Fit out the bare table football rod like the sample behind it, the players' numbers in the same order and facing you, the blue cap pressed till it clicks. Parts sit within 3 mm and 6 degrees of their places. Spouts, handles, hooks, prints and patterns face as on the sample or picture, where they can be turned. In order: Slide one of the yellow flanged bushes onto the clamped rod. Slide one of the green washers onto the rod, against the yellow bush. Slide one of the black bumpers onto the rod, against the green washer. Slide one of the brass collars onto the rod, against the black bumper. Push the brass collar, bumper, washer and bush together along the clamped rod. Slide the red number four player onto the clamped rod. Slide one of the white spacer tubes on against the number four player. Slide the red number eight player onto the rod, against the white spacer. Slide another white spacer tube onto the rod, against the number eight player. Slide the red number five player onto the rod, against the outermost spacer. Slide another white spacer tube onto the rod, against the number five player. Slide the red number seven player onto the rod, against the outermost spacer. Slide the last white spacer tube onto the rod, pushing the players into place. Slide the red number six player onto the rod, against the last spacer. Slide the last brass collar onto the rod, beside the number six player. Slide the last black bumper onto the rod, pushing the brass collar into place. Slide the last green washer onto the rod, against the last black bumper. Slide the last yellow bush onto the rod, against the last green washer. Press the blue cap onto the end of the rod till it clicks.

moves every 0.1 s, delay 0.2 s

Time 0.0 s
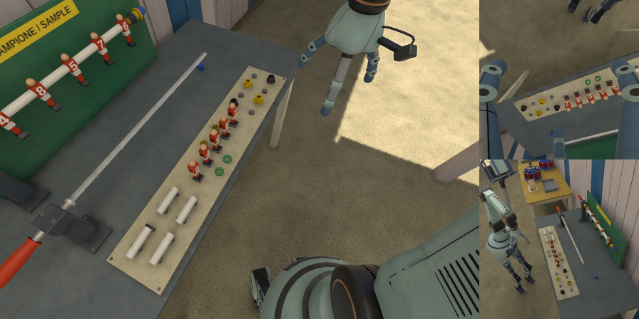C560 R548584347500600501402500482142t500418647i571541647m429541647e548505261 E490560

hold
B501499501
B503497504
B505494507
B508491511
B511488515
B514485519
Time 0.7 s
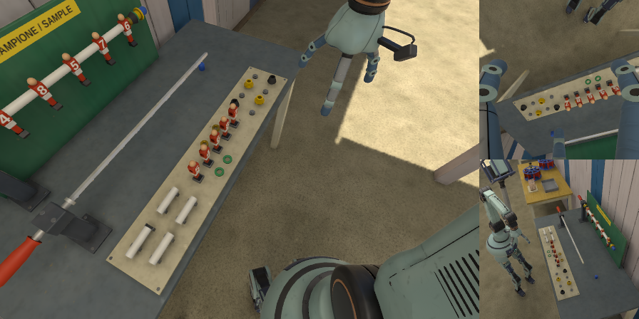C560 R548584347500600501402500482142t500418647i571541647m429541647e549505262 E490560

B517482522
B519479525
B521477528
B524475531
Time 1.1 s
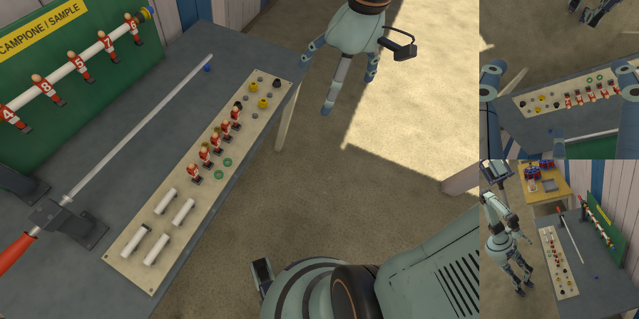C560 R548584347500600501402500482142t500418647i571541647m429541647e549505262 E490560

B526472534
B528470537
B530469539
B531468540
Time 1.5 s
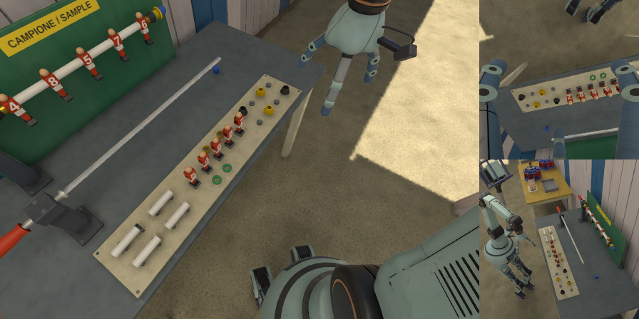C560 R548584347500600501402500482142t500418647i571541647m429541647e550505263 E490560

B533467542
B534465544
B535463546
B535463546
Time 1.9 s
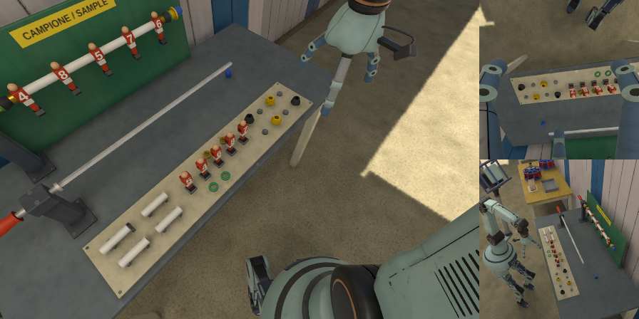C560 R548584347500600501402500482142t500418647i571541647m429541647e550505263 E490560

B536463547
B537463547
B537462548
B536462547
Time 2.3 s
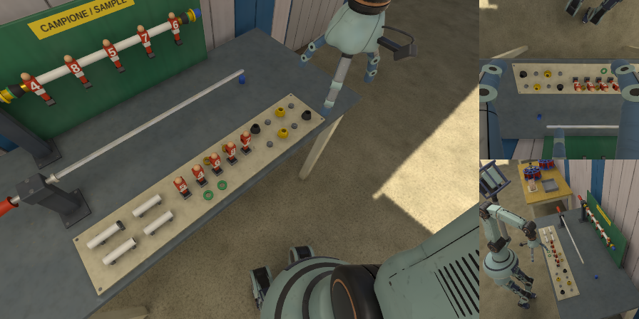C560 R548584347500600501402500482142t500418647i571541647m429541647e550505264 E490560

B536463546
B536464546
B535464545
B534465544
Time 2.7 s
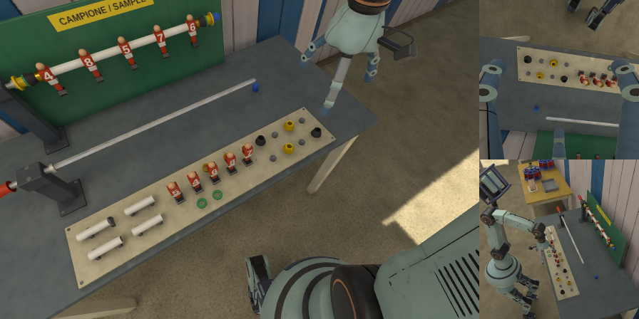C560 R547584347500600501402500482142t500418647i571541647m429541647e549505263 E490560

B532466542
B531468540
B529470538
B527472535
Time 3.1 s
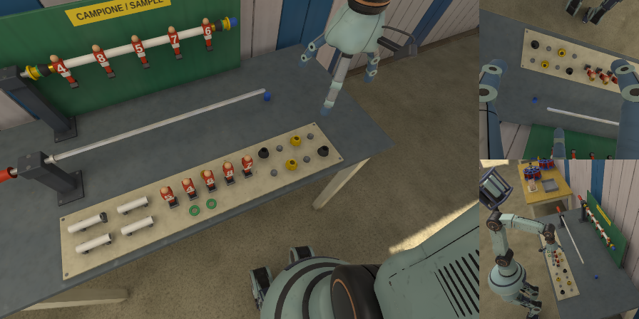C560 R547584347500600501402500482142t500418647i571541647m429541647e549505263 E490560

B525474532
B523475530
B520478528
B518481524
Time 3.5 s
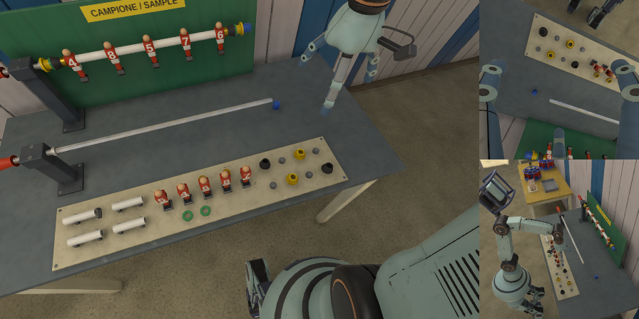C560 R548584347500600501402500482142t500418647i571541647m429541647e549505262 E490560

B515483520
B513486517
B510489514
B508492510
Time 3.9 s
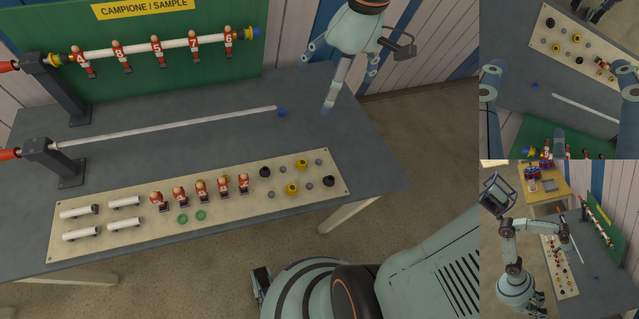C560 R548585347500600501402500482142t500418647i571541647m429541647e549505261 E490560

B505494506
hold
hold
hold
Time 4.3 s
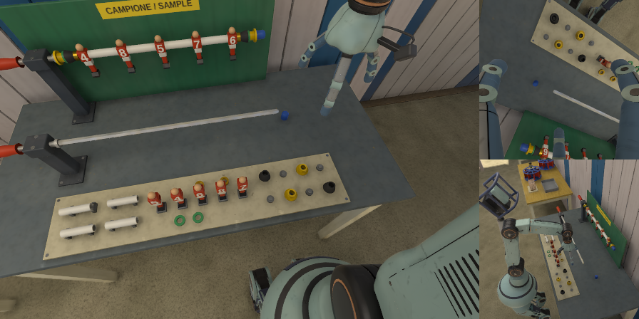C560 R548585347500600501402500482142t500418647i571541647m429541647e548505260 E490560

hold
hold
hold
hold
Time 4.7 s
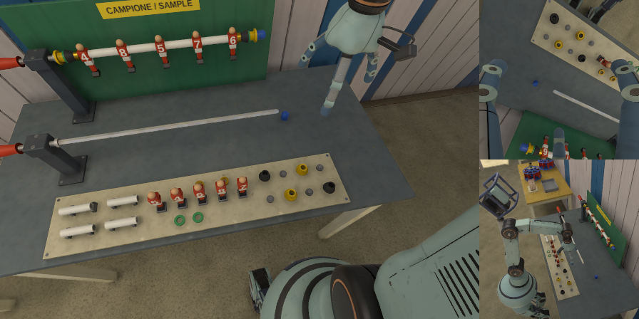C560 R548584347500600501402500482142t500418647i571541647m429541647e549505261 E490560

hold
E506498
E522491
E538484
E542483
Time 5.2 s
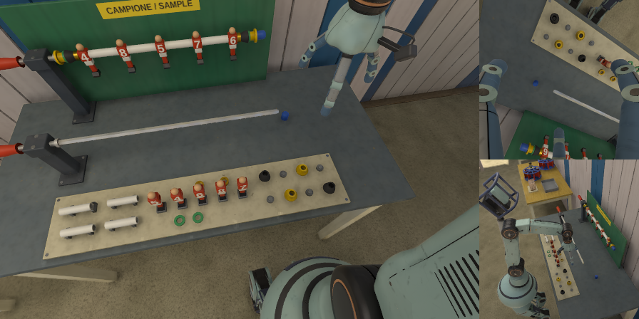C559 R549585346500600501401500483142t500418647i571541647m429541647e549505260 E491560

E530488
hold
hold
hold
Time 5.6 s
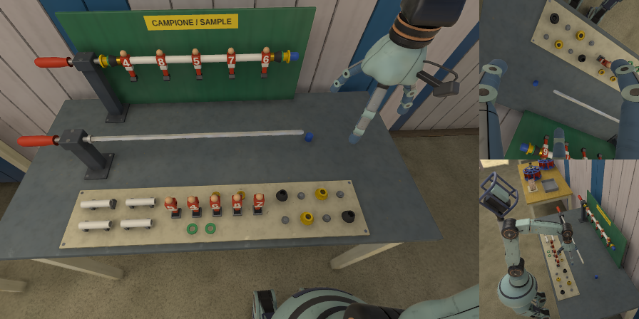C556 R566586336500600501400500498142t500418647i571541647m429541647e552506251 E499556

hold
hold
hold
R500503500500503500500t500508500i493496500m507496500
R500506499500507500500t500512500i490494500m510494500
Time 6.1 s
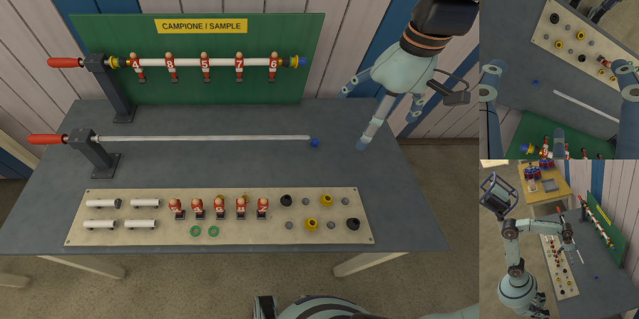C556 R567586335500600501400500500142t500418647i571541647m429541647e552506251 E500556

R500508499500510500500t500511500i490494500m510494500
R501510499500512500500t500509499i491495499m509495499
R501513499500513500500t500506500i491495500m509495500
R501515499500513500500t500505500i490495500m510495500
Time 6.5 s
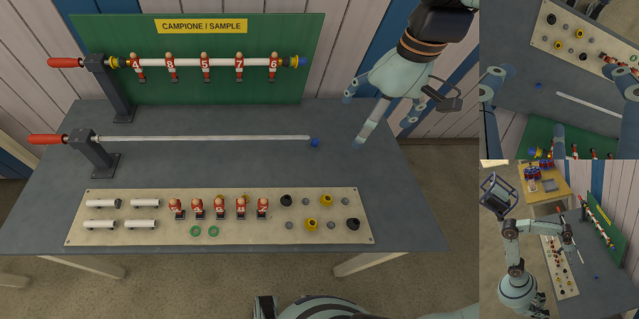C556 R567589335500600501401500514121t500431647i559534647m441534647e553506251 E500556

R501517499500512500500t500505500i490494500m510494500
R501518498500512500500t500507500i490494500m510494500
R501519498500513500500t500508500i490494500m510494500
R501520498500513500500t500508500i490494500m510494500
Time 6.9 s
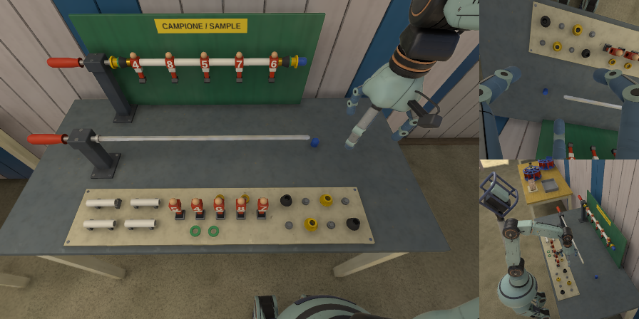C556 R567596334500600501405500532098t500438647i548528647m452528647e553506253 E500556

R500521498500512500500t500508500i490494500m510494500
R501522498500512500500t500508500i490494500m510494500
R501523498500512500500t500509500i489494500m511494500
R501524498500513500500t500511500i489494500m511494500
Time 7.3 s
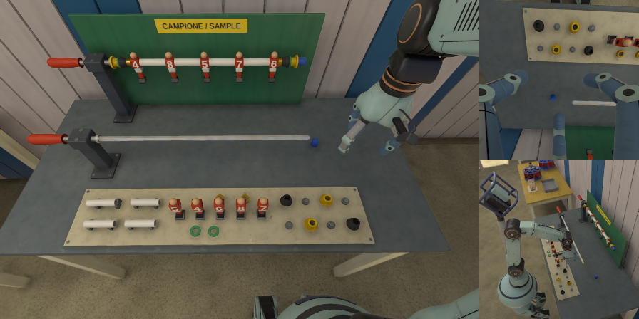C556 R568606334500600501413500550074t500448647i536521647m464521647e553507255 E500556

R501524498500513500500t500512500i495497500m505497500
R501524498500512500500t500512500i495497500m505497500
R501525498500512500500t500512500
R501526498500513499500t500503499i493496498m507496498
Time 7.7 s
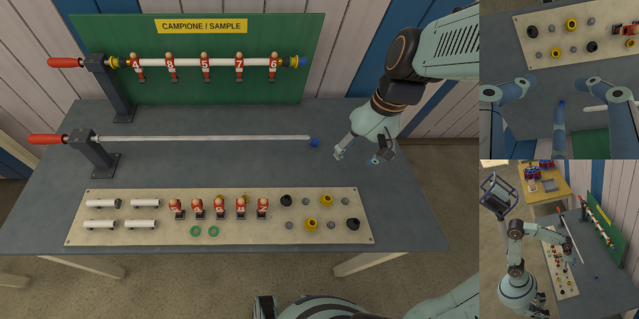C556 R568616333500600500424500565052t500462647i528516647m472516647e554508260 E500556

R501525497500513499500t500513496i481489492m519489492
R501525497500512500500t500504499i495497498m505497498
R501525498500512500500t500512497i490494496m511494496
R501526498500512500500t500498502i511506504m489506504
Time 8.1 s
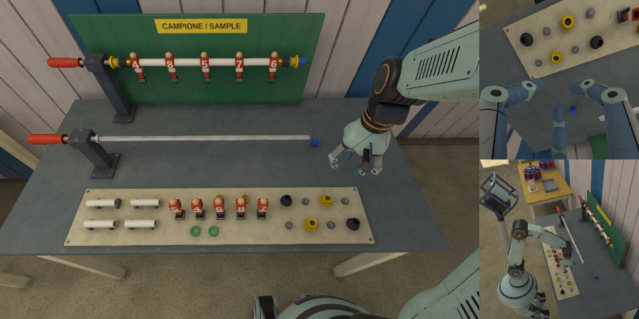C556 R569628332500600500438500579024t500473644i515508643m485508643e555510265 E500556

R501526498500512500500t500497502
R501525498501513500500
R501524498500513500500
R501524498500512500500
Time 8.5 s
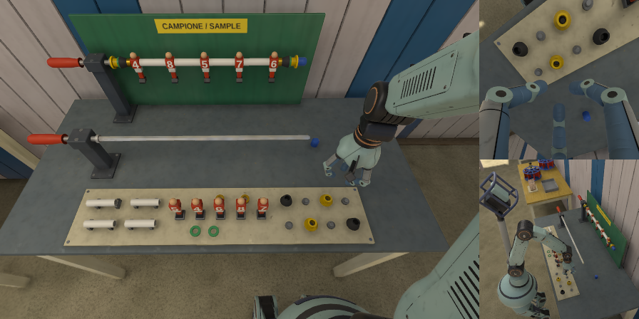C556 R569639331500600500455500589039t500472646i524513646m476513646e557513273 E500556

R501524498500512500500
R500523498500513500500
R500522498500513500500
R501522499500512500500
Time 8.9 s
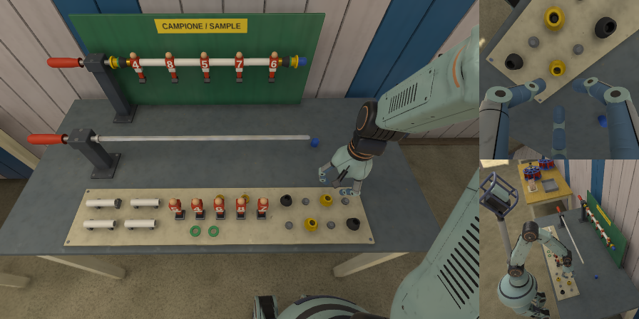C556 R569650330500600500473500596042t500471647i525514646m475514646e558517280 E500556

R501521499500512500500
R501520499501512500500
R500518499501511500500
R500516499500508500500
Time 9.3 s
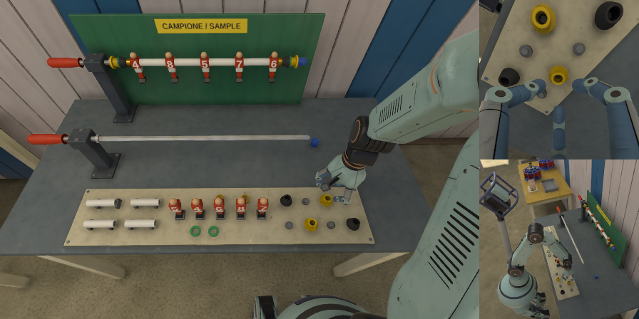C556 R570659329500600500491500600042t500471647i525514646m475514646e560521287 E500556

R500510499500505500500
hold
R500500500
hold
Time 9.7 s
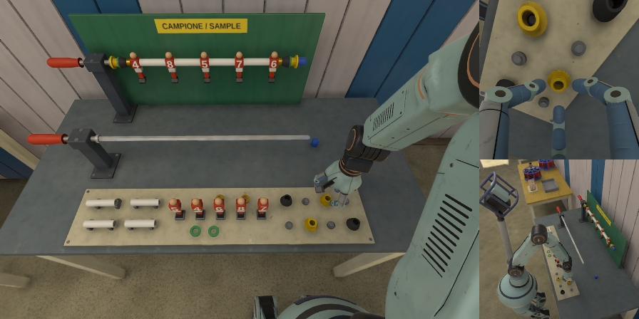C556 R570663329500600500499500600042t500471647i525514646m475514646e561523290 E500556

R500501500
R501506501
R502512501
R502517501
R501519501t500501500i499500500m501500500
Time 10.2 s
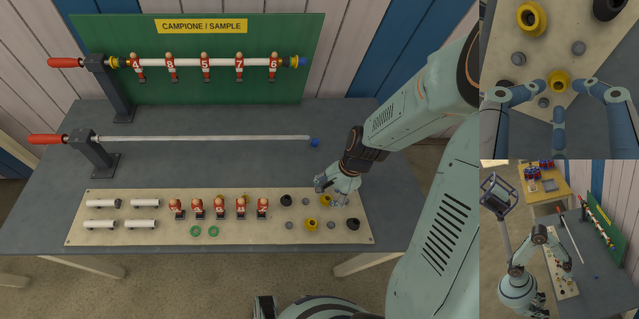C556 R570665330500600500499500600042t500471647i525514646m475514646e561525293 E500556

R500515501t500503499i496498499m504498499
R500509500t500501500i499500500m501500500
R500504500t500503499i497498499m503498499
Rt500500501i501500501m499500501
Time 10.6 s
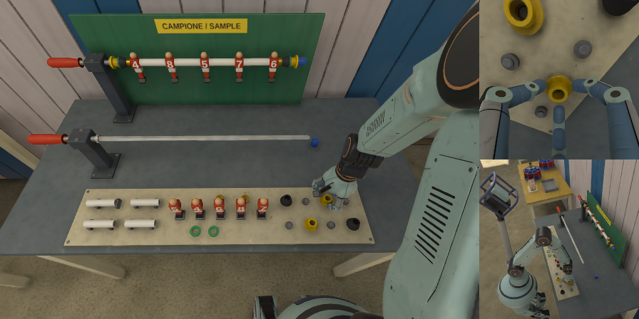C556 R570672330500600500499500600038t500473646i524514646m476514646e562529297 E500556

hold
R500500500t500504501i497498501m503498501
Rt500506500
Rt500506500i495497500m505497500
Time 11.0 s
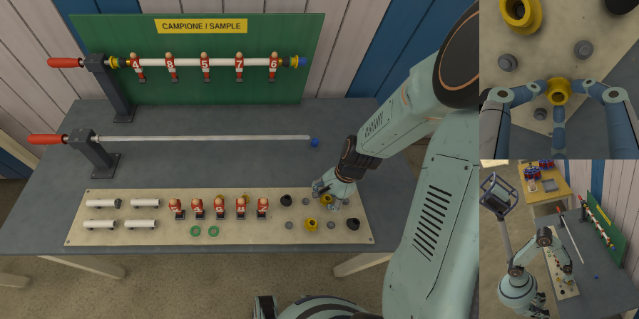C556 R571673330500600500499500600037t500474647i523513647m477513647e562530298 E500556

Rt500502499i498499499m502499499
Rt500504498i495498498m505498498
Ri495498498m505498498
Ri496498499m504498499
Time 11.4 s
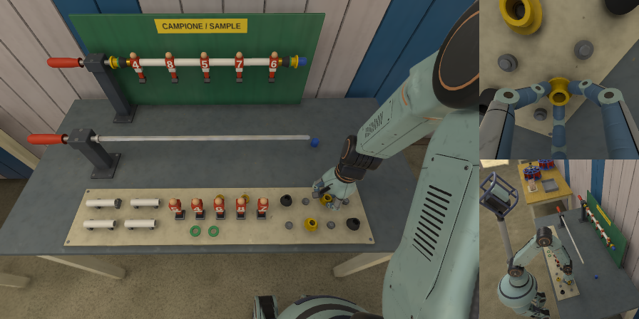C556 R571673330500600500499500600027t500479646i519511646m481511646e562530298 E500556

Rt500502500
hold
hold
hold
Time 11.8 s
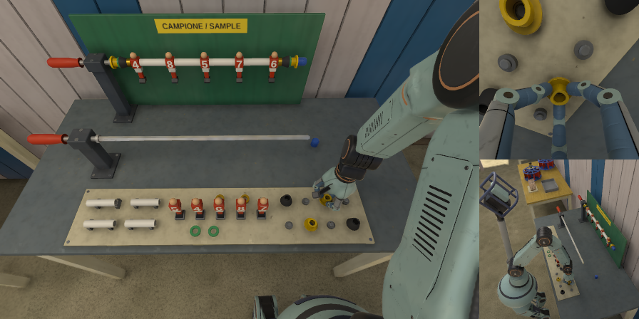C556 R571673330500600500499500600023t500481646i517510646m483510646e562530298 E500556

R500497500
R500494500
R500491500t500502499
R500489500
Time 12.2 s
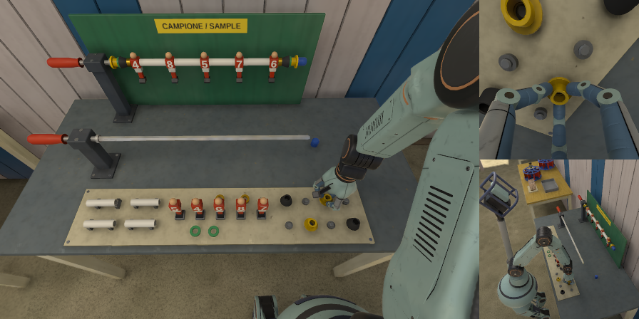C556 R571671330500600500499500600023t500481646i517510646m483510646e562529296 E500556

R501487503499500505500
R502487506499500510500
R502488510500500514500
R502487513500500517500
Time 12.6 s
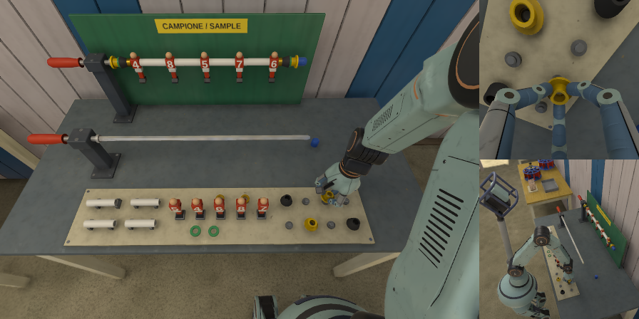C556 R571666331493600499499501600022t500481646i517510646m483510646e564526293 E500556

R503487515500500519500
R503487516500500519500
R503488518500500519500
R503488520500500518500
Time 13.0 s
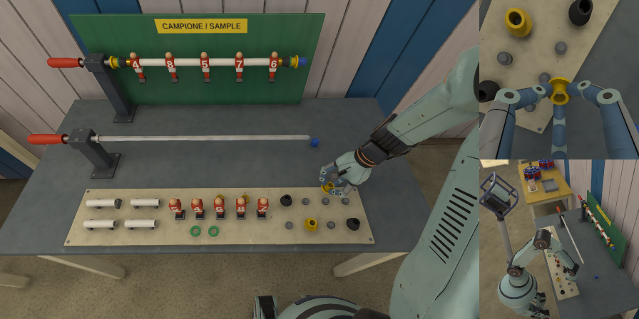C556 R571660337467594499499500600022t500481646i517510646m483510646e572529294 E500556

R503488521500500518500
R503488521500500518500
R503489521500500518500
R502489522500501519500
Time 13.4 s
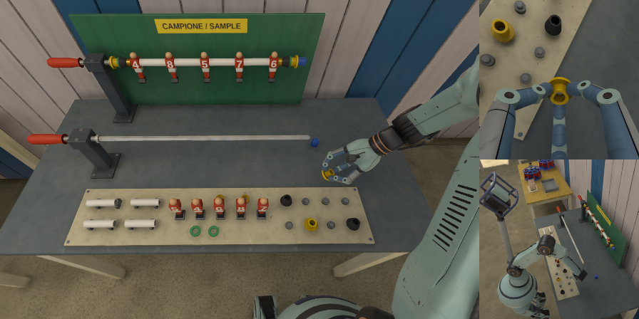C556 R572655346443582499499500600022t500481646i517510646m483510646e580536299 E500556

R501490522500501519500
R502491521500500518500
R502492520500500518500
R501492520500500519500
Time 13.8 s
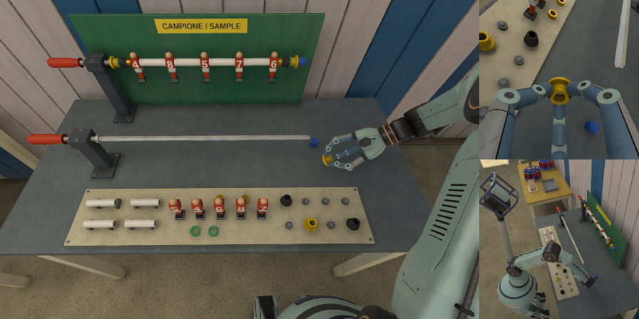C556 R572649356423564499499500600022t500481646i517510646m483510646e587548305 E500556

R500493518500501519500
R499494517500501518500
R498495515500501518500
R498496513500500518500
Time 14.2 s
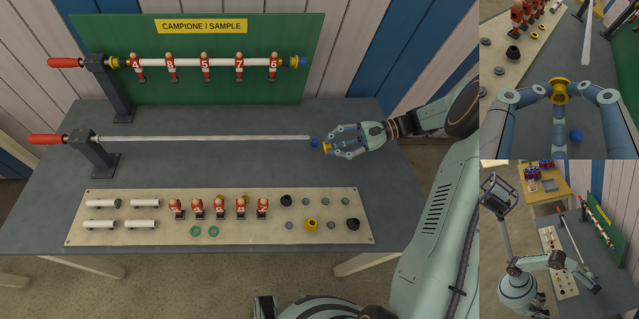C556 R571645364408540499499500600022t500481646i517510646m483510646e593562310 E500556

R497497510500500516500
R496498508500501513500
R497499504500501508500
hold
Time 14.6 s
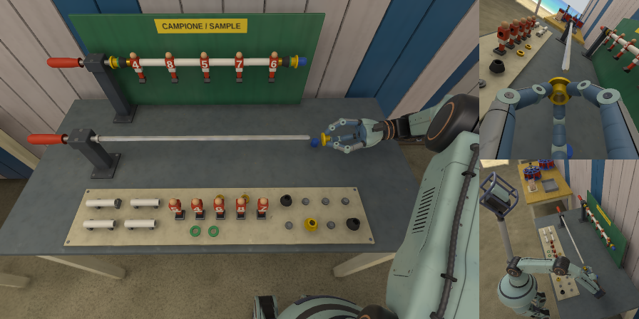C556 R570643368402518499499500600022t500481646i517510646m483510646e596575314 E500556

R500500500
hold
R498500500
R491500500500499503500
R483500499500498506500
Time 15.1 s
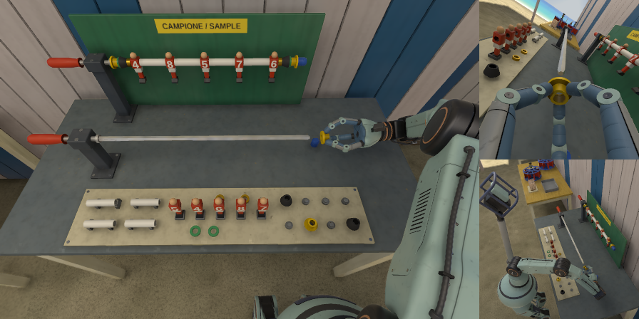C556 R570643369401515499499500600022t500481646i517510646m483510646e596576314 E500556

R479500499500498507500t500502499i499498499m501498499
R479500499500498507500
R482501500500499505500
R484501500
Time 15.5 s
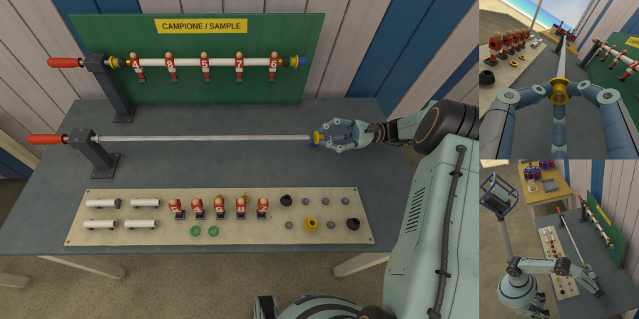C556 R562643368400507496496500600022t500481646i517510646m483510646e593578317 E500556

R484500500
R482500499
R483500500
R486500500
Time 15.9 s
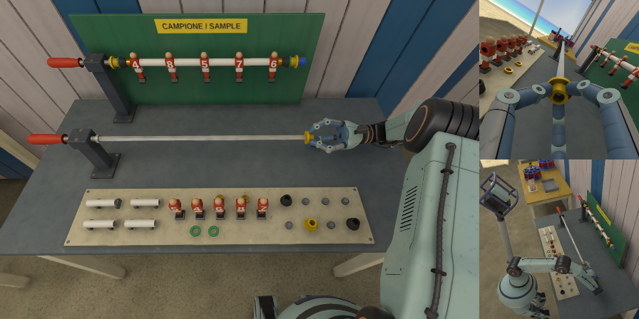C556 R555643368400504496496500600022t500481646i517509646m483509646e589577318 E500556

R492500500
hold
hold
hold
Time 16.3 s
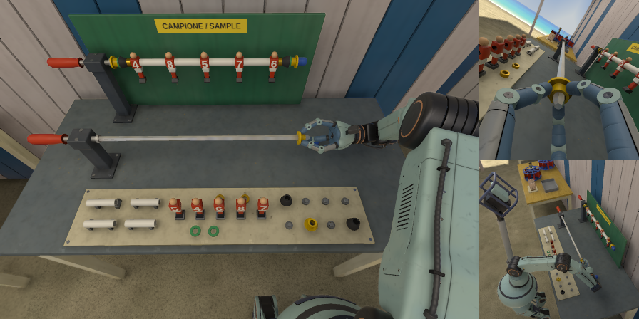C556 R550643368400504496496500600023t500481646i518509646m483509646e587575318 E500556

R499500501t500501500i499500500m501500500
Rt500501500i499500500m501500500
R499500500t500498500i502501500m498501500
Rt500496500i504502500m496502500
Rt500492500i507504500m493504500
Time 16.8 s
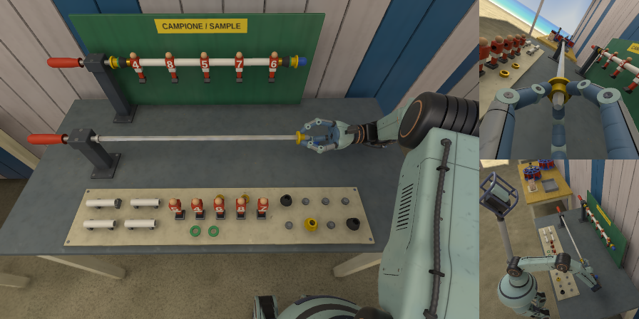C556 R550643368400504496496500600024t500480647i518509646m483509646e587575318 E500556

Rt500493500
R505500500t500495500i504503501m496503501
R510500499m498502501
R510500492
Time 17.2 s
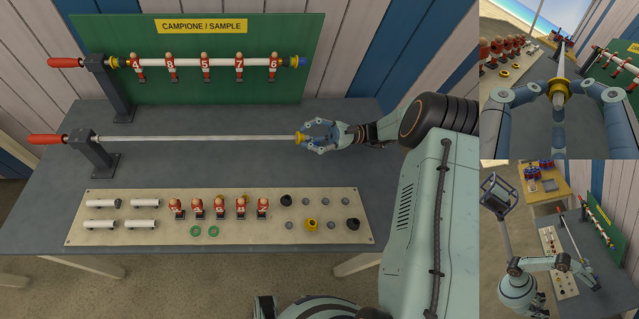C556 R550643368400504496496500600038t500472646i524513646m477512646e587575318 E500556

R508500484500500499500
R504498477500500495500
R499495473501499490500t500501500i498499500m502499500
R492494470501499486500i499500500m501500500
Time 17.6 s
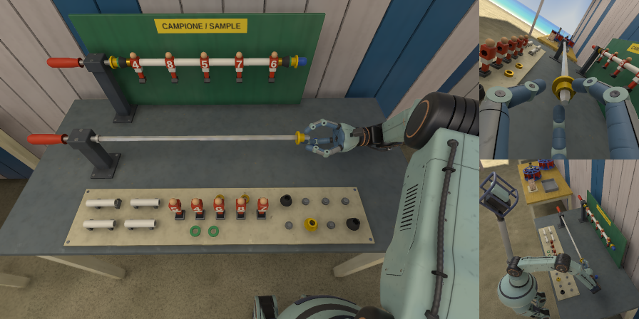C556 R554643363400506496496500600041t500471646i525514647m475514647e589571316 E500556

R486493468501499483500
R480492466501499482500m499501500
R475492465501498482500
R470493466501498482500
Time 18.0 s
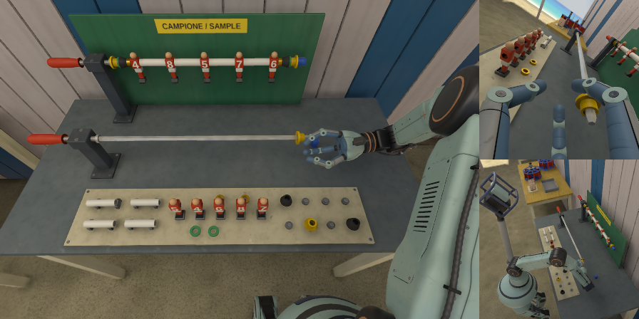C556 R550641350404527496496499600039t500472646i524514647m476514647e584549308 E500556

R466494466501498481500
R463494465501499481500
R462496466501499482500
R460498466501499482500
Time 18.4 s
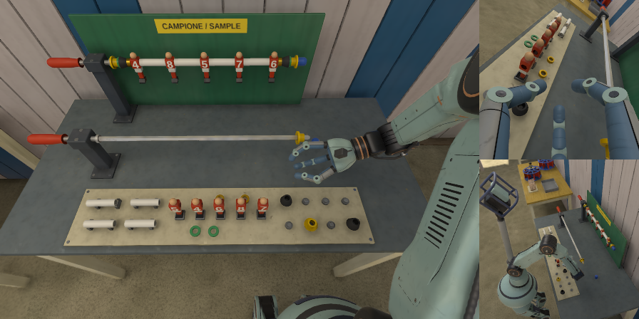C556 R537639335415552496494499600040t500472646i524514647m475514647e570529295 E500556

R459501468501499482500
R459504469501499482500
R459507471501499483500
R459511473501499483500
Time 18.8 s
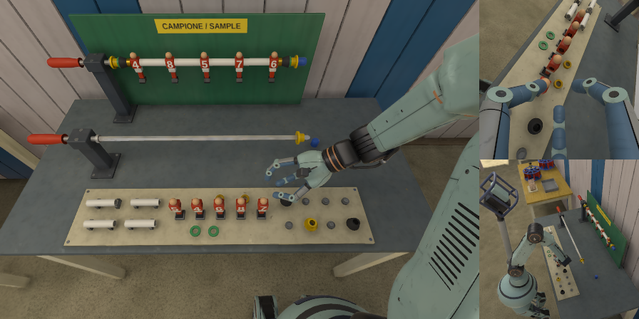C556 R519639320432573497493499600040t500472646i524514647m475514647e554516279 E500556

R460516475501499482500
R461521478501499482500
R463524482501499482500
R468526486501499483500
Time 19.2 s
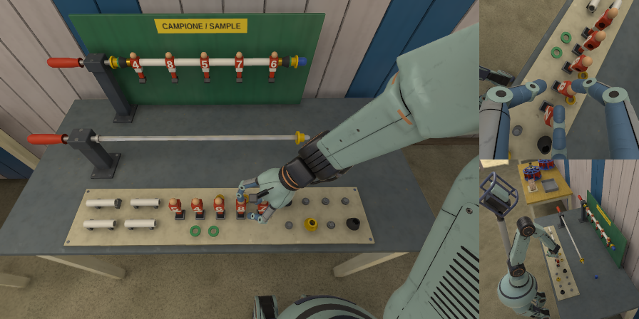C556 R502645309454589497492499600040t500472646i524514647m475514647e542513273 E500556

R471526490501500484500
R475526493501500485500
R477525496501500485500
R480524498501500486500
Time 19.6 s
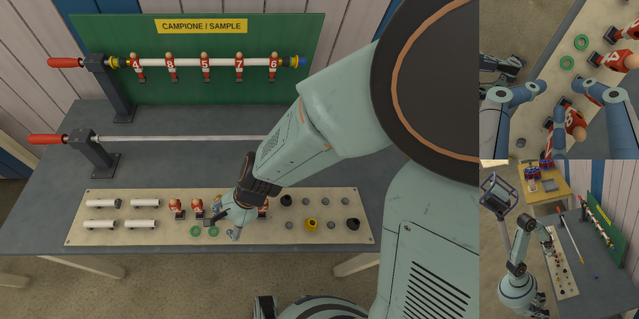C556 R489657303478597498490500600040t500472646i524514647m475514647e527519277 E500556

R483524500502500487500
R488521501502500490500
R494511501501501495500
hold
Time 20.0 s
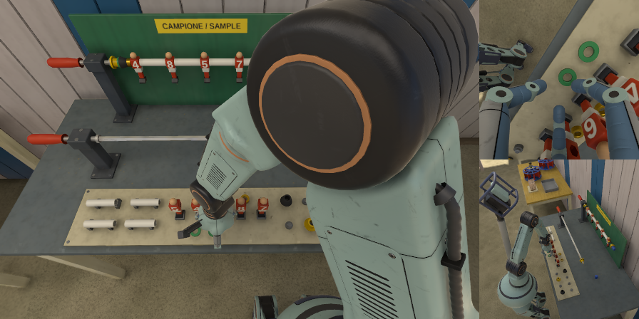C556 R481668302497600500489500599040t500472646i524514647m475514647e512527282 E500556

R501499500500500500500
R501500500
R500502501
R498505501
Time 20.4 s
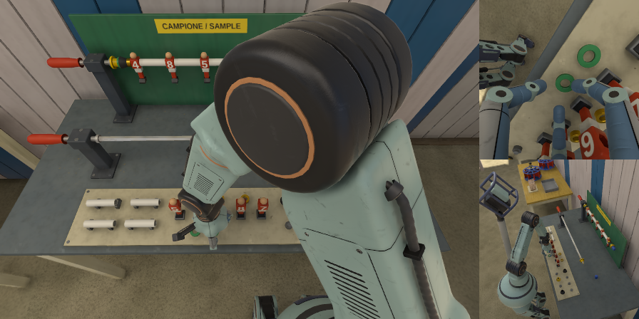C556 R480669302500600500490500599040t500472646i524514647m475514647e511528282 E500556

R496509502
R497512502
R498511501t500501500i497499499m502499499
R499508500t500505499i493496498m507496498
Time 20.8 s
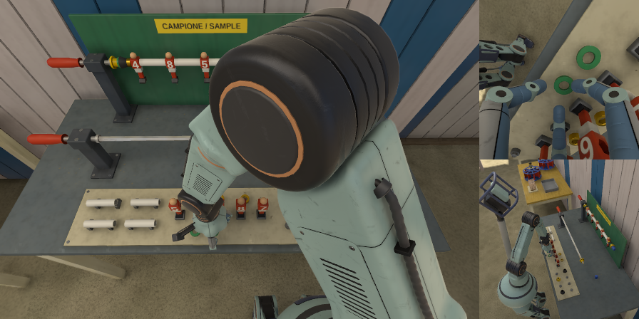C556 R479672303500600500490500600040t500472646i524514647m475514647e509531284 E500556

R500505500t500501500i498499500m502499500
Ri501500501m500500501
hold
Rt500503500i498499500m502499500
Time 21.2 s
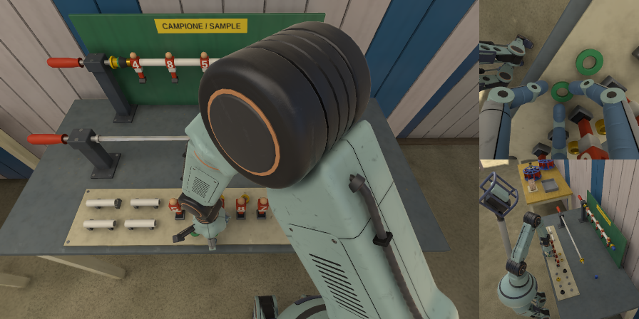C556 R479676303500600500490500599032t500475646i520512646m479512646e507533285 E500556

Rt500504500i495497500m504497500
Rt500504500
Rt500504500i496497500m504498500
Rt500504500i500500499m500501500
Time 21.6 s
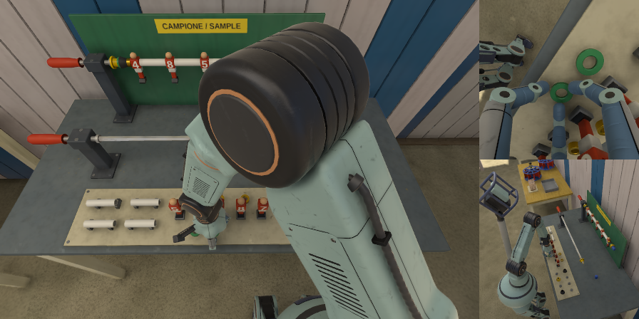C556 R479676303500600500490500600028t500477646i519511647m480511647e507533285 E500556

Rt500504501i500501500m500501500
Rt500504501
Rt500505500
Rt500506500
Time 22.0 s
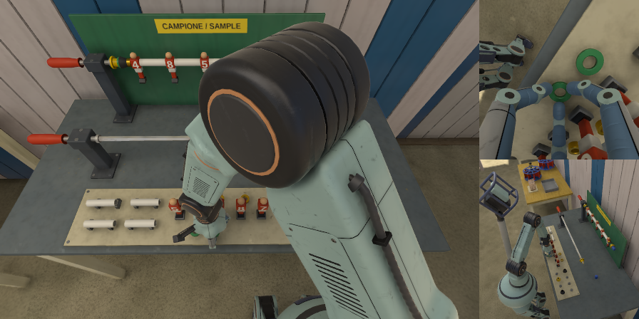C556 R479675303500600500490500600025t500482647i518510647m481511647e507533285 E500556

Rt500503498i496497498m504497498
Rt500505497i492495496m508495496
Rt500505497i491494496m509494497
Rt500505498i492495497m508495497
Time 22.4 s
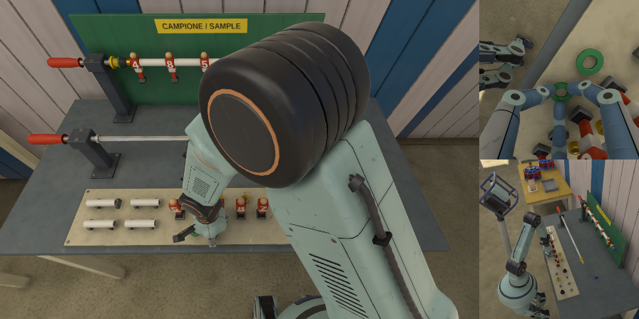C556 R479675303500600500490500600018t500487646i516509646m483510646e507533285 E500556

Rt500506497i491495496m509495496
Rt500507497i490494496m510494496
Rt500508496i489494495m511494495
R500500500
R500497500
R506489500
R514480499
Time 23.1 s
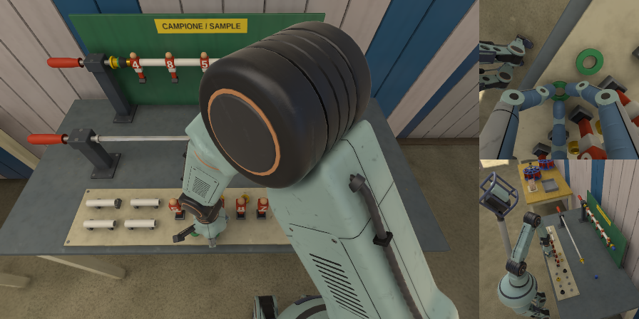C556 R479675303500600500490500600018t500486646i515509646m483510646e508532285 E500556

R523473500501499504500
R529468501501498509500
R530469503501497511500
R528473504502497512500
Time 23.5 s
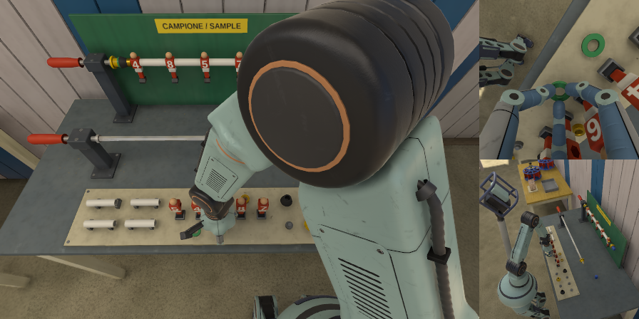C556 R488664303493600501489498599018t500486646i515509646m483510646e520522279 E500556

R527476506502497512500
R527477508502497512500
R528478510503496512500
R529479512503496512500
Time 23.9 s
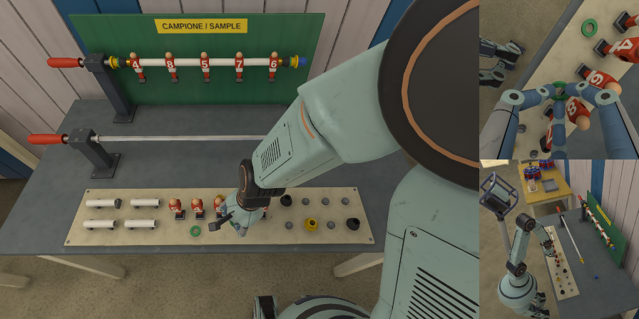C556 R500652306475597504486493599018t500486646i515509646m483510646e537513272 E500556

R534479518503496514500
R540480524504495517500
R543483528505495518500
R545488531504495518500
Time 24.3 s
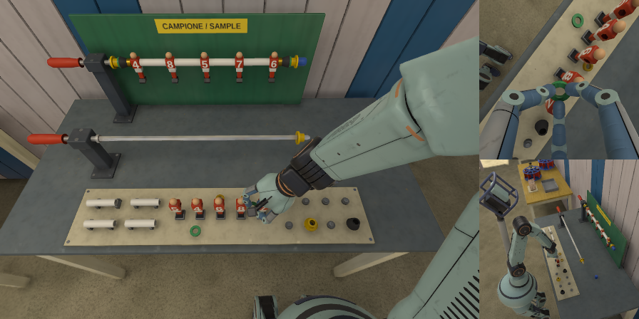C556 R514643314455589506482484597018t500486646i515509646m483510646e549511268 E500556

R545494534504495517500
R544498534504496517500
R543500536504496518500
R542502537504495518500
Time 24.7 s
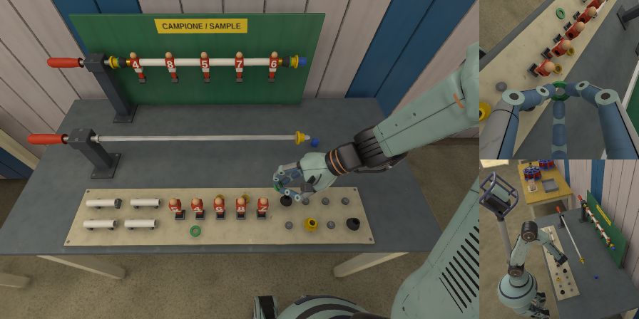C556 R533639328432573507481473595018t500486646i515509646m483510646e562518281 E500556

R542505538504495517500
R540506538504496517500
R538507540504496518500
R535508541504496518500
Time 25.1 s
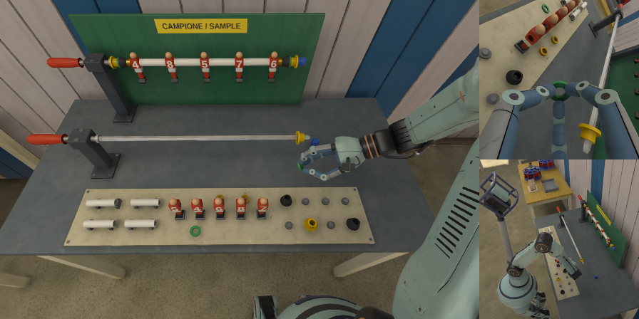C556 R551639344415552505483463591018t500486646i515509646m483510646e579535298 E500556

R530509540504496518500
R524508538503496518500
R514507533503497516500
R506506526503498513500
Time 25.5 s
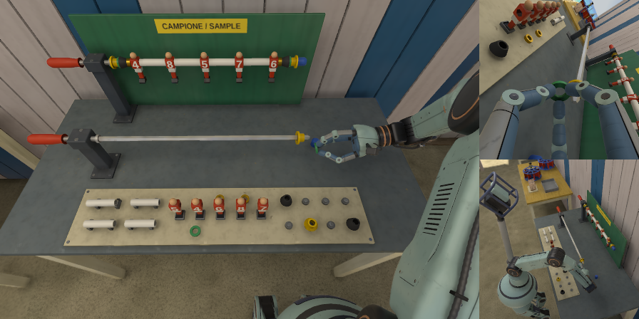C556 R564642361404528500487454588018t500486646i515509646m483510646e592561311 E500556

R500503516502499508500
hold
R498500501
hold
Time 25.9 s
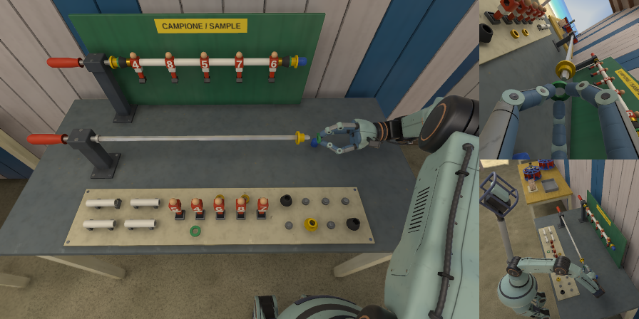C556 R566643368401516498491450586018t500486646i515509646m483510646e594575315 E500556

hold
hold
R494499499500501504500
R489499498500502508500
R487500498500502509500
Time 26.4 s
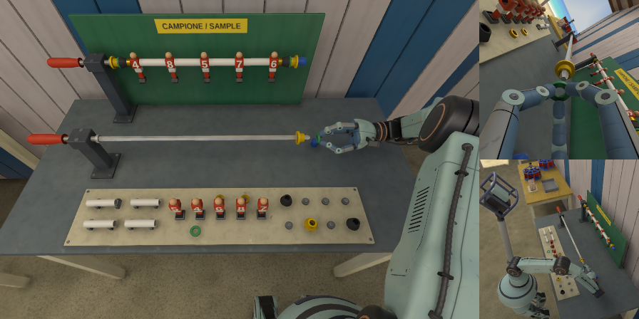C556 R566643368401515499492450586018t500486646i515509646m483510646e594575315 E500556

R487501499500502509500
R486501499
R486500499500501502500
R487499499
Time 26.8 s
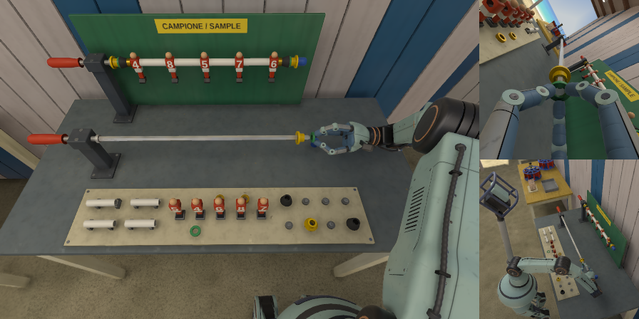C556 R560643368400502502501450587018t500486646i515509646m483510646e592577316 E500556

R488500500
R489500500
R491500500
hold
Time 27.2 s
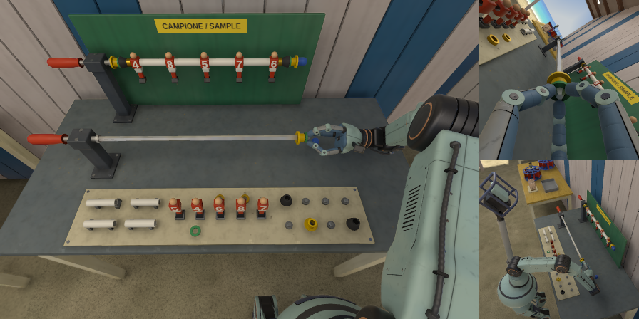C556 R554643367400501502501450587018t500486646i515509646m483510646e590575317 E500556

hold
R500500500
hold
Ri490494495
Rt500503498i494496496m507496496
Rt500494500i502501499m499501499
Rt500488500i507504500m494504500
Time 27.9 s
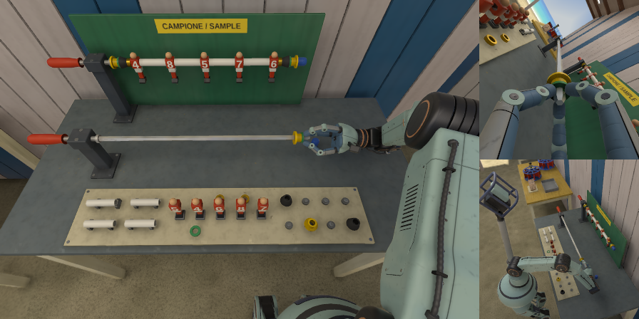C556 R552643367400501502501450587018t500486646i515509646m483510646e589575317 E500556

Rt500487501i508505501m493505501
Rt500492501
hold
Ri501501500m499500500
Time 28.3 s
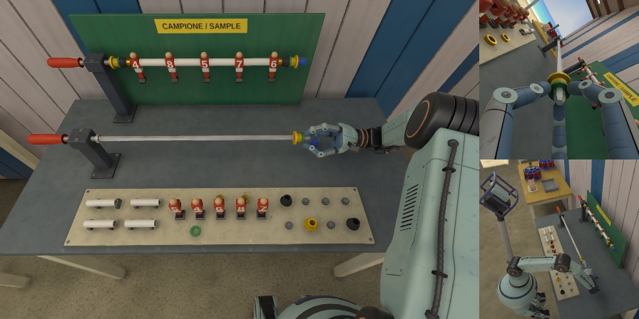C556 R552643367400501502501450587034t500474646i521512646m479513646e589575317 E500556

hold
R504500500
R509500500500500499500t500495500i504503500m495503500
R511501500500500495500
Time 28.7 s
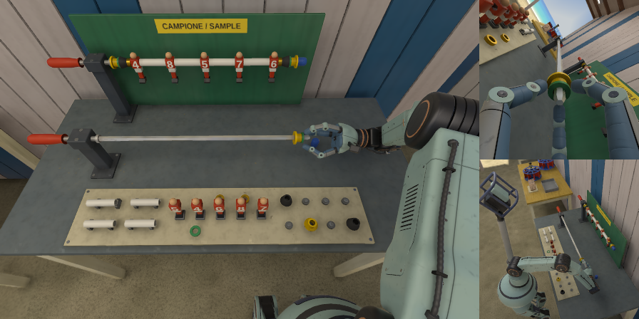C556 R553643367400501502501450587037t500473647i523513646m477513647e589575317 E500556

R510501498500500490500i504502500m496502500
R508499495499500486500
R505499492499500483500
R502500489499500482500
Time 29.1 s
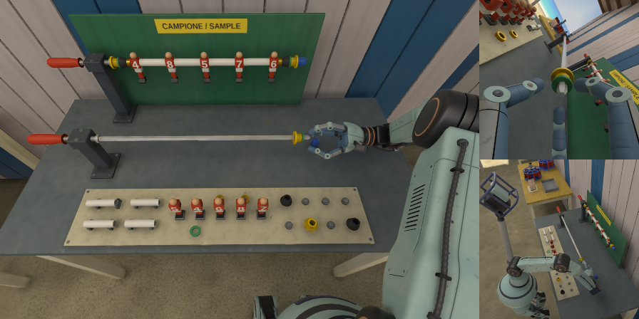C556 R557643366401514503495451587047t500468647i527516647m472516647e590569315 E500556

R500501486499500482500
R497502484499500481500
R494503483499500481500
R491505482499500481500
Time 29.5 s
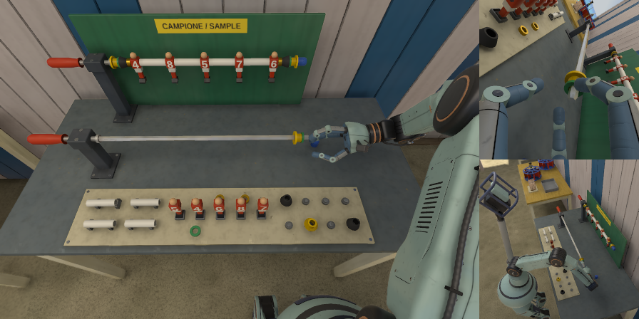C556 R558645361409541503483455588047t500468647i528516647m472516647e586554309 E500556

R489506481499500481500
R488507481499500482500
R487507480499500482500
R486508480499500481500
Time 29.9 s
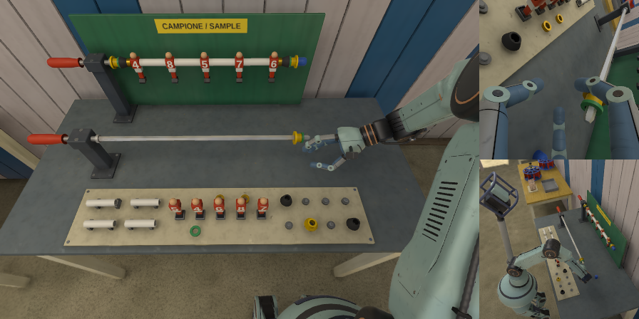C556 R554648353423564503472462588047t500468647i528516647m472516647e578539303 E500556

R485509479498500481500
R485510479498501482500
R485511480499501482500
R485511481499500481500
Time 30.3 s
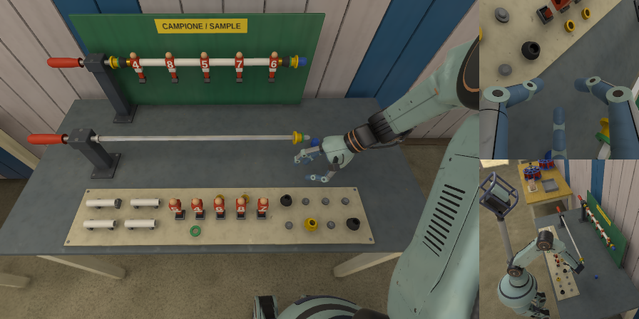C556 R548652343444583502464473589047t500468647i528516647m472516647e567529296 E500556

R485512482499500481500
R486512483499500482500
R487513484498500482500
R488513486498500481500
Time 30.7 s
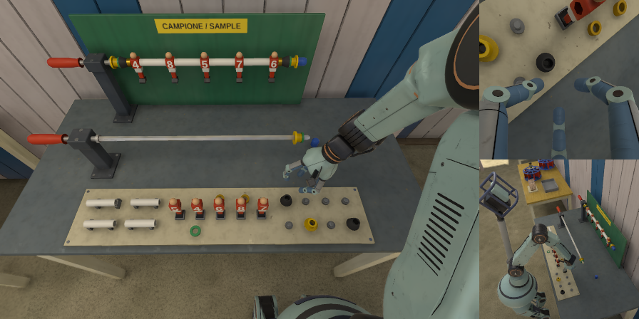C556 R542658336468595502459485590047t500468647i528516647m472516647e557523291 E500556

R489513488499500482500
R491513491500501484500
R493512493500501487500
R497507496
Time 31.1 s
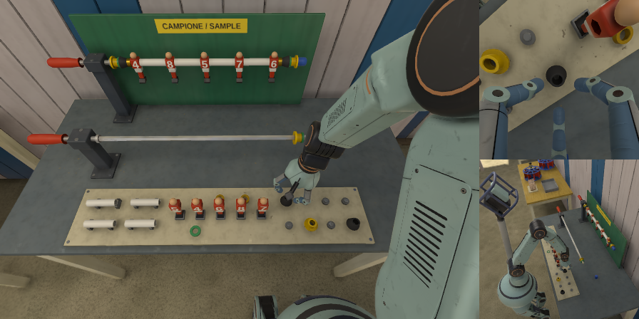C556 R538664330494600500456497590047t500468647i528516647m472516647e547524291 E500556

R500503499499500498500
hold
R500500500
hold
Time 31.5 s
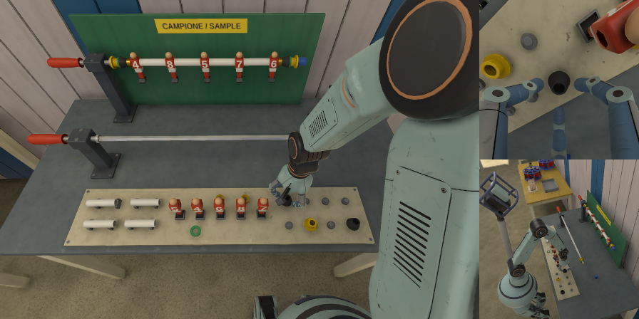C556 R537666329500600500456500590047t500468647i528516647m472516647e544525292 E500556

R500505500
R500511500
R500515501
R499516501t500501500i499500500m501500500
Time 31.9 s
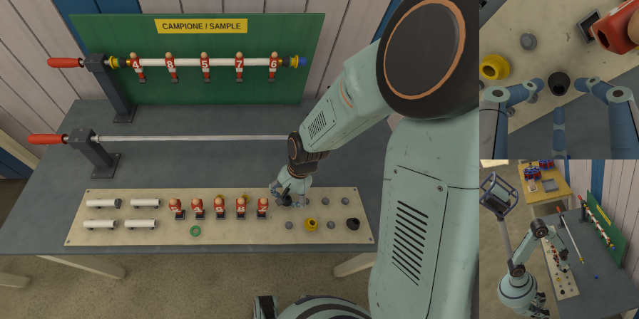C556 R537668329500600499457500590047t500468647i528516647m472516647e544526294 E500556

R500513500t500505499i495497499m505497499
R500508500t500501500i499500500m501500500
R500504500
Ri501501500
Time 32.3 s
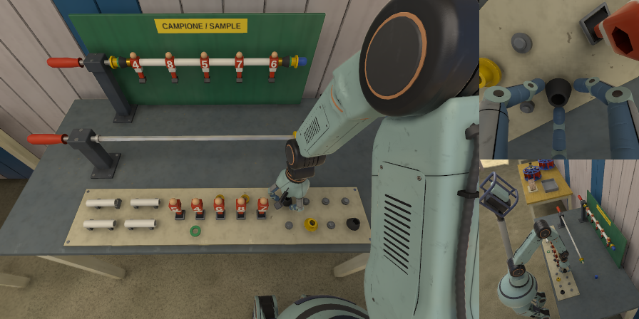C556 R537674329500600499457500590042t500471646i525515646m475514646e543530298 E500556

hold
Rt500505500i496497500m504498500
hold
Rt500505500m504497500
Rt500505500i496498500m504497500
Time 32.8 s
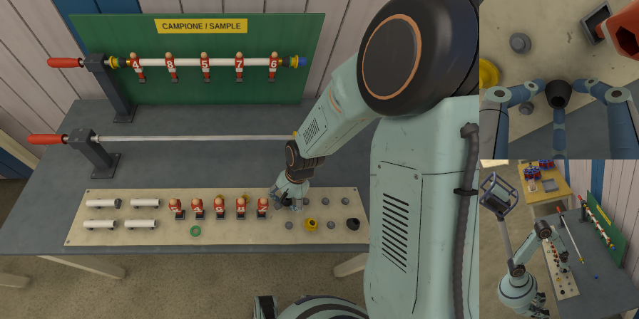C556 R537674329500600500457500590038t500473647i524514646m476514647e543530299 E500556

Rt500505500i496498500m504497500
Rt500505500i496498500m504498500
Rt500502499i497498499m503498499
Rt500506497i493496496m508496496
Rt500510495i488493494m512493494
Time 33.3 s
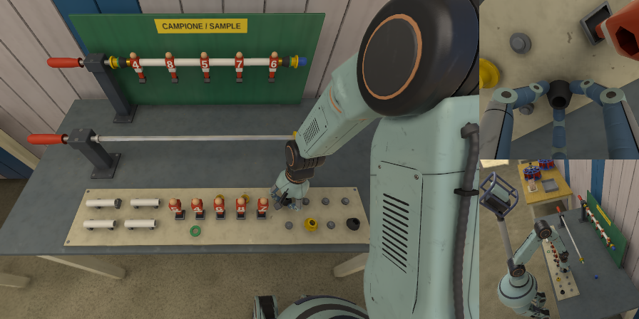C556 R537674329500600500457500590032t500477647i521512647m479512647e543530299 E500556

Rm512493494
hold
hold
R500497500
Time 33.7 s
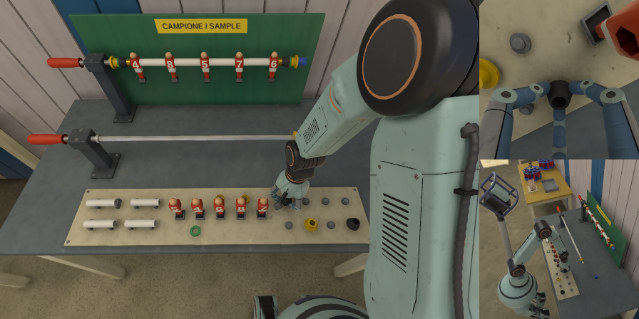C556 R537674329500600500457500590030t500478646i520512646m480512646e543530299 E500556

R500494500
R500490500
R500488500
R503488503500500505500
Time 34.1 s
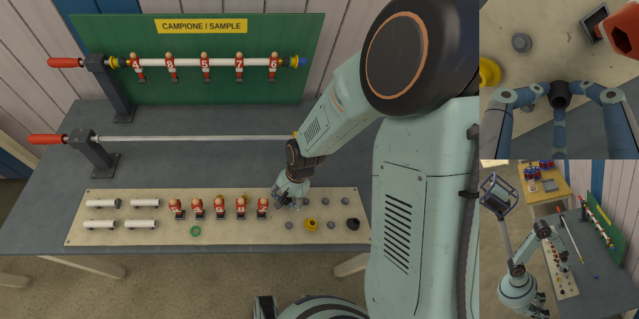C556 R537672329500600500457500590030t500478646i520512646m480512646e544529297 E500556

R506487506500500510500
R510487509500500514500
R512487512500500517500
R513487516500500519500
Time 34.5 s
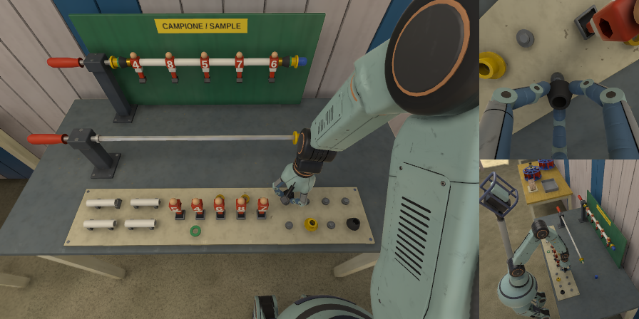C556 R539666332487599500457495590030t500478646i520512646m480512646e549526294 E500556

R514487517500500519500
R516487519500500518500
R517486520500500518500
R517487520500500518500
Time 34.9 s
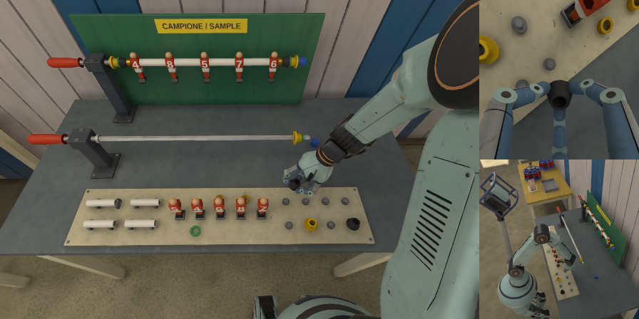C556 R545660339461592499460484590030t500478646i520512646m480512646e561528296 E500556

R519488521500500519500
R519489522500500519500
R518489522500500518500
R518489521500500518500
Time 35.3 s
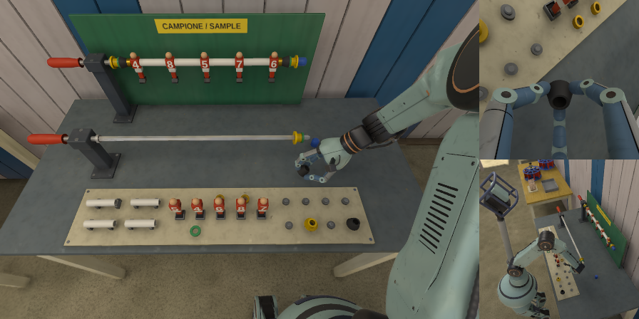C556 R552654348437578499466473590030t500478646i520512646m480512646e572535301 E500556

R517490521500501518500i488494495m510492495
R516491521500501519500
R515492520500500518500
R514493518500500518500
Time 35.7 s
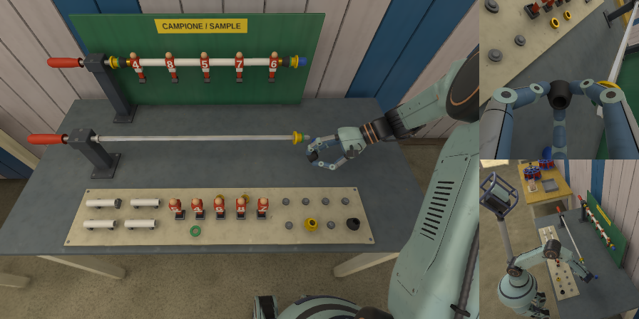C556 R559649358418558499475465590029t500478646i520512646m480512646e583548307 E500556

R512493517500501519500
R509495515500501519500
R507496513500500518500
R504497510500500516500
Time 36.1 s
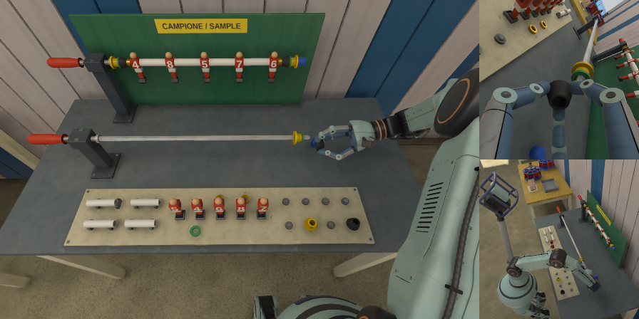C556 R564645365406534499485460590029t500478646i520512646m480511646e591563312 E500556

R502498508499500512500
R500499504499500507500
hold
R499500500501501501500
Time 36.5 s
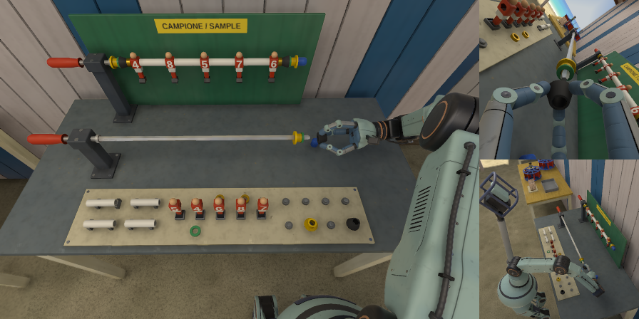C556 R566643368401516498491459591029t500478646i520512646m480511646e594574315 E500556

R500500500
hold
R499500500
R494500499500501503500
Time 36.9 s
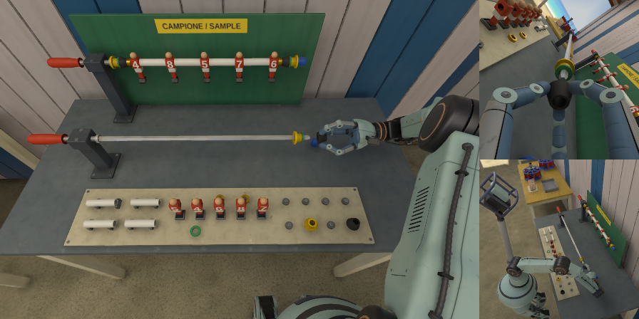C556 R566643368401515499493458590029t500478646i520512646m480511646e594574315 E500556

R489499498500502507500
R486500498500502509500
R486500499500502509500
R487501500
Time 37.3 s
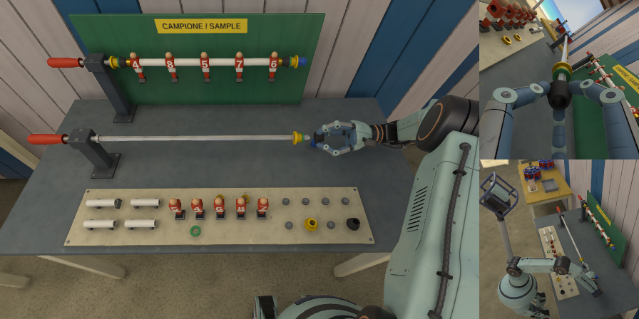C556 R561643368400507501498457590029t500478646i520512646m480511646e593575316 E500556

R487500500500501502500
R485500499m512493495
R483500500
R478500500
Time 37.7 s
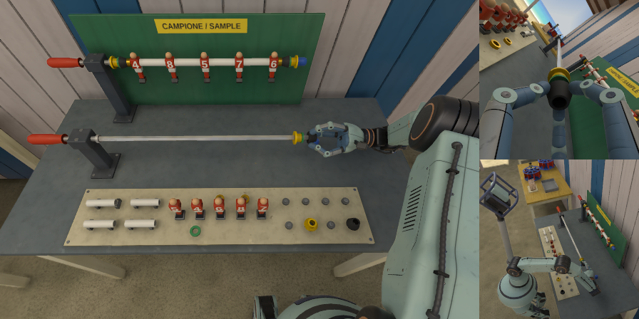C556 R556643368400502503502457590029t500478646i520512646m480511646e590575317 E500556

R473500500
R471500500
R473500500
R477500500
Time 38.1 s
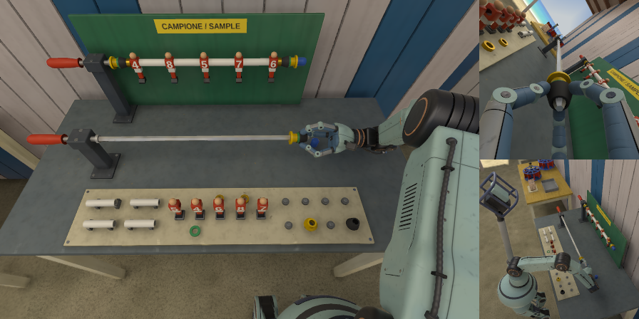C556 R547643368400502503502457590029t500478646i520512646m480512646e586573318 E500556

R482500500
R488500500
hold
hold
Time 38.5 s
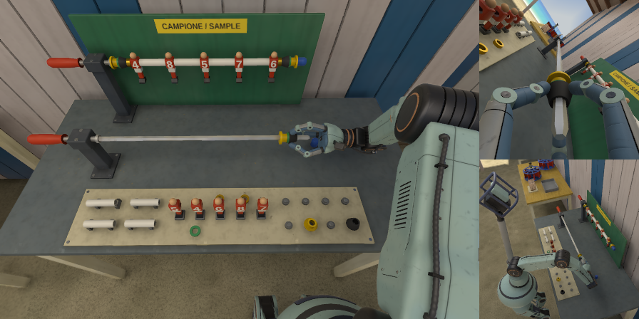C556 R541643367400502503502457590029t500478646i520512646m480512646e582571319 E500556

hold
R496500500t500504499i495496498m506496498
Rt500499500i499500500m501500500
R496500500t500498500i502501500m498501500
Rt500496500i503502500m496502500
Rt500493500i506504500m494504500
R499500500t500492500i507504500m494504500
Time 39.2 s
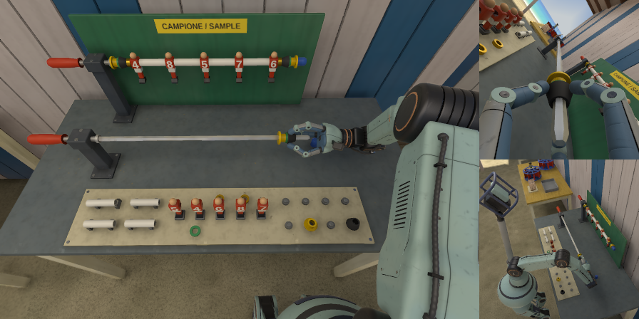C556 R540643367400502503502457590035t500475646i522513646m477513646e582571319 E500556

R505500500
R511500500t500498500i502501500m498501500
R517500500
R522500500
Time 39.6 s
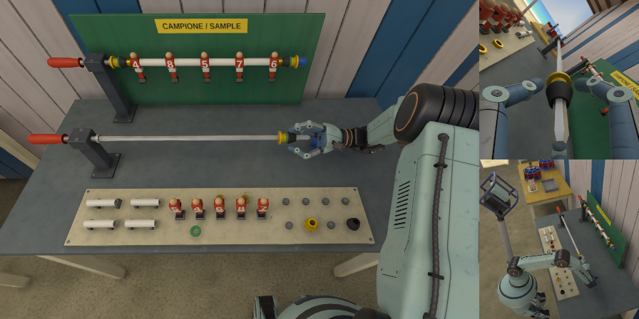C556 R542643367400502503502457590049t500468646i528517646m472516647e583571319 E500556

R526500501
R527500500499500499500
R523501498497503497500
R517501495494506494500
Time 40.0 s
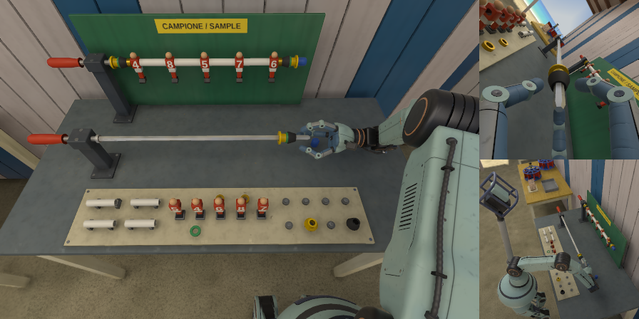C556 R552643368400503503501458591048t500468646i528516646m472516647e589574317 E500556

R509500491491509491500
R503499488489510490500i501500500
R498499486489510489500t500503499i496497499m505497498
R494499485489511489500t500502500i498499500m502499500
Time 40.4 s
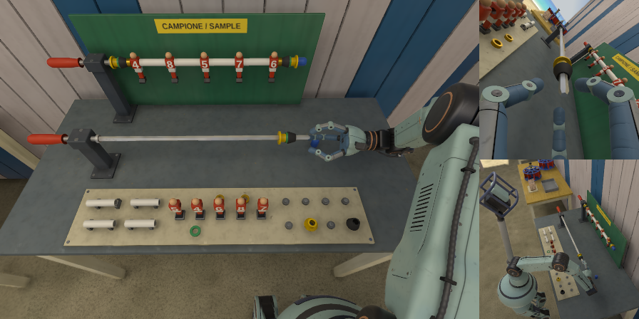C556 R557643364402515514509469595048t500468646i528516646m472516647e591564312 E500556

R488499484489511489500t500503499i496498499m504498499
R483500484489510489500t500498501i501501501m499501501
R479500484489510488500t500502499i496498499m504498499
R477501484489510488500t500498501i502501501m499500501
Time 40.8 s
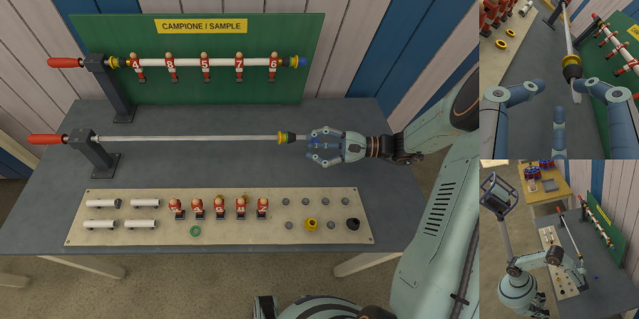C556 R553644358409534526521482596042t500470646i525515646m475515646e586547305 E500556

R473502486489511489500t500503499i496497499m504497499
R471503488488511489500t500500501i502501501m498501501
R468504489488510489500
R466504490489510489500t500499501
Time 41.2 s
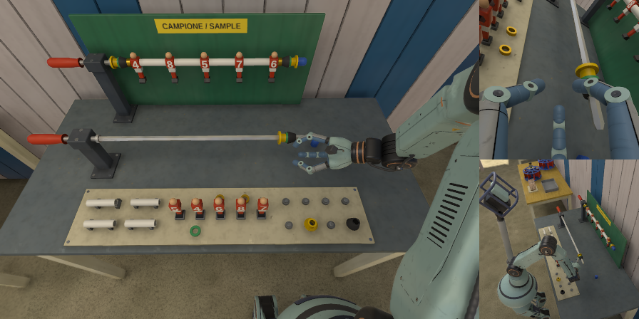C556 R542645352422553533535494594039t500471646i524514646m477513646e574533298 E500556

R465505491489511489500
R463506492489511489500
R462507492489510489500
R461508493489510489500
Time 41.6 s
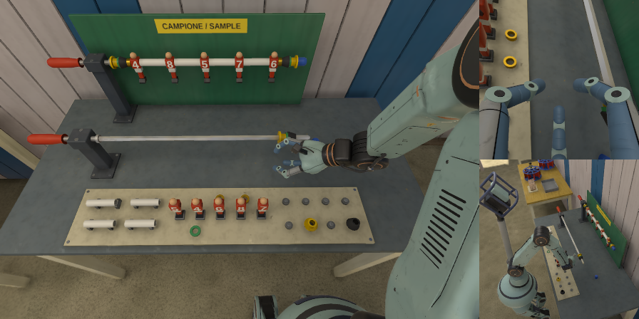C556 R527648348437570534549502587043t500470647i526515647m474515647e559525292 E500556

R462508493489511489500
R462509493489511489500
R464511493489510489500
R467511493490509490500
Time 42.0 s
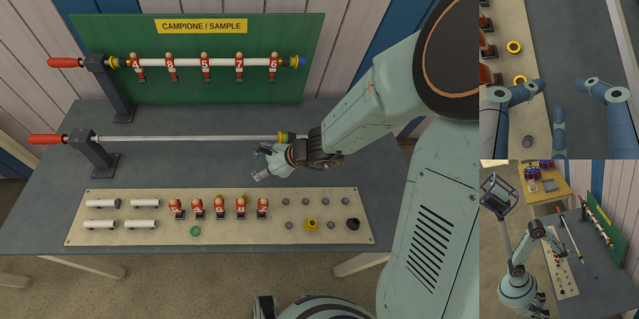C556 R511652345455584530564507577043t500470647i526515647m474515647e545521288 E500556

R473510494491508492500
R478509495493508493500
R481508496494507494500
R482508495494506494500
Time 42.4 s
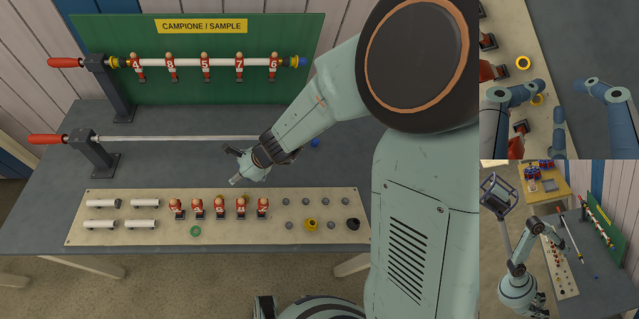C556 R498657342470593523574507567043t500470647i526515647m474515647e535523288 E500556

R481510495493507493500
R481511494492508493500
R480513494492509492500
R479515493491510490500
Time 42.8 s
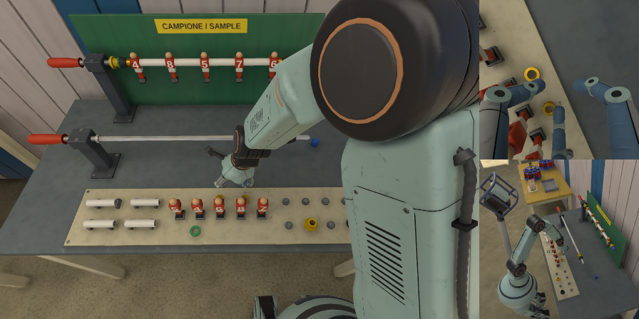C556 R490661339481597515580506559043t500470647i526515647m474515647e527527290 E500556

R480516492490510489500
R484516493491509491500
R489515494493508493500
R494509496
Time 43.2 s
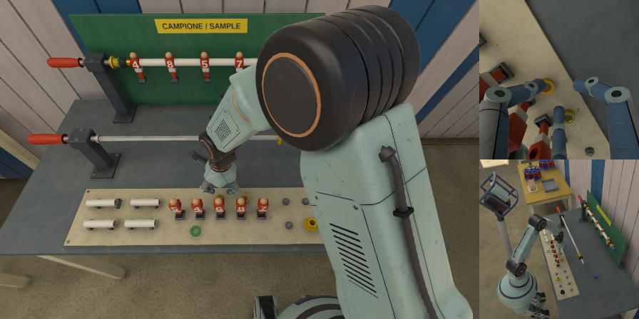C556 R482668336497600503588501547043t500470647i526515647m474515647e517535294 E500556

R498503498499501499500
hold
hold
R503504498
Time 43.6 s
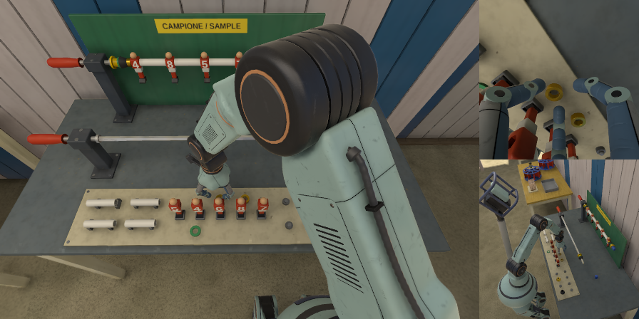C556 R480670335500600500590500543043t500470647i526515647m474515647e514538295 E500556

R505508495
R505511495
R504512497t500501500i499499500m501499500
R502510498t500504498i495497498m505497498
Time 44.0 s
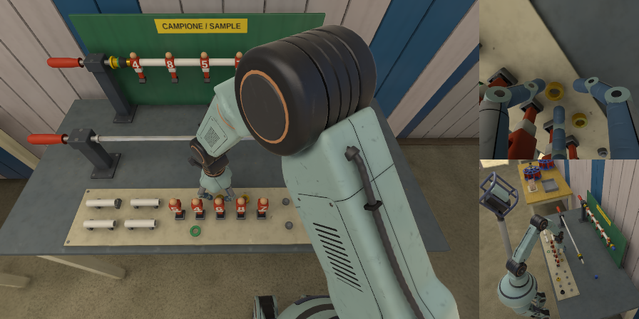C556 R482673333500600500590500544043t500470647i526515647m474515647e514538296 E500556

R500506500t500501500i500499500m501500500
R500502500i500500501
Ri501501501
Rt500504500i496498500m503498500
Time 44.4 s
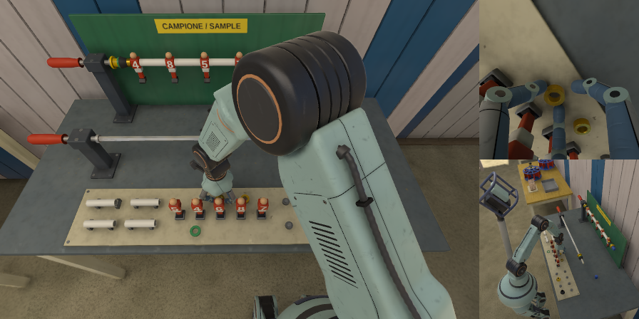C556 R482676333500600500590500544040t500472646i525514647m476514646e513540297 E500556

Rt500505500
Rt500505500i495497500m504497500
Rt500505500i496498500m504498500
Rt500501500i496498500m504498500
Rt500499500i496498500m499500500
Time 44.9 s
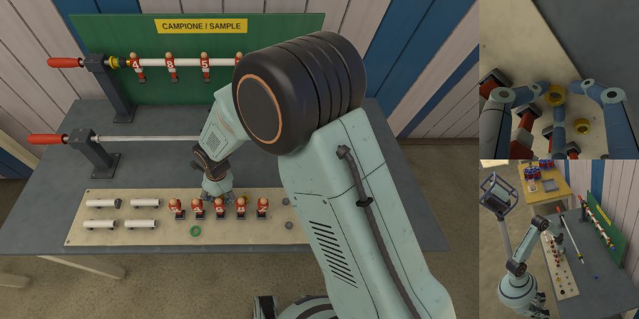C556 R482676333500600500590500544032t500476647i520512647m479512647e513540297 E500556

Ri496498500
Ri496498500
Ri496497500
Ri496497500
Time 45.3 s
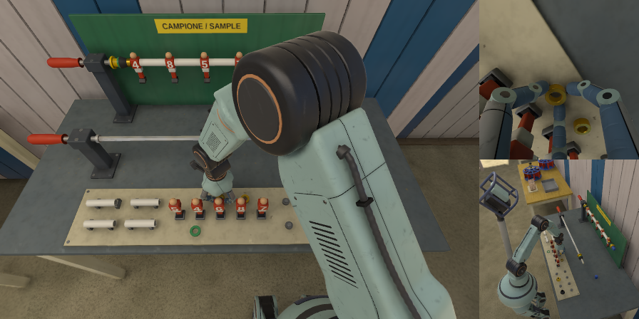C556 R482676333500600500590500544029t500475647i516510647m479512647e513540297 E500556

Ri496497500
Ri495497500
Ri497499500
Rt500504498i496498497m505497498
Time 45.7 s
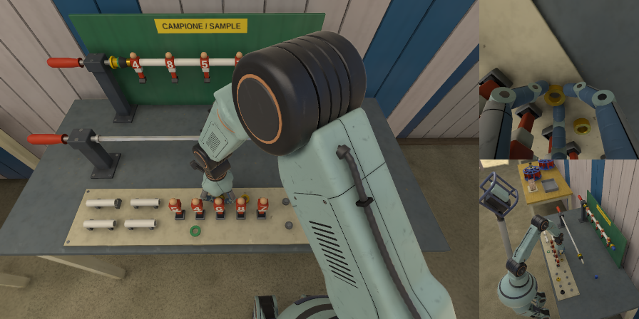C556 R482676333500600500590500544027t500475647i512507647m478512647e513540297 E500556

hold
Rt500505499m506497498
hold
Ri496498498
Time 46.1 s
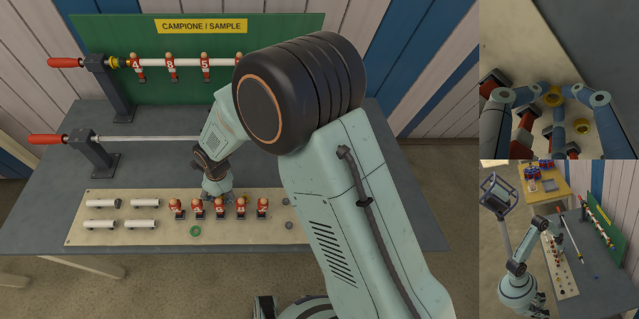C556 R482676333500600500590500544024t500476646i510506646m478512646e513540297 E500556

Rm505496498
hold
R500498500
R500494500
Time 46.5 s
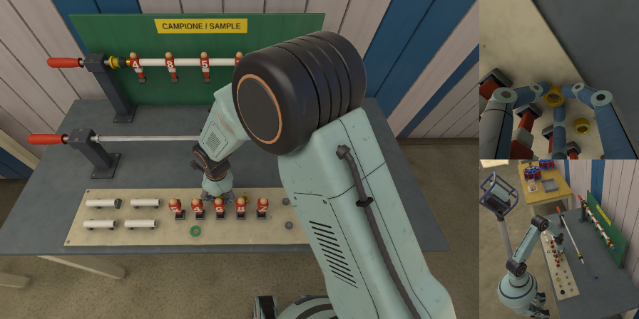C556 R482676333500600500590500544023t500477647i511506646m479513646e513540297 E500556

R500490500
R501488501
R505488503503497503500
R510487506505494507500
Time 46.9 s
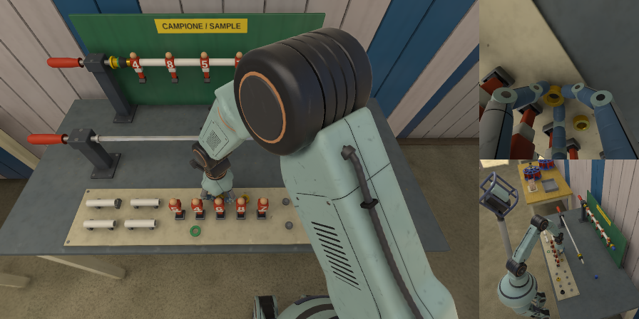C556 R482673333500600500590500544023t500477647i510506646m479512646e514538296 E500556

R516487507507492510500t500504498i496499499
R519487507508490511500
R520489506507491510500
R519491505506492509500
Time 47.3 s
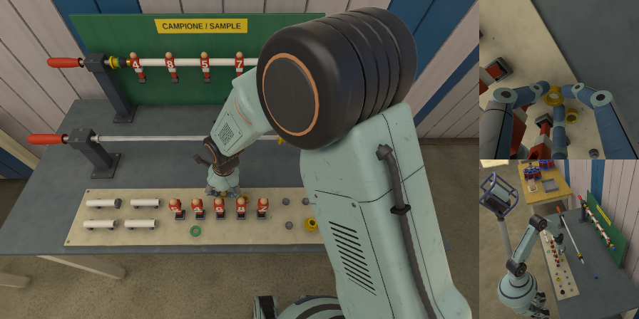C556 R487667335488599508585506552023t500477647i510506646m479512646e523531293 E500556

R518492505506493508500
R519492505506493507500
R519492505505493507500
R520493505505493507500
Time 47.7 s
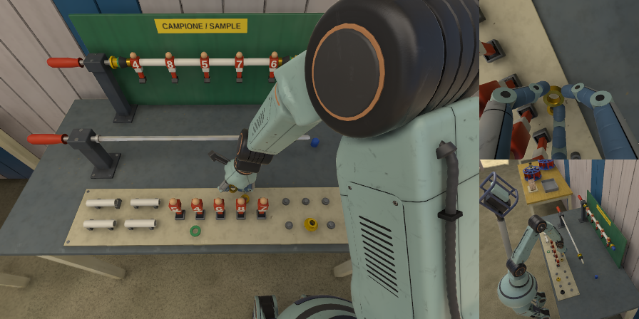C556 R496663338475596515578511562023t500477646i510506646m479512646e532527292 E500556

R524492506506492508500
R531490508508491510500
R537488510510490512500
R540487510510489512500
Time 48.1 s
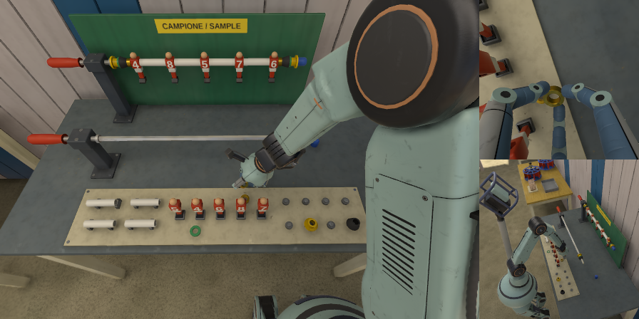C556 R506660340462591519569513571023t500477646i510506646m479512646e542525292 E500556

R541488510510488512500
R541489510510488512500
R542489511509489512500
R542490512509489512500
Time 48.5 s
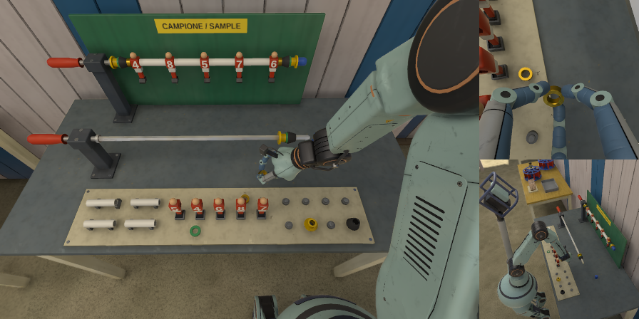C556 R523654345443579524554513583023t500477646i510506646m479512646e557526294 E500556

R540491512509489511500i496498498m507496497
R538491513509490511500i497498499m506497498
R537492514509490512500
R536493514509489512500
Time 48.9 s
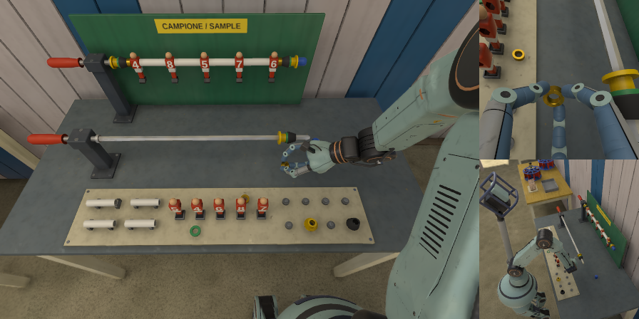C556 R540649350427564523537508593023t500477646i510506646m479513646e572533299 E500556

R534494515509489512500i495498498m506496498
R530494516509489512500t500504498
R526495516509490512500t500505498i494498497m507495497
R522497517509490512500
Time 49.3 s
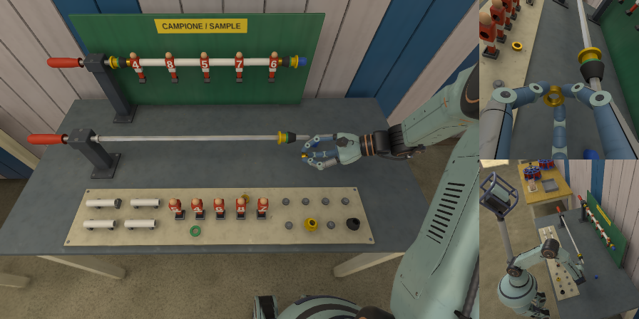C556 R555645356413547517520501598023t500477646i511506647m479513646e585546305 E500556

R518498518510489512500
R513499518510489512500m508495497
R508500516508491512500
R504501514507492510500
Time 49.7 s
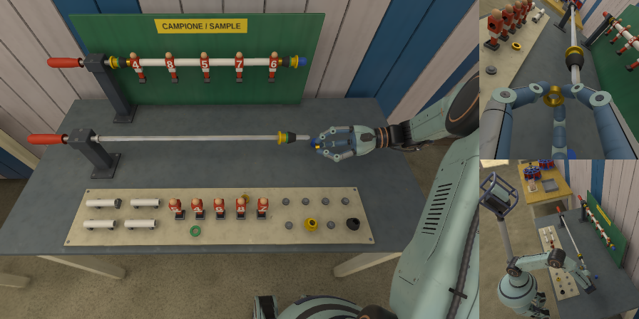C556 R564643363404529507504489599023t500477646i510506646m479513646e593563311 E500556

R501500510506495507500
R499500505503498503500
R499500501
hold
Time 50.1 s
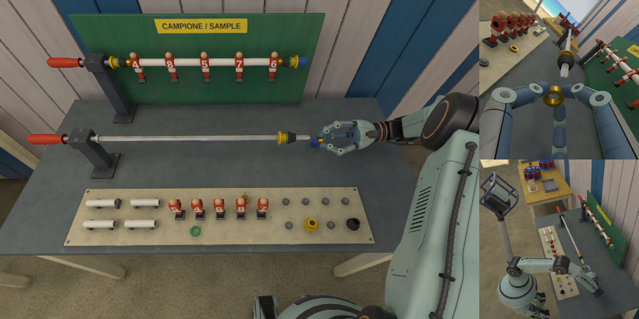C556 R565643368401516499495480598023t500477646i510506646m479513646e594574315 E500556

hold
R494496500500501504500
R488493500500502508500
R486494500500502510500
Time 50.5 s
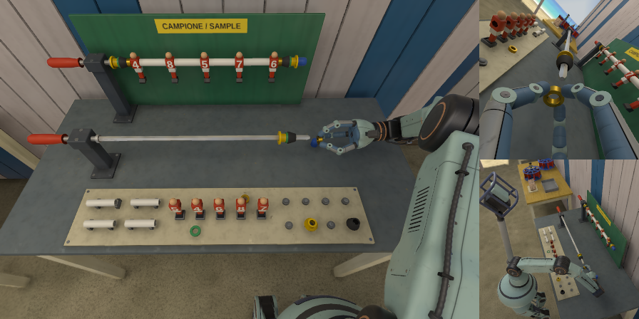C556 R565643368401516499496479598023t500477646i510506646m479513646e593574315 E500556

R486497500500501509500
R486499500
R485500500500500502500
R483500499
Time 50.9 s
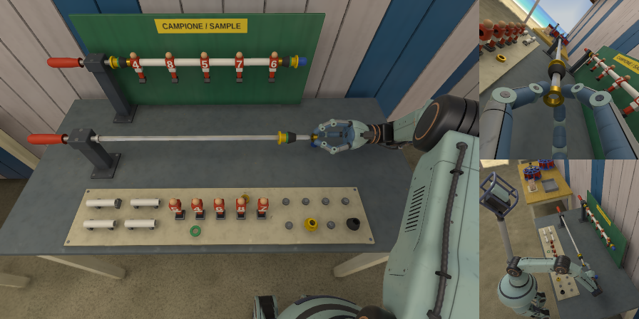C556 R559640368400502501501479598023t500477646i510506646m479513646e591575316 E500556

R481500499
R481499500
R484500500
R491500500
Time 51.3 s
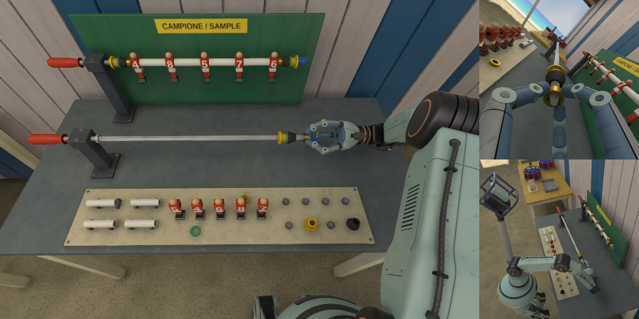C556 R551640368400502501501479598023t500477646i510506646m479513646e587573318 E500556

R497500500m508494497
hold
hold
R499500500t500504499i496499498m506496497
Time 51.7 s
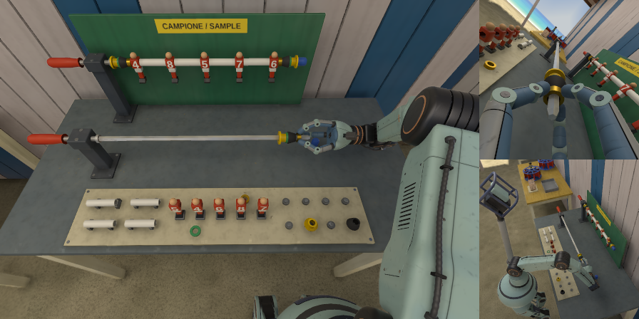C556 R548640368400502501501479598023t500477646i510506646m479513646e586572318 E500556

Rt500501499i499500499m502499499
Rt500499500i501501500m499501500
Rt500497500i503502500m497502500
Rt500495500i504503500m496502500
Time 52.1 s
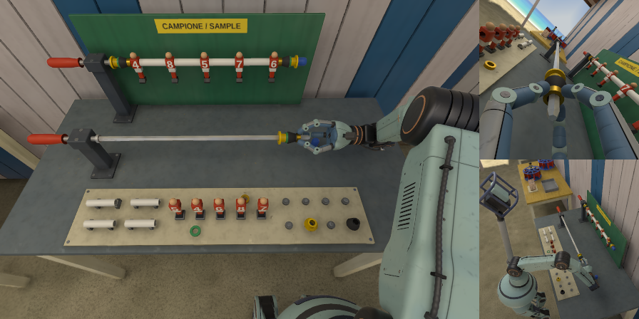C556 R547640368400502501501479598024t500477646i510506646m479513647e586572318 E500556

R500500500500500499500t500493500i514508500m494503500
R503499500503499494500t500497500m497501500
R506498500507497488500t500506501i499499501m505496500
R507497500508497484500t500511501i497497501m510494500
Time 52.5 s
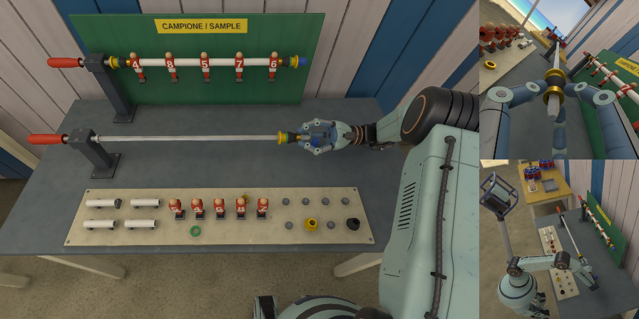C556 R548641368400503501500479598037t500471646i518511646m474516647e586571317 E500556

R506497500508497484500t500511500i494496500m511494500
R504497500508496484500t500506500i495497500m505497500
R502498500508496484500t500504500m505497500
R500498500508497484500t500505498i492495497m507496497
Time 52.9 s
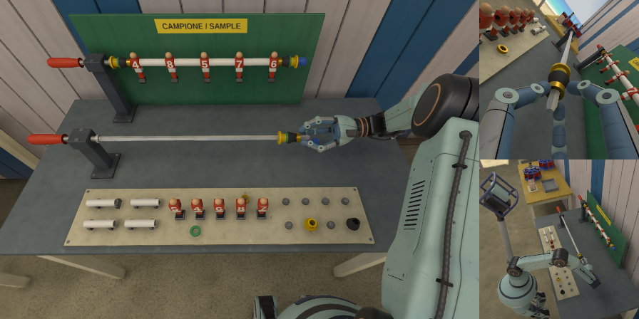C556 R551640368403525498490468594023t500481647i517510647m482510647e584561314 E500556

R499498500508497484500t500502500i499499500m503498500
R498498500508497484500
R498499500507497485500i502502501
R496500500504498491500
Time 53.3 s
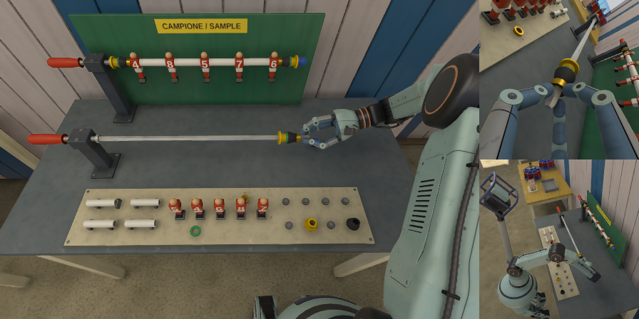C556 R551640368412548498477461589015t500483647i512507646m486509647e579550310 E500556

R494500500t500502499
R490500500i501500500
R484500500
R477500500m502498499
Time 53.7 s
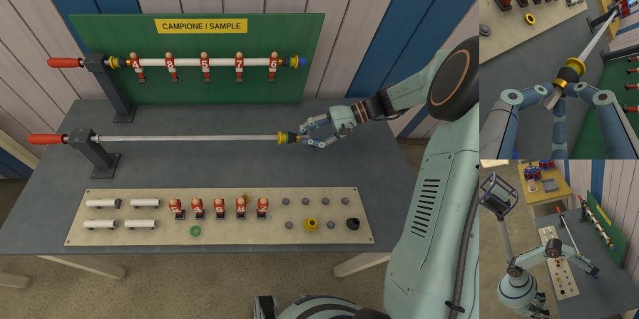C556 R549640368418557499470459586017t500483647i514508647m486509647e576546308 E500556

R469501500t500503499
R457501500
R448501499500500500500m505501498
R444501499m506501498
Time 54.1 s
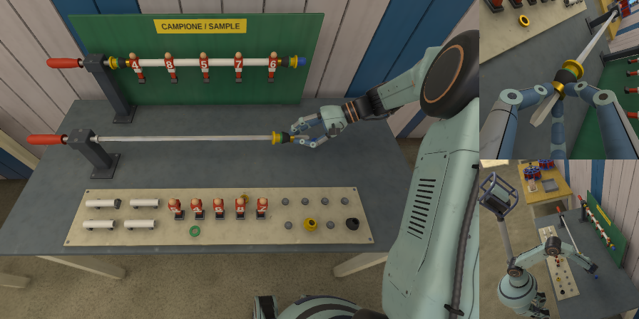C556 R539640368418558499470459586018t500483647i514508647m483507647e569544308 E500556

R443501499m507501498
R444501499
R444501499t500503499i499500499m507501498
R444501499m508501498
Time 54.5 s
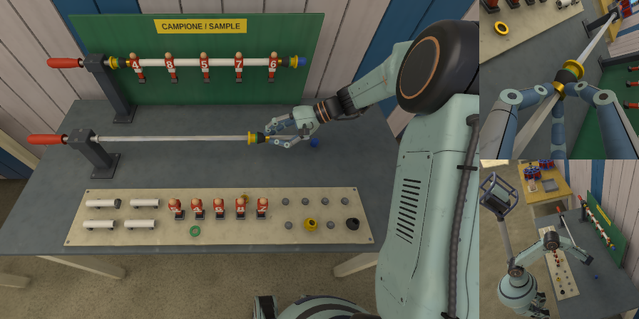C556 R518640368419558499470459586018t500483647i514508647m483508647e559541308 E500556

R443501499
R443501499i496498499m506499498
R443501499t500506498i492495497m509496496
R443501499t500509496i488493494m514494493
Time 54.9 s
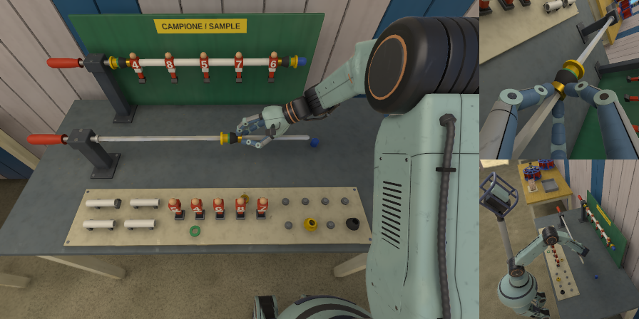C556 R496640367419558499470459586018t500484646i514509646m484508647e548540308 E500556

R443501499t500510496m515494493
R442501499t500509496i491494495m514494494
R442501499i491494495
R443502499m513495494
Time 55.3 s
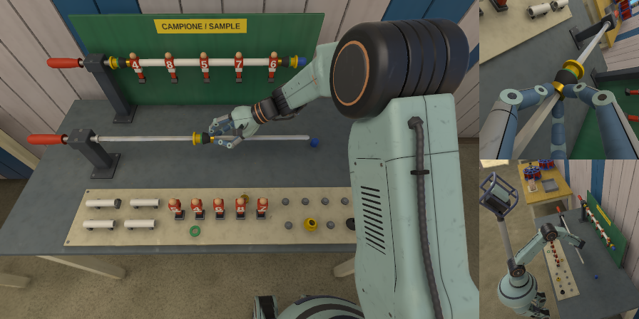C556 R475640367419558499470459586016t500484646i511507645m483507647e537542308 E500556

R443502499
R443502499
R443502498
R442502498
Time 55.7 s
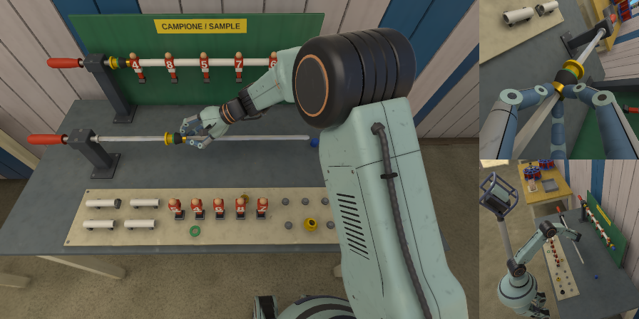C556 R453640367419558499470459586016t500484646i511508645m483507647e526545308 E500556

R442502499
R442502499i491493495m514494493
R444502498
R448502498
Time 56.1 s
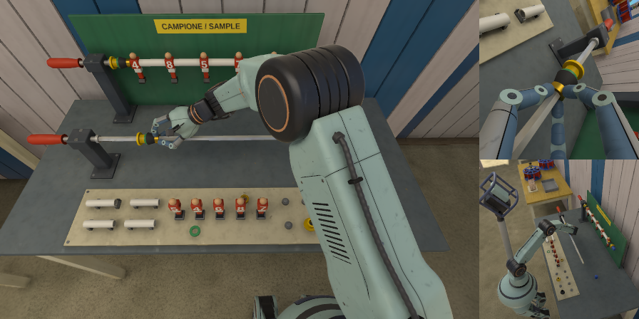C556 R431640367419558499470459586016t500484646i511508645m483507647e515552307 E500556

R454502498
R461502499
R469502499
R476502498
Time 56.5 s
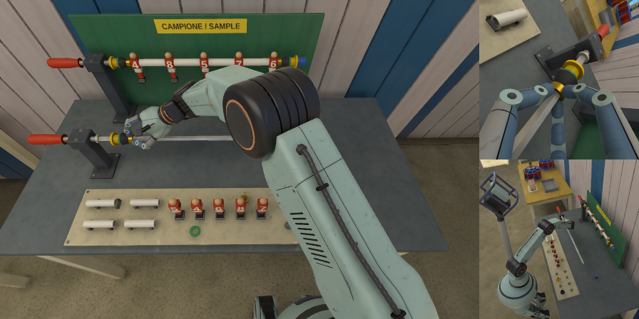C556 R413639367418558499470459586016t500484646i511507645m483507647e506559307 E500556

R481502498t500510496i490493494m515494493
hold
R492502499
hold
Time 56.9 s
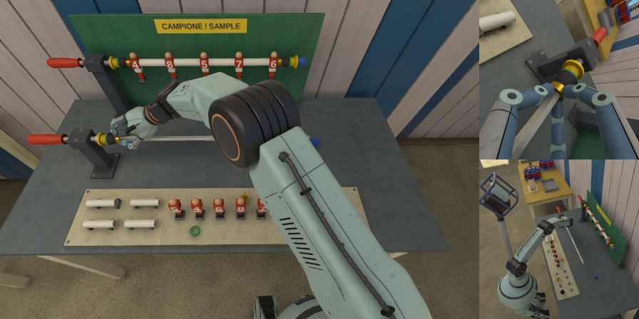C556 R405639367418558499470459586016t500484646i511507645m483507647e503562306 E500556

hold
R499501499t500508496i492495495m513495494
R506499499t500500498i501500498m504500497
R511495499t500490500i511505500m495505499
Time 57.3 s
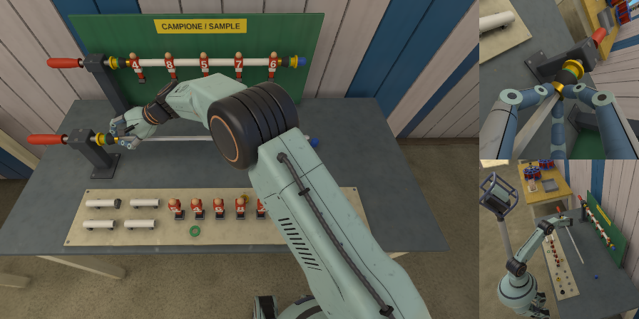C556 R406639366418558499470459586015t500484646i511508646m483508647e503562306 E500556

R516491499500500499500t500486501i514507501m490506500
R519487499500503496500t500487502m488507502
R519487498499506492500m493504502
R519487495498509488500m497502501
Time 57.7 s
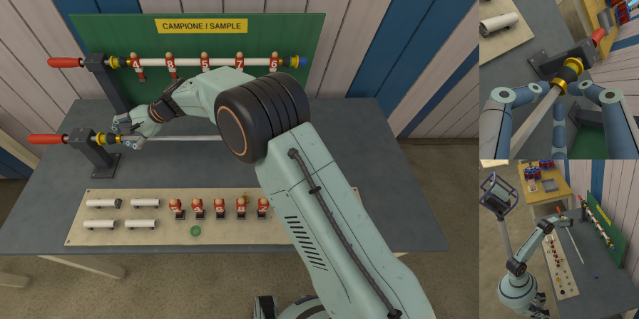C556 R412636366420559501471460587037t500472646i522513646m477513646e507555305 E500556

R520489493497511486500
R521491490497512485500
R522493486498512484500
R523495483498512484500
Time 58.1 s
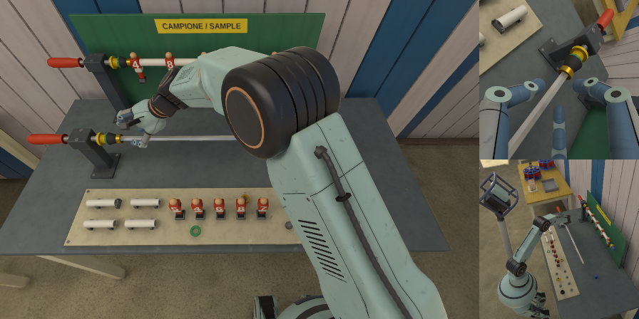C556 R421631364433574510478468592043t500470647i525515646m474515647e510543298 E500556

R523497482498512485500
R523499480498512485500
R524501479497512484500
R524502478497512484500
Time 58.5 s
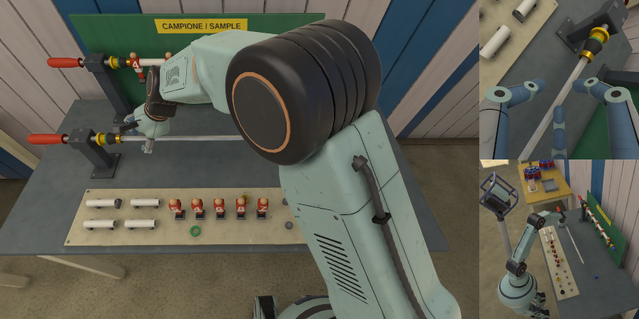C556 R432630356453586518489474596043t500470647i525515646m474515647e513533289 E500556

R524503476498513484500
R523504476498513484500
R523506475497512484500
R523507475497512484500
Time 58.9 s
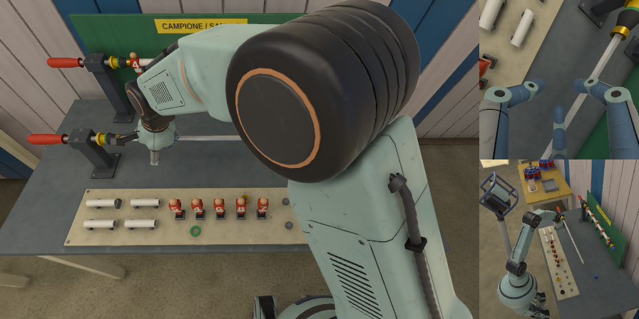C556 R443632346477595521502479598043t500470647i525515646m474515647e513528282 E500556

R523508476498512484500
R522508476498512484500
R520508477497513485500
R519510478497513485500
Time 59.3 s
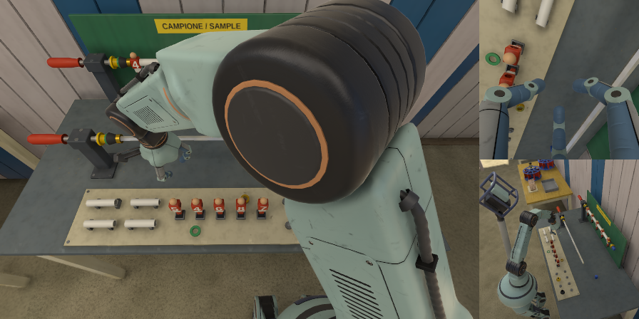C556 R454635335503598520515480597043t500470647i525515646m474515647e510527279 E500556

R518511478498512484500
R516511480498512485500
R514511482497512485500
R513511485497512485500
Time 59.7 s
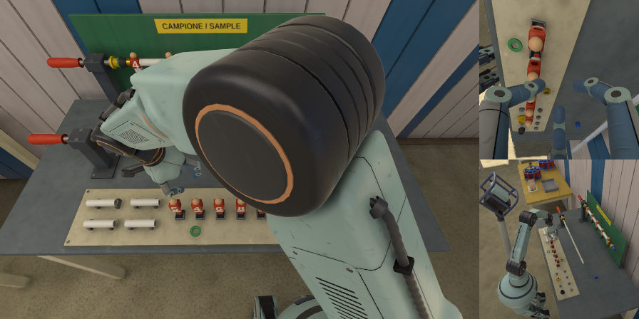C556 R462639326527595513528479593043t500470647i525515646m474515647e505530278 E500556

R511513486497512485500
R508513489498510487500
R506512492499508490500
R504508496499505494500
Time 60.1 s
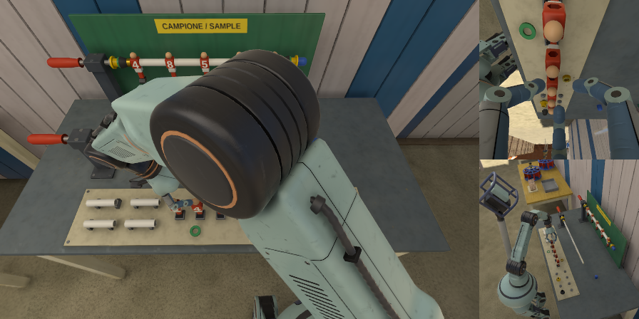C556 R468644319549587503539475589043t500470647i525515646m474515647e497538281 E500556

hold
R500500500
hold
R500501500
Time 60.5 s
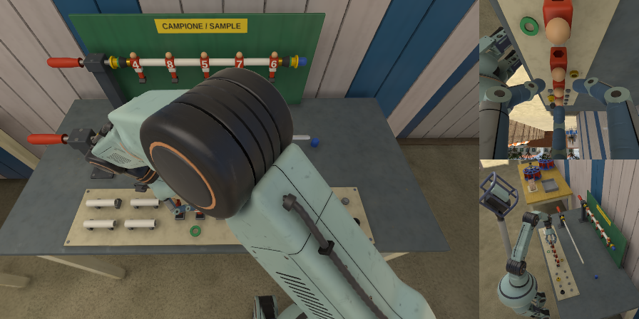C556 R469646318553585500542474587043t500470647i525515646m474515647e495541282 E500556

R499507500
R499513500
R499518500
R499519500t500501499m502499499
R500515499t500505499i496497499m506496498
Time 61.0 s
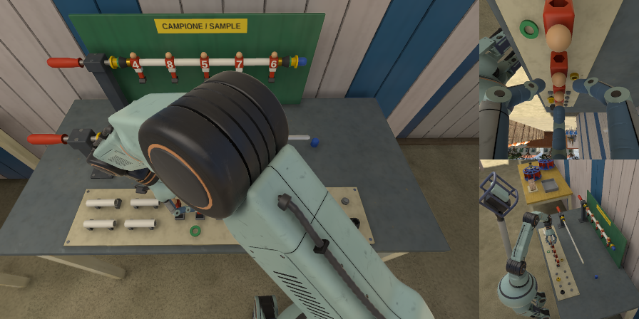C556 R468650318553585500542474587043t500470647i525515646m474515647e493543283 E500556

R500510499t500501500i501500500m501499500
R500505500t500503500i496498499m504498499
Rt500499501i501500501m498501501
hold
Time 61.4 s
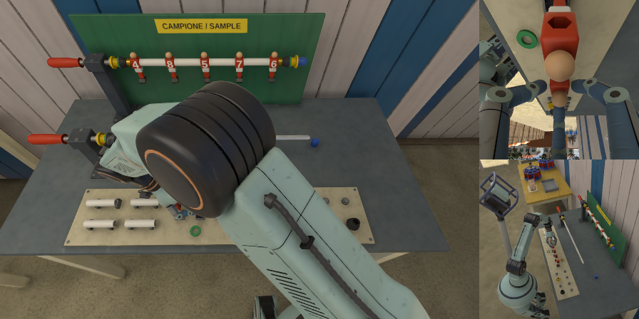C556 R468656318553585500542474587038t500473646i524514646m477513646e491546284 E500556

Rt500504501i497498501m503498501
Rt500505500m504498500
Rt500506500i495498500m505497500
Rt500502499i498499499m502499499
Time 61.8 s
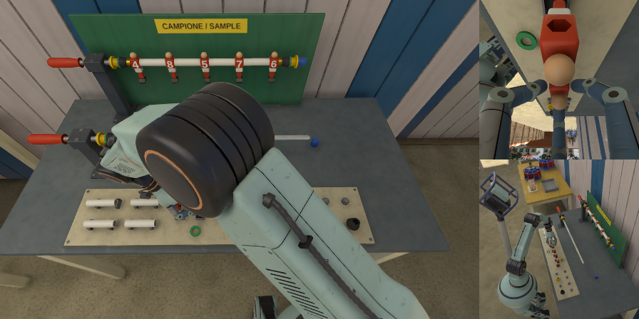C556 R468656318553585500542474587033t500476647i522512647m479512647e491546284 E500556

Rt500505498i494497498m506497498
Rt500508497i491494496m509495496
Rt500510496i489493495m511494495
Rt500508497
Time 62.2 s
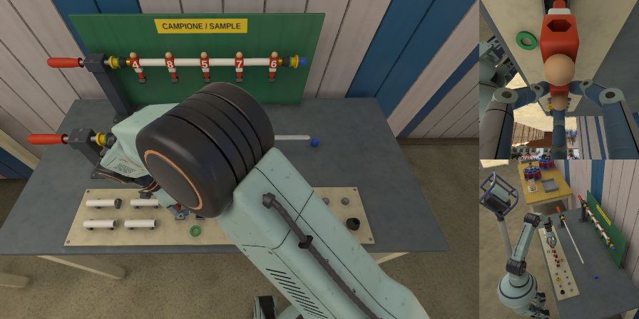C556 R468656318553585500542474587024t500479646i518512646m484509645e491546284 E500556

Rt500508497i490492495m505497498
Ri491491495m504498498
Rt500505498i494493497m500500501
hold
Rm501500500
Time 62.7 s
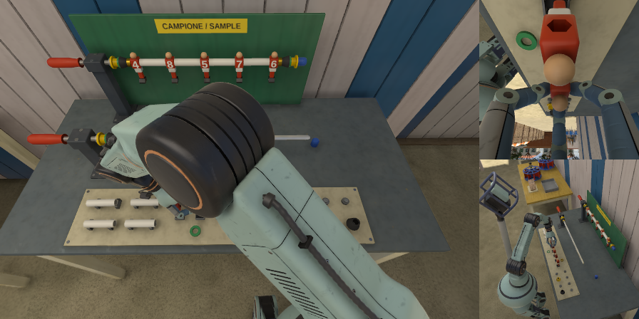C556 R468656318553585500542474587020t500480646i518512646m488507644e491546284 E500556

R500499500
R500496500
R500492500
R500489500i495492497
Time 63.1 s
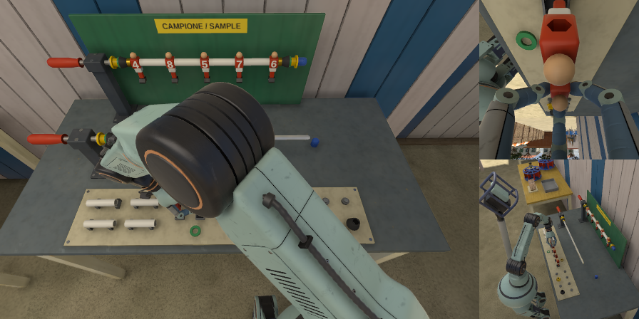C556 R468656318553585500542474587021t500480646i518512646m488507644e492546284 E500556

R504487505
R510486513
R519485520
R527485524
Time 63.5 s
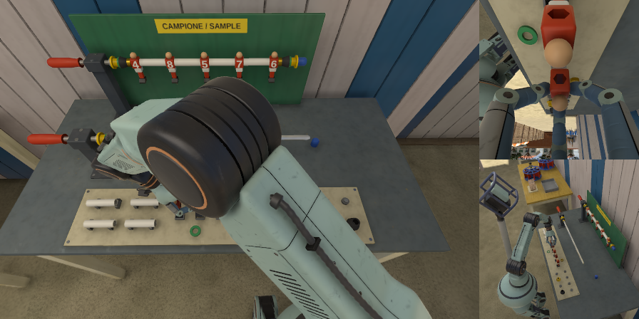C556 R470651320553585500542474587021t500480646i519511646m488507644e495543284 E500556

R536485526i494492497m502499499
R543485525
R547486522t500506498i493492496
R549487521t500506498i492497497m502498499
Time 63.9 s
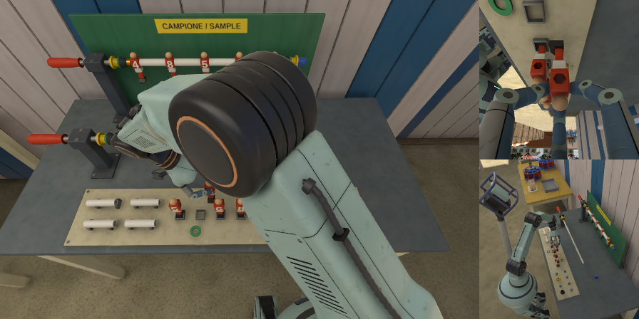C556 R483644330553585500542474587021t500480646i519511646m488507644e505537287 E500556

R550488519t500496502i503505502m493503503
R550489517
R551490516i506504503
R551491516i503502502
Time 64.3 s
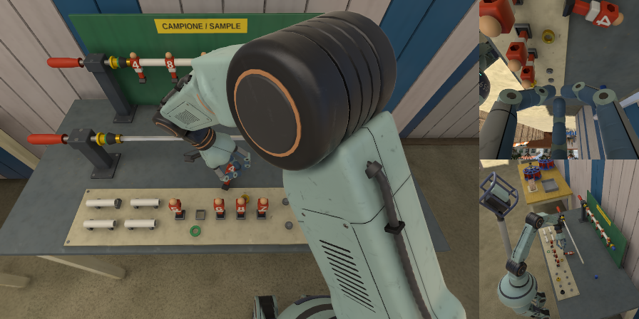C556 R504639339553585500542474587014t500484645i513507644m487507644e517530288 E500556

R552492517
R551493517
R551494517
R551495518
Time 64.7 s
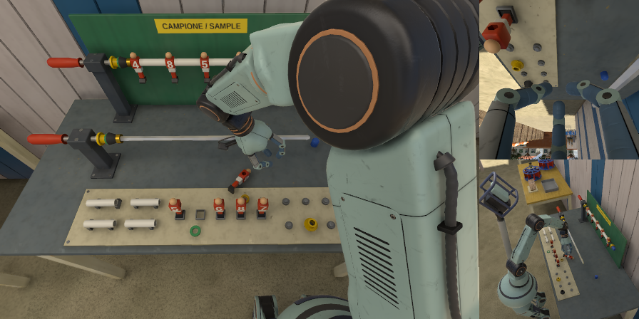C556 R527635346553585500542474587023t500481646i517510647m483510646e529525289 E500556

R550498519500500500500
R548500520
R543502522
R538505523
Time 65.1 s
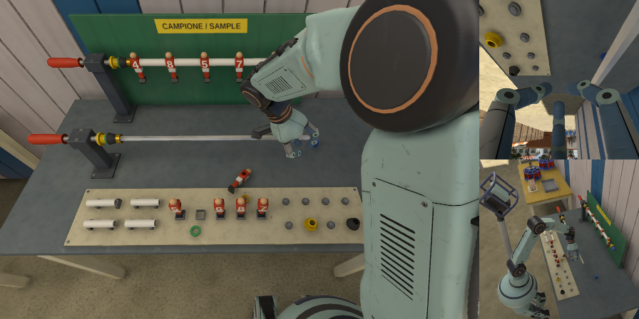C556 R549634354553585500542474587023t500481646i517510647m483510646e538525291 E500556

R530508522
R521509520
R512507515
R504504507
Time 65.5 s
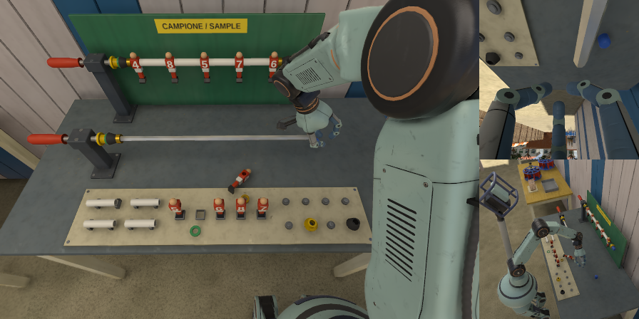C556 R565636364553585500542474587023t500481646i517510647m483510646e543529298 E500556

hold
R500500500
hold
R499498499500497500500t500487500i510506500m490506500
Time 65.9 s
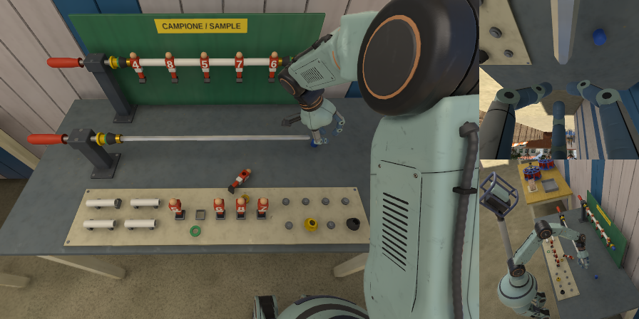C556 R567638367553585500542474587023t500481646i517510647m483510646e544531299 E500556

R497495498499492501500t500485500i512507500m488507500
R496493496498487501500
R494492495497484502500t500495500
R492491494496483502500
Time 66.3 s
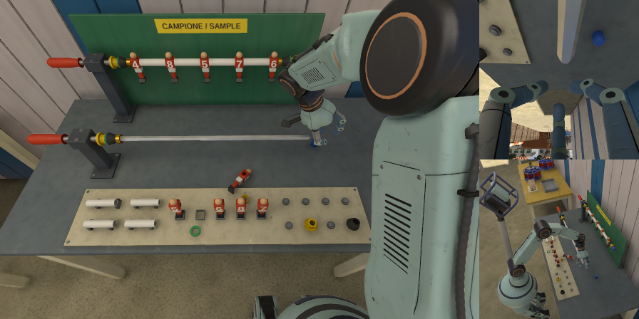C556 R566636367552585504535475590044t500469646i526515647m474514646e544528296 E500556

R491491494496482502500
R489493493497481502500
R487495492497481502500
R486497491497482502500
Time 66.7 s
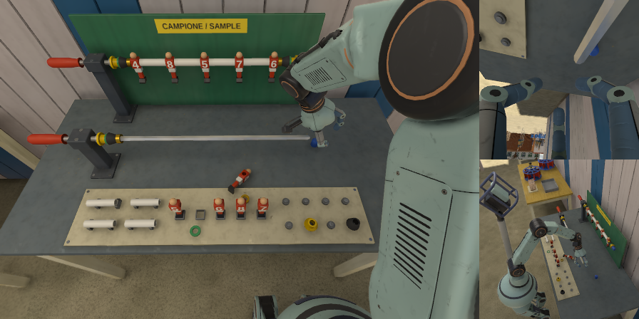C556 R562633364548587513510480597051t500466646i529517647m471516646e544522289 E500556

R485500491497482503500
R483502490497482503500
R483503490496482502500
R482505490496482502500
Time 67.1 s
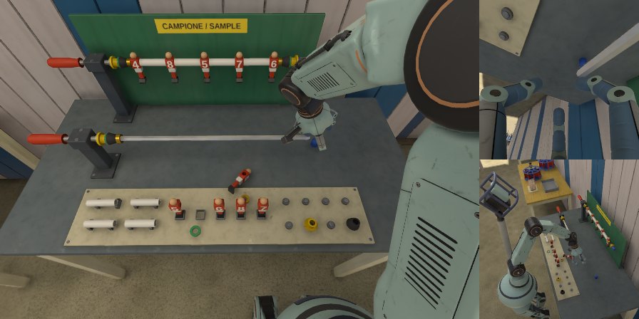C556 R556632361540589522483484597051t500466646i529517647m471516646e544518282 E500556

R481507490497482503500
R480509490497481503500
R480509490497481502500
R480510491497482502500
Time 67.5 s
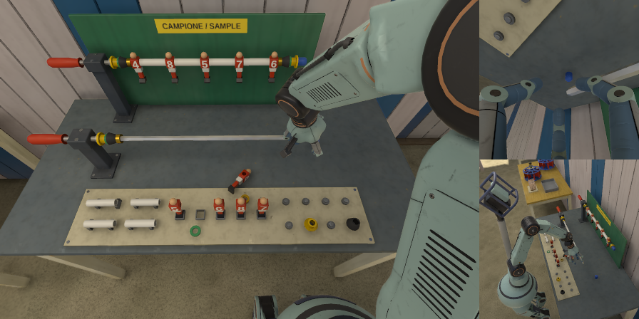C556 R547634356530591527457488589051t500466646i529517647m471517646e544516279 E500556

R479512491496482502500
R479513491496482502500
R479513492497481503500
R479513493497481503500
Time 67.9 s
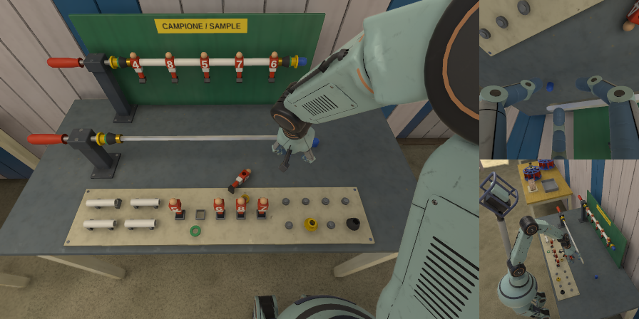C556 R538639352520593530434491575051t500466646i529517647m471517646e542516278 E500556

R479514494496482502500
R480515495496482502500
R480516497497481503500
R480516498497481503500
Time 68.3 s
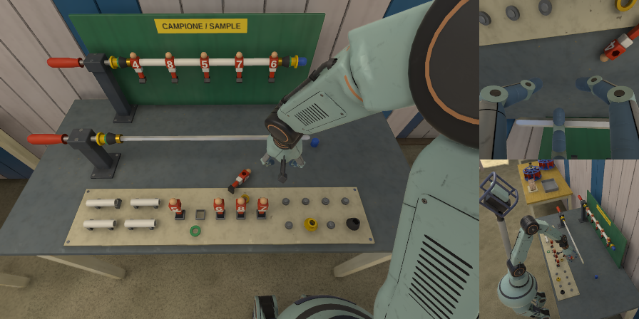C556 R528645349509595529416492554051t500466646i529517647m471517646e540518281 E500556

R480516499497482502500
R480516500497482502500
R481516501496481503500
R483516502496481503500
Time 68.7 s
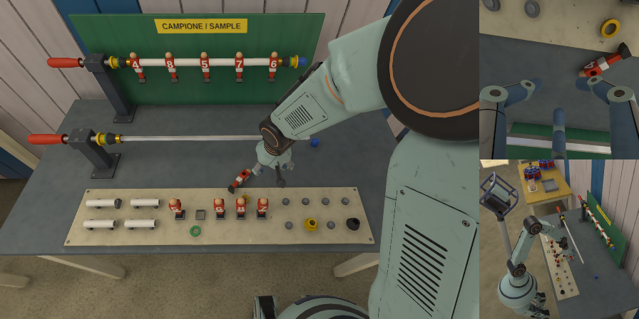C556 R519652349498597526405491529051t500466646i529517647m471517646e538521286 E500556

R483515503497481503500
R484515504497481502500
R485515506497481502500
R487515506497481503500
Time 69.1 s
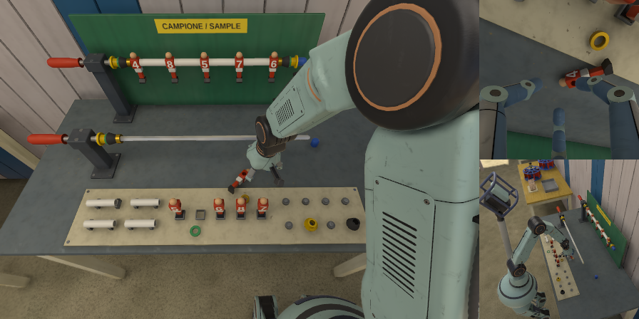C556 R511659349489598519401488502051t500466646i529517647m471517646e536527293 E500556

R489514506497481503500
R491513506497483502500
R493513505498486502500
R496510503499490501500
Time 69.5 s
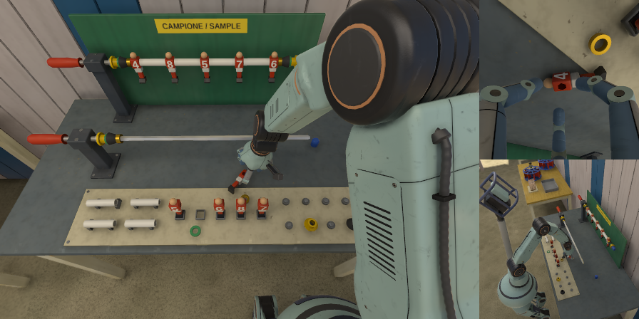C556 R506666352482598510404485475051t500466646i529517647m471517646e534533300 E500556

hold
hold
R500500500500500501500
hold
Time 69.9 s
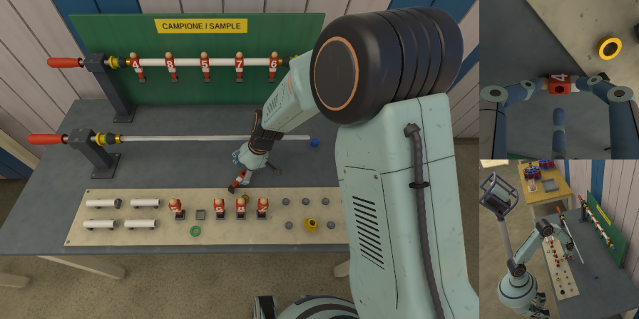C556 R504669353480598506408483464051t500466646i529517647m471517646e534536302 E500556

R500500501500500500500
hold
hold
R498505500
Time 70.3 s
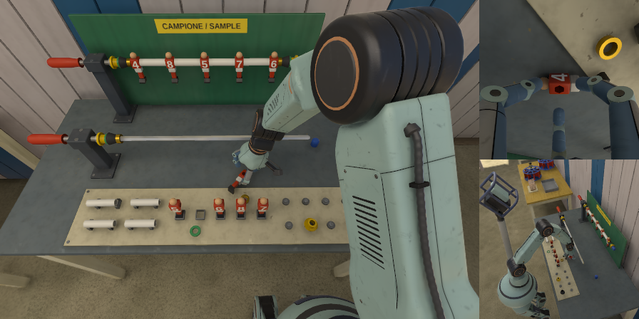C556 R504669353479598506408483464051t500466646i529517647m471517646e534536302 E500556

R496511500
R495514501
R497513501500499500500
R499511500
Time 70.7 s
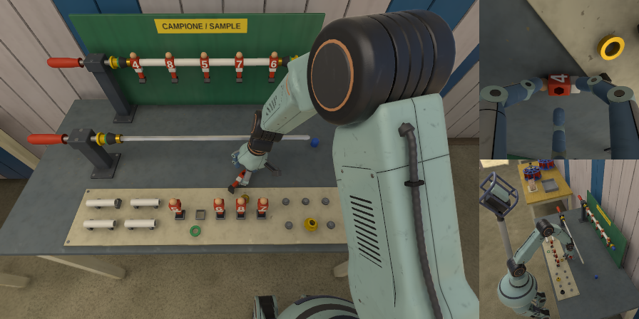C556 R503672353479598506408483464051t500466646i529517647m471517646e532539305 E500556

R500509500
R500505500
R500502500
hold
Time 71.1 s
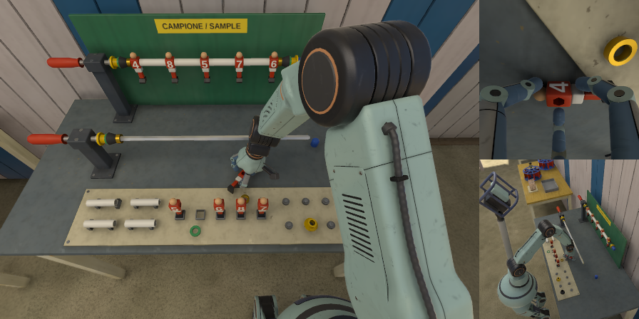C556 R503676353479598506409483463051t500466646i529517647m471517646e532541306 E500556

Rt500505500i495497500m504498500
hold
Rt500505500i495497500
Rt500505500i495497500m504498500
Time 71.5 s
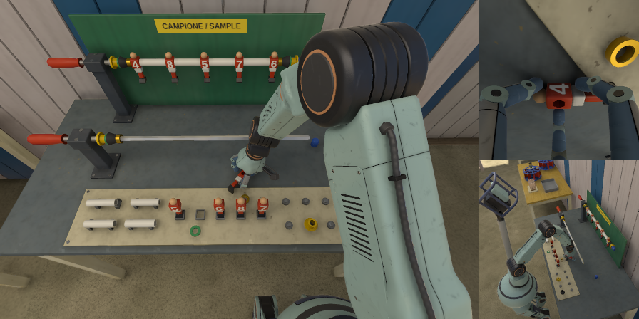C556 R503677353479598506409483463045t500469647i527515647m473515646e532542307 E500556

Rt500505500i495497500m504498500
Rt500505500i495497499m504498500
Rt500505500i495497499m504498500
Rt500505500i498499500m501499500
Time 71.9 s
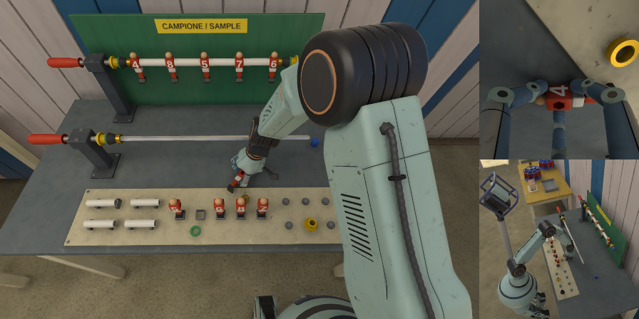C556 R503677353479598506409483463034t500475647i521512647m477513646e532542306 E500556

Rt500504499i494497498m506497498
Rt500508496i488494494m512493494
Rt500511494i483491491m518490491
Ri484493492
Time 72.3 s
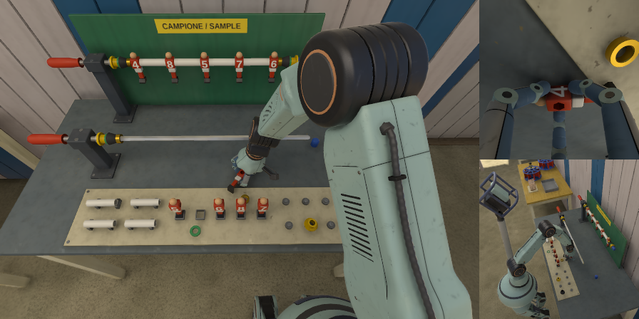C556 R503677353479598506409483463030t500479646i519510646m478513646e532542306 E500556

Rt500507497i485496494m518491492
Ri485498494
Ri485499494
Ri484500494
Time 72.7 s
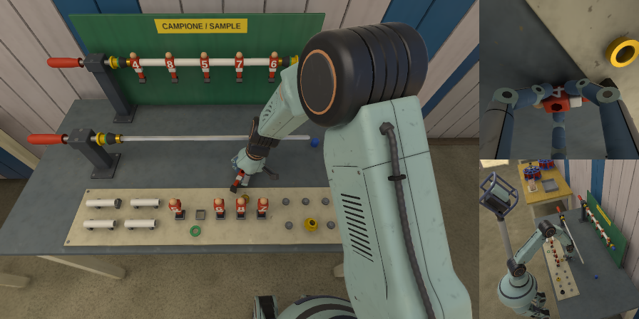C556 R503677353479598506409483463025t500482644i518507645m478512646e532542307 E500556

R501497500
R501493500i484500494m517492493
R502489499i484500494
R504486499t500505498
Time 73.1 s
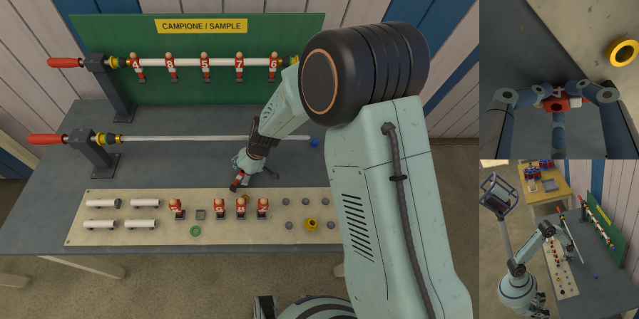C556 R503675353479598506409483463025t500482644i517508645m477512646e532541306 E500556

R508486499502503496500i484500494m518492492
R513487500505505492500
R518489500507506488500i484501494
R521490501508508486500i484501493
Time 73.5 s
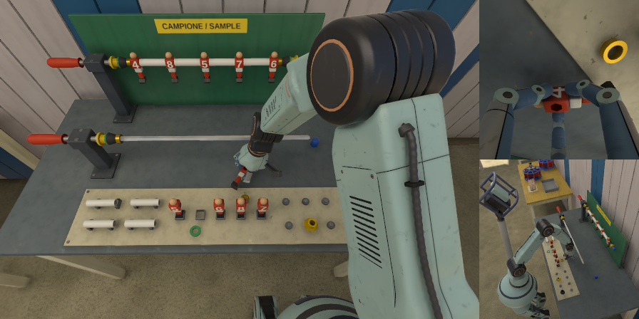C556 R507670353485598510406489466025t500482644i517508645m477512646e533535302 E500556

R524491502509508485500t500504498
R528492503509508485500
R531493504509509485500m519493491
R534494504509509485500
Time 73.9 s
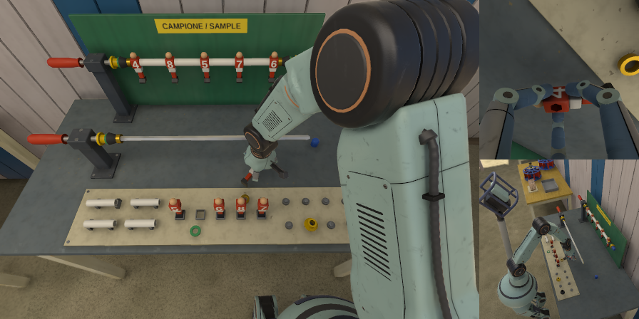C556 R518666354507597523403513478026t500482644i516509645m476511646e532531297 E500556

R536495505510508485500t499503499
R538496505510508485500m520494492
R540496505509509484500t499503499
R541497505509509484500t499503499
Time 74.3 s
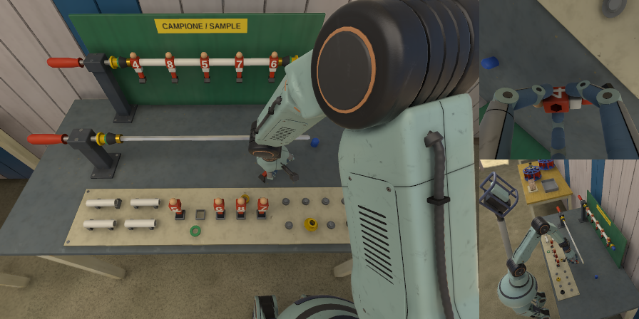C556 R534663356531589533406535493026t500482644i516509645m476512646e532531297 E500556

R541497505509509484500t499503499
R541498505509508485500t499503499i485500494
R542498506509508485500t499503499
R542499506510509484500t499502499m521494491
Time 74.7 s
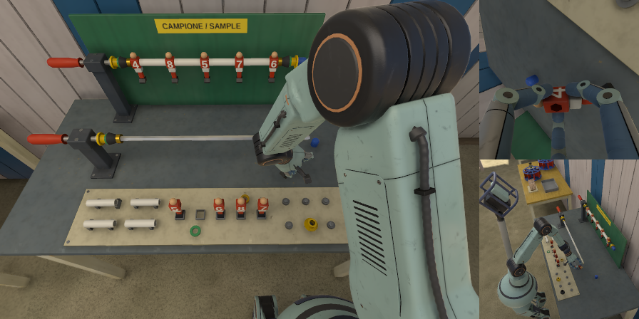C556 R552662358553575538416554510026t500482645i516509645m477512646e532535301 E500556

R541499506510509484500t499502499
R541499506509509484500t499502499
R540499506509509484500t499502499
R539500506509509485500t499502499
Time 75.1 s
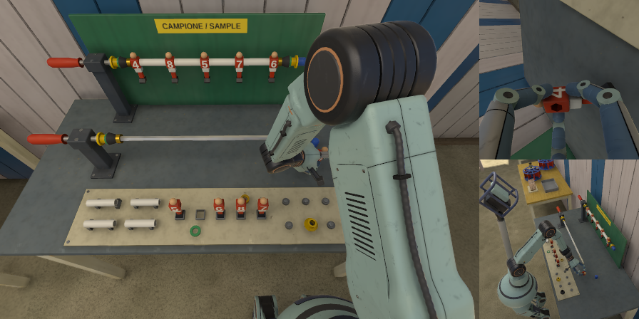C556 R570661361573556539433568529026t500482645i517509645m477512646e534544309 E500556

R537501505509508485500t499502499
R534501505509508484500t499502499
R532501505509509485500t499502499m521494491
R529501505509509485500t499502499
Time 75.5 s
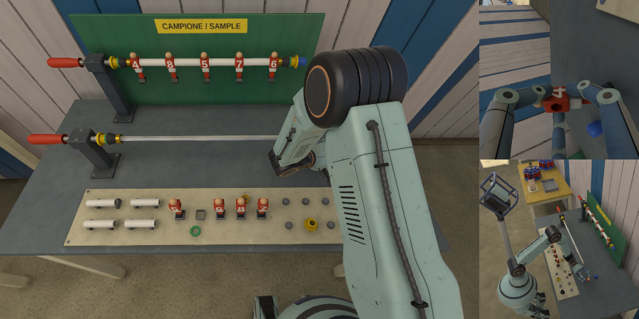C556 R587660364588533535454576546026t500482645i517509645m477512646e538556317 E500556

R525502504509508485500t499502499
R522502504508508485500t499502499
R517502504507507487500t499502500
R513503503506505490500t499502500
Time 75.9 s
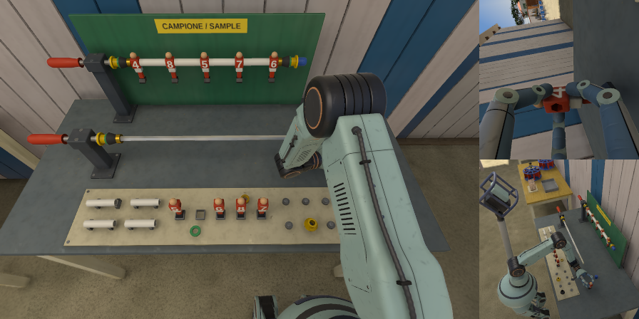C556 R599660366596509525477577560026t500482644i517509645m477513646e542572324 E500556

R507502501504503494500t499502500
Rt499502499
Rt499502499
Rt499502499m521494491
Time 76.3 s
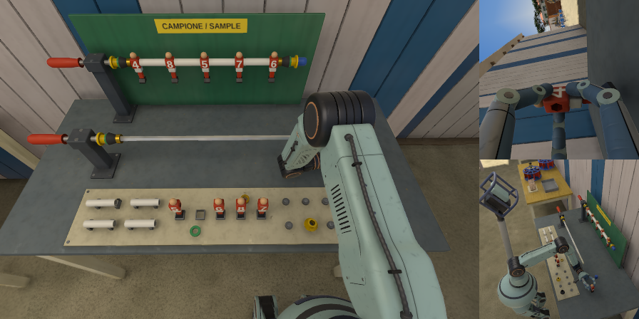C556 R602660366598498520489575566026t500482645i517509646m477513646e544579326 E500556

Rt499501499
R500502499497500500500t499501499
R500504499494500499500t499501499
R500506499493500499500t499502499
R500506499493500499500t499502499
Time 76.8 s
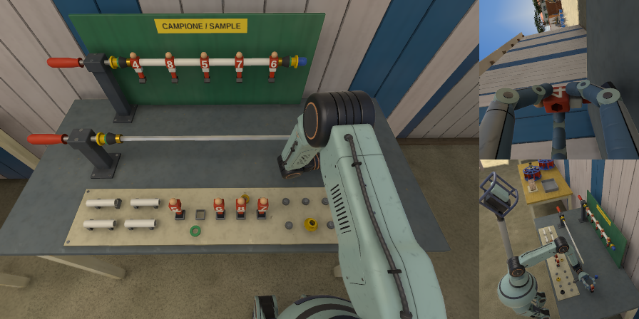C556 R602661366598498520489577562026t500482645i517509646m477513646e544580326 E500556

R500505499t499502499
R500504500t499502499
R500503500t499501500
R500502500t499501500
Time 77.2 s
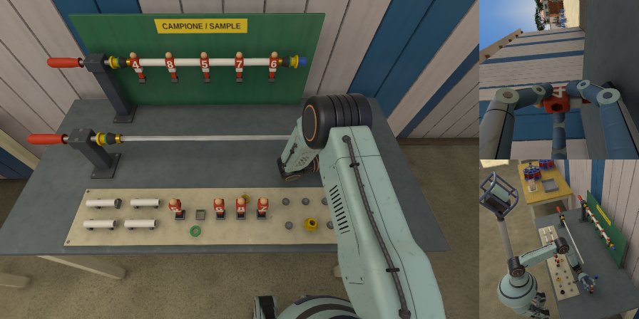C556 R602663366598498520490581557026t500482644i517509646m477513646e544582327 E500556

Rt499501499
Rt499502499
Rt499502499
Rt499502500
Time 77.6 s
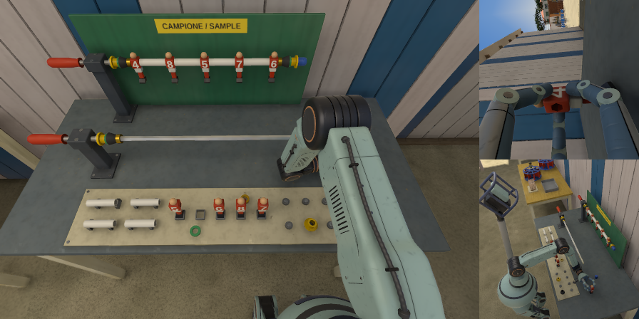C556 R602664366598498520490581557026t500482644i517509646m477513646e544582327 E500556

Rt499501500i489497496m516494494
Ri496500499m506498499
Rt500499500i501501500m499501500
Rt500497500i502503500m497502500
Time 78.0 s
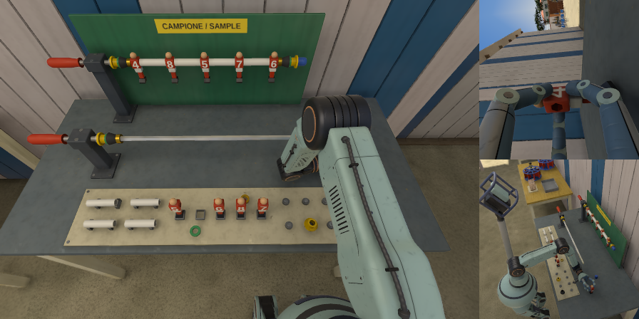C556 R602664366598498520489581557026t500482645i518508646m477513646e544582327 E500556

Rt500494500i504504500m496502500
Rt500481501i516511500m486508500
Rm488507500
Rt500487501i511507500m494504500
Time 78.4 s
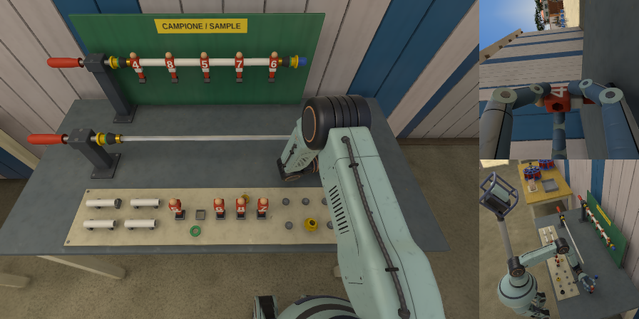C556 R602664366598498520489581557040t500475645i523513646m472516646e544582327 E500556

hold
Rm502499500
hold
Rt500499500
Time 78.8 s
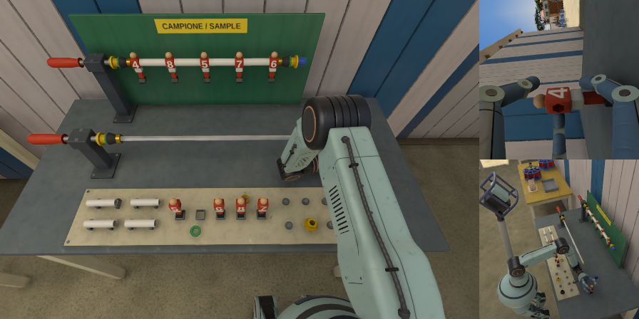C556 R602664366598498520489581557062t500462646i534520646m466520646e544582327 E500556

hold
hold
hold
R495500499
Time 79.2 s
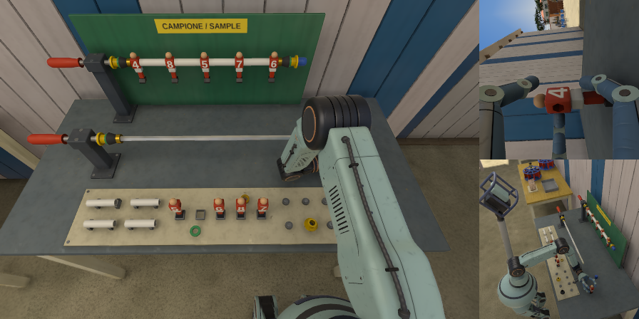C556 R602664366598498520489581557062t500461646i534520646m466520646e544582327 E500556

R490499498
R485498497
R482497497
R482497496
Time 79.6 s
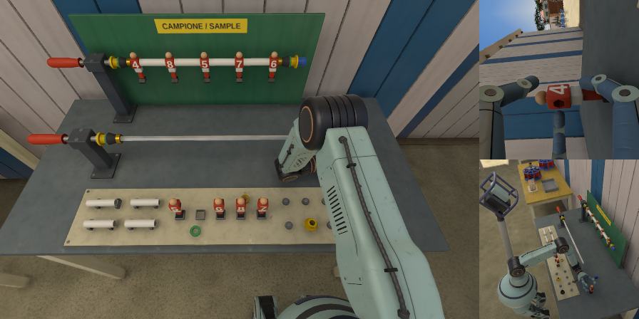C556 R598664365598498520489581557062t500461646i534520646m466520646e541582326 E500556

R484498497
R491499498
hold
hold
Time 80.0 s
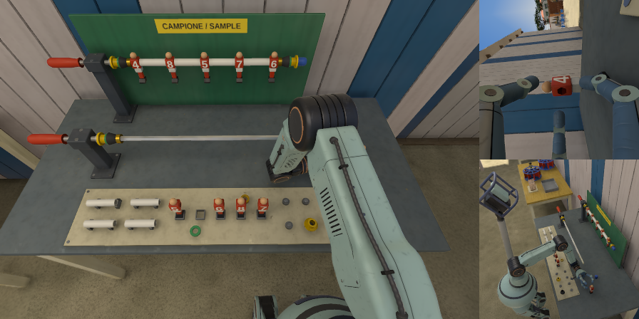C556 R592663363598498520489581557062t500461646i534520646m466520646e537581325 E500556

R501499495503502503500
R500497490506505506500
R500495486509507508500
R501495484511508510500t500505500i496497500m505497500
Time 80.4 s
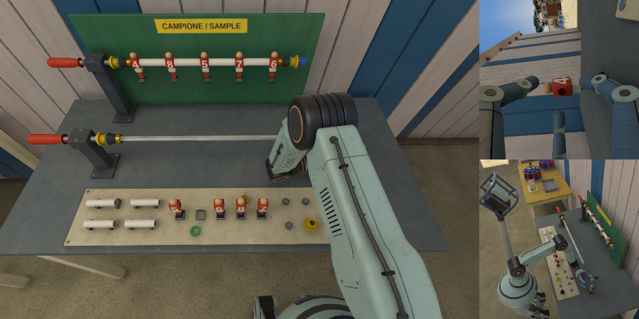C556 R592662361599502517488578561062t500461646i534520646m466520646e536578325 E500556

R502495482512509511500t500501500i498499500m502499500
R502494481512509511500t500506499i493496498m507495498
R502493483511509511500t500504500i496498500m504497500
R503492485511509511500
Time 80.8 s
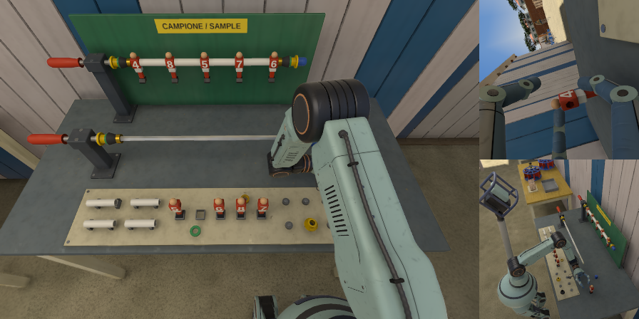C556 R593660353599515506485564576055t500464646i531518646m469518646e537568322 E500556

R503492488512509510500t500503501i498499501m502499501
R503493492512509510500t500500501i500500501m500500501
R503493497511509511500t500505499i493496498m507496498
R503492500511509511500t500502500i498499500m502499500
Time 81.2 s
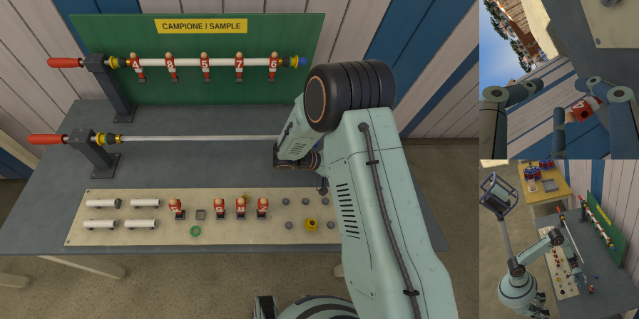C556 R594658348595530498487547587047t500468647i528516646m473516647e540558318 E500556

R504492504512509511500t500506498i494497498m506497498
R504492508512509511500t500499500i502501501m499501501
R504493510512509511500t500499501i501501501m498501501
R505493512511509511500t500498501
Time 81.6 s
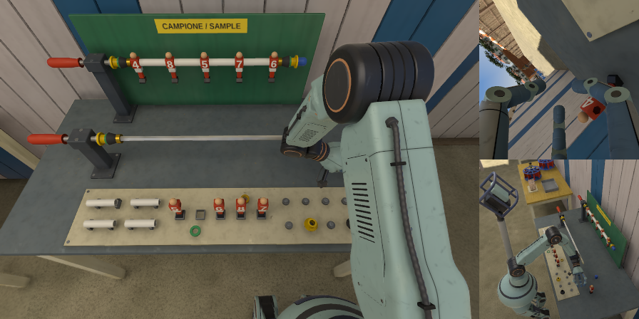C556 R595655349588547492493529596038t500472646i523514645m477513645e544549314 E500556

R505493513511508511500
R506494514512508510500
R506495515512509510500
R506495516512509511500
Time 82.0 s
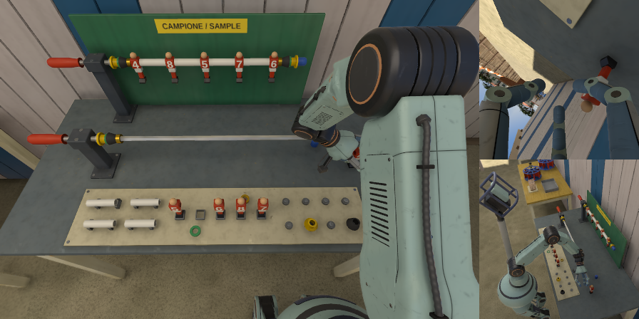C556 R597652355578561491503511599042t500470647i525515646m475515647e550543310 E500556

R507495515512508511500
R508495514512508511500
R508496514512509511500
R509497513512509511500
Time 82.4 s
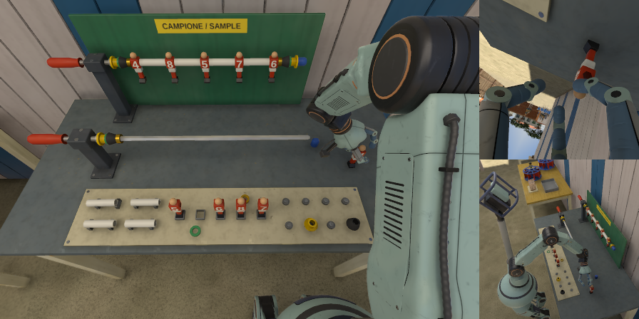C556 R599650362566575494515495599043t500470647i525515646m475515647e555539307 E500556

R509498511512508511500
R509498508511508511500
R509498505510507509500
R508499504508505507500
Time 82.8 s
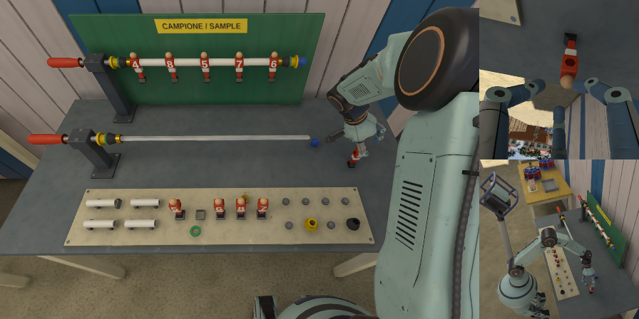C556 R603650367552585500530482593043t500470647i525515646m475515647e560536304 E500556

R504500502504503504500
hold
hold
R499506500
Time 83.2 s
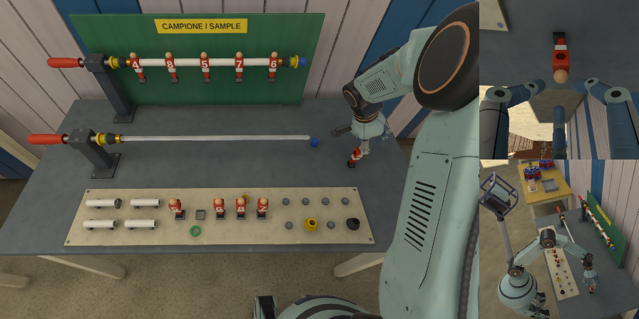C556 R605649368547588504537477590043t500470647i525515646m475515647e563535303 E500556

R499513501
R500518501
R500518501t500501500i500499500m501499500
R500515501t500504499i495497498m505497498
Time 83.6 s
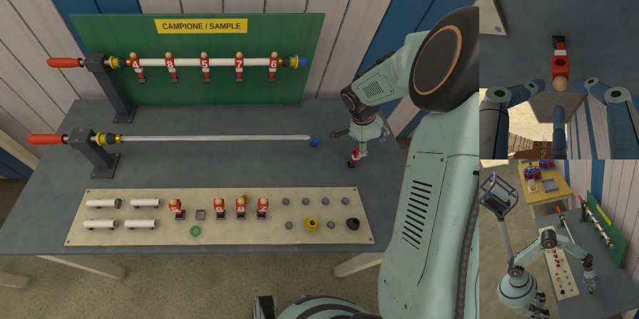C556 R605654368547588503537477590043t500470647i525515646m475515647e563538305 E500556

R500509500t500501500i500499500m501500500
R500504500t500503499i496498499m505498499
Rt500499501i501501501m499501501
R500500500
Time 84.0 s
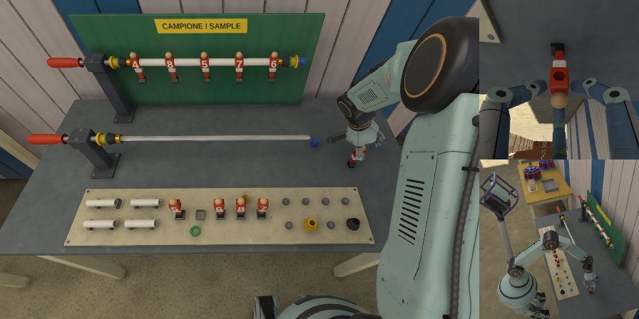C556 R605659368547588503537477590038t500473646i523513646m477513646e563540307 E500556

Rt500504501i497498501m503498501
Rt500505500
Rt500506500
Rt500502499i499499499m502499499
Rt500505499i495497498m506497498
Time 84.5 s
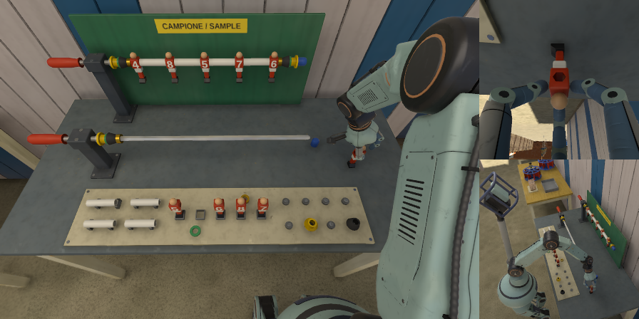C556 R605659368547588504537477590031t500476647i521512647m480512647e563540307 E500556

Rt500508497i490494496m509494496
Rt500509496i488493495m511493495
Ri490493495m508495496
Rt500509497i491491496
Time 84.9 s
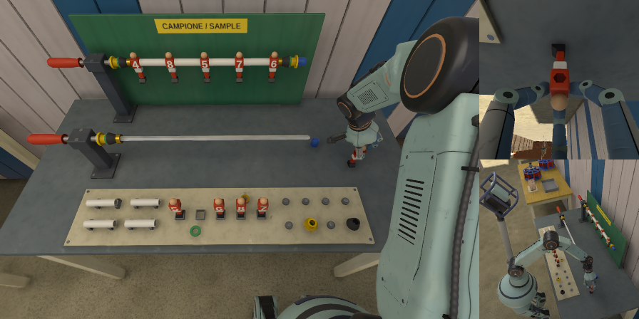C556 R605659368547588504537477590021t500480646i517512646m487507644e563540307 E500556

Rt500506498i495493497m501500499
hold
Ri495492497m501500500
R500497500m502499500
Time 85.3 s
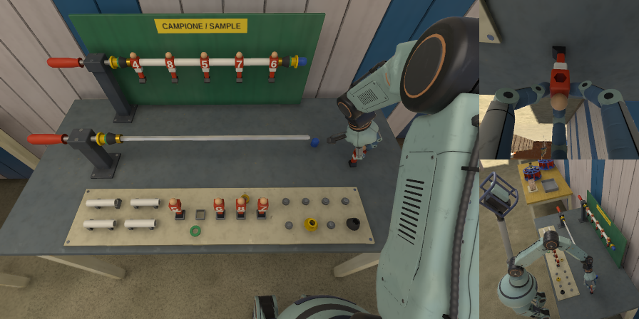C556 R605659368547588504537477590021t500480646i517512646m487507644e563540307 E500556

R500494500
R500491500
R498488500
R490485500
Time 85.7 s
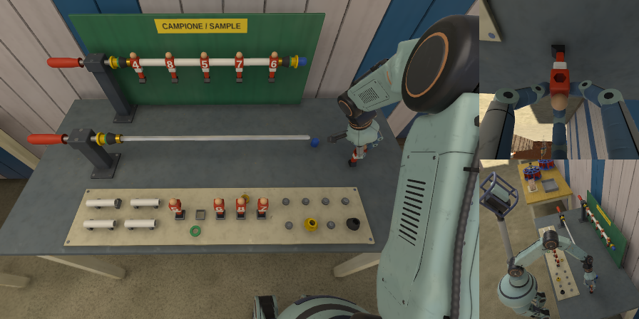C556 R605656368547588504536477590021t500480646i518511646m488507645e563539306 E500556

R480483499501501500500t500505498i496493497m501500499
R471482498500502500500
R464481499500503500500m500500499
R460482499500503500500i495492497
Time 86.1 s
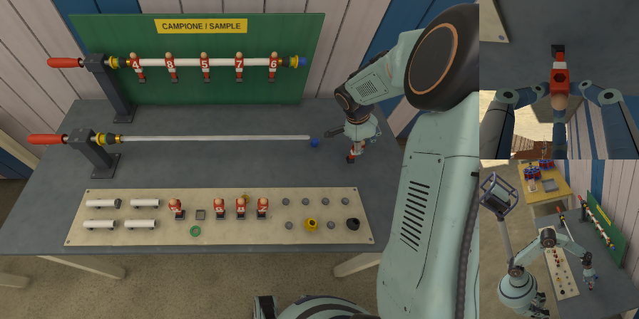C556 R597649368547588503538476590021t500480646i519511646m488508644e559534303 E500556

R458482499t500506498i494492497m501499500
R458483499500502500500i493492496m503498499
R460486499500503500500
R466489499t500507497i492492496
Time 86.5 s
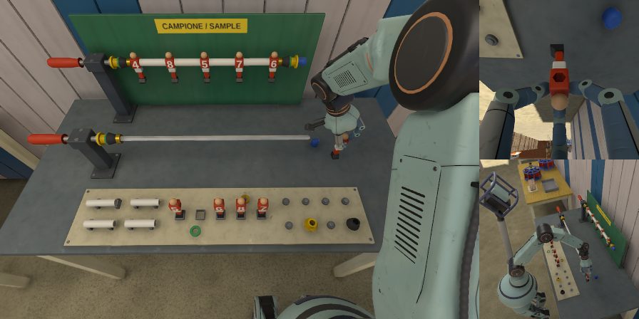C556 R579641367547588502541476588021t500479646i519511646m488507644e551530299 E500556

R472491499499502500500
R484495500i493492496
hold
R500500500500500501500
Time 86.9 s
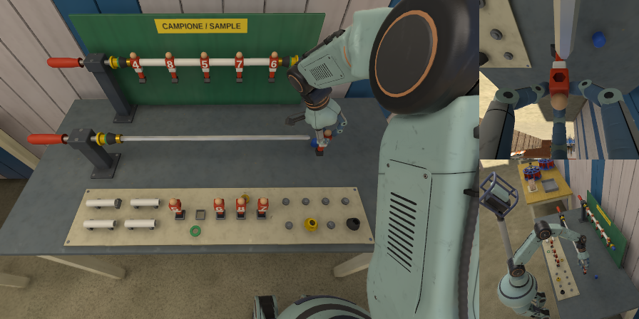C556 R567638367548588500543476587021t500480646i519511646m488507644e546530298 E500556

hold
hold
R494500501500500499500
R488500502
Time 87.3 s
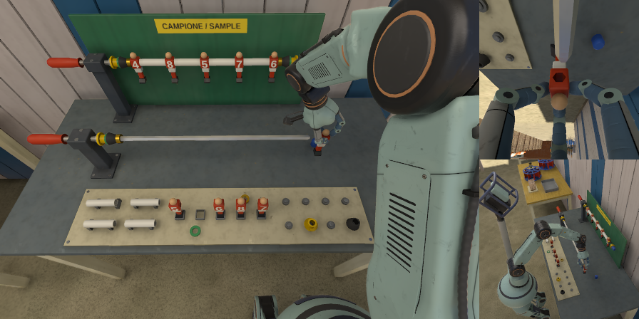C556 R567638367547588500543477587021t500480646i519511646m488507644e546530298 E500556

R485501502501500499500
R485501502501500499500
R486500500
R485500500
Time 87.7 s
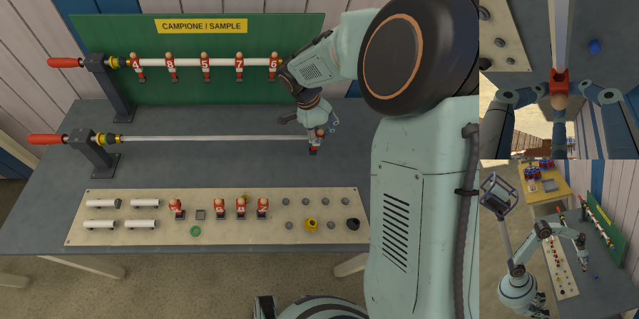C556 R561638368548588501543475587021t500480646i519511646m488507644e543530299 E500556

R483500500
R480500500
R481500500
R485500500
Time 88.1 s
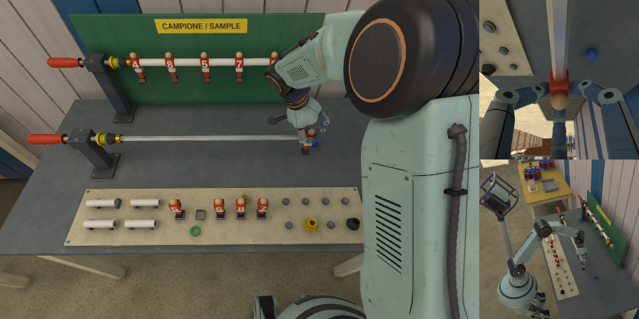C556 R554638368548587501543475587021t500480646i519511646m489507644e539531299 E500556

R491499500
hold
hold
hold
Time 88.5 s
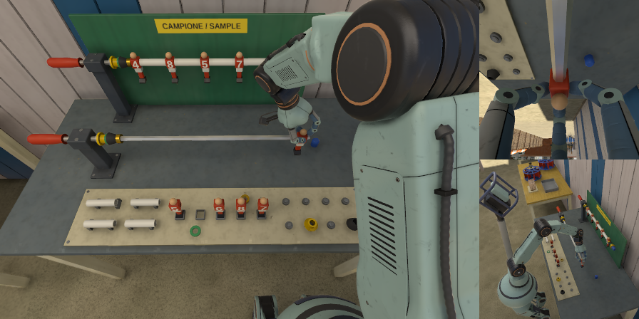C556 R549638368548588501543475587021t500480646i519511646m489507644e537532299 E500556

R500499500500500499500t500504498i496496498m501499499
Rt500501500i499500500m499500500
Rt500498500i502501500m498501500
R500498499t500496500i504502500m496503501
R500495499t500492499i507504499m490506501
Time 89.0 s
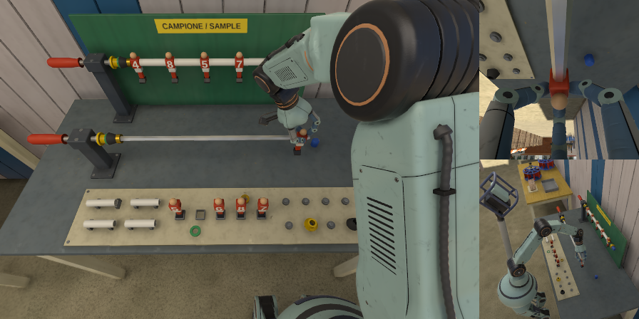C556 R549638368549587501543475587022t500479647i519511647m488507644e537532299 E500556

R499492499t500498500i502501500m495503502
R491489498t500495500i504502500m491505502
R481487495m493504501
R471488490500499502500m493503501
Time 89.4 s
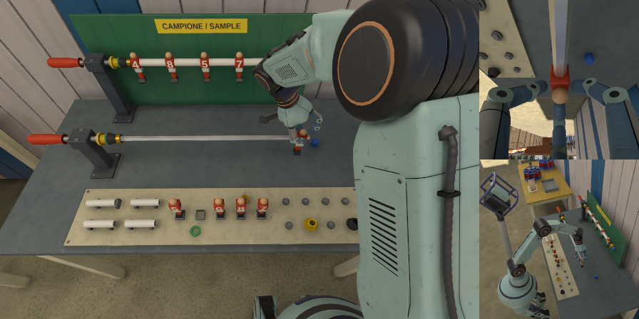C556 R549635367549587501543475587035t500473646i524514646m481511645e537530298 E500556

R464490487499497503500t500498500i501501500
R458494484498496504500
R454497482498495505500m499501500
R451499481498495506500
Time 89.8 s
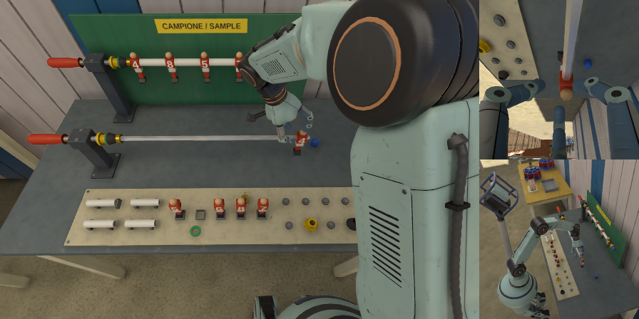C556 R535630363547588502541477588043t500470646i526515646m474515646e532528293 E500556

R450501480498495506500
R450503480498494506500
R450505480499494506500
R451506480498495506500
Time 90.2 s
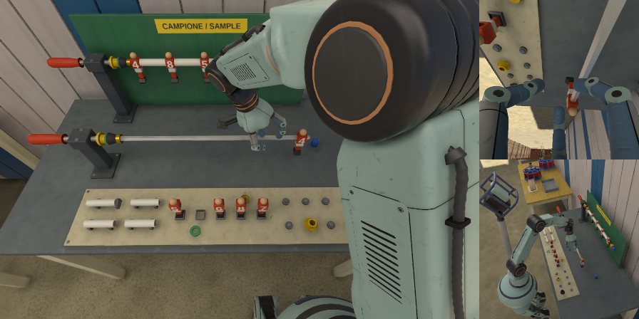C556 R513630354539592503535482592044t500469646i526515646m474515646e526526289 E500556

R451507480498495506500
R451509480498495506500
R451510479498495506500
R451511479498494506500
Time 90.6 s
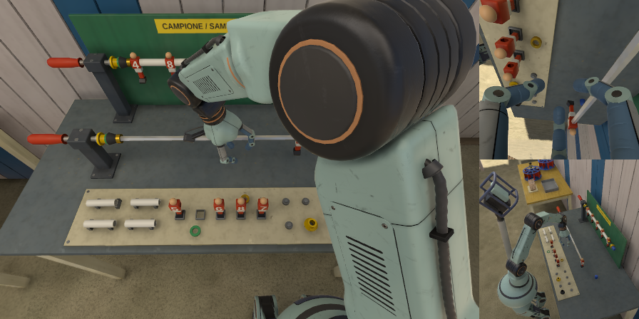C556 R491633345531595504528487595044t500469646i526515646m474515646e518527286 E500556

R452511479499494506500
R452513479499495506500
R452515479498495506500
R453517479498494506500
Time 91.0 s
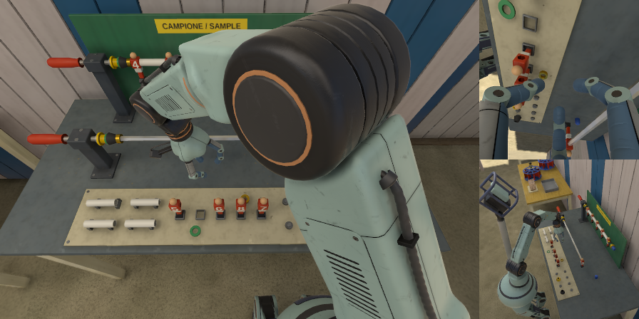C556 R470638336523597504521491597044t500469646i526515646m474515646e509531284 E500556

R454518478498494506500
R455520477498494506500
R456522478499494506500
R460525478499495506500
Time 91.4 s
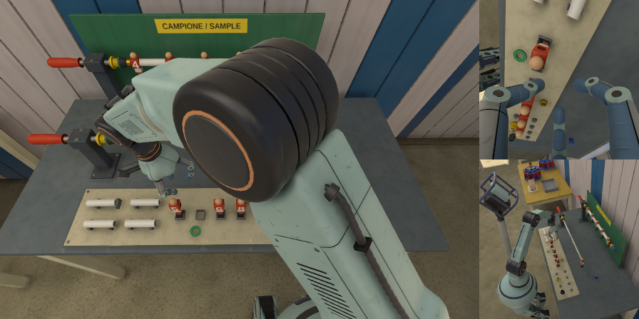C556 R449645326515599503513495599044t500469646i526515646m474515646e498538282 E500556

R463526479498495506500
R467526481498495506500
R472526482498495506500
R478525484498495505500
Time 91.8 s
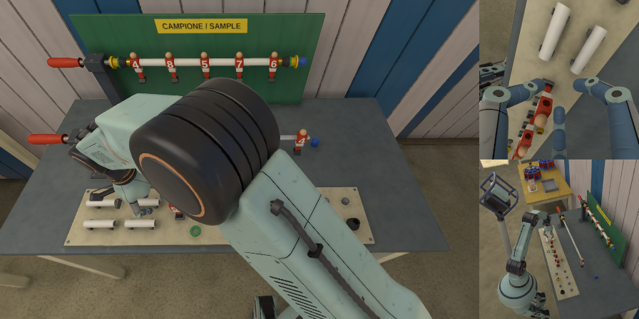C556 R431656317507600502505498600044t500469646i526515646m474515646e489546281 E500556

R484521489499496504500
R491512494500498503500
hold
hold
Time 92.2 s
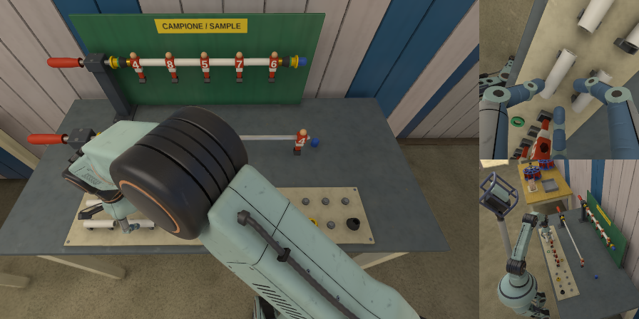C556 R422666311501600500499500600044t500469646i526515646m474515646e484551280 E500556

hold
R500505501
R500511501
R500515501
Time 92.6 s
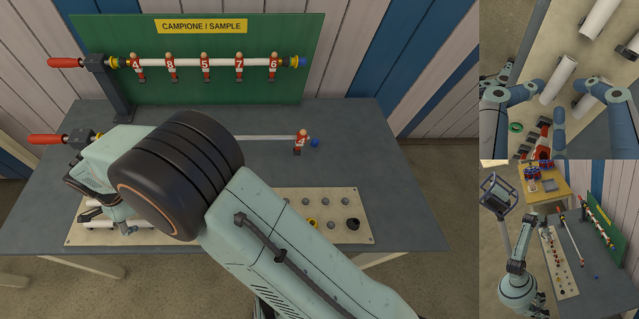C556 R422667310500600500499500600044t500469646i526515646m474515646e484552280 E500556

R500516501i499500500
R500513500t500504499i495497499m505497499
R500508500t500500501i500499500m499500500
R500504500t500503499i496497499m504498499
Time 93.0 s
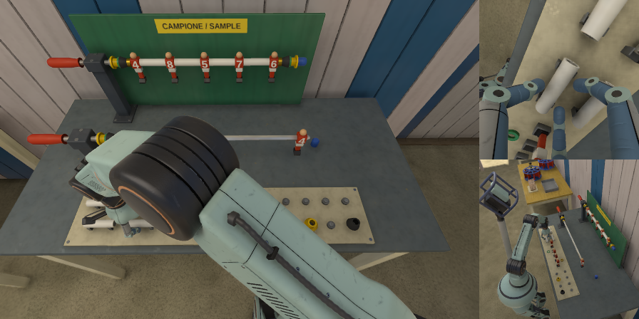C556 R422673311500600500499500600044t500469646i526515646m474515646e482555281 E500556

Rt500500501i501501501m499500501
hold
Rt500504501i497498501m503498501
Rt500505500i496497500
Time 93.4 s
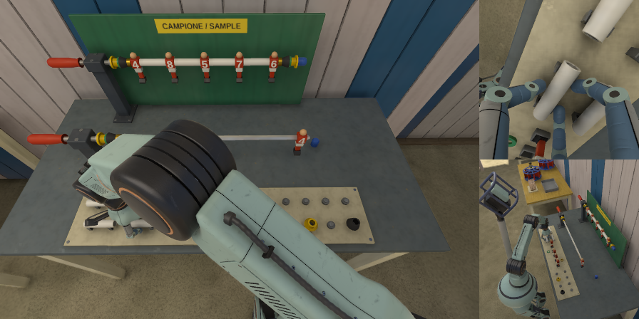C556 R422674311500600500499500600040t500472647i524514647m475514647e482556281 E500556

Rt500505500m505497500
Rt500503498i497498498m503498498
Rt500506497i494497497m506496497
R500500500t500503499i499499500m501499500
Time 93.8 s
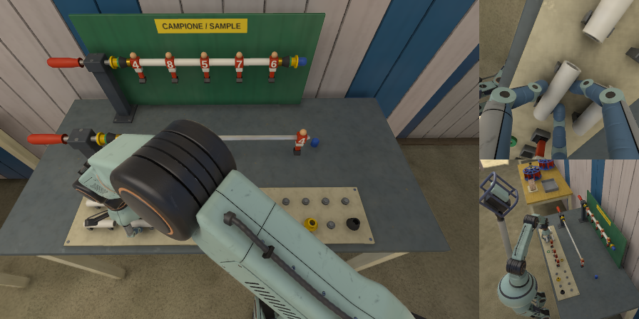C556 R422674311500600500499500600032t500475647i520512647m479512647e482556281 E500556

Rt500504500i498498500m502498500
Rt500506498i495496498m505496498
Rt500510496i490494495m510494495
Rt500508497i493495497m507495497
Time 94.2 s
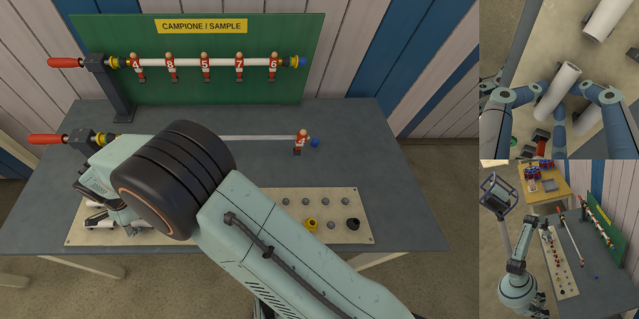C556 R422674311500600500499500600028t500476647i518511646m482511646e482556281 E500556

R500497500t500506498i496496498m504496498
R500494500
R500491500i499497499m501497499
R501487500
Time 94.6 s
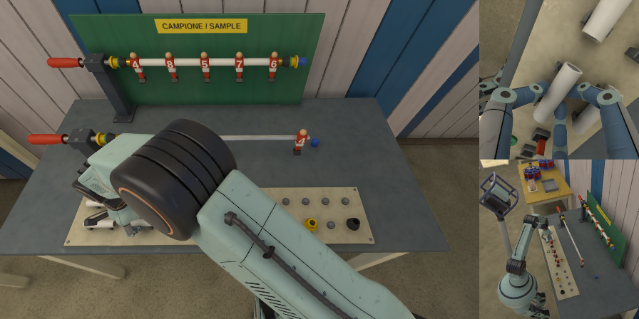C556 R422673311500600500499500600022t500477646i514510644m486510644e482555281 E500556

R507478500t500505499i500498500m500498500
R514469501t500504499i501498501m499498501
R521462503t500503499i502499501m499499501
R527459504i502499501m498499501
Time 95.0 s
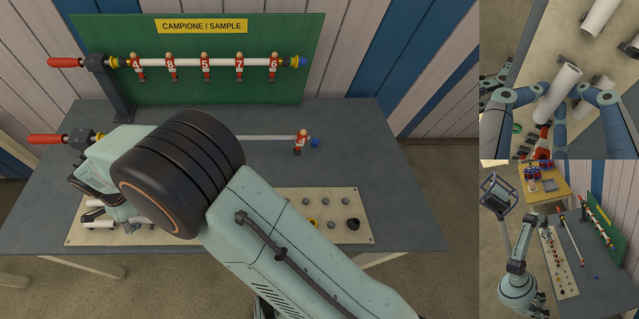C556 R425664311500600500499500600023t500477647i514511645m485511645e487548280 E500556

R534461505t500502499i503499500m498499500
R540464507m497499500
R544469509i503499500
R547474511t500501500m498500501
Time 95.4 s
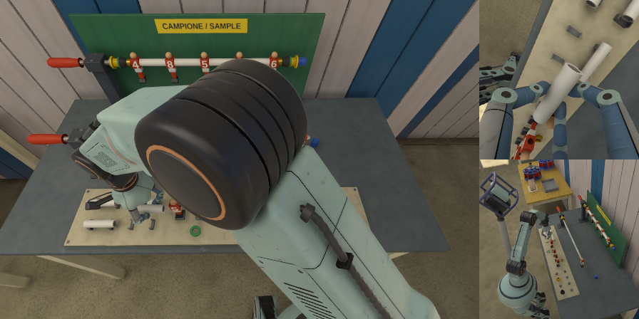C556 R439647313499600500499500600025t500477647i516511645m484511645e500533278 E500556

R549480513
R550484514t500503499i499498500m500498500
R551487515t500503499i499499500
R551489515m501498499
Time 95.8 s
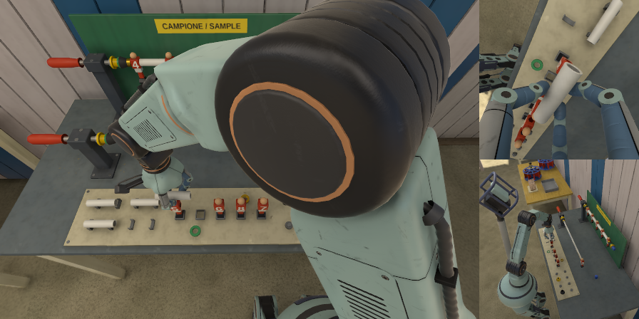C556 R460638319499600500499500600027t500477647i517511646m482511646e516522276 E500556

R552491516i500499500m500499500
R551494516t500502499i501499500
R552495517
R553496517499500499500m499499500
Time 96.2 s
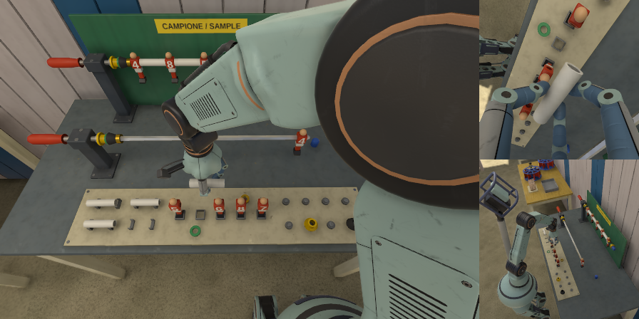C556 R483634326499600500499500600026t500477647i517511646m483511646e528517274 E500556

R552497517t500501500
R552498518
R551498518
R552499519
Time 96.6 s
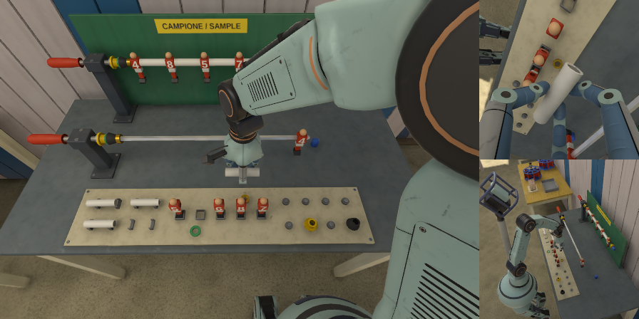C556 R506632333499600500499500600027t500477647i517511646m482511646e538514274 E500556

R552500519
R551501520
R550501520
R550502521
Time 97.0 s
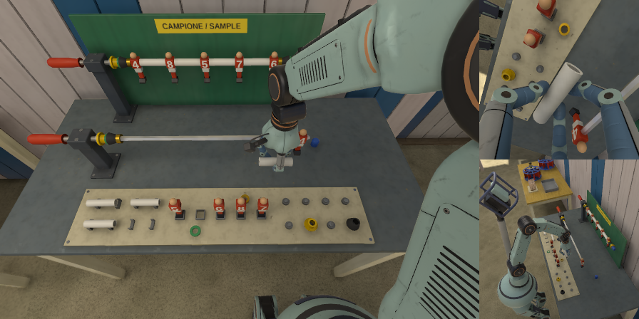C556 R529632341500600500499500600027t500477647i517511646m482511646e545515276 E500556

R550504523
R549505525
R547506526500500500500
R545508528
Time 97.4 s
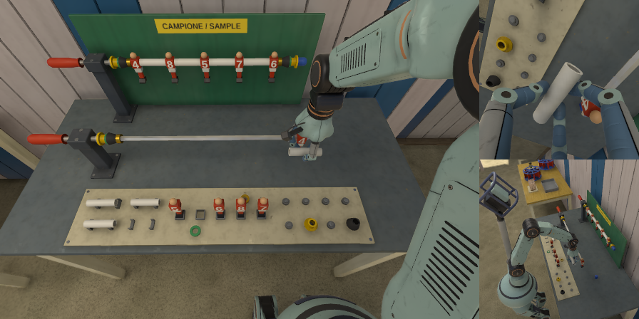C556 R551633351500600500499500600027t500477647i517511646m482511646e551518283 E500556

R540511529
R533513528
R524513524501500499500
R516511519
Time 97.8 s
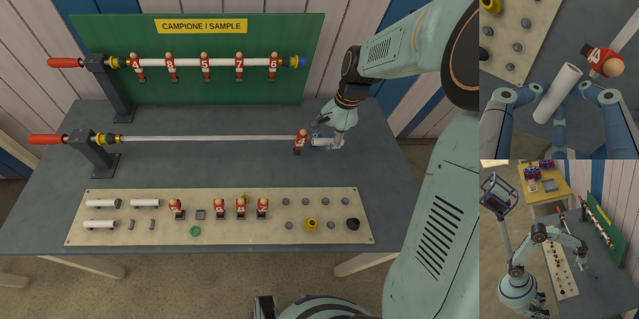C556 R568638363499600499499501600027t500477647i517511646m482511646e558526293 E500556

R508506511
hold
R500499500
hold
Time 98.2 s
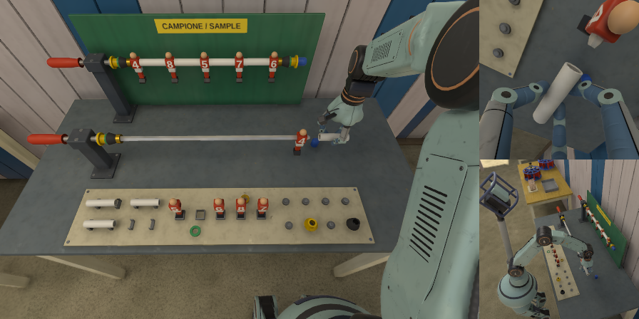C556 R573641369500600500499500600027t500477647i517511646m482511646e560530298 E500556

R499500500
R494503502500500499500
R488505502
R485504502500500498500
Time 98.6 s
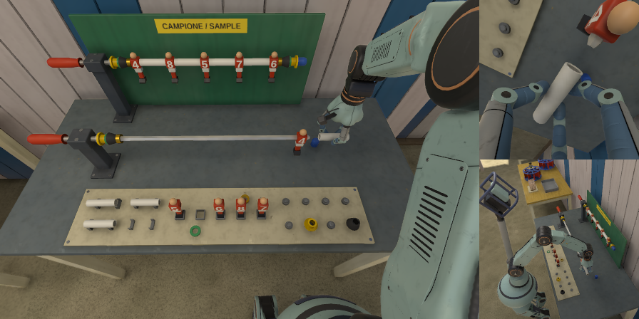C556 R572641369501600500499500600027t500477647i517511646m482511646e560530298 E500556

R485502501
R486501501
R486500500
R481500500
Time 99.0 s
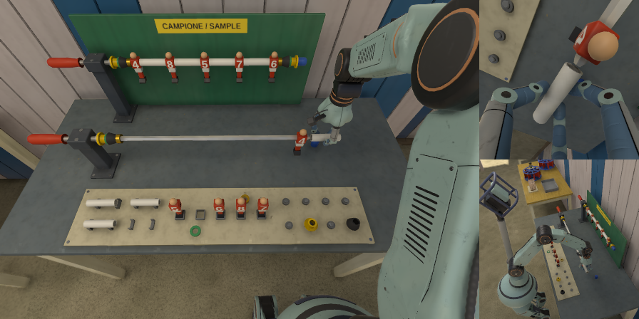C556 R566642370502600500499500600027t500477647i517511646m482511646e557530299 E500556

R475500500
R469500499
R465500499
R463500500
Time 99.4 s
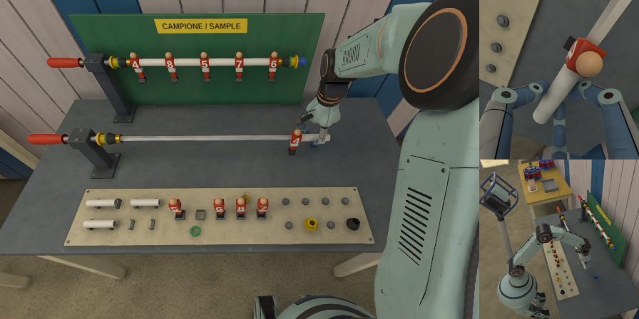C556 R555643369502600500499500600027t500477647i517511646m482511646e552530298 E500556

R462500500500499500500i501499500
R462500499
R464500499500500500500
R471500500
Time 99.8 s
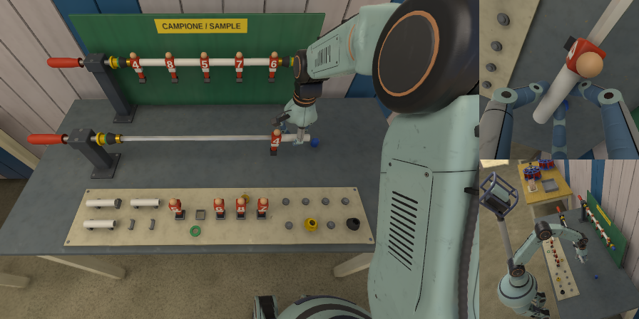C556 R538643369503600500498500600027t500477647i518511646m482511646e545530298 E500556

R479499500
R488499500
hold
R500500499
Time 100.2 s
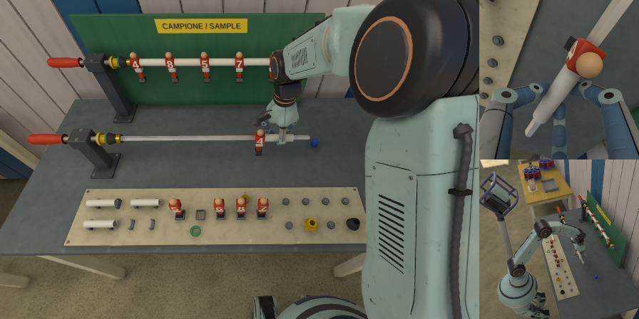C556 R529642369503600500498500600028t500477647i518511646m482511646e541531299 E500556

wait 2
R500499500t500499499i502500500m498500500
Rt500495500i506502501m494502501
Rt500493500i508504501m492504501
R500499500m493504500
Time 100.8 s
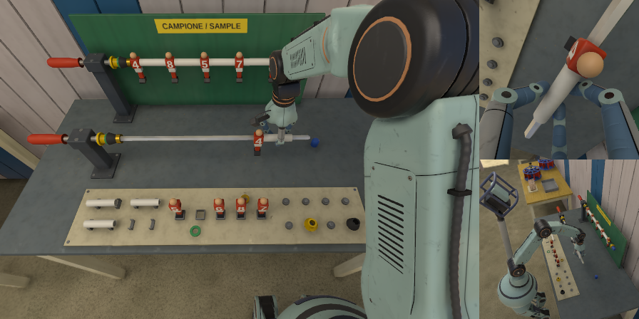C556 R529642369503600500498500600029t500476647i519512646m481512646e541531299 E500556

R500496500m496502500
R501492500
R502484498
R504479496
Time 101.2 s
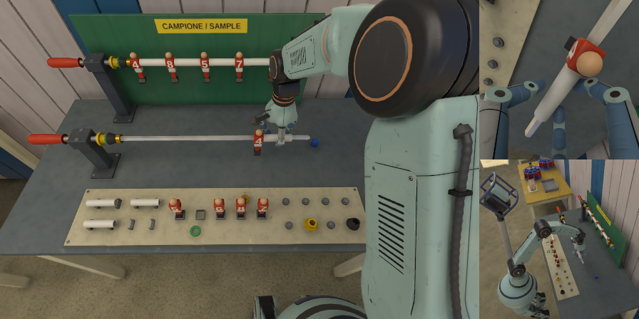C556 R529641369503600500498500600044t500470647i526515647m474515647e541530298 E500556

R502478489
R499480483500501499500t500501500i499499500m501500500
R493485475501504496500
R487492469502507493500
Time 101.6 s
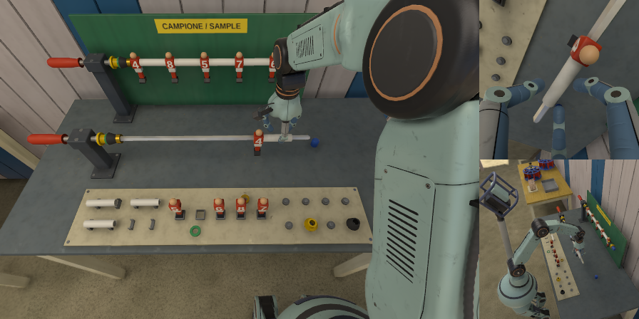C556 R530632366503600500499500600044t500470647i526515647m474515647e542524291 E500556

R481499464503509490500
R477504461503511488500
R474509459504513487500
R472513459504513487500
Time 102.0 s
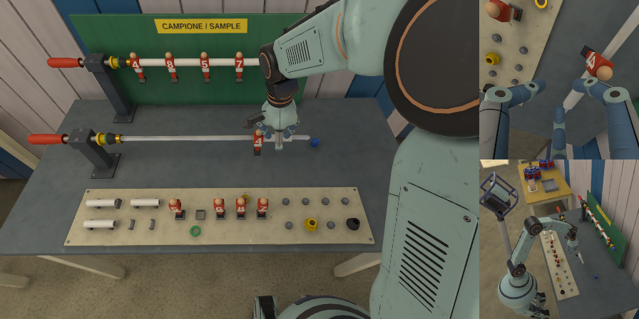C556 R523630352515599503510496599042t500471647i525515647m475515647e538518281 E500556

R471516459504513487500
R472519461504513487500
R474520464503513487500
R475521467503513488500
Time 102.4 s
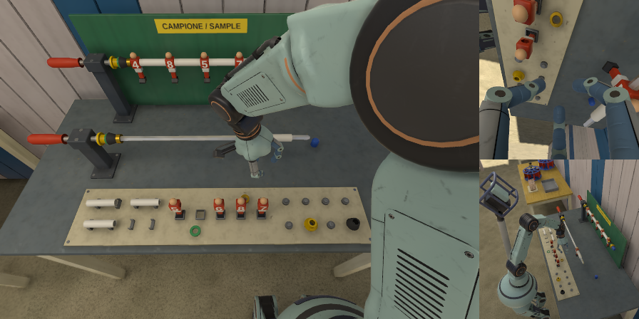C556 R512636334534594505527486595042t500471647i525514647m475515647e527519279 E500556

R479520474503511490500
R485518480503509491500
R492511489
R497503497500502499500
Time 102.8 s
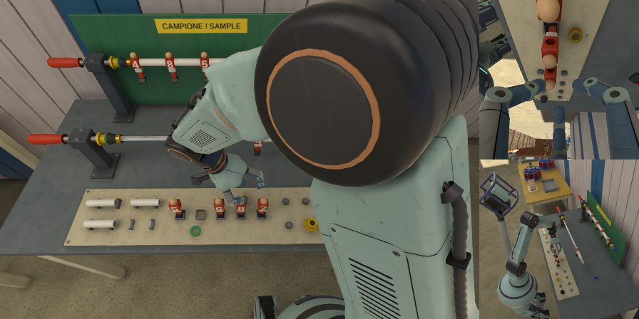C556 R502644320551586502539475589042t500471647i525514647m475515647e514527282 E500556

hold
hold
R500507500
R500514500
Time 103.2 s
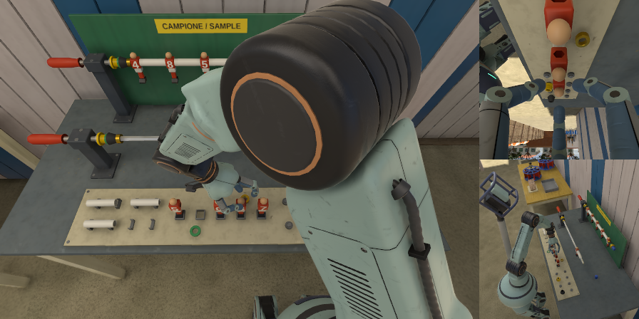C556 R501646318553585500541473587042t500471647i525514647m475515647e512528282 E500556

R500519500500501500500
R500520500t500502499i498499499m502499499
R500516500t500501500i499500500m501499500
R500510500t500501500
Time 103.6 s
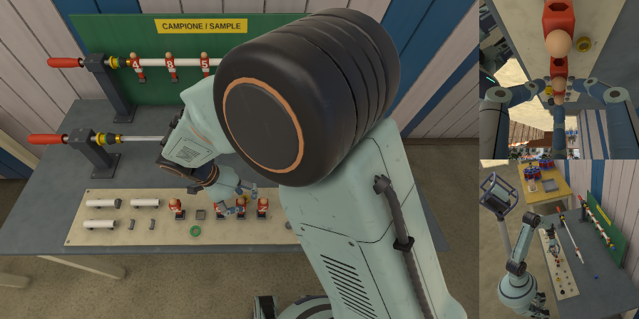C556 R501652318553585500542474587042t500471647i525514647m475515647e509532285 E500556

R500504500
hold
hold
Rt500505500i495497500m505497500
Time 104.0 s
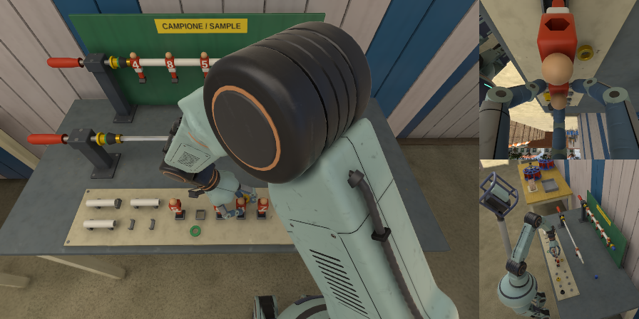C556 R501656318553585500542474587040t500472647i524514647m476514647e508533286 E500556

hold
Rt500505500i495497500
Rt500501499i498499499m501499499
Rt500504499i494496498m505497498
Rt500508497i490494495m510495496
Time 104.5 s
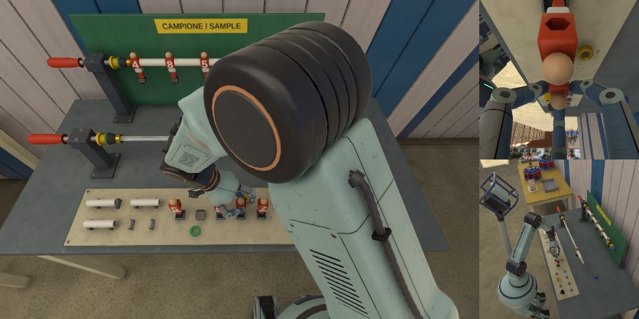C556 R501656318553585500542474587030t500477647i520512647m480512647e508533286 E500556

Rt500510497i488493495m511494496
Ri490493495m508495496
Ri491491495
Rm503498498
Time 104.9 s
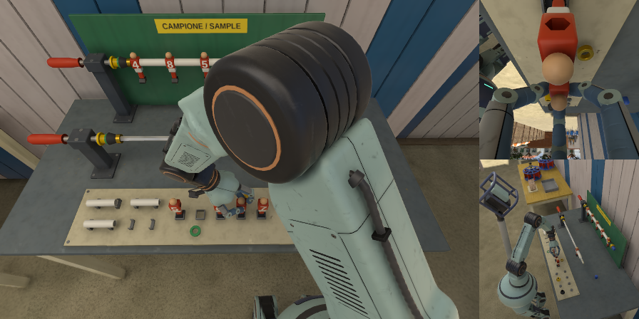C556 R501656318553585500542474587020t500480646i516512646m488507643e508533286 E500556

Rt500506498i493492496m501500500
Rt500505498i495493497m499501501
hold
R500499500i495492497
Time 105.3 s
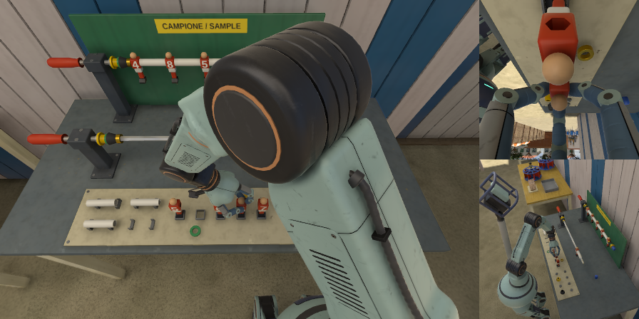C556 R501656318553585500542474587020t500479646i517512646m489507643e508533286 E500556

R500496500m501500500
R500492500
R500489500t500506498m502499500
R505487505m501499499
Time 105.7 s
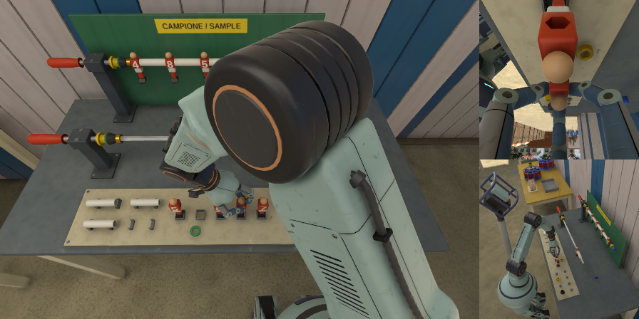C556 R501655318553585500542474587021t500479646i517511646m488507644e509532285 E500556

R513484515i494492496
R523482524t500507497m501499499
R531481530i493492496
R537481531m502499499
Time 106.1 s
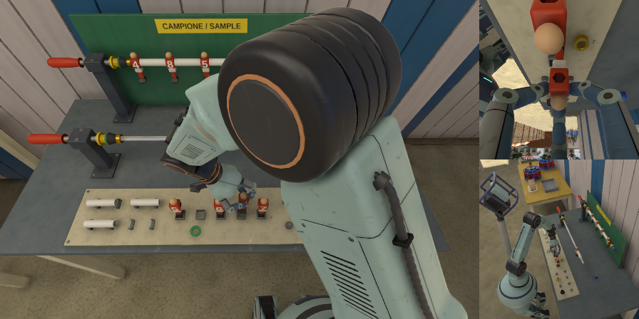C556 R505649323553585500542474587020t500479646i517511646m489507643e515529285 E500556

R541482530t500508497i492491496m503499499
R543483529i492491495
R544485528
R545487528t500509496i492490495
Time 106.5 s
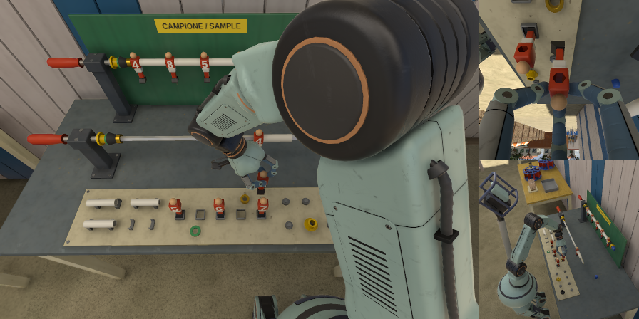C556 R522641336553585500542474587020t500479646i517511646m489507643e526525287 E500556

R546489527500499500500
R546491527
R546492528
R545497529
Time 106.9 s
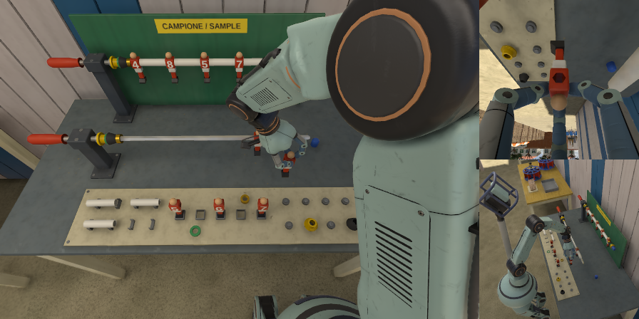C556 R542635348552585500542474587020t500479646i517511646m489507643e535524289 E500556

R542502530
R535506528
R526508525
R516507518
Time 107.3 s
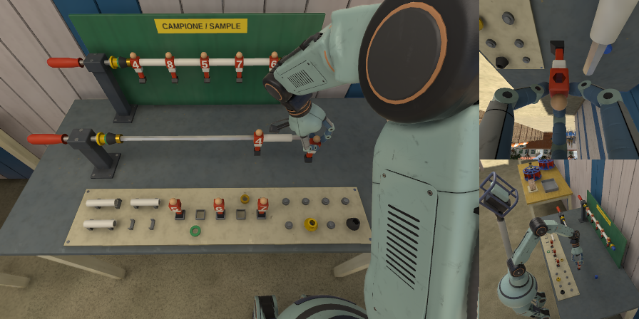C556 R561635361552585500542474587020t500479646i517511646m489507643e542528295 E500556

R507504508
hold
hold
hold
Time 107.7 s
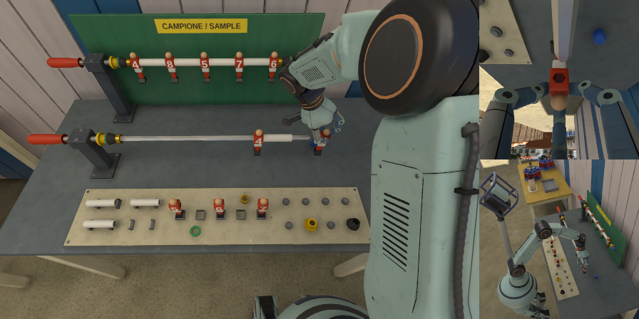C556 R567637367553585500542474587020t500479646i517511646m489507643e544530299 E500556

R493501501500499498500
R487502503500498497500
R484502503501498497500
R484501501501499497500
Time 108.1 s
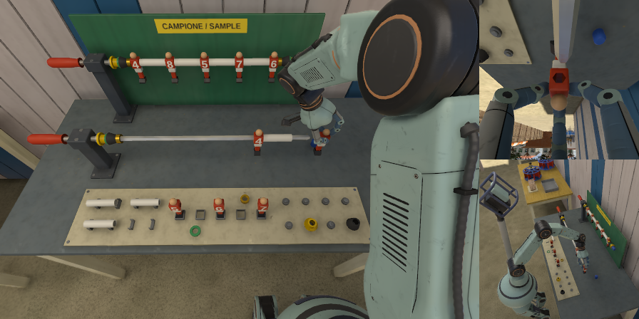C556 R565637367554584501540473587020t500479646i517511646m489507643e542531299 E500556

R485500500
R485500500
R483500500
R481500500
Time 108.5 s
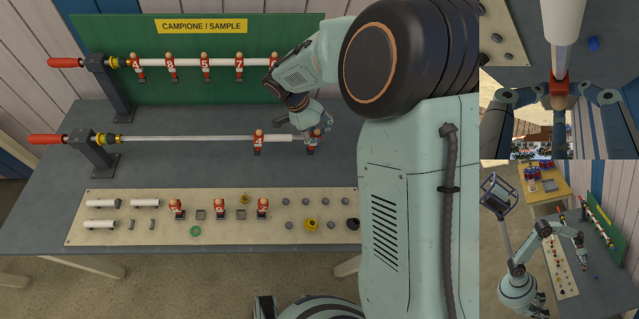C556 R558638368557582502538471588020t500479646i517511646m489507643e538532300 E500556

R482500500
R484500499
R491499500
R497499500i493489495
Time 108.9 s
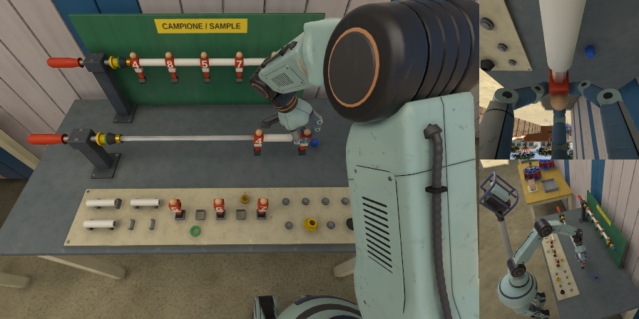C556 R551638368557582502538471588020t500479646i517511646m489507643e535534300 E500556

hold
hold
Rt500504499i496495498m501500500
Rt500501500i499500500m499500500
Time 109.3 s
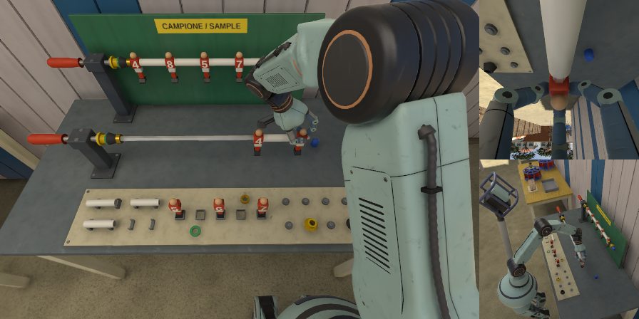C556 R549638368557582502538471588021t500478647i518511647m489507644e535534300 E500556

R500499500t500498500i502501500m498501500
R500498500t500496500i503502500m496502500
R500496500t500492499i507503499m490506501
R498492499t500498500i501500500m494503502
R489487497499498502500t500495500i505503500m490505502
R479484494498497503500m492504502
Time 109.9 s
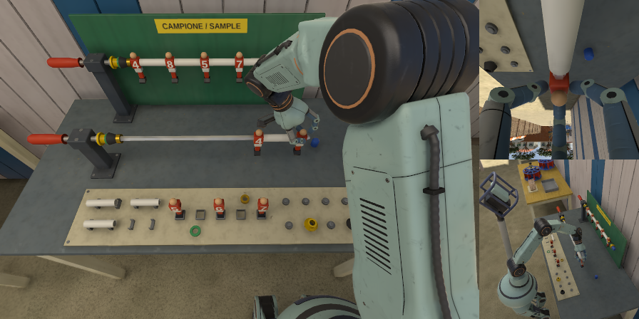C556 R549636368557582502538471588034t500472646i523513646m482511644e535533299 E500556

R469483489498496505500i504502500
R461484485498495506500
R456487482498495506500
R452491480498495506500m499501500
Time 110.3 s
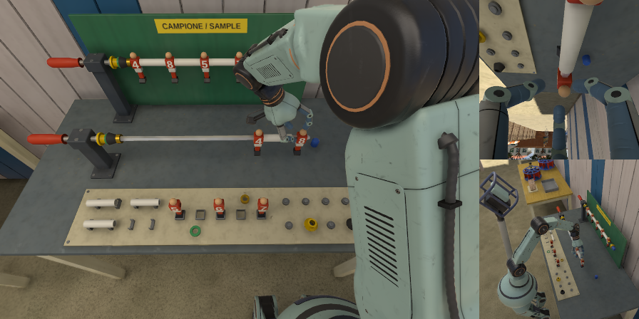C556 R536629363551586504534476591043t500470646i526515646m475515646e532528293 E500556

R450496479498495507500
R449501480498495507500
R450505483498496507500
R449509484498495507500
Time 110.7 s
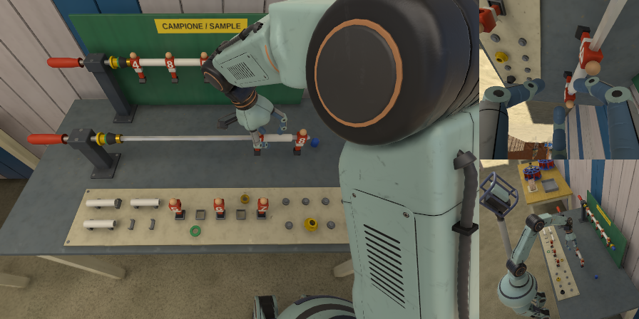C556 R514627354542590505529481594044t500470646i526515646m474515646e527525288 E500556

R449512484498495507500
R450515484497495506500
R450517485497495507500
R451518486498495507500
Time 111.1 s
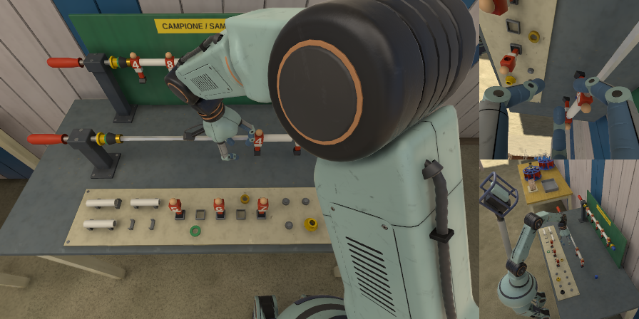C556 R492632347534594505523486596044t500470646i526515646m474515646e518528287 E500556

R452518487498495507500
R452520487498495507500
R452521487498495507500
R452522487498495507500
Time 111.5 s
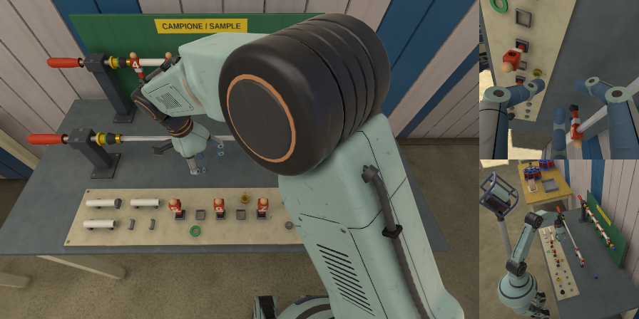C556 R470640341524597504517492598044t500470646i526515646m474515646e509534287 E500556

R452523487498494507500
R453523488499494507500
R454524488499495507500
R454525488498495507500
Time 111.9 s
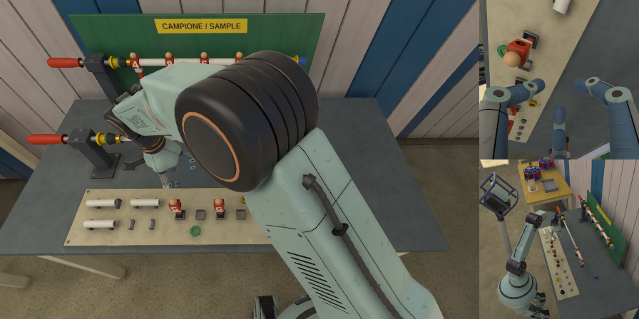C556 R449650335515599503509495599044t500470646i526515646m474515646e498542288 E500556

R456525489498495507500
R460526490498495507500
R467524491498496507500
R474521493499496505500
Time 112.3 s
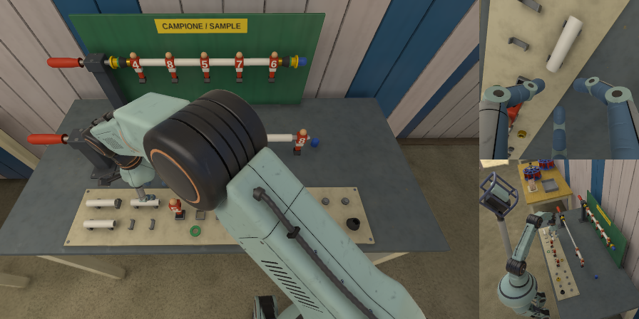C556 R429661330505600501502499600044t500470646i526515646m474515646e488554288 E500556

R486512497500498503500
R495504499
R500500500500500501500
hold
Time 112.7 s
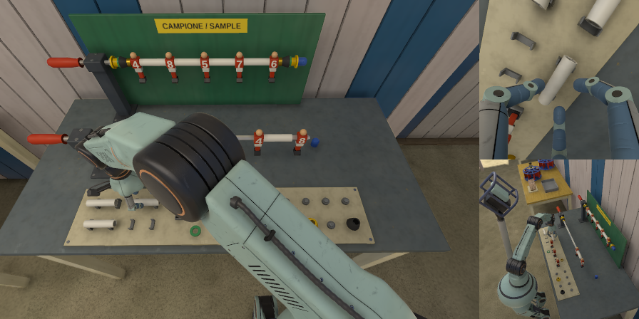C556 R422666328500600500499500600044t500470646i526515646m474515646e485560288 E500556

R501501501
R501505501
R501510500
R500515500
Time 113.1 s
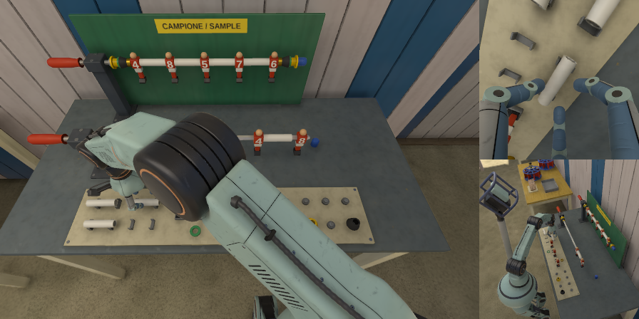C556 R422667328500600500499500600044t500470646i526515646m474515646e485560288 E500556

R500516500i499500500
R500513500t500504499i495497499m504497499
R500508500t500499500i500499500m499500500
R500504500t500503499i496497499m504497499
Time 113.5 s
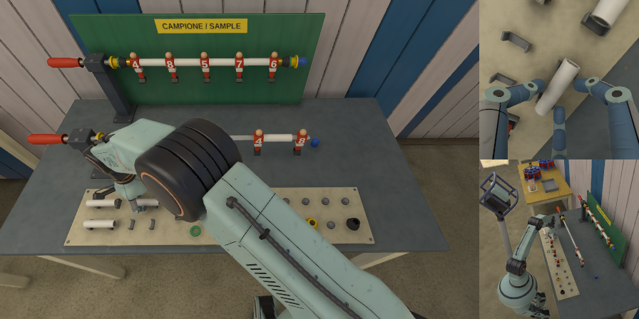C556 R422673328500600500499500600043t500470646i526515646m475515646e484563289 E500556

Rt500499501i501500501m499500501
hold
R500500500t500503501i497498501m503498501
Rt500505500i496497500
Rt500506500i495497500m504497500
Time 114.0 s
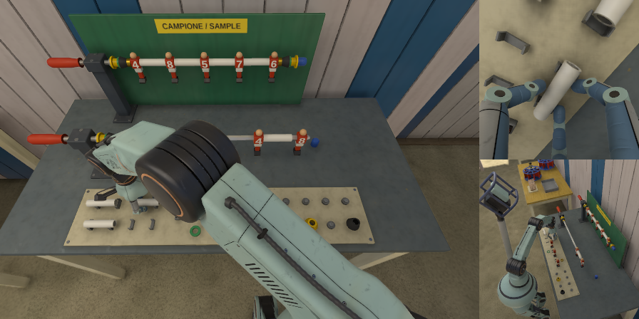C556 R422674328500600500499500600041t500471647i524514647m475515647e483564289 E500556

Rt500503499i496498499m503498499
Rt500505498i493496497m506496497
Rt500508496i490494495m510494495
Rt500508497
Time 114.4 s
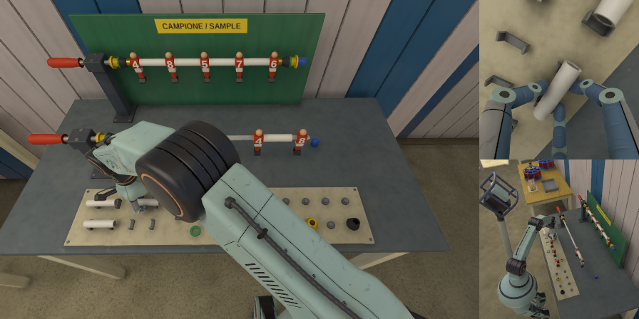C556 R422674328500600500499500600032t500475647i520512647m480512647e483564289 E500556

Rt500509497i492494496m508494497
Rm505495498
hold
hold
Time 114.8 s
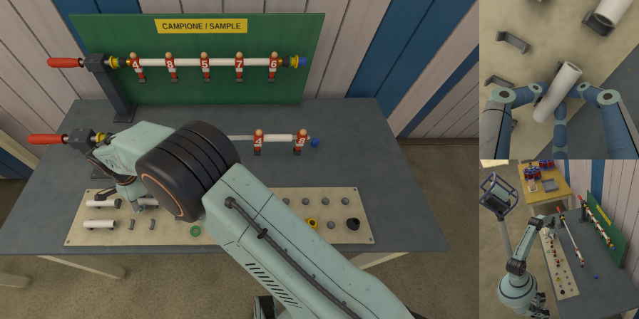C556 R422674328500600500499500600022t500477646i513510644m486510644e483564289 E500556

R500497500t500507497i497496498m503496498
R500494500t500507498i498496499m502496499
R500491500t500506498m501497499
R502488501
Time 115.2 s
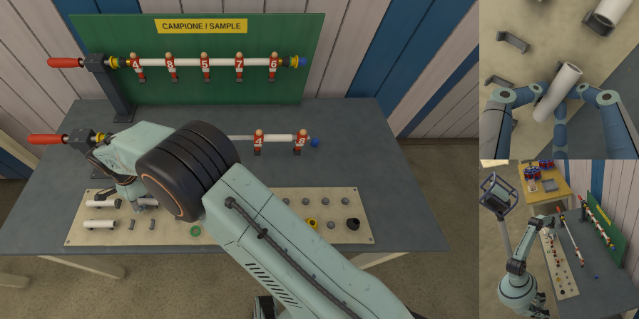C556 R422674328500600500499500600022t500477646i513510644m486510644e484563289 E500556

R512484504i499497499m501497499
R524481508t500505498i500497499m500498499
R535479511t500504499i501497500m499498500
R542479513
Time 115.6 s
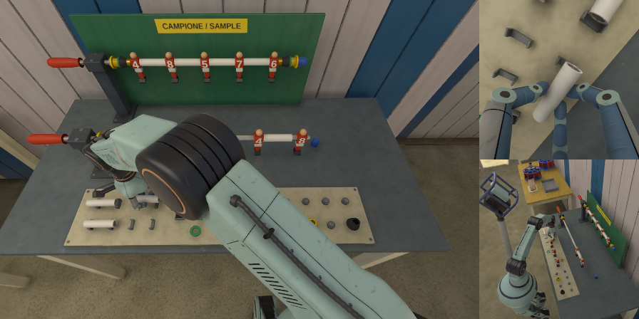C556 R426668329500600500499500600022t500477646i513511645m486511644e488556289 E500556

R547479513t500505498i499497499m500497499
R549481512
R551483511t500505498i500497499m500498500
R552484510i500497499
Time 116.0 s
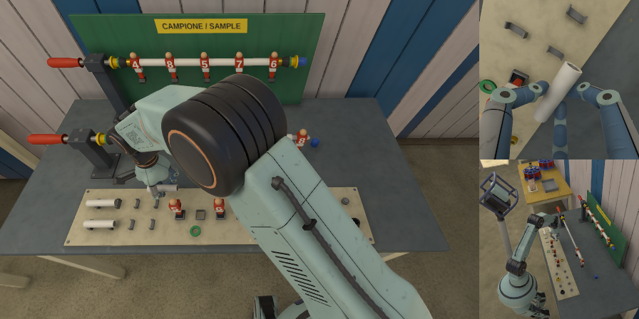C556 R444659335499600500499500600023t500476646i514511645m485511644e501543290 E500556

R552486508t500506498i498496499m502496499
R553488507i497496498
R553489506t500507497i497495498m503496498
R553489505t500507498i498496499m502496499
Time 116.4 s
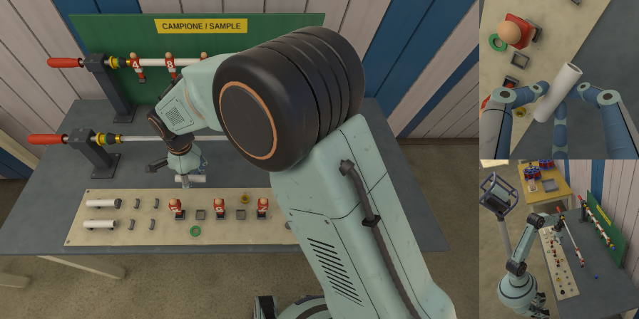C556 R467652339499600500499500600023t500477646i514511644m486511644e514532290 E500556

R554489505t500506498m501497499
R554490505
R553491504i499497499
R554491505t500505499i500497500m500498500
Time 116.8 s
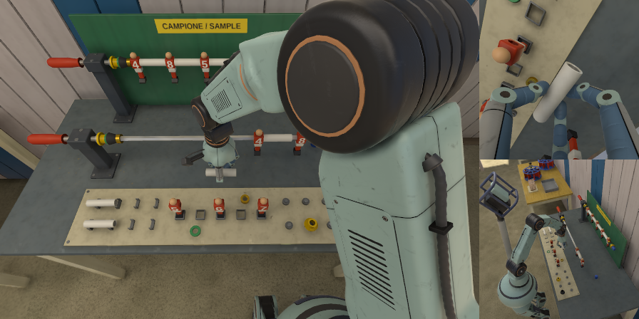C556 R491648342500600501499499600022t500477646i513511645m486511644e527525288 E500556

R554490505499500500500t500504499i501498500m499498500
R554491505m498499501
R554492506t500503499i502498500m498499501
R553492507t500502499i502499501m497499501
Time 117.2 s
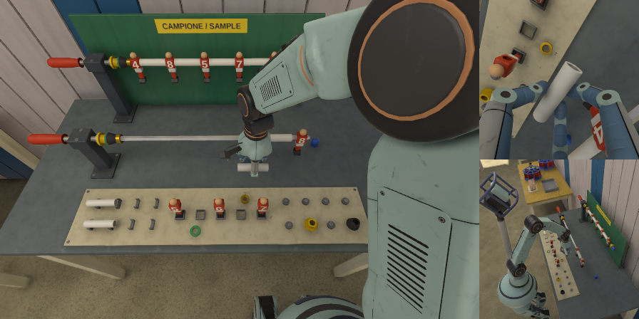C556 R514643344499600500499500600023t500476647i514511645m485511645e539520285 E500556

R553492509i503499500
R553493511m497499500
R552494513i503499500
R552495516i501498500m499499500
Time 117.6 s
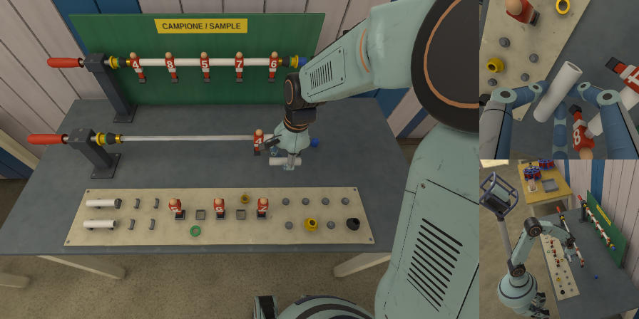C556 R538640347499600500499500600026t500476647i515511645m484511646e548519284 E500556

R549497520t500505498i497496499m503497499
R545499524t500508497i494495497m506495497
R538502528i494495497
R530504529i496496498m504496498
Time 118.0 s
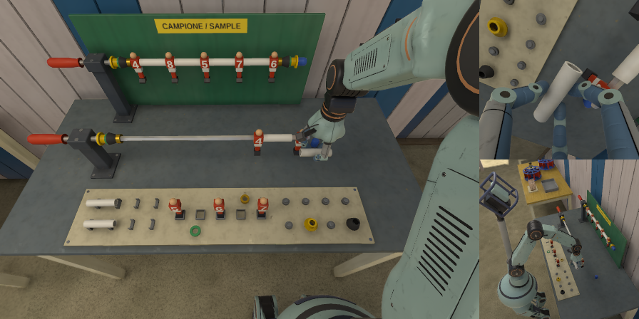C556 R560638355499600500499500600026t500476646i516511645m483511645e556522289 E500556

R521505527t500506498
R513505523i498496499m502497499
R505503513t500505498i498497499
Ri499497499m501497499
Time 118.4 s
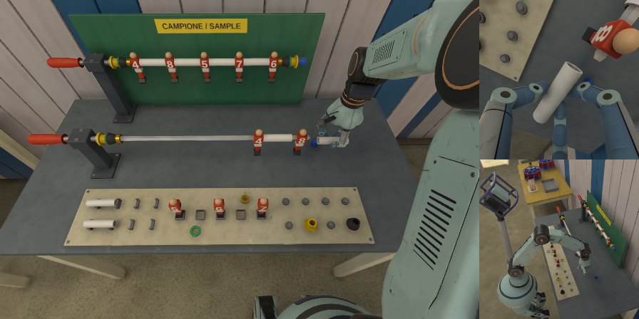C556 R572640367500600500499500600023t500477646i514511645m485511645e560529297 E500556

Rt500504499m500498500
R500500500i499497500
R499501501
R494503501t500504499i500498500
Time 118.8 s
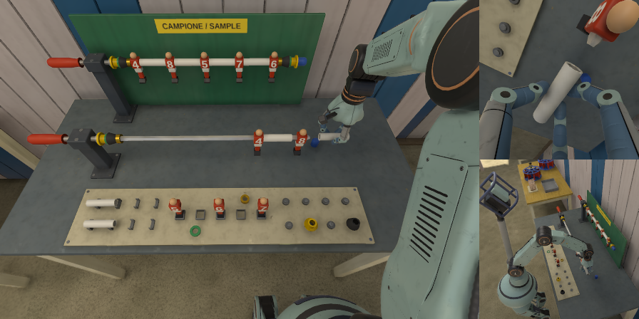C556 R573640369500600500499500600024t500477646i515511645m485511645e561529298 E500556

R488504501500500499500t500503499i501498500m499498500
R486504501t500502499m498499500
R486503501i502499500
R486501501
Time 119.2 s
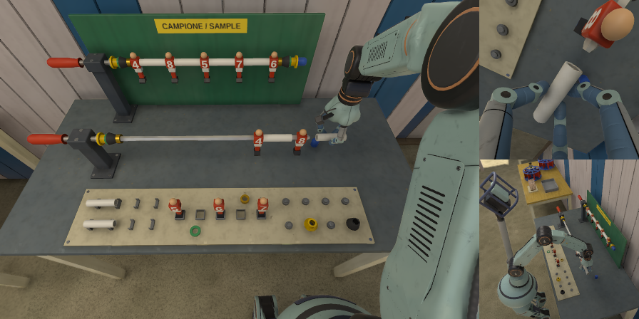C556 R570642369501600500499500600025t500477647i515511646m484511645e559530298 E500556

R485500500
R481500499t500503499i500498499m500498500
R475500499t500505499i498497499m502497499
R469500500t500505498i497496498m503497498
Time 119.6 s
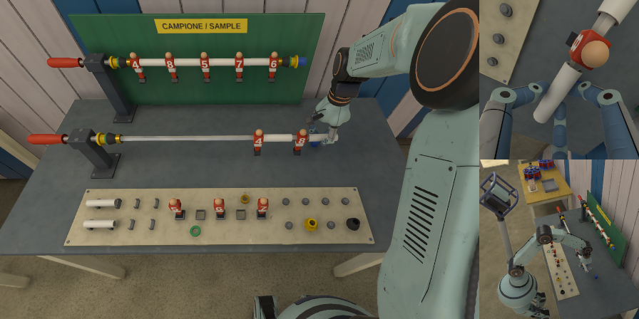C556 R563642370501600500499500600026t500476646i516511646m483511645e556530298 E500556

R464500500t500505498
R462500500i498497499m502497499
R462500500t500504499
R462500499t500505499i497496499m502497500
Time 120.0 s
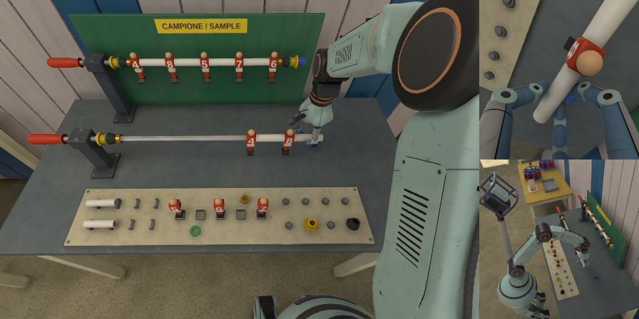C556 R549642369501600500499500600024t500477646i515511645m484511645e549530298 E500556

R464500499m503497499
R471500500i498497499m502497499
R479500500t500503498i500497499m501498499
R489500500t500503499i501498500m499498500
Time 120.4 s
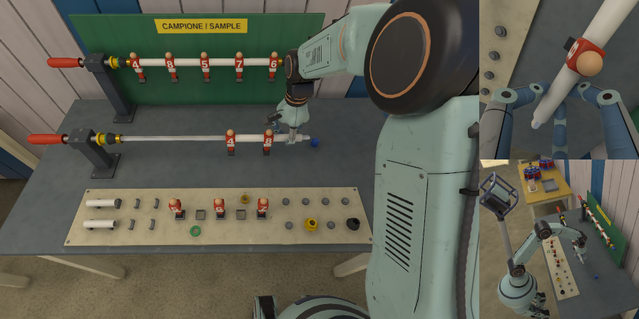C556 R533642369501600500499500600024t500477647i515511646m484511646e543530299 E500556

Rt500502499m499499500
Ri501499500m498499500
Rt500502499i501499500
hold
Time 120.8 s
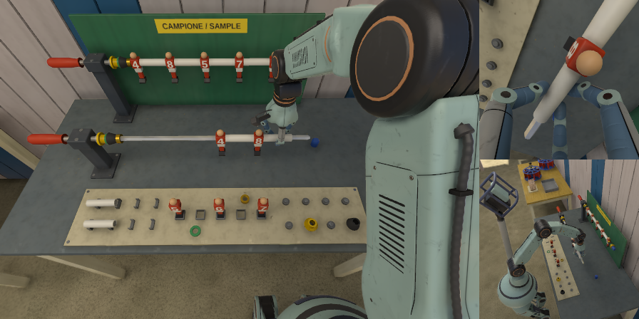C556 R529642369501600500499500600026t500477647i516511646m483511646e542531299 E500556

R500499500t500499500i503500501m497500501
Rt500496500i507502501m494502501
R500499500t500494500i510504501m491504501
R500499500t500494500
R500496500
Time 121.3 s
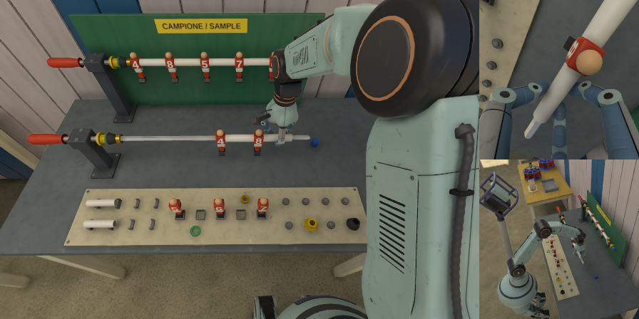C556 R529642369501600500499500600032t500474647i520512647m480512646e542530299 E500556

R499492500
R495486503
R490481506
R483479505
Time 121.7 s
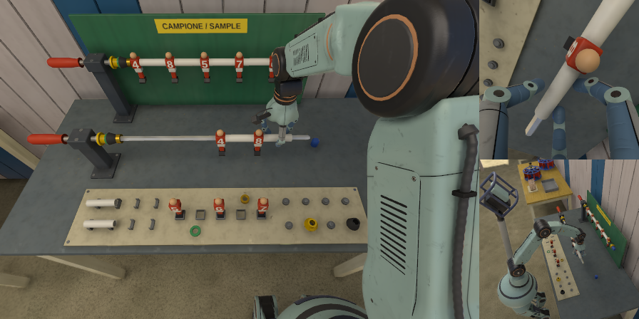C556 R528640369501600500499500600045t500469647i526515647m474515647e542529297 E500556

R477480502500500499500t500501499i498499499m501499499
R472482496501502497500t500501500i499499500m501499500
R468485489501504496500t500501500
R464490482502506495500
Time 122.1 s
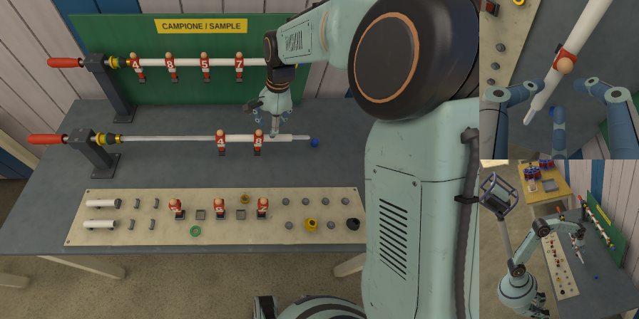C556 R520631371502600500499500600044t500470646i526515647m474515646e538528295 E500556

R461495478502508493500
R459499473502508492500
R458502470502508493500
R457505469502508493500
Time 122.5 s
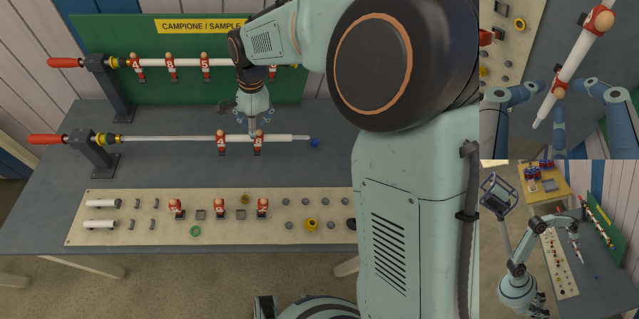C556 R504627362511599502509497600043t500470646i525515647m475515647e529526290 E500556

R458508467502508493500
R458511466502508493500
R458512466502508493500
R459514466502509493500
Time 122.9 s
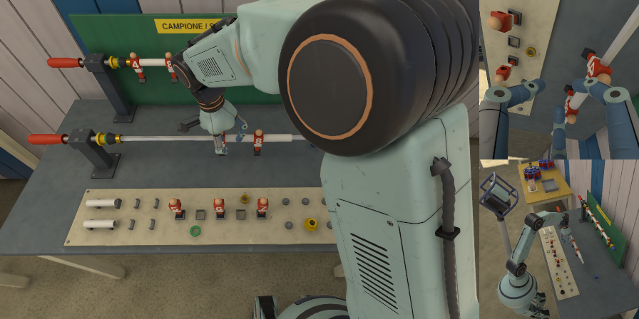C556 R486630348522597504520492598043t500470646i525515647m475515647e518527286 E500556

R461515466502509493500
R463516467502508493500
R464517468502508492500
R468518471502508493500
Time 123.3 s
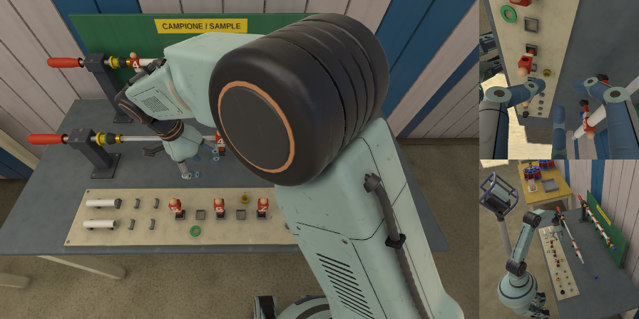C556 R469636333533594503531486594043t500470646i525515647m475515647e504534283 E500556

R472518474502508493500
R478517480502507494500
R483515485501506495500
R491509492
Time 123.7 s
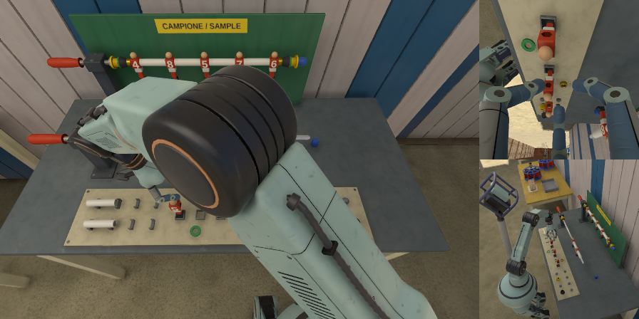C556 R456643321544590502540479589043t500470646i525515647m475515647e491544281 E500556

R498504497
hold
hold
R499506501
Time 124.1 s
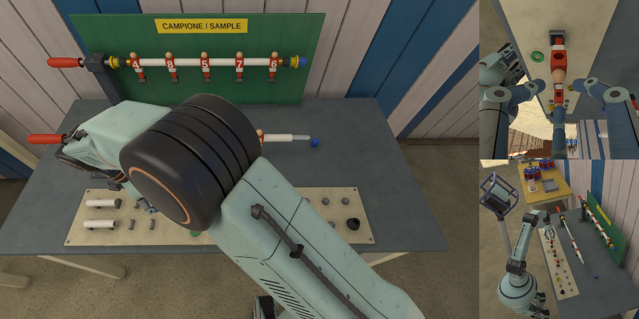C556 R452647318547588500543477587043t500470646i525515647m475515647e488547281 E500556

R499512501
R499517500
R500519500i498499500m501499500
R500515500t500504499i494497498m505497498
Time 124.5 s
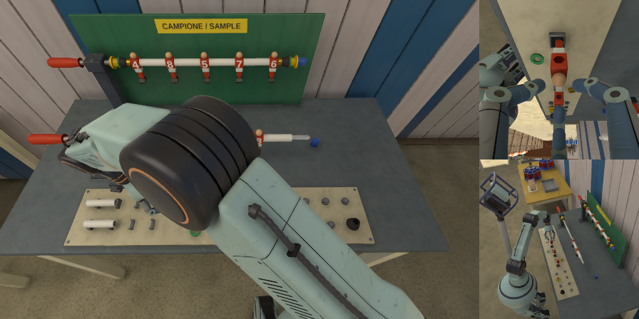C556 R452650318547588500543477587043t500470646i525515647m475515647e487549282 E500556

R500510500t500501500i499499500m501500500
R500505500t500501500
hold
Rm499500500
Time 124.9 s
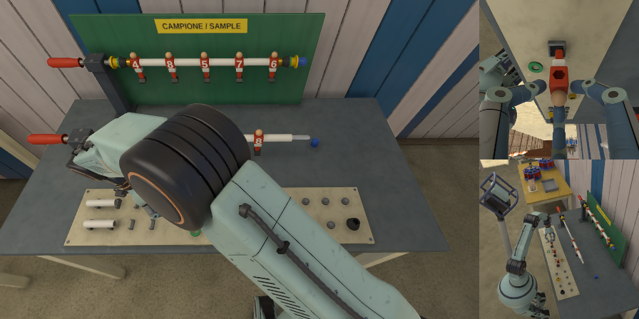C556 R452656318547588500543477587037t500472646i522513646m477513646e486552283 E500556

Rt500504500i495498500m504497500
hold
Rt500504500i495497500
Rt500504500i497498500m504498500
Rt500502500i499499500m501500500
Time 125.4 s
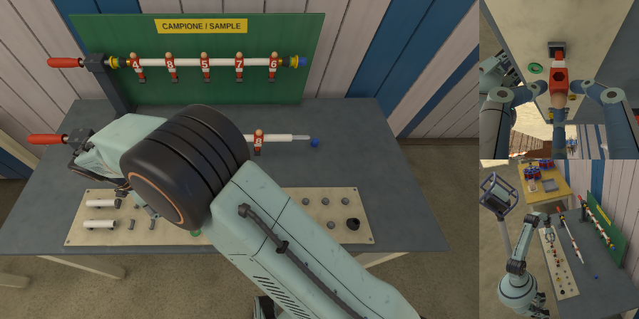C556 R452656318547588500543477587032t500475646i520512647m479512647e486552283 E500556

Rt500503499i495497498m504498498
Rt500505497i491494495m508496496
Rt500508497i488493494m510494495
Ri490493495
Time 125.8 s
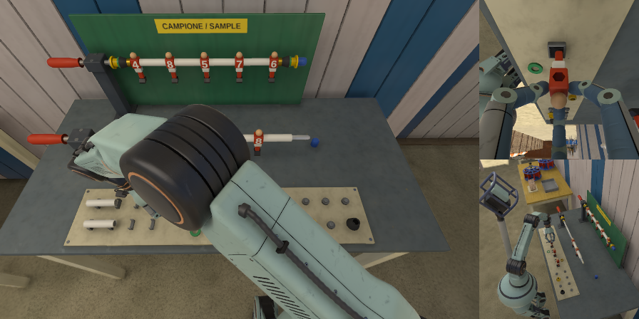C556 R452656318547588500543477587025t500478646i517511646m484510645e486552283 E500556

hold
Ri492492495m503498499
Rt500506498i494492497m501499500
Rt500505498i496493497m499500501
R500499500
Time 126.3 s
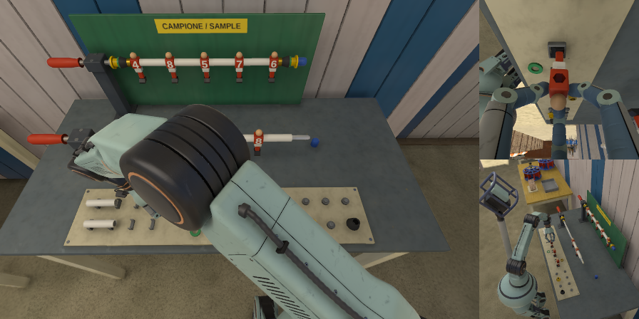C556 R452656318547588500543477587020t500478646i516511646m488507643e486552283 E500556

R500497500t500505498
R500494500i495493497
R499491500
R501488501
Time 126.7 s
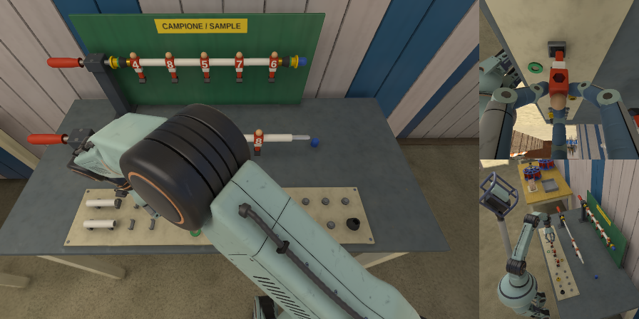C556 R452655318547588500543477587021t500478646i517511646m488507644e486551283 E500556

R512486505i495492497m501500499
R525486509m502499499
R535486513500501500500t500506498
R542486516i494492497
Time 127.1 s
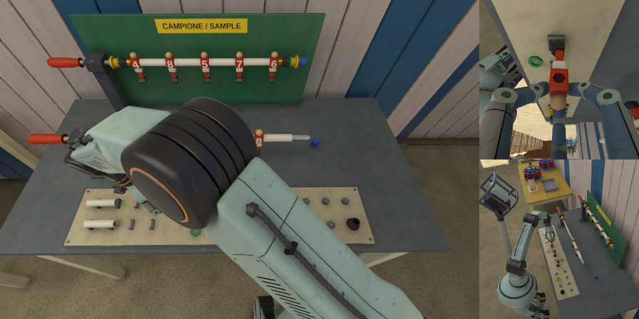C556 R456650319547588500543477587021t500478646i517510646m488507643e491546283 E500556

R547487518
R550487519t500507497i493492496
R551488518i492492495m502499499
R550489517t500508497i492491495m503498499
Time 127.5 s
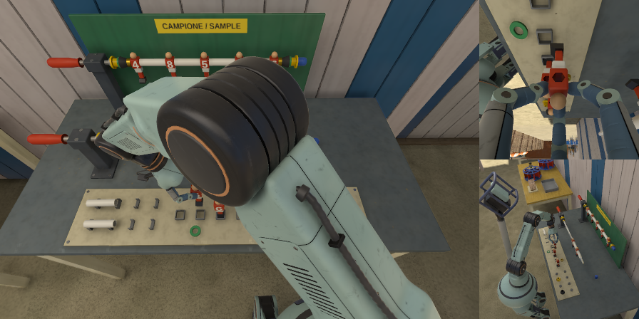C556 R475644326547588500544477587021t500478646i517510647m488507643e503536285 E500556

R550490517
R551491517
R552491517
R551491517
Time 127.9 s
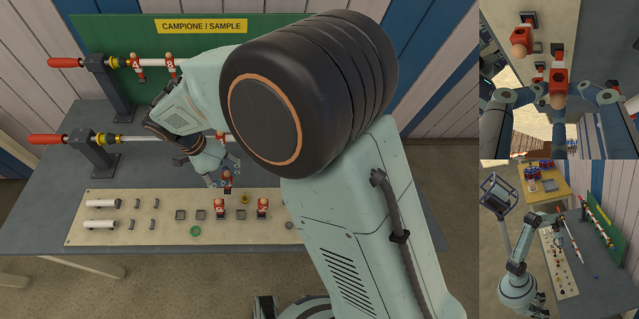C556 R497640334547588500544477587020t500478646i517510646m489506643e516528286 E500556

R551492517
R551493517
R551494518
R551495519
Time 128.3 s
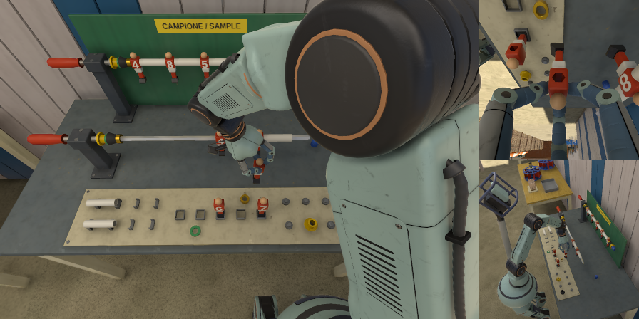C556 R519636342547589500544477587020t500478646i517510646m489506643e528524286 E500556

R550495520
R551496521
R548498522
R546501524
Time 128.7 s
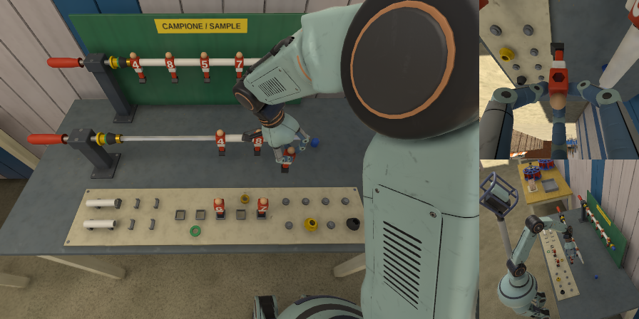C556 R542634350547588500544477587020t500478646i517510646m489506643e538523288 E500556

R540504524
R533506524
R524507522
R515507518
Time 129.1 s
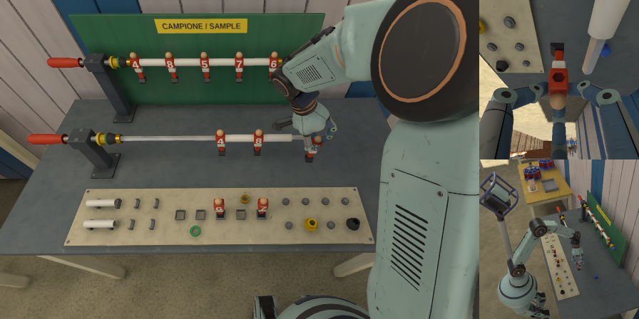C556 R561635361547588500544477587020t500478646i517510646m489506643e544526294 E500556

R507505510500499500500
Ri493491496m502498498
hold
hold
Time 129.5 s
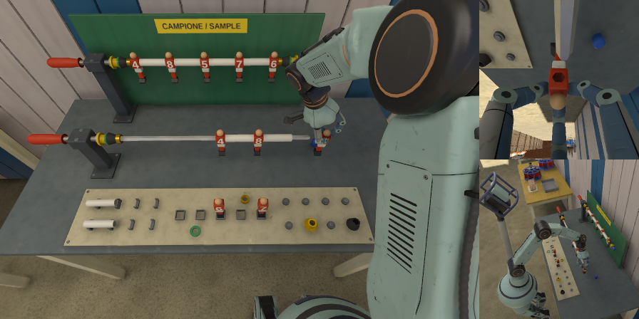C556 R567637367547588500543477587020t500478646i517510646m489506643e546529298 E500556

hold
R493501502500499499500
R486501504500498498500
R483501503500498498500
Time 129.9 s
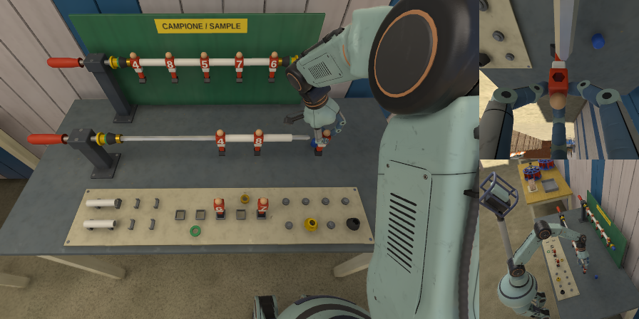C556 R567637367547588500543477587020t500478646i517510646m489506643e545530298 E500556

R483500502500498499500
R485500501
R486500500
R483500499
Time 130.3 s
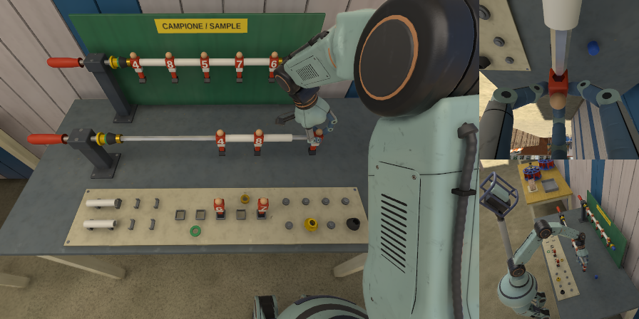C556 R560637368549587502540476589020t500478646i517510646m489506643e542531299 E500556

R480500500
R482500500
R485500500
R491500500
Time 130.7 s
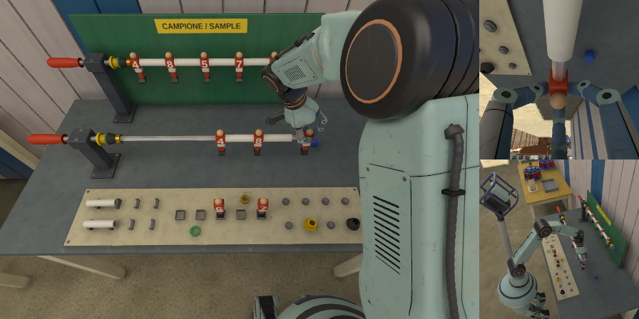C556 R552638368549587502540476589020t500478646i517510646m489506643e538532299 E500556

R496499500
hold
Rt500509496i493490495m501499499
Rt500507498i494493497m501499500
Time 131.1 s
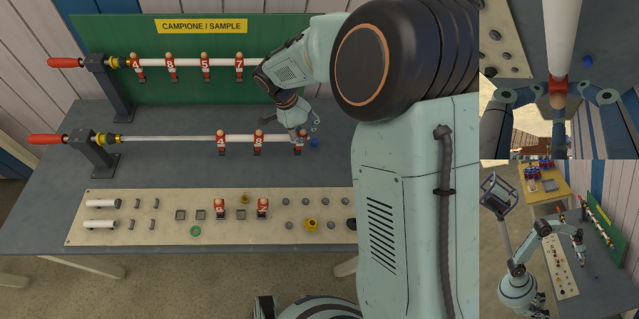C556 R549638368549587502540476589020t500478646i517510647m489506643e537532299 E500556

Rt500502499i498498499m501500500
R500499500t500499500i501501500m499500500
Rt500497500i503502500m497502500
R500499500t500495500i504502500m495503500
R500496500t500492500i508504500m490506502
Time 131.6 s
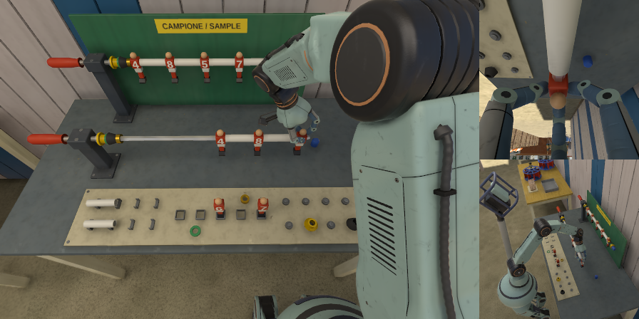C556 R549637368549587502540476589022t500476647i518511647m488506643e537532299 E500556

R499492499t500494500i506503500m490506503
R491487496500499501500t500497500i505503500m490506503
R480484493500497502500
R470484488500496503500
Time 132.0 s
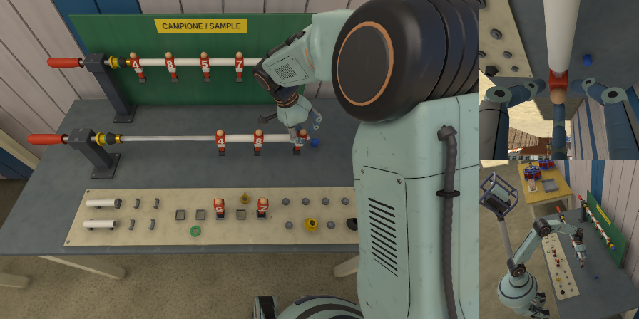C556 R548635368549587502540476589039t500469647i525514647m479512645e537530297 E500556

R463486485500496503500
R457489482500496504500
R453492481500496504500m499501500
R451495480499496504500
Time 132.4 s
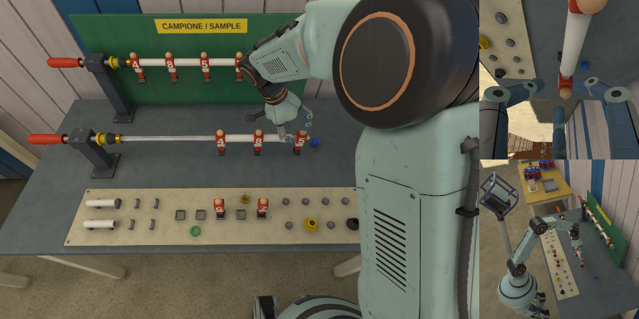C556 R534628363545589505535477591044t500469647i526515647m475515646e533525290 E500556

R450499480499496504500
R449502480500496505500
R450504481500496505500
R450506481499495505500
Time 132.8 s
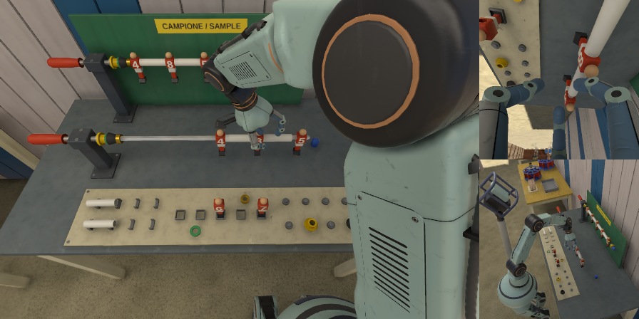C556 R512627354539592508530479593045t500469647i526515647m474515646e526524285 E500556

R450508482499495504500
R450511481500496504500
R451512482500496505500
R451512482500496505500
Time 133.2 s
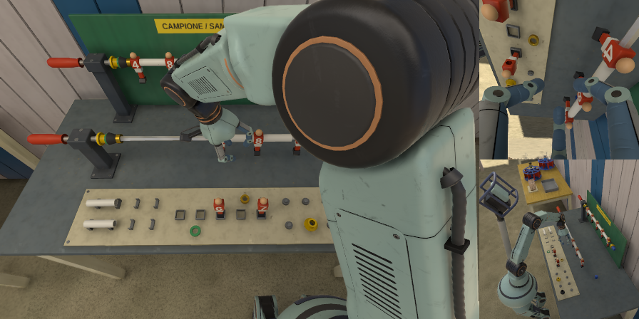C556 R490630345533594510525482595045t500469647i526515647m474515646e517526284 E500556

R451513482500496504500
R450514483499495504500
R450514483499495505500
R451515482500496505500
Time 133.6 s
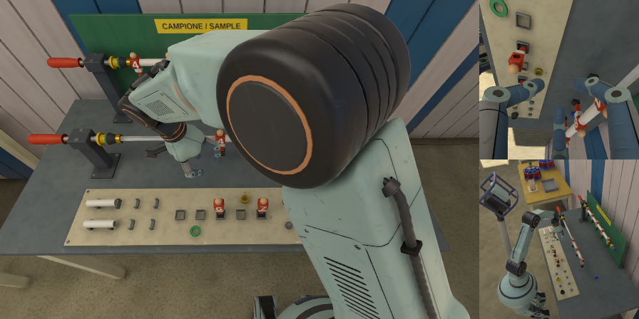C556 R468635337527596512520483596045t500469647i526515647m474515646e507531283 E500556

R452516483500496505500
R451516483500495505500
R451516483500495505500
R451517483500496505500
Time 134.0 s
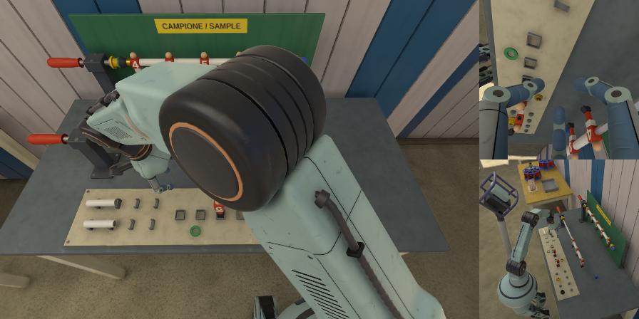C556 R446642330520597512515484598045t500469647i526515647m474515646e496539281 E500556

R451518483500496504500
R452518483500495504500
R453519483500495505500
R453520484500496505500
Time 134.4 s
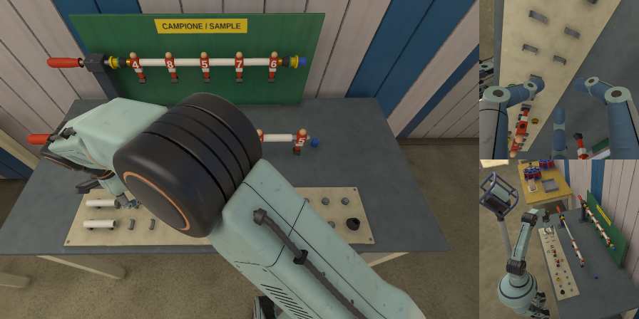C556 R424649322513598513509485598045t500469647i526515647m474515646e484550278 E500556

R454520485500496505500
R456521485500495505500
R461520487500495505500
R469519490500496504500
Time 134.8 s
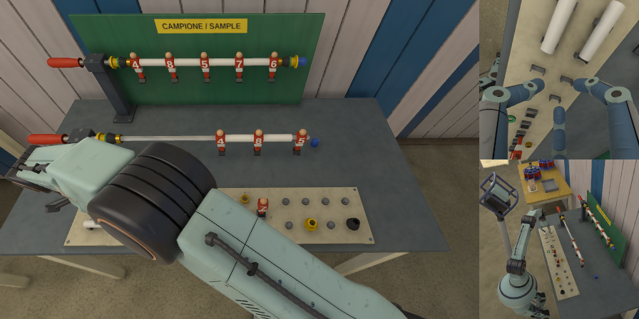C556 R404658315506599514504486599045t500469647i526515647m474515646e473565274 E500556

R476517492500497503500
R486511495
hold
R500499501500500501500
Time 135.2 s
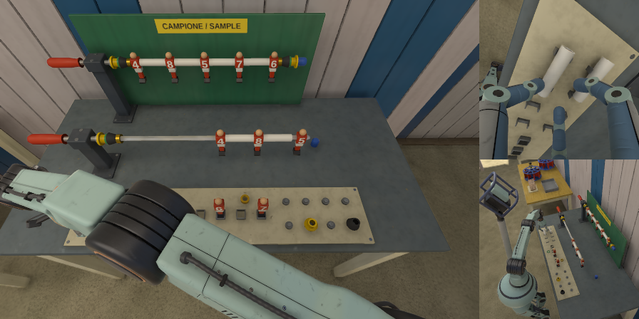C556 R391666310501599514499486599045t500469647i526515647m474515646e468578272 E500556

hold
R500501501
R500506500
R501510500
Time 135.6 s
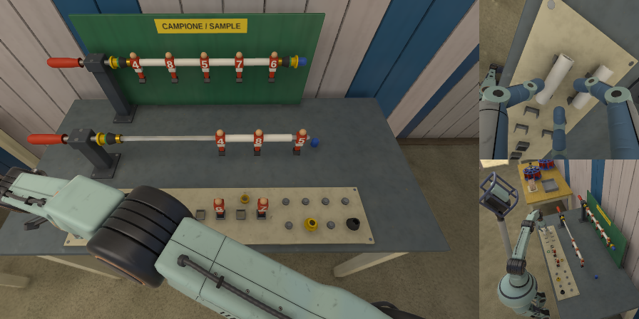C556 R391666310500599514499486599045t500469647i526515647m474515646e468578272 E500556

R501514500
R500516500500501500500i499499499
R500513500t500504499i494497498m504497499
R500508501t500501500i499500500m499500500
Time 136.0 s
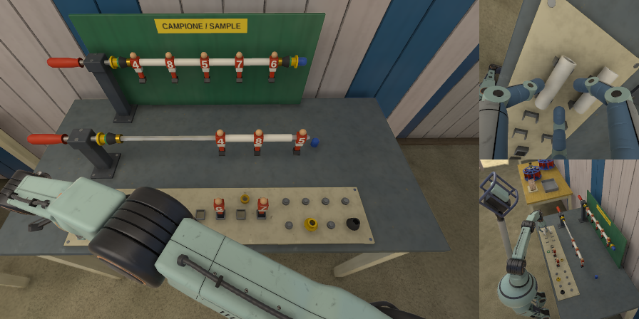C556 R391671310500599514499486599045t500469647i526515647m474515646e467581272 E500556

Rt500503499i496498499m504498499
R500501500t500500501i502501501m500500501
Rt500504501i497498501m503498501
Rm503498501
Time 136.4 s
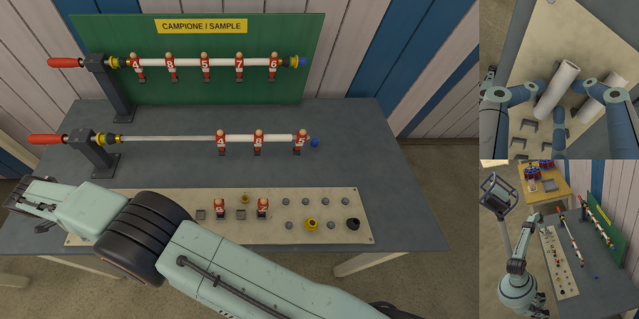C556 R391674310500599514500486599040t500471646i523514646m475514646e467582273 E500556

Rt500505500i496498500m504498500
Rt500502499i498499499m502499499
Rt500505497i495497497m505497497
Rt500508496i491495495m509495495
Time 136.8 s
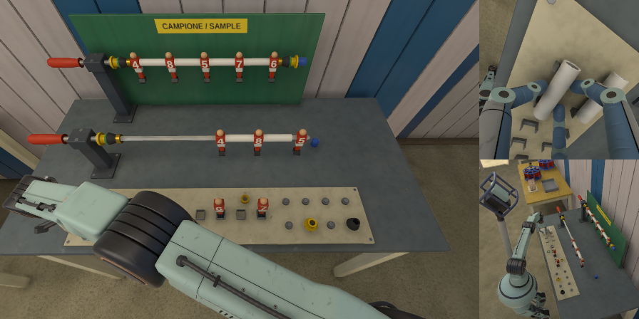C556 R391674310500599514500486599033t500474647i521512647m479513647e467582273 E500556

Rt500507497i493496497m507496497
Rt500507498i495496498m505496498
Rt500508498m502496499
Ri498495499
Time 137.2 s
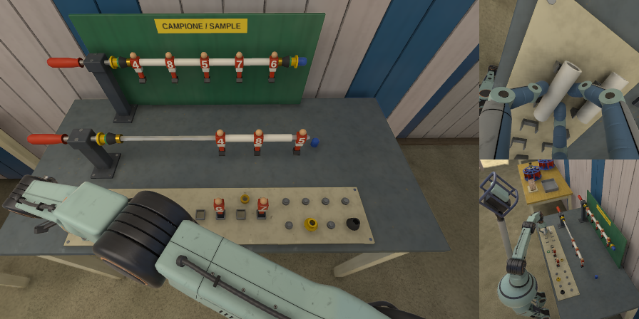C556 R391674310500599514500486599025t500476646i516511644m484511644e467582273 E500556

Rt500508497m502495499
hold
R500497500t500509497i497494498
R500494500m502494498
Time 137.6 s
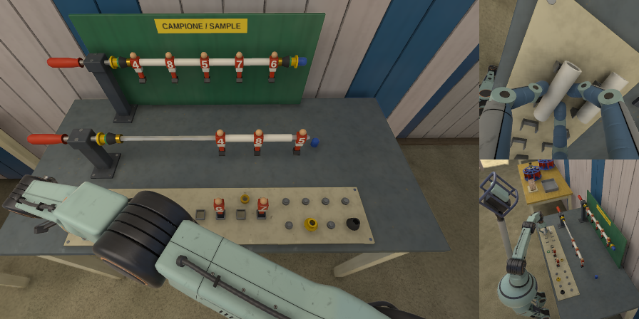C556 R391674310500599514500486599025t500476646i516511644m484511644e467582273 E500556

R500491500
R502489500
R511486502t500508497i495496498m505496498
R523485505
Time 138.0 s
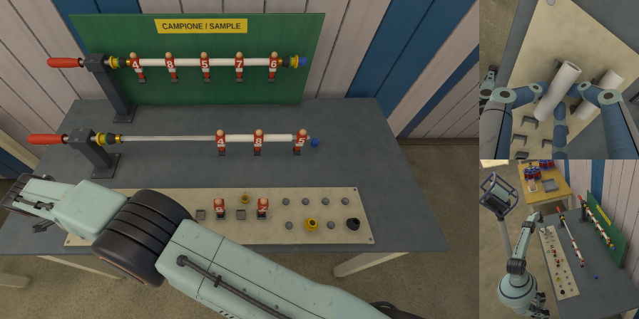C556 R391671310500599514500486599025t500476646i515510644m484510644e468579272 E500556

R534484508499500500500
R542484509498500500500
R547484510
R550485511499500500500
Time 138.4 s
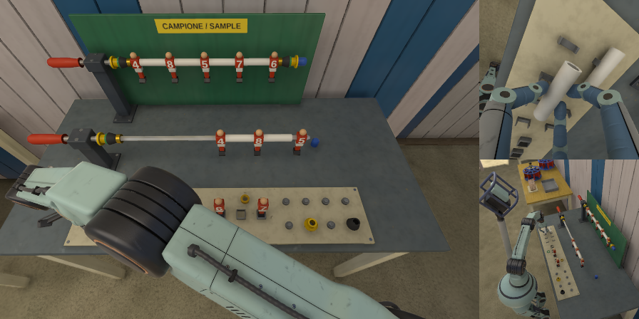C556 R402665313500599513500487599023t500476646i514511644m485511644e476561276 E500556

R552486511498500499500t500507497i498496498m502496498
R553487512498500499500
R553487512
R552488511499500499500
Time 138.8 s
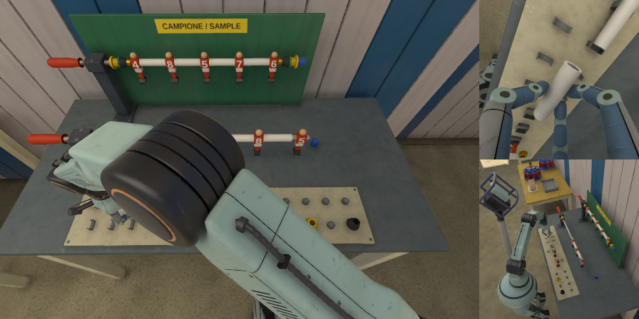C556 R424658318499599511500489599023t500476646i514511644m485511644e490544279 E500556

R552488511498500499500
R553489511
R553489512t500508497i497495498m503495498
R552489512499500499500
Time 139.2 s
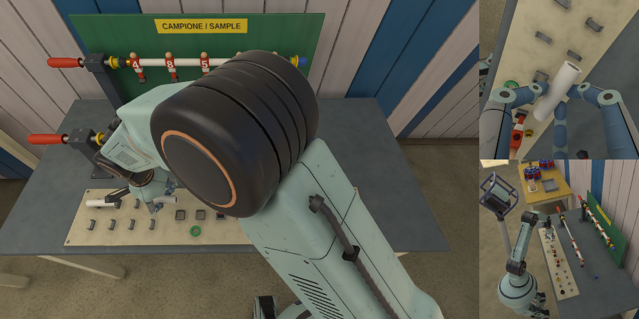C556 R447653323499600510499490600023t500476646i514511644m485511644e504532281 E500556

R553489512498500499500
R553490511
R552491511499500500500
R552491511499500500500
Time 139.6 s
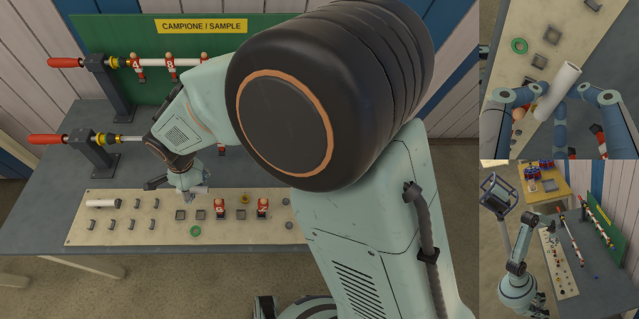C556 R470648328500600508499492600023t500476646i514511644m485511644e518524281 E500556

R553491512499500499500
R552491512499500499500
R553491512498500499500
R552492512
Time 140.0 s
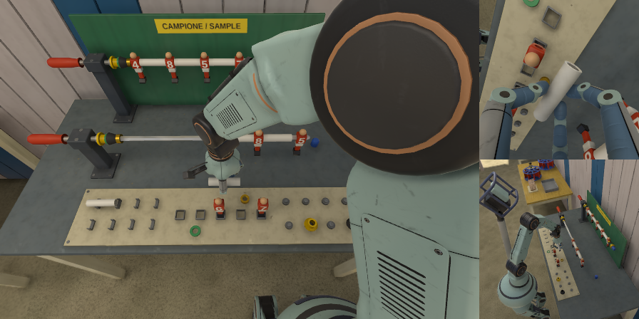C556 R494644333499600507499493600023t500476646i514511644m485511644e531519280 E500556

R553493513499500499500
R552493513
R552493514499500499500
R552494515
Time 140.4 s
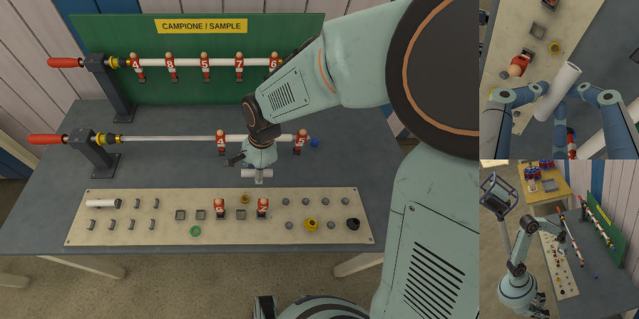C556 R517641339499600505499495600023t500476646i514511644m485511644e541516279 E500556

R552495517499500500500
R551495518
R550496520499500499500
R549498522
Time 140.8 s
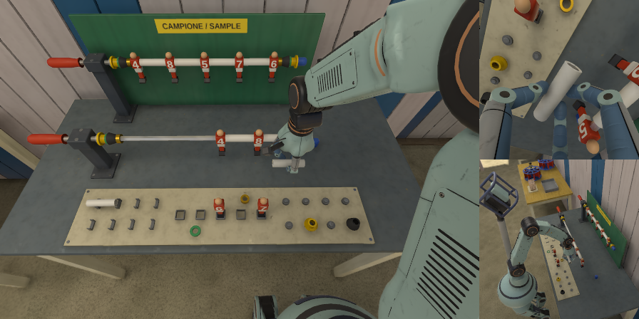C556 R540638345499600503499497600023t500476646i514511644m485511644e549517280 E500556

R546500525499500499500
R542501527499500499500
R536503529499500499500
R529505529499500499500
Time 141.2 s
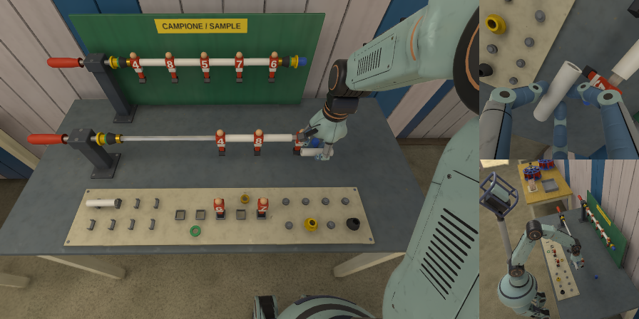C556 R561638355499600502498498600023t500476646i514511644m485511644e556521288 E500556

R520506526
R512506521
R505504512500500500500
hold
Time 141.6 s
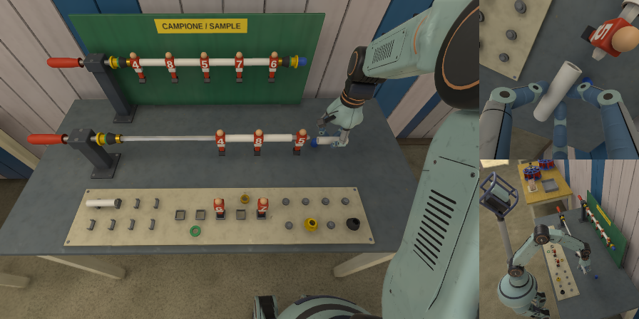C556 R572640367500600500499500600023t500476646i514511644m485511644e560529297 E500556

R500500500
hold
R499500500
R494501501
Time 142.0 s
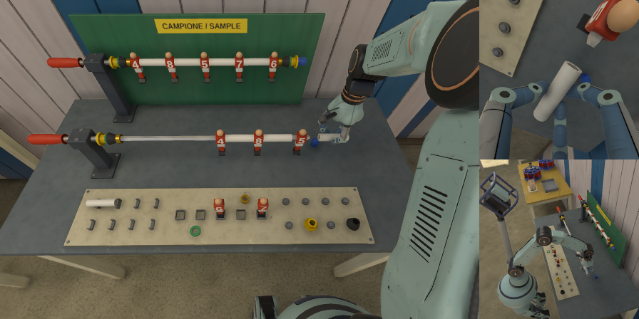C556 R573640369500600500499500600023t500476646i514511644m485511644e561530298 E500556

R488503502500500499500
R485503502
R486501501500500499500
R486500500
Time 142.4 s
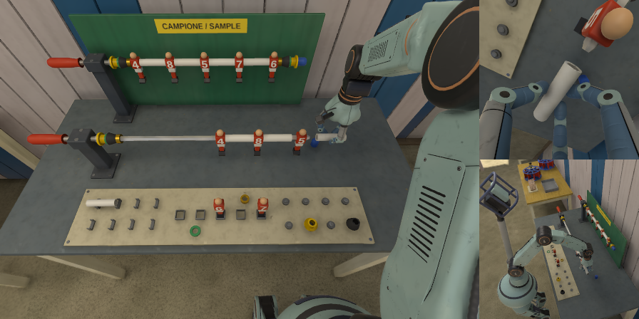C556 R569641370501600500499500600023t500476646i514511644m485511644e559530298 E500556

R486500500
R481500500
R475500499
R469500499
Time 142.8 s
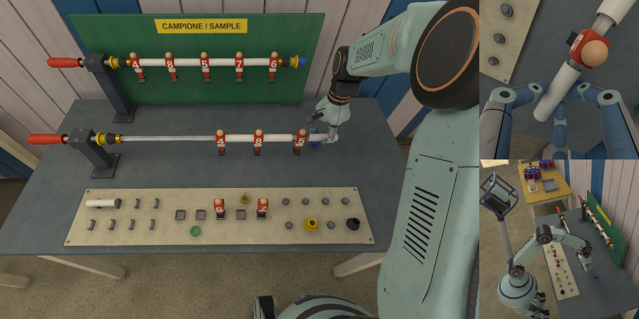C556 R563641370501600500499500600023t500476646i514511644m485511644e555530298 E500556

R464500500i498494498
R462500500
R462500499
R463500499
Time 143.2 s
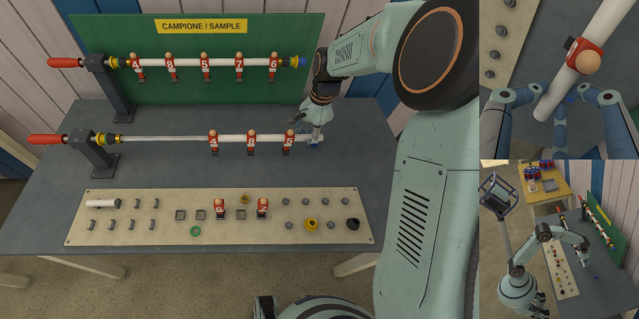C556 R549641370502600500498500600023t500476646i514511644m485511644e549529298 E500556

R464499499
R470499499
R478500499
R488499500
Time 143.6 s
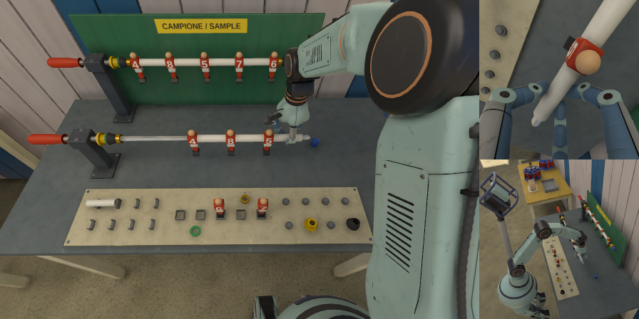C556 R533641369501600500499500600023t500476646i514511644m485511644e543530298 E500556

R497499500
hold
hold
Ri497496498m503496498
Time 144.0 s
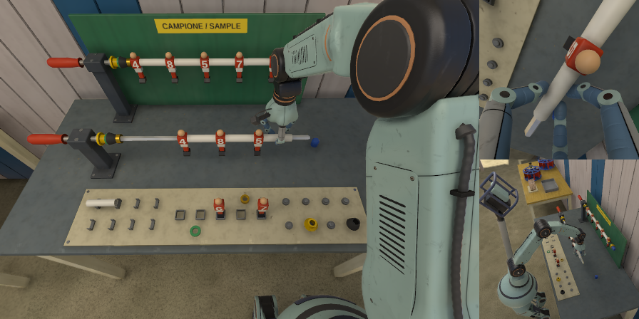C556 R529641369501600500499500600023t500476646i514511644m485511644e542530298 E500556

Rt500504498i501498500m500498500
Rt500498500i507501502m493502502
R500498500t500494500i512504502m489504502
R500495500t500493500i512504502m488504502
R501492499i510504501
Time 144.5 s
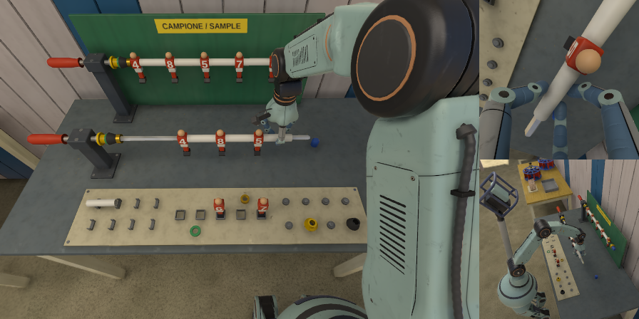C556 R529641369501600500499500600031t500474646i519512645m481512645e542530298 E500556

R503488497i504502501
R506485494500500499500t500500501m499500500
R506487486501503496500i499500500
R504491477502507493500t500500501i499499500
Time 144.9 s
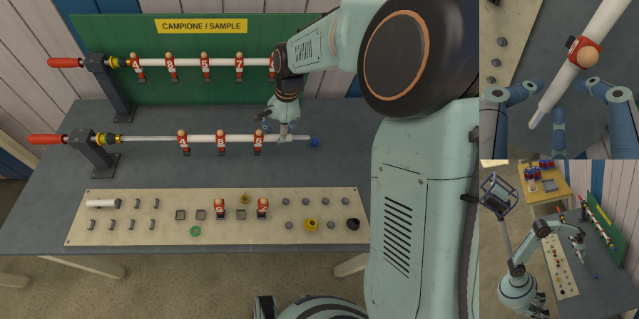C556 R530636368502600500498500600046t500469646i527516647m473515646e543527295 E500556

R499496467503510491500t500504499i494496498m505497499
R494500461503512489500t500501500i499499500m501500501
R489505457503513488500
R485509454503513488500t500499500m499501501
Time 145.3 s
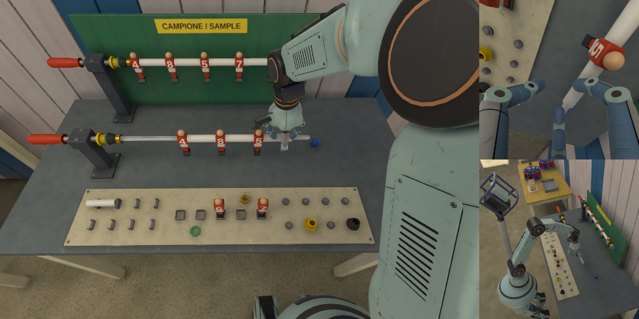C556 R530634355514599503512495599040t500471647i524514646m476514646e541520286 E500556

R483511453503513489500
R482513454503513489500
R483515456503513488500
R484516461503513488500
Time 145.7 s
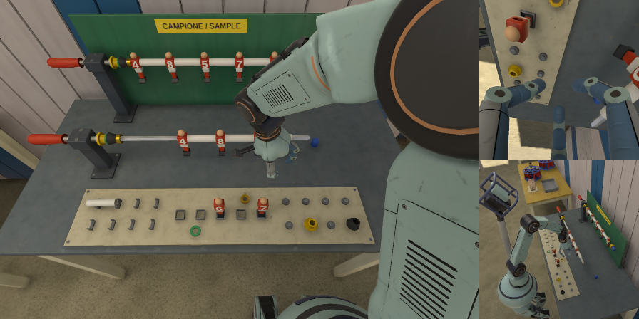C556 R524639334532595504529487595043t500470647i525515647m475515647e534518279 E500556

R486516468503512490500
R489515476502509493500
R494510486501505496500
R498504496500502499500
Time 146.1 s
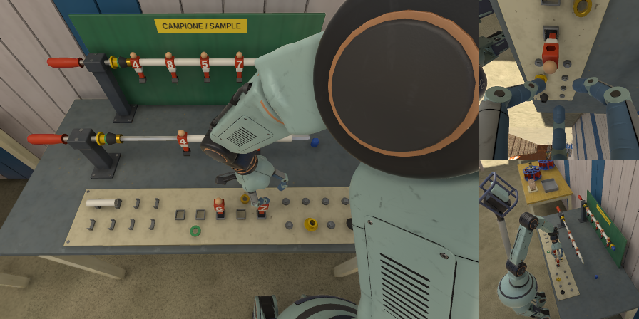C556 R518645320546589501542477588043t500470647i525515647m475515647e525521280 E500556

R500500500
hold
R500501500
R499506500
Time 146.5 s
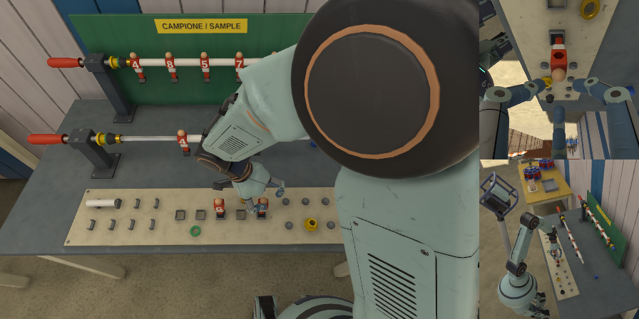C556 R518646319547588501543476587043t500470647i525515647m475515647e524521280 E500556

R499512500
R499518500
R499520499t500501500i499500500m502499500
R500515499t500504499i495497498m506497498
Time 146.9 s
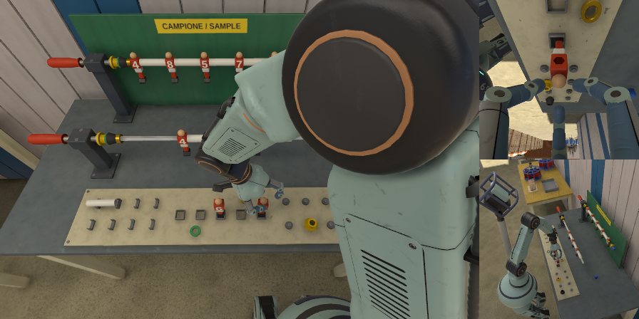C556 R517651319547588501543477587043t500470647i525515647m475515647e521524283 E500556

R500509500t500501500i499500500m501499500
R500505500t500501500
Ri501501501
Rm499501500
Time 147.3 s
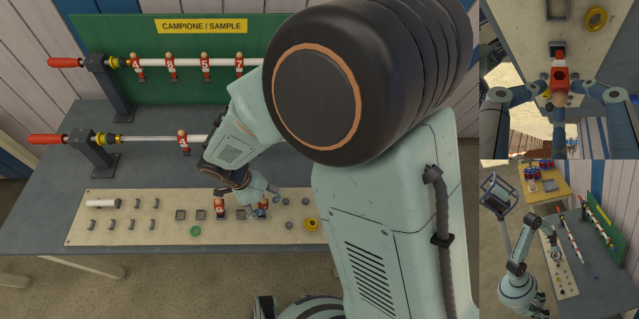C556 R517656318547588500543477587038t500472646i523514646m477513646e519527286 E500556

Rt500505500i496497500m505498500
hold
Rt500505500i496497500
Rt500504500i496498500m504498500
Rt500503499i496498498m504497498
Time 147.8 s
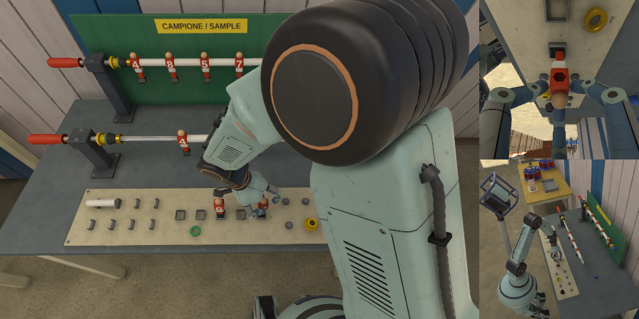C556 R517656318547588501543477587031t500476646i521512647m480512647e519527286 E500556

Rt500506497i492495496m508495496
Rt500508497i489493495m510494495
Rt500508497i491493496
hold
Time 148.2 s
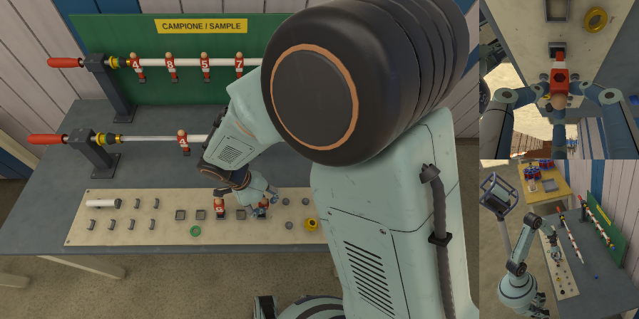C556 R517656318547588501543477587023t500479646i518512646m486508644e519526286 E500556

Ri492492496m504498499
Rt500505498i495494497m500500501
R500499500
R500497500m500500499
R500494500t500505498i495493497m501499499
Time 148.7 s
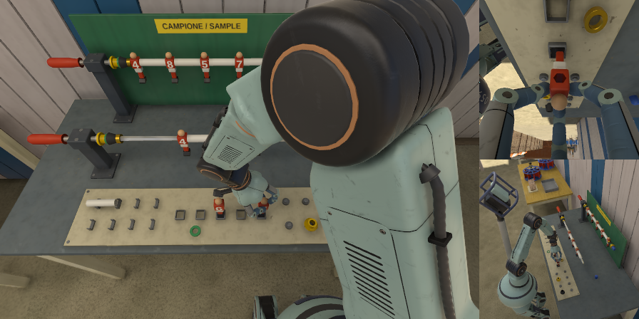C556 R517656318547588500543477587021t500479646i518511646m488507644e519526285 E500556

R500491500
R502488501
R510484509
R520481518
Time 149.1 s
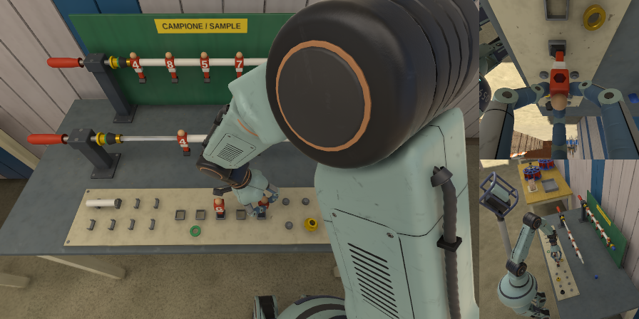C556 R517653318547588501543477587021t500479646i518511646m488507644e521524283 E500556

R528480526
R533480530
R537480533t500506498i494492497m503499499
R538481535t500507497i493491496m504498498
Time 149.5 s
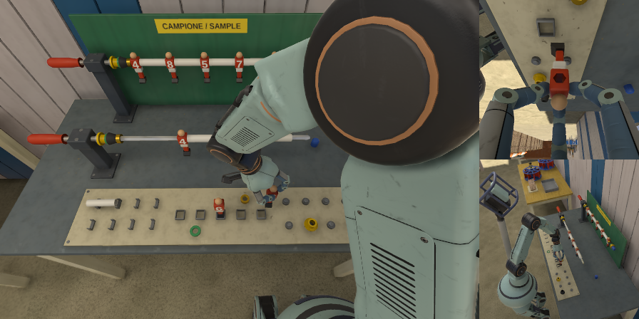C556 R527645327547588500543477587021t500479646i518511646m488507644e530521283 E500556

R538483536t500508497
R538486537i492491495
R538490537
R539492537
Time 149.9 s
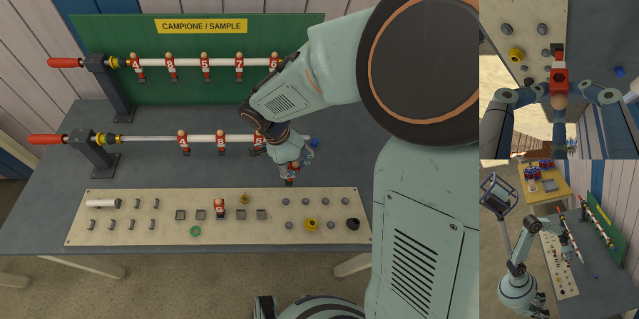C556 R543637342547589500543477587021t500479646i519510646m489507643e538521285 E500556

R536497536
R533502535
R526507530
R519509524500500500500
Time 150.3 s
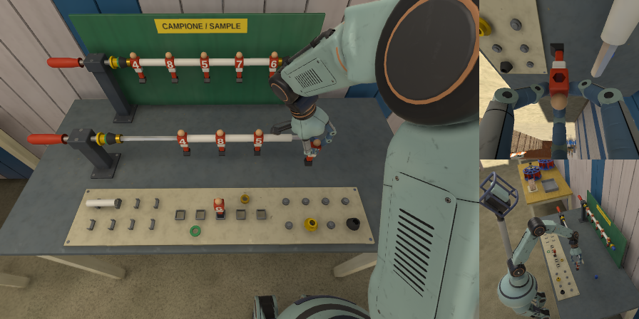C556 R560634359547588500543477587020t500479646i518510646m489507643e544525293 E500556

R510506513
hold
hold
R499500500i492490495m502498499
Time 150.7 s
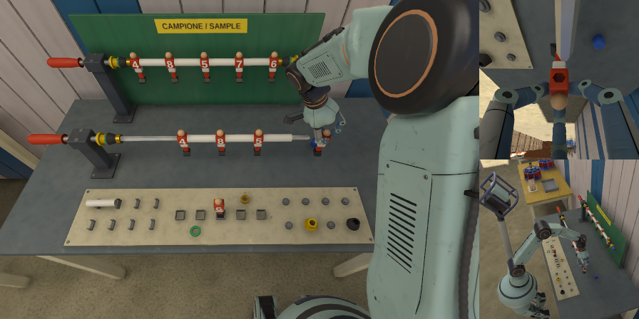C556 R567637367547588500543477587020t500479646i518510646m489507643e546529298 E500556

R498500501
R493501502501499498500
R487501502501499497500
R483501502501499497500
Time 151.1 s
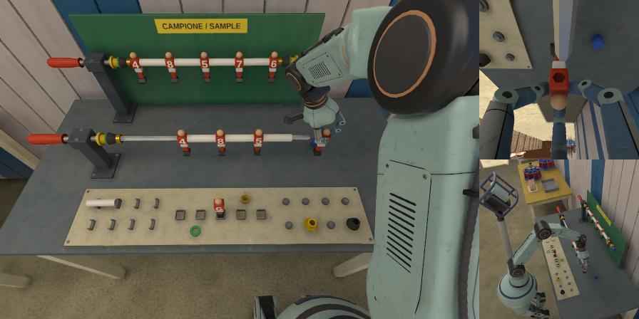C556 R566637367547588500543477587020t500479646i519510646m489507643e545530298 E500556

R484501502501499497500
R485501500
R486500499
R483500500m501499499
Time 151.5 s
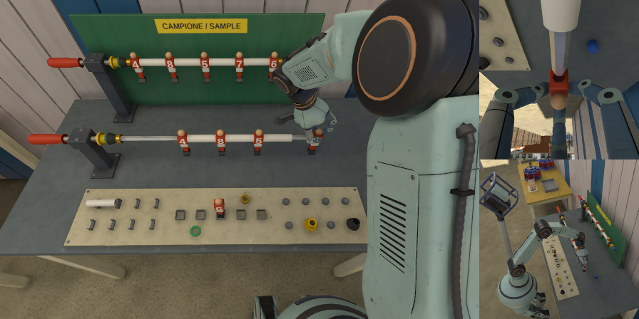C556 R560638368551586502541474588020t500479646i519510646m489507643e541531299 E500556

R480500500
R481500500
R485500500
R491500500
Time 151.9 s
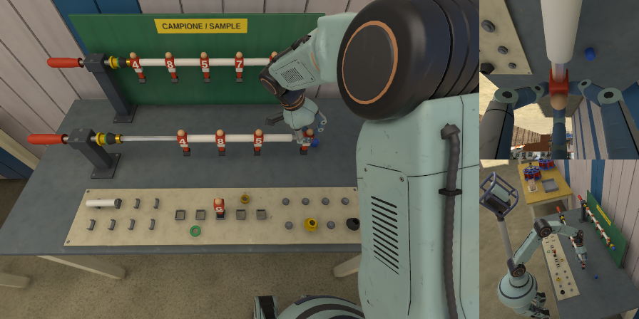C556 R552638368551586502540474588021t500479646i519510646m489507643e537532299 E500556

hold
hold
Rm500499500
Rt500506498i494493497
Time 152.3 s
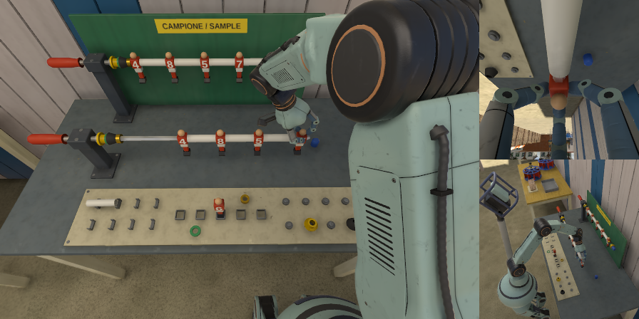C556 R549638368551586502540474588021t500479646i519510646m488507643e536532299 E500556

R500499500t500502499i498498499
Rt500499500i501501500m499501500
R500499500t500497500i503501500m497502500
R500499500t500495500i504502500m495503500
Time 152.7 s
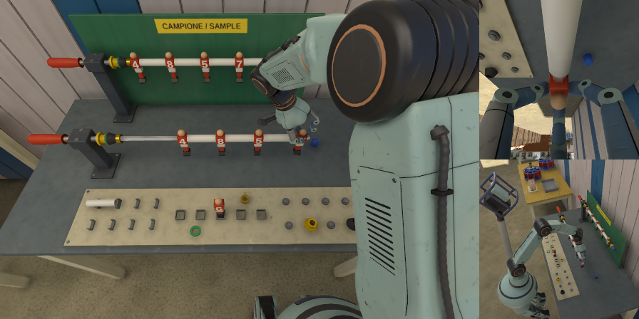C556 R549638368551586502540474588022t500478646i519511646m488507644e536532299 E500556

R500496500t500492500i507504500m490506502
R499492499t500494500i505504500m491506502
R492488497m491505502
R483485495m494503502
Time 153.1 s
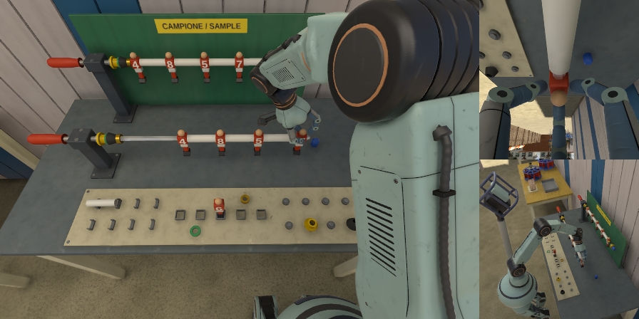C556 R549636368551586502541474588038t500471647i525514646m480512645e537531298 E500556

R474485492500498501500m496502501
R467486489500497502500
R461488486500496504500
R458490484501495504500
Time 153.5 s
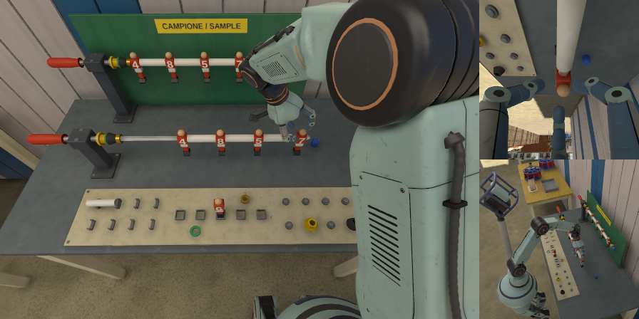C556 R538629364550587504539474588044t500470647i526515646m474515646e533528294 E500556

R454493483501495504500
R450496483501495505500
R449500484500495505500
R449503485500495505500
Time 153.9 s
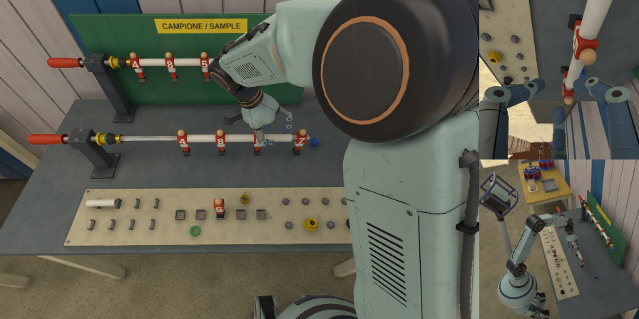C556 R518626357544590509533475591044t500470647i526515646m474515646e528525287 E500556

R448506486501494505500
R448507486501494505500
R448509487500495505500
R448511487500495505500
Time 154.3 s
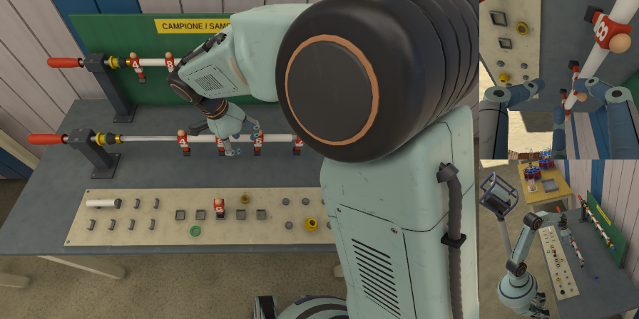C556 R495628351537592513527476593044t500470647i526515646m474515646e520526285 E500556

R449512488501495505500
R449513488501494505500
R449515488501494505500
R449515488501495505500
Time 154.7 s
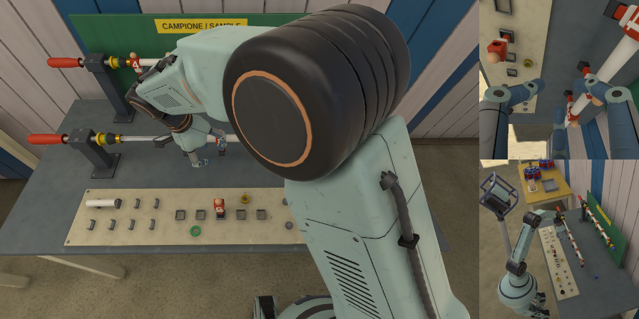C556 R472633345529594517521477595044t500470647i526515646m474515646e509531284 E500556

R449515488501495506500
R450516489501494506500
R450516489501494505500
R450517489501495505500
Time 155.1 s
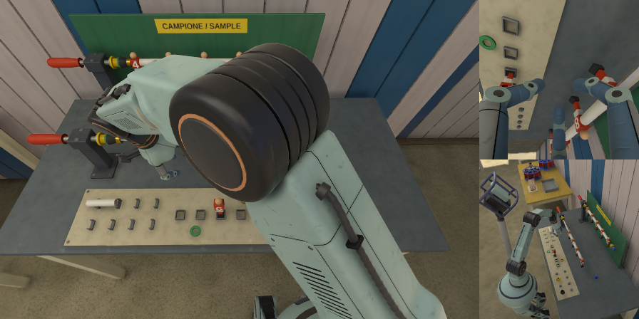C556 R449640340521596520515477596044t500470647i526515646m474515646e499538283 E500556

R449518489501495505500
R450518490501494505500
R450519489501494505500
R451520489501494505500
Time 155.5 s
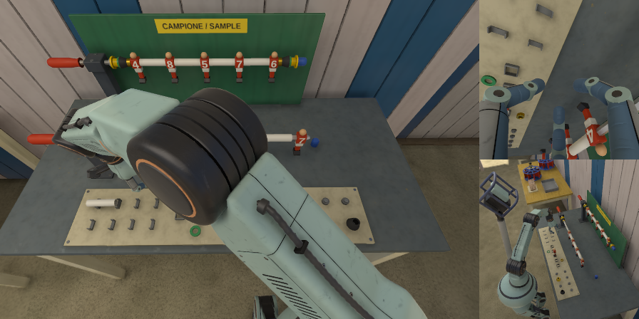C556 R427648335513597523509476597044t500470647i526515646m474515646e487550282 E500556

R452521490501494505500
R454521491501495506500
R458521492501495506500
R462520492501494505500
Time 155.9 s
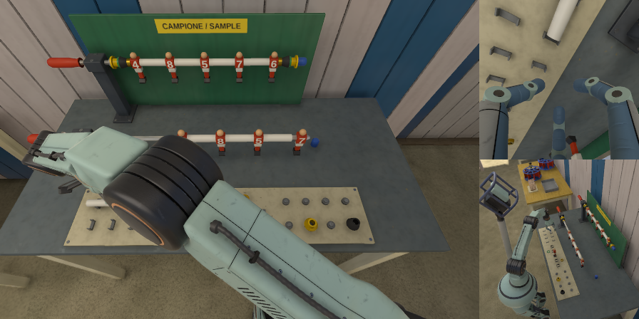C556 R406657331504597524503475597044t500470647i526515646m474515646e476565279 E500556

R468520494501495504500
R476517496501496504500
R487511498
hold
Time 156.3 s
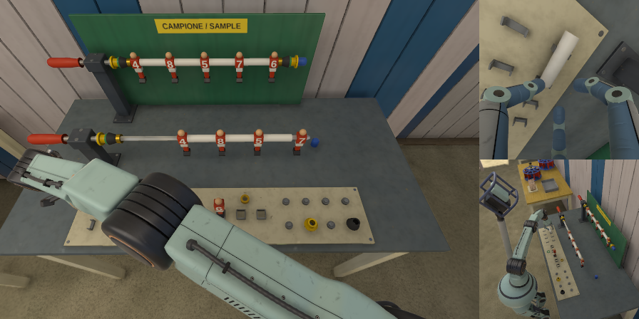C556 R392665328497597526497474597044t500470647i526515646m474515646e470581277 E500556

R500500500
hold
R500501500
R500506500
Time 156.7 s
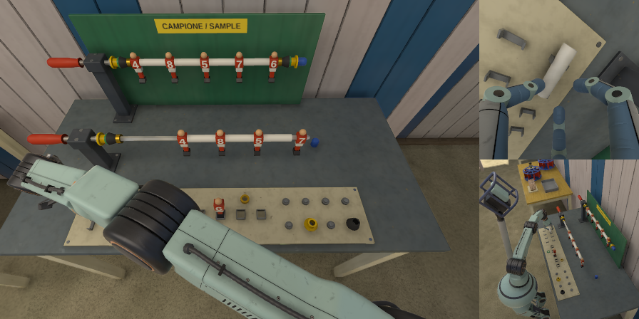C556 R390666327496597526497474597044t500470647i526515646m474515646e469582277 E500556

R500511500
R500514500500501500500
R500515500t500501500
R500513500t500504499i495497499m505497499
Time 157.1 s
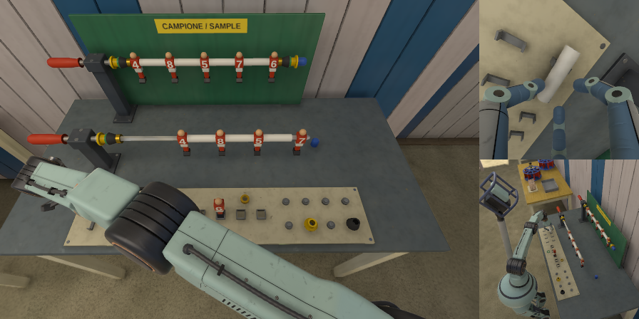C556 R390670327496597526498474597044t500470647i526515646m474515646e469585277 E500556

R500508500t500501500i501500500m500501500
R500503500t500503499i496498499m504498499
R500501500t500499501i501501501m499501501
hold
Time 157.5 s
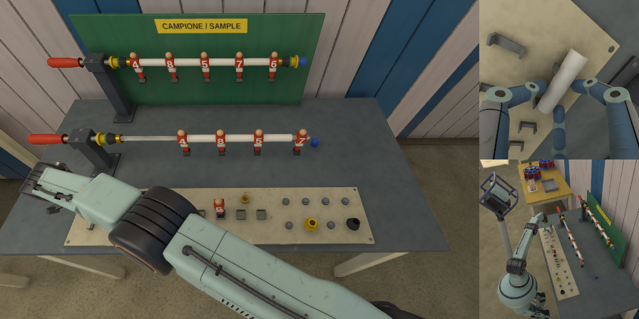C556 R390674327496597526498474597040t500472646i525514646m476514646e469587277 E500556

Rt500503501i497498501m503498501
Rt500505500
Rt500506500i495497500m505497500
Rt500504499i496497499m504497499
Rt500506498i493495497m507496497
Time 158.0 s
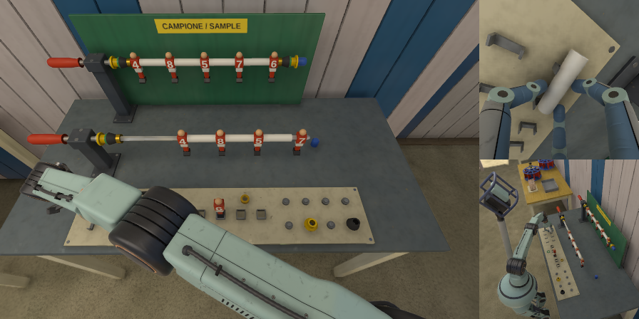C556 R390674327496597526498474597034t500475647i522513647m478513647e468587277 E500556

Rt500507497i493495496m508495496
Rt500505498i496497498m504497498
Rt500506498i498497499m502496499
Rt500507498
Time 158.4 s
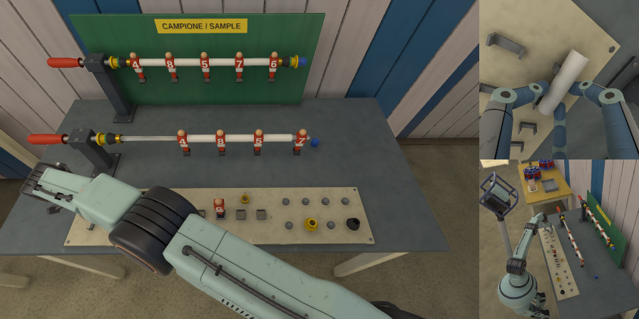C556 R390674327496597526498474597027t500476647i517511645m483511645e468587277 E500556

Ri498496499m502495499
R500497500t500506498i496496498m504496498
R500494500t500505498i497497499
R500490500t500504498i498497499m502497499
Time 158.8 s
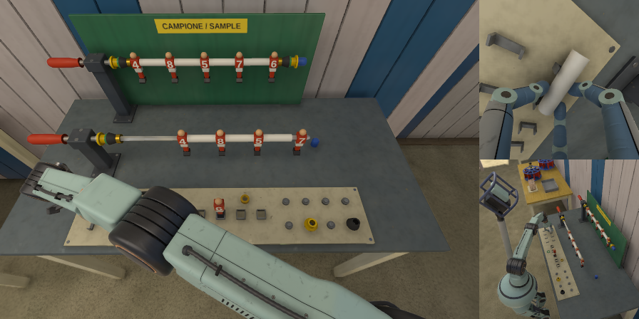C556 R390674327496597526498474597027t500477647i517512645m483511646e469587277 E500556

R502488500i499498499
R511487501499500500500m501498499
R522487502
R533486504498500500500t500506498i498496499m503497499
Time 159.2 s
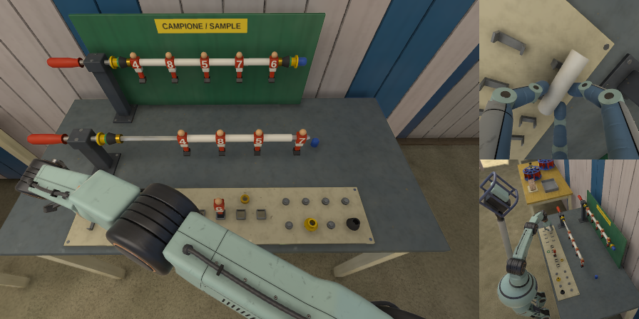C556 R391669327496597526498474597027t500476647i517512645m483511646e470581277 E500556

R541486504i497496499m503496499
R547486504498500499500t500508498i495495498m505495498
R551487504497500499500t500508497
R553488505
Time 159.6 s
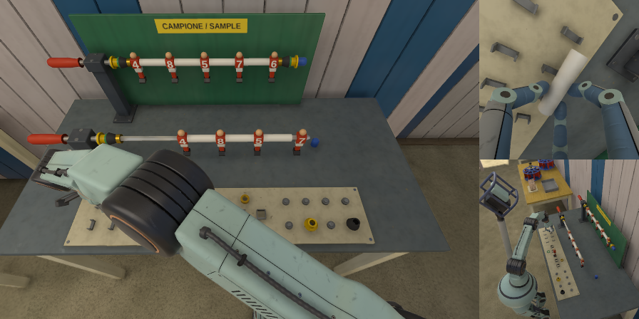C556 R406663329496597524498476597026t500476647i516511645m484512645e480559281 E500556

R554489505498501499500t500506498i498497499m502496499
R554490505497501499500t500505498i500497499m500497499
R554490505497500499500t500504499i501498500m499497500
R554491506497500499500t500503499i502498500m498498500
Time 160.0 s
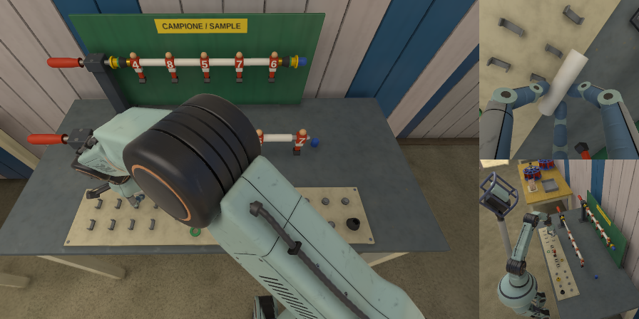C556 R430658331496598521498479598025t500477647i516511645m485511645e494543283 E500556

R554491505
R554491505498500499500t500503499i502499500m498499500
R553491505498500498500
R554492506497501498500
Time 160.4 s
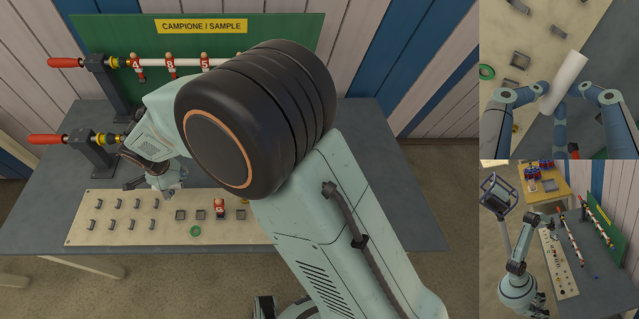C556 R453654333496598518498482598027t500476647i517512645m483512646e508532284 E500556

R554492506497501499500t500504499i499498500m501497500
R554492506t500505498i498497499m502496499
R553492506498500499500m502497499
R553492507497500499500
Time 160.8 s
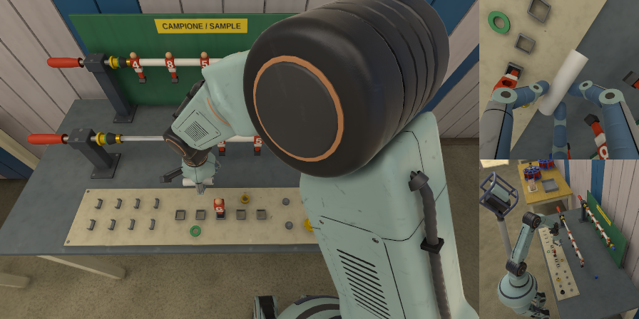C556 R477651336497599515498485599027t500476647i517512646m483512646e521524283 E500556

R553492507t500504499i500498500m500498500
R553493507498500499500
R554493508498500499500t500503499m499498500
R554493509498500499500i501498500
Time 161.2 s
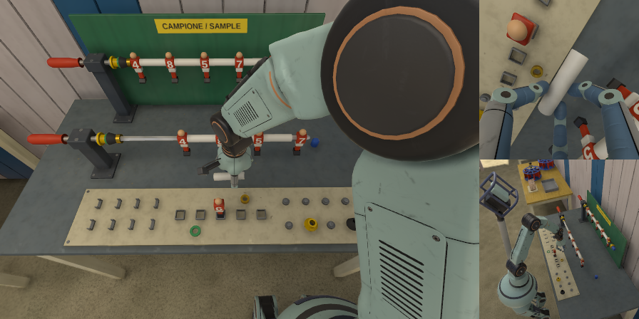C556 R501647339497599512498488599027t500476647i517512646m484512646e533519282 E500556

R553492510498500499500m499498500
R553493510497501499500t500502499m499499500
R553493511i501499500m498499500
R552494513498500499500i502499500
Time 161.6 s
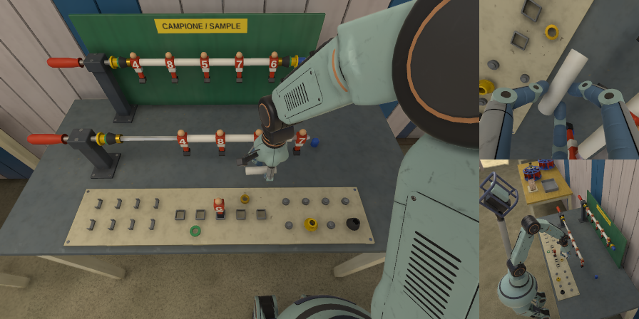C556 R524644343498600508498492600027t500476647i517512646m483512646e543517281 E500556

R551494515498500499500t500503499i501499500m499499500
R551495518498500499500t500504498i499498499m501497499
R551495520498500499500t500506498i496496498m504496498
R546496523498500499500t500507498
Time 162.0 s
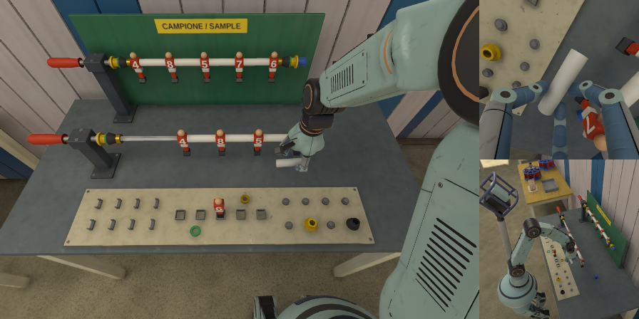C556 R547641349498600505499495600028t500476647i518512646m482512646e552518284 E500556

R541497525498500499500t500508497i494495497m506495497
R535499527498500498500i495495498
R529500528t500505498i498497499m502497499
R520500525499501499500i500497500m500497500
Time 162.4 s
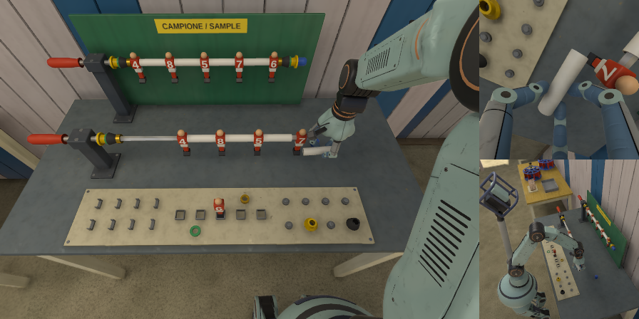C556 R567640359499600502498498600025t500477647i516511645m484511645e558524291 E500556

R511501520t500504499i500498500
R505501512
R502500504500500500500
R500500500i500498500m500498500
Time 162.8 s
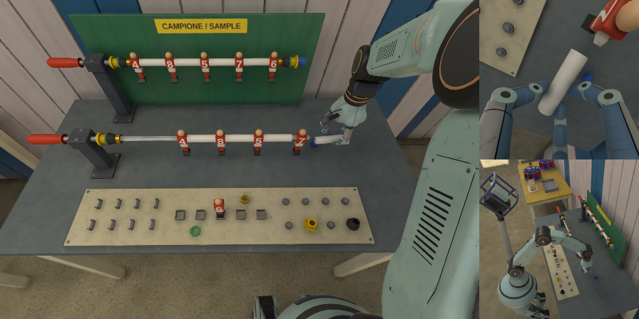C556 R574640369500600500499500600026t500476647i516512646m484512646e561529297 E500556

Rt500503499i501498500m499498500
hold
Ri502498500m498499500
R498500500500500502500t500502499i502499500
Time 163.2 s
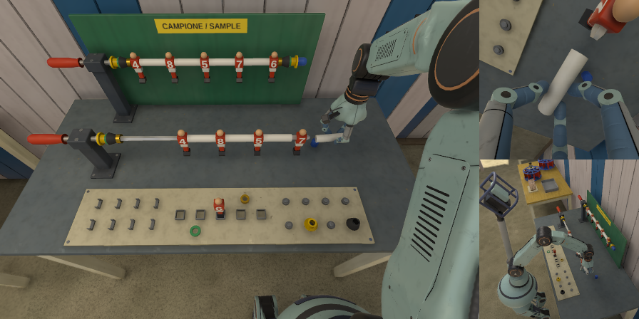C556 R575640369500600500499500600027t500476647i517512646m483512646e561530298 E500556

R495501501500499505500
R492502502500499508500
R491502502500499510500t500504499i499498500m500498500
R490502500500499508500t500505499i498497499m502497499
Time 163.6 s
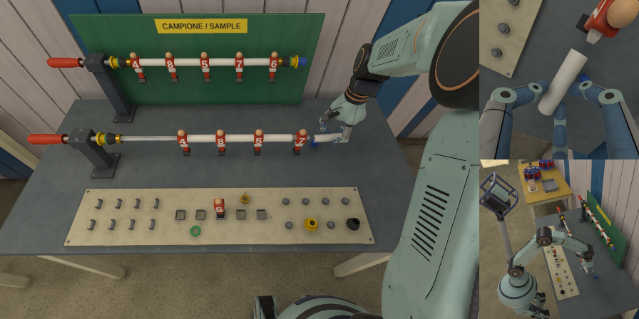C556 R572640370493600500498500600028t500476647i518512646m482512646e562530298 E500556

R488501500
R483500500
R476500500
R468500499t500504498i500498499m500498499
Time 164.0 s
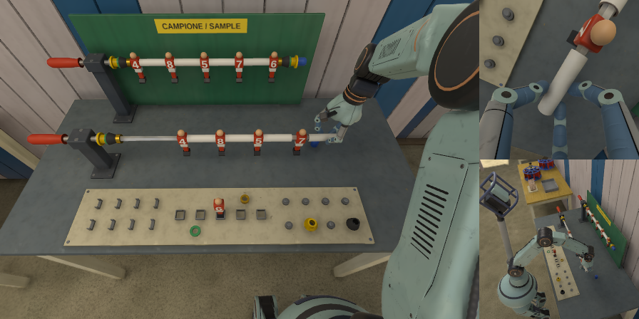C556 R567641370486599500497500600027t500476647i517512646m483512646e562531299 E500556

R461500499t500503499i500498500m500499500
R457500500i501499500m499499500
R456500500
R456500499
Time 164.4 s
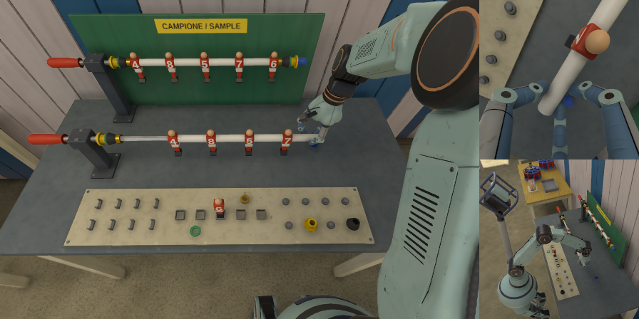C556 R551641369486599500497500600028t500476647i517512646m483512646e555529298 E500556

R456500499t500502499i501498500
R457500499m499499500
R457500500i502498500
R461500500i501498500m500499500
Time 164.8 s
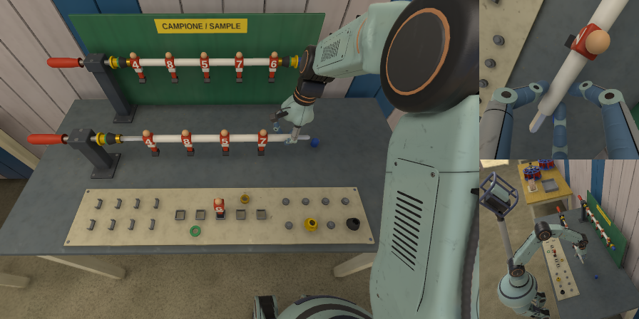C556 R531641369486599500497500600028t500476647i517512646m482512646e547529298 E500556

R470500499t500504498i499497499m502498499
R482499499t500505498i498497499m503497499
R493499500
Ri498496499m503497499
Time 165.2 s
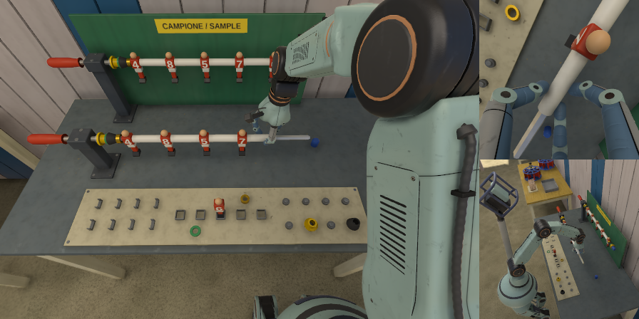C556 R518641369486599500498500600027t500477647i517512646m483512646e541530298 E500556

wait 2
Rt500502499i499498499m501499499
R500499500t500501500i501500500m499500500
Rt500498500i502501500m498501500
R500498500t500496500i504502500m496502500
R500495500t500493499i507503500m492504500
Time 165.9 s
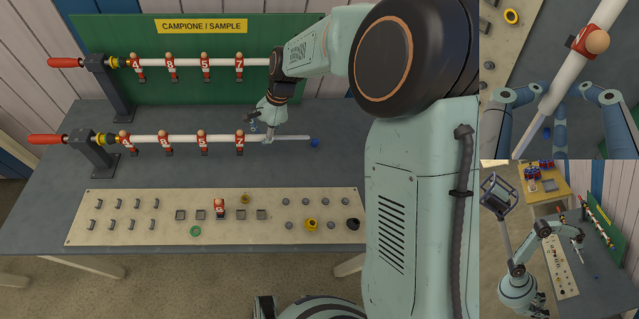C556 R518641369486599500497500600028t500476647i517513646m483512646e541530298 E500556

R499492498500501499500t500494500i507503501m492503501
R497485492500503496500t500497500i506501501
R495480483501506493500m497500500
R490482474502509490500
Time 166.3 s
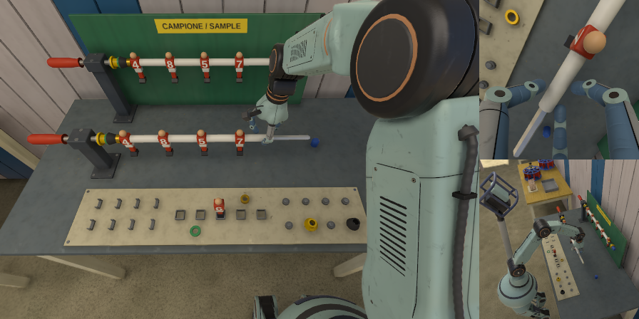C556 R517638368487599500499500600042t500469646i524516646m476516646e541528295 E500556

R485487468502510488500t500501500i499499500m501498500
R479494464502511487500i500499500m500499500
R474500461502512486500
R471506458502512486500
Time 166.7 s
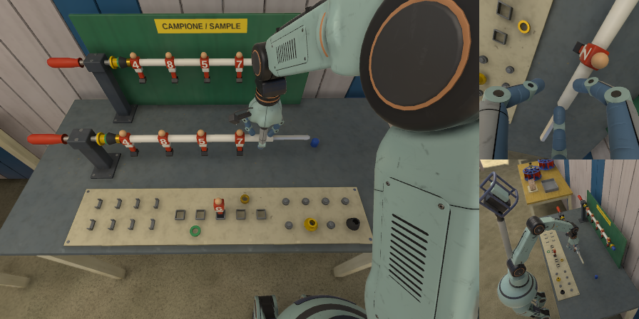C556 R513631357502600504512496599043t500470647i525515647m474515646e536521285 E500556

R469511457502511487500i500501500
R468515458502511488500
R468517460501512488500
R470518462501512487500
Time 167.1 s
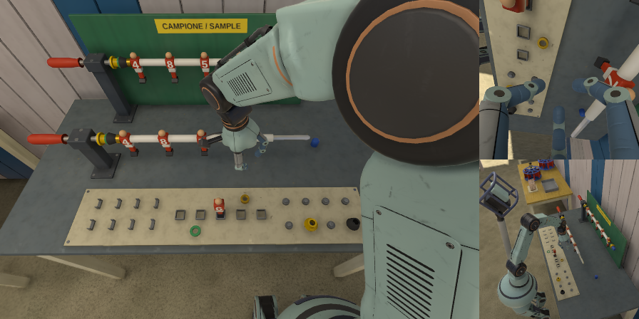C556 R500635338523597505527489596043t500470647i525514647m474514646e526521280 E500556

R473519467502511487500
R477520473502510489500
R482518480501508492500
R491511489501504496500
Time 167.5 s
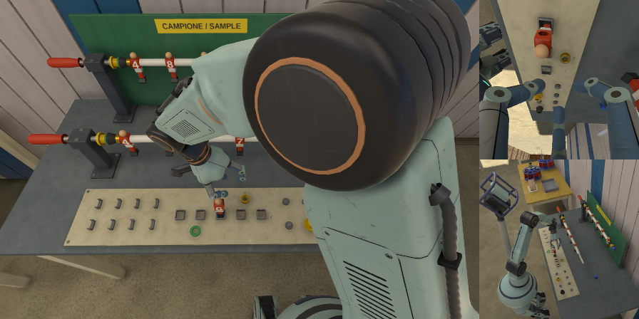C556 R488642322542591502539479590043t500470647i525515647m474514646e510528281 E500556

R497504496500501499500
hold
hold
R500506500500501500500
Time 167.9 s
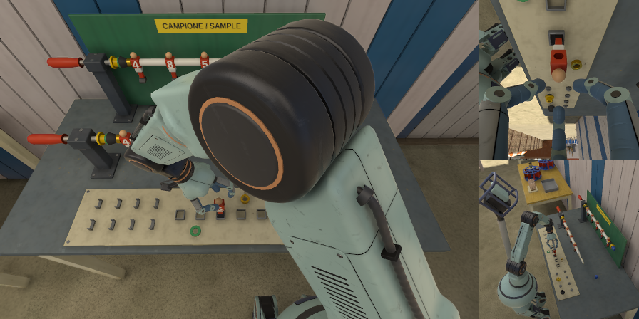C556 R485646318547588501543476587043t500470647i525515647m474514646e506531281 E500556

R500513500
R500518500
R500519500i499499500m501500500
R500515500t500504499i495497499m505498499
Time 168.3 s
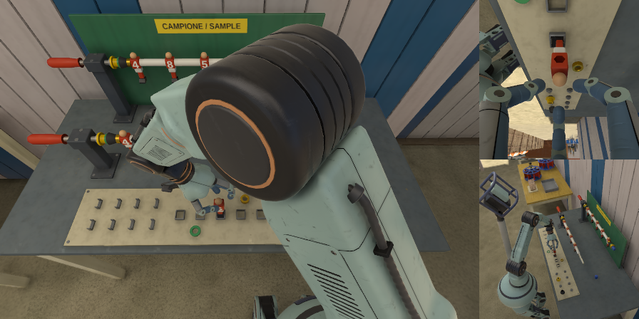C556 R485650318547588500544476587043t500470647i525515647m474515646e504533283 E500556

R500510500t500501500i500499500m500501500
R500505500t500504499i496497499m504498499
Rt500500501i501501501m499500501
Ri501501500
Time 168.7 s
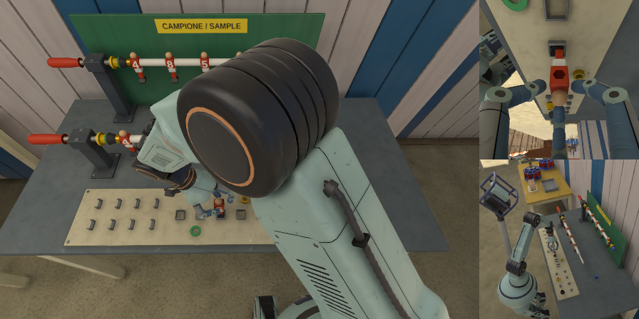C556 R485656318547588500543476587038t500472646i523513646m476514646e503536285 E500556

Rt500504501i497498501m503498501
Rt500505500
Rt500506500m505497500
Rt500502499i498499499m502499499
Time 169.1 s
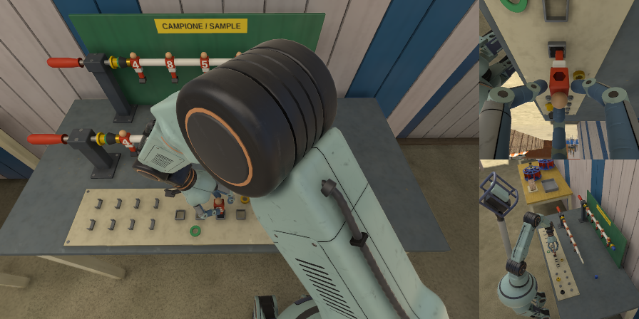C556 R485656318547588500544476587033t500476647i521512647m478513647e503536285 E500556

Rt500505498i494497497m506497497
Rt500508497i490494495m509495496
Rt500509497i489493495m510494496
Rt500508497
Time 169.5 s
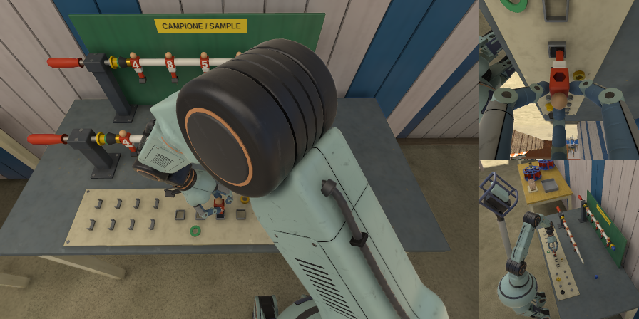C556 R485656318547588500544476587024t500479646i518512646m484509645e503536285 E500556

Ri491491495
hold
Rt500508497
Rt500505498i495493497m500501500
Ri495492497
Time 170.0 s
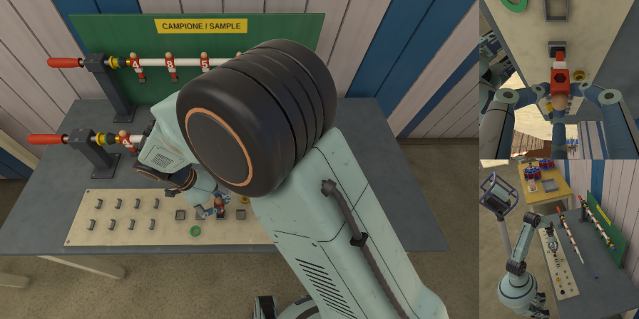C556 R485656318547588500544476587020t500480646i517512646m488507643e503536285 E500556

R500498500
R500496500m501500500
R500493500
R500489500
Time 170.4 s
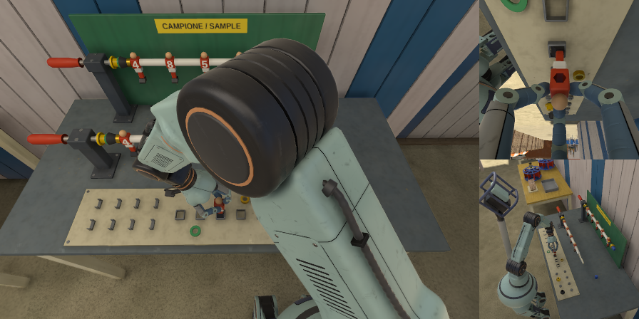C556 R485655318547588500544476587021t500480646i518511646m488508644e503535284 E500556

R505487503t500506498i494492497m502499499
R514486507
R524485511i494491497
R532485515i493491496
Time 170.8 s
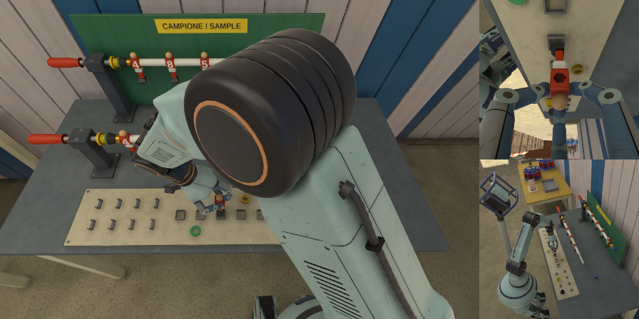C556 R488650320547588500544476587021t500480646i518511646m488507643e507532283 E500556

R538485519t500507497
R542485521
R545485523
R546486523t500508497m502499499
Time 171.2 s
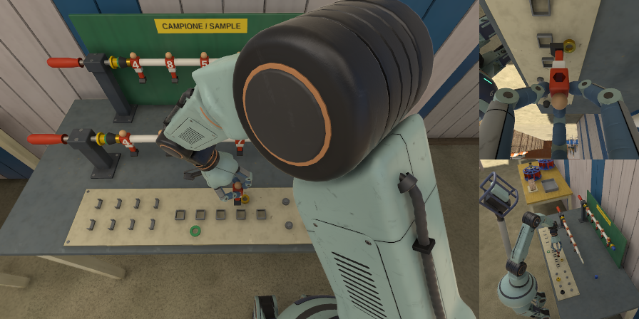C556 R504643327547588500544477587021t500480646i519511646m489507643e517526284 E500556

R548487524i492490495m502498499
R548488525
R547490525
R546491525i492491496m501499499
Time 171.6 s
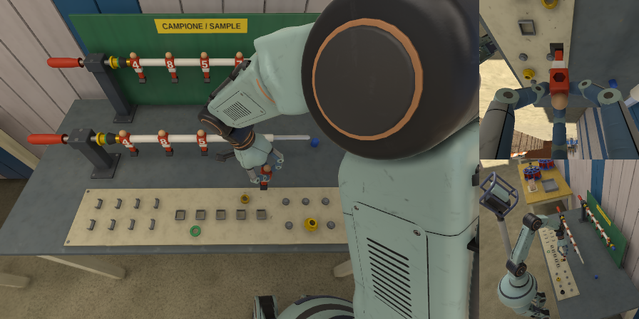C556 R524638338547588500544477587020t500480646i519510646m489507643e529522285 E500556

R547492527i493491496
R547494528500500500500
R544496527
R542498528
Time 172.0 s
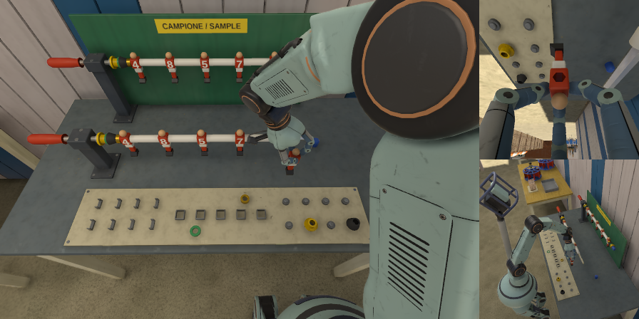C556 R545634350547589500544477587020t500479646i519510646m489507643e538522287 E500556

R538501527
R533505525
R524507523
R516508519i492490495
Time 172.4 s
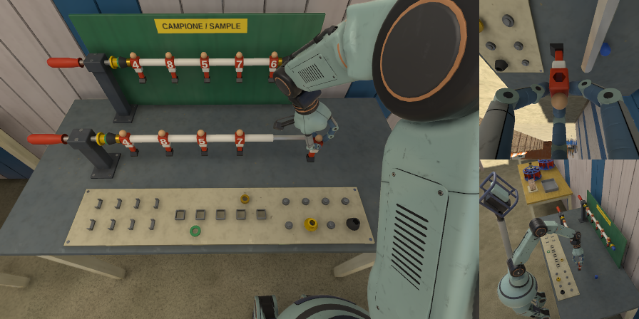C556 R562635361547589500544477587020t500480646i519510646m489507643e544526294 E500556

R510506513
R504503505m500500501
hold
hold
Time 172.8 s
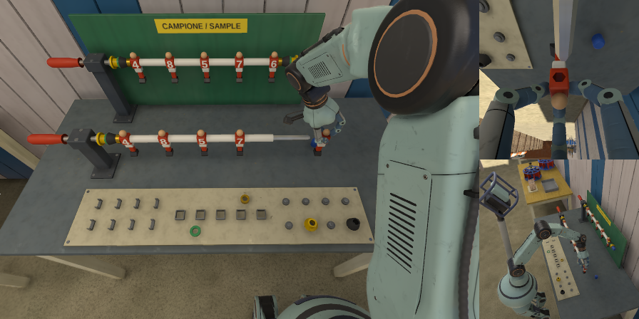C556 R567637367547588500544477587020t500479646i519510646m489507643e546529298 E500556

Ri493491496m500500499
R496500501500499499500t501507497i494492496m499500499
R489501502501499497500t501506498i494493497m499500500
R484501502502500496500t500507497i493493496m501499499
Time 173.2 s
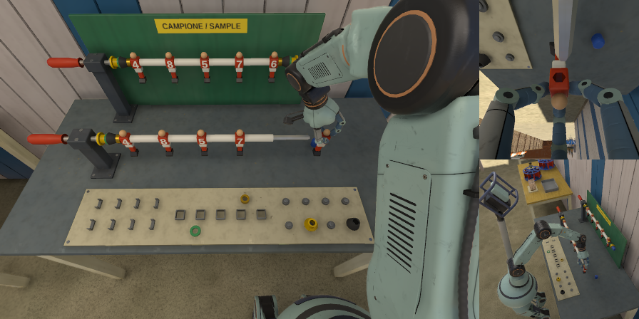C556 R566637367547588501543476587021t500479646i519510646m488507643e545529298 E500556

R483500502502500496500t500509496i490491495m503498499
R485500501501500497500
R486500500m502499499
R483501499i491490495
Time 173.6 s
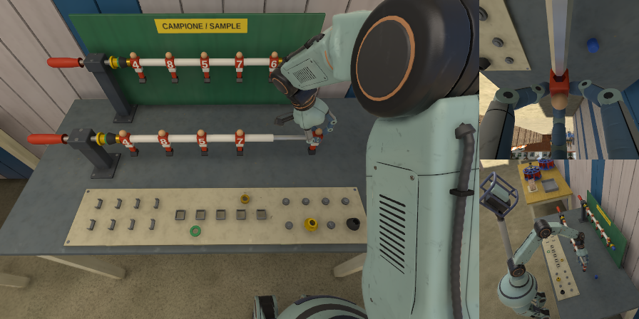C556 R560637368552585503541472587020t500480646i518511646m489506643e541531299 E500556

R478500499i492490495
R472500500
R466500500
R462499500
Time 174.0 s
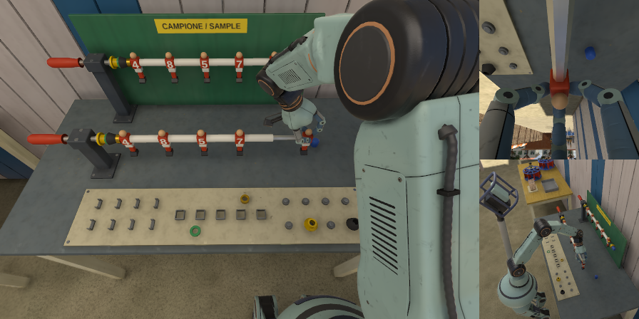C556 R550638368552585502541472587020t500480646i518511646m489506643e537532299 E500556

R461499500
R466500500
R474499500
R483499500500500500500
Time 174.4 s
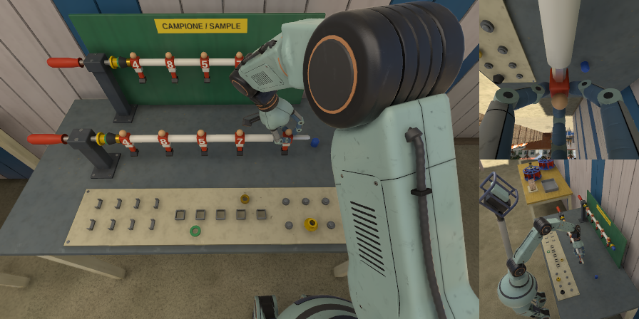C556 R534638367553585502541472587020t500480646i518511647m489506643e529535300 E500556

R493499500
hold
hold
Rt500504499i495495498m501500500
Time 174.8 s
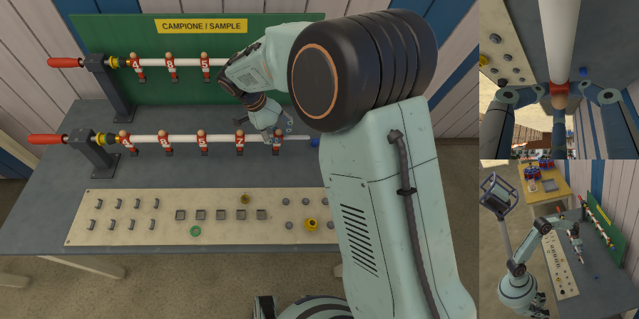C556 R530638367553585502541472587020t500480646i518511647m489506643e527536300 E500556

Rt500501500i499500500m501500500
Rt500498500i502501500m498501500
R500498500t500496500i504502500m496502500
R500495500t500492499i507503499m490506501
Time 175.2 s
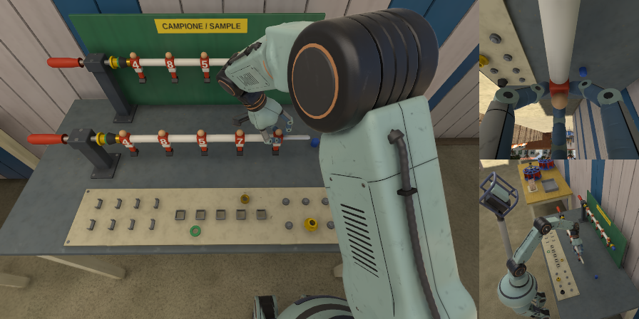C556 R530637367552585502541472587022t500478647i519512647m488507643e527536300 E500556

R499492499500499500500t500492500m489506503
R496489498499495502500t500495500i504502500m491505503
R492487497497491503500m494503502
R489488493496487505500
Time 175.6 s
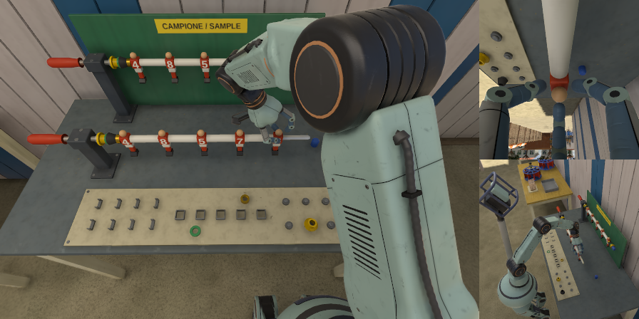C556 R529634367551586504539473588040t500470646i525514646m478513645e528534298 E500556

R487492488495484506500t500501500i499500500
R487496484495484507500
R487501481494484507500
R486507479494484507500
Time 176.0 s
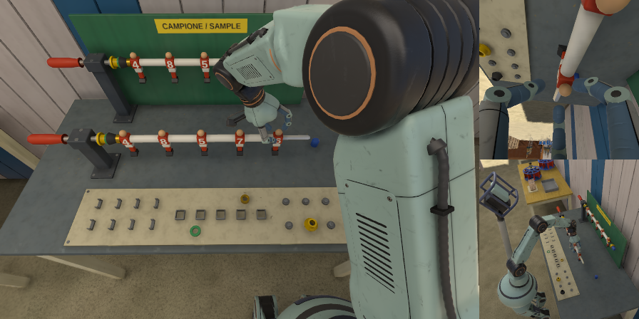C556 R524631363543590509520481596042t500471647i525515647m476514646e529527292 E500556

R485513478494483507500
R486518478495483507500
R486522478495483507500
R486524477494484507500
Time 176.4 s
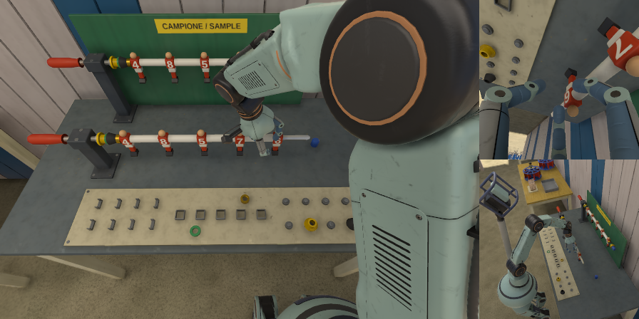C556 R517636353531594511496490599041t500471647i525515647m475514646e531523286 E500556

R486527477494483507500
R486529478495483507500
R487530479495484507500
R488531480494484507500
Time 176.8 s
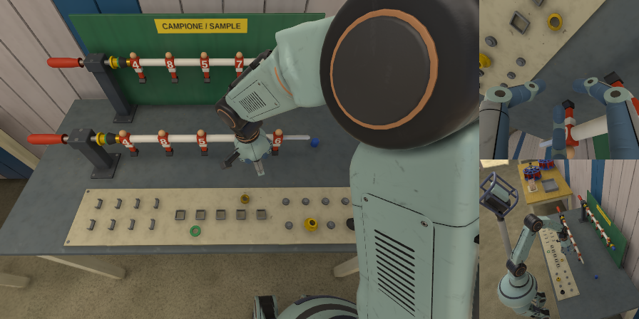C556 R510648343519598510471496596041t500471647i525515647m475514646e529523286 E500556

R489531481494483507500
R491530483495483507500
R492528486495484507500
R494525489495486506500
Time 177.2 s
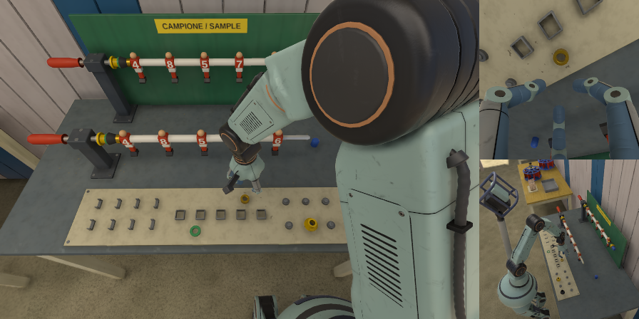C556 R505661335508600505448500586041t500471647i525515647m475514646e527527290 E500556

R495521492496489505500
R497512496498494503500
R499504498
hold
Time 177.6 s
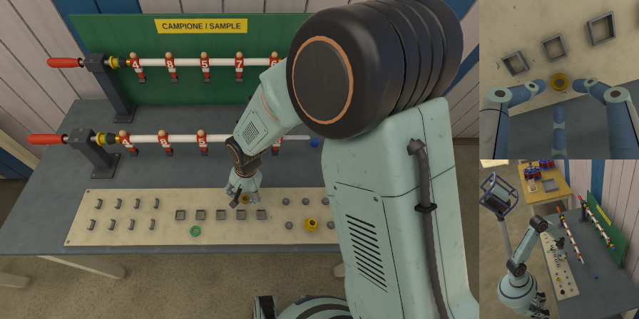C556 R503670331501600500435500576041t500471647i525515647m475514646e525531295 E500556

R500500500
hold
R500504500
R499508500
R499511500
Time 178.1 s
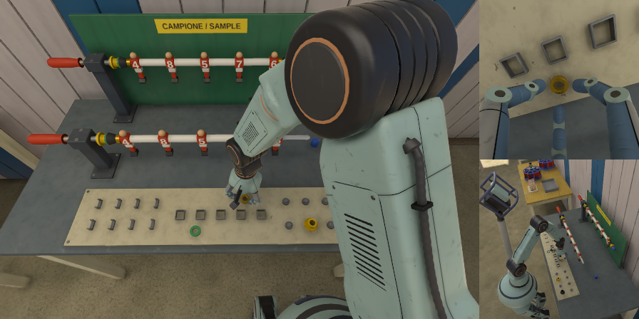C556 R503670331500600500435500576041t500471647i525515647m475514646e525532295 E500556

R499512500500499500500i499499500
R500510501t500504499i495497498m504498499
R500507500t500501500i499500500m500501500
Rt500503499i496498499m504498499
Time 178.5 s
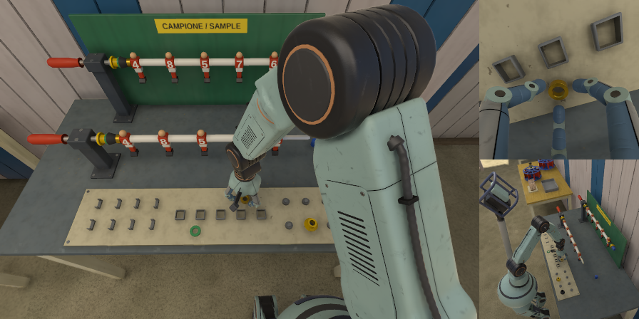C556 R503675331500600500435500576041t500471646i525514647m475514646e524535298 E500556

R500500500t500499501i501501501m499501501
Rm499500501
Rt500503501i497498501m502498501
Rt500505500m504498500
Rt500506500i496497500m504498500
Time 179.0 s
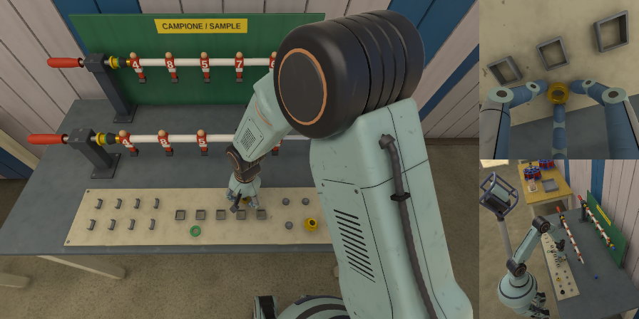C556 R503676331500600500435500576037t500473647i523513647m477513647e524536298 E500556

Rt500506500i495497500m505498500
Rt500506500i495497500m504498500
Rt500501500i498499500m504497500
Rt500503498i496498498m503498498
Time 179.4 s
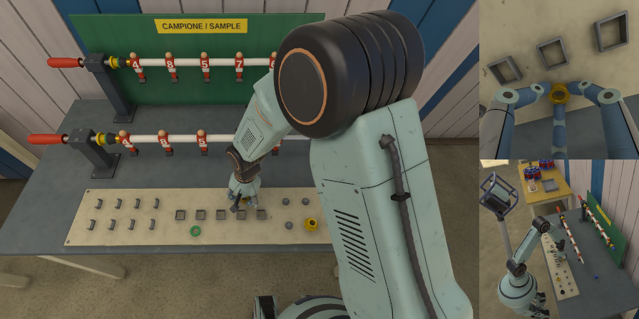C556 R503676331500600500435500576026t500479647i518511647m481511647e524536298 E500556

Rt500506497i492495496m507495496
Rt500507497m507496496
hold
hold
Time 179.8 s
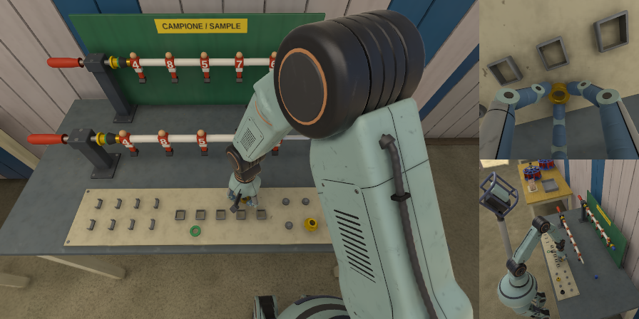C556 R503676331500600500435500576025t500480647i517510647m482510646e524536298 E500556

R500497500
R500494500
R500491500
R501489500500500501500
R506487502499500505500
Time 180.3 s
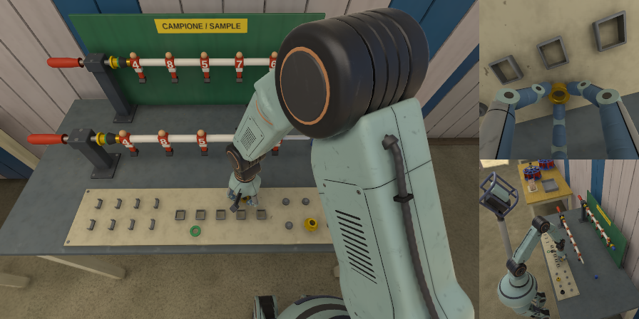C556 R503674331500600500435500576024t500480647i517510647m482510646e524534297 E500556

R513486505499500510500
R520487508499500515500
R524487510500501517500
R528488513500500518500
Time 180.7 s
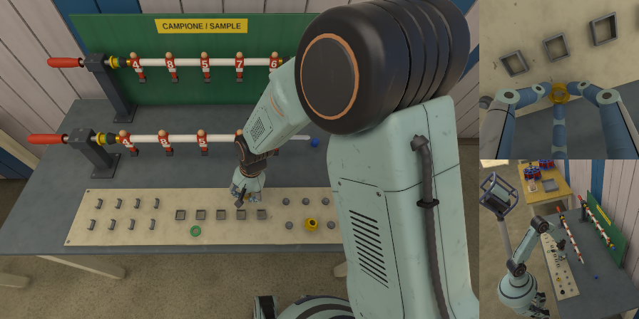C556 R506669333490599499435494576024t500480647i517510647m482510646e533530296 E500556

R532487515500500519500
R534487517500500519500
R536487518500500519500
R538488518500500518500
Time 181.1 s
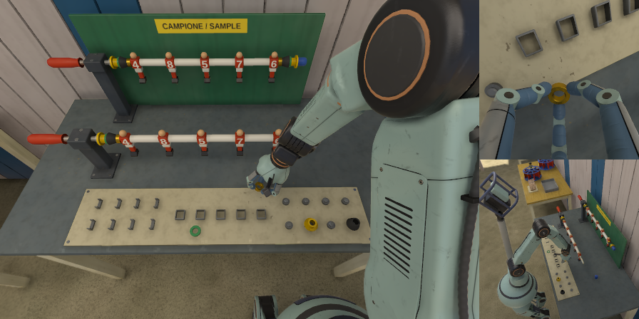C556 R519663338464593499440477576024t500480647i517510647m482510646e548529297 E500556

R539488519500500518500
R539488519500500518500
R539488520500500518500
R537489520500500518500
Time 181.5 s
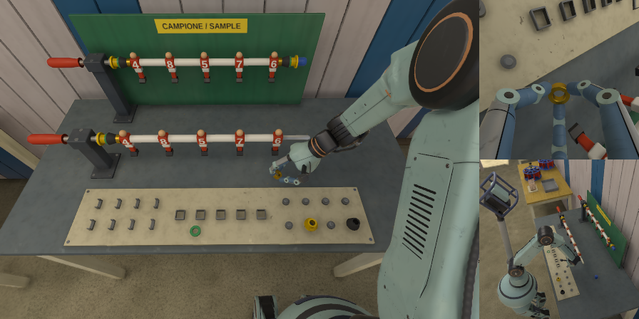C556 R535657347440580499448462576024t500480647i517510647m482510646e565535302 E500556

R536489520500500518500
R534489520500500518500
R531490520500500519500
R527491519500500519500
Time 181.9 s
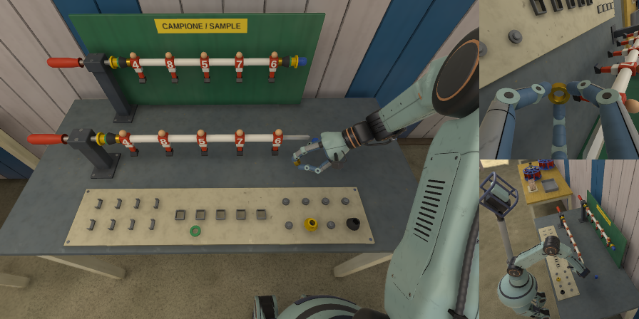C556 R551651355421561499460449576024t500480647i517510647m482510646e580547308 E500556

R524491518500500518500
R519491516500501518500
R514492515500501518500
R509494512500500516500
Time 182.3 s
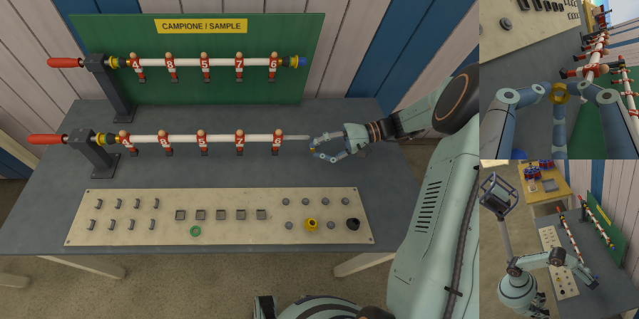C556 R562646363407537499475440576024t500480647i517510647m482510646e590563312 E500556

R505495509500500513500
R501497505
hold
R499500500500501501500
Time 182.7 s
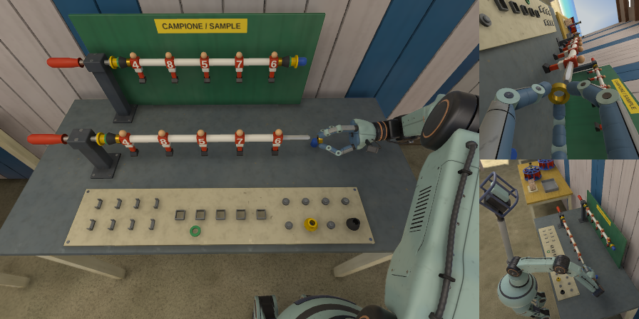C556 R566643368401517498488436576024t500480647i517510647m482510646e594574314 E500556

hold
hold
R494500500500499505500
R488499499500499509500
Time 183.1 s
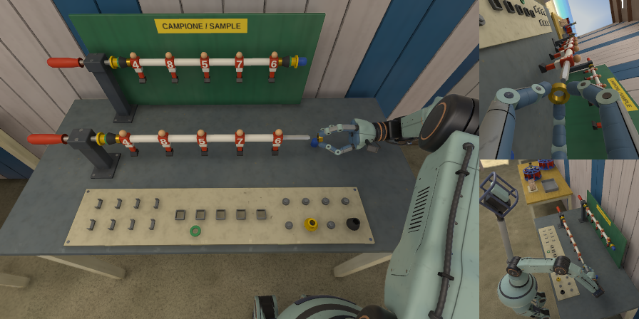C556 R565643368401516499489436576024t500480647i517510647m482510646e594574315 E500556

R485500499500500510500
R486501499500500510500
R486501499
R485500500500500503500
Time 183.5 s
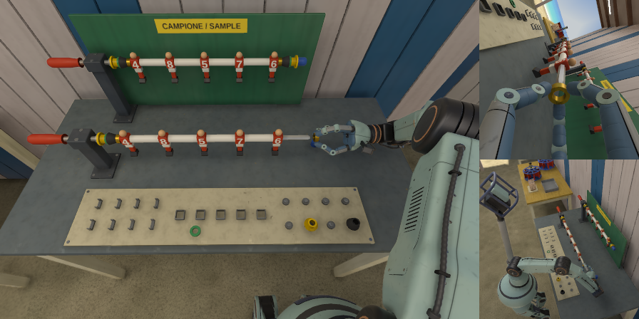C556 R560643368400504499497435576024t500480647i517510647m482510646e592579317 E500556

R483499500500500501500
R480501499
R481500500
R485500500
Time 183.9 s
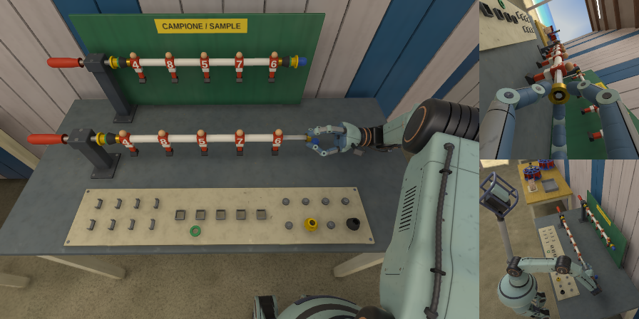C556 R553643368400499498499435576024t500480647i517510647m482510646e588577318 E500556

R491500500
hold
hold
hold
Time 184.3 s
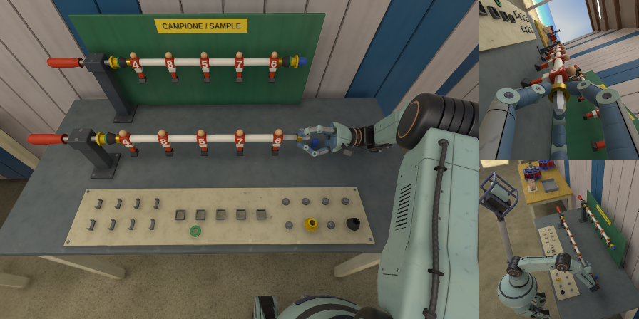C556 R548643368400499498499435576024t500480647i517510647m482510646e586576319 E500556

R500500500t500503499i496497498m503498499
R499500500t500499500i499500500m501500500
Rt500498500i502501500m498501500
Rt500496500i504502500m496502500
Rt500492500i508505500m493504500
R501500500i507504500
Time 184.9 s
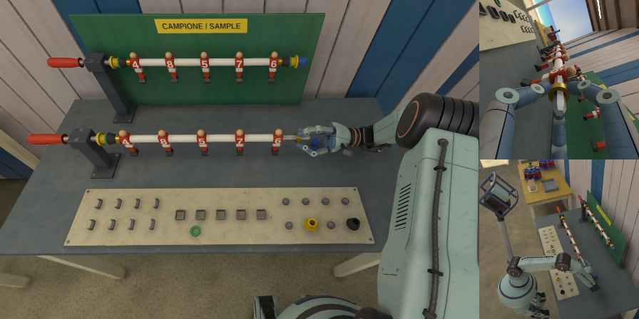C556 R548643368400499498499435576028t500478647i519511647m481511647e586576319 E500556

R505500500t500496500i504503500m496502500
R510500500m499501500
R516500500
R522500499499500499500t500495500i505502500m496503500
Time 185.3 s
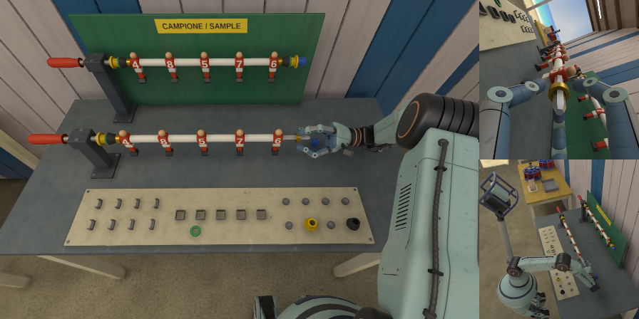C556 R549643368400499498499435576042t500471647i525515647m475514647e587577319 E500556

R525503491499500497500t500494500i506503500m495503500
R526506481498500495500m495503500
R527508472497501493500
R526510465497501491500
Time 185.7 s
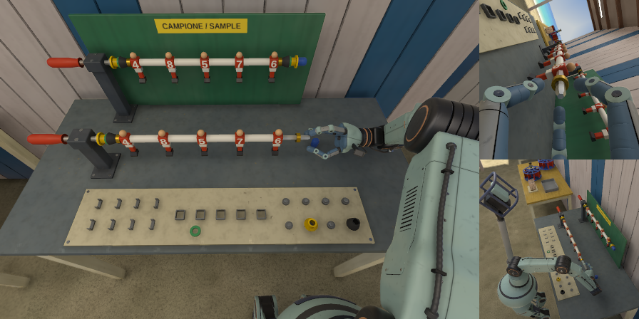C556 R559644365400502498497436577051t500466647i529517647m472517647e593577316 E500556

R525511458497500490500
R524512455497500490500
R523513453496500490500
R522514452496500490500
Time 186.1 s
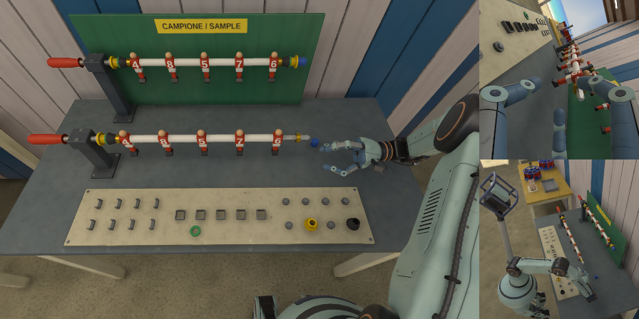C556 R570649349401515500491441580054t500465647i531518647m470518647e601568308 E500556

R520515452497500490500
R518515453497500490500
R517515456496500490500
R515516460496500490500
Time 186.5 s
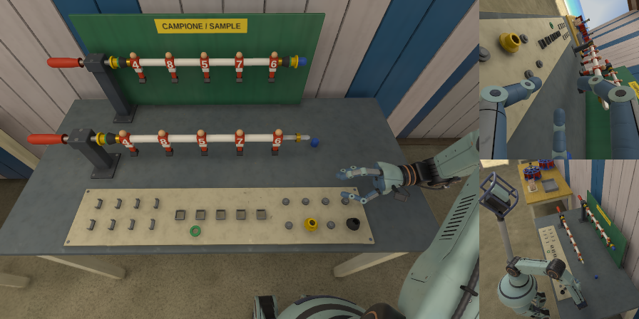C556 R580655328404529501484447583054t500465647i531518647m470518647e608561300 E500556

R512516467497500491500
R509514475497500493500
R504509486498499496500
R501503496499499498500
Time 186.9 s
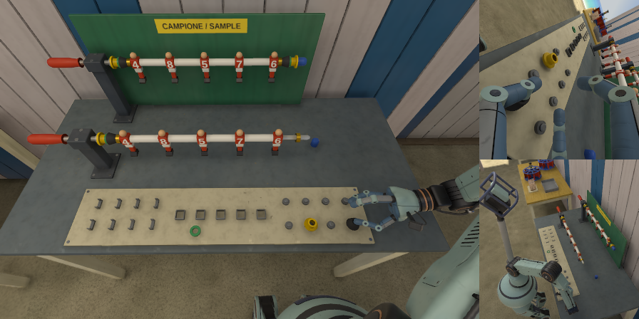C556 R586663312409541500479453586054t500465647i531518647m470518647e612557293 E500556

R500501500
hold
R500501500
R501505499
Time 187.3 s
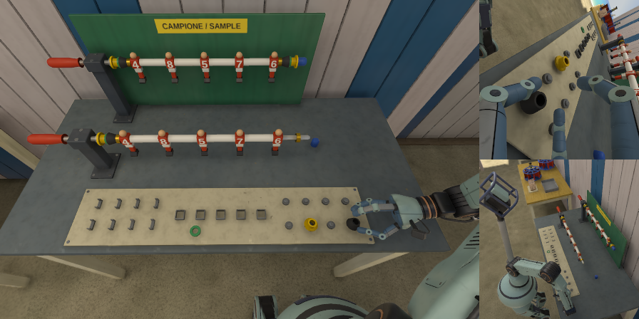C556 R587664310410544499477455586054t500465647i531518647m470518647e612557293 E500556

R502510499
R502514499
R501516499t500501500i498499500m501499500
R501513499
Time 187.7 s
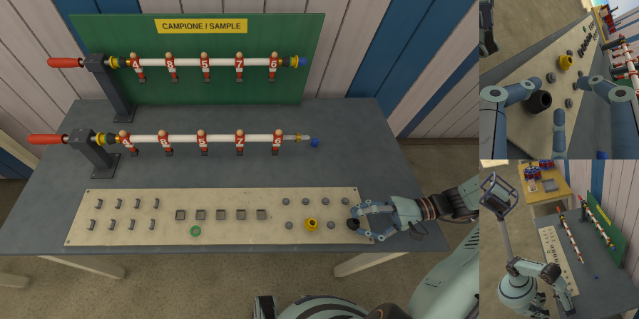C556 R587668309410544499477455586054t500465647i531518647m470518647e614561294 E500556

R500508500
R500504500
hold
hold
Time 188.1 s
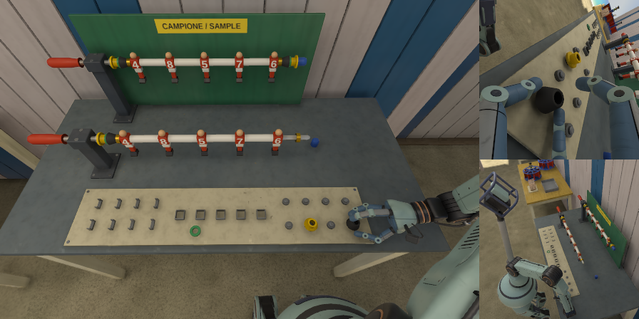C556 R587672309410544499477455586052t500466647i529517647m470517647e615564295 E500556

Rt500506500i495497500m505497500
hold
Rt500506500i495497500
Rt500503499i497498499m503498499
Rt500506498i493496498m507496498
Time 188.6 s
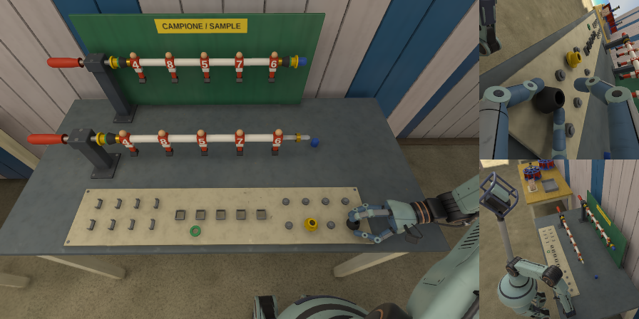C556 R587672309410544499477455586043t500471647i525515647m474515647e615564294 E500556

Rt500504498i495497498m506497498
Rt500504499m505497499
Rm503496498
Rm502495499
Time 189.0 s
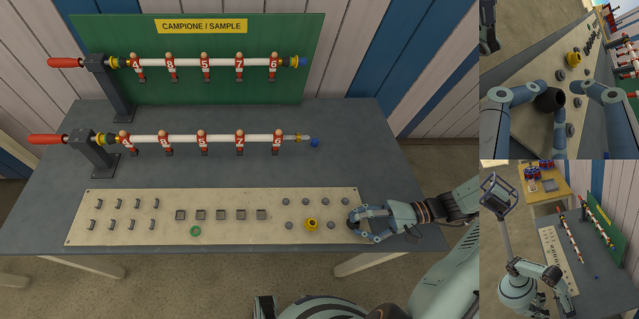C556 R587672309410544499477455586036t500473646i520511645m477516646e615564294 E500556

hold
hold
R500497500
R500494500
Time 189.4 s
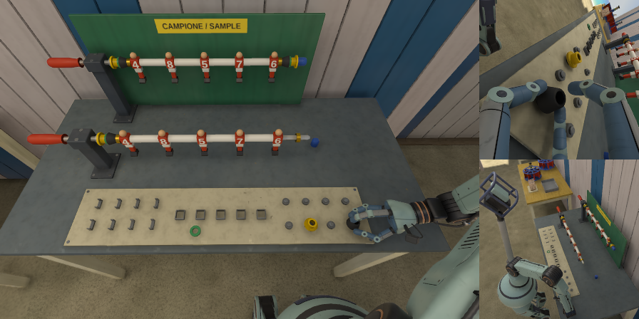C556 R587672309410544499477455586036t500473647i519511645m476515647e615564294 E500556

R500491500
R500489501
R498489503502498496500
R497491507504496491500
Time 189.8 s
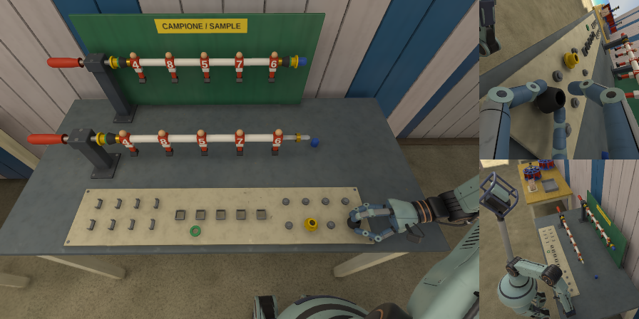C556 R587669309410544499477455586036t500473647i519511645m476515647e614561294 E500556

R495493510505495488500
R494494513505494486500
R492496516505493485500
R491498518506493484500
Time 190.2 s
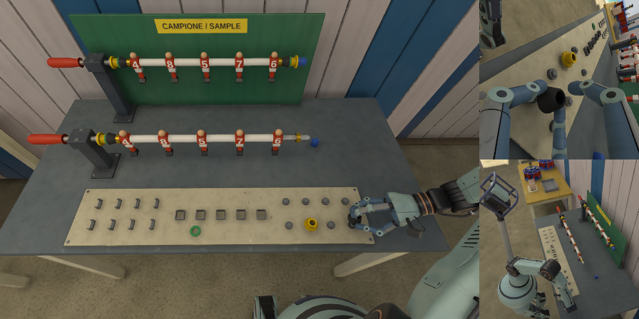C556 R586666313417556497466454582036t500473647i519511645m476515647e606550294 E500556

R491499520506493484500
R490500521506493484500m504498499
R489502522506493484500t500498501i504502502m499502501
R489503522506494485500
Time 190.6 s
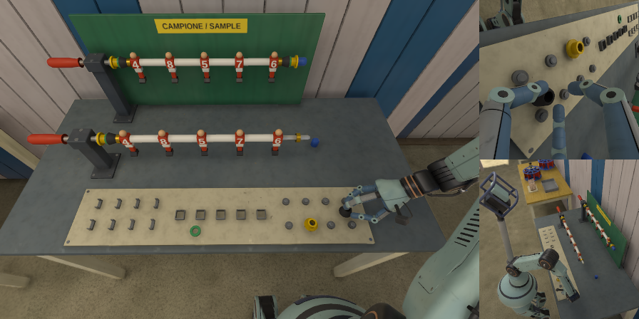C556 R583666321434575494447458573031t500476646i519511645m478511646e593541296 E500556

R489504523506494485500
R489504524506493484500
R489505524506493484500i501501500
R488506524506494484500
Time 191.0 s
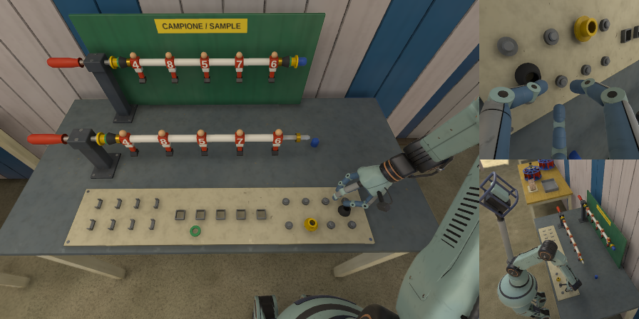C556 R578667331453588496431466564036t500474647i523513647m477513647e581536298 E500556

R489506523506494484500
R489506522506493485500
R489507522506493485500
R490507521506494484500
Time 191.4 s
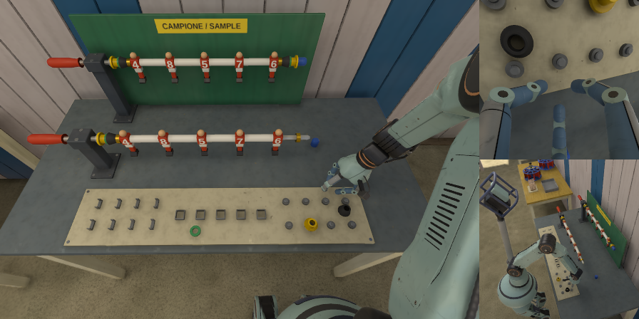C556 R574670341476597500418479554037t500474647i523513647m477513647e571535301 E500556

R491507519506493484500
R492507517506493484500
R493507515506494485500
R493506513506494486500
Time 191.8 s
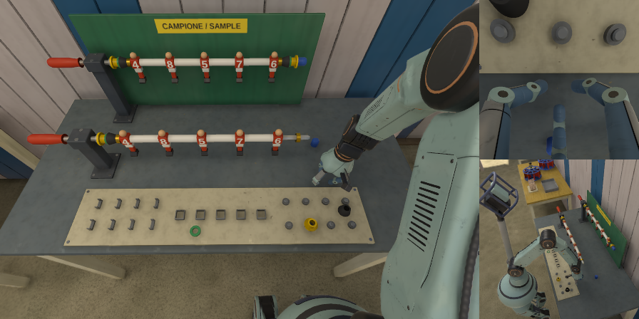C556 R570673350498600507410495543037t500474647i523514647m477513647e561536304 E500556

R494505510505495487500
R496504508504496489500
R496504504503497492500
R496504500
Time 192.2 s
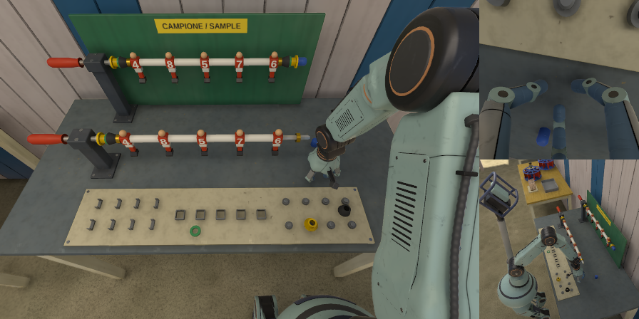C556 R568676356517597516407510536037t500474647i524514647m477513647e554538306 E500556

R497503497
R498502497
hold
hold
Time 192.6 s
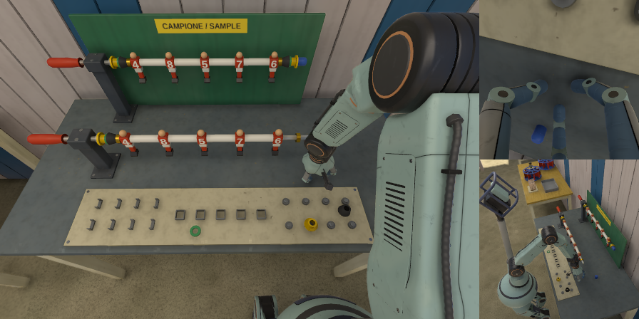C556 R566677356521596518407514535037t500474647i522513646m477513647e552539307 E500556

Rt500497500i504502501m497501500
Rt500493500i509505501m494503500
Ri510505501
Ri511506501
Ri510505501
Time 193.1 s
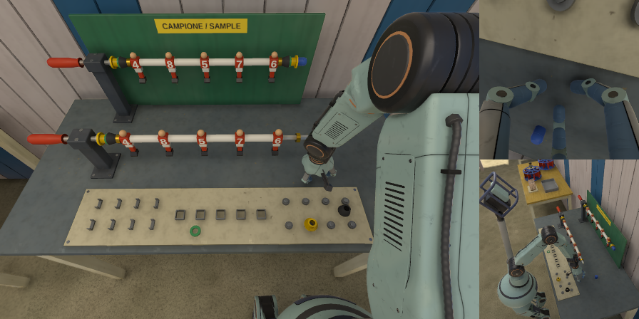C556 R566677356521596518407514535043t500469647i524514646m474515647e552539307 E500556

R499501500i510505501
hold
Ri509505502
hold
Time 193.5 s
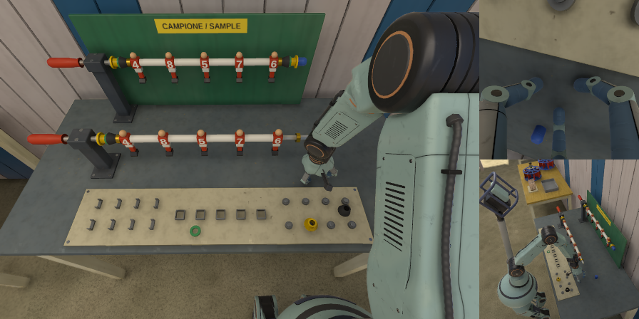C556 R566677356521596518407514535049t500467647i528516645m471516647e552538307 E500556

hold
R502498498497499503500t500499500i509506503m499501500
R505496497493499507500
R507494495490499510500
R506492492488498512500i497498500
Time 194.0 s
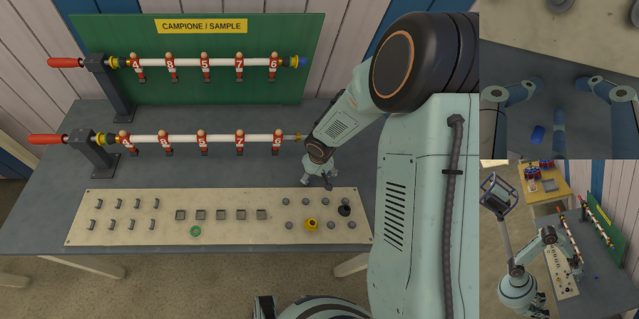C556 R566676355518597515407512533055t500466647i534520647m471517647e555538306 E500556

R506491490487498513500i493496499
R507491489487498514500
R509491487487498514500
R510491485487498513500
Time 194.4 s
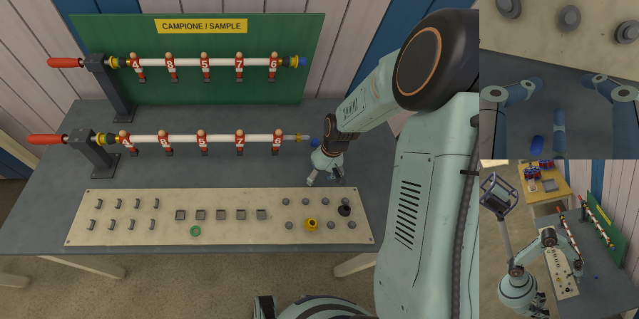C556 R569673351501600497405502530055t500466647i533519647m470517647e562538305 E500556

R511492483487498512500
R511492482487498513500
R511492482487498513500
R512493482487498513500
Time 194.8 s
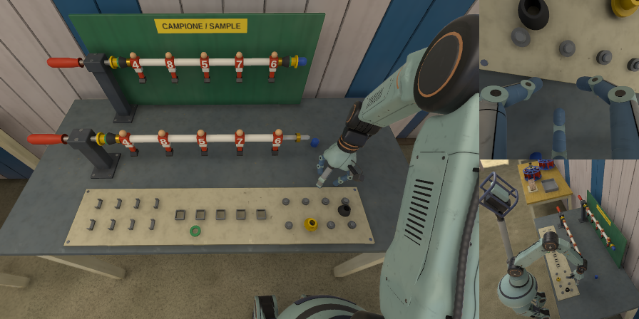C556 R573669343482596478405489528053t500466647i530518647m470517647e570541306 E500556

R511494481486498513500
R511494481486498513500
R511496482487498512500
R511497483487498512500
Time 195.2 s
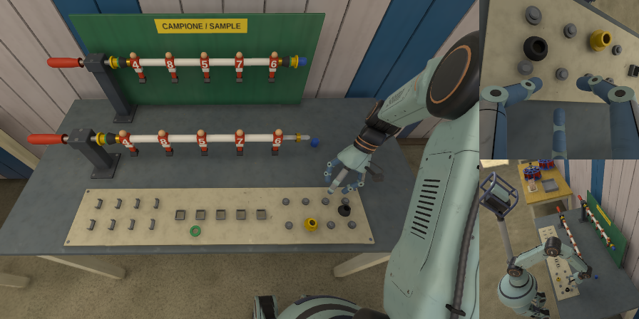C556 R577666335465584459407476529053t500466647i530518647m470517647e578547309 E500556

R509499484487498513500
R509500485487498513500
R508502486487498512500
R507504488487498512500
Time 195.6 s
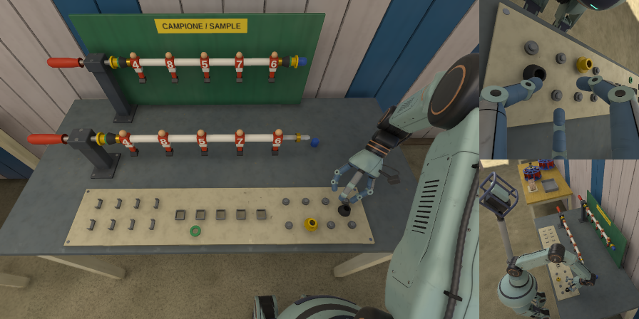C556 R581664327452567444412464532053t500466647i530518647m470517647e585558312 E500556

R505507491489498511500
R504508493491499508500
R502505496495500505500
R500502498498500502500
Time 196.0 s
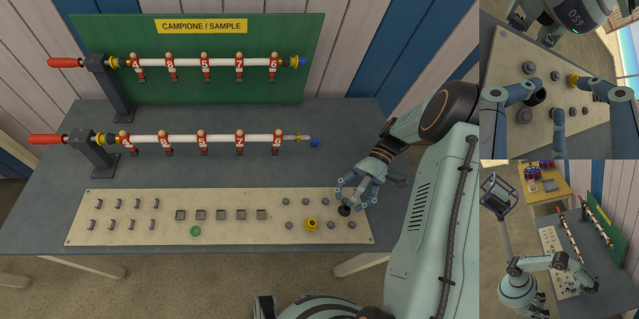C556 R584666322444548432418456537053t500466647i530518647m470517647e591571315 E500556

hold
hold
R499505500500498500500
R499510500500496500500
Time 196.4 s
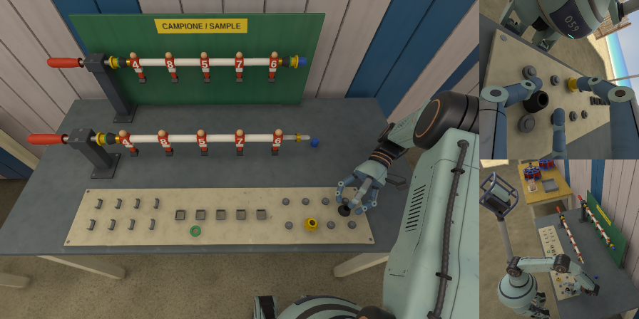C556 R584666321443544431419455538053t500466647i530518647m470517647e591573316 E500556

R499513500500496500500
R499514500t500502499i498499499m502499499
R499511500500499500500t500505499i493496498m506496498
R500507500t500501500i499499500m501499500
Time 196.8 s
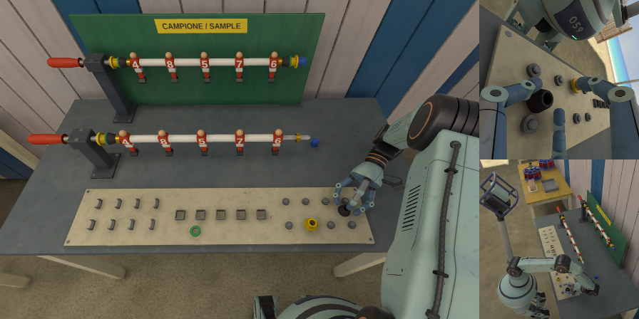C556 R584671321446543428418455534053t500466647i530518647m470517647e590577317 E500556

R500504500t500503499i496497499m504498499
Rt500498501i502501501m498501501
hold
Rt500503501i497498501m503498501
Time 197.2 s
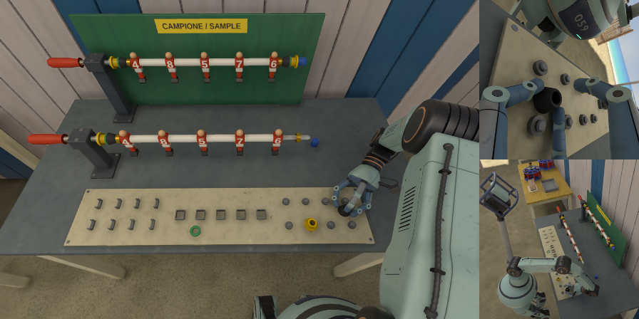C556 R583674321446543428418455534045t500469646i527515646m474515646e590579318 E500556

Rt500505500i496498500
Rt500506500
Rt500502499
Rt500505498i494497498m506497498
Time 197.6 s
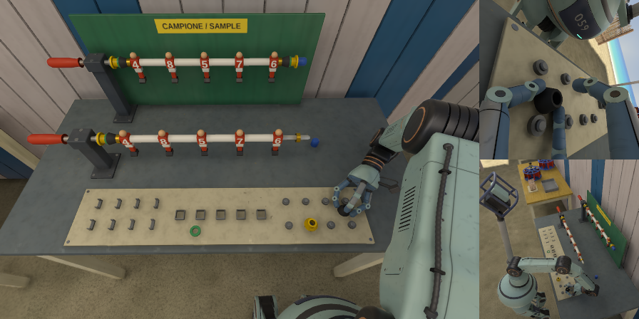C556 R583673321446544428418455534039t500472647i524514647m476514647e590579318 E500556

hold
Rt500503499i496498499m504497498
hold
hold
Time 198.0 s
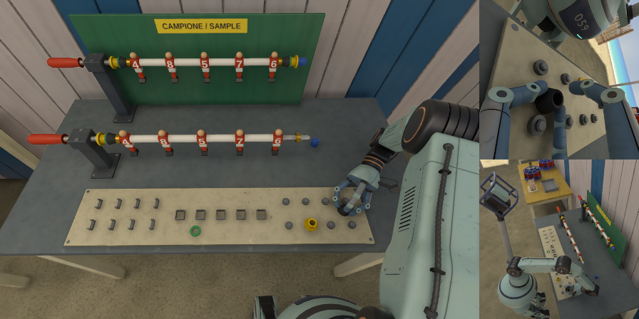C556 R583673321446544428418455534033t500474646i519511645m478514646e590579318 E500556

R500497500
R500493500
R500490500
R500488500501500499500m501496499
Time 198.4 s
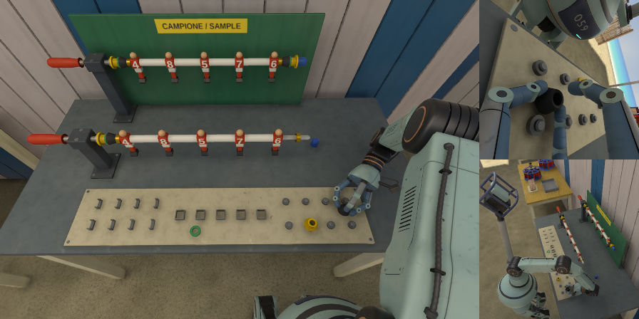C556 R583672321446544428418455534033t500474646i519511645m478514646e590578318 E500556

R498488502504500496500
R496489505507501493500
R495490508510502491500
R494493510512502489500
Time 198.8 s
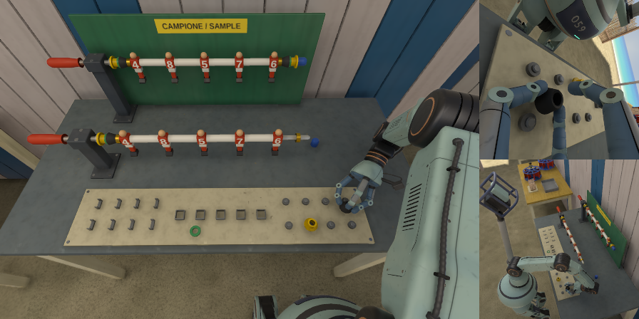C556 R583667322449551431415458532034t500474646i519511645m477513646e588569316 E500556

R493495512513502488500t500503500i499499500m503496499
R492496514513503488500
R491498515513503488500t500504499m504496498
R491500516513502488500t500505498i498499499m505495498
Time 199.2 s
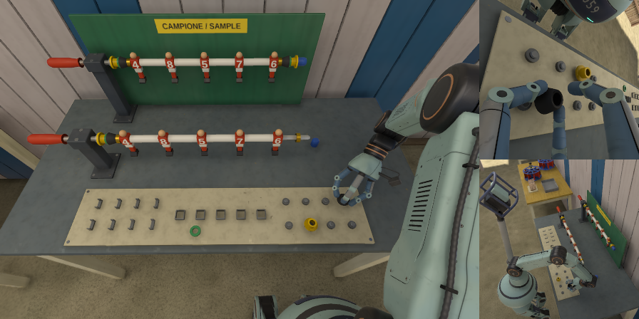C556 R580665328457571444410467528033t500474647i519511645m477513646e582555312 E500556

R491502518514502487500i498499499
R491503519514502487500t500506498i497499499m506494498
R490504519513503488500i498499499
R490505519513503488500
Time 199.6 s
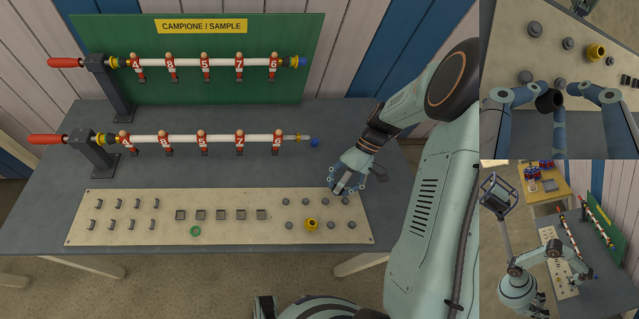C556 R576667336470587461406479526031t500475646i517510644m478513646e575545308 E500556

R491506519513502488500
R491507519513502487500
R491508518514502487500
R491507517514502488500
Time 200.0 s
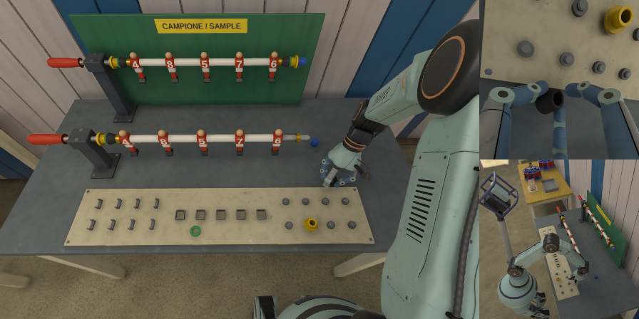C556 R573670345486597480404492527030t500475646i515509644m478514646e567540306 E500556

R492507516513503488500
R493508515513503487500
R494508513514502487500
R494507511513502488500
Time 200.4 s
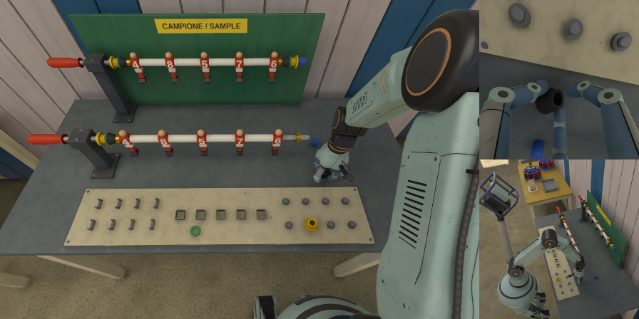C556 R570673352504600500405504530030t500475646i515509644m478514646e560538305 E500556

R495506509511502490500
R496506507510502492500
R496505502506501495500
R495504498m505492497
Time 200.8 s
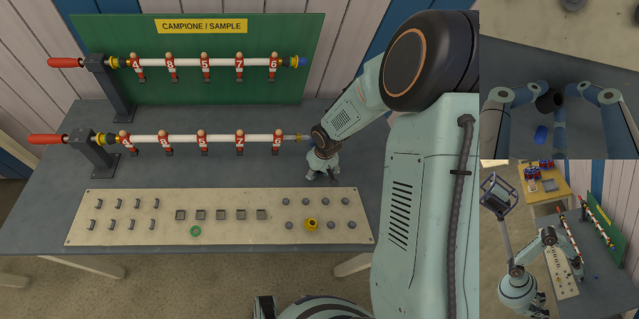C556 R568676357519597516407513534030t500475646i515509644m478514646e554538306 E500556

R496504497
R498503497
hold
R500501500
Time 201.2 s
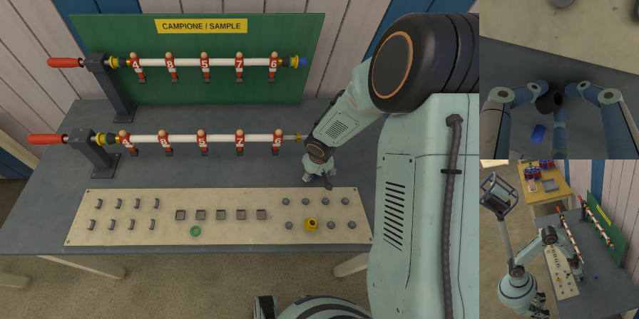C556 R566677356521596518407514534030t500475646i515509644m478513646e552539307 E500556

hold
hold
Rt500504499m504494498
Rt500501500m501498500
Rt500499500i501501500m499501500
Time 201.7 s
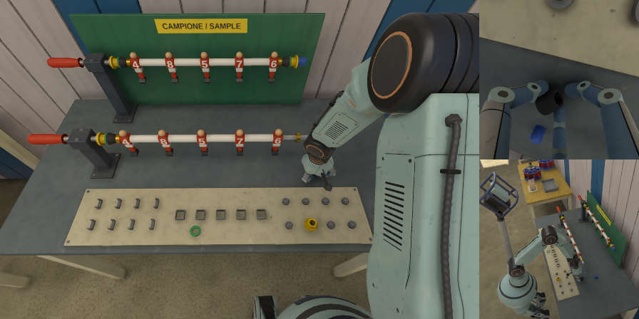C556 R566677356521596518407514534030t500475646i515509644m478513646e552539307 E500556

Rt500497500i503502500m497502500
Rt500495500i505503501m496502500
Rt500493500i509505502m494502500
Rt500496500i509505502m496501500
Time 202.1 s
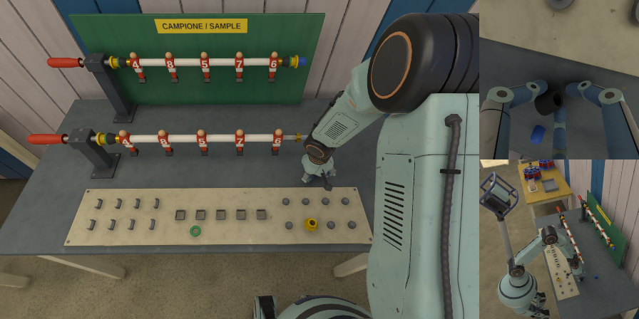C556 R566678356521596518407514534035t500472646i518511644m476515647e552539307 E500556

hold
Ri506503501
Ri506503502
Ri506503502
Ri507503502
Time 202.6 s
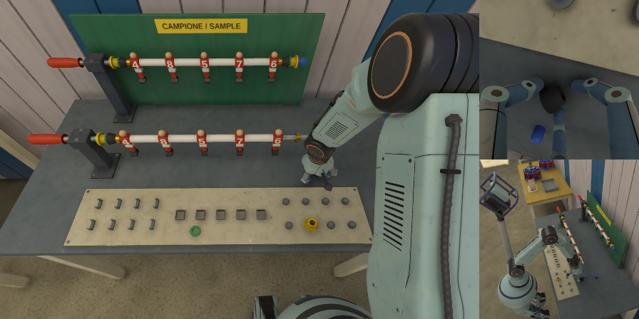C556 R566677356521596518407514534046t500468646i524514645m472516647e552539307 E500556

Ri507504502
R500500500501501500500i508504503
R500495501503504500500i508504503
R500490502505508500500i508505503
R499487502507512500500i504502501
R499486501509515500500t500501500i497498499m501499500
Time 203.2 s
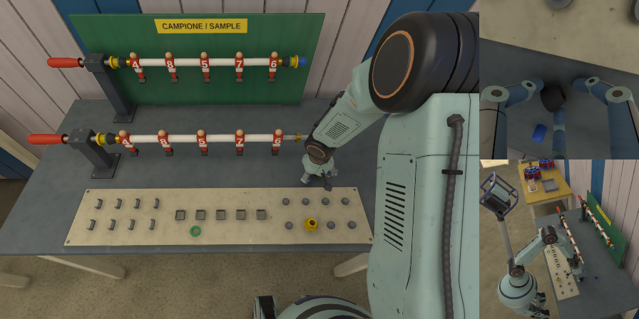C556 R566676356521596520409512539050t500468646i530517648m472516647e552537305 E500556

R498486501510516500500m501500500
R497488500510516500500i496498499
R497491500510516500500
R497494499510516501500
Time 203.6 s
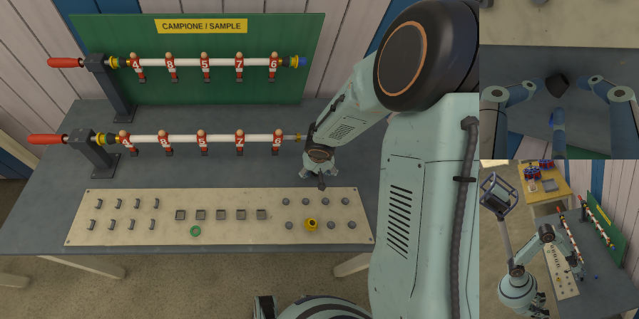C556 R565670357526593527419506559049t500468646i529517647m472516647e550533302 E500556

R499496500510515501500
R499497501510515500500
R499499501510516500500
R500501501510516501500
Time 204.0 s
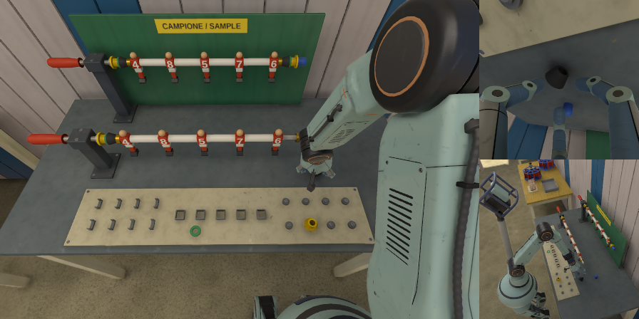C556 R565667357533588534435495576048t500468646i528516647m473516647e547532301 E500556

R502502501510516501500
R503504501510516500500
R504505501509515500500
R504506501509515501500
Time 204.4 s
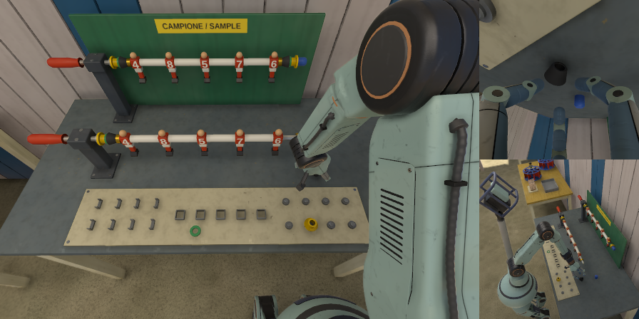C556 R565667357541583537455482588048t500468646i528516647m473516647e544535303 E500556

R504506502508513500500
R503505502507510500500
R502503501504506500500
hold
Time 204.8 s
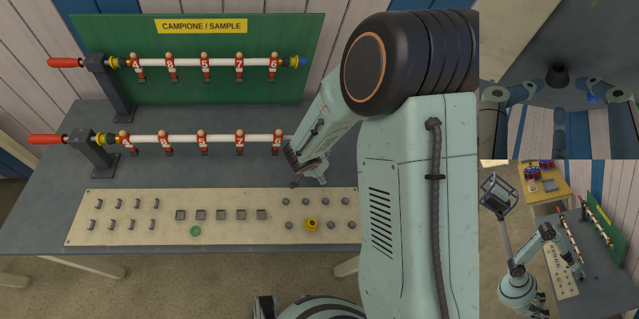C556 R567670358548579538474471592048t500468646i528516647m473516647e542539306 E500556

hold
R501504499
R501508499
R501511500
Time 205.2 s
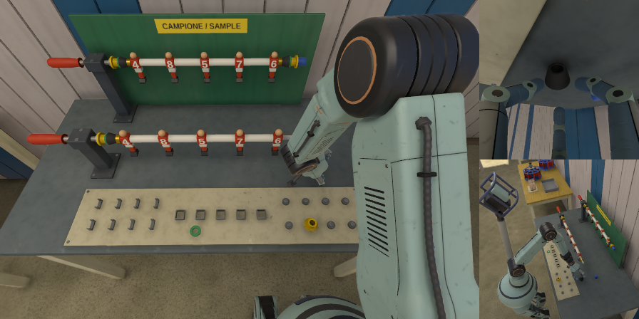C556 R567670358549578539477469592048t500468646i528516647m473516647e542539307 E500556

R501511500i498499499m501499500
R501509500t500504499i494496498m505497499
R500506500t500500501i499499500m500499500
Rt500503499i496498499m504497499
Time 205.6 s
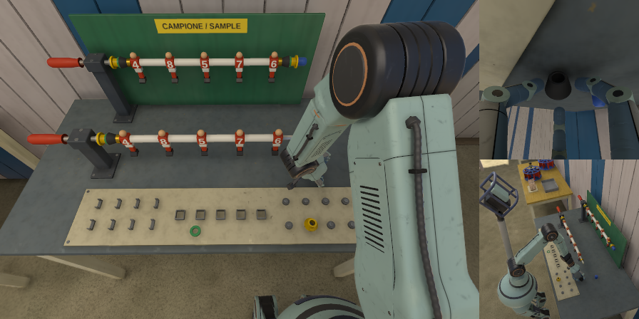C556 R568675358549578538477469592047t500469646i528516647m473516647e542543310 E500556

Rt500499501i501501501m499501501
Rt500505500i496498500m504498500
hold
Rt500505500i496498500m504498500
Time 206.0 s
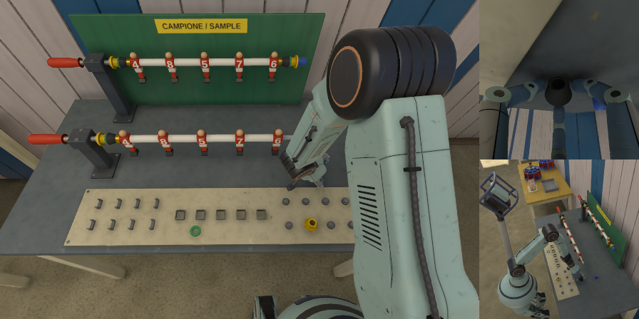C556 R568676358549578538477469592041t500471647i525514646m475514647e542544310 E500556

Rt500503499i497498499m503498499
Rt500506498i493496497m507496497
Ri493495497m507496497
Rt500503499i496497499m503498499
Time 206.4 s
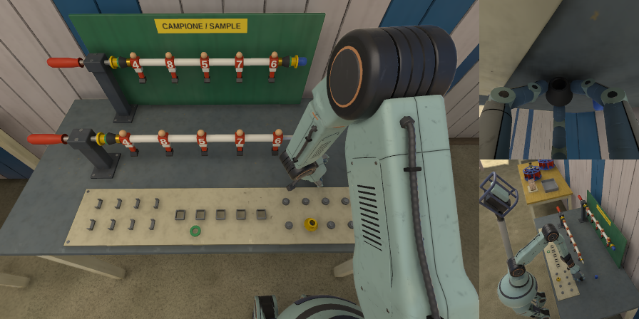C556 R568676358549578538477469592032t500475646i521513646m480512646e542544310 E500556

Rt500503499i497496499
hold
Rt500504499i496495498m501500500
Rm501499500
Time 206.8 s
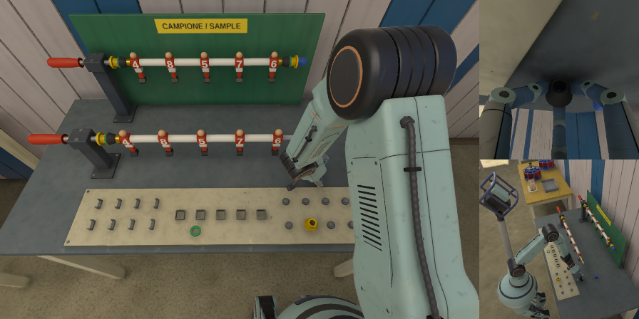C556 R568676358549578538477469592028t500476646i520513646m484509644e542544310 E500556

Ri496494498
R500497500m501499500
R501492500500501500500
R506485500499505502500i497495499m500501500
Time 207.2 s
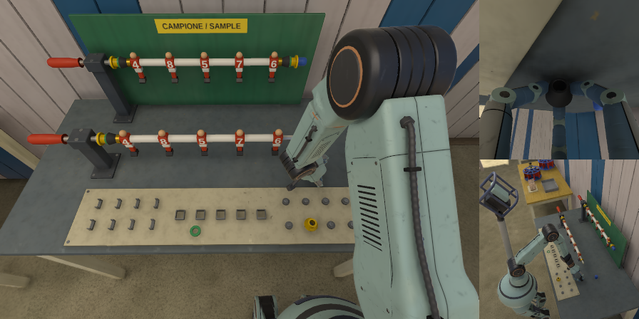C556 R568676358549578538477469592027t500476646i520513646m484509644e542543310 E500556

R511479500498509504500t500503499i498496499m499501501
R513474502498512506500
R514470503498515507500
R512466505497517507500m499500500
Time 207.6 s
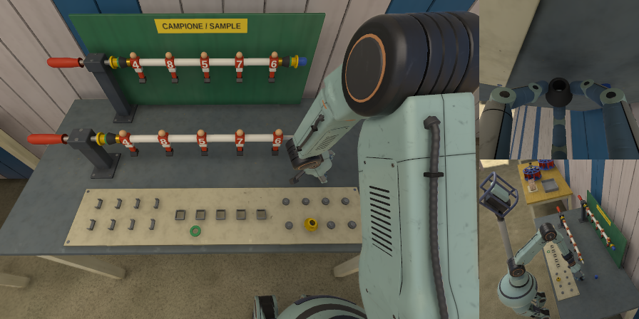C556 R572667358549581531490470595028t500476646i520513646m484510645e545536304 E500556

R508465508497516507500t500502499i499496499
R501466510497516507500i499497499m498501500
R494468512497517508500
R487472513497517508500t500504499i497496499m501500500
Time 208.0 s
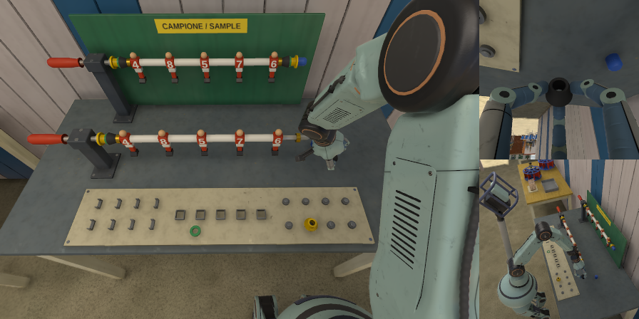C556 R575652361546587517516473595029t500475646i521512646m483510645e549529297 E500556

R483476513497516507500t500506498i494495497m504498498
R482481511498513506500t500508497i491493496m506496497
R483485510498511505500t500506498i492493496m504497498
R489492505499506503500i494494497
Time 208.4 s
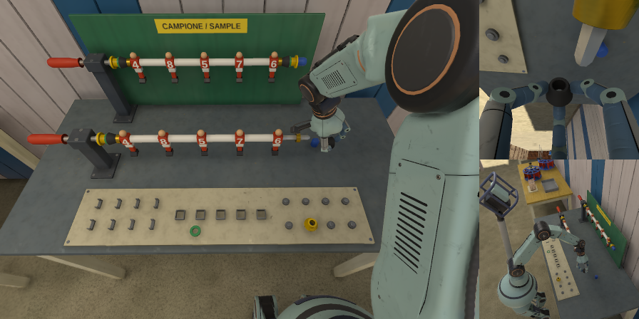C556 R568641366538592504540480589027t500477646i520512646m485509644e549528297 E500556

R496498502500502501500i495494498m500500501
Rt500505499m500501501
Rt500503499i497495499m499502501
Ri498495498
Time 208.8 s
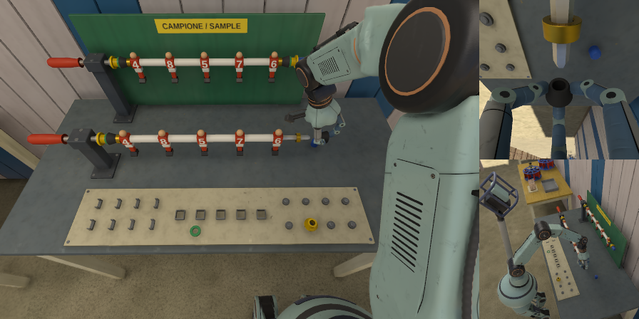C556 R565639368536593501546482587027t500476646i520513646m485509645e548529297 E500556

R495502500500500501500t500502499i499496499m498501501
R489503500i499497499m497501501
R486502501500499501500t500502500
R486501501500499502500i499498500
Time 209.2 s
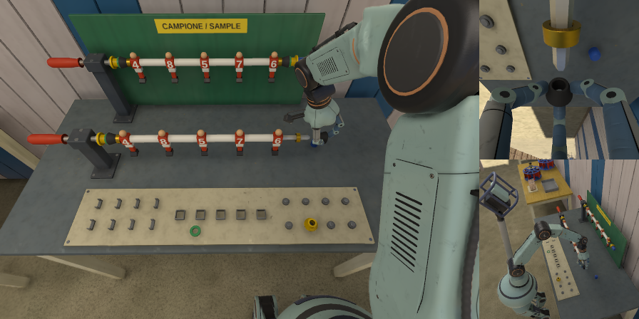C556 R563640368535594501546482587029t500476647i521512646m483510645e547529298 E500556

R487501500i498498499
R487501500t500502499
R488500500i498498499
R491500500t500501499m499501500
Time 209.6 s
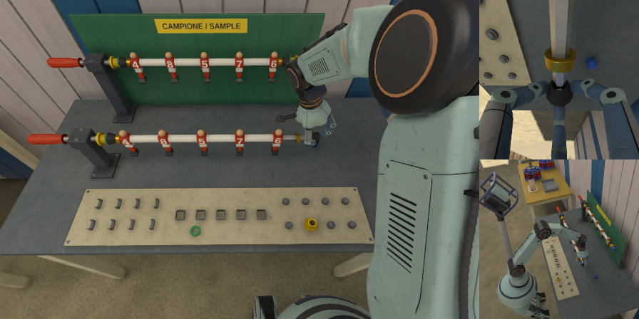C556 R557640368534594501545483588030t500476647i521512647m482511646e545529298 E500556

R495500500
Ri499500500
Rt500502499i497498499m504497498
Rt500503499i496498499m505497498
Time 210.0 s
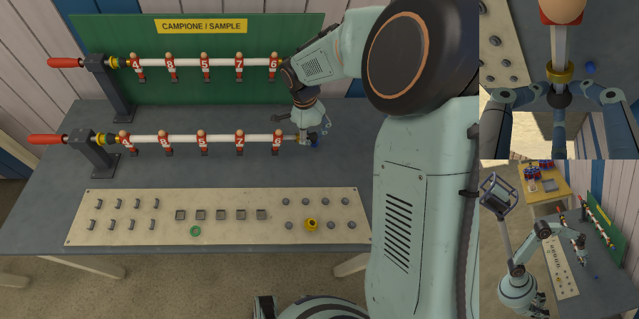C556 R555640368533594501545483588030t500477646i520511646m479512647e544530298 E500556

Ri497498499
Rt500499500i499500499m503499499
Rt500495501i504502500m498501500
Rt500493501i506504501m496503500
Ri506504501m495503500
Rt500496500i504502501
Ri502501500m498501500
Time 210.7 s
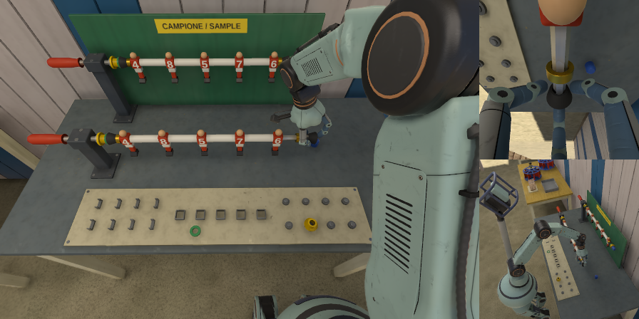C556 R555640368533594501545483588040t500472647i524514647m476514646e544530298 E500556

hold
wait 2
R502497500
R504494500
R509492500
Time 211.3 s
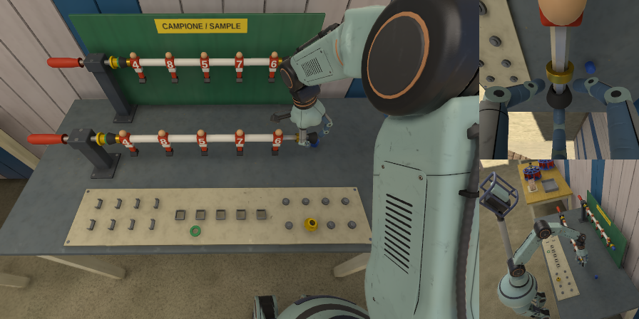C556 R555640368533594501545483588044t500470646i526515647m474515647e544529298 E500556

R514491500500500501500
R515490501500500505500
R514491501499500510500
R513492501499500515500
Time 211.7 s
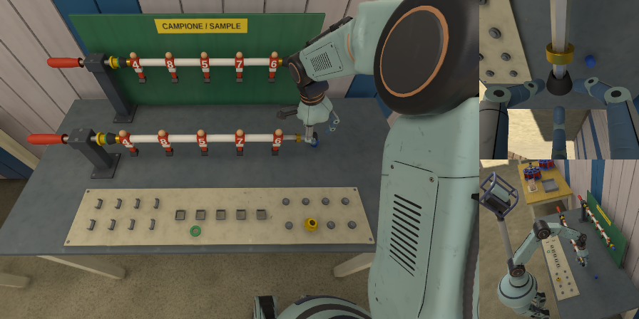C556 R560636368530595501546484587044t500470646i526515647m474515647e547527296 E500556

R512494501499500518500t500506500i495497500m505497500
R511495502500500519500t500512500i490494500m510494500
R510497502500500519500t500512500i490494500m510494500
R509499501500500519500t500503499i495497498m505497498
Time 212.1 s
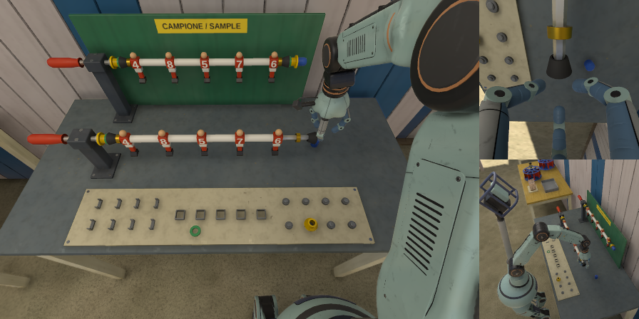C556 R565633369506600500548497588035t500475647i522513647m477513647e555526294 E500556

R508501501500500520500t500513494i482490491m518490491
R507502501500500519500t500504499i495497498m505497498
R506503500499500519500t500514495i485491492m515491492
R505503500499500519500t500518490i480488485m520488485
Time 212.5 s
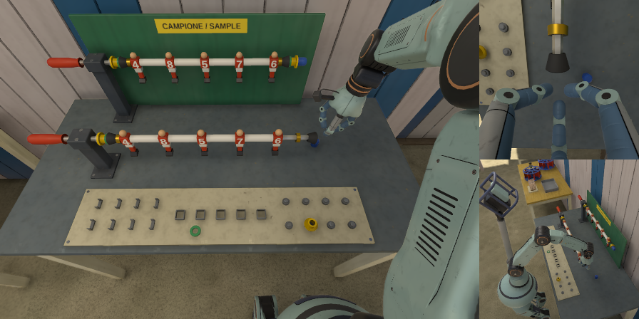C556 R567633369478597500547511588005t500487643i508505642m491505642e564528296 E500556

R505505500500501519500t500500501i500500501m500500501
R504506500500501519500t500491504i509506506m491506506
R504506500500500520500i510506506
R504506500500500520500t500494503i507505504
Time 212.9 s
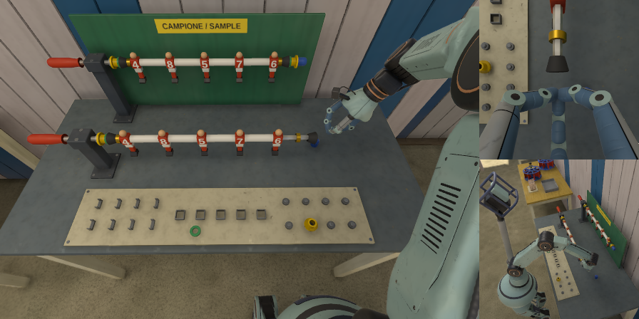C556 R569635369451587500542524587003t500489644i508504643m492504643e573535300 E500556

R503507499500500519500t500498501
R502507499499500519500
R501507499499500519500
R501508500500500519500
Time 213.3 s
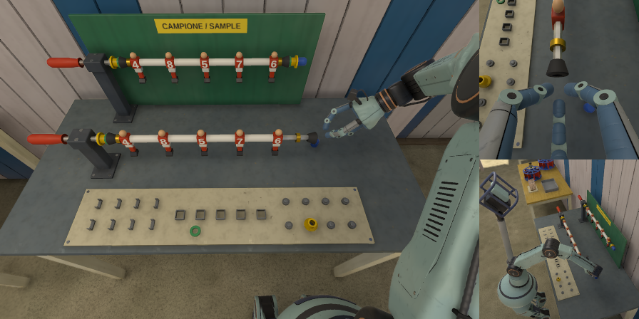C556 R569637369428570499533536587017t500483647i514508647m485508646e582545305 E500556

R500508500500500519500
R499508499500500520500
R499507499500501519500
R499507500499501519500
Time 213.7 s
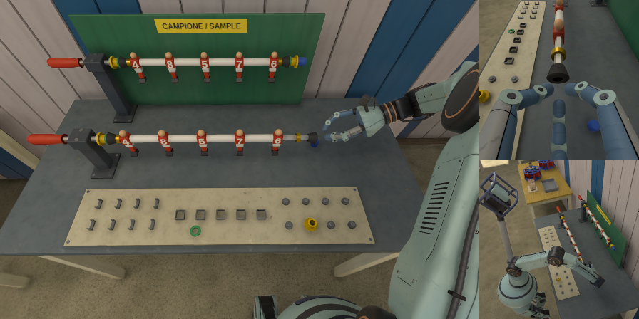C556 R569640369411546498521544587017t500483646i514509647m485508646e589558310 E500556

R497507500499500519500
R496507500500500519500
R496506499500500519500
R495505499500500517500
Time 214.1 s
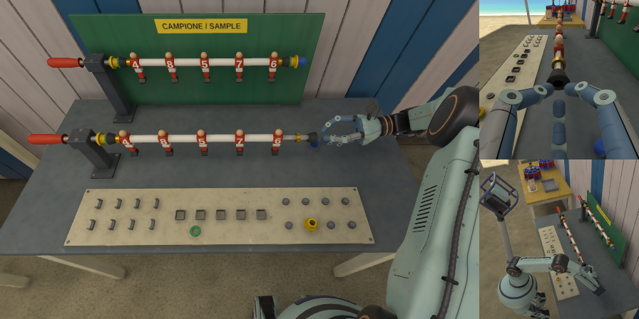C556 R568642368402519499508549587017t500483646i514509647m485508646e594572314 E500556

R494504500500500513500
R492502500500500507500
R491500500
R490500500
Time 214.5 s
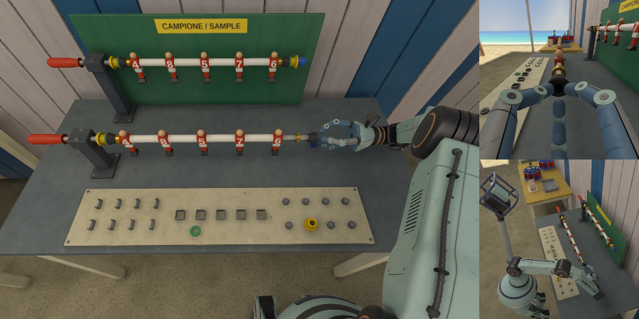C556 R565643368400500498499550587017t500483646i514509647m485508646e595582316 E500556

R489500500
R487501499
R485501500
R488500500
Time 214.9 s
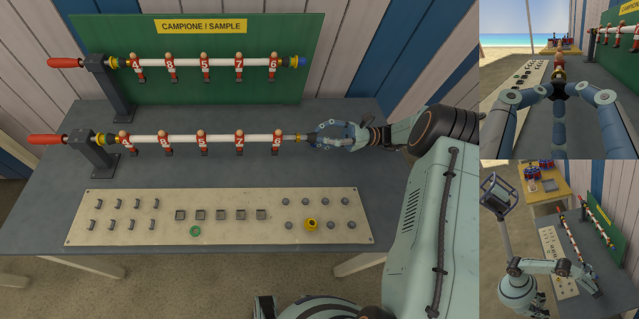C556 R561643368400500498499550587018t500482646i515509647m485508646e593580317 E500556

hold
Rt500501500m499500501
hold
R494501500i498499499
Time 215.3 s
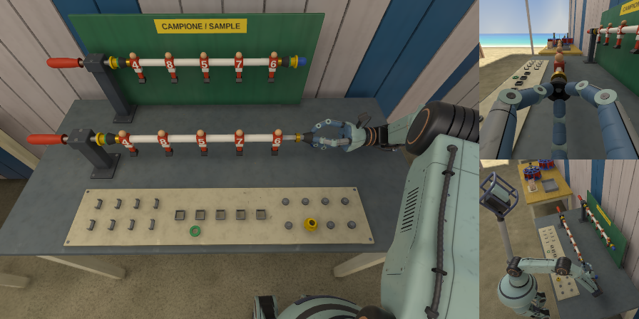C556 R559643368400500499499550587018t500482646i516509647m486509646e592579317 E500556

R490501500
R484501500
R478501500i497499499
R475501500t500502500i496499499m497500502
R476501499
R478500500i495499499
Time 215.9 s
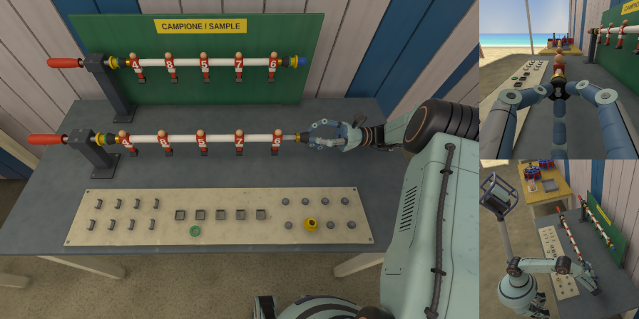C556 R554643368400500499499550587019t500482647i517509647m487508646e589577318 E500556

R482501500m496500503
R485501500i495498498
R490501499i495498498m496501502
Ri494498498
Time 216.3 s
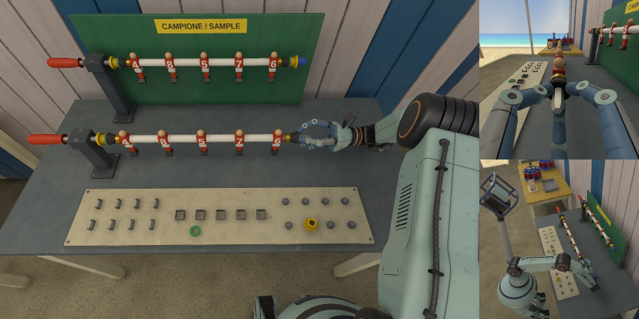C556 R547643368400500498499550587018t500483647i516509648m487508646e585576319 E500556

Rm495501502
Ri494497497
Rt500502499m495501502
Rm494502502
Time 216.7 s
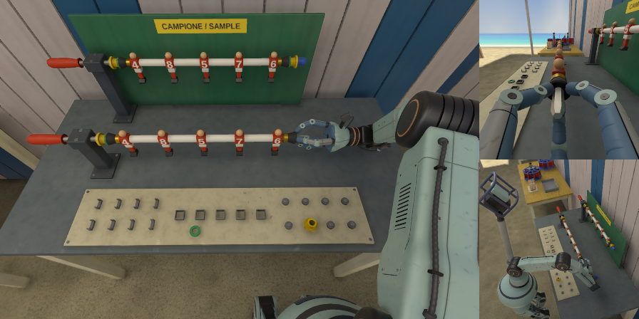C556 R546643368400500499499550587018t500483647i516510648m487508646e585575319 E500556

Ri493496496
hold
R494501500
hold
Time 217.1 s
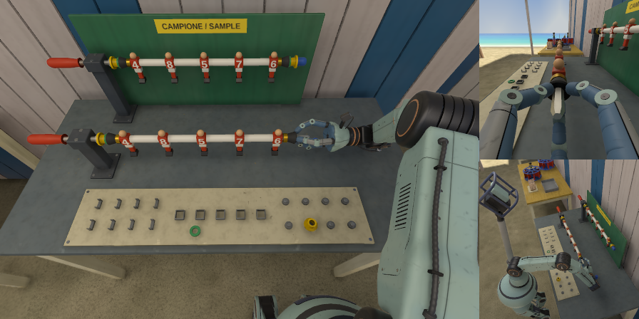C556 R546642368400500499499550587018t500483647i516510647m486508646e585575319 E500556

Ri492495496m494502503
hold
Rt500503499m493503503
R494501499i492494496
R493501499
R491501500i491494496
hold
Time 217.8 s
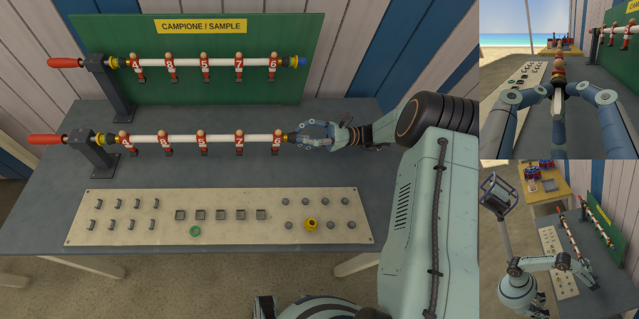C556 R546642368400500499499550587018t500483647i516510647m486508646e585575319 E500556

R493501499i491493495
hold
Rm493504504
R495501499t500498499i495495495m488506503
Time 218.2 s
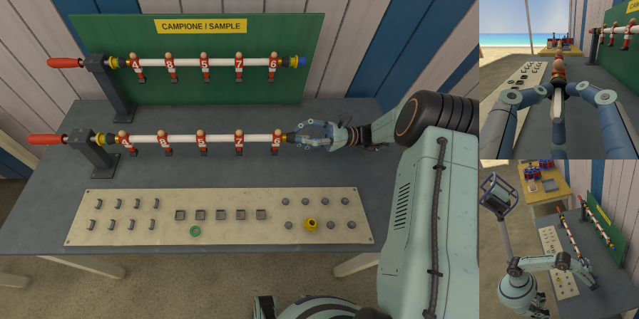C556 R545642368400500499499550587018t500483647i516510647m486508646e584575319 E500556

R499501499t500491499i501498496m482510503
R506501499t500489500i502499496m480511503
R516501499t500492501i504501498m484509502
R525500500i507505503m501500499
R527498499i506505503m507497498
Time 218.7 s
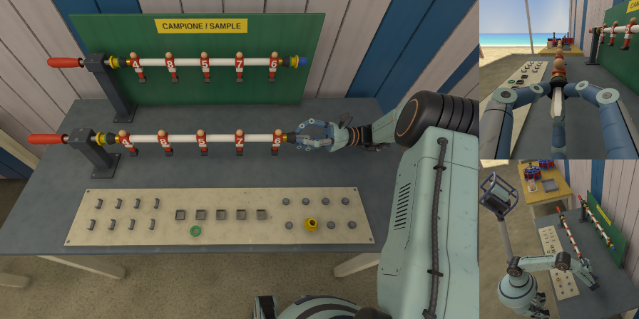C556 R548643368400500498499550587035t500474646i516508643m470516649e587576319 E500556

R525495496i505504503m508496498
R519494491m505497499
R512493487
R502495483501499496500
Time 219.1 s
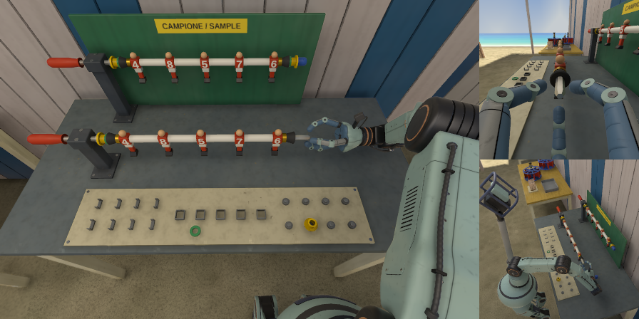C556 R558641367400500498499550587039t500473647i522513646m475515647e592577316 E500556

R493497480502498491500
R484498477504496486500
R476500475505495483500
R470502474505494482500
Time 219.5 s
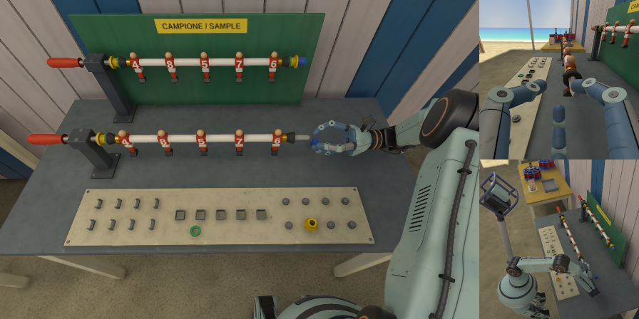C556 R558640359400509497502548588038t500473647i523513646m476513647e590564313 E500556

R465504473505494482500
R460506473505495482500
R457507473505495482500
R455508473504495481500
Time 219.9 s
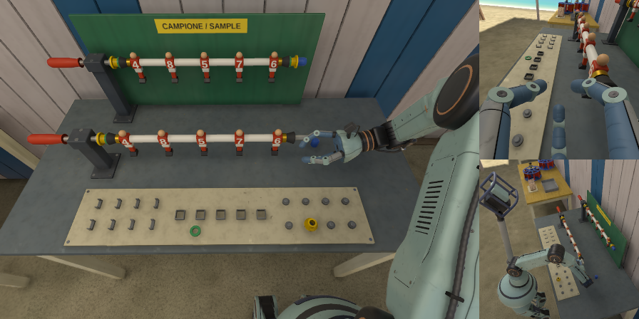C556 R545642347407535492507540592038t500473647i523513646m476513647e579546307 E500556

R454509473504495482500
R453510473505494482500
R452511474505494482500
R452512475505495482500
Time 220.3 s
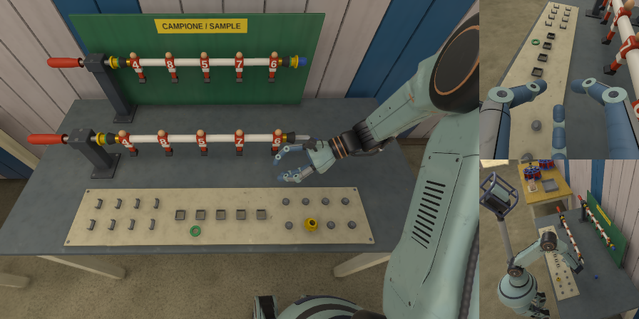C556 R525647335420559489510531595038t500473647i523513646m476513647e562532300 E500556

R453512476505496482500
R452513476505495482500
R452513476505495482500
R453514477505495482500
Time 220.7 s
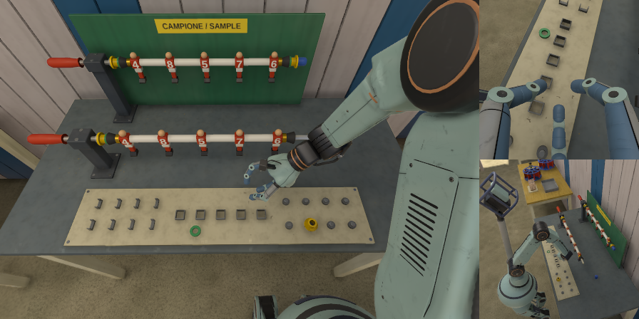C556 R504652324441580489509521597038t500473647i523513646m476513647e544524292 E500556

R454515477505495482500
R456516479505495482500
R459515480505496483500
R462515482505496483500
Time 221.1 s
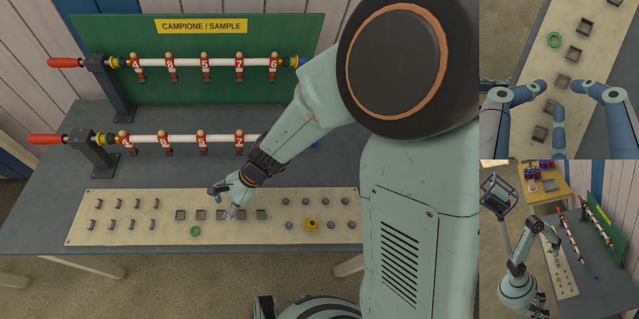C556 R485659314465593491506511599038t500473647i523513646m476513647e527524286 E500556

R466515484505496483500
R472515488505496485500
R479515491504497487500
R488511495502499492500
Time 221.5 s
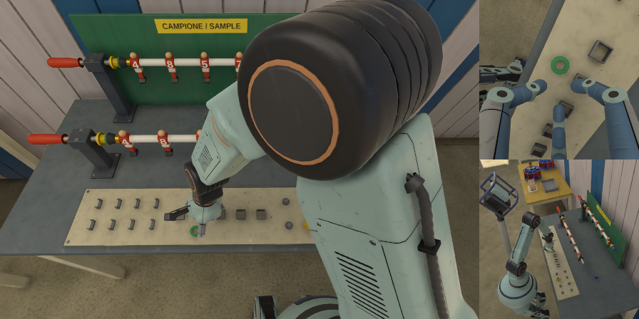C556 R469666306490599497501503600038t500473647i523513646m476513647e509530282 E500556

R496504499501500497500
hold
hold
R500504500
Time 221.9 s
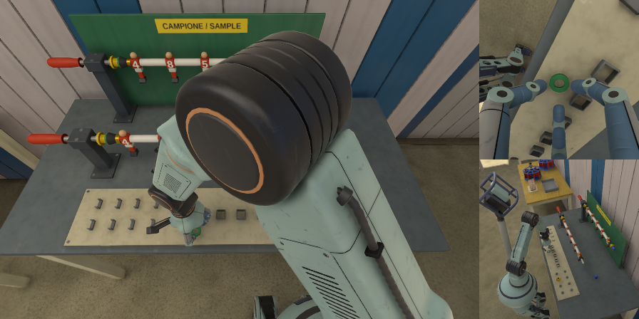C556 R464670305500600500499500600038t500473647i523513646m476513647e504533282 E500556

R500508500
R500511500
R500512501t500501500i499500500m502499500
R500510500t500505499i495497499m506497498
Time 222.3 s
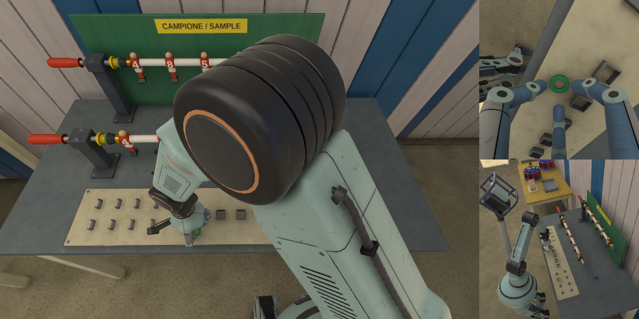C556 R464672305500600500499500600038t500473647i523513646m476513647e502535283 E500556

R499506500t500501500i499500500m501500500
Rt500501500
hold
Rt500505500i497498500m504498500
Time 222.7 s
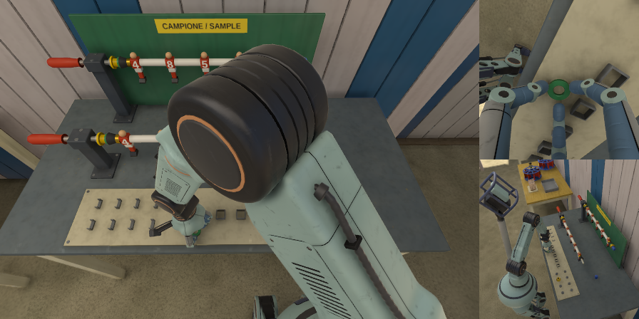C556 R464676305500600500499500600032t500475646i521512646m479512646e501537284 E500556

hold
Rt500505500m505497500
Rt500505500i496498500m504497500
Rt500505500i496498500m504497500
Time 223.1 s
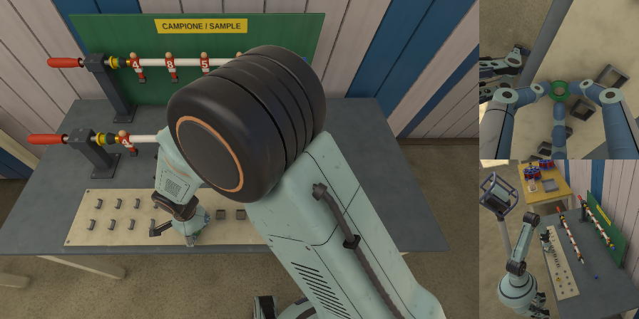C556 R464676305500600500499500600026t500479647i519511646m482511647e501537284 E500556

Rt500501500i499499500m502499499
Rt500505498i495497498m507496497
Rt500507497i491495496m510494495
Rt500508496i490494495m511494495
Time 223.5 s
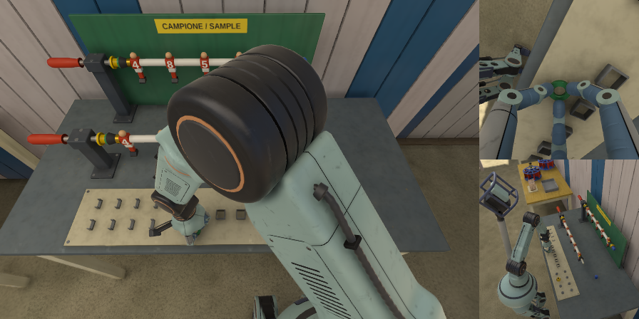C556 R464675305500600500499500600020t500483647i517510646m484509646e501537284 E500556

Rt500508497i489494495m511494495
hold
Rm512494494
Rt500508496
hold
R500499500
R502496501500500501500
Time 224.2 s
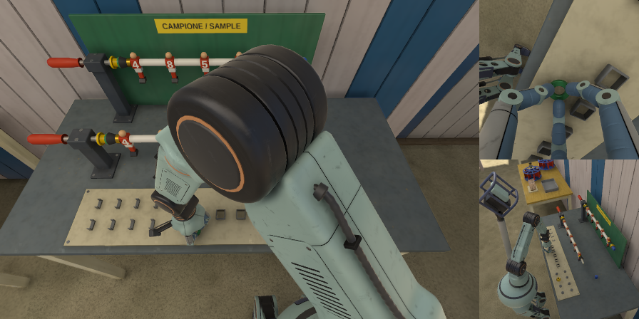C556 R464675305500600500499500600019t500484646i516509646m485508646e501537284 E500556

R511490505501499504500
R521484509502497508500
R526483511503497511500
R527484513502497511500
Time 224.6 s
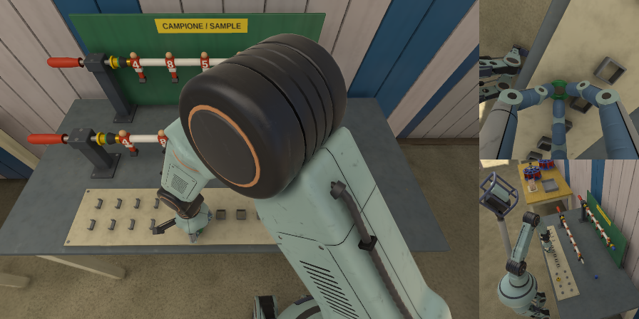C556 R469671307494600501497498600019t500484646i516510646m485508646e507532284 E500556

R526485514502496511500
R525487513502496510500
R524490512502497508500
R523491512502497508500
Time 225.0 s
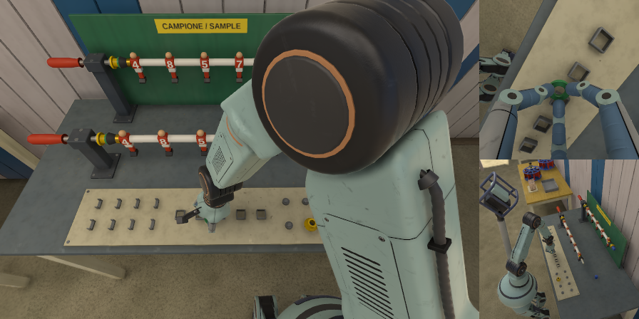C556 R480665313478597504493494600019t500484646i516510646m485508646e521525284 E500556

R524492513503497509500
R530490517503497511500
R537489520504496513500
R543489523505495515500
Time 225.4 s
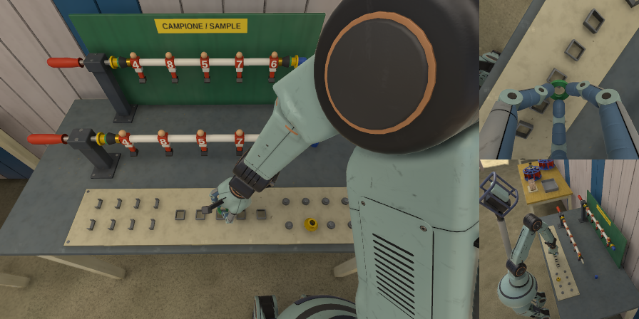C556 R491660319465593506490489599019t500484646i516510646m485508646e532522286 E500556

R547490524505495516500
R549491525504495516500
R549492525504495515500
R549493525504495515500
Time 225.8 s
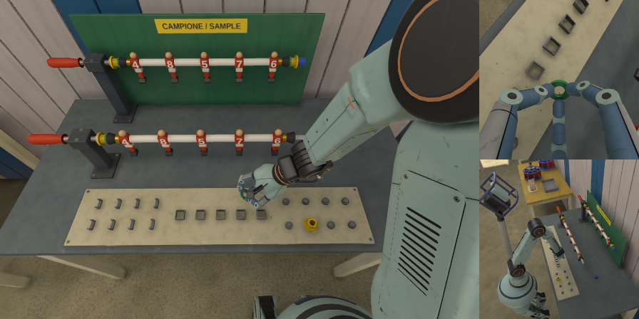C556 R511655329443582509487480597019t500484646i516510646m485508646e549523291 E500556

R549493525504495516500
R549494526504495516500
R548494526504495516500
R548494527504495516500
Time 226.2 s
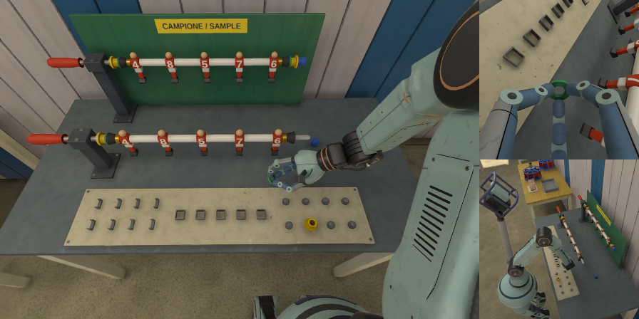C556 R532652340425566508485471594019t500484646i516510646m485508646e567532299 E500556

R548494529504495516500
R545494530505495517500
R541493530505496517500
R536493530504496516500
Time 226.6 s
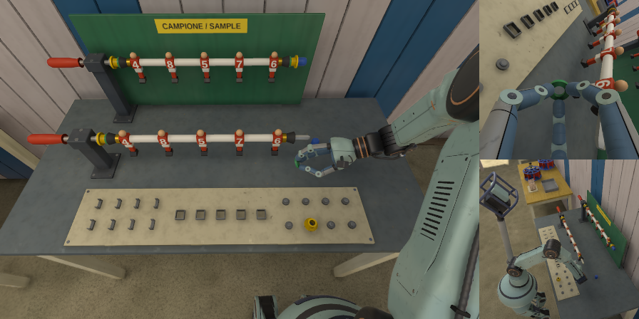C556 R552648352411545505486461591019t500484646i516510646m485508646e584548307 E500556

R529493529504495516500
R519494527504496515500
R509494523503497512500
R503495515502498508500
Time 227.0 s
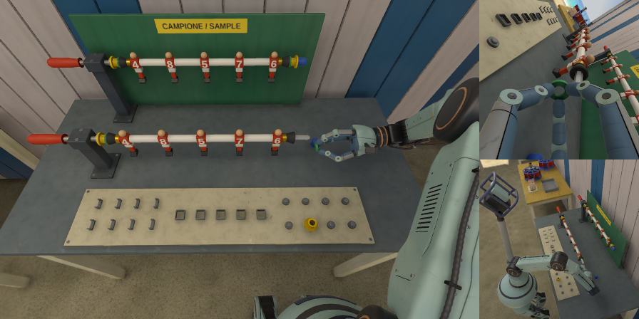C556 R565645364403523500489453588019t500484646i516510646m485508646e593568313 E500556

hold
hold
R499500500500501501500
R499500501
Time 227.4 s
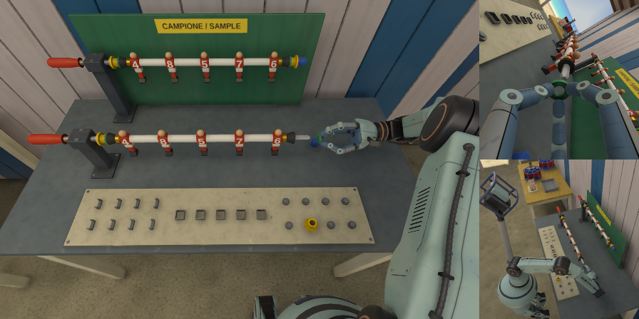C556 R567643368401516499491451586019t500484646i516510646m485508646e594574314 E500556

hold
R495500500500500503500
R490500500500500508500
R487500500500500511500
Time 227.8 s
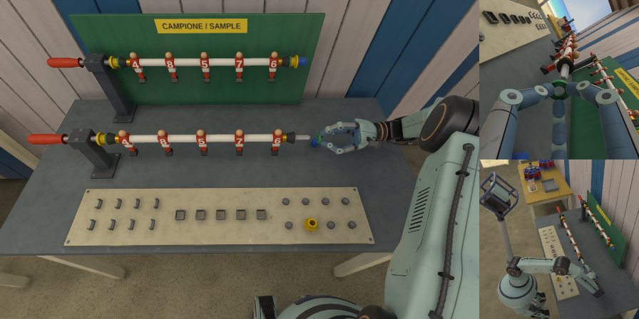C556 R566643368401514499492450587019t500484646i516510646m485508646e594575315 E500556

R487501500500500512500
R487501500500501509500
R486501499
R484500499
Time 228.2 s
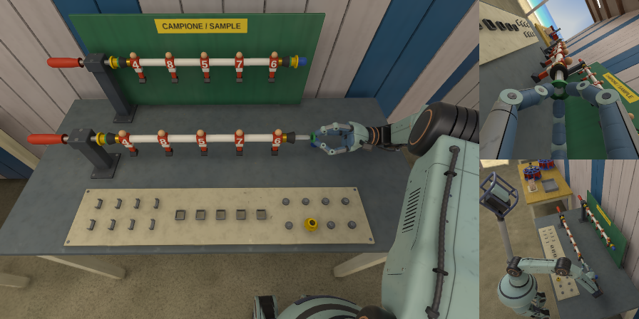C556 R560643368400499500500450587019t500484646i516510646m485508646e593580317 E500556

R482500500
R482500500
R484500500
R490500500
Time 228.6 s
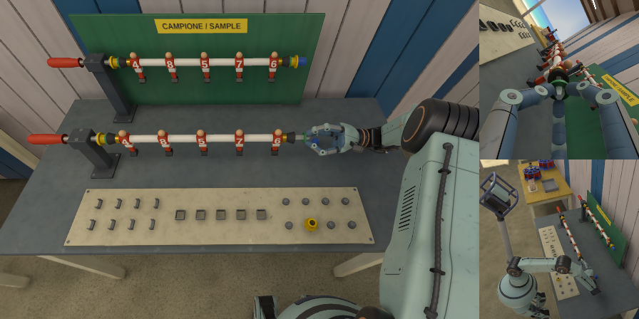C556 R552643368400498500501450587019t500484646i516510646m485508646e589578318 E500556

hold
hold
hold
Rt500505497i492495495m509495495
Rt500498499i499499498m501500498
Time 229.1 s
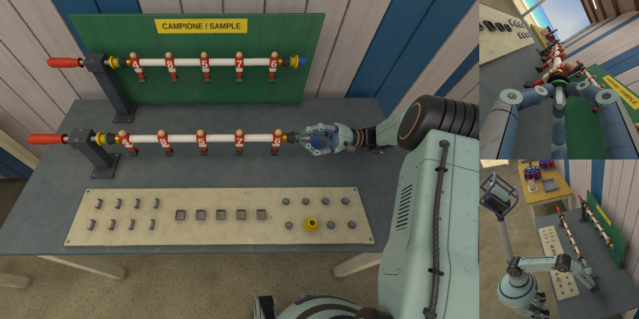C556 R550643368400498500501450587019t500484646i516510646m485508646e587577319 E500556

Rt500491500i506503500m494504500
Rt500489501i508504501m492506501
Rm491506501
Rt500496501m495503501
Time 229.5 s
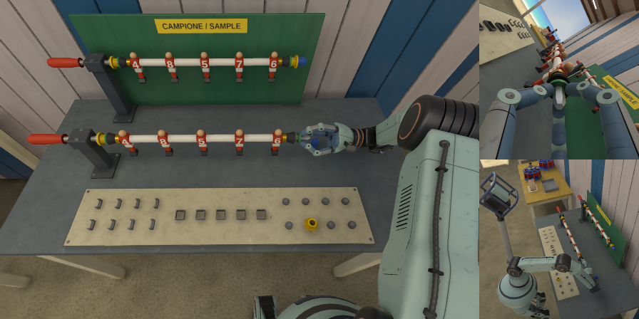C556 R550643368400498500501450587024t500479646i518510645m483510646e587577319 E500556

Rm498501500
hold
R503500500
R507500500t500498500i502501500m498501500
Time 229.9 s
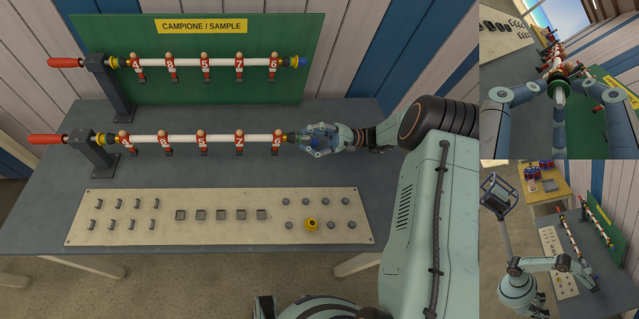C556 R550643368400498500501450587038t500473647i523513646m477514647e587577319 E500556

R509502493500499498500t500489500i510506500m490506500
R508505483500499495500
R506507474500500493500
R504509466500500491500
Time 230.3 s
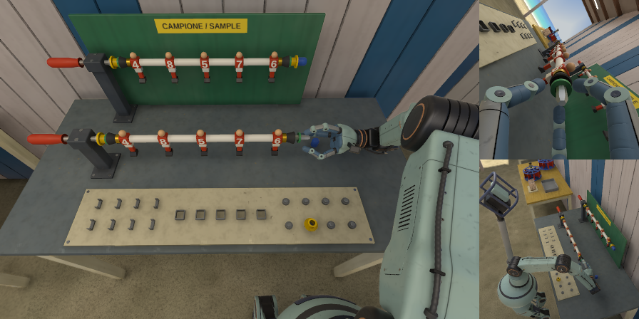C556 R553644365400501499499450587053t500465647i530517647m470517647e589575317 E500556

R502510460500500490500
R501512455500499490500
R501514452500499490500
R500515451500499489500
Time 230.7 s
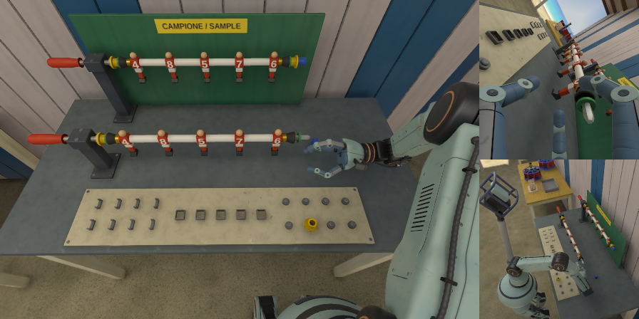C556 R554649348401515500493451587060t500462647i533519646m467519647e592564312 E500556

R499516450500499489500
R498516452500499490500
R499516455500499490500
R498517459500498489500
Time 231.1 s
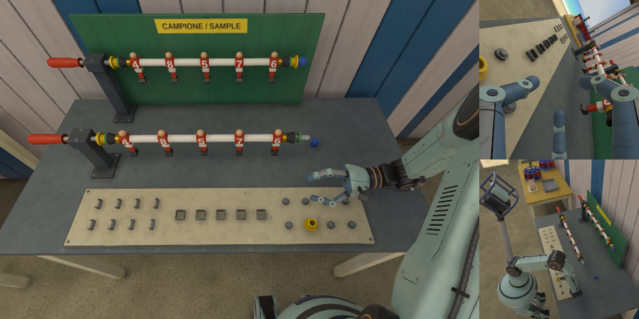C556 R554656327404529500486452587060t500462647i533519646m467519647e595556306 E500556

R498517466500498490500
R498516473500499492500
R500511483499500495500
hold
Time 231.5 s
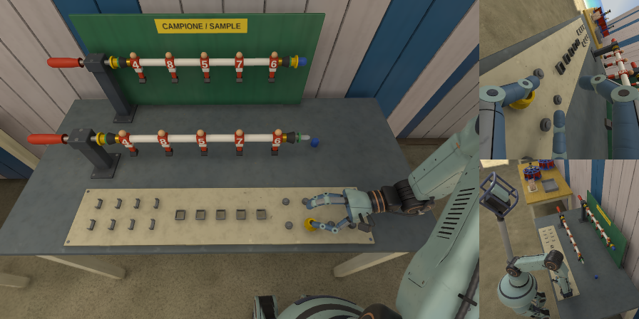C556 R554664311409542500478454586060t500462647i533519646m467519647e597552303 E500556

hold
hold
R500505500
R501511499
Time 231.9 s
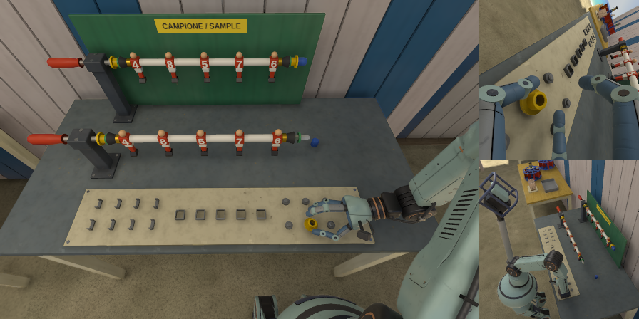C556 R554665310410544499477455587060t500462647i533519646m467519647e597552302 E500556

R501515499
R501516500t500501500i499500500m501499500
R501513500i499499500
R500508500
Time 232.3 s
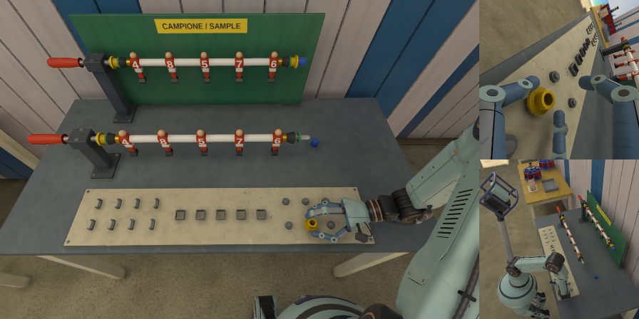C556 R554671309410544499477455587060t500462647i533519646m467519647e599558304 E500556

R500504500
hold
hold
R500500500t500506500i496498500m504498500
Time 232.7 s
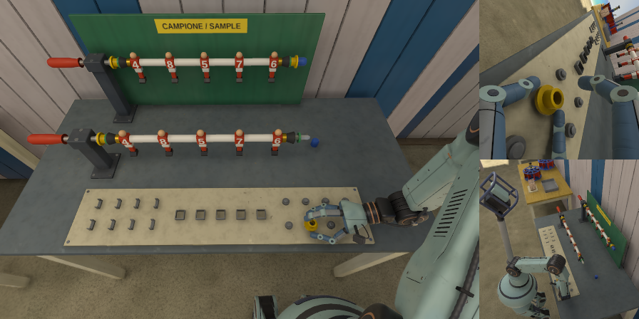C556 R554673309410544499477455587058t500463647i532518646m468519647e600560305 E500556

hold
Rt500506500i496498500m504498500
Ri496498500m504498500
Rt500504499i496498499m504497499
hold
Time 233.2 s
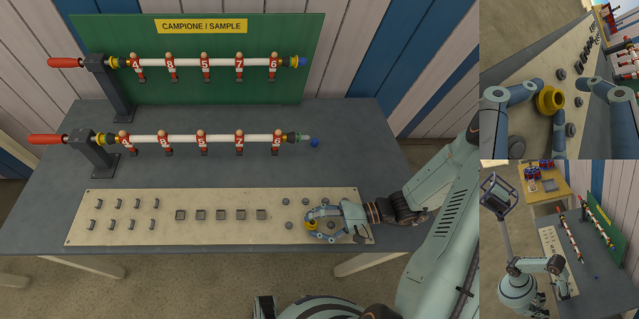C556 R554673309410544499477455587048t500469647i528516646m472516647e600560305 E500556

Rt500505499i496498499m504497499
hold
Ri498499500
hold
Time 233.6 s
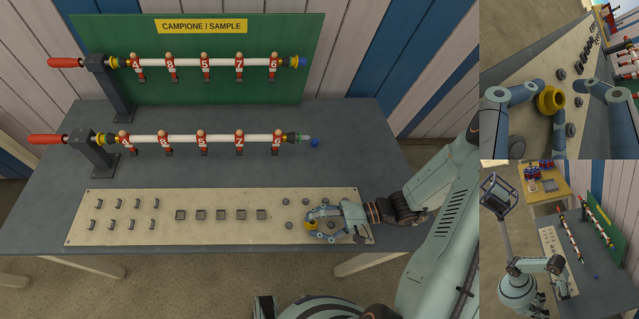C556 R554673309410544499477455587043t500470647i524514645m473516646e600560305 E500556

Rt500503499i501500500m502497499
R500498500t500502499i502501500m501498499
R500496500
R500493500i502501501m500498500
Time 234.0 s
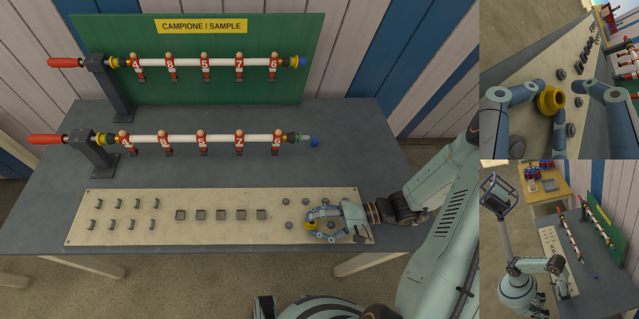C556 R554673309410544499477455587043t500470647i524514645m473516646e600559305 E500556

R500489500t500503499i499500500m503497499
R500488502501499497500
R502489506501499493500t500503499i498499499m505496498
R503491510501499488500m504496499
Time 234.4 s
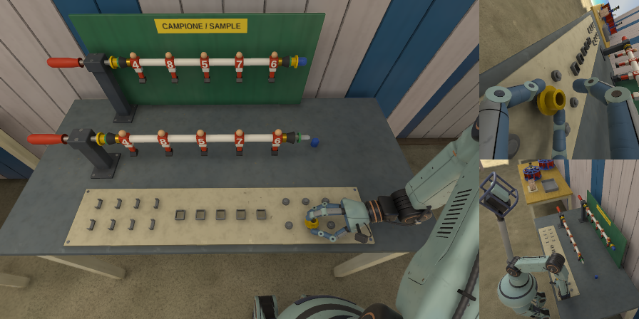C556 R554669310411545499476455586044t500470646i525515646m473516646e598554303 E500556

R504493513501498484500
R506495516502498483500
R507496519502498483500
R508497522502498482500
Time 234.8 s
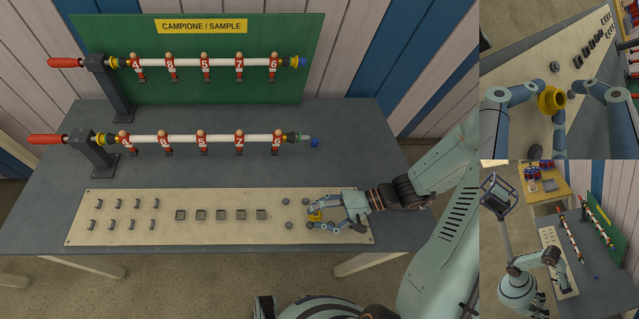C556 R557666315423563498465460585043t500470646i524514645m473516646e589542300 E500556

R509499523502498482500
R510500525502498482500
R510502525501498482500
R510503525501498482500
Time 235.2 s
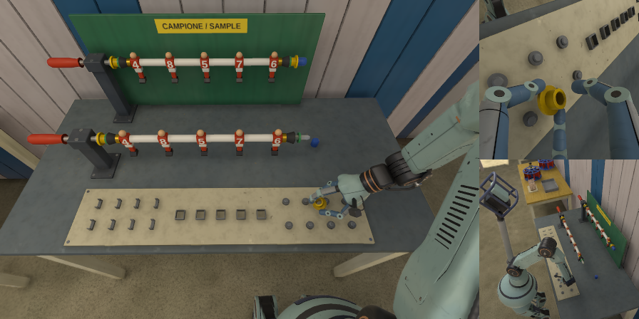C556 R561666325442582498453468582042t500470646i524514645m473516646e579535298 E500556

R511505526502499482500
R512506526502498481500
R512507525502498482500
R511507524502498482500
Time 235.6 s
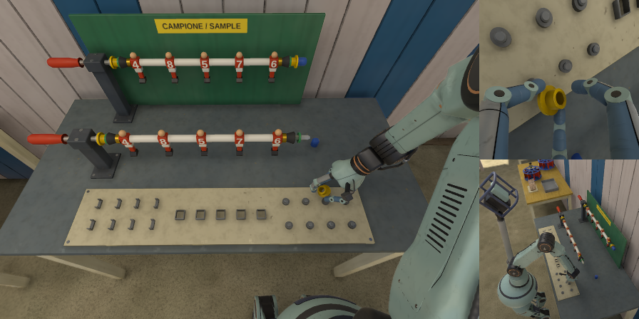C556 R567668337466594499444481580042t500470646i524514645m473516646e571533299 E500556

R511508522502498481500
R511509521502498481500
R511509520502498482500
R510509517502499482500
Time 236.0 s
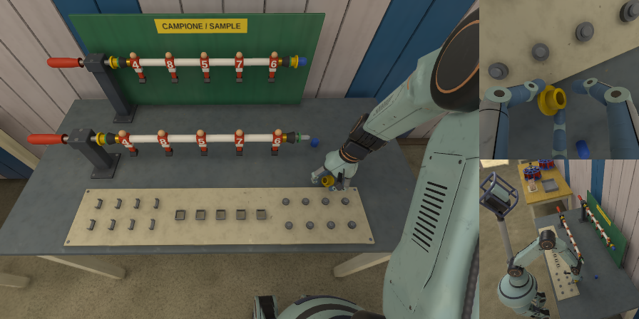C556 R572672347493600501438495578042t500470646i524514645m473516646e565535302 E500556

R508508515502499482500
R507507513502498483500
R506506510502498485500
R503504506502499489500
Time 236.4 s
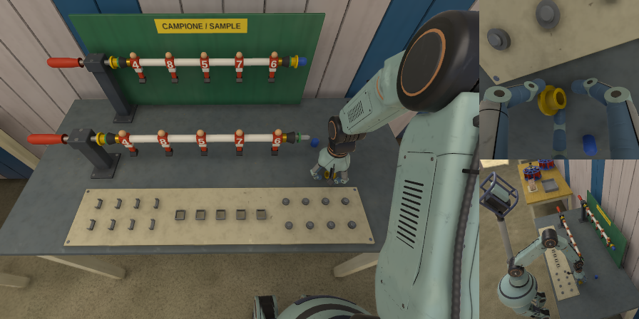C556 R576675354518598504436509576042t500470646i524514645m473516646e559539307 E500556

R498504502
R493504499
R490503497
R491501497
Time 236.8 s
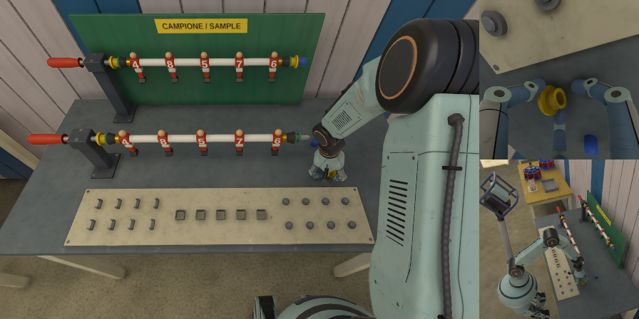C556 R576677355527596505437514576042t500470646i524514645m473516646e556541309 E500556

hold
R499500500
hold
hold
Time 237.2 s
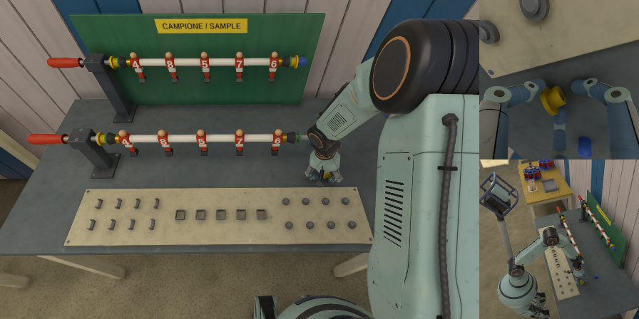C556 R573677354527596505437514576042t500470646i524514645m473516646e554541309 E500556

Rt500502499m502498499
Rt500501500m501500500
Rt500498500i502501500m498501500
Rt500496500i504502500m496502500
Rt500495500i505503500m495502500
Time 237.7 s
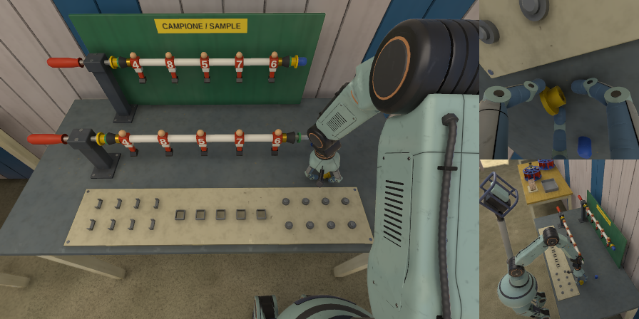C556 R573677355527596505437514576043t500470647i524514645m473517646e554541309 E500556

Rt500496500
Ri504502501m499500500
hold
Rt500499500i503502501
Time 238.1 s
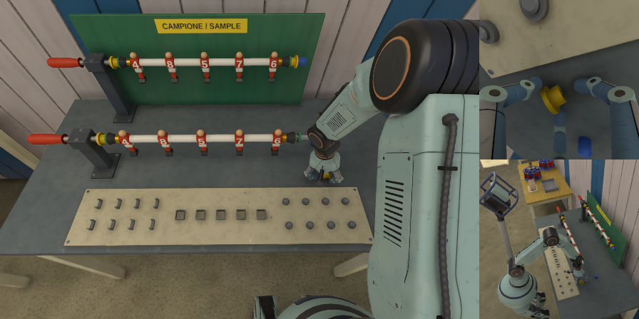C556 R573677355527596505437514576053t500464647i527516645m469518646e554541309 E500556

Ri504502501
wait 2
R502494501499500505500i504503501
R504487502497500510500
R506483502497500514500i502501501
R505483501497500517500i502500501
R505484502497500518500t500504499i497497500m504497499
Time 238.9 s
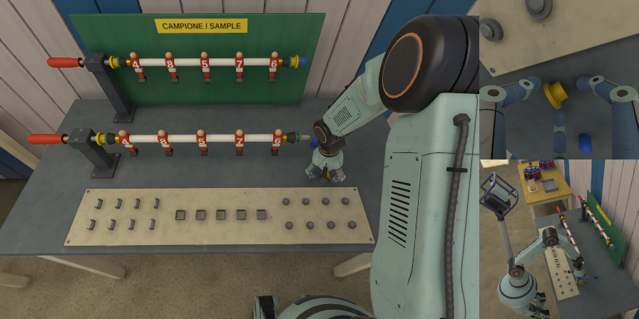C556 R574674355518598503436509576056t500464647i531519646m469518646e559538306 E500556

R505488501496500519500t500503500i497498500m502498500
R505491502496500519500i496498499m503498499
R505495502497500519500t500499500i500501500m499500500
R506498501497500519500t500500501i500500501
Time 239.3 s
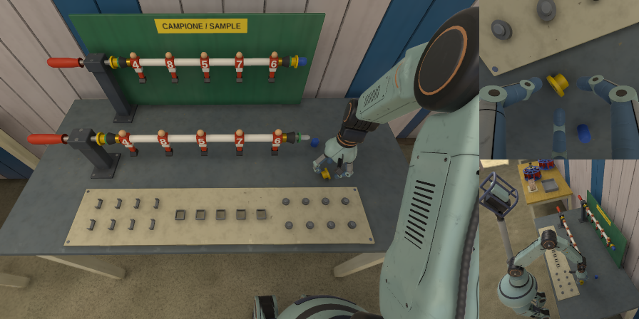C556 R576667355491600498435496576051t500467646i530517646m471517646e568538304 E500556

R506500501497500519500i500500501m499501501
R506502502497500518500m500500501
R506504502496500518500
R506506501496500518500t500500499
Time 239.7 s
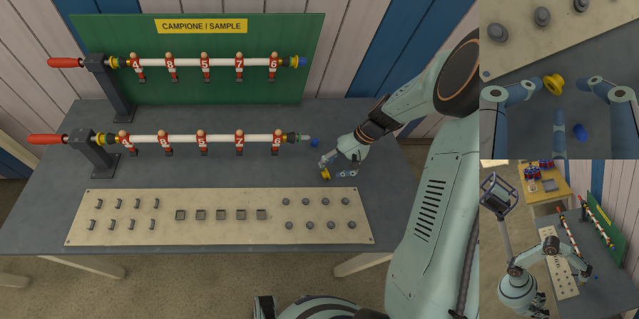C556 R578666356464593493438482576051t500466647i529517647m471517646e578545307 E500556

R507507501497500519500
R507507501497500519500
R506507501497500518500
R505508501497500518500
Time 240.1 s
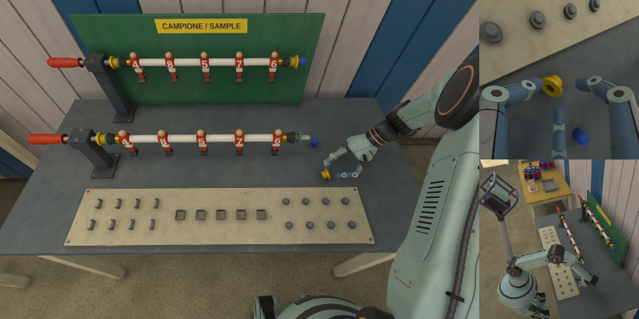C556 R580668356440579488445470578050t500467646i529517647m471517647e589559311 E500556

R504508501497501517500
R503506500497501515500
R503504500498500512500
R502503500499500507500
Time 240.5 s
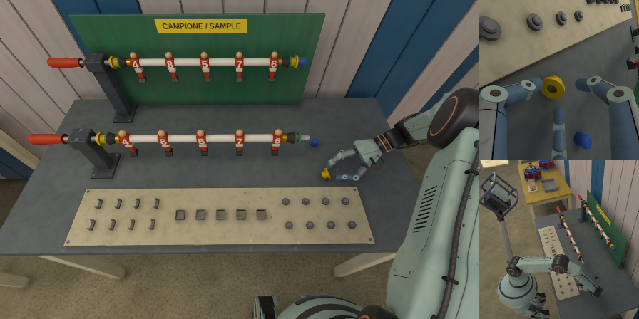C556 R581671357422561485454460579050t500467646i529517647m471517647e596574313 E500556

hold
hold
R497503500500499500500
R494507499
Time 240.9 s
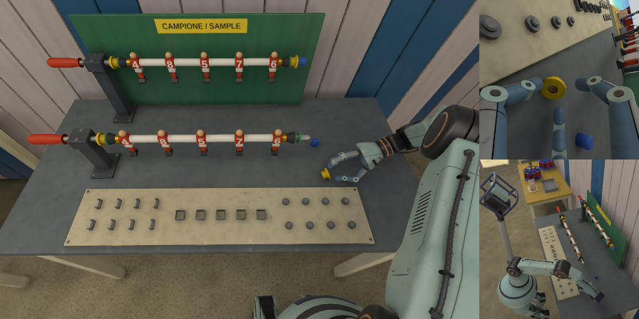C556 R582672357417553484458458580050t500467646i529517647m471517647e598579314 E500556

R492509499500499500500
R491509498500499500500i499499499m501499499
R493507499500499500500t500503499i495497498m505497498
R495505499t500504500i497498500m503498500
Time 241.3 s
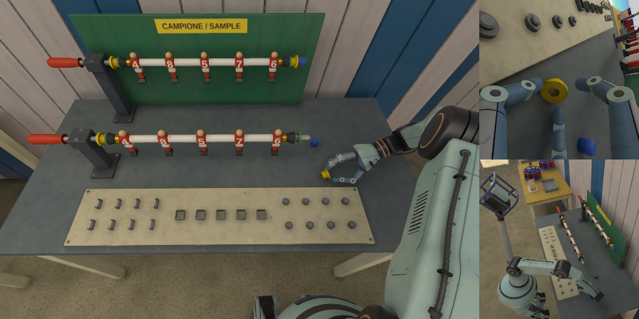C556 R579675356417553483456458579050t500467646i529517647m471517647e597581315 E500556

R498503500t500502500i497498500m503498500
R500502500t500502500i497498500m503499500
Ri499499500m501499500
Rt500503500i497498499m503498499
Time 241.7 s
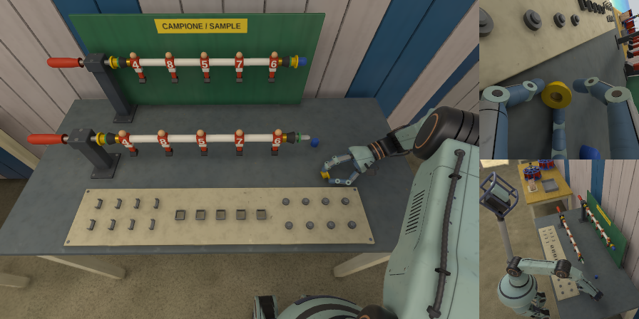C556 R578676356417553482456458579043t500470646i525514646m475514646e596582315 E500556

Ri497499499m503498499
hold
Rt500502499i498499499m503498499
Ri498499500
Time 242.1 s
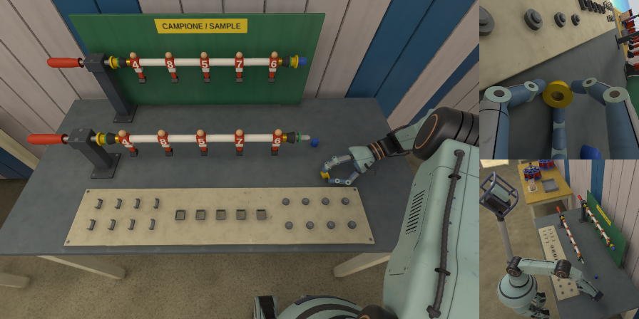C556 R578677356417553482456458579038t500471646i523513645m476514646e596582315 E500556

hold
Rt500502500
hold
R500498500
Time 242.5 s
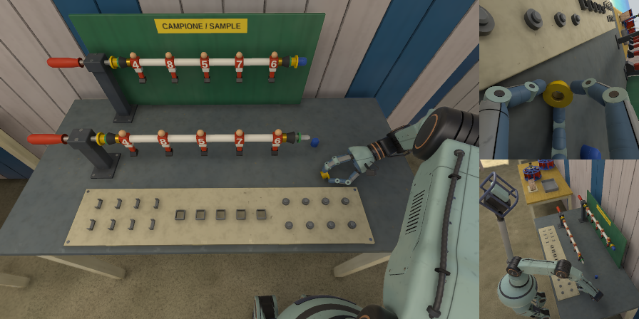C556 R578677356417553482456458579038t500472646i522513646m477514646e596582315 E500556

R500495500
R498487502501501503500
R495477507502502507500i498498499
R492469512504503511500
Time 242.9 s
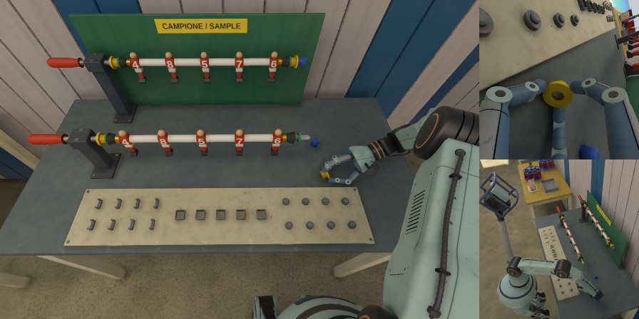C556 R577675356417553483456457579038t500472646i522513646m477514646e596580315 E500556

R489462515505504515500
R487460516505505517500
R486460517506505517500
R486463516505505516500
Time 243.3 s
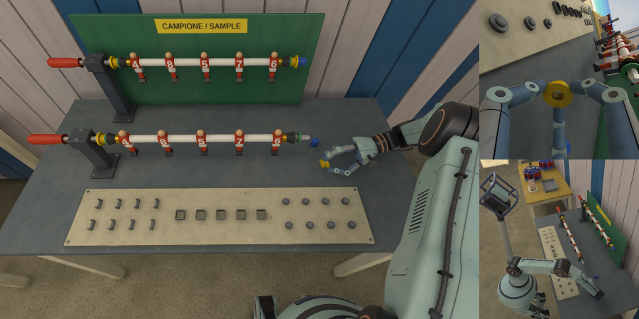C556 R573660361408538490469446578037t500472646i522512646m477514646e596577314 E500556

R487468513504504514500
R490479509503503510500
R495491504
R499498501
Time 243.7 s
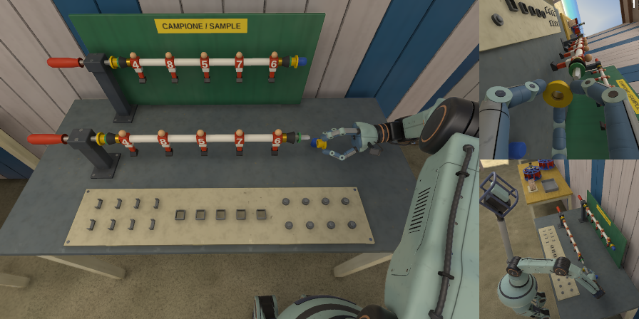C556 R567644368402518498486436575037t500472646i522512646m477514646e595575315 E500556

hold
hold
R495499499500501501500
R490497499500502502500
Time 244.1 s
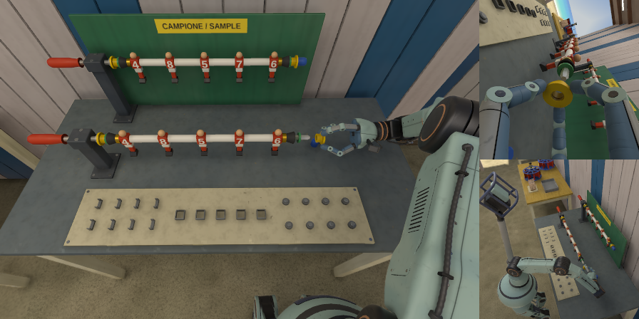C556 R567643369401516499489435575037t500472646i522512646m477514646e594575315 E500556

R488497499
R488499499500501501500
R487500500
R487500500
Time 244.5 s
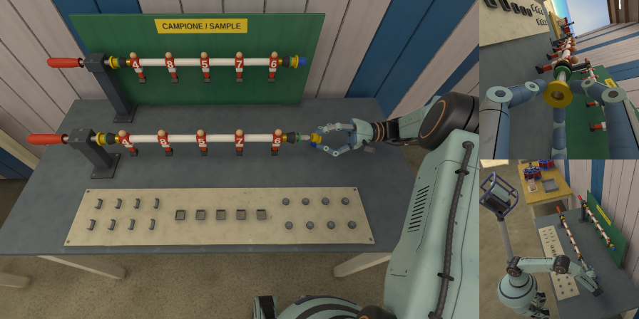C556 R562642368401514501492435575037t500472646i522512646m477514646e592572315 E500556

R483500499
R480500500
R481500500t500503499i498500499m502498500
R485500500
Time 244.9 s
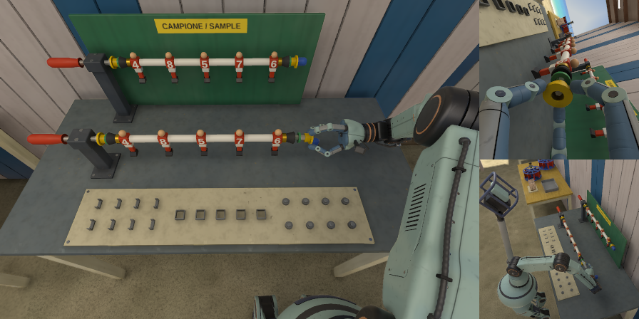C556 R555642368401513501492435575037t500472646i522512646m477513646e589570316 E500556

R492500500
hold
hold
R499500500t500502500i498499500
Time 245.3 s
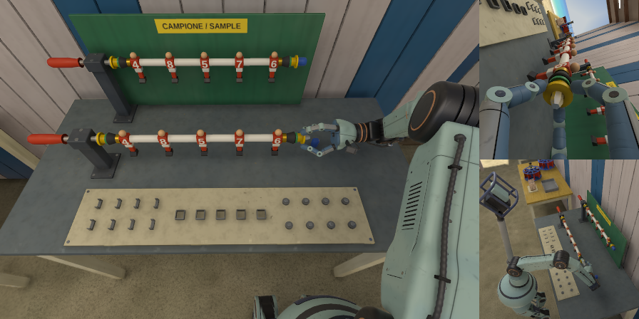C556 R550642368401513501492435575037t500472646i522513645m477514646e586568316 E500556

Rt500501500i499500500m501499500
Rt500499500i501501500m499501500
Rt500497500i503502500m497502500
Rt500495500i504502500m496502500
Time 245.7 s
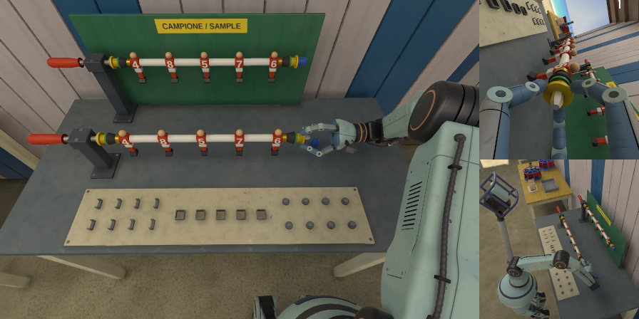C556 R550642368401513501492435575038t500472646i522513646m476514647e586568316 E500556

hold
R504500500i504502500m497502500
R510500501500501499500m498501500
R513499502500501495500i503501501m498501500
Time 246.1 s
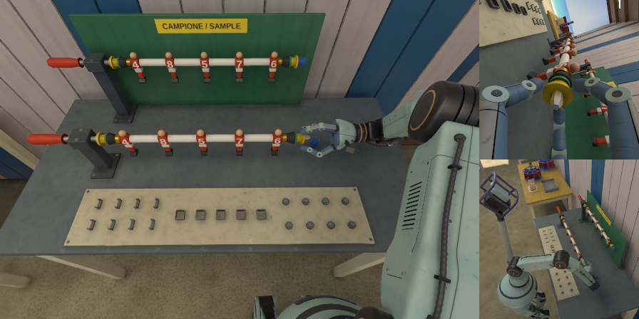C556 R551642368401513501492435575047t500467647i526515646m473516647e587568316 E500556

R514498504500500490500i502501501
R514498506500499486500
R514500507500499483500t500504500i496498500m504498500
R514500509500500481500t500503499i496498499m505497499
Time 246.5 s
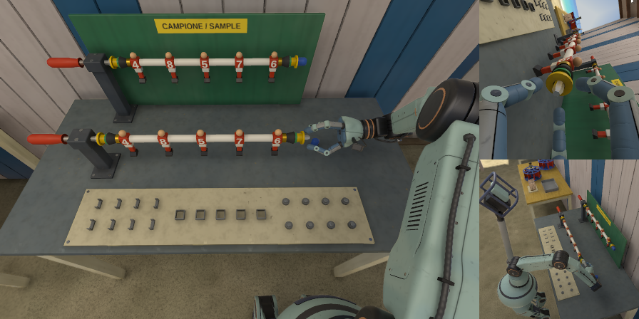C556 R557642370404526501484436575051t500467646i529517647m471517647e588565314 E500556

R514501511500500481500t500504500i496498500m504498500
R513504511500500481500t500503499i496498499m503498499
R512506512500500481500t500501501i499500501m500500501
R510508513500500481500t500502500i496498499m504498499
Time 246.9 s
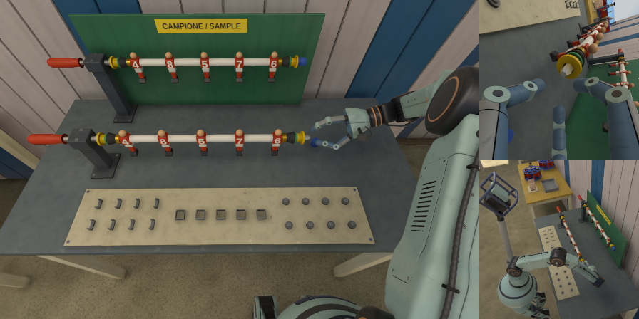C556 R563644374415552501467443575042t500471646i525515646m475514646e586558312 E500556

R509509513500500481500t500500501i501500501m499500501
R507511513499500482500i501500500
R506512513499500481500t500499500
R505514513500500481500m499501500
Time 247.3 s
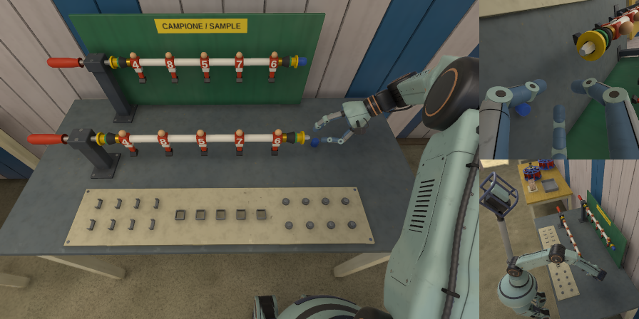C556 R568648380432573501452455576040t500472647i524514646m476514647e581555312 E500556

R504515513500500481500
R504516513500500481500
R503516513500500481500
R502516511500500481500
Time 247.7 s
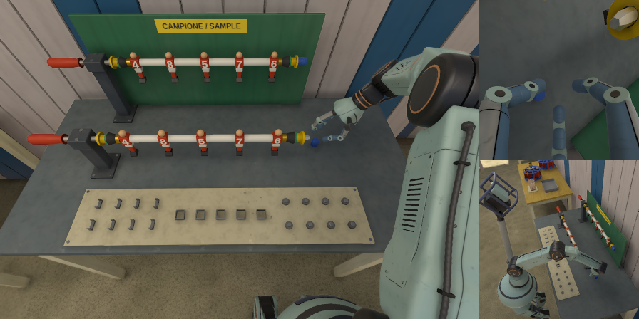C556 R571655385455589500442470576042t500471646i525514646m475515647e575555314 E500556

R502516510500500481500
R501516509500500481500
R500516509500500482500
R500516507500500484500
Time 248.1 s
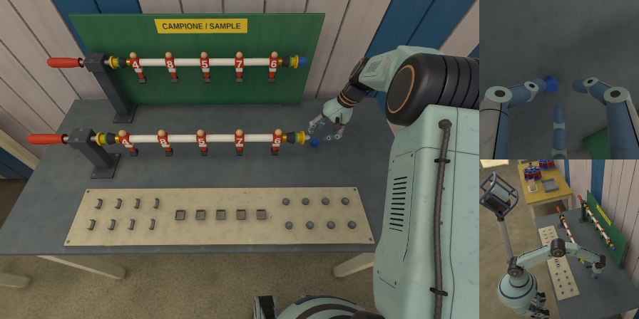C556 R572662390481598500436488576042t500471646i525514646m475515647e568557317 E500556

R500515505500500487500
R499509503500500492500
hold
hold
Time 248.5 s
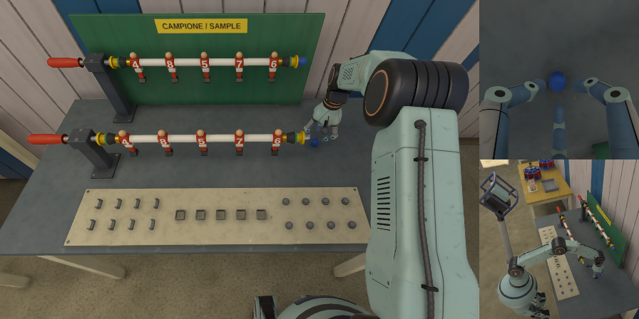C556 R573668392500600500435500576042t500471646i525514646m475515647e562560319 E500556

hold
hold
R501505499
R501511498
R501515498
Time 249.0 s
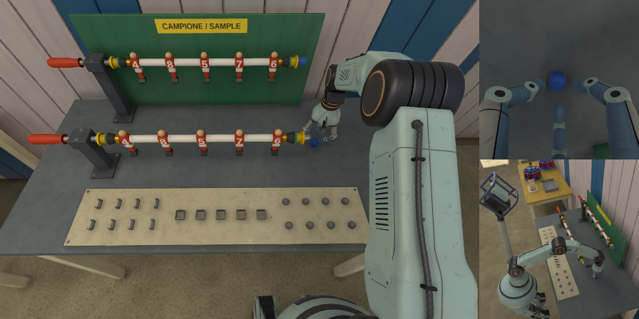C556 R573668393500600500435500576042t500471646i525514646m475515647e562560320 E500556

R500516499i499500500m501499500
R500513500t500504499i495497498m505497498
R500508500t500500501i499500500m501500500
R500504500t500504499i495497498m505497498
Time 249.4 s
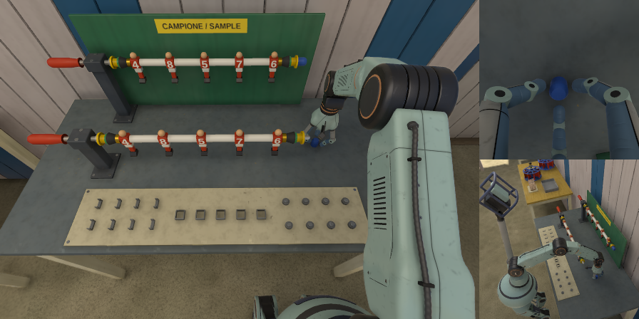C556 R573675392500600500435500576041t500471646i525514646m475514647e563564321 E500556

Rt500500501i502501501m499501501
hold
Rt500504500i498499501m502499501
Rt500505500
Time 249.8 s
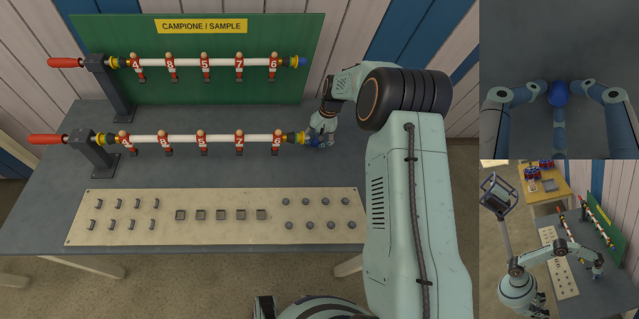C556 R573676392500600500435500576037t500473647i523513646m477513646e563564321 E500556

Rt500506500m504497500
Rt500505500i496498500m504497500
Rt500505500i496498500m504497500
Rt500505500i496498500m504498500
Rt500501499i499499499m502499499
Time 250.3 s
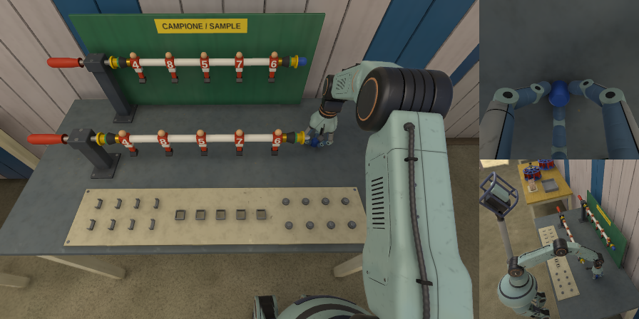C556 R573676392500600500435500576026t500480647i519511646m481511647e563564321 E500556

Rt500505497i494496497m507496496
Rt500509495i489493494m512493493
Rt500511495i486492493m514492493
hold
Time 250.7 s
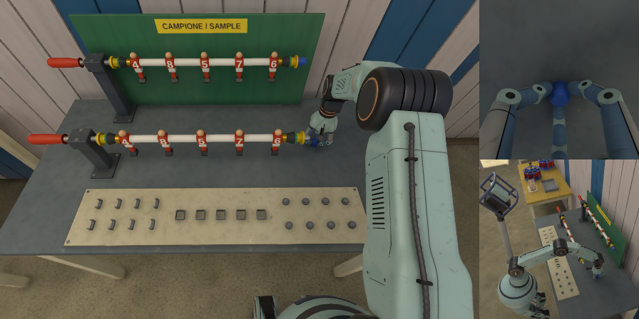C556 R573676392500600500435500576024t500481646i518510646m483510646e563564321 E500556

hold
R500496500
R500493500500500501500
R501490498500500505500
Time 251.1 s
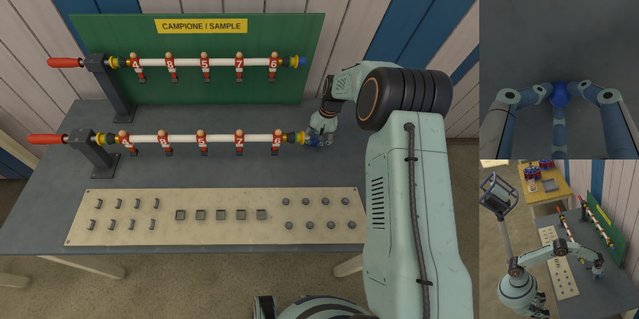C556 R573676392500600500435500576022t500482646i517510646m483510646e563564321 E500556

R501490496500500510500
R501488494500501514500
R501487492500500517500
R502486491500500518500
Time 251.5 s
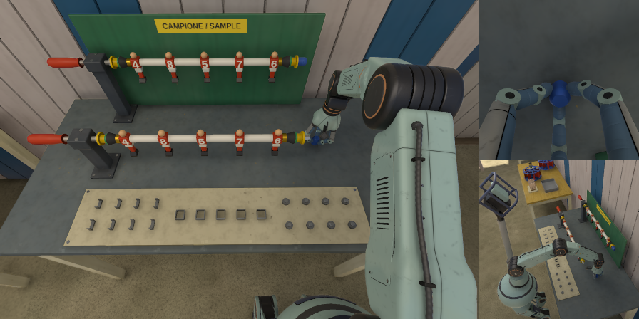C556 R573672391490599500435493576022t500482646i517510646m483510646e567561319 E500556

R501486490499500519500
R500485489499500519500
R500485489500500519500
R500485488500500519500
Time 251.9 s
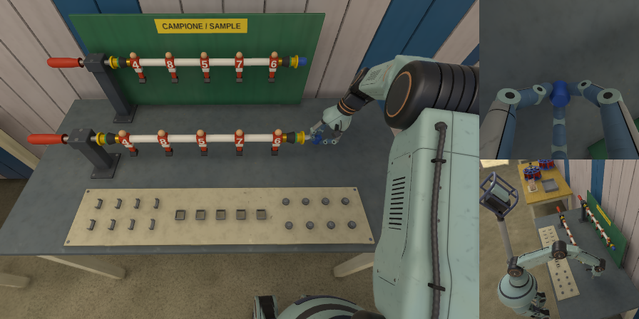C556 R572666387464593499439477576022t500482646i517510646m483510646e575560317 E500556

R501485488500500518500
R500485487499500518500
R499485487499500519500
R499486487500500519500
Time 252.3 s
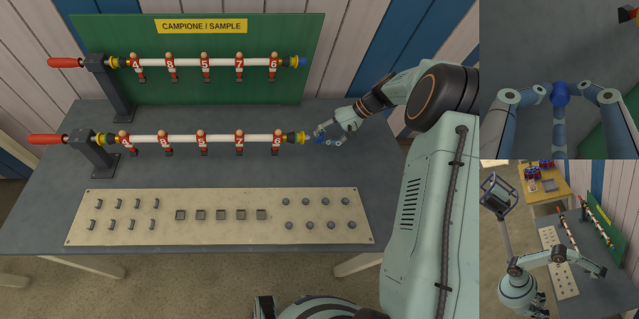C556 R572658381440580500448461576022t500482646i517510646m483510646e582560315 E500556

R500486487500500519500
R499487488500500519500
R498488489500500518500
R497489489499500518500
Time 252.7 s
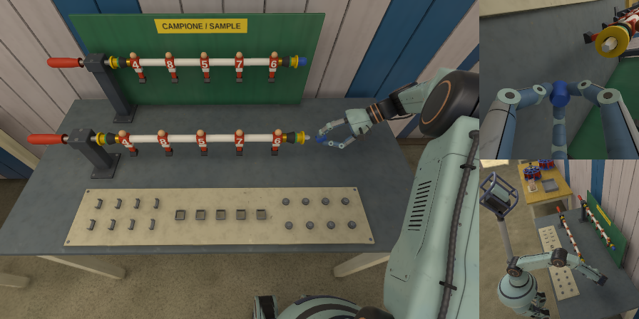C556 R571652376420560500460449576022t500482646i517510646m483510646e589564314 E500556

R497490489499500519500
R497491491500500518500
R497493492500500518500
R496495494500500516500
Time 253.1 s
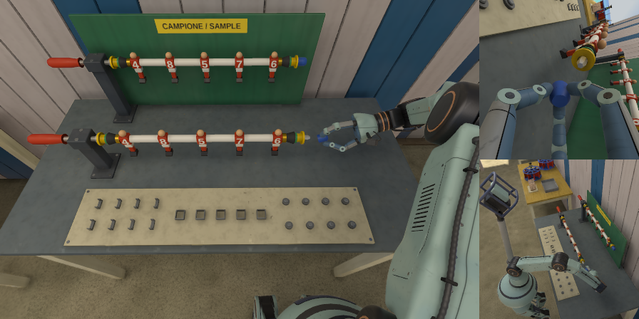C556 R569646371407537499476440576022t500482646i517510646m483510646e593569313 E500556

R495496496500500513500
R497498498500500507500
hold
hold
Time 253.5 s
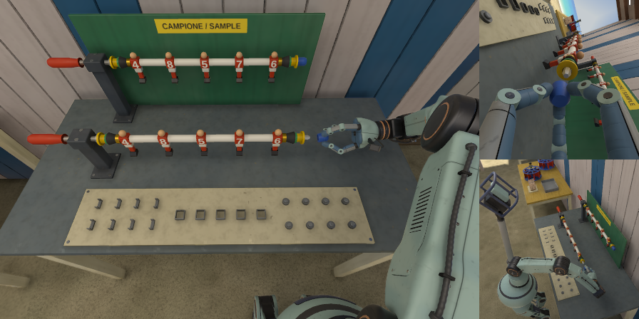C556 R567643369401517499489436576022t500482646i517510646m483510646e595575314 E500556

R494500499500500505500t500513494i484491491m516490491
R488500498500500509500t500520489i475486484m525485484
R486501499500500510500t500524487i471484480m529483480
R486500500500500510500m529483479
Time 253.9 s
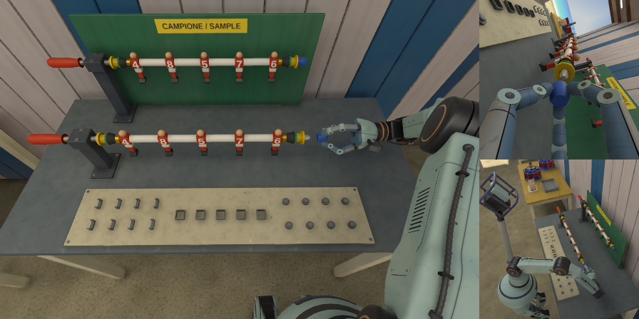C556 R566643368401511499492436576022t500482646i517510646m483509646e594577315 E500556

R486501499
R487501499500500502500t500523487i472483480
R488500500
R491500500
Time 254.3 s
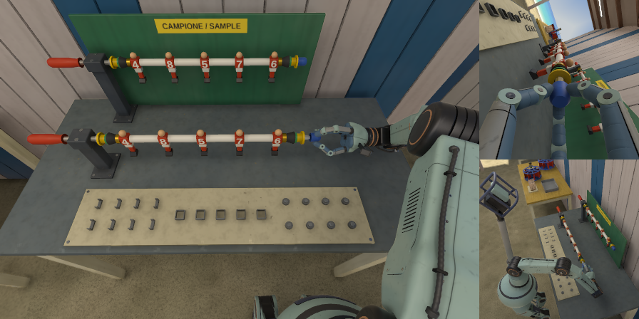C556 R559643368400500499499435576021t500483646i516510645m483509646e592579317 E500556

R495500500t500521489i475485483m527485482
Rt500516492i480488488m522489487
hold
hold
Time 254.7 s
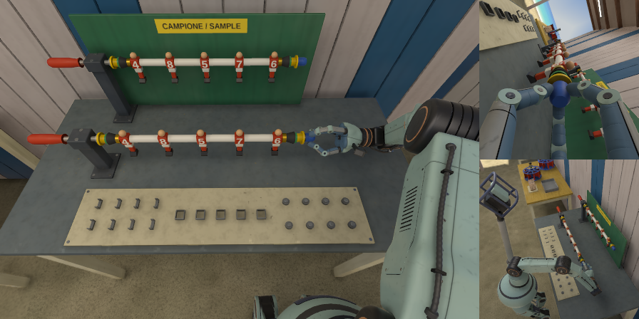C556 R556643368400500499499435576021t500483646i516510645m483509646e591578318 E500556

R496500500t500518490i477486485m524487485
R492500500t500519490m524486484
R490500500t500520489i475485483m526485483
R488500500t500523487i472483480m529484480
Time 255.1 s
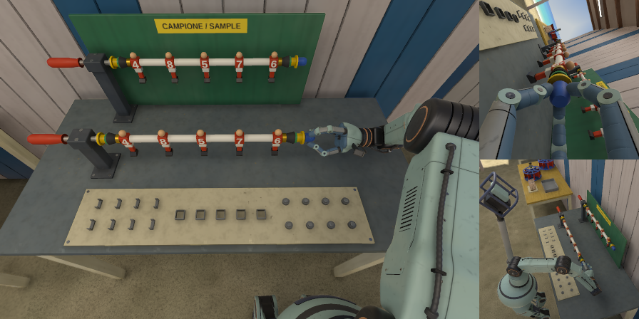C556 R556643368400500499500435576021t500483646i517510645m484509646e590578318 E500556

R487500500t500525485i469482477m531482477
R486500501t500527484i468481476m533481475
R486500501
R486500501
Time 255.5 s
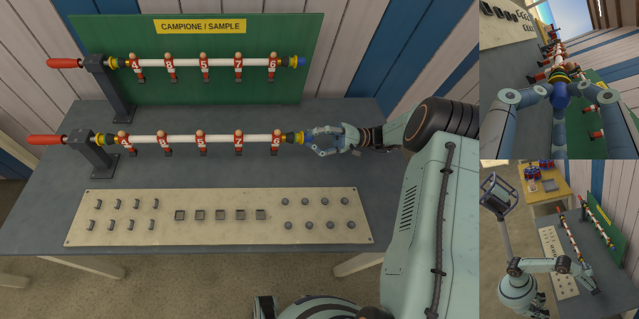C556 R554643368400500500500435576020t500483645i517510645m484509645e589577318 E500556

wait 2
R490500501
R494500500
R497500500
R499500501
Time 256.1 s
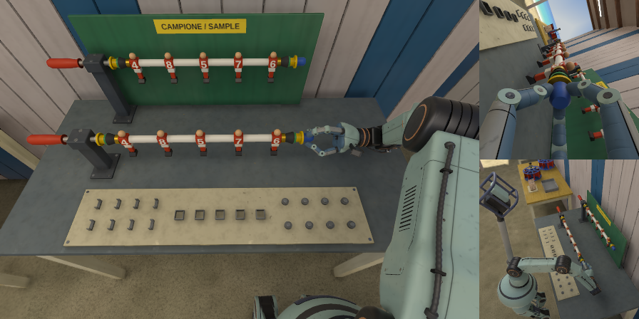C556 R554643368400500500500435576020t500483645i517509645m485509645e589578318 E500556

R500500501
R501500500
hold
hold
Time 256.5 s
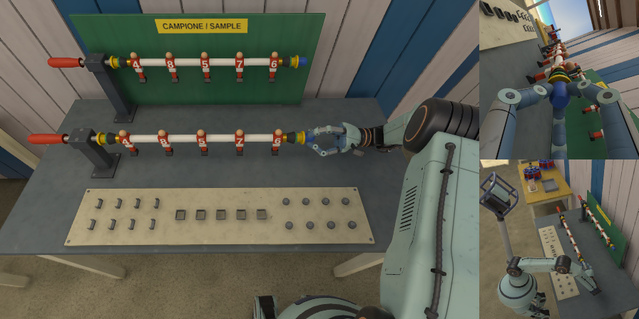C556 R556643368400500499499435576020t500483646i517509645m484509645e590578318 E500556

Rt500515493i482490490m518490490
R500500501t500500499i499500500m501500500
Rt500498500i502501500m498501500
Rt500496500i503502500m497502500
Rt500491500i507505500m492505500
R501500500t500489500i509506501m491506501
R505500500t500492500i506504501m494504501
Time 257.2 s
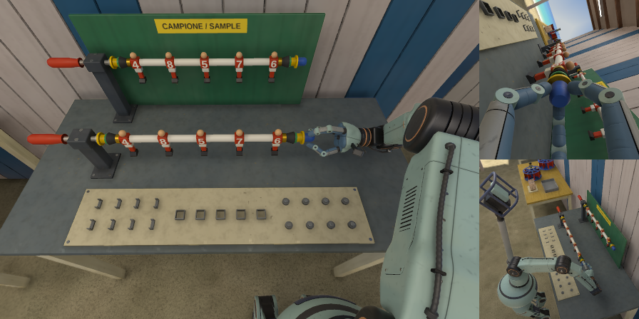C556 R556643368400500499499435576027t500479646i520511646m482510645e590578318 E500556

R510500500i502501501m497502501
R516500500t500500501
R520500500t500501500
R523500500
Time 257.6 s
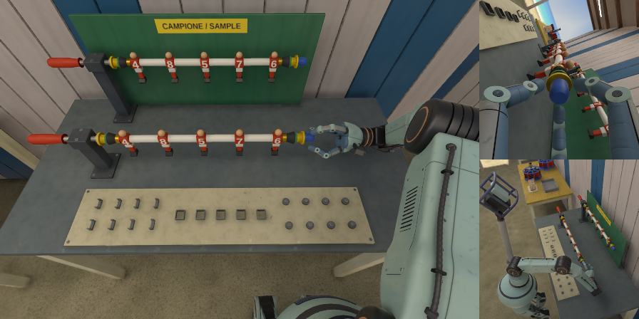C556 R559643368400500499499435576044t500469646i526515647m474515646e593580317 E500556

R524500500
R520501500
R515500500
R508500500
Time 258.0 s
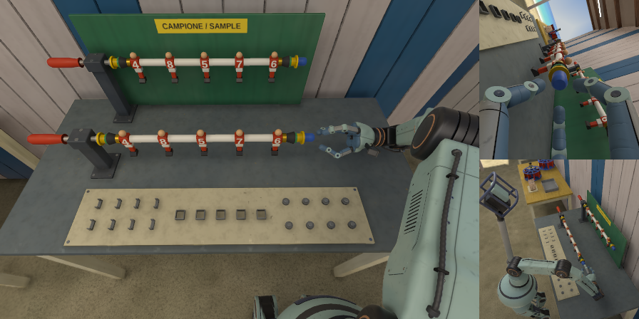C556 R568643368400500499499435576043t500470646i526515647m474515647e597584315 E500556

hold
hold
hold
hold
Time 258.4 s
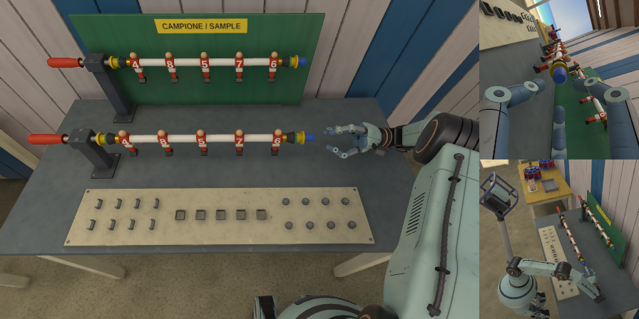C556 R571643368400500499499435576043t500470646i526515647m474515647e598585315 E500556

hold
hold
hold
hold
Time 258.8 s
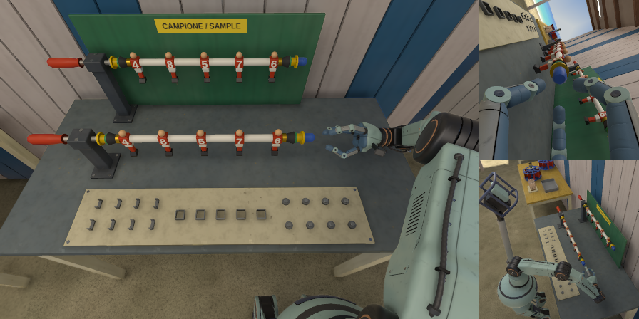C556 R571643368400500499499435576043t500470646i526515647m474515647e598585315 E500556

hold
hold
hold
hold
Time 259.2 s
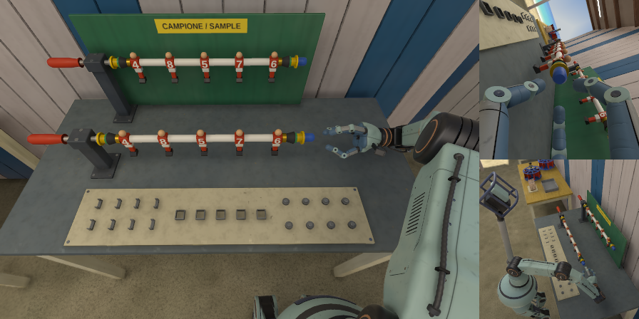C556 R571643368400500499499435576043t500470646i526515647m474515647e598585315 E500556

done
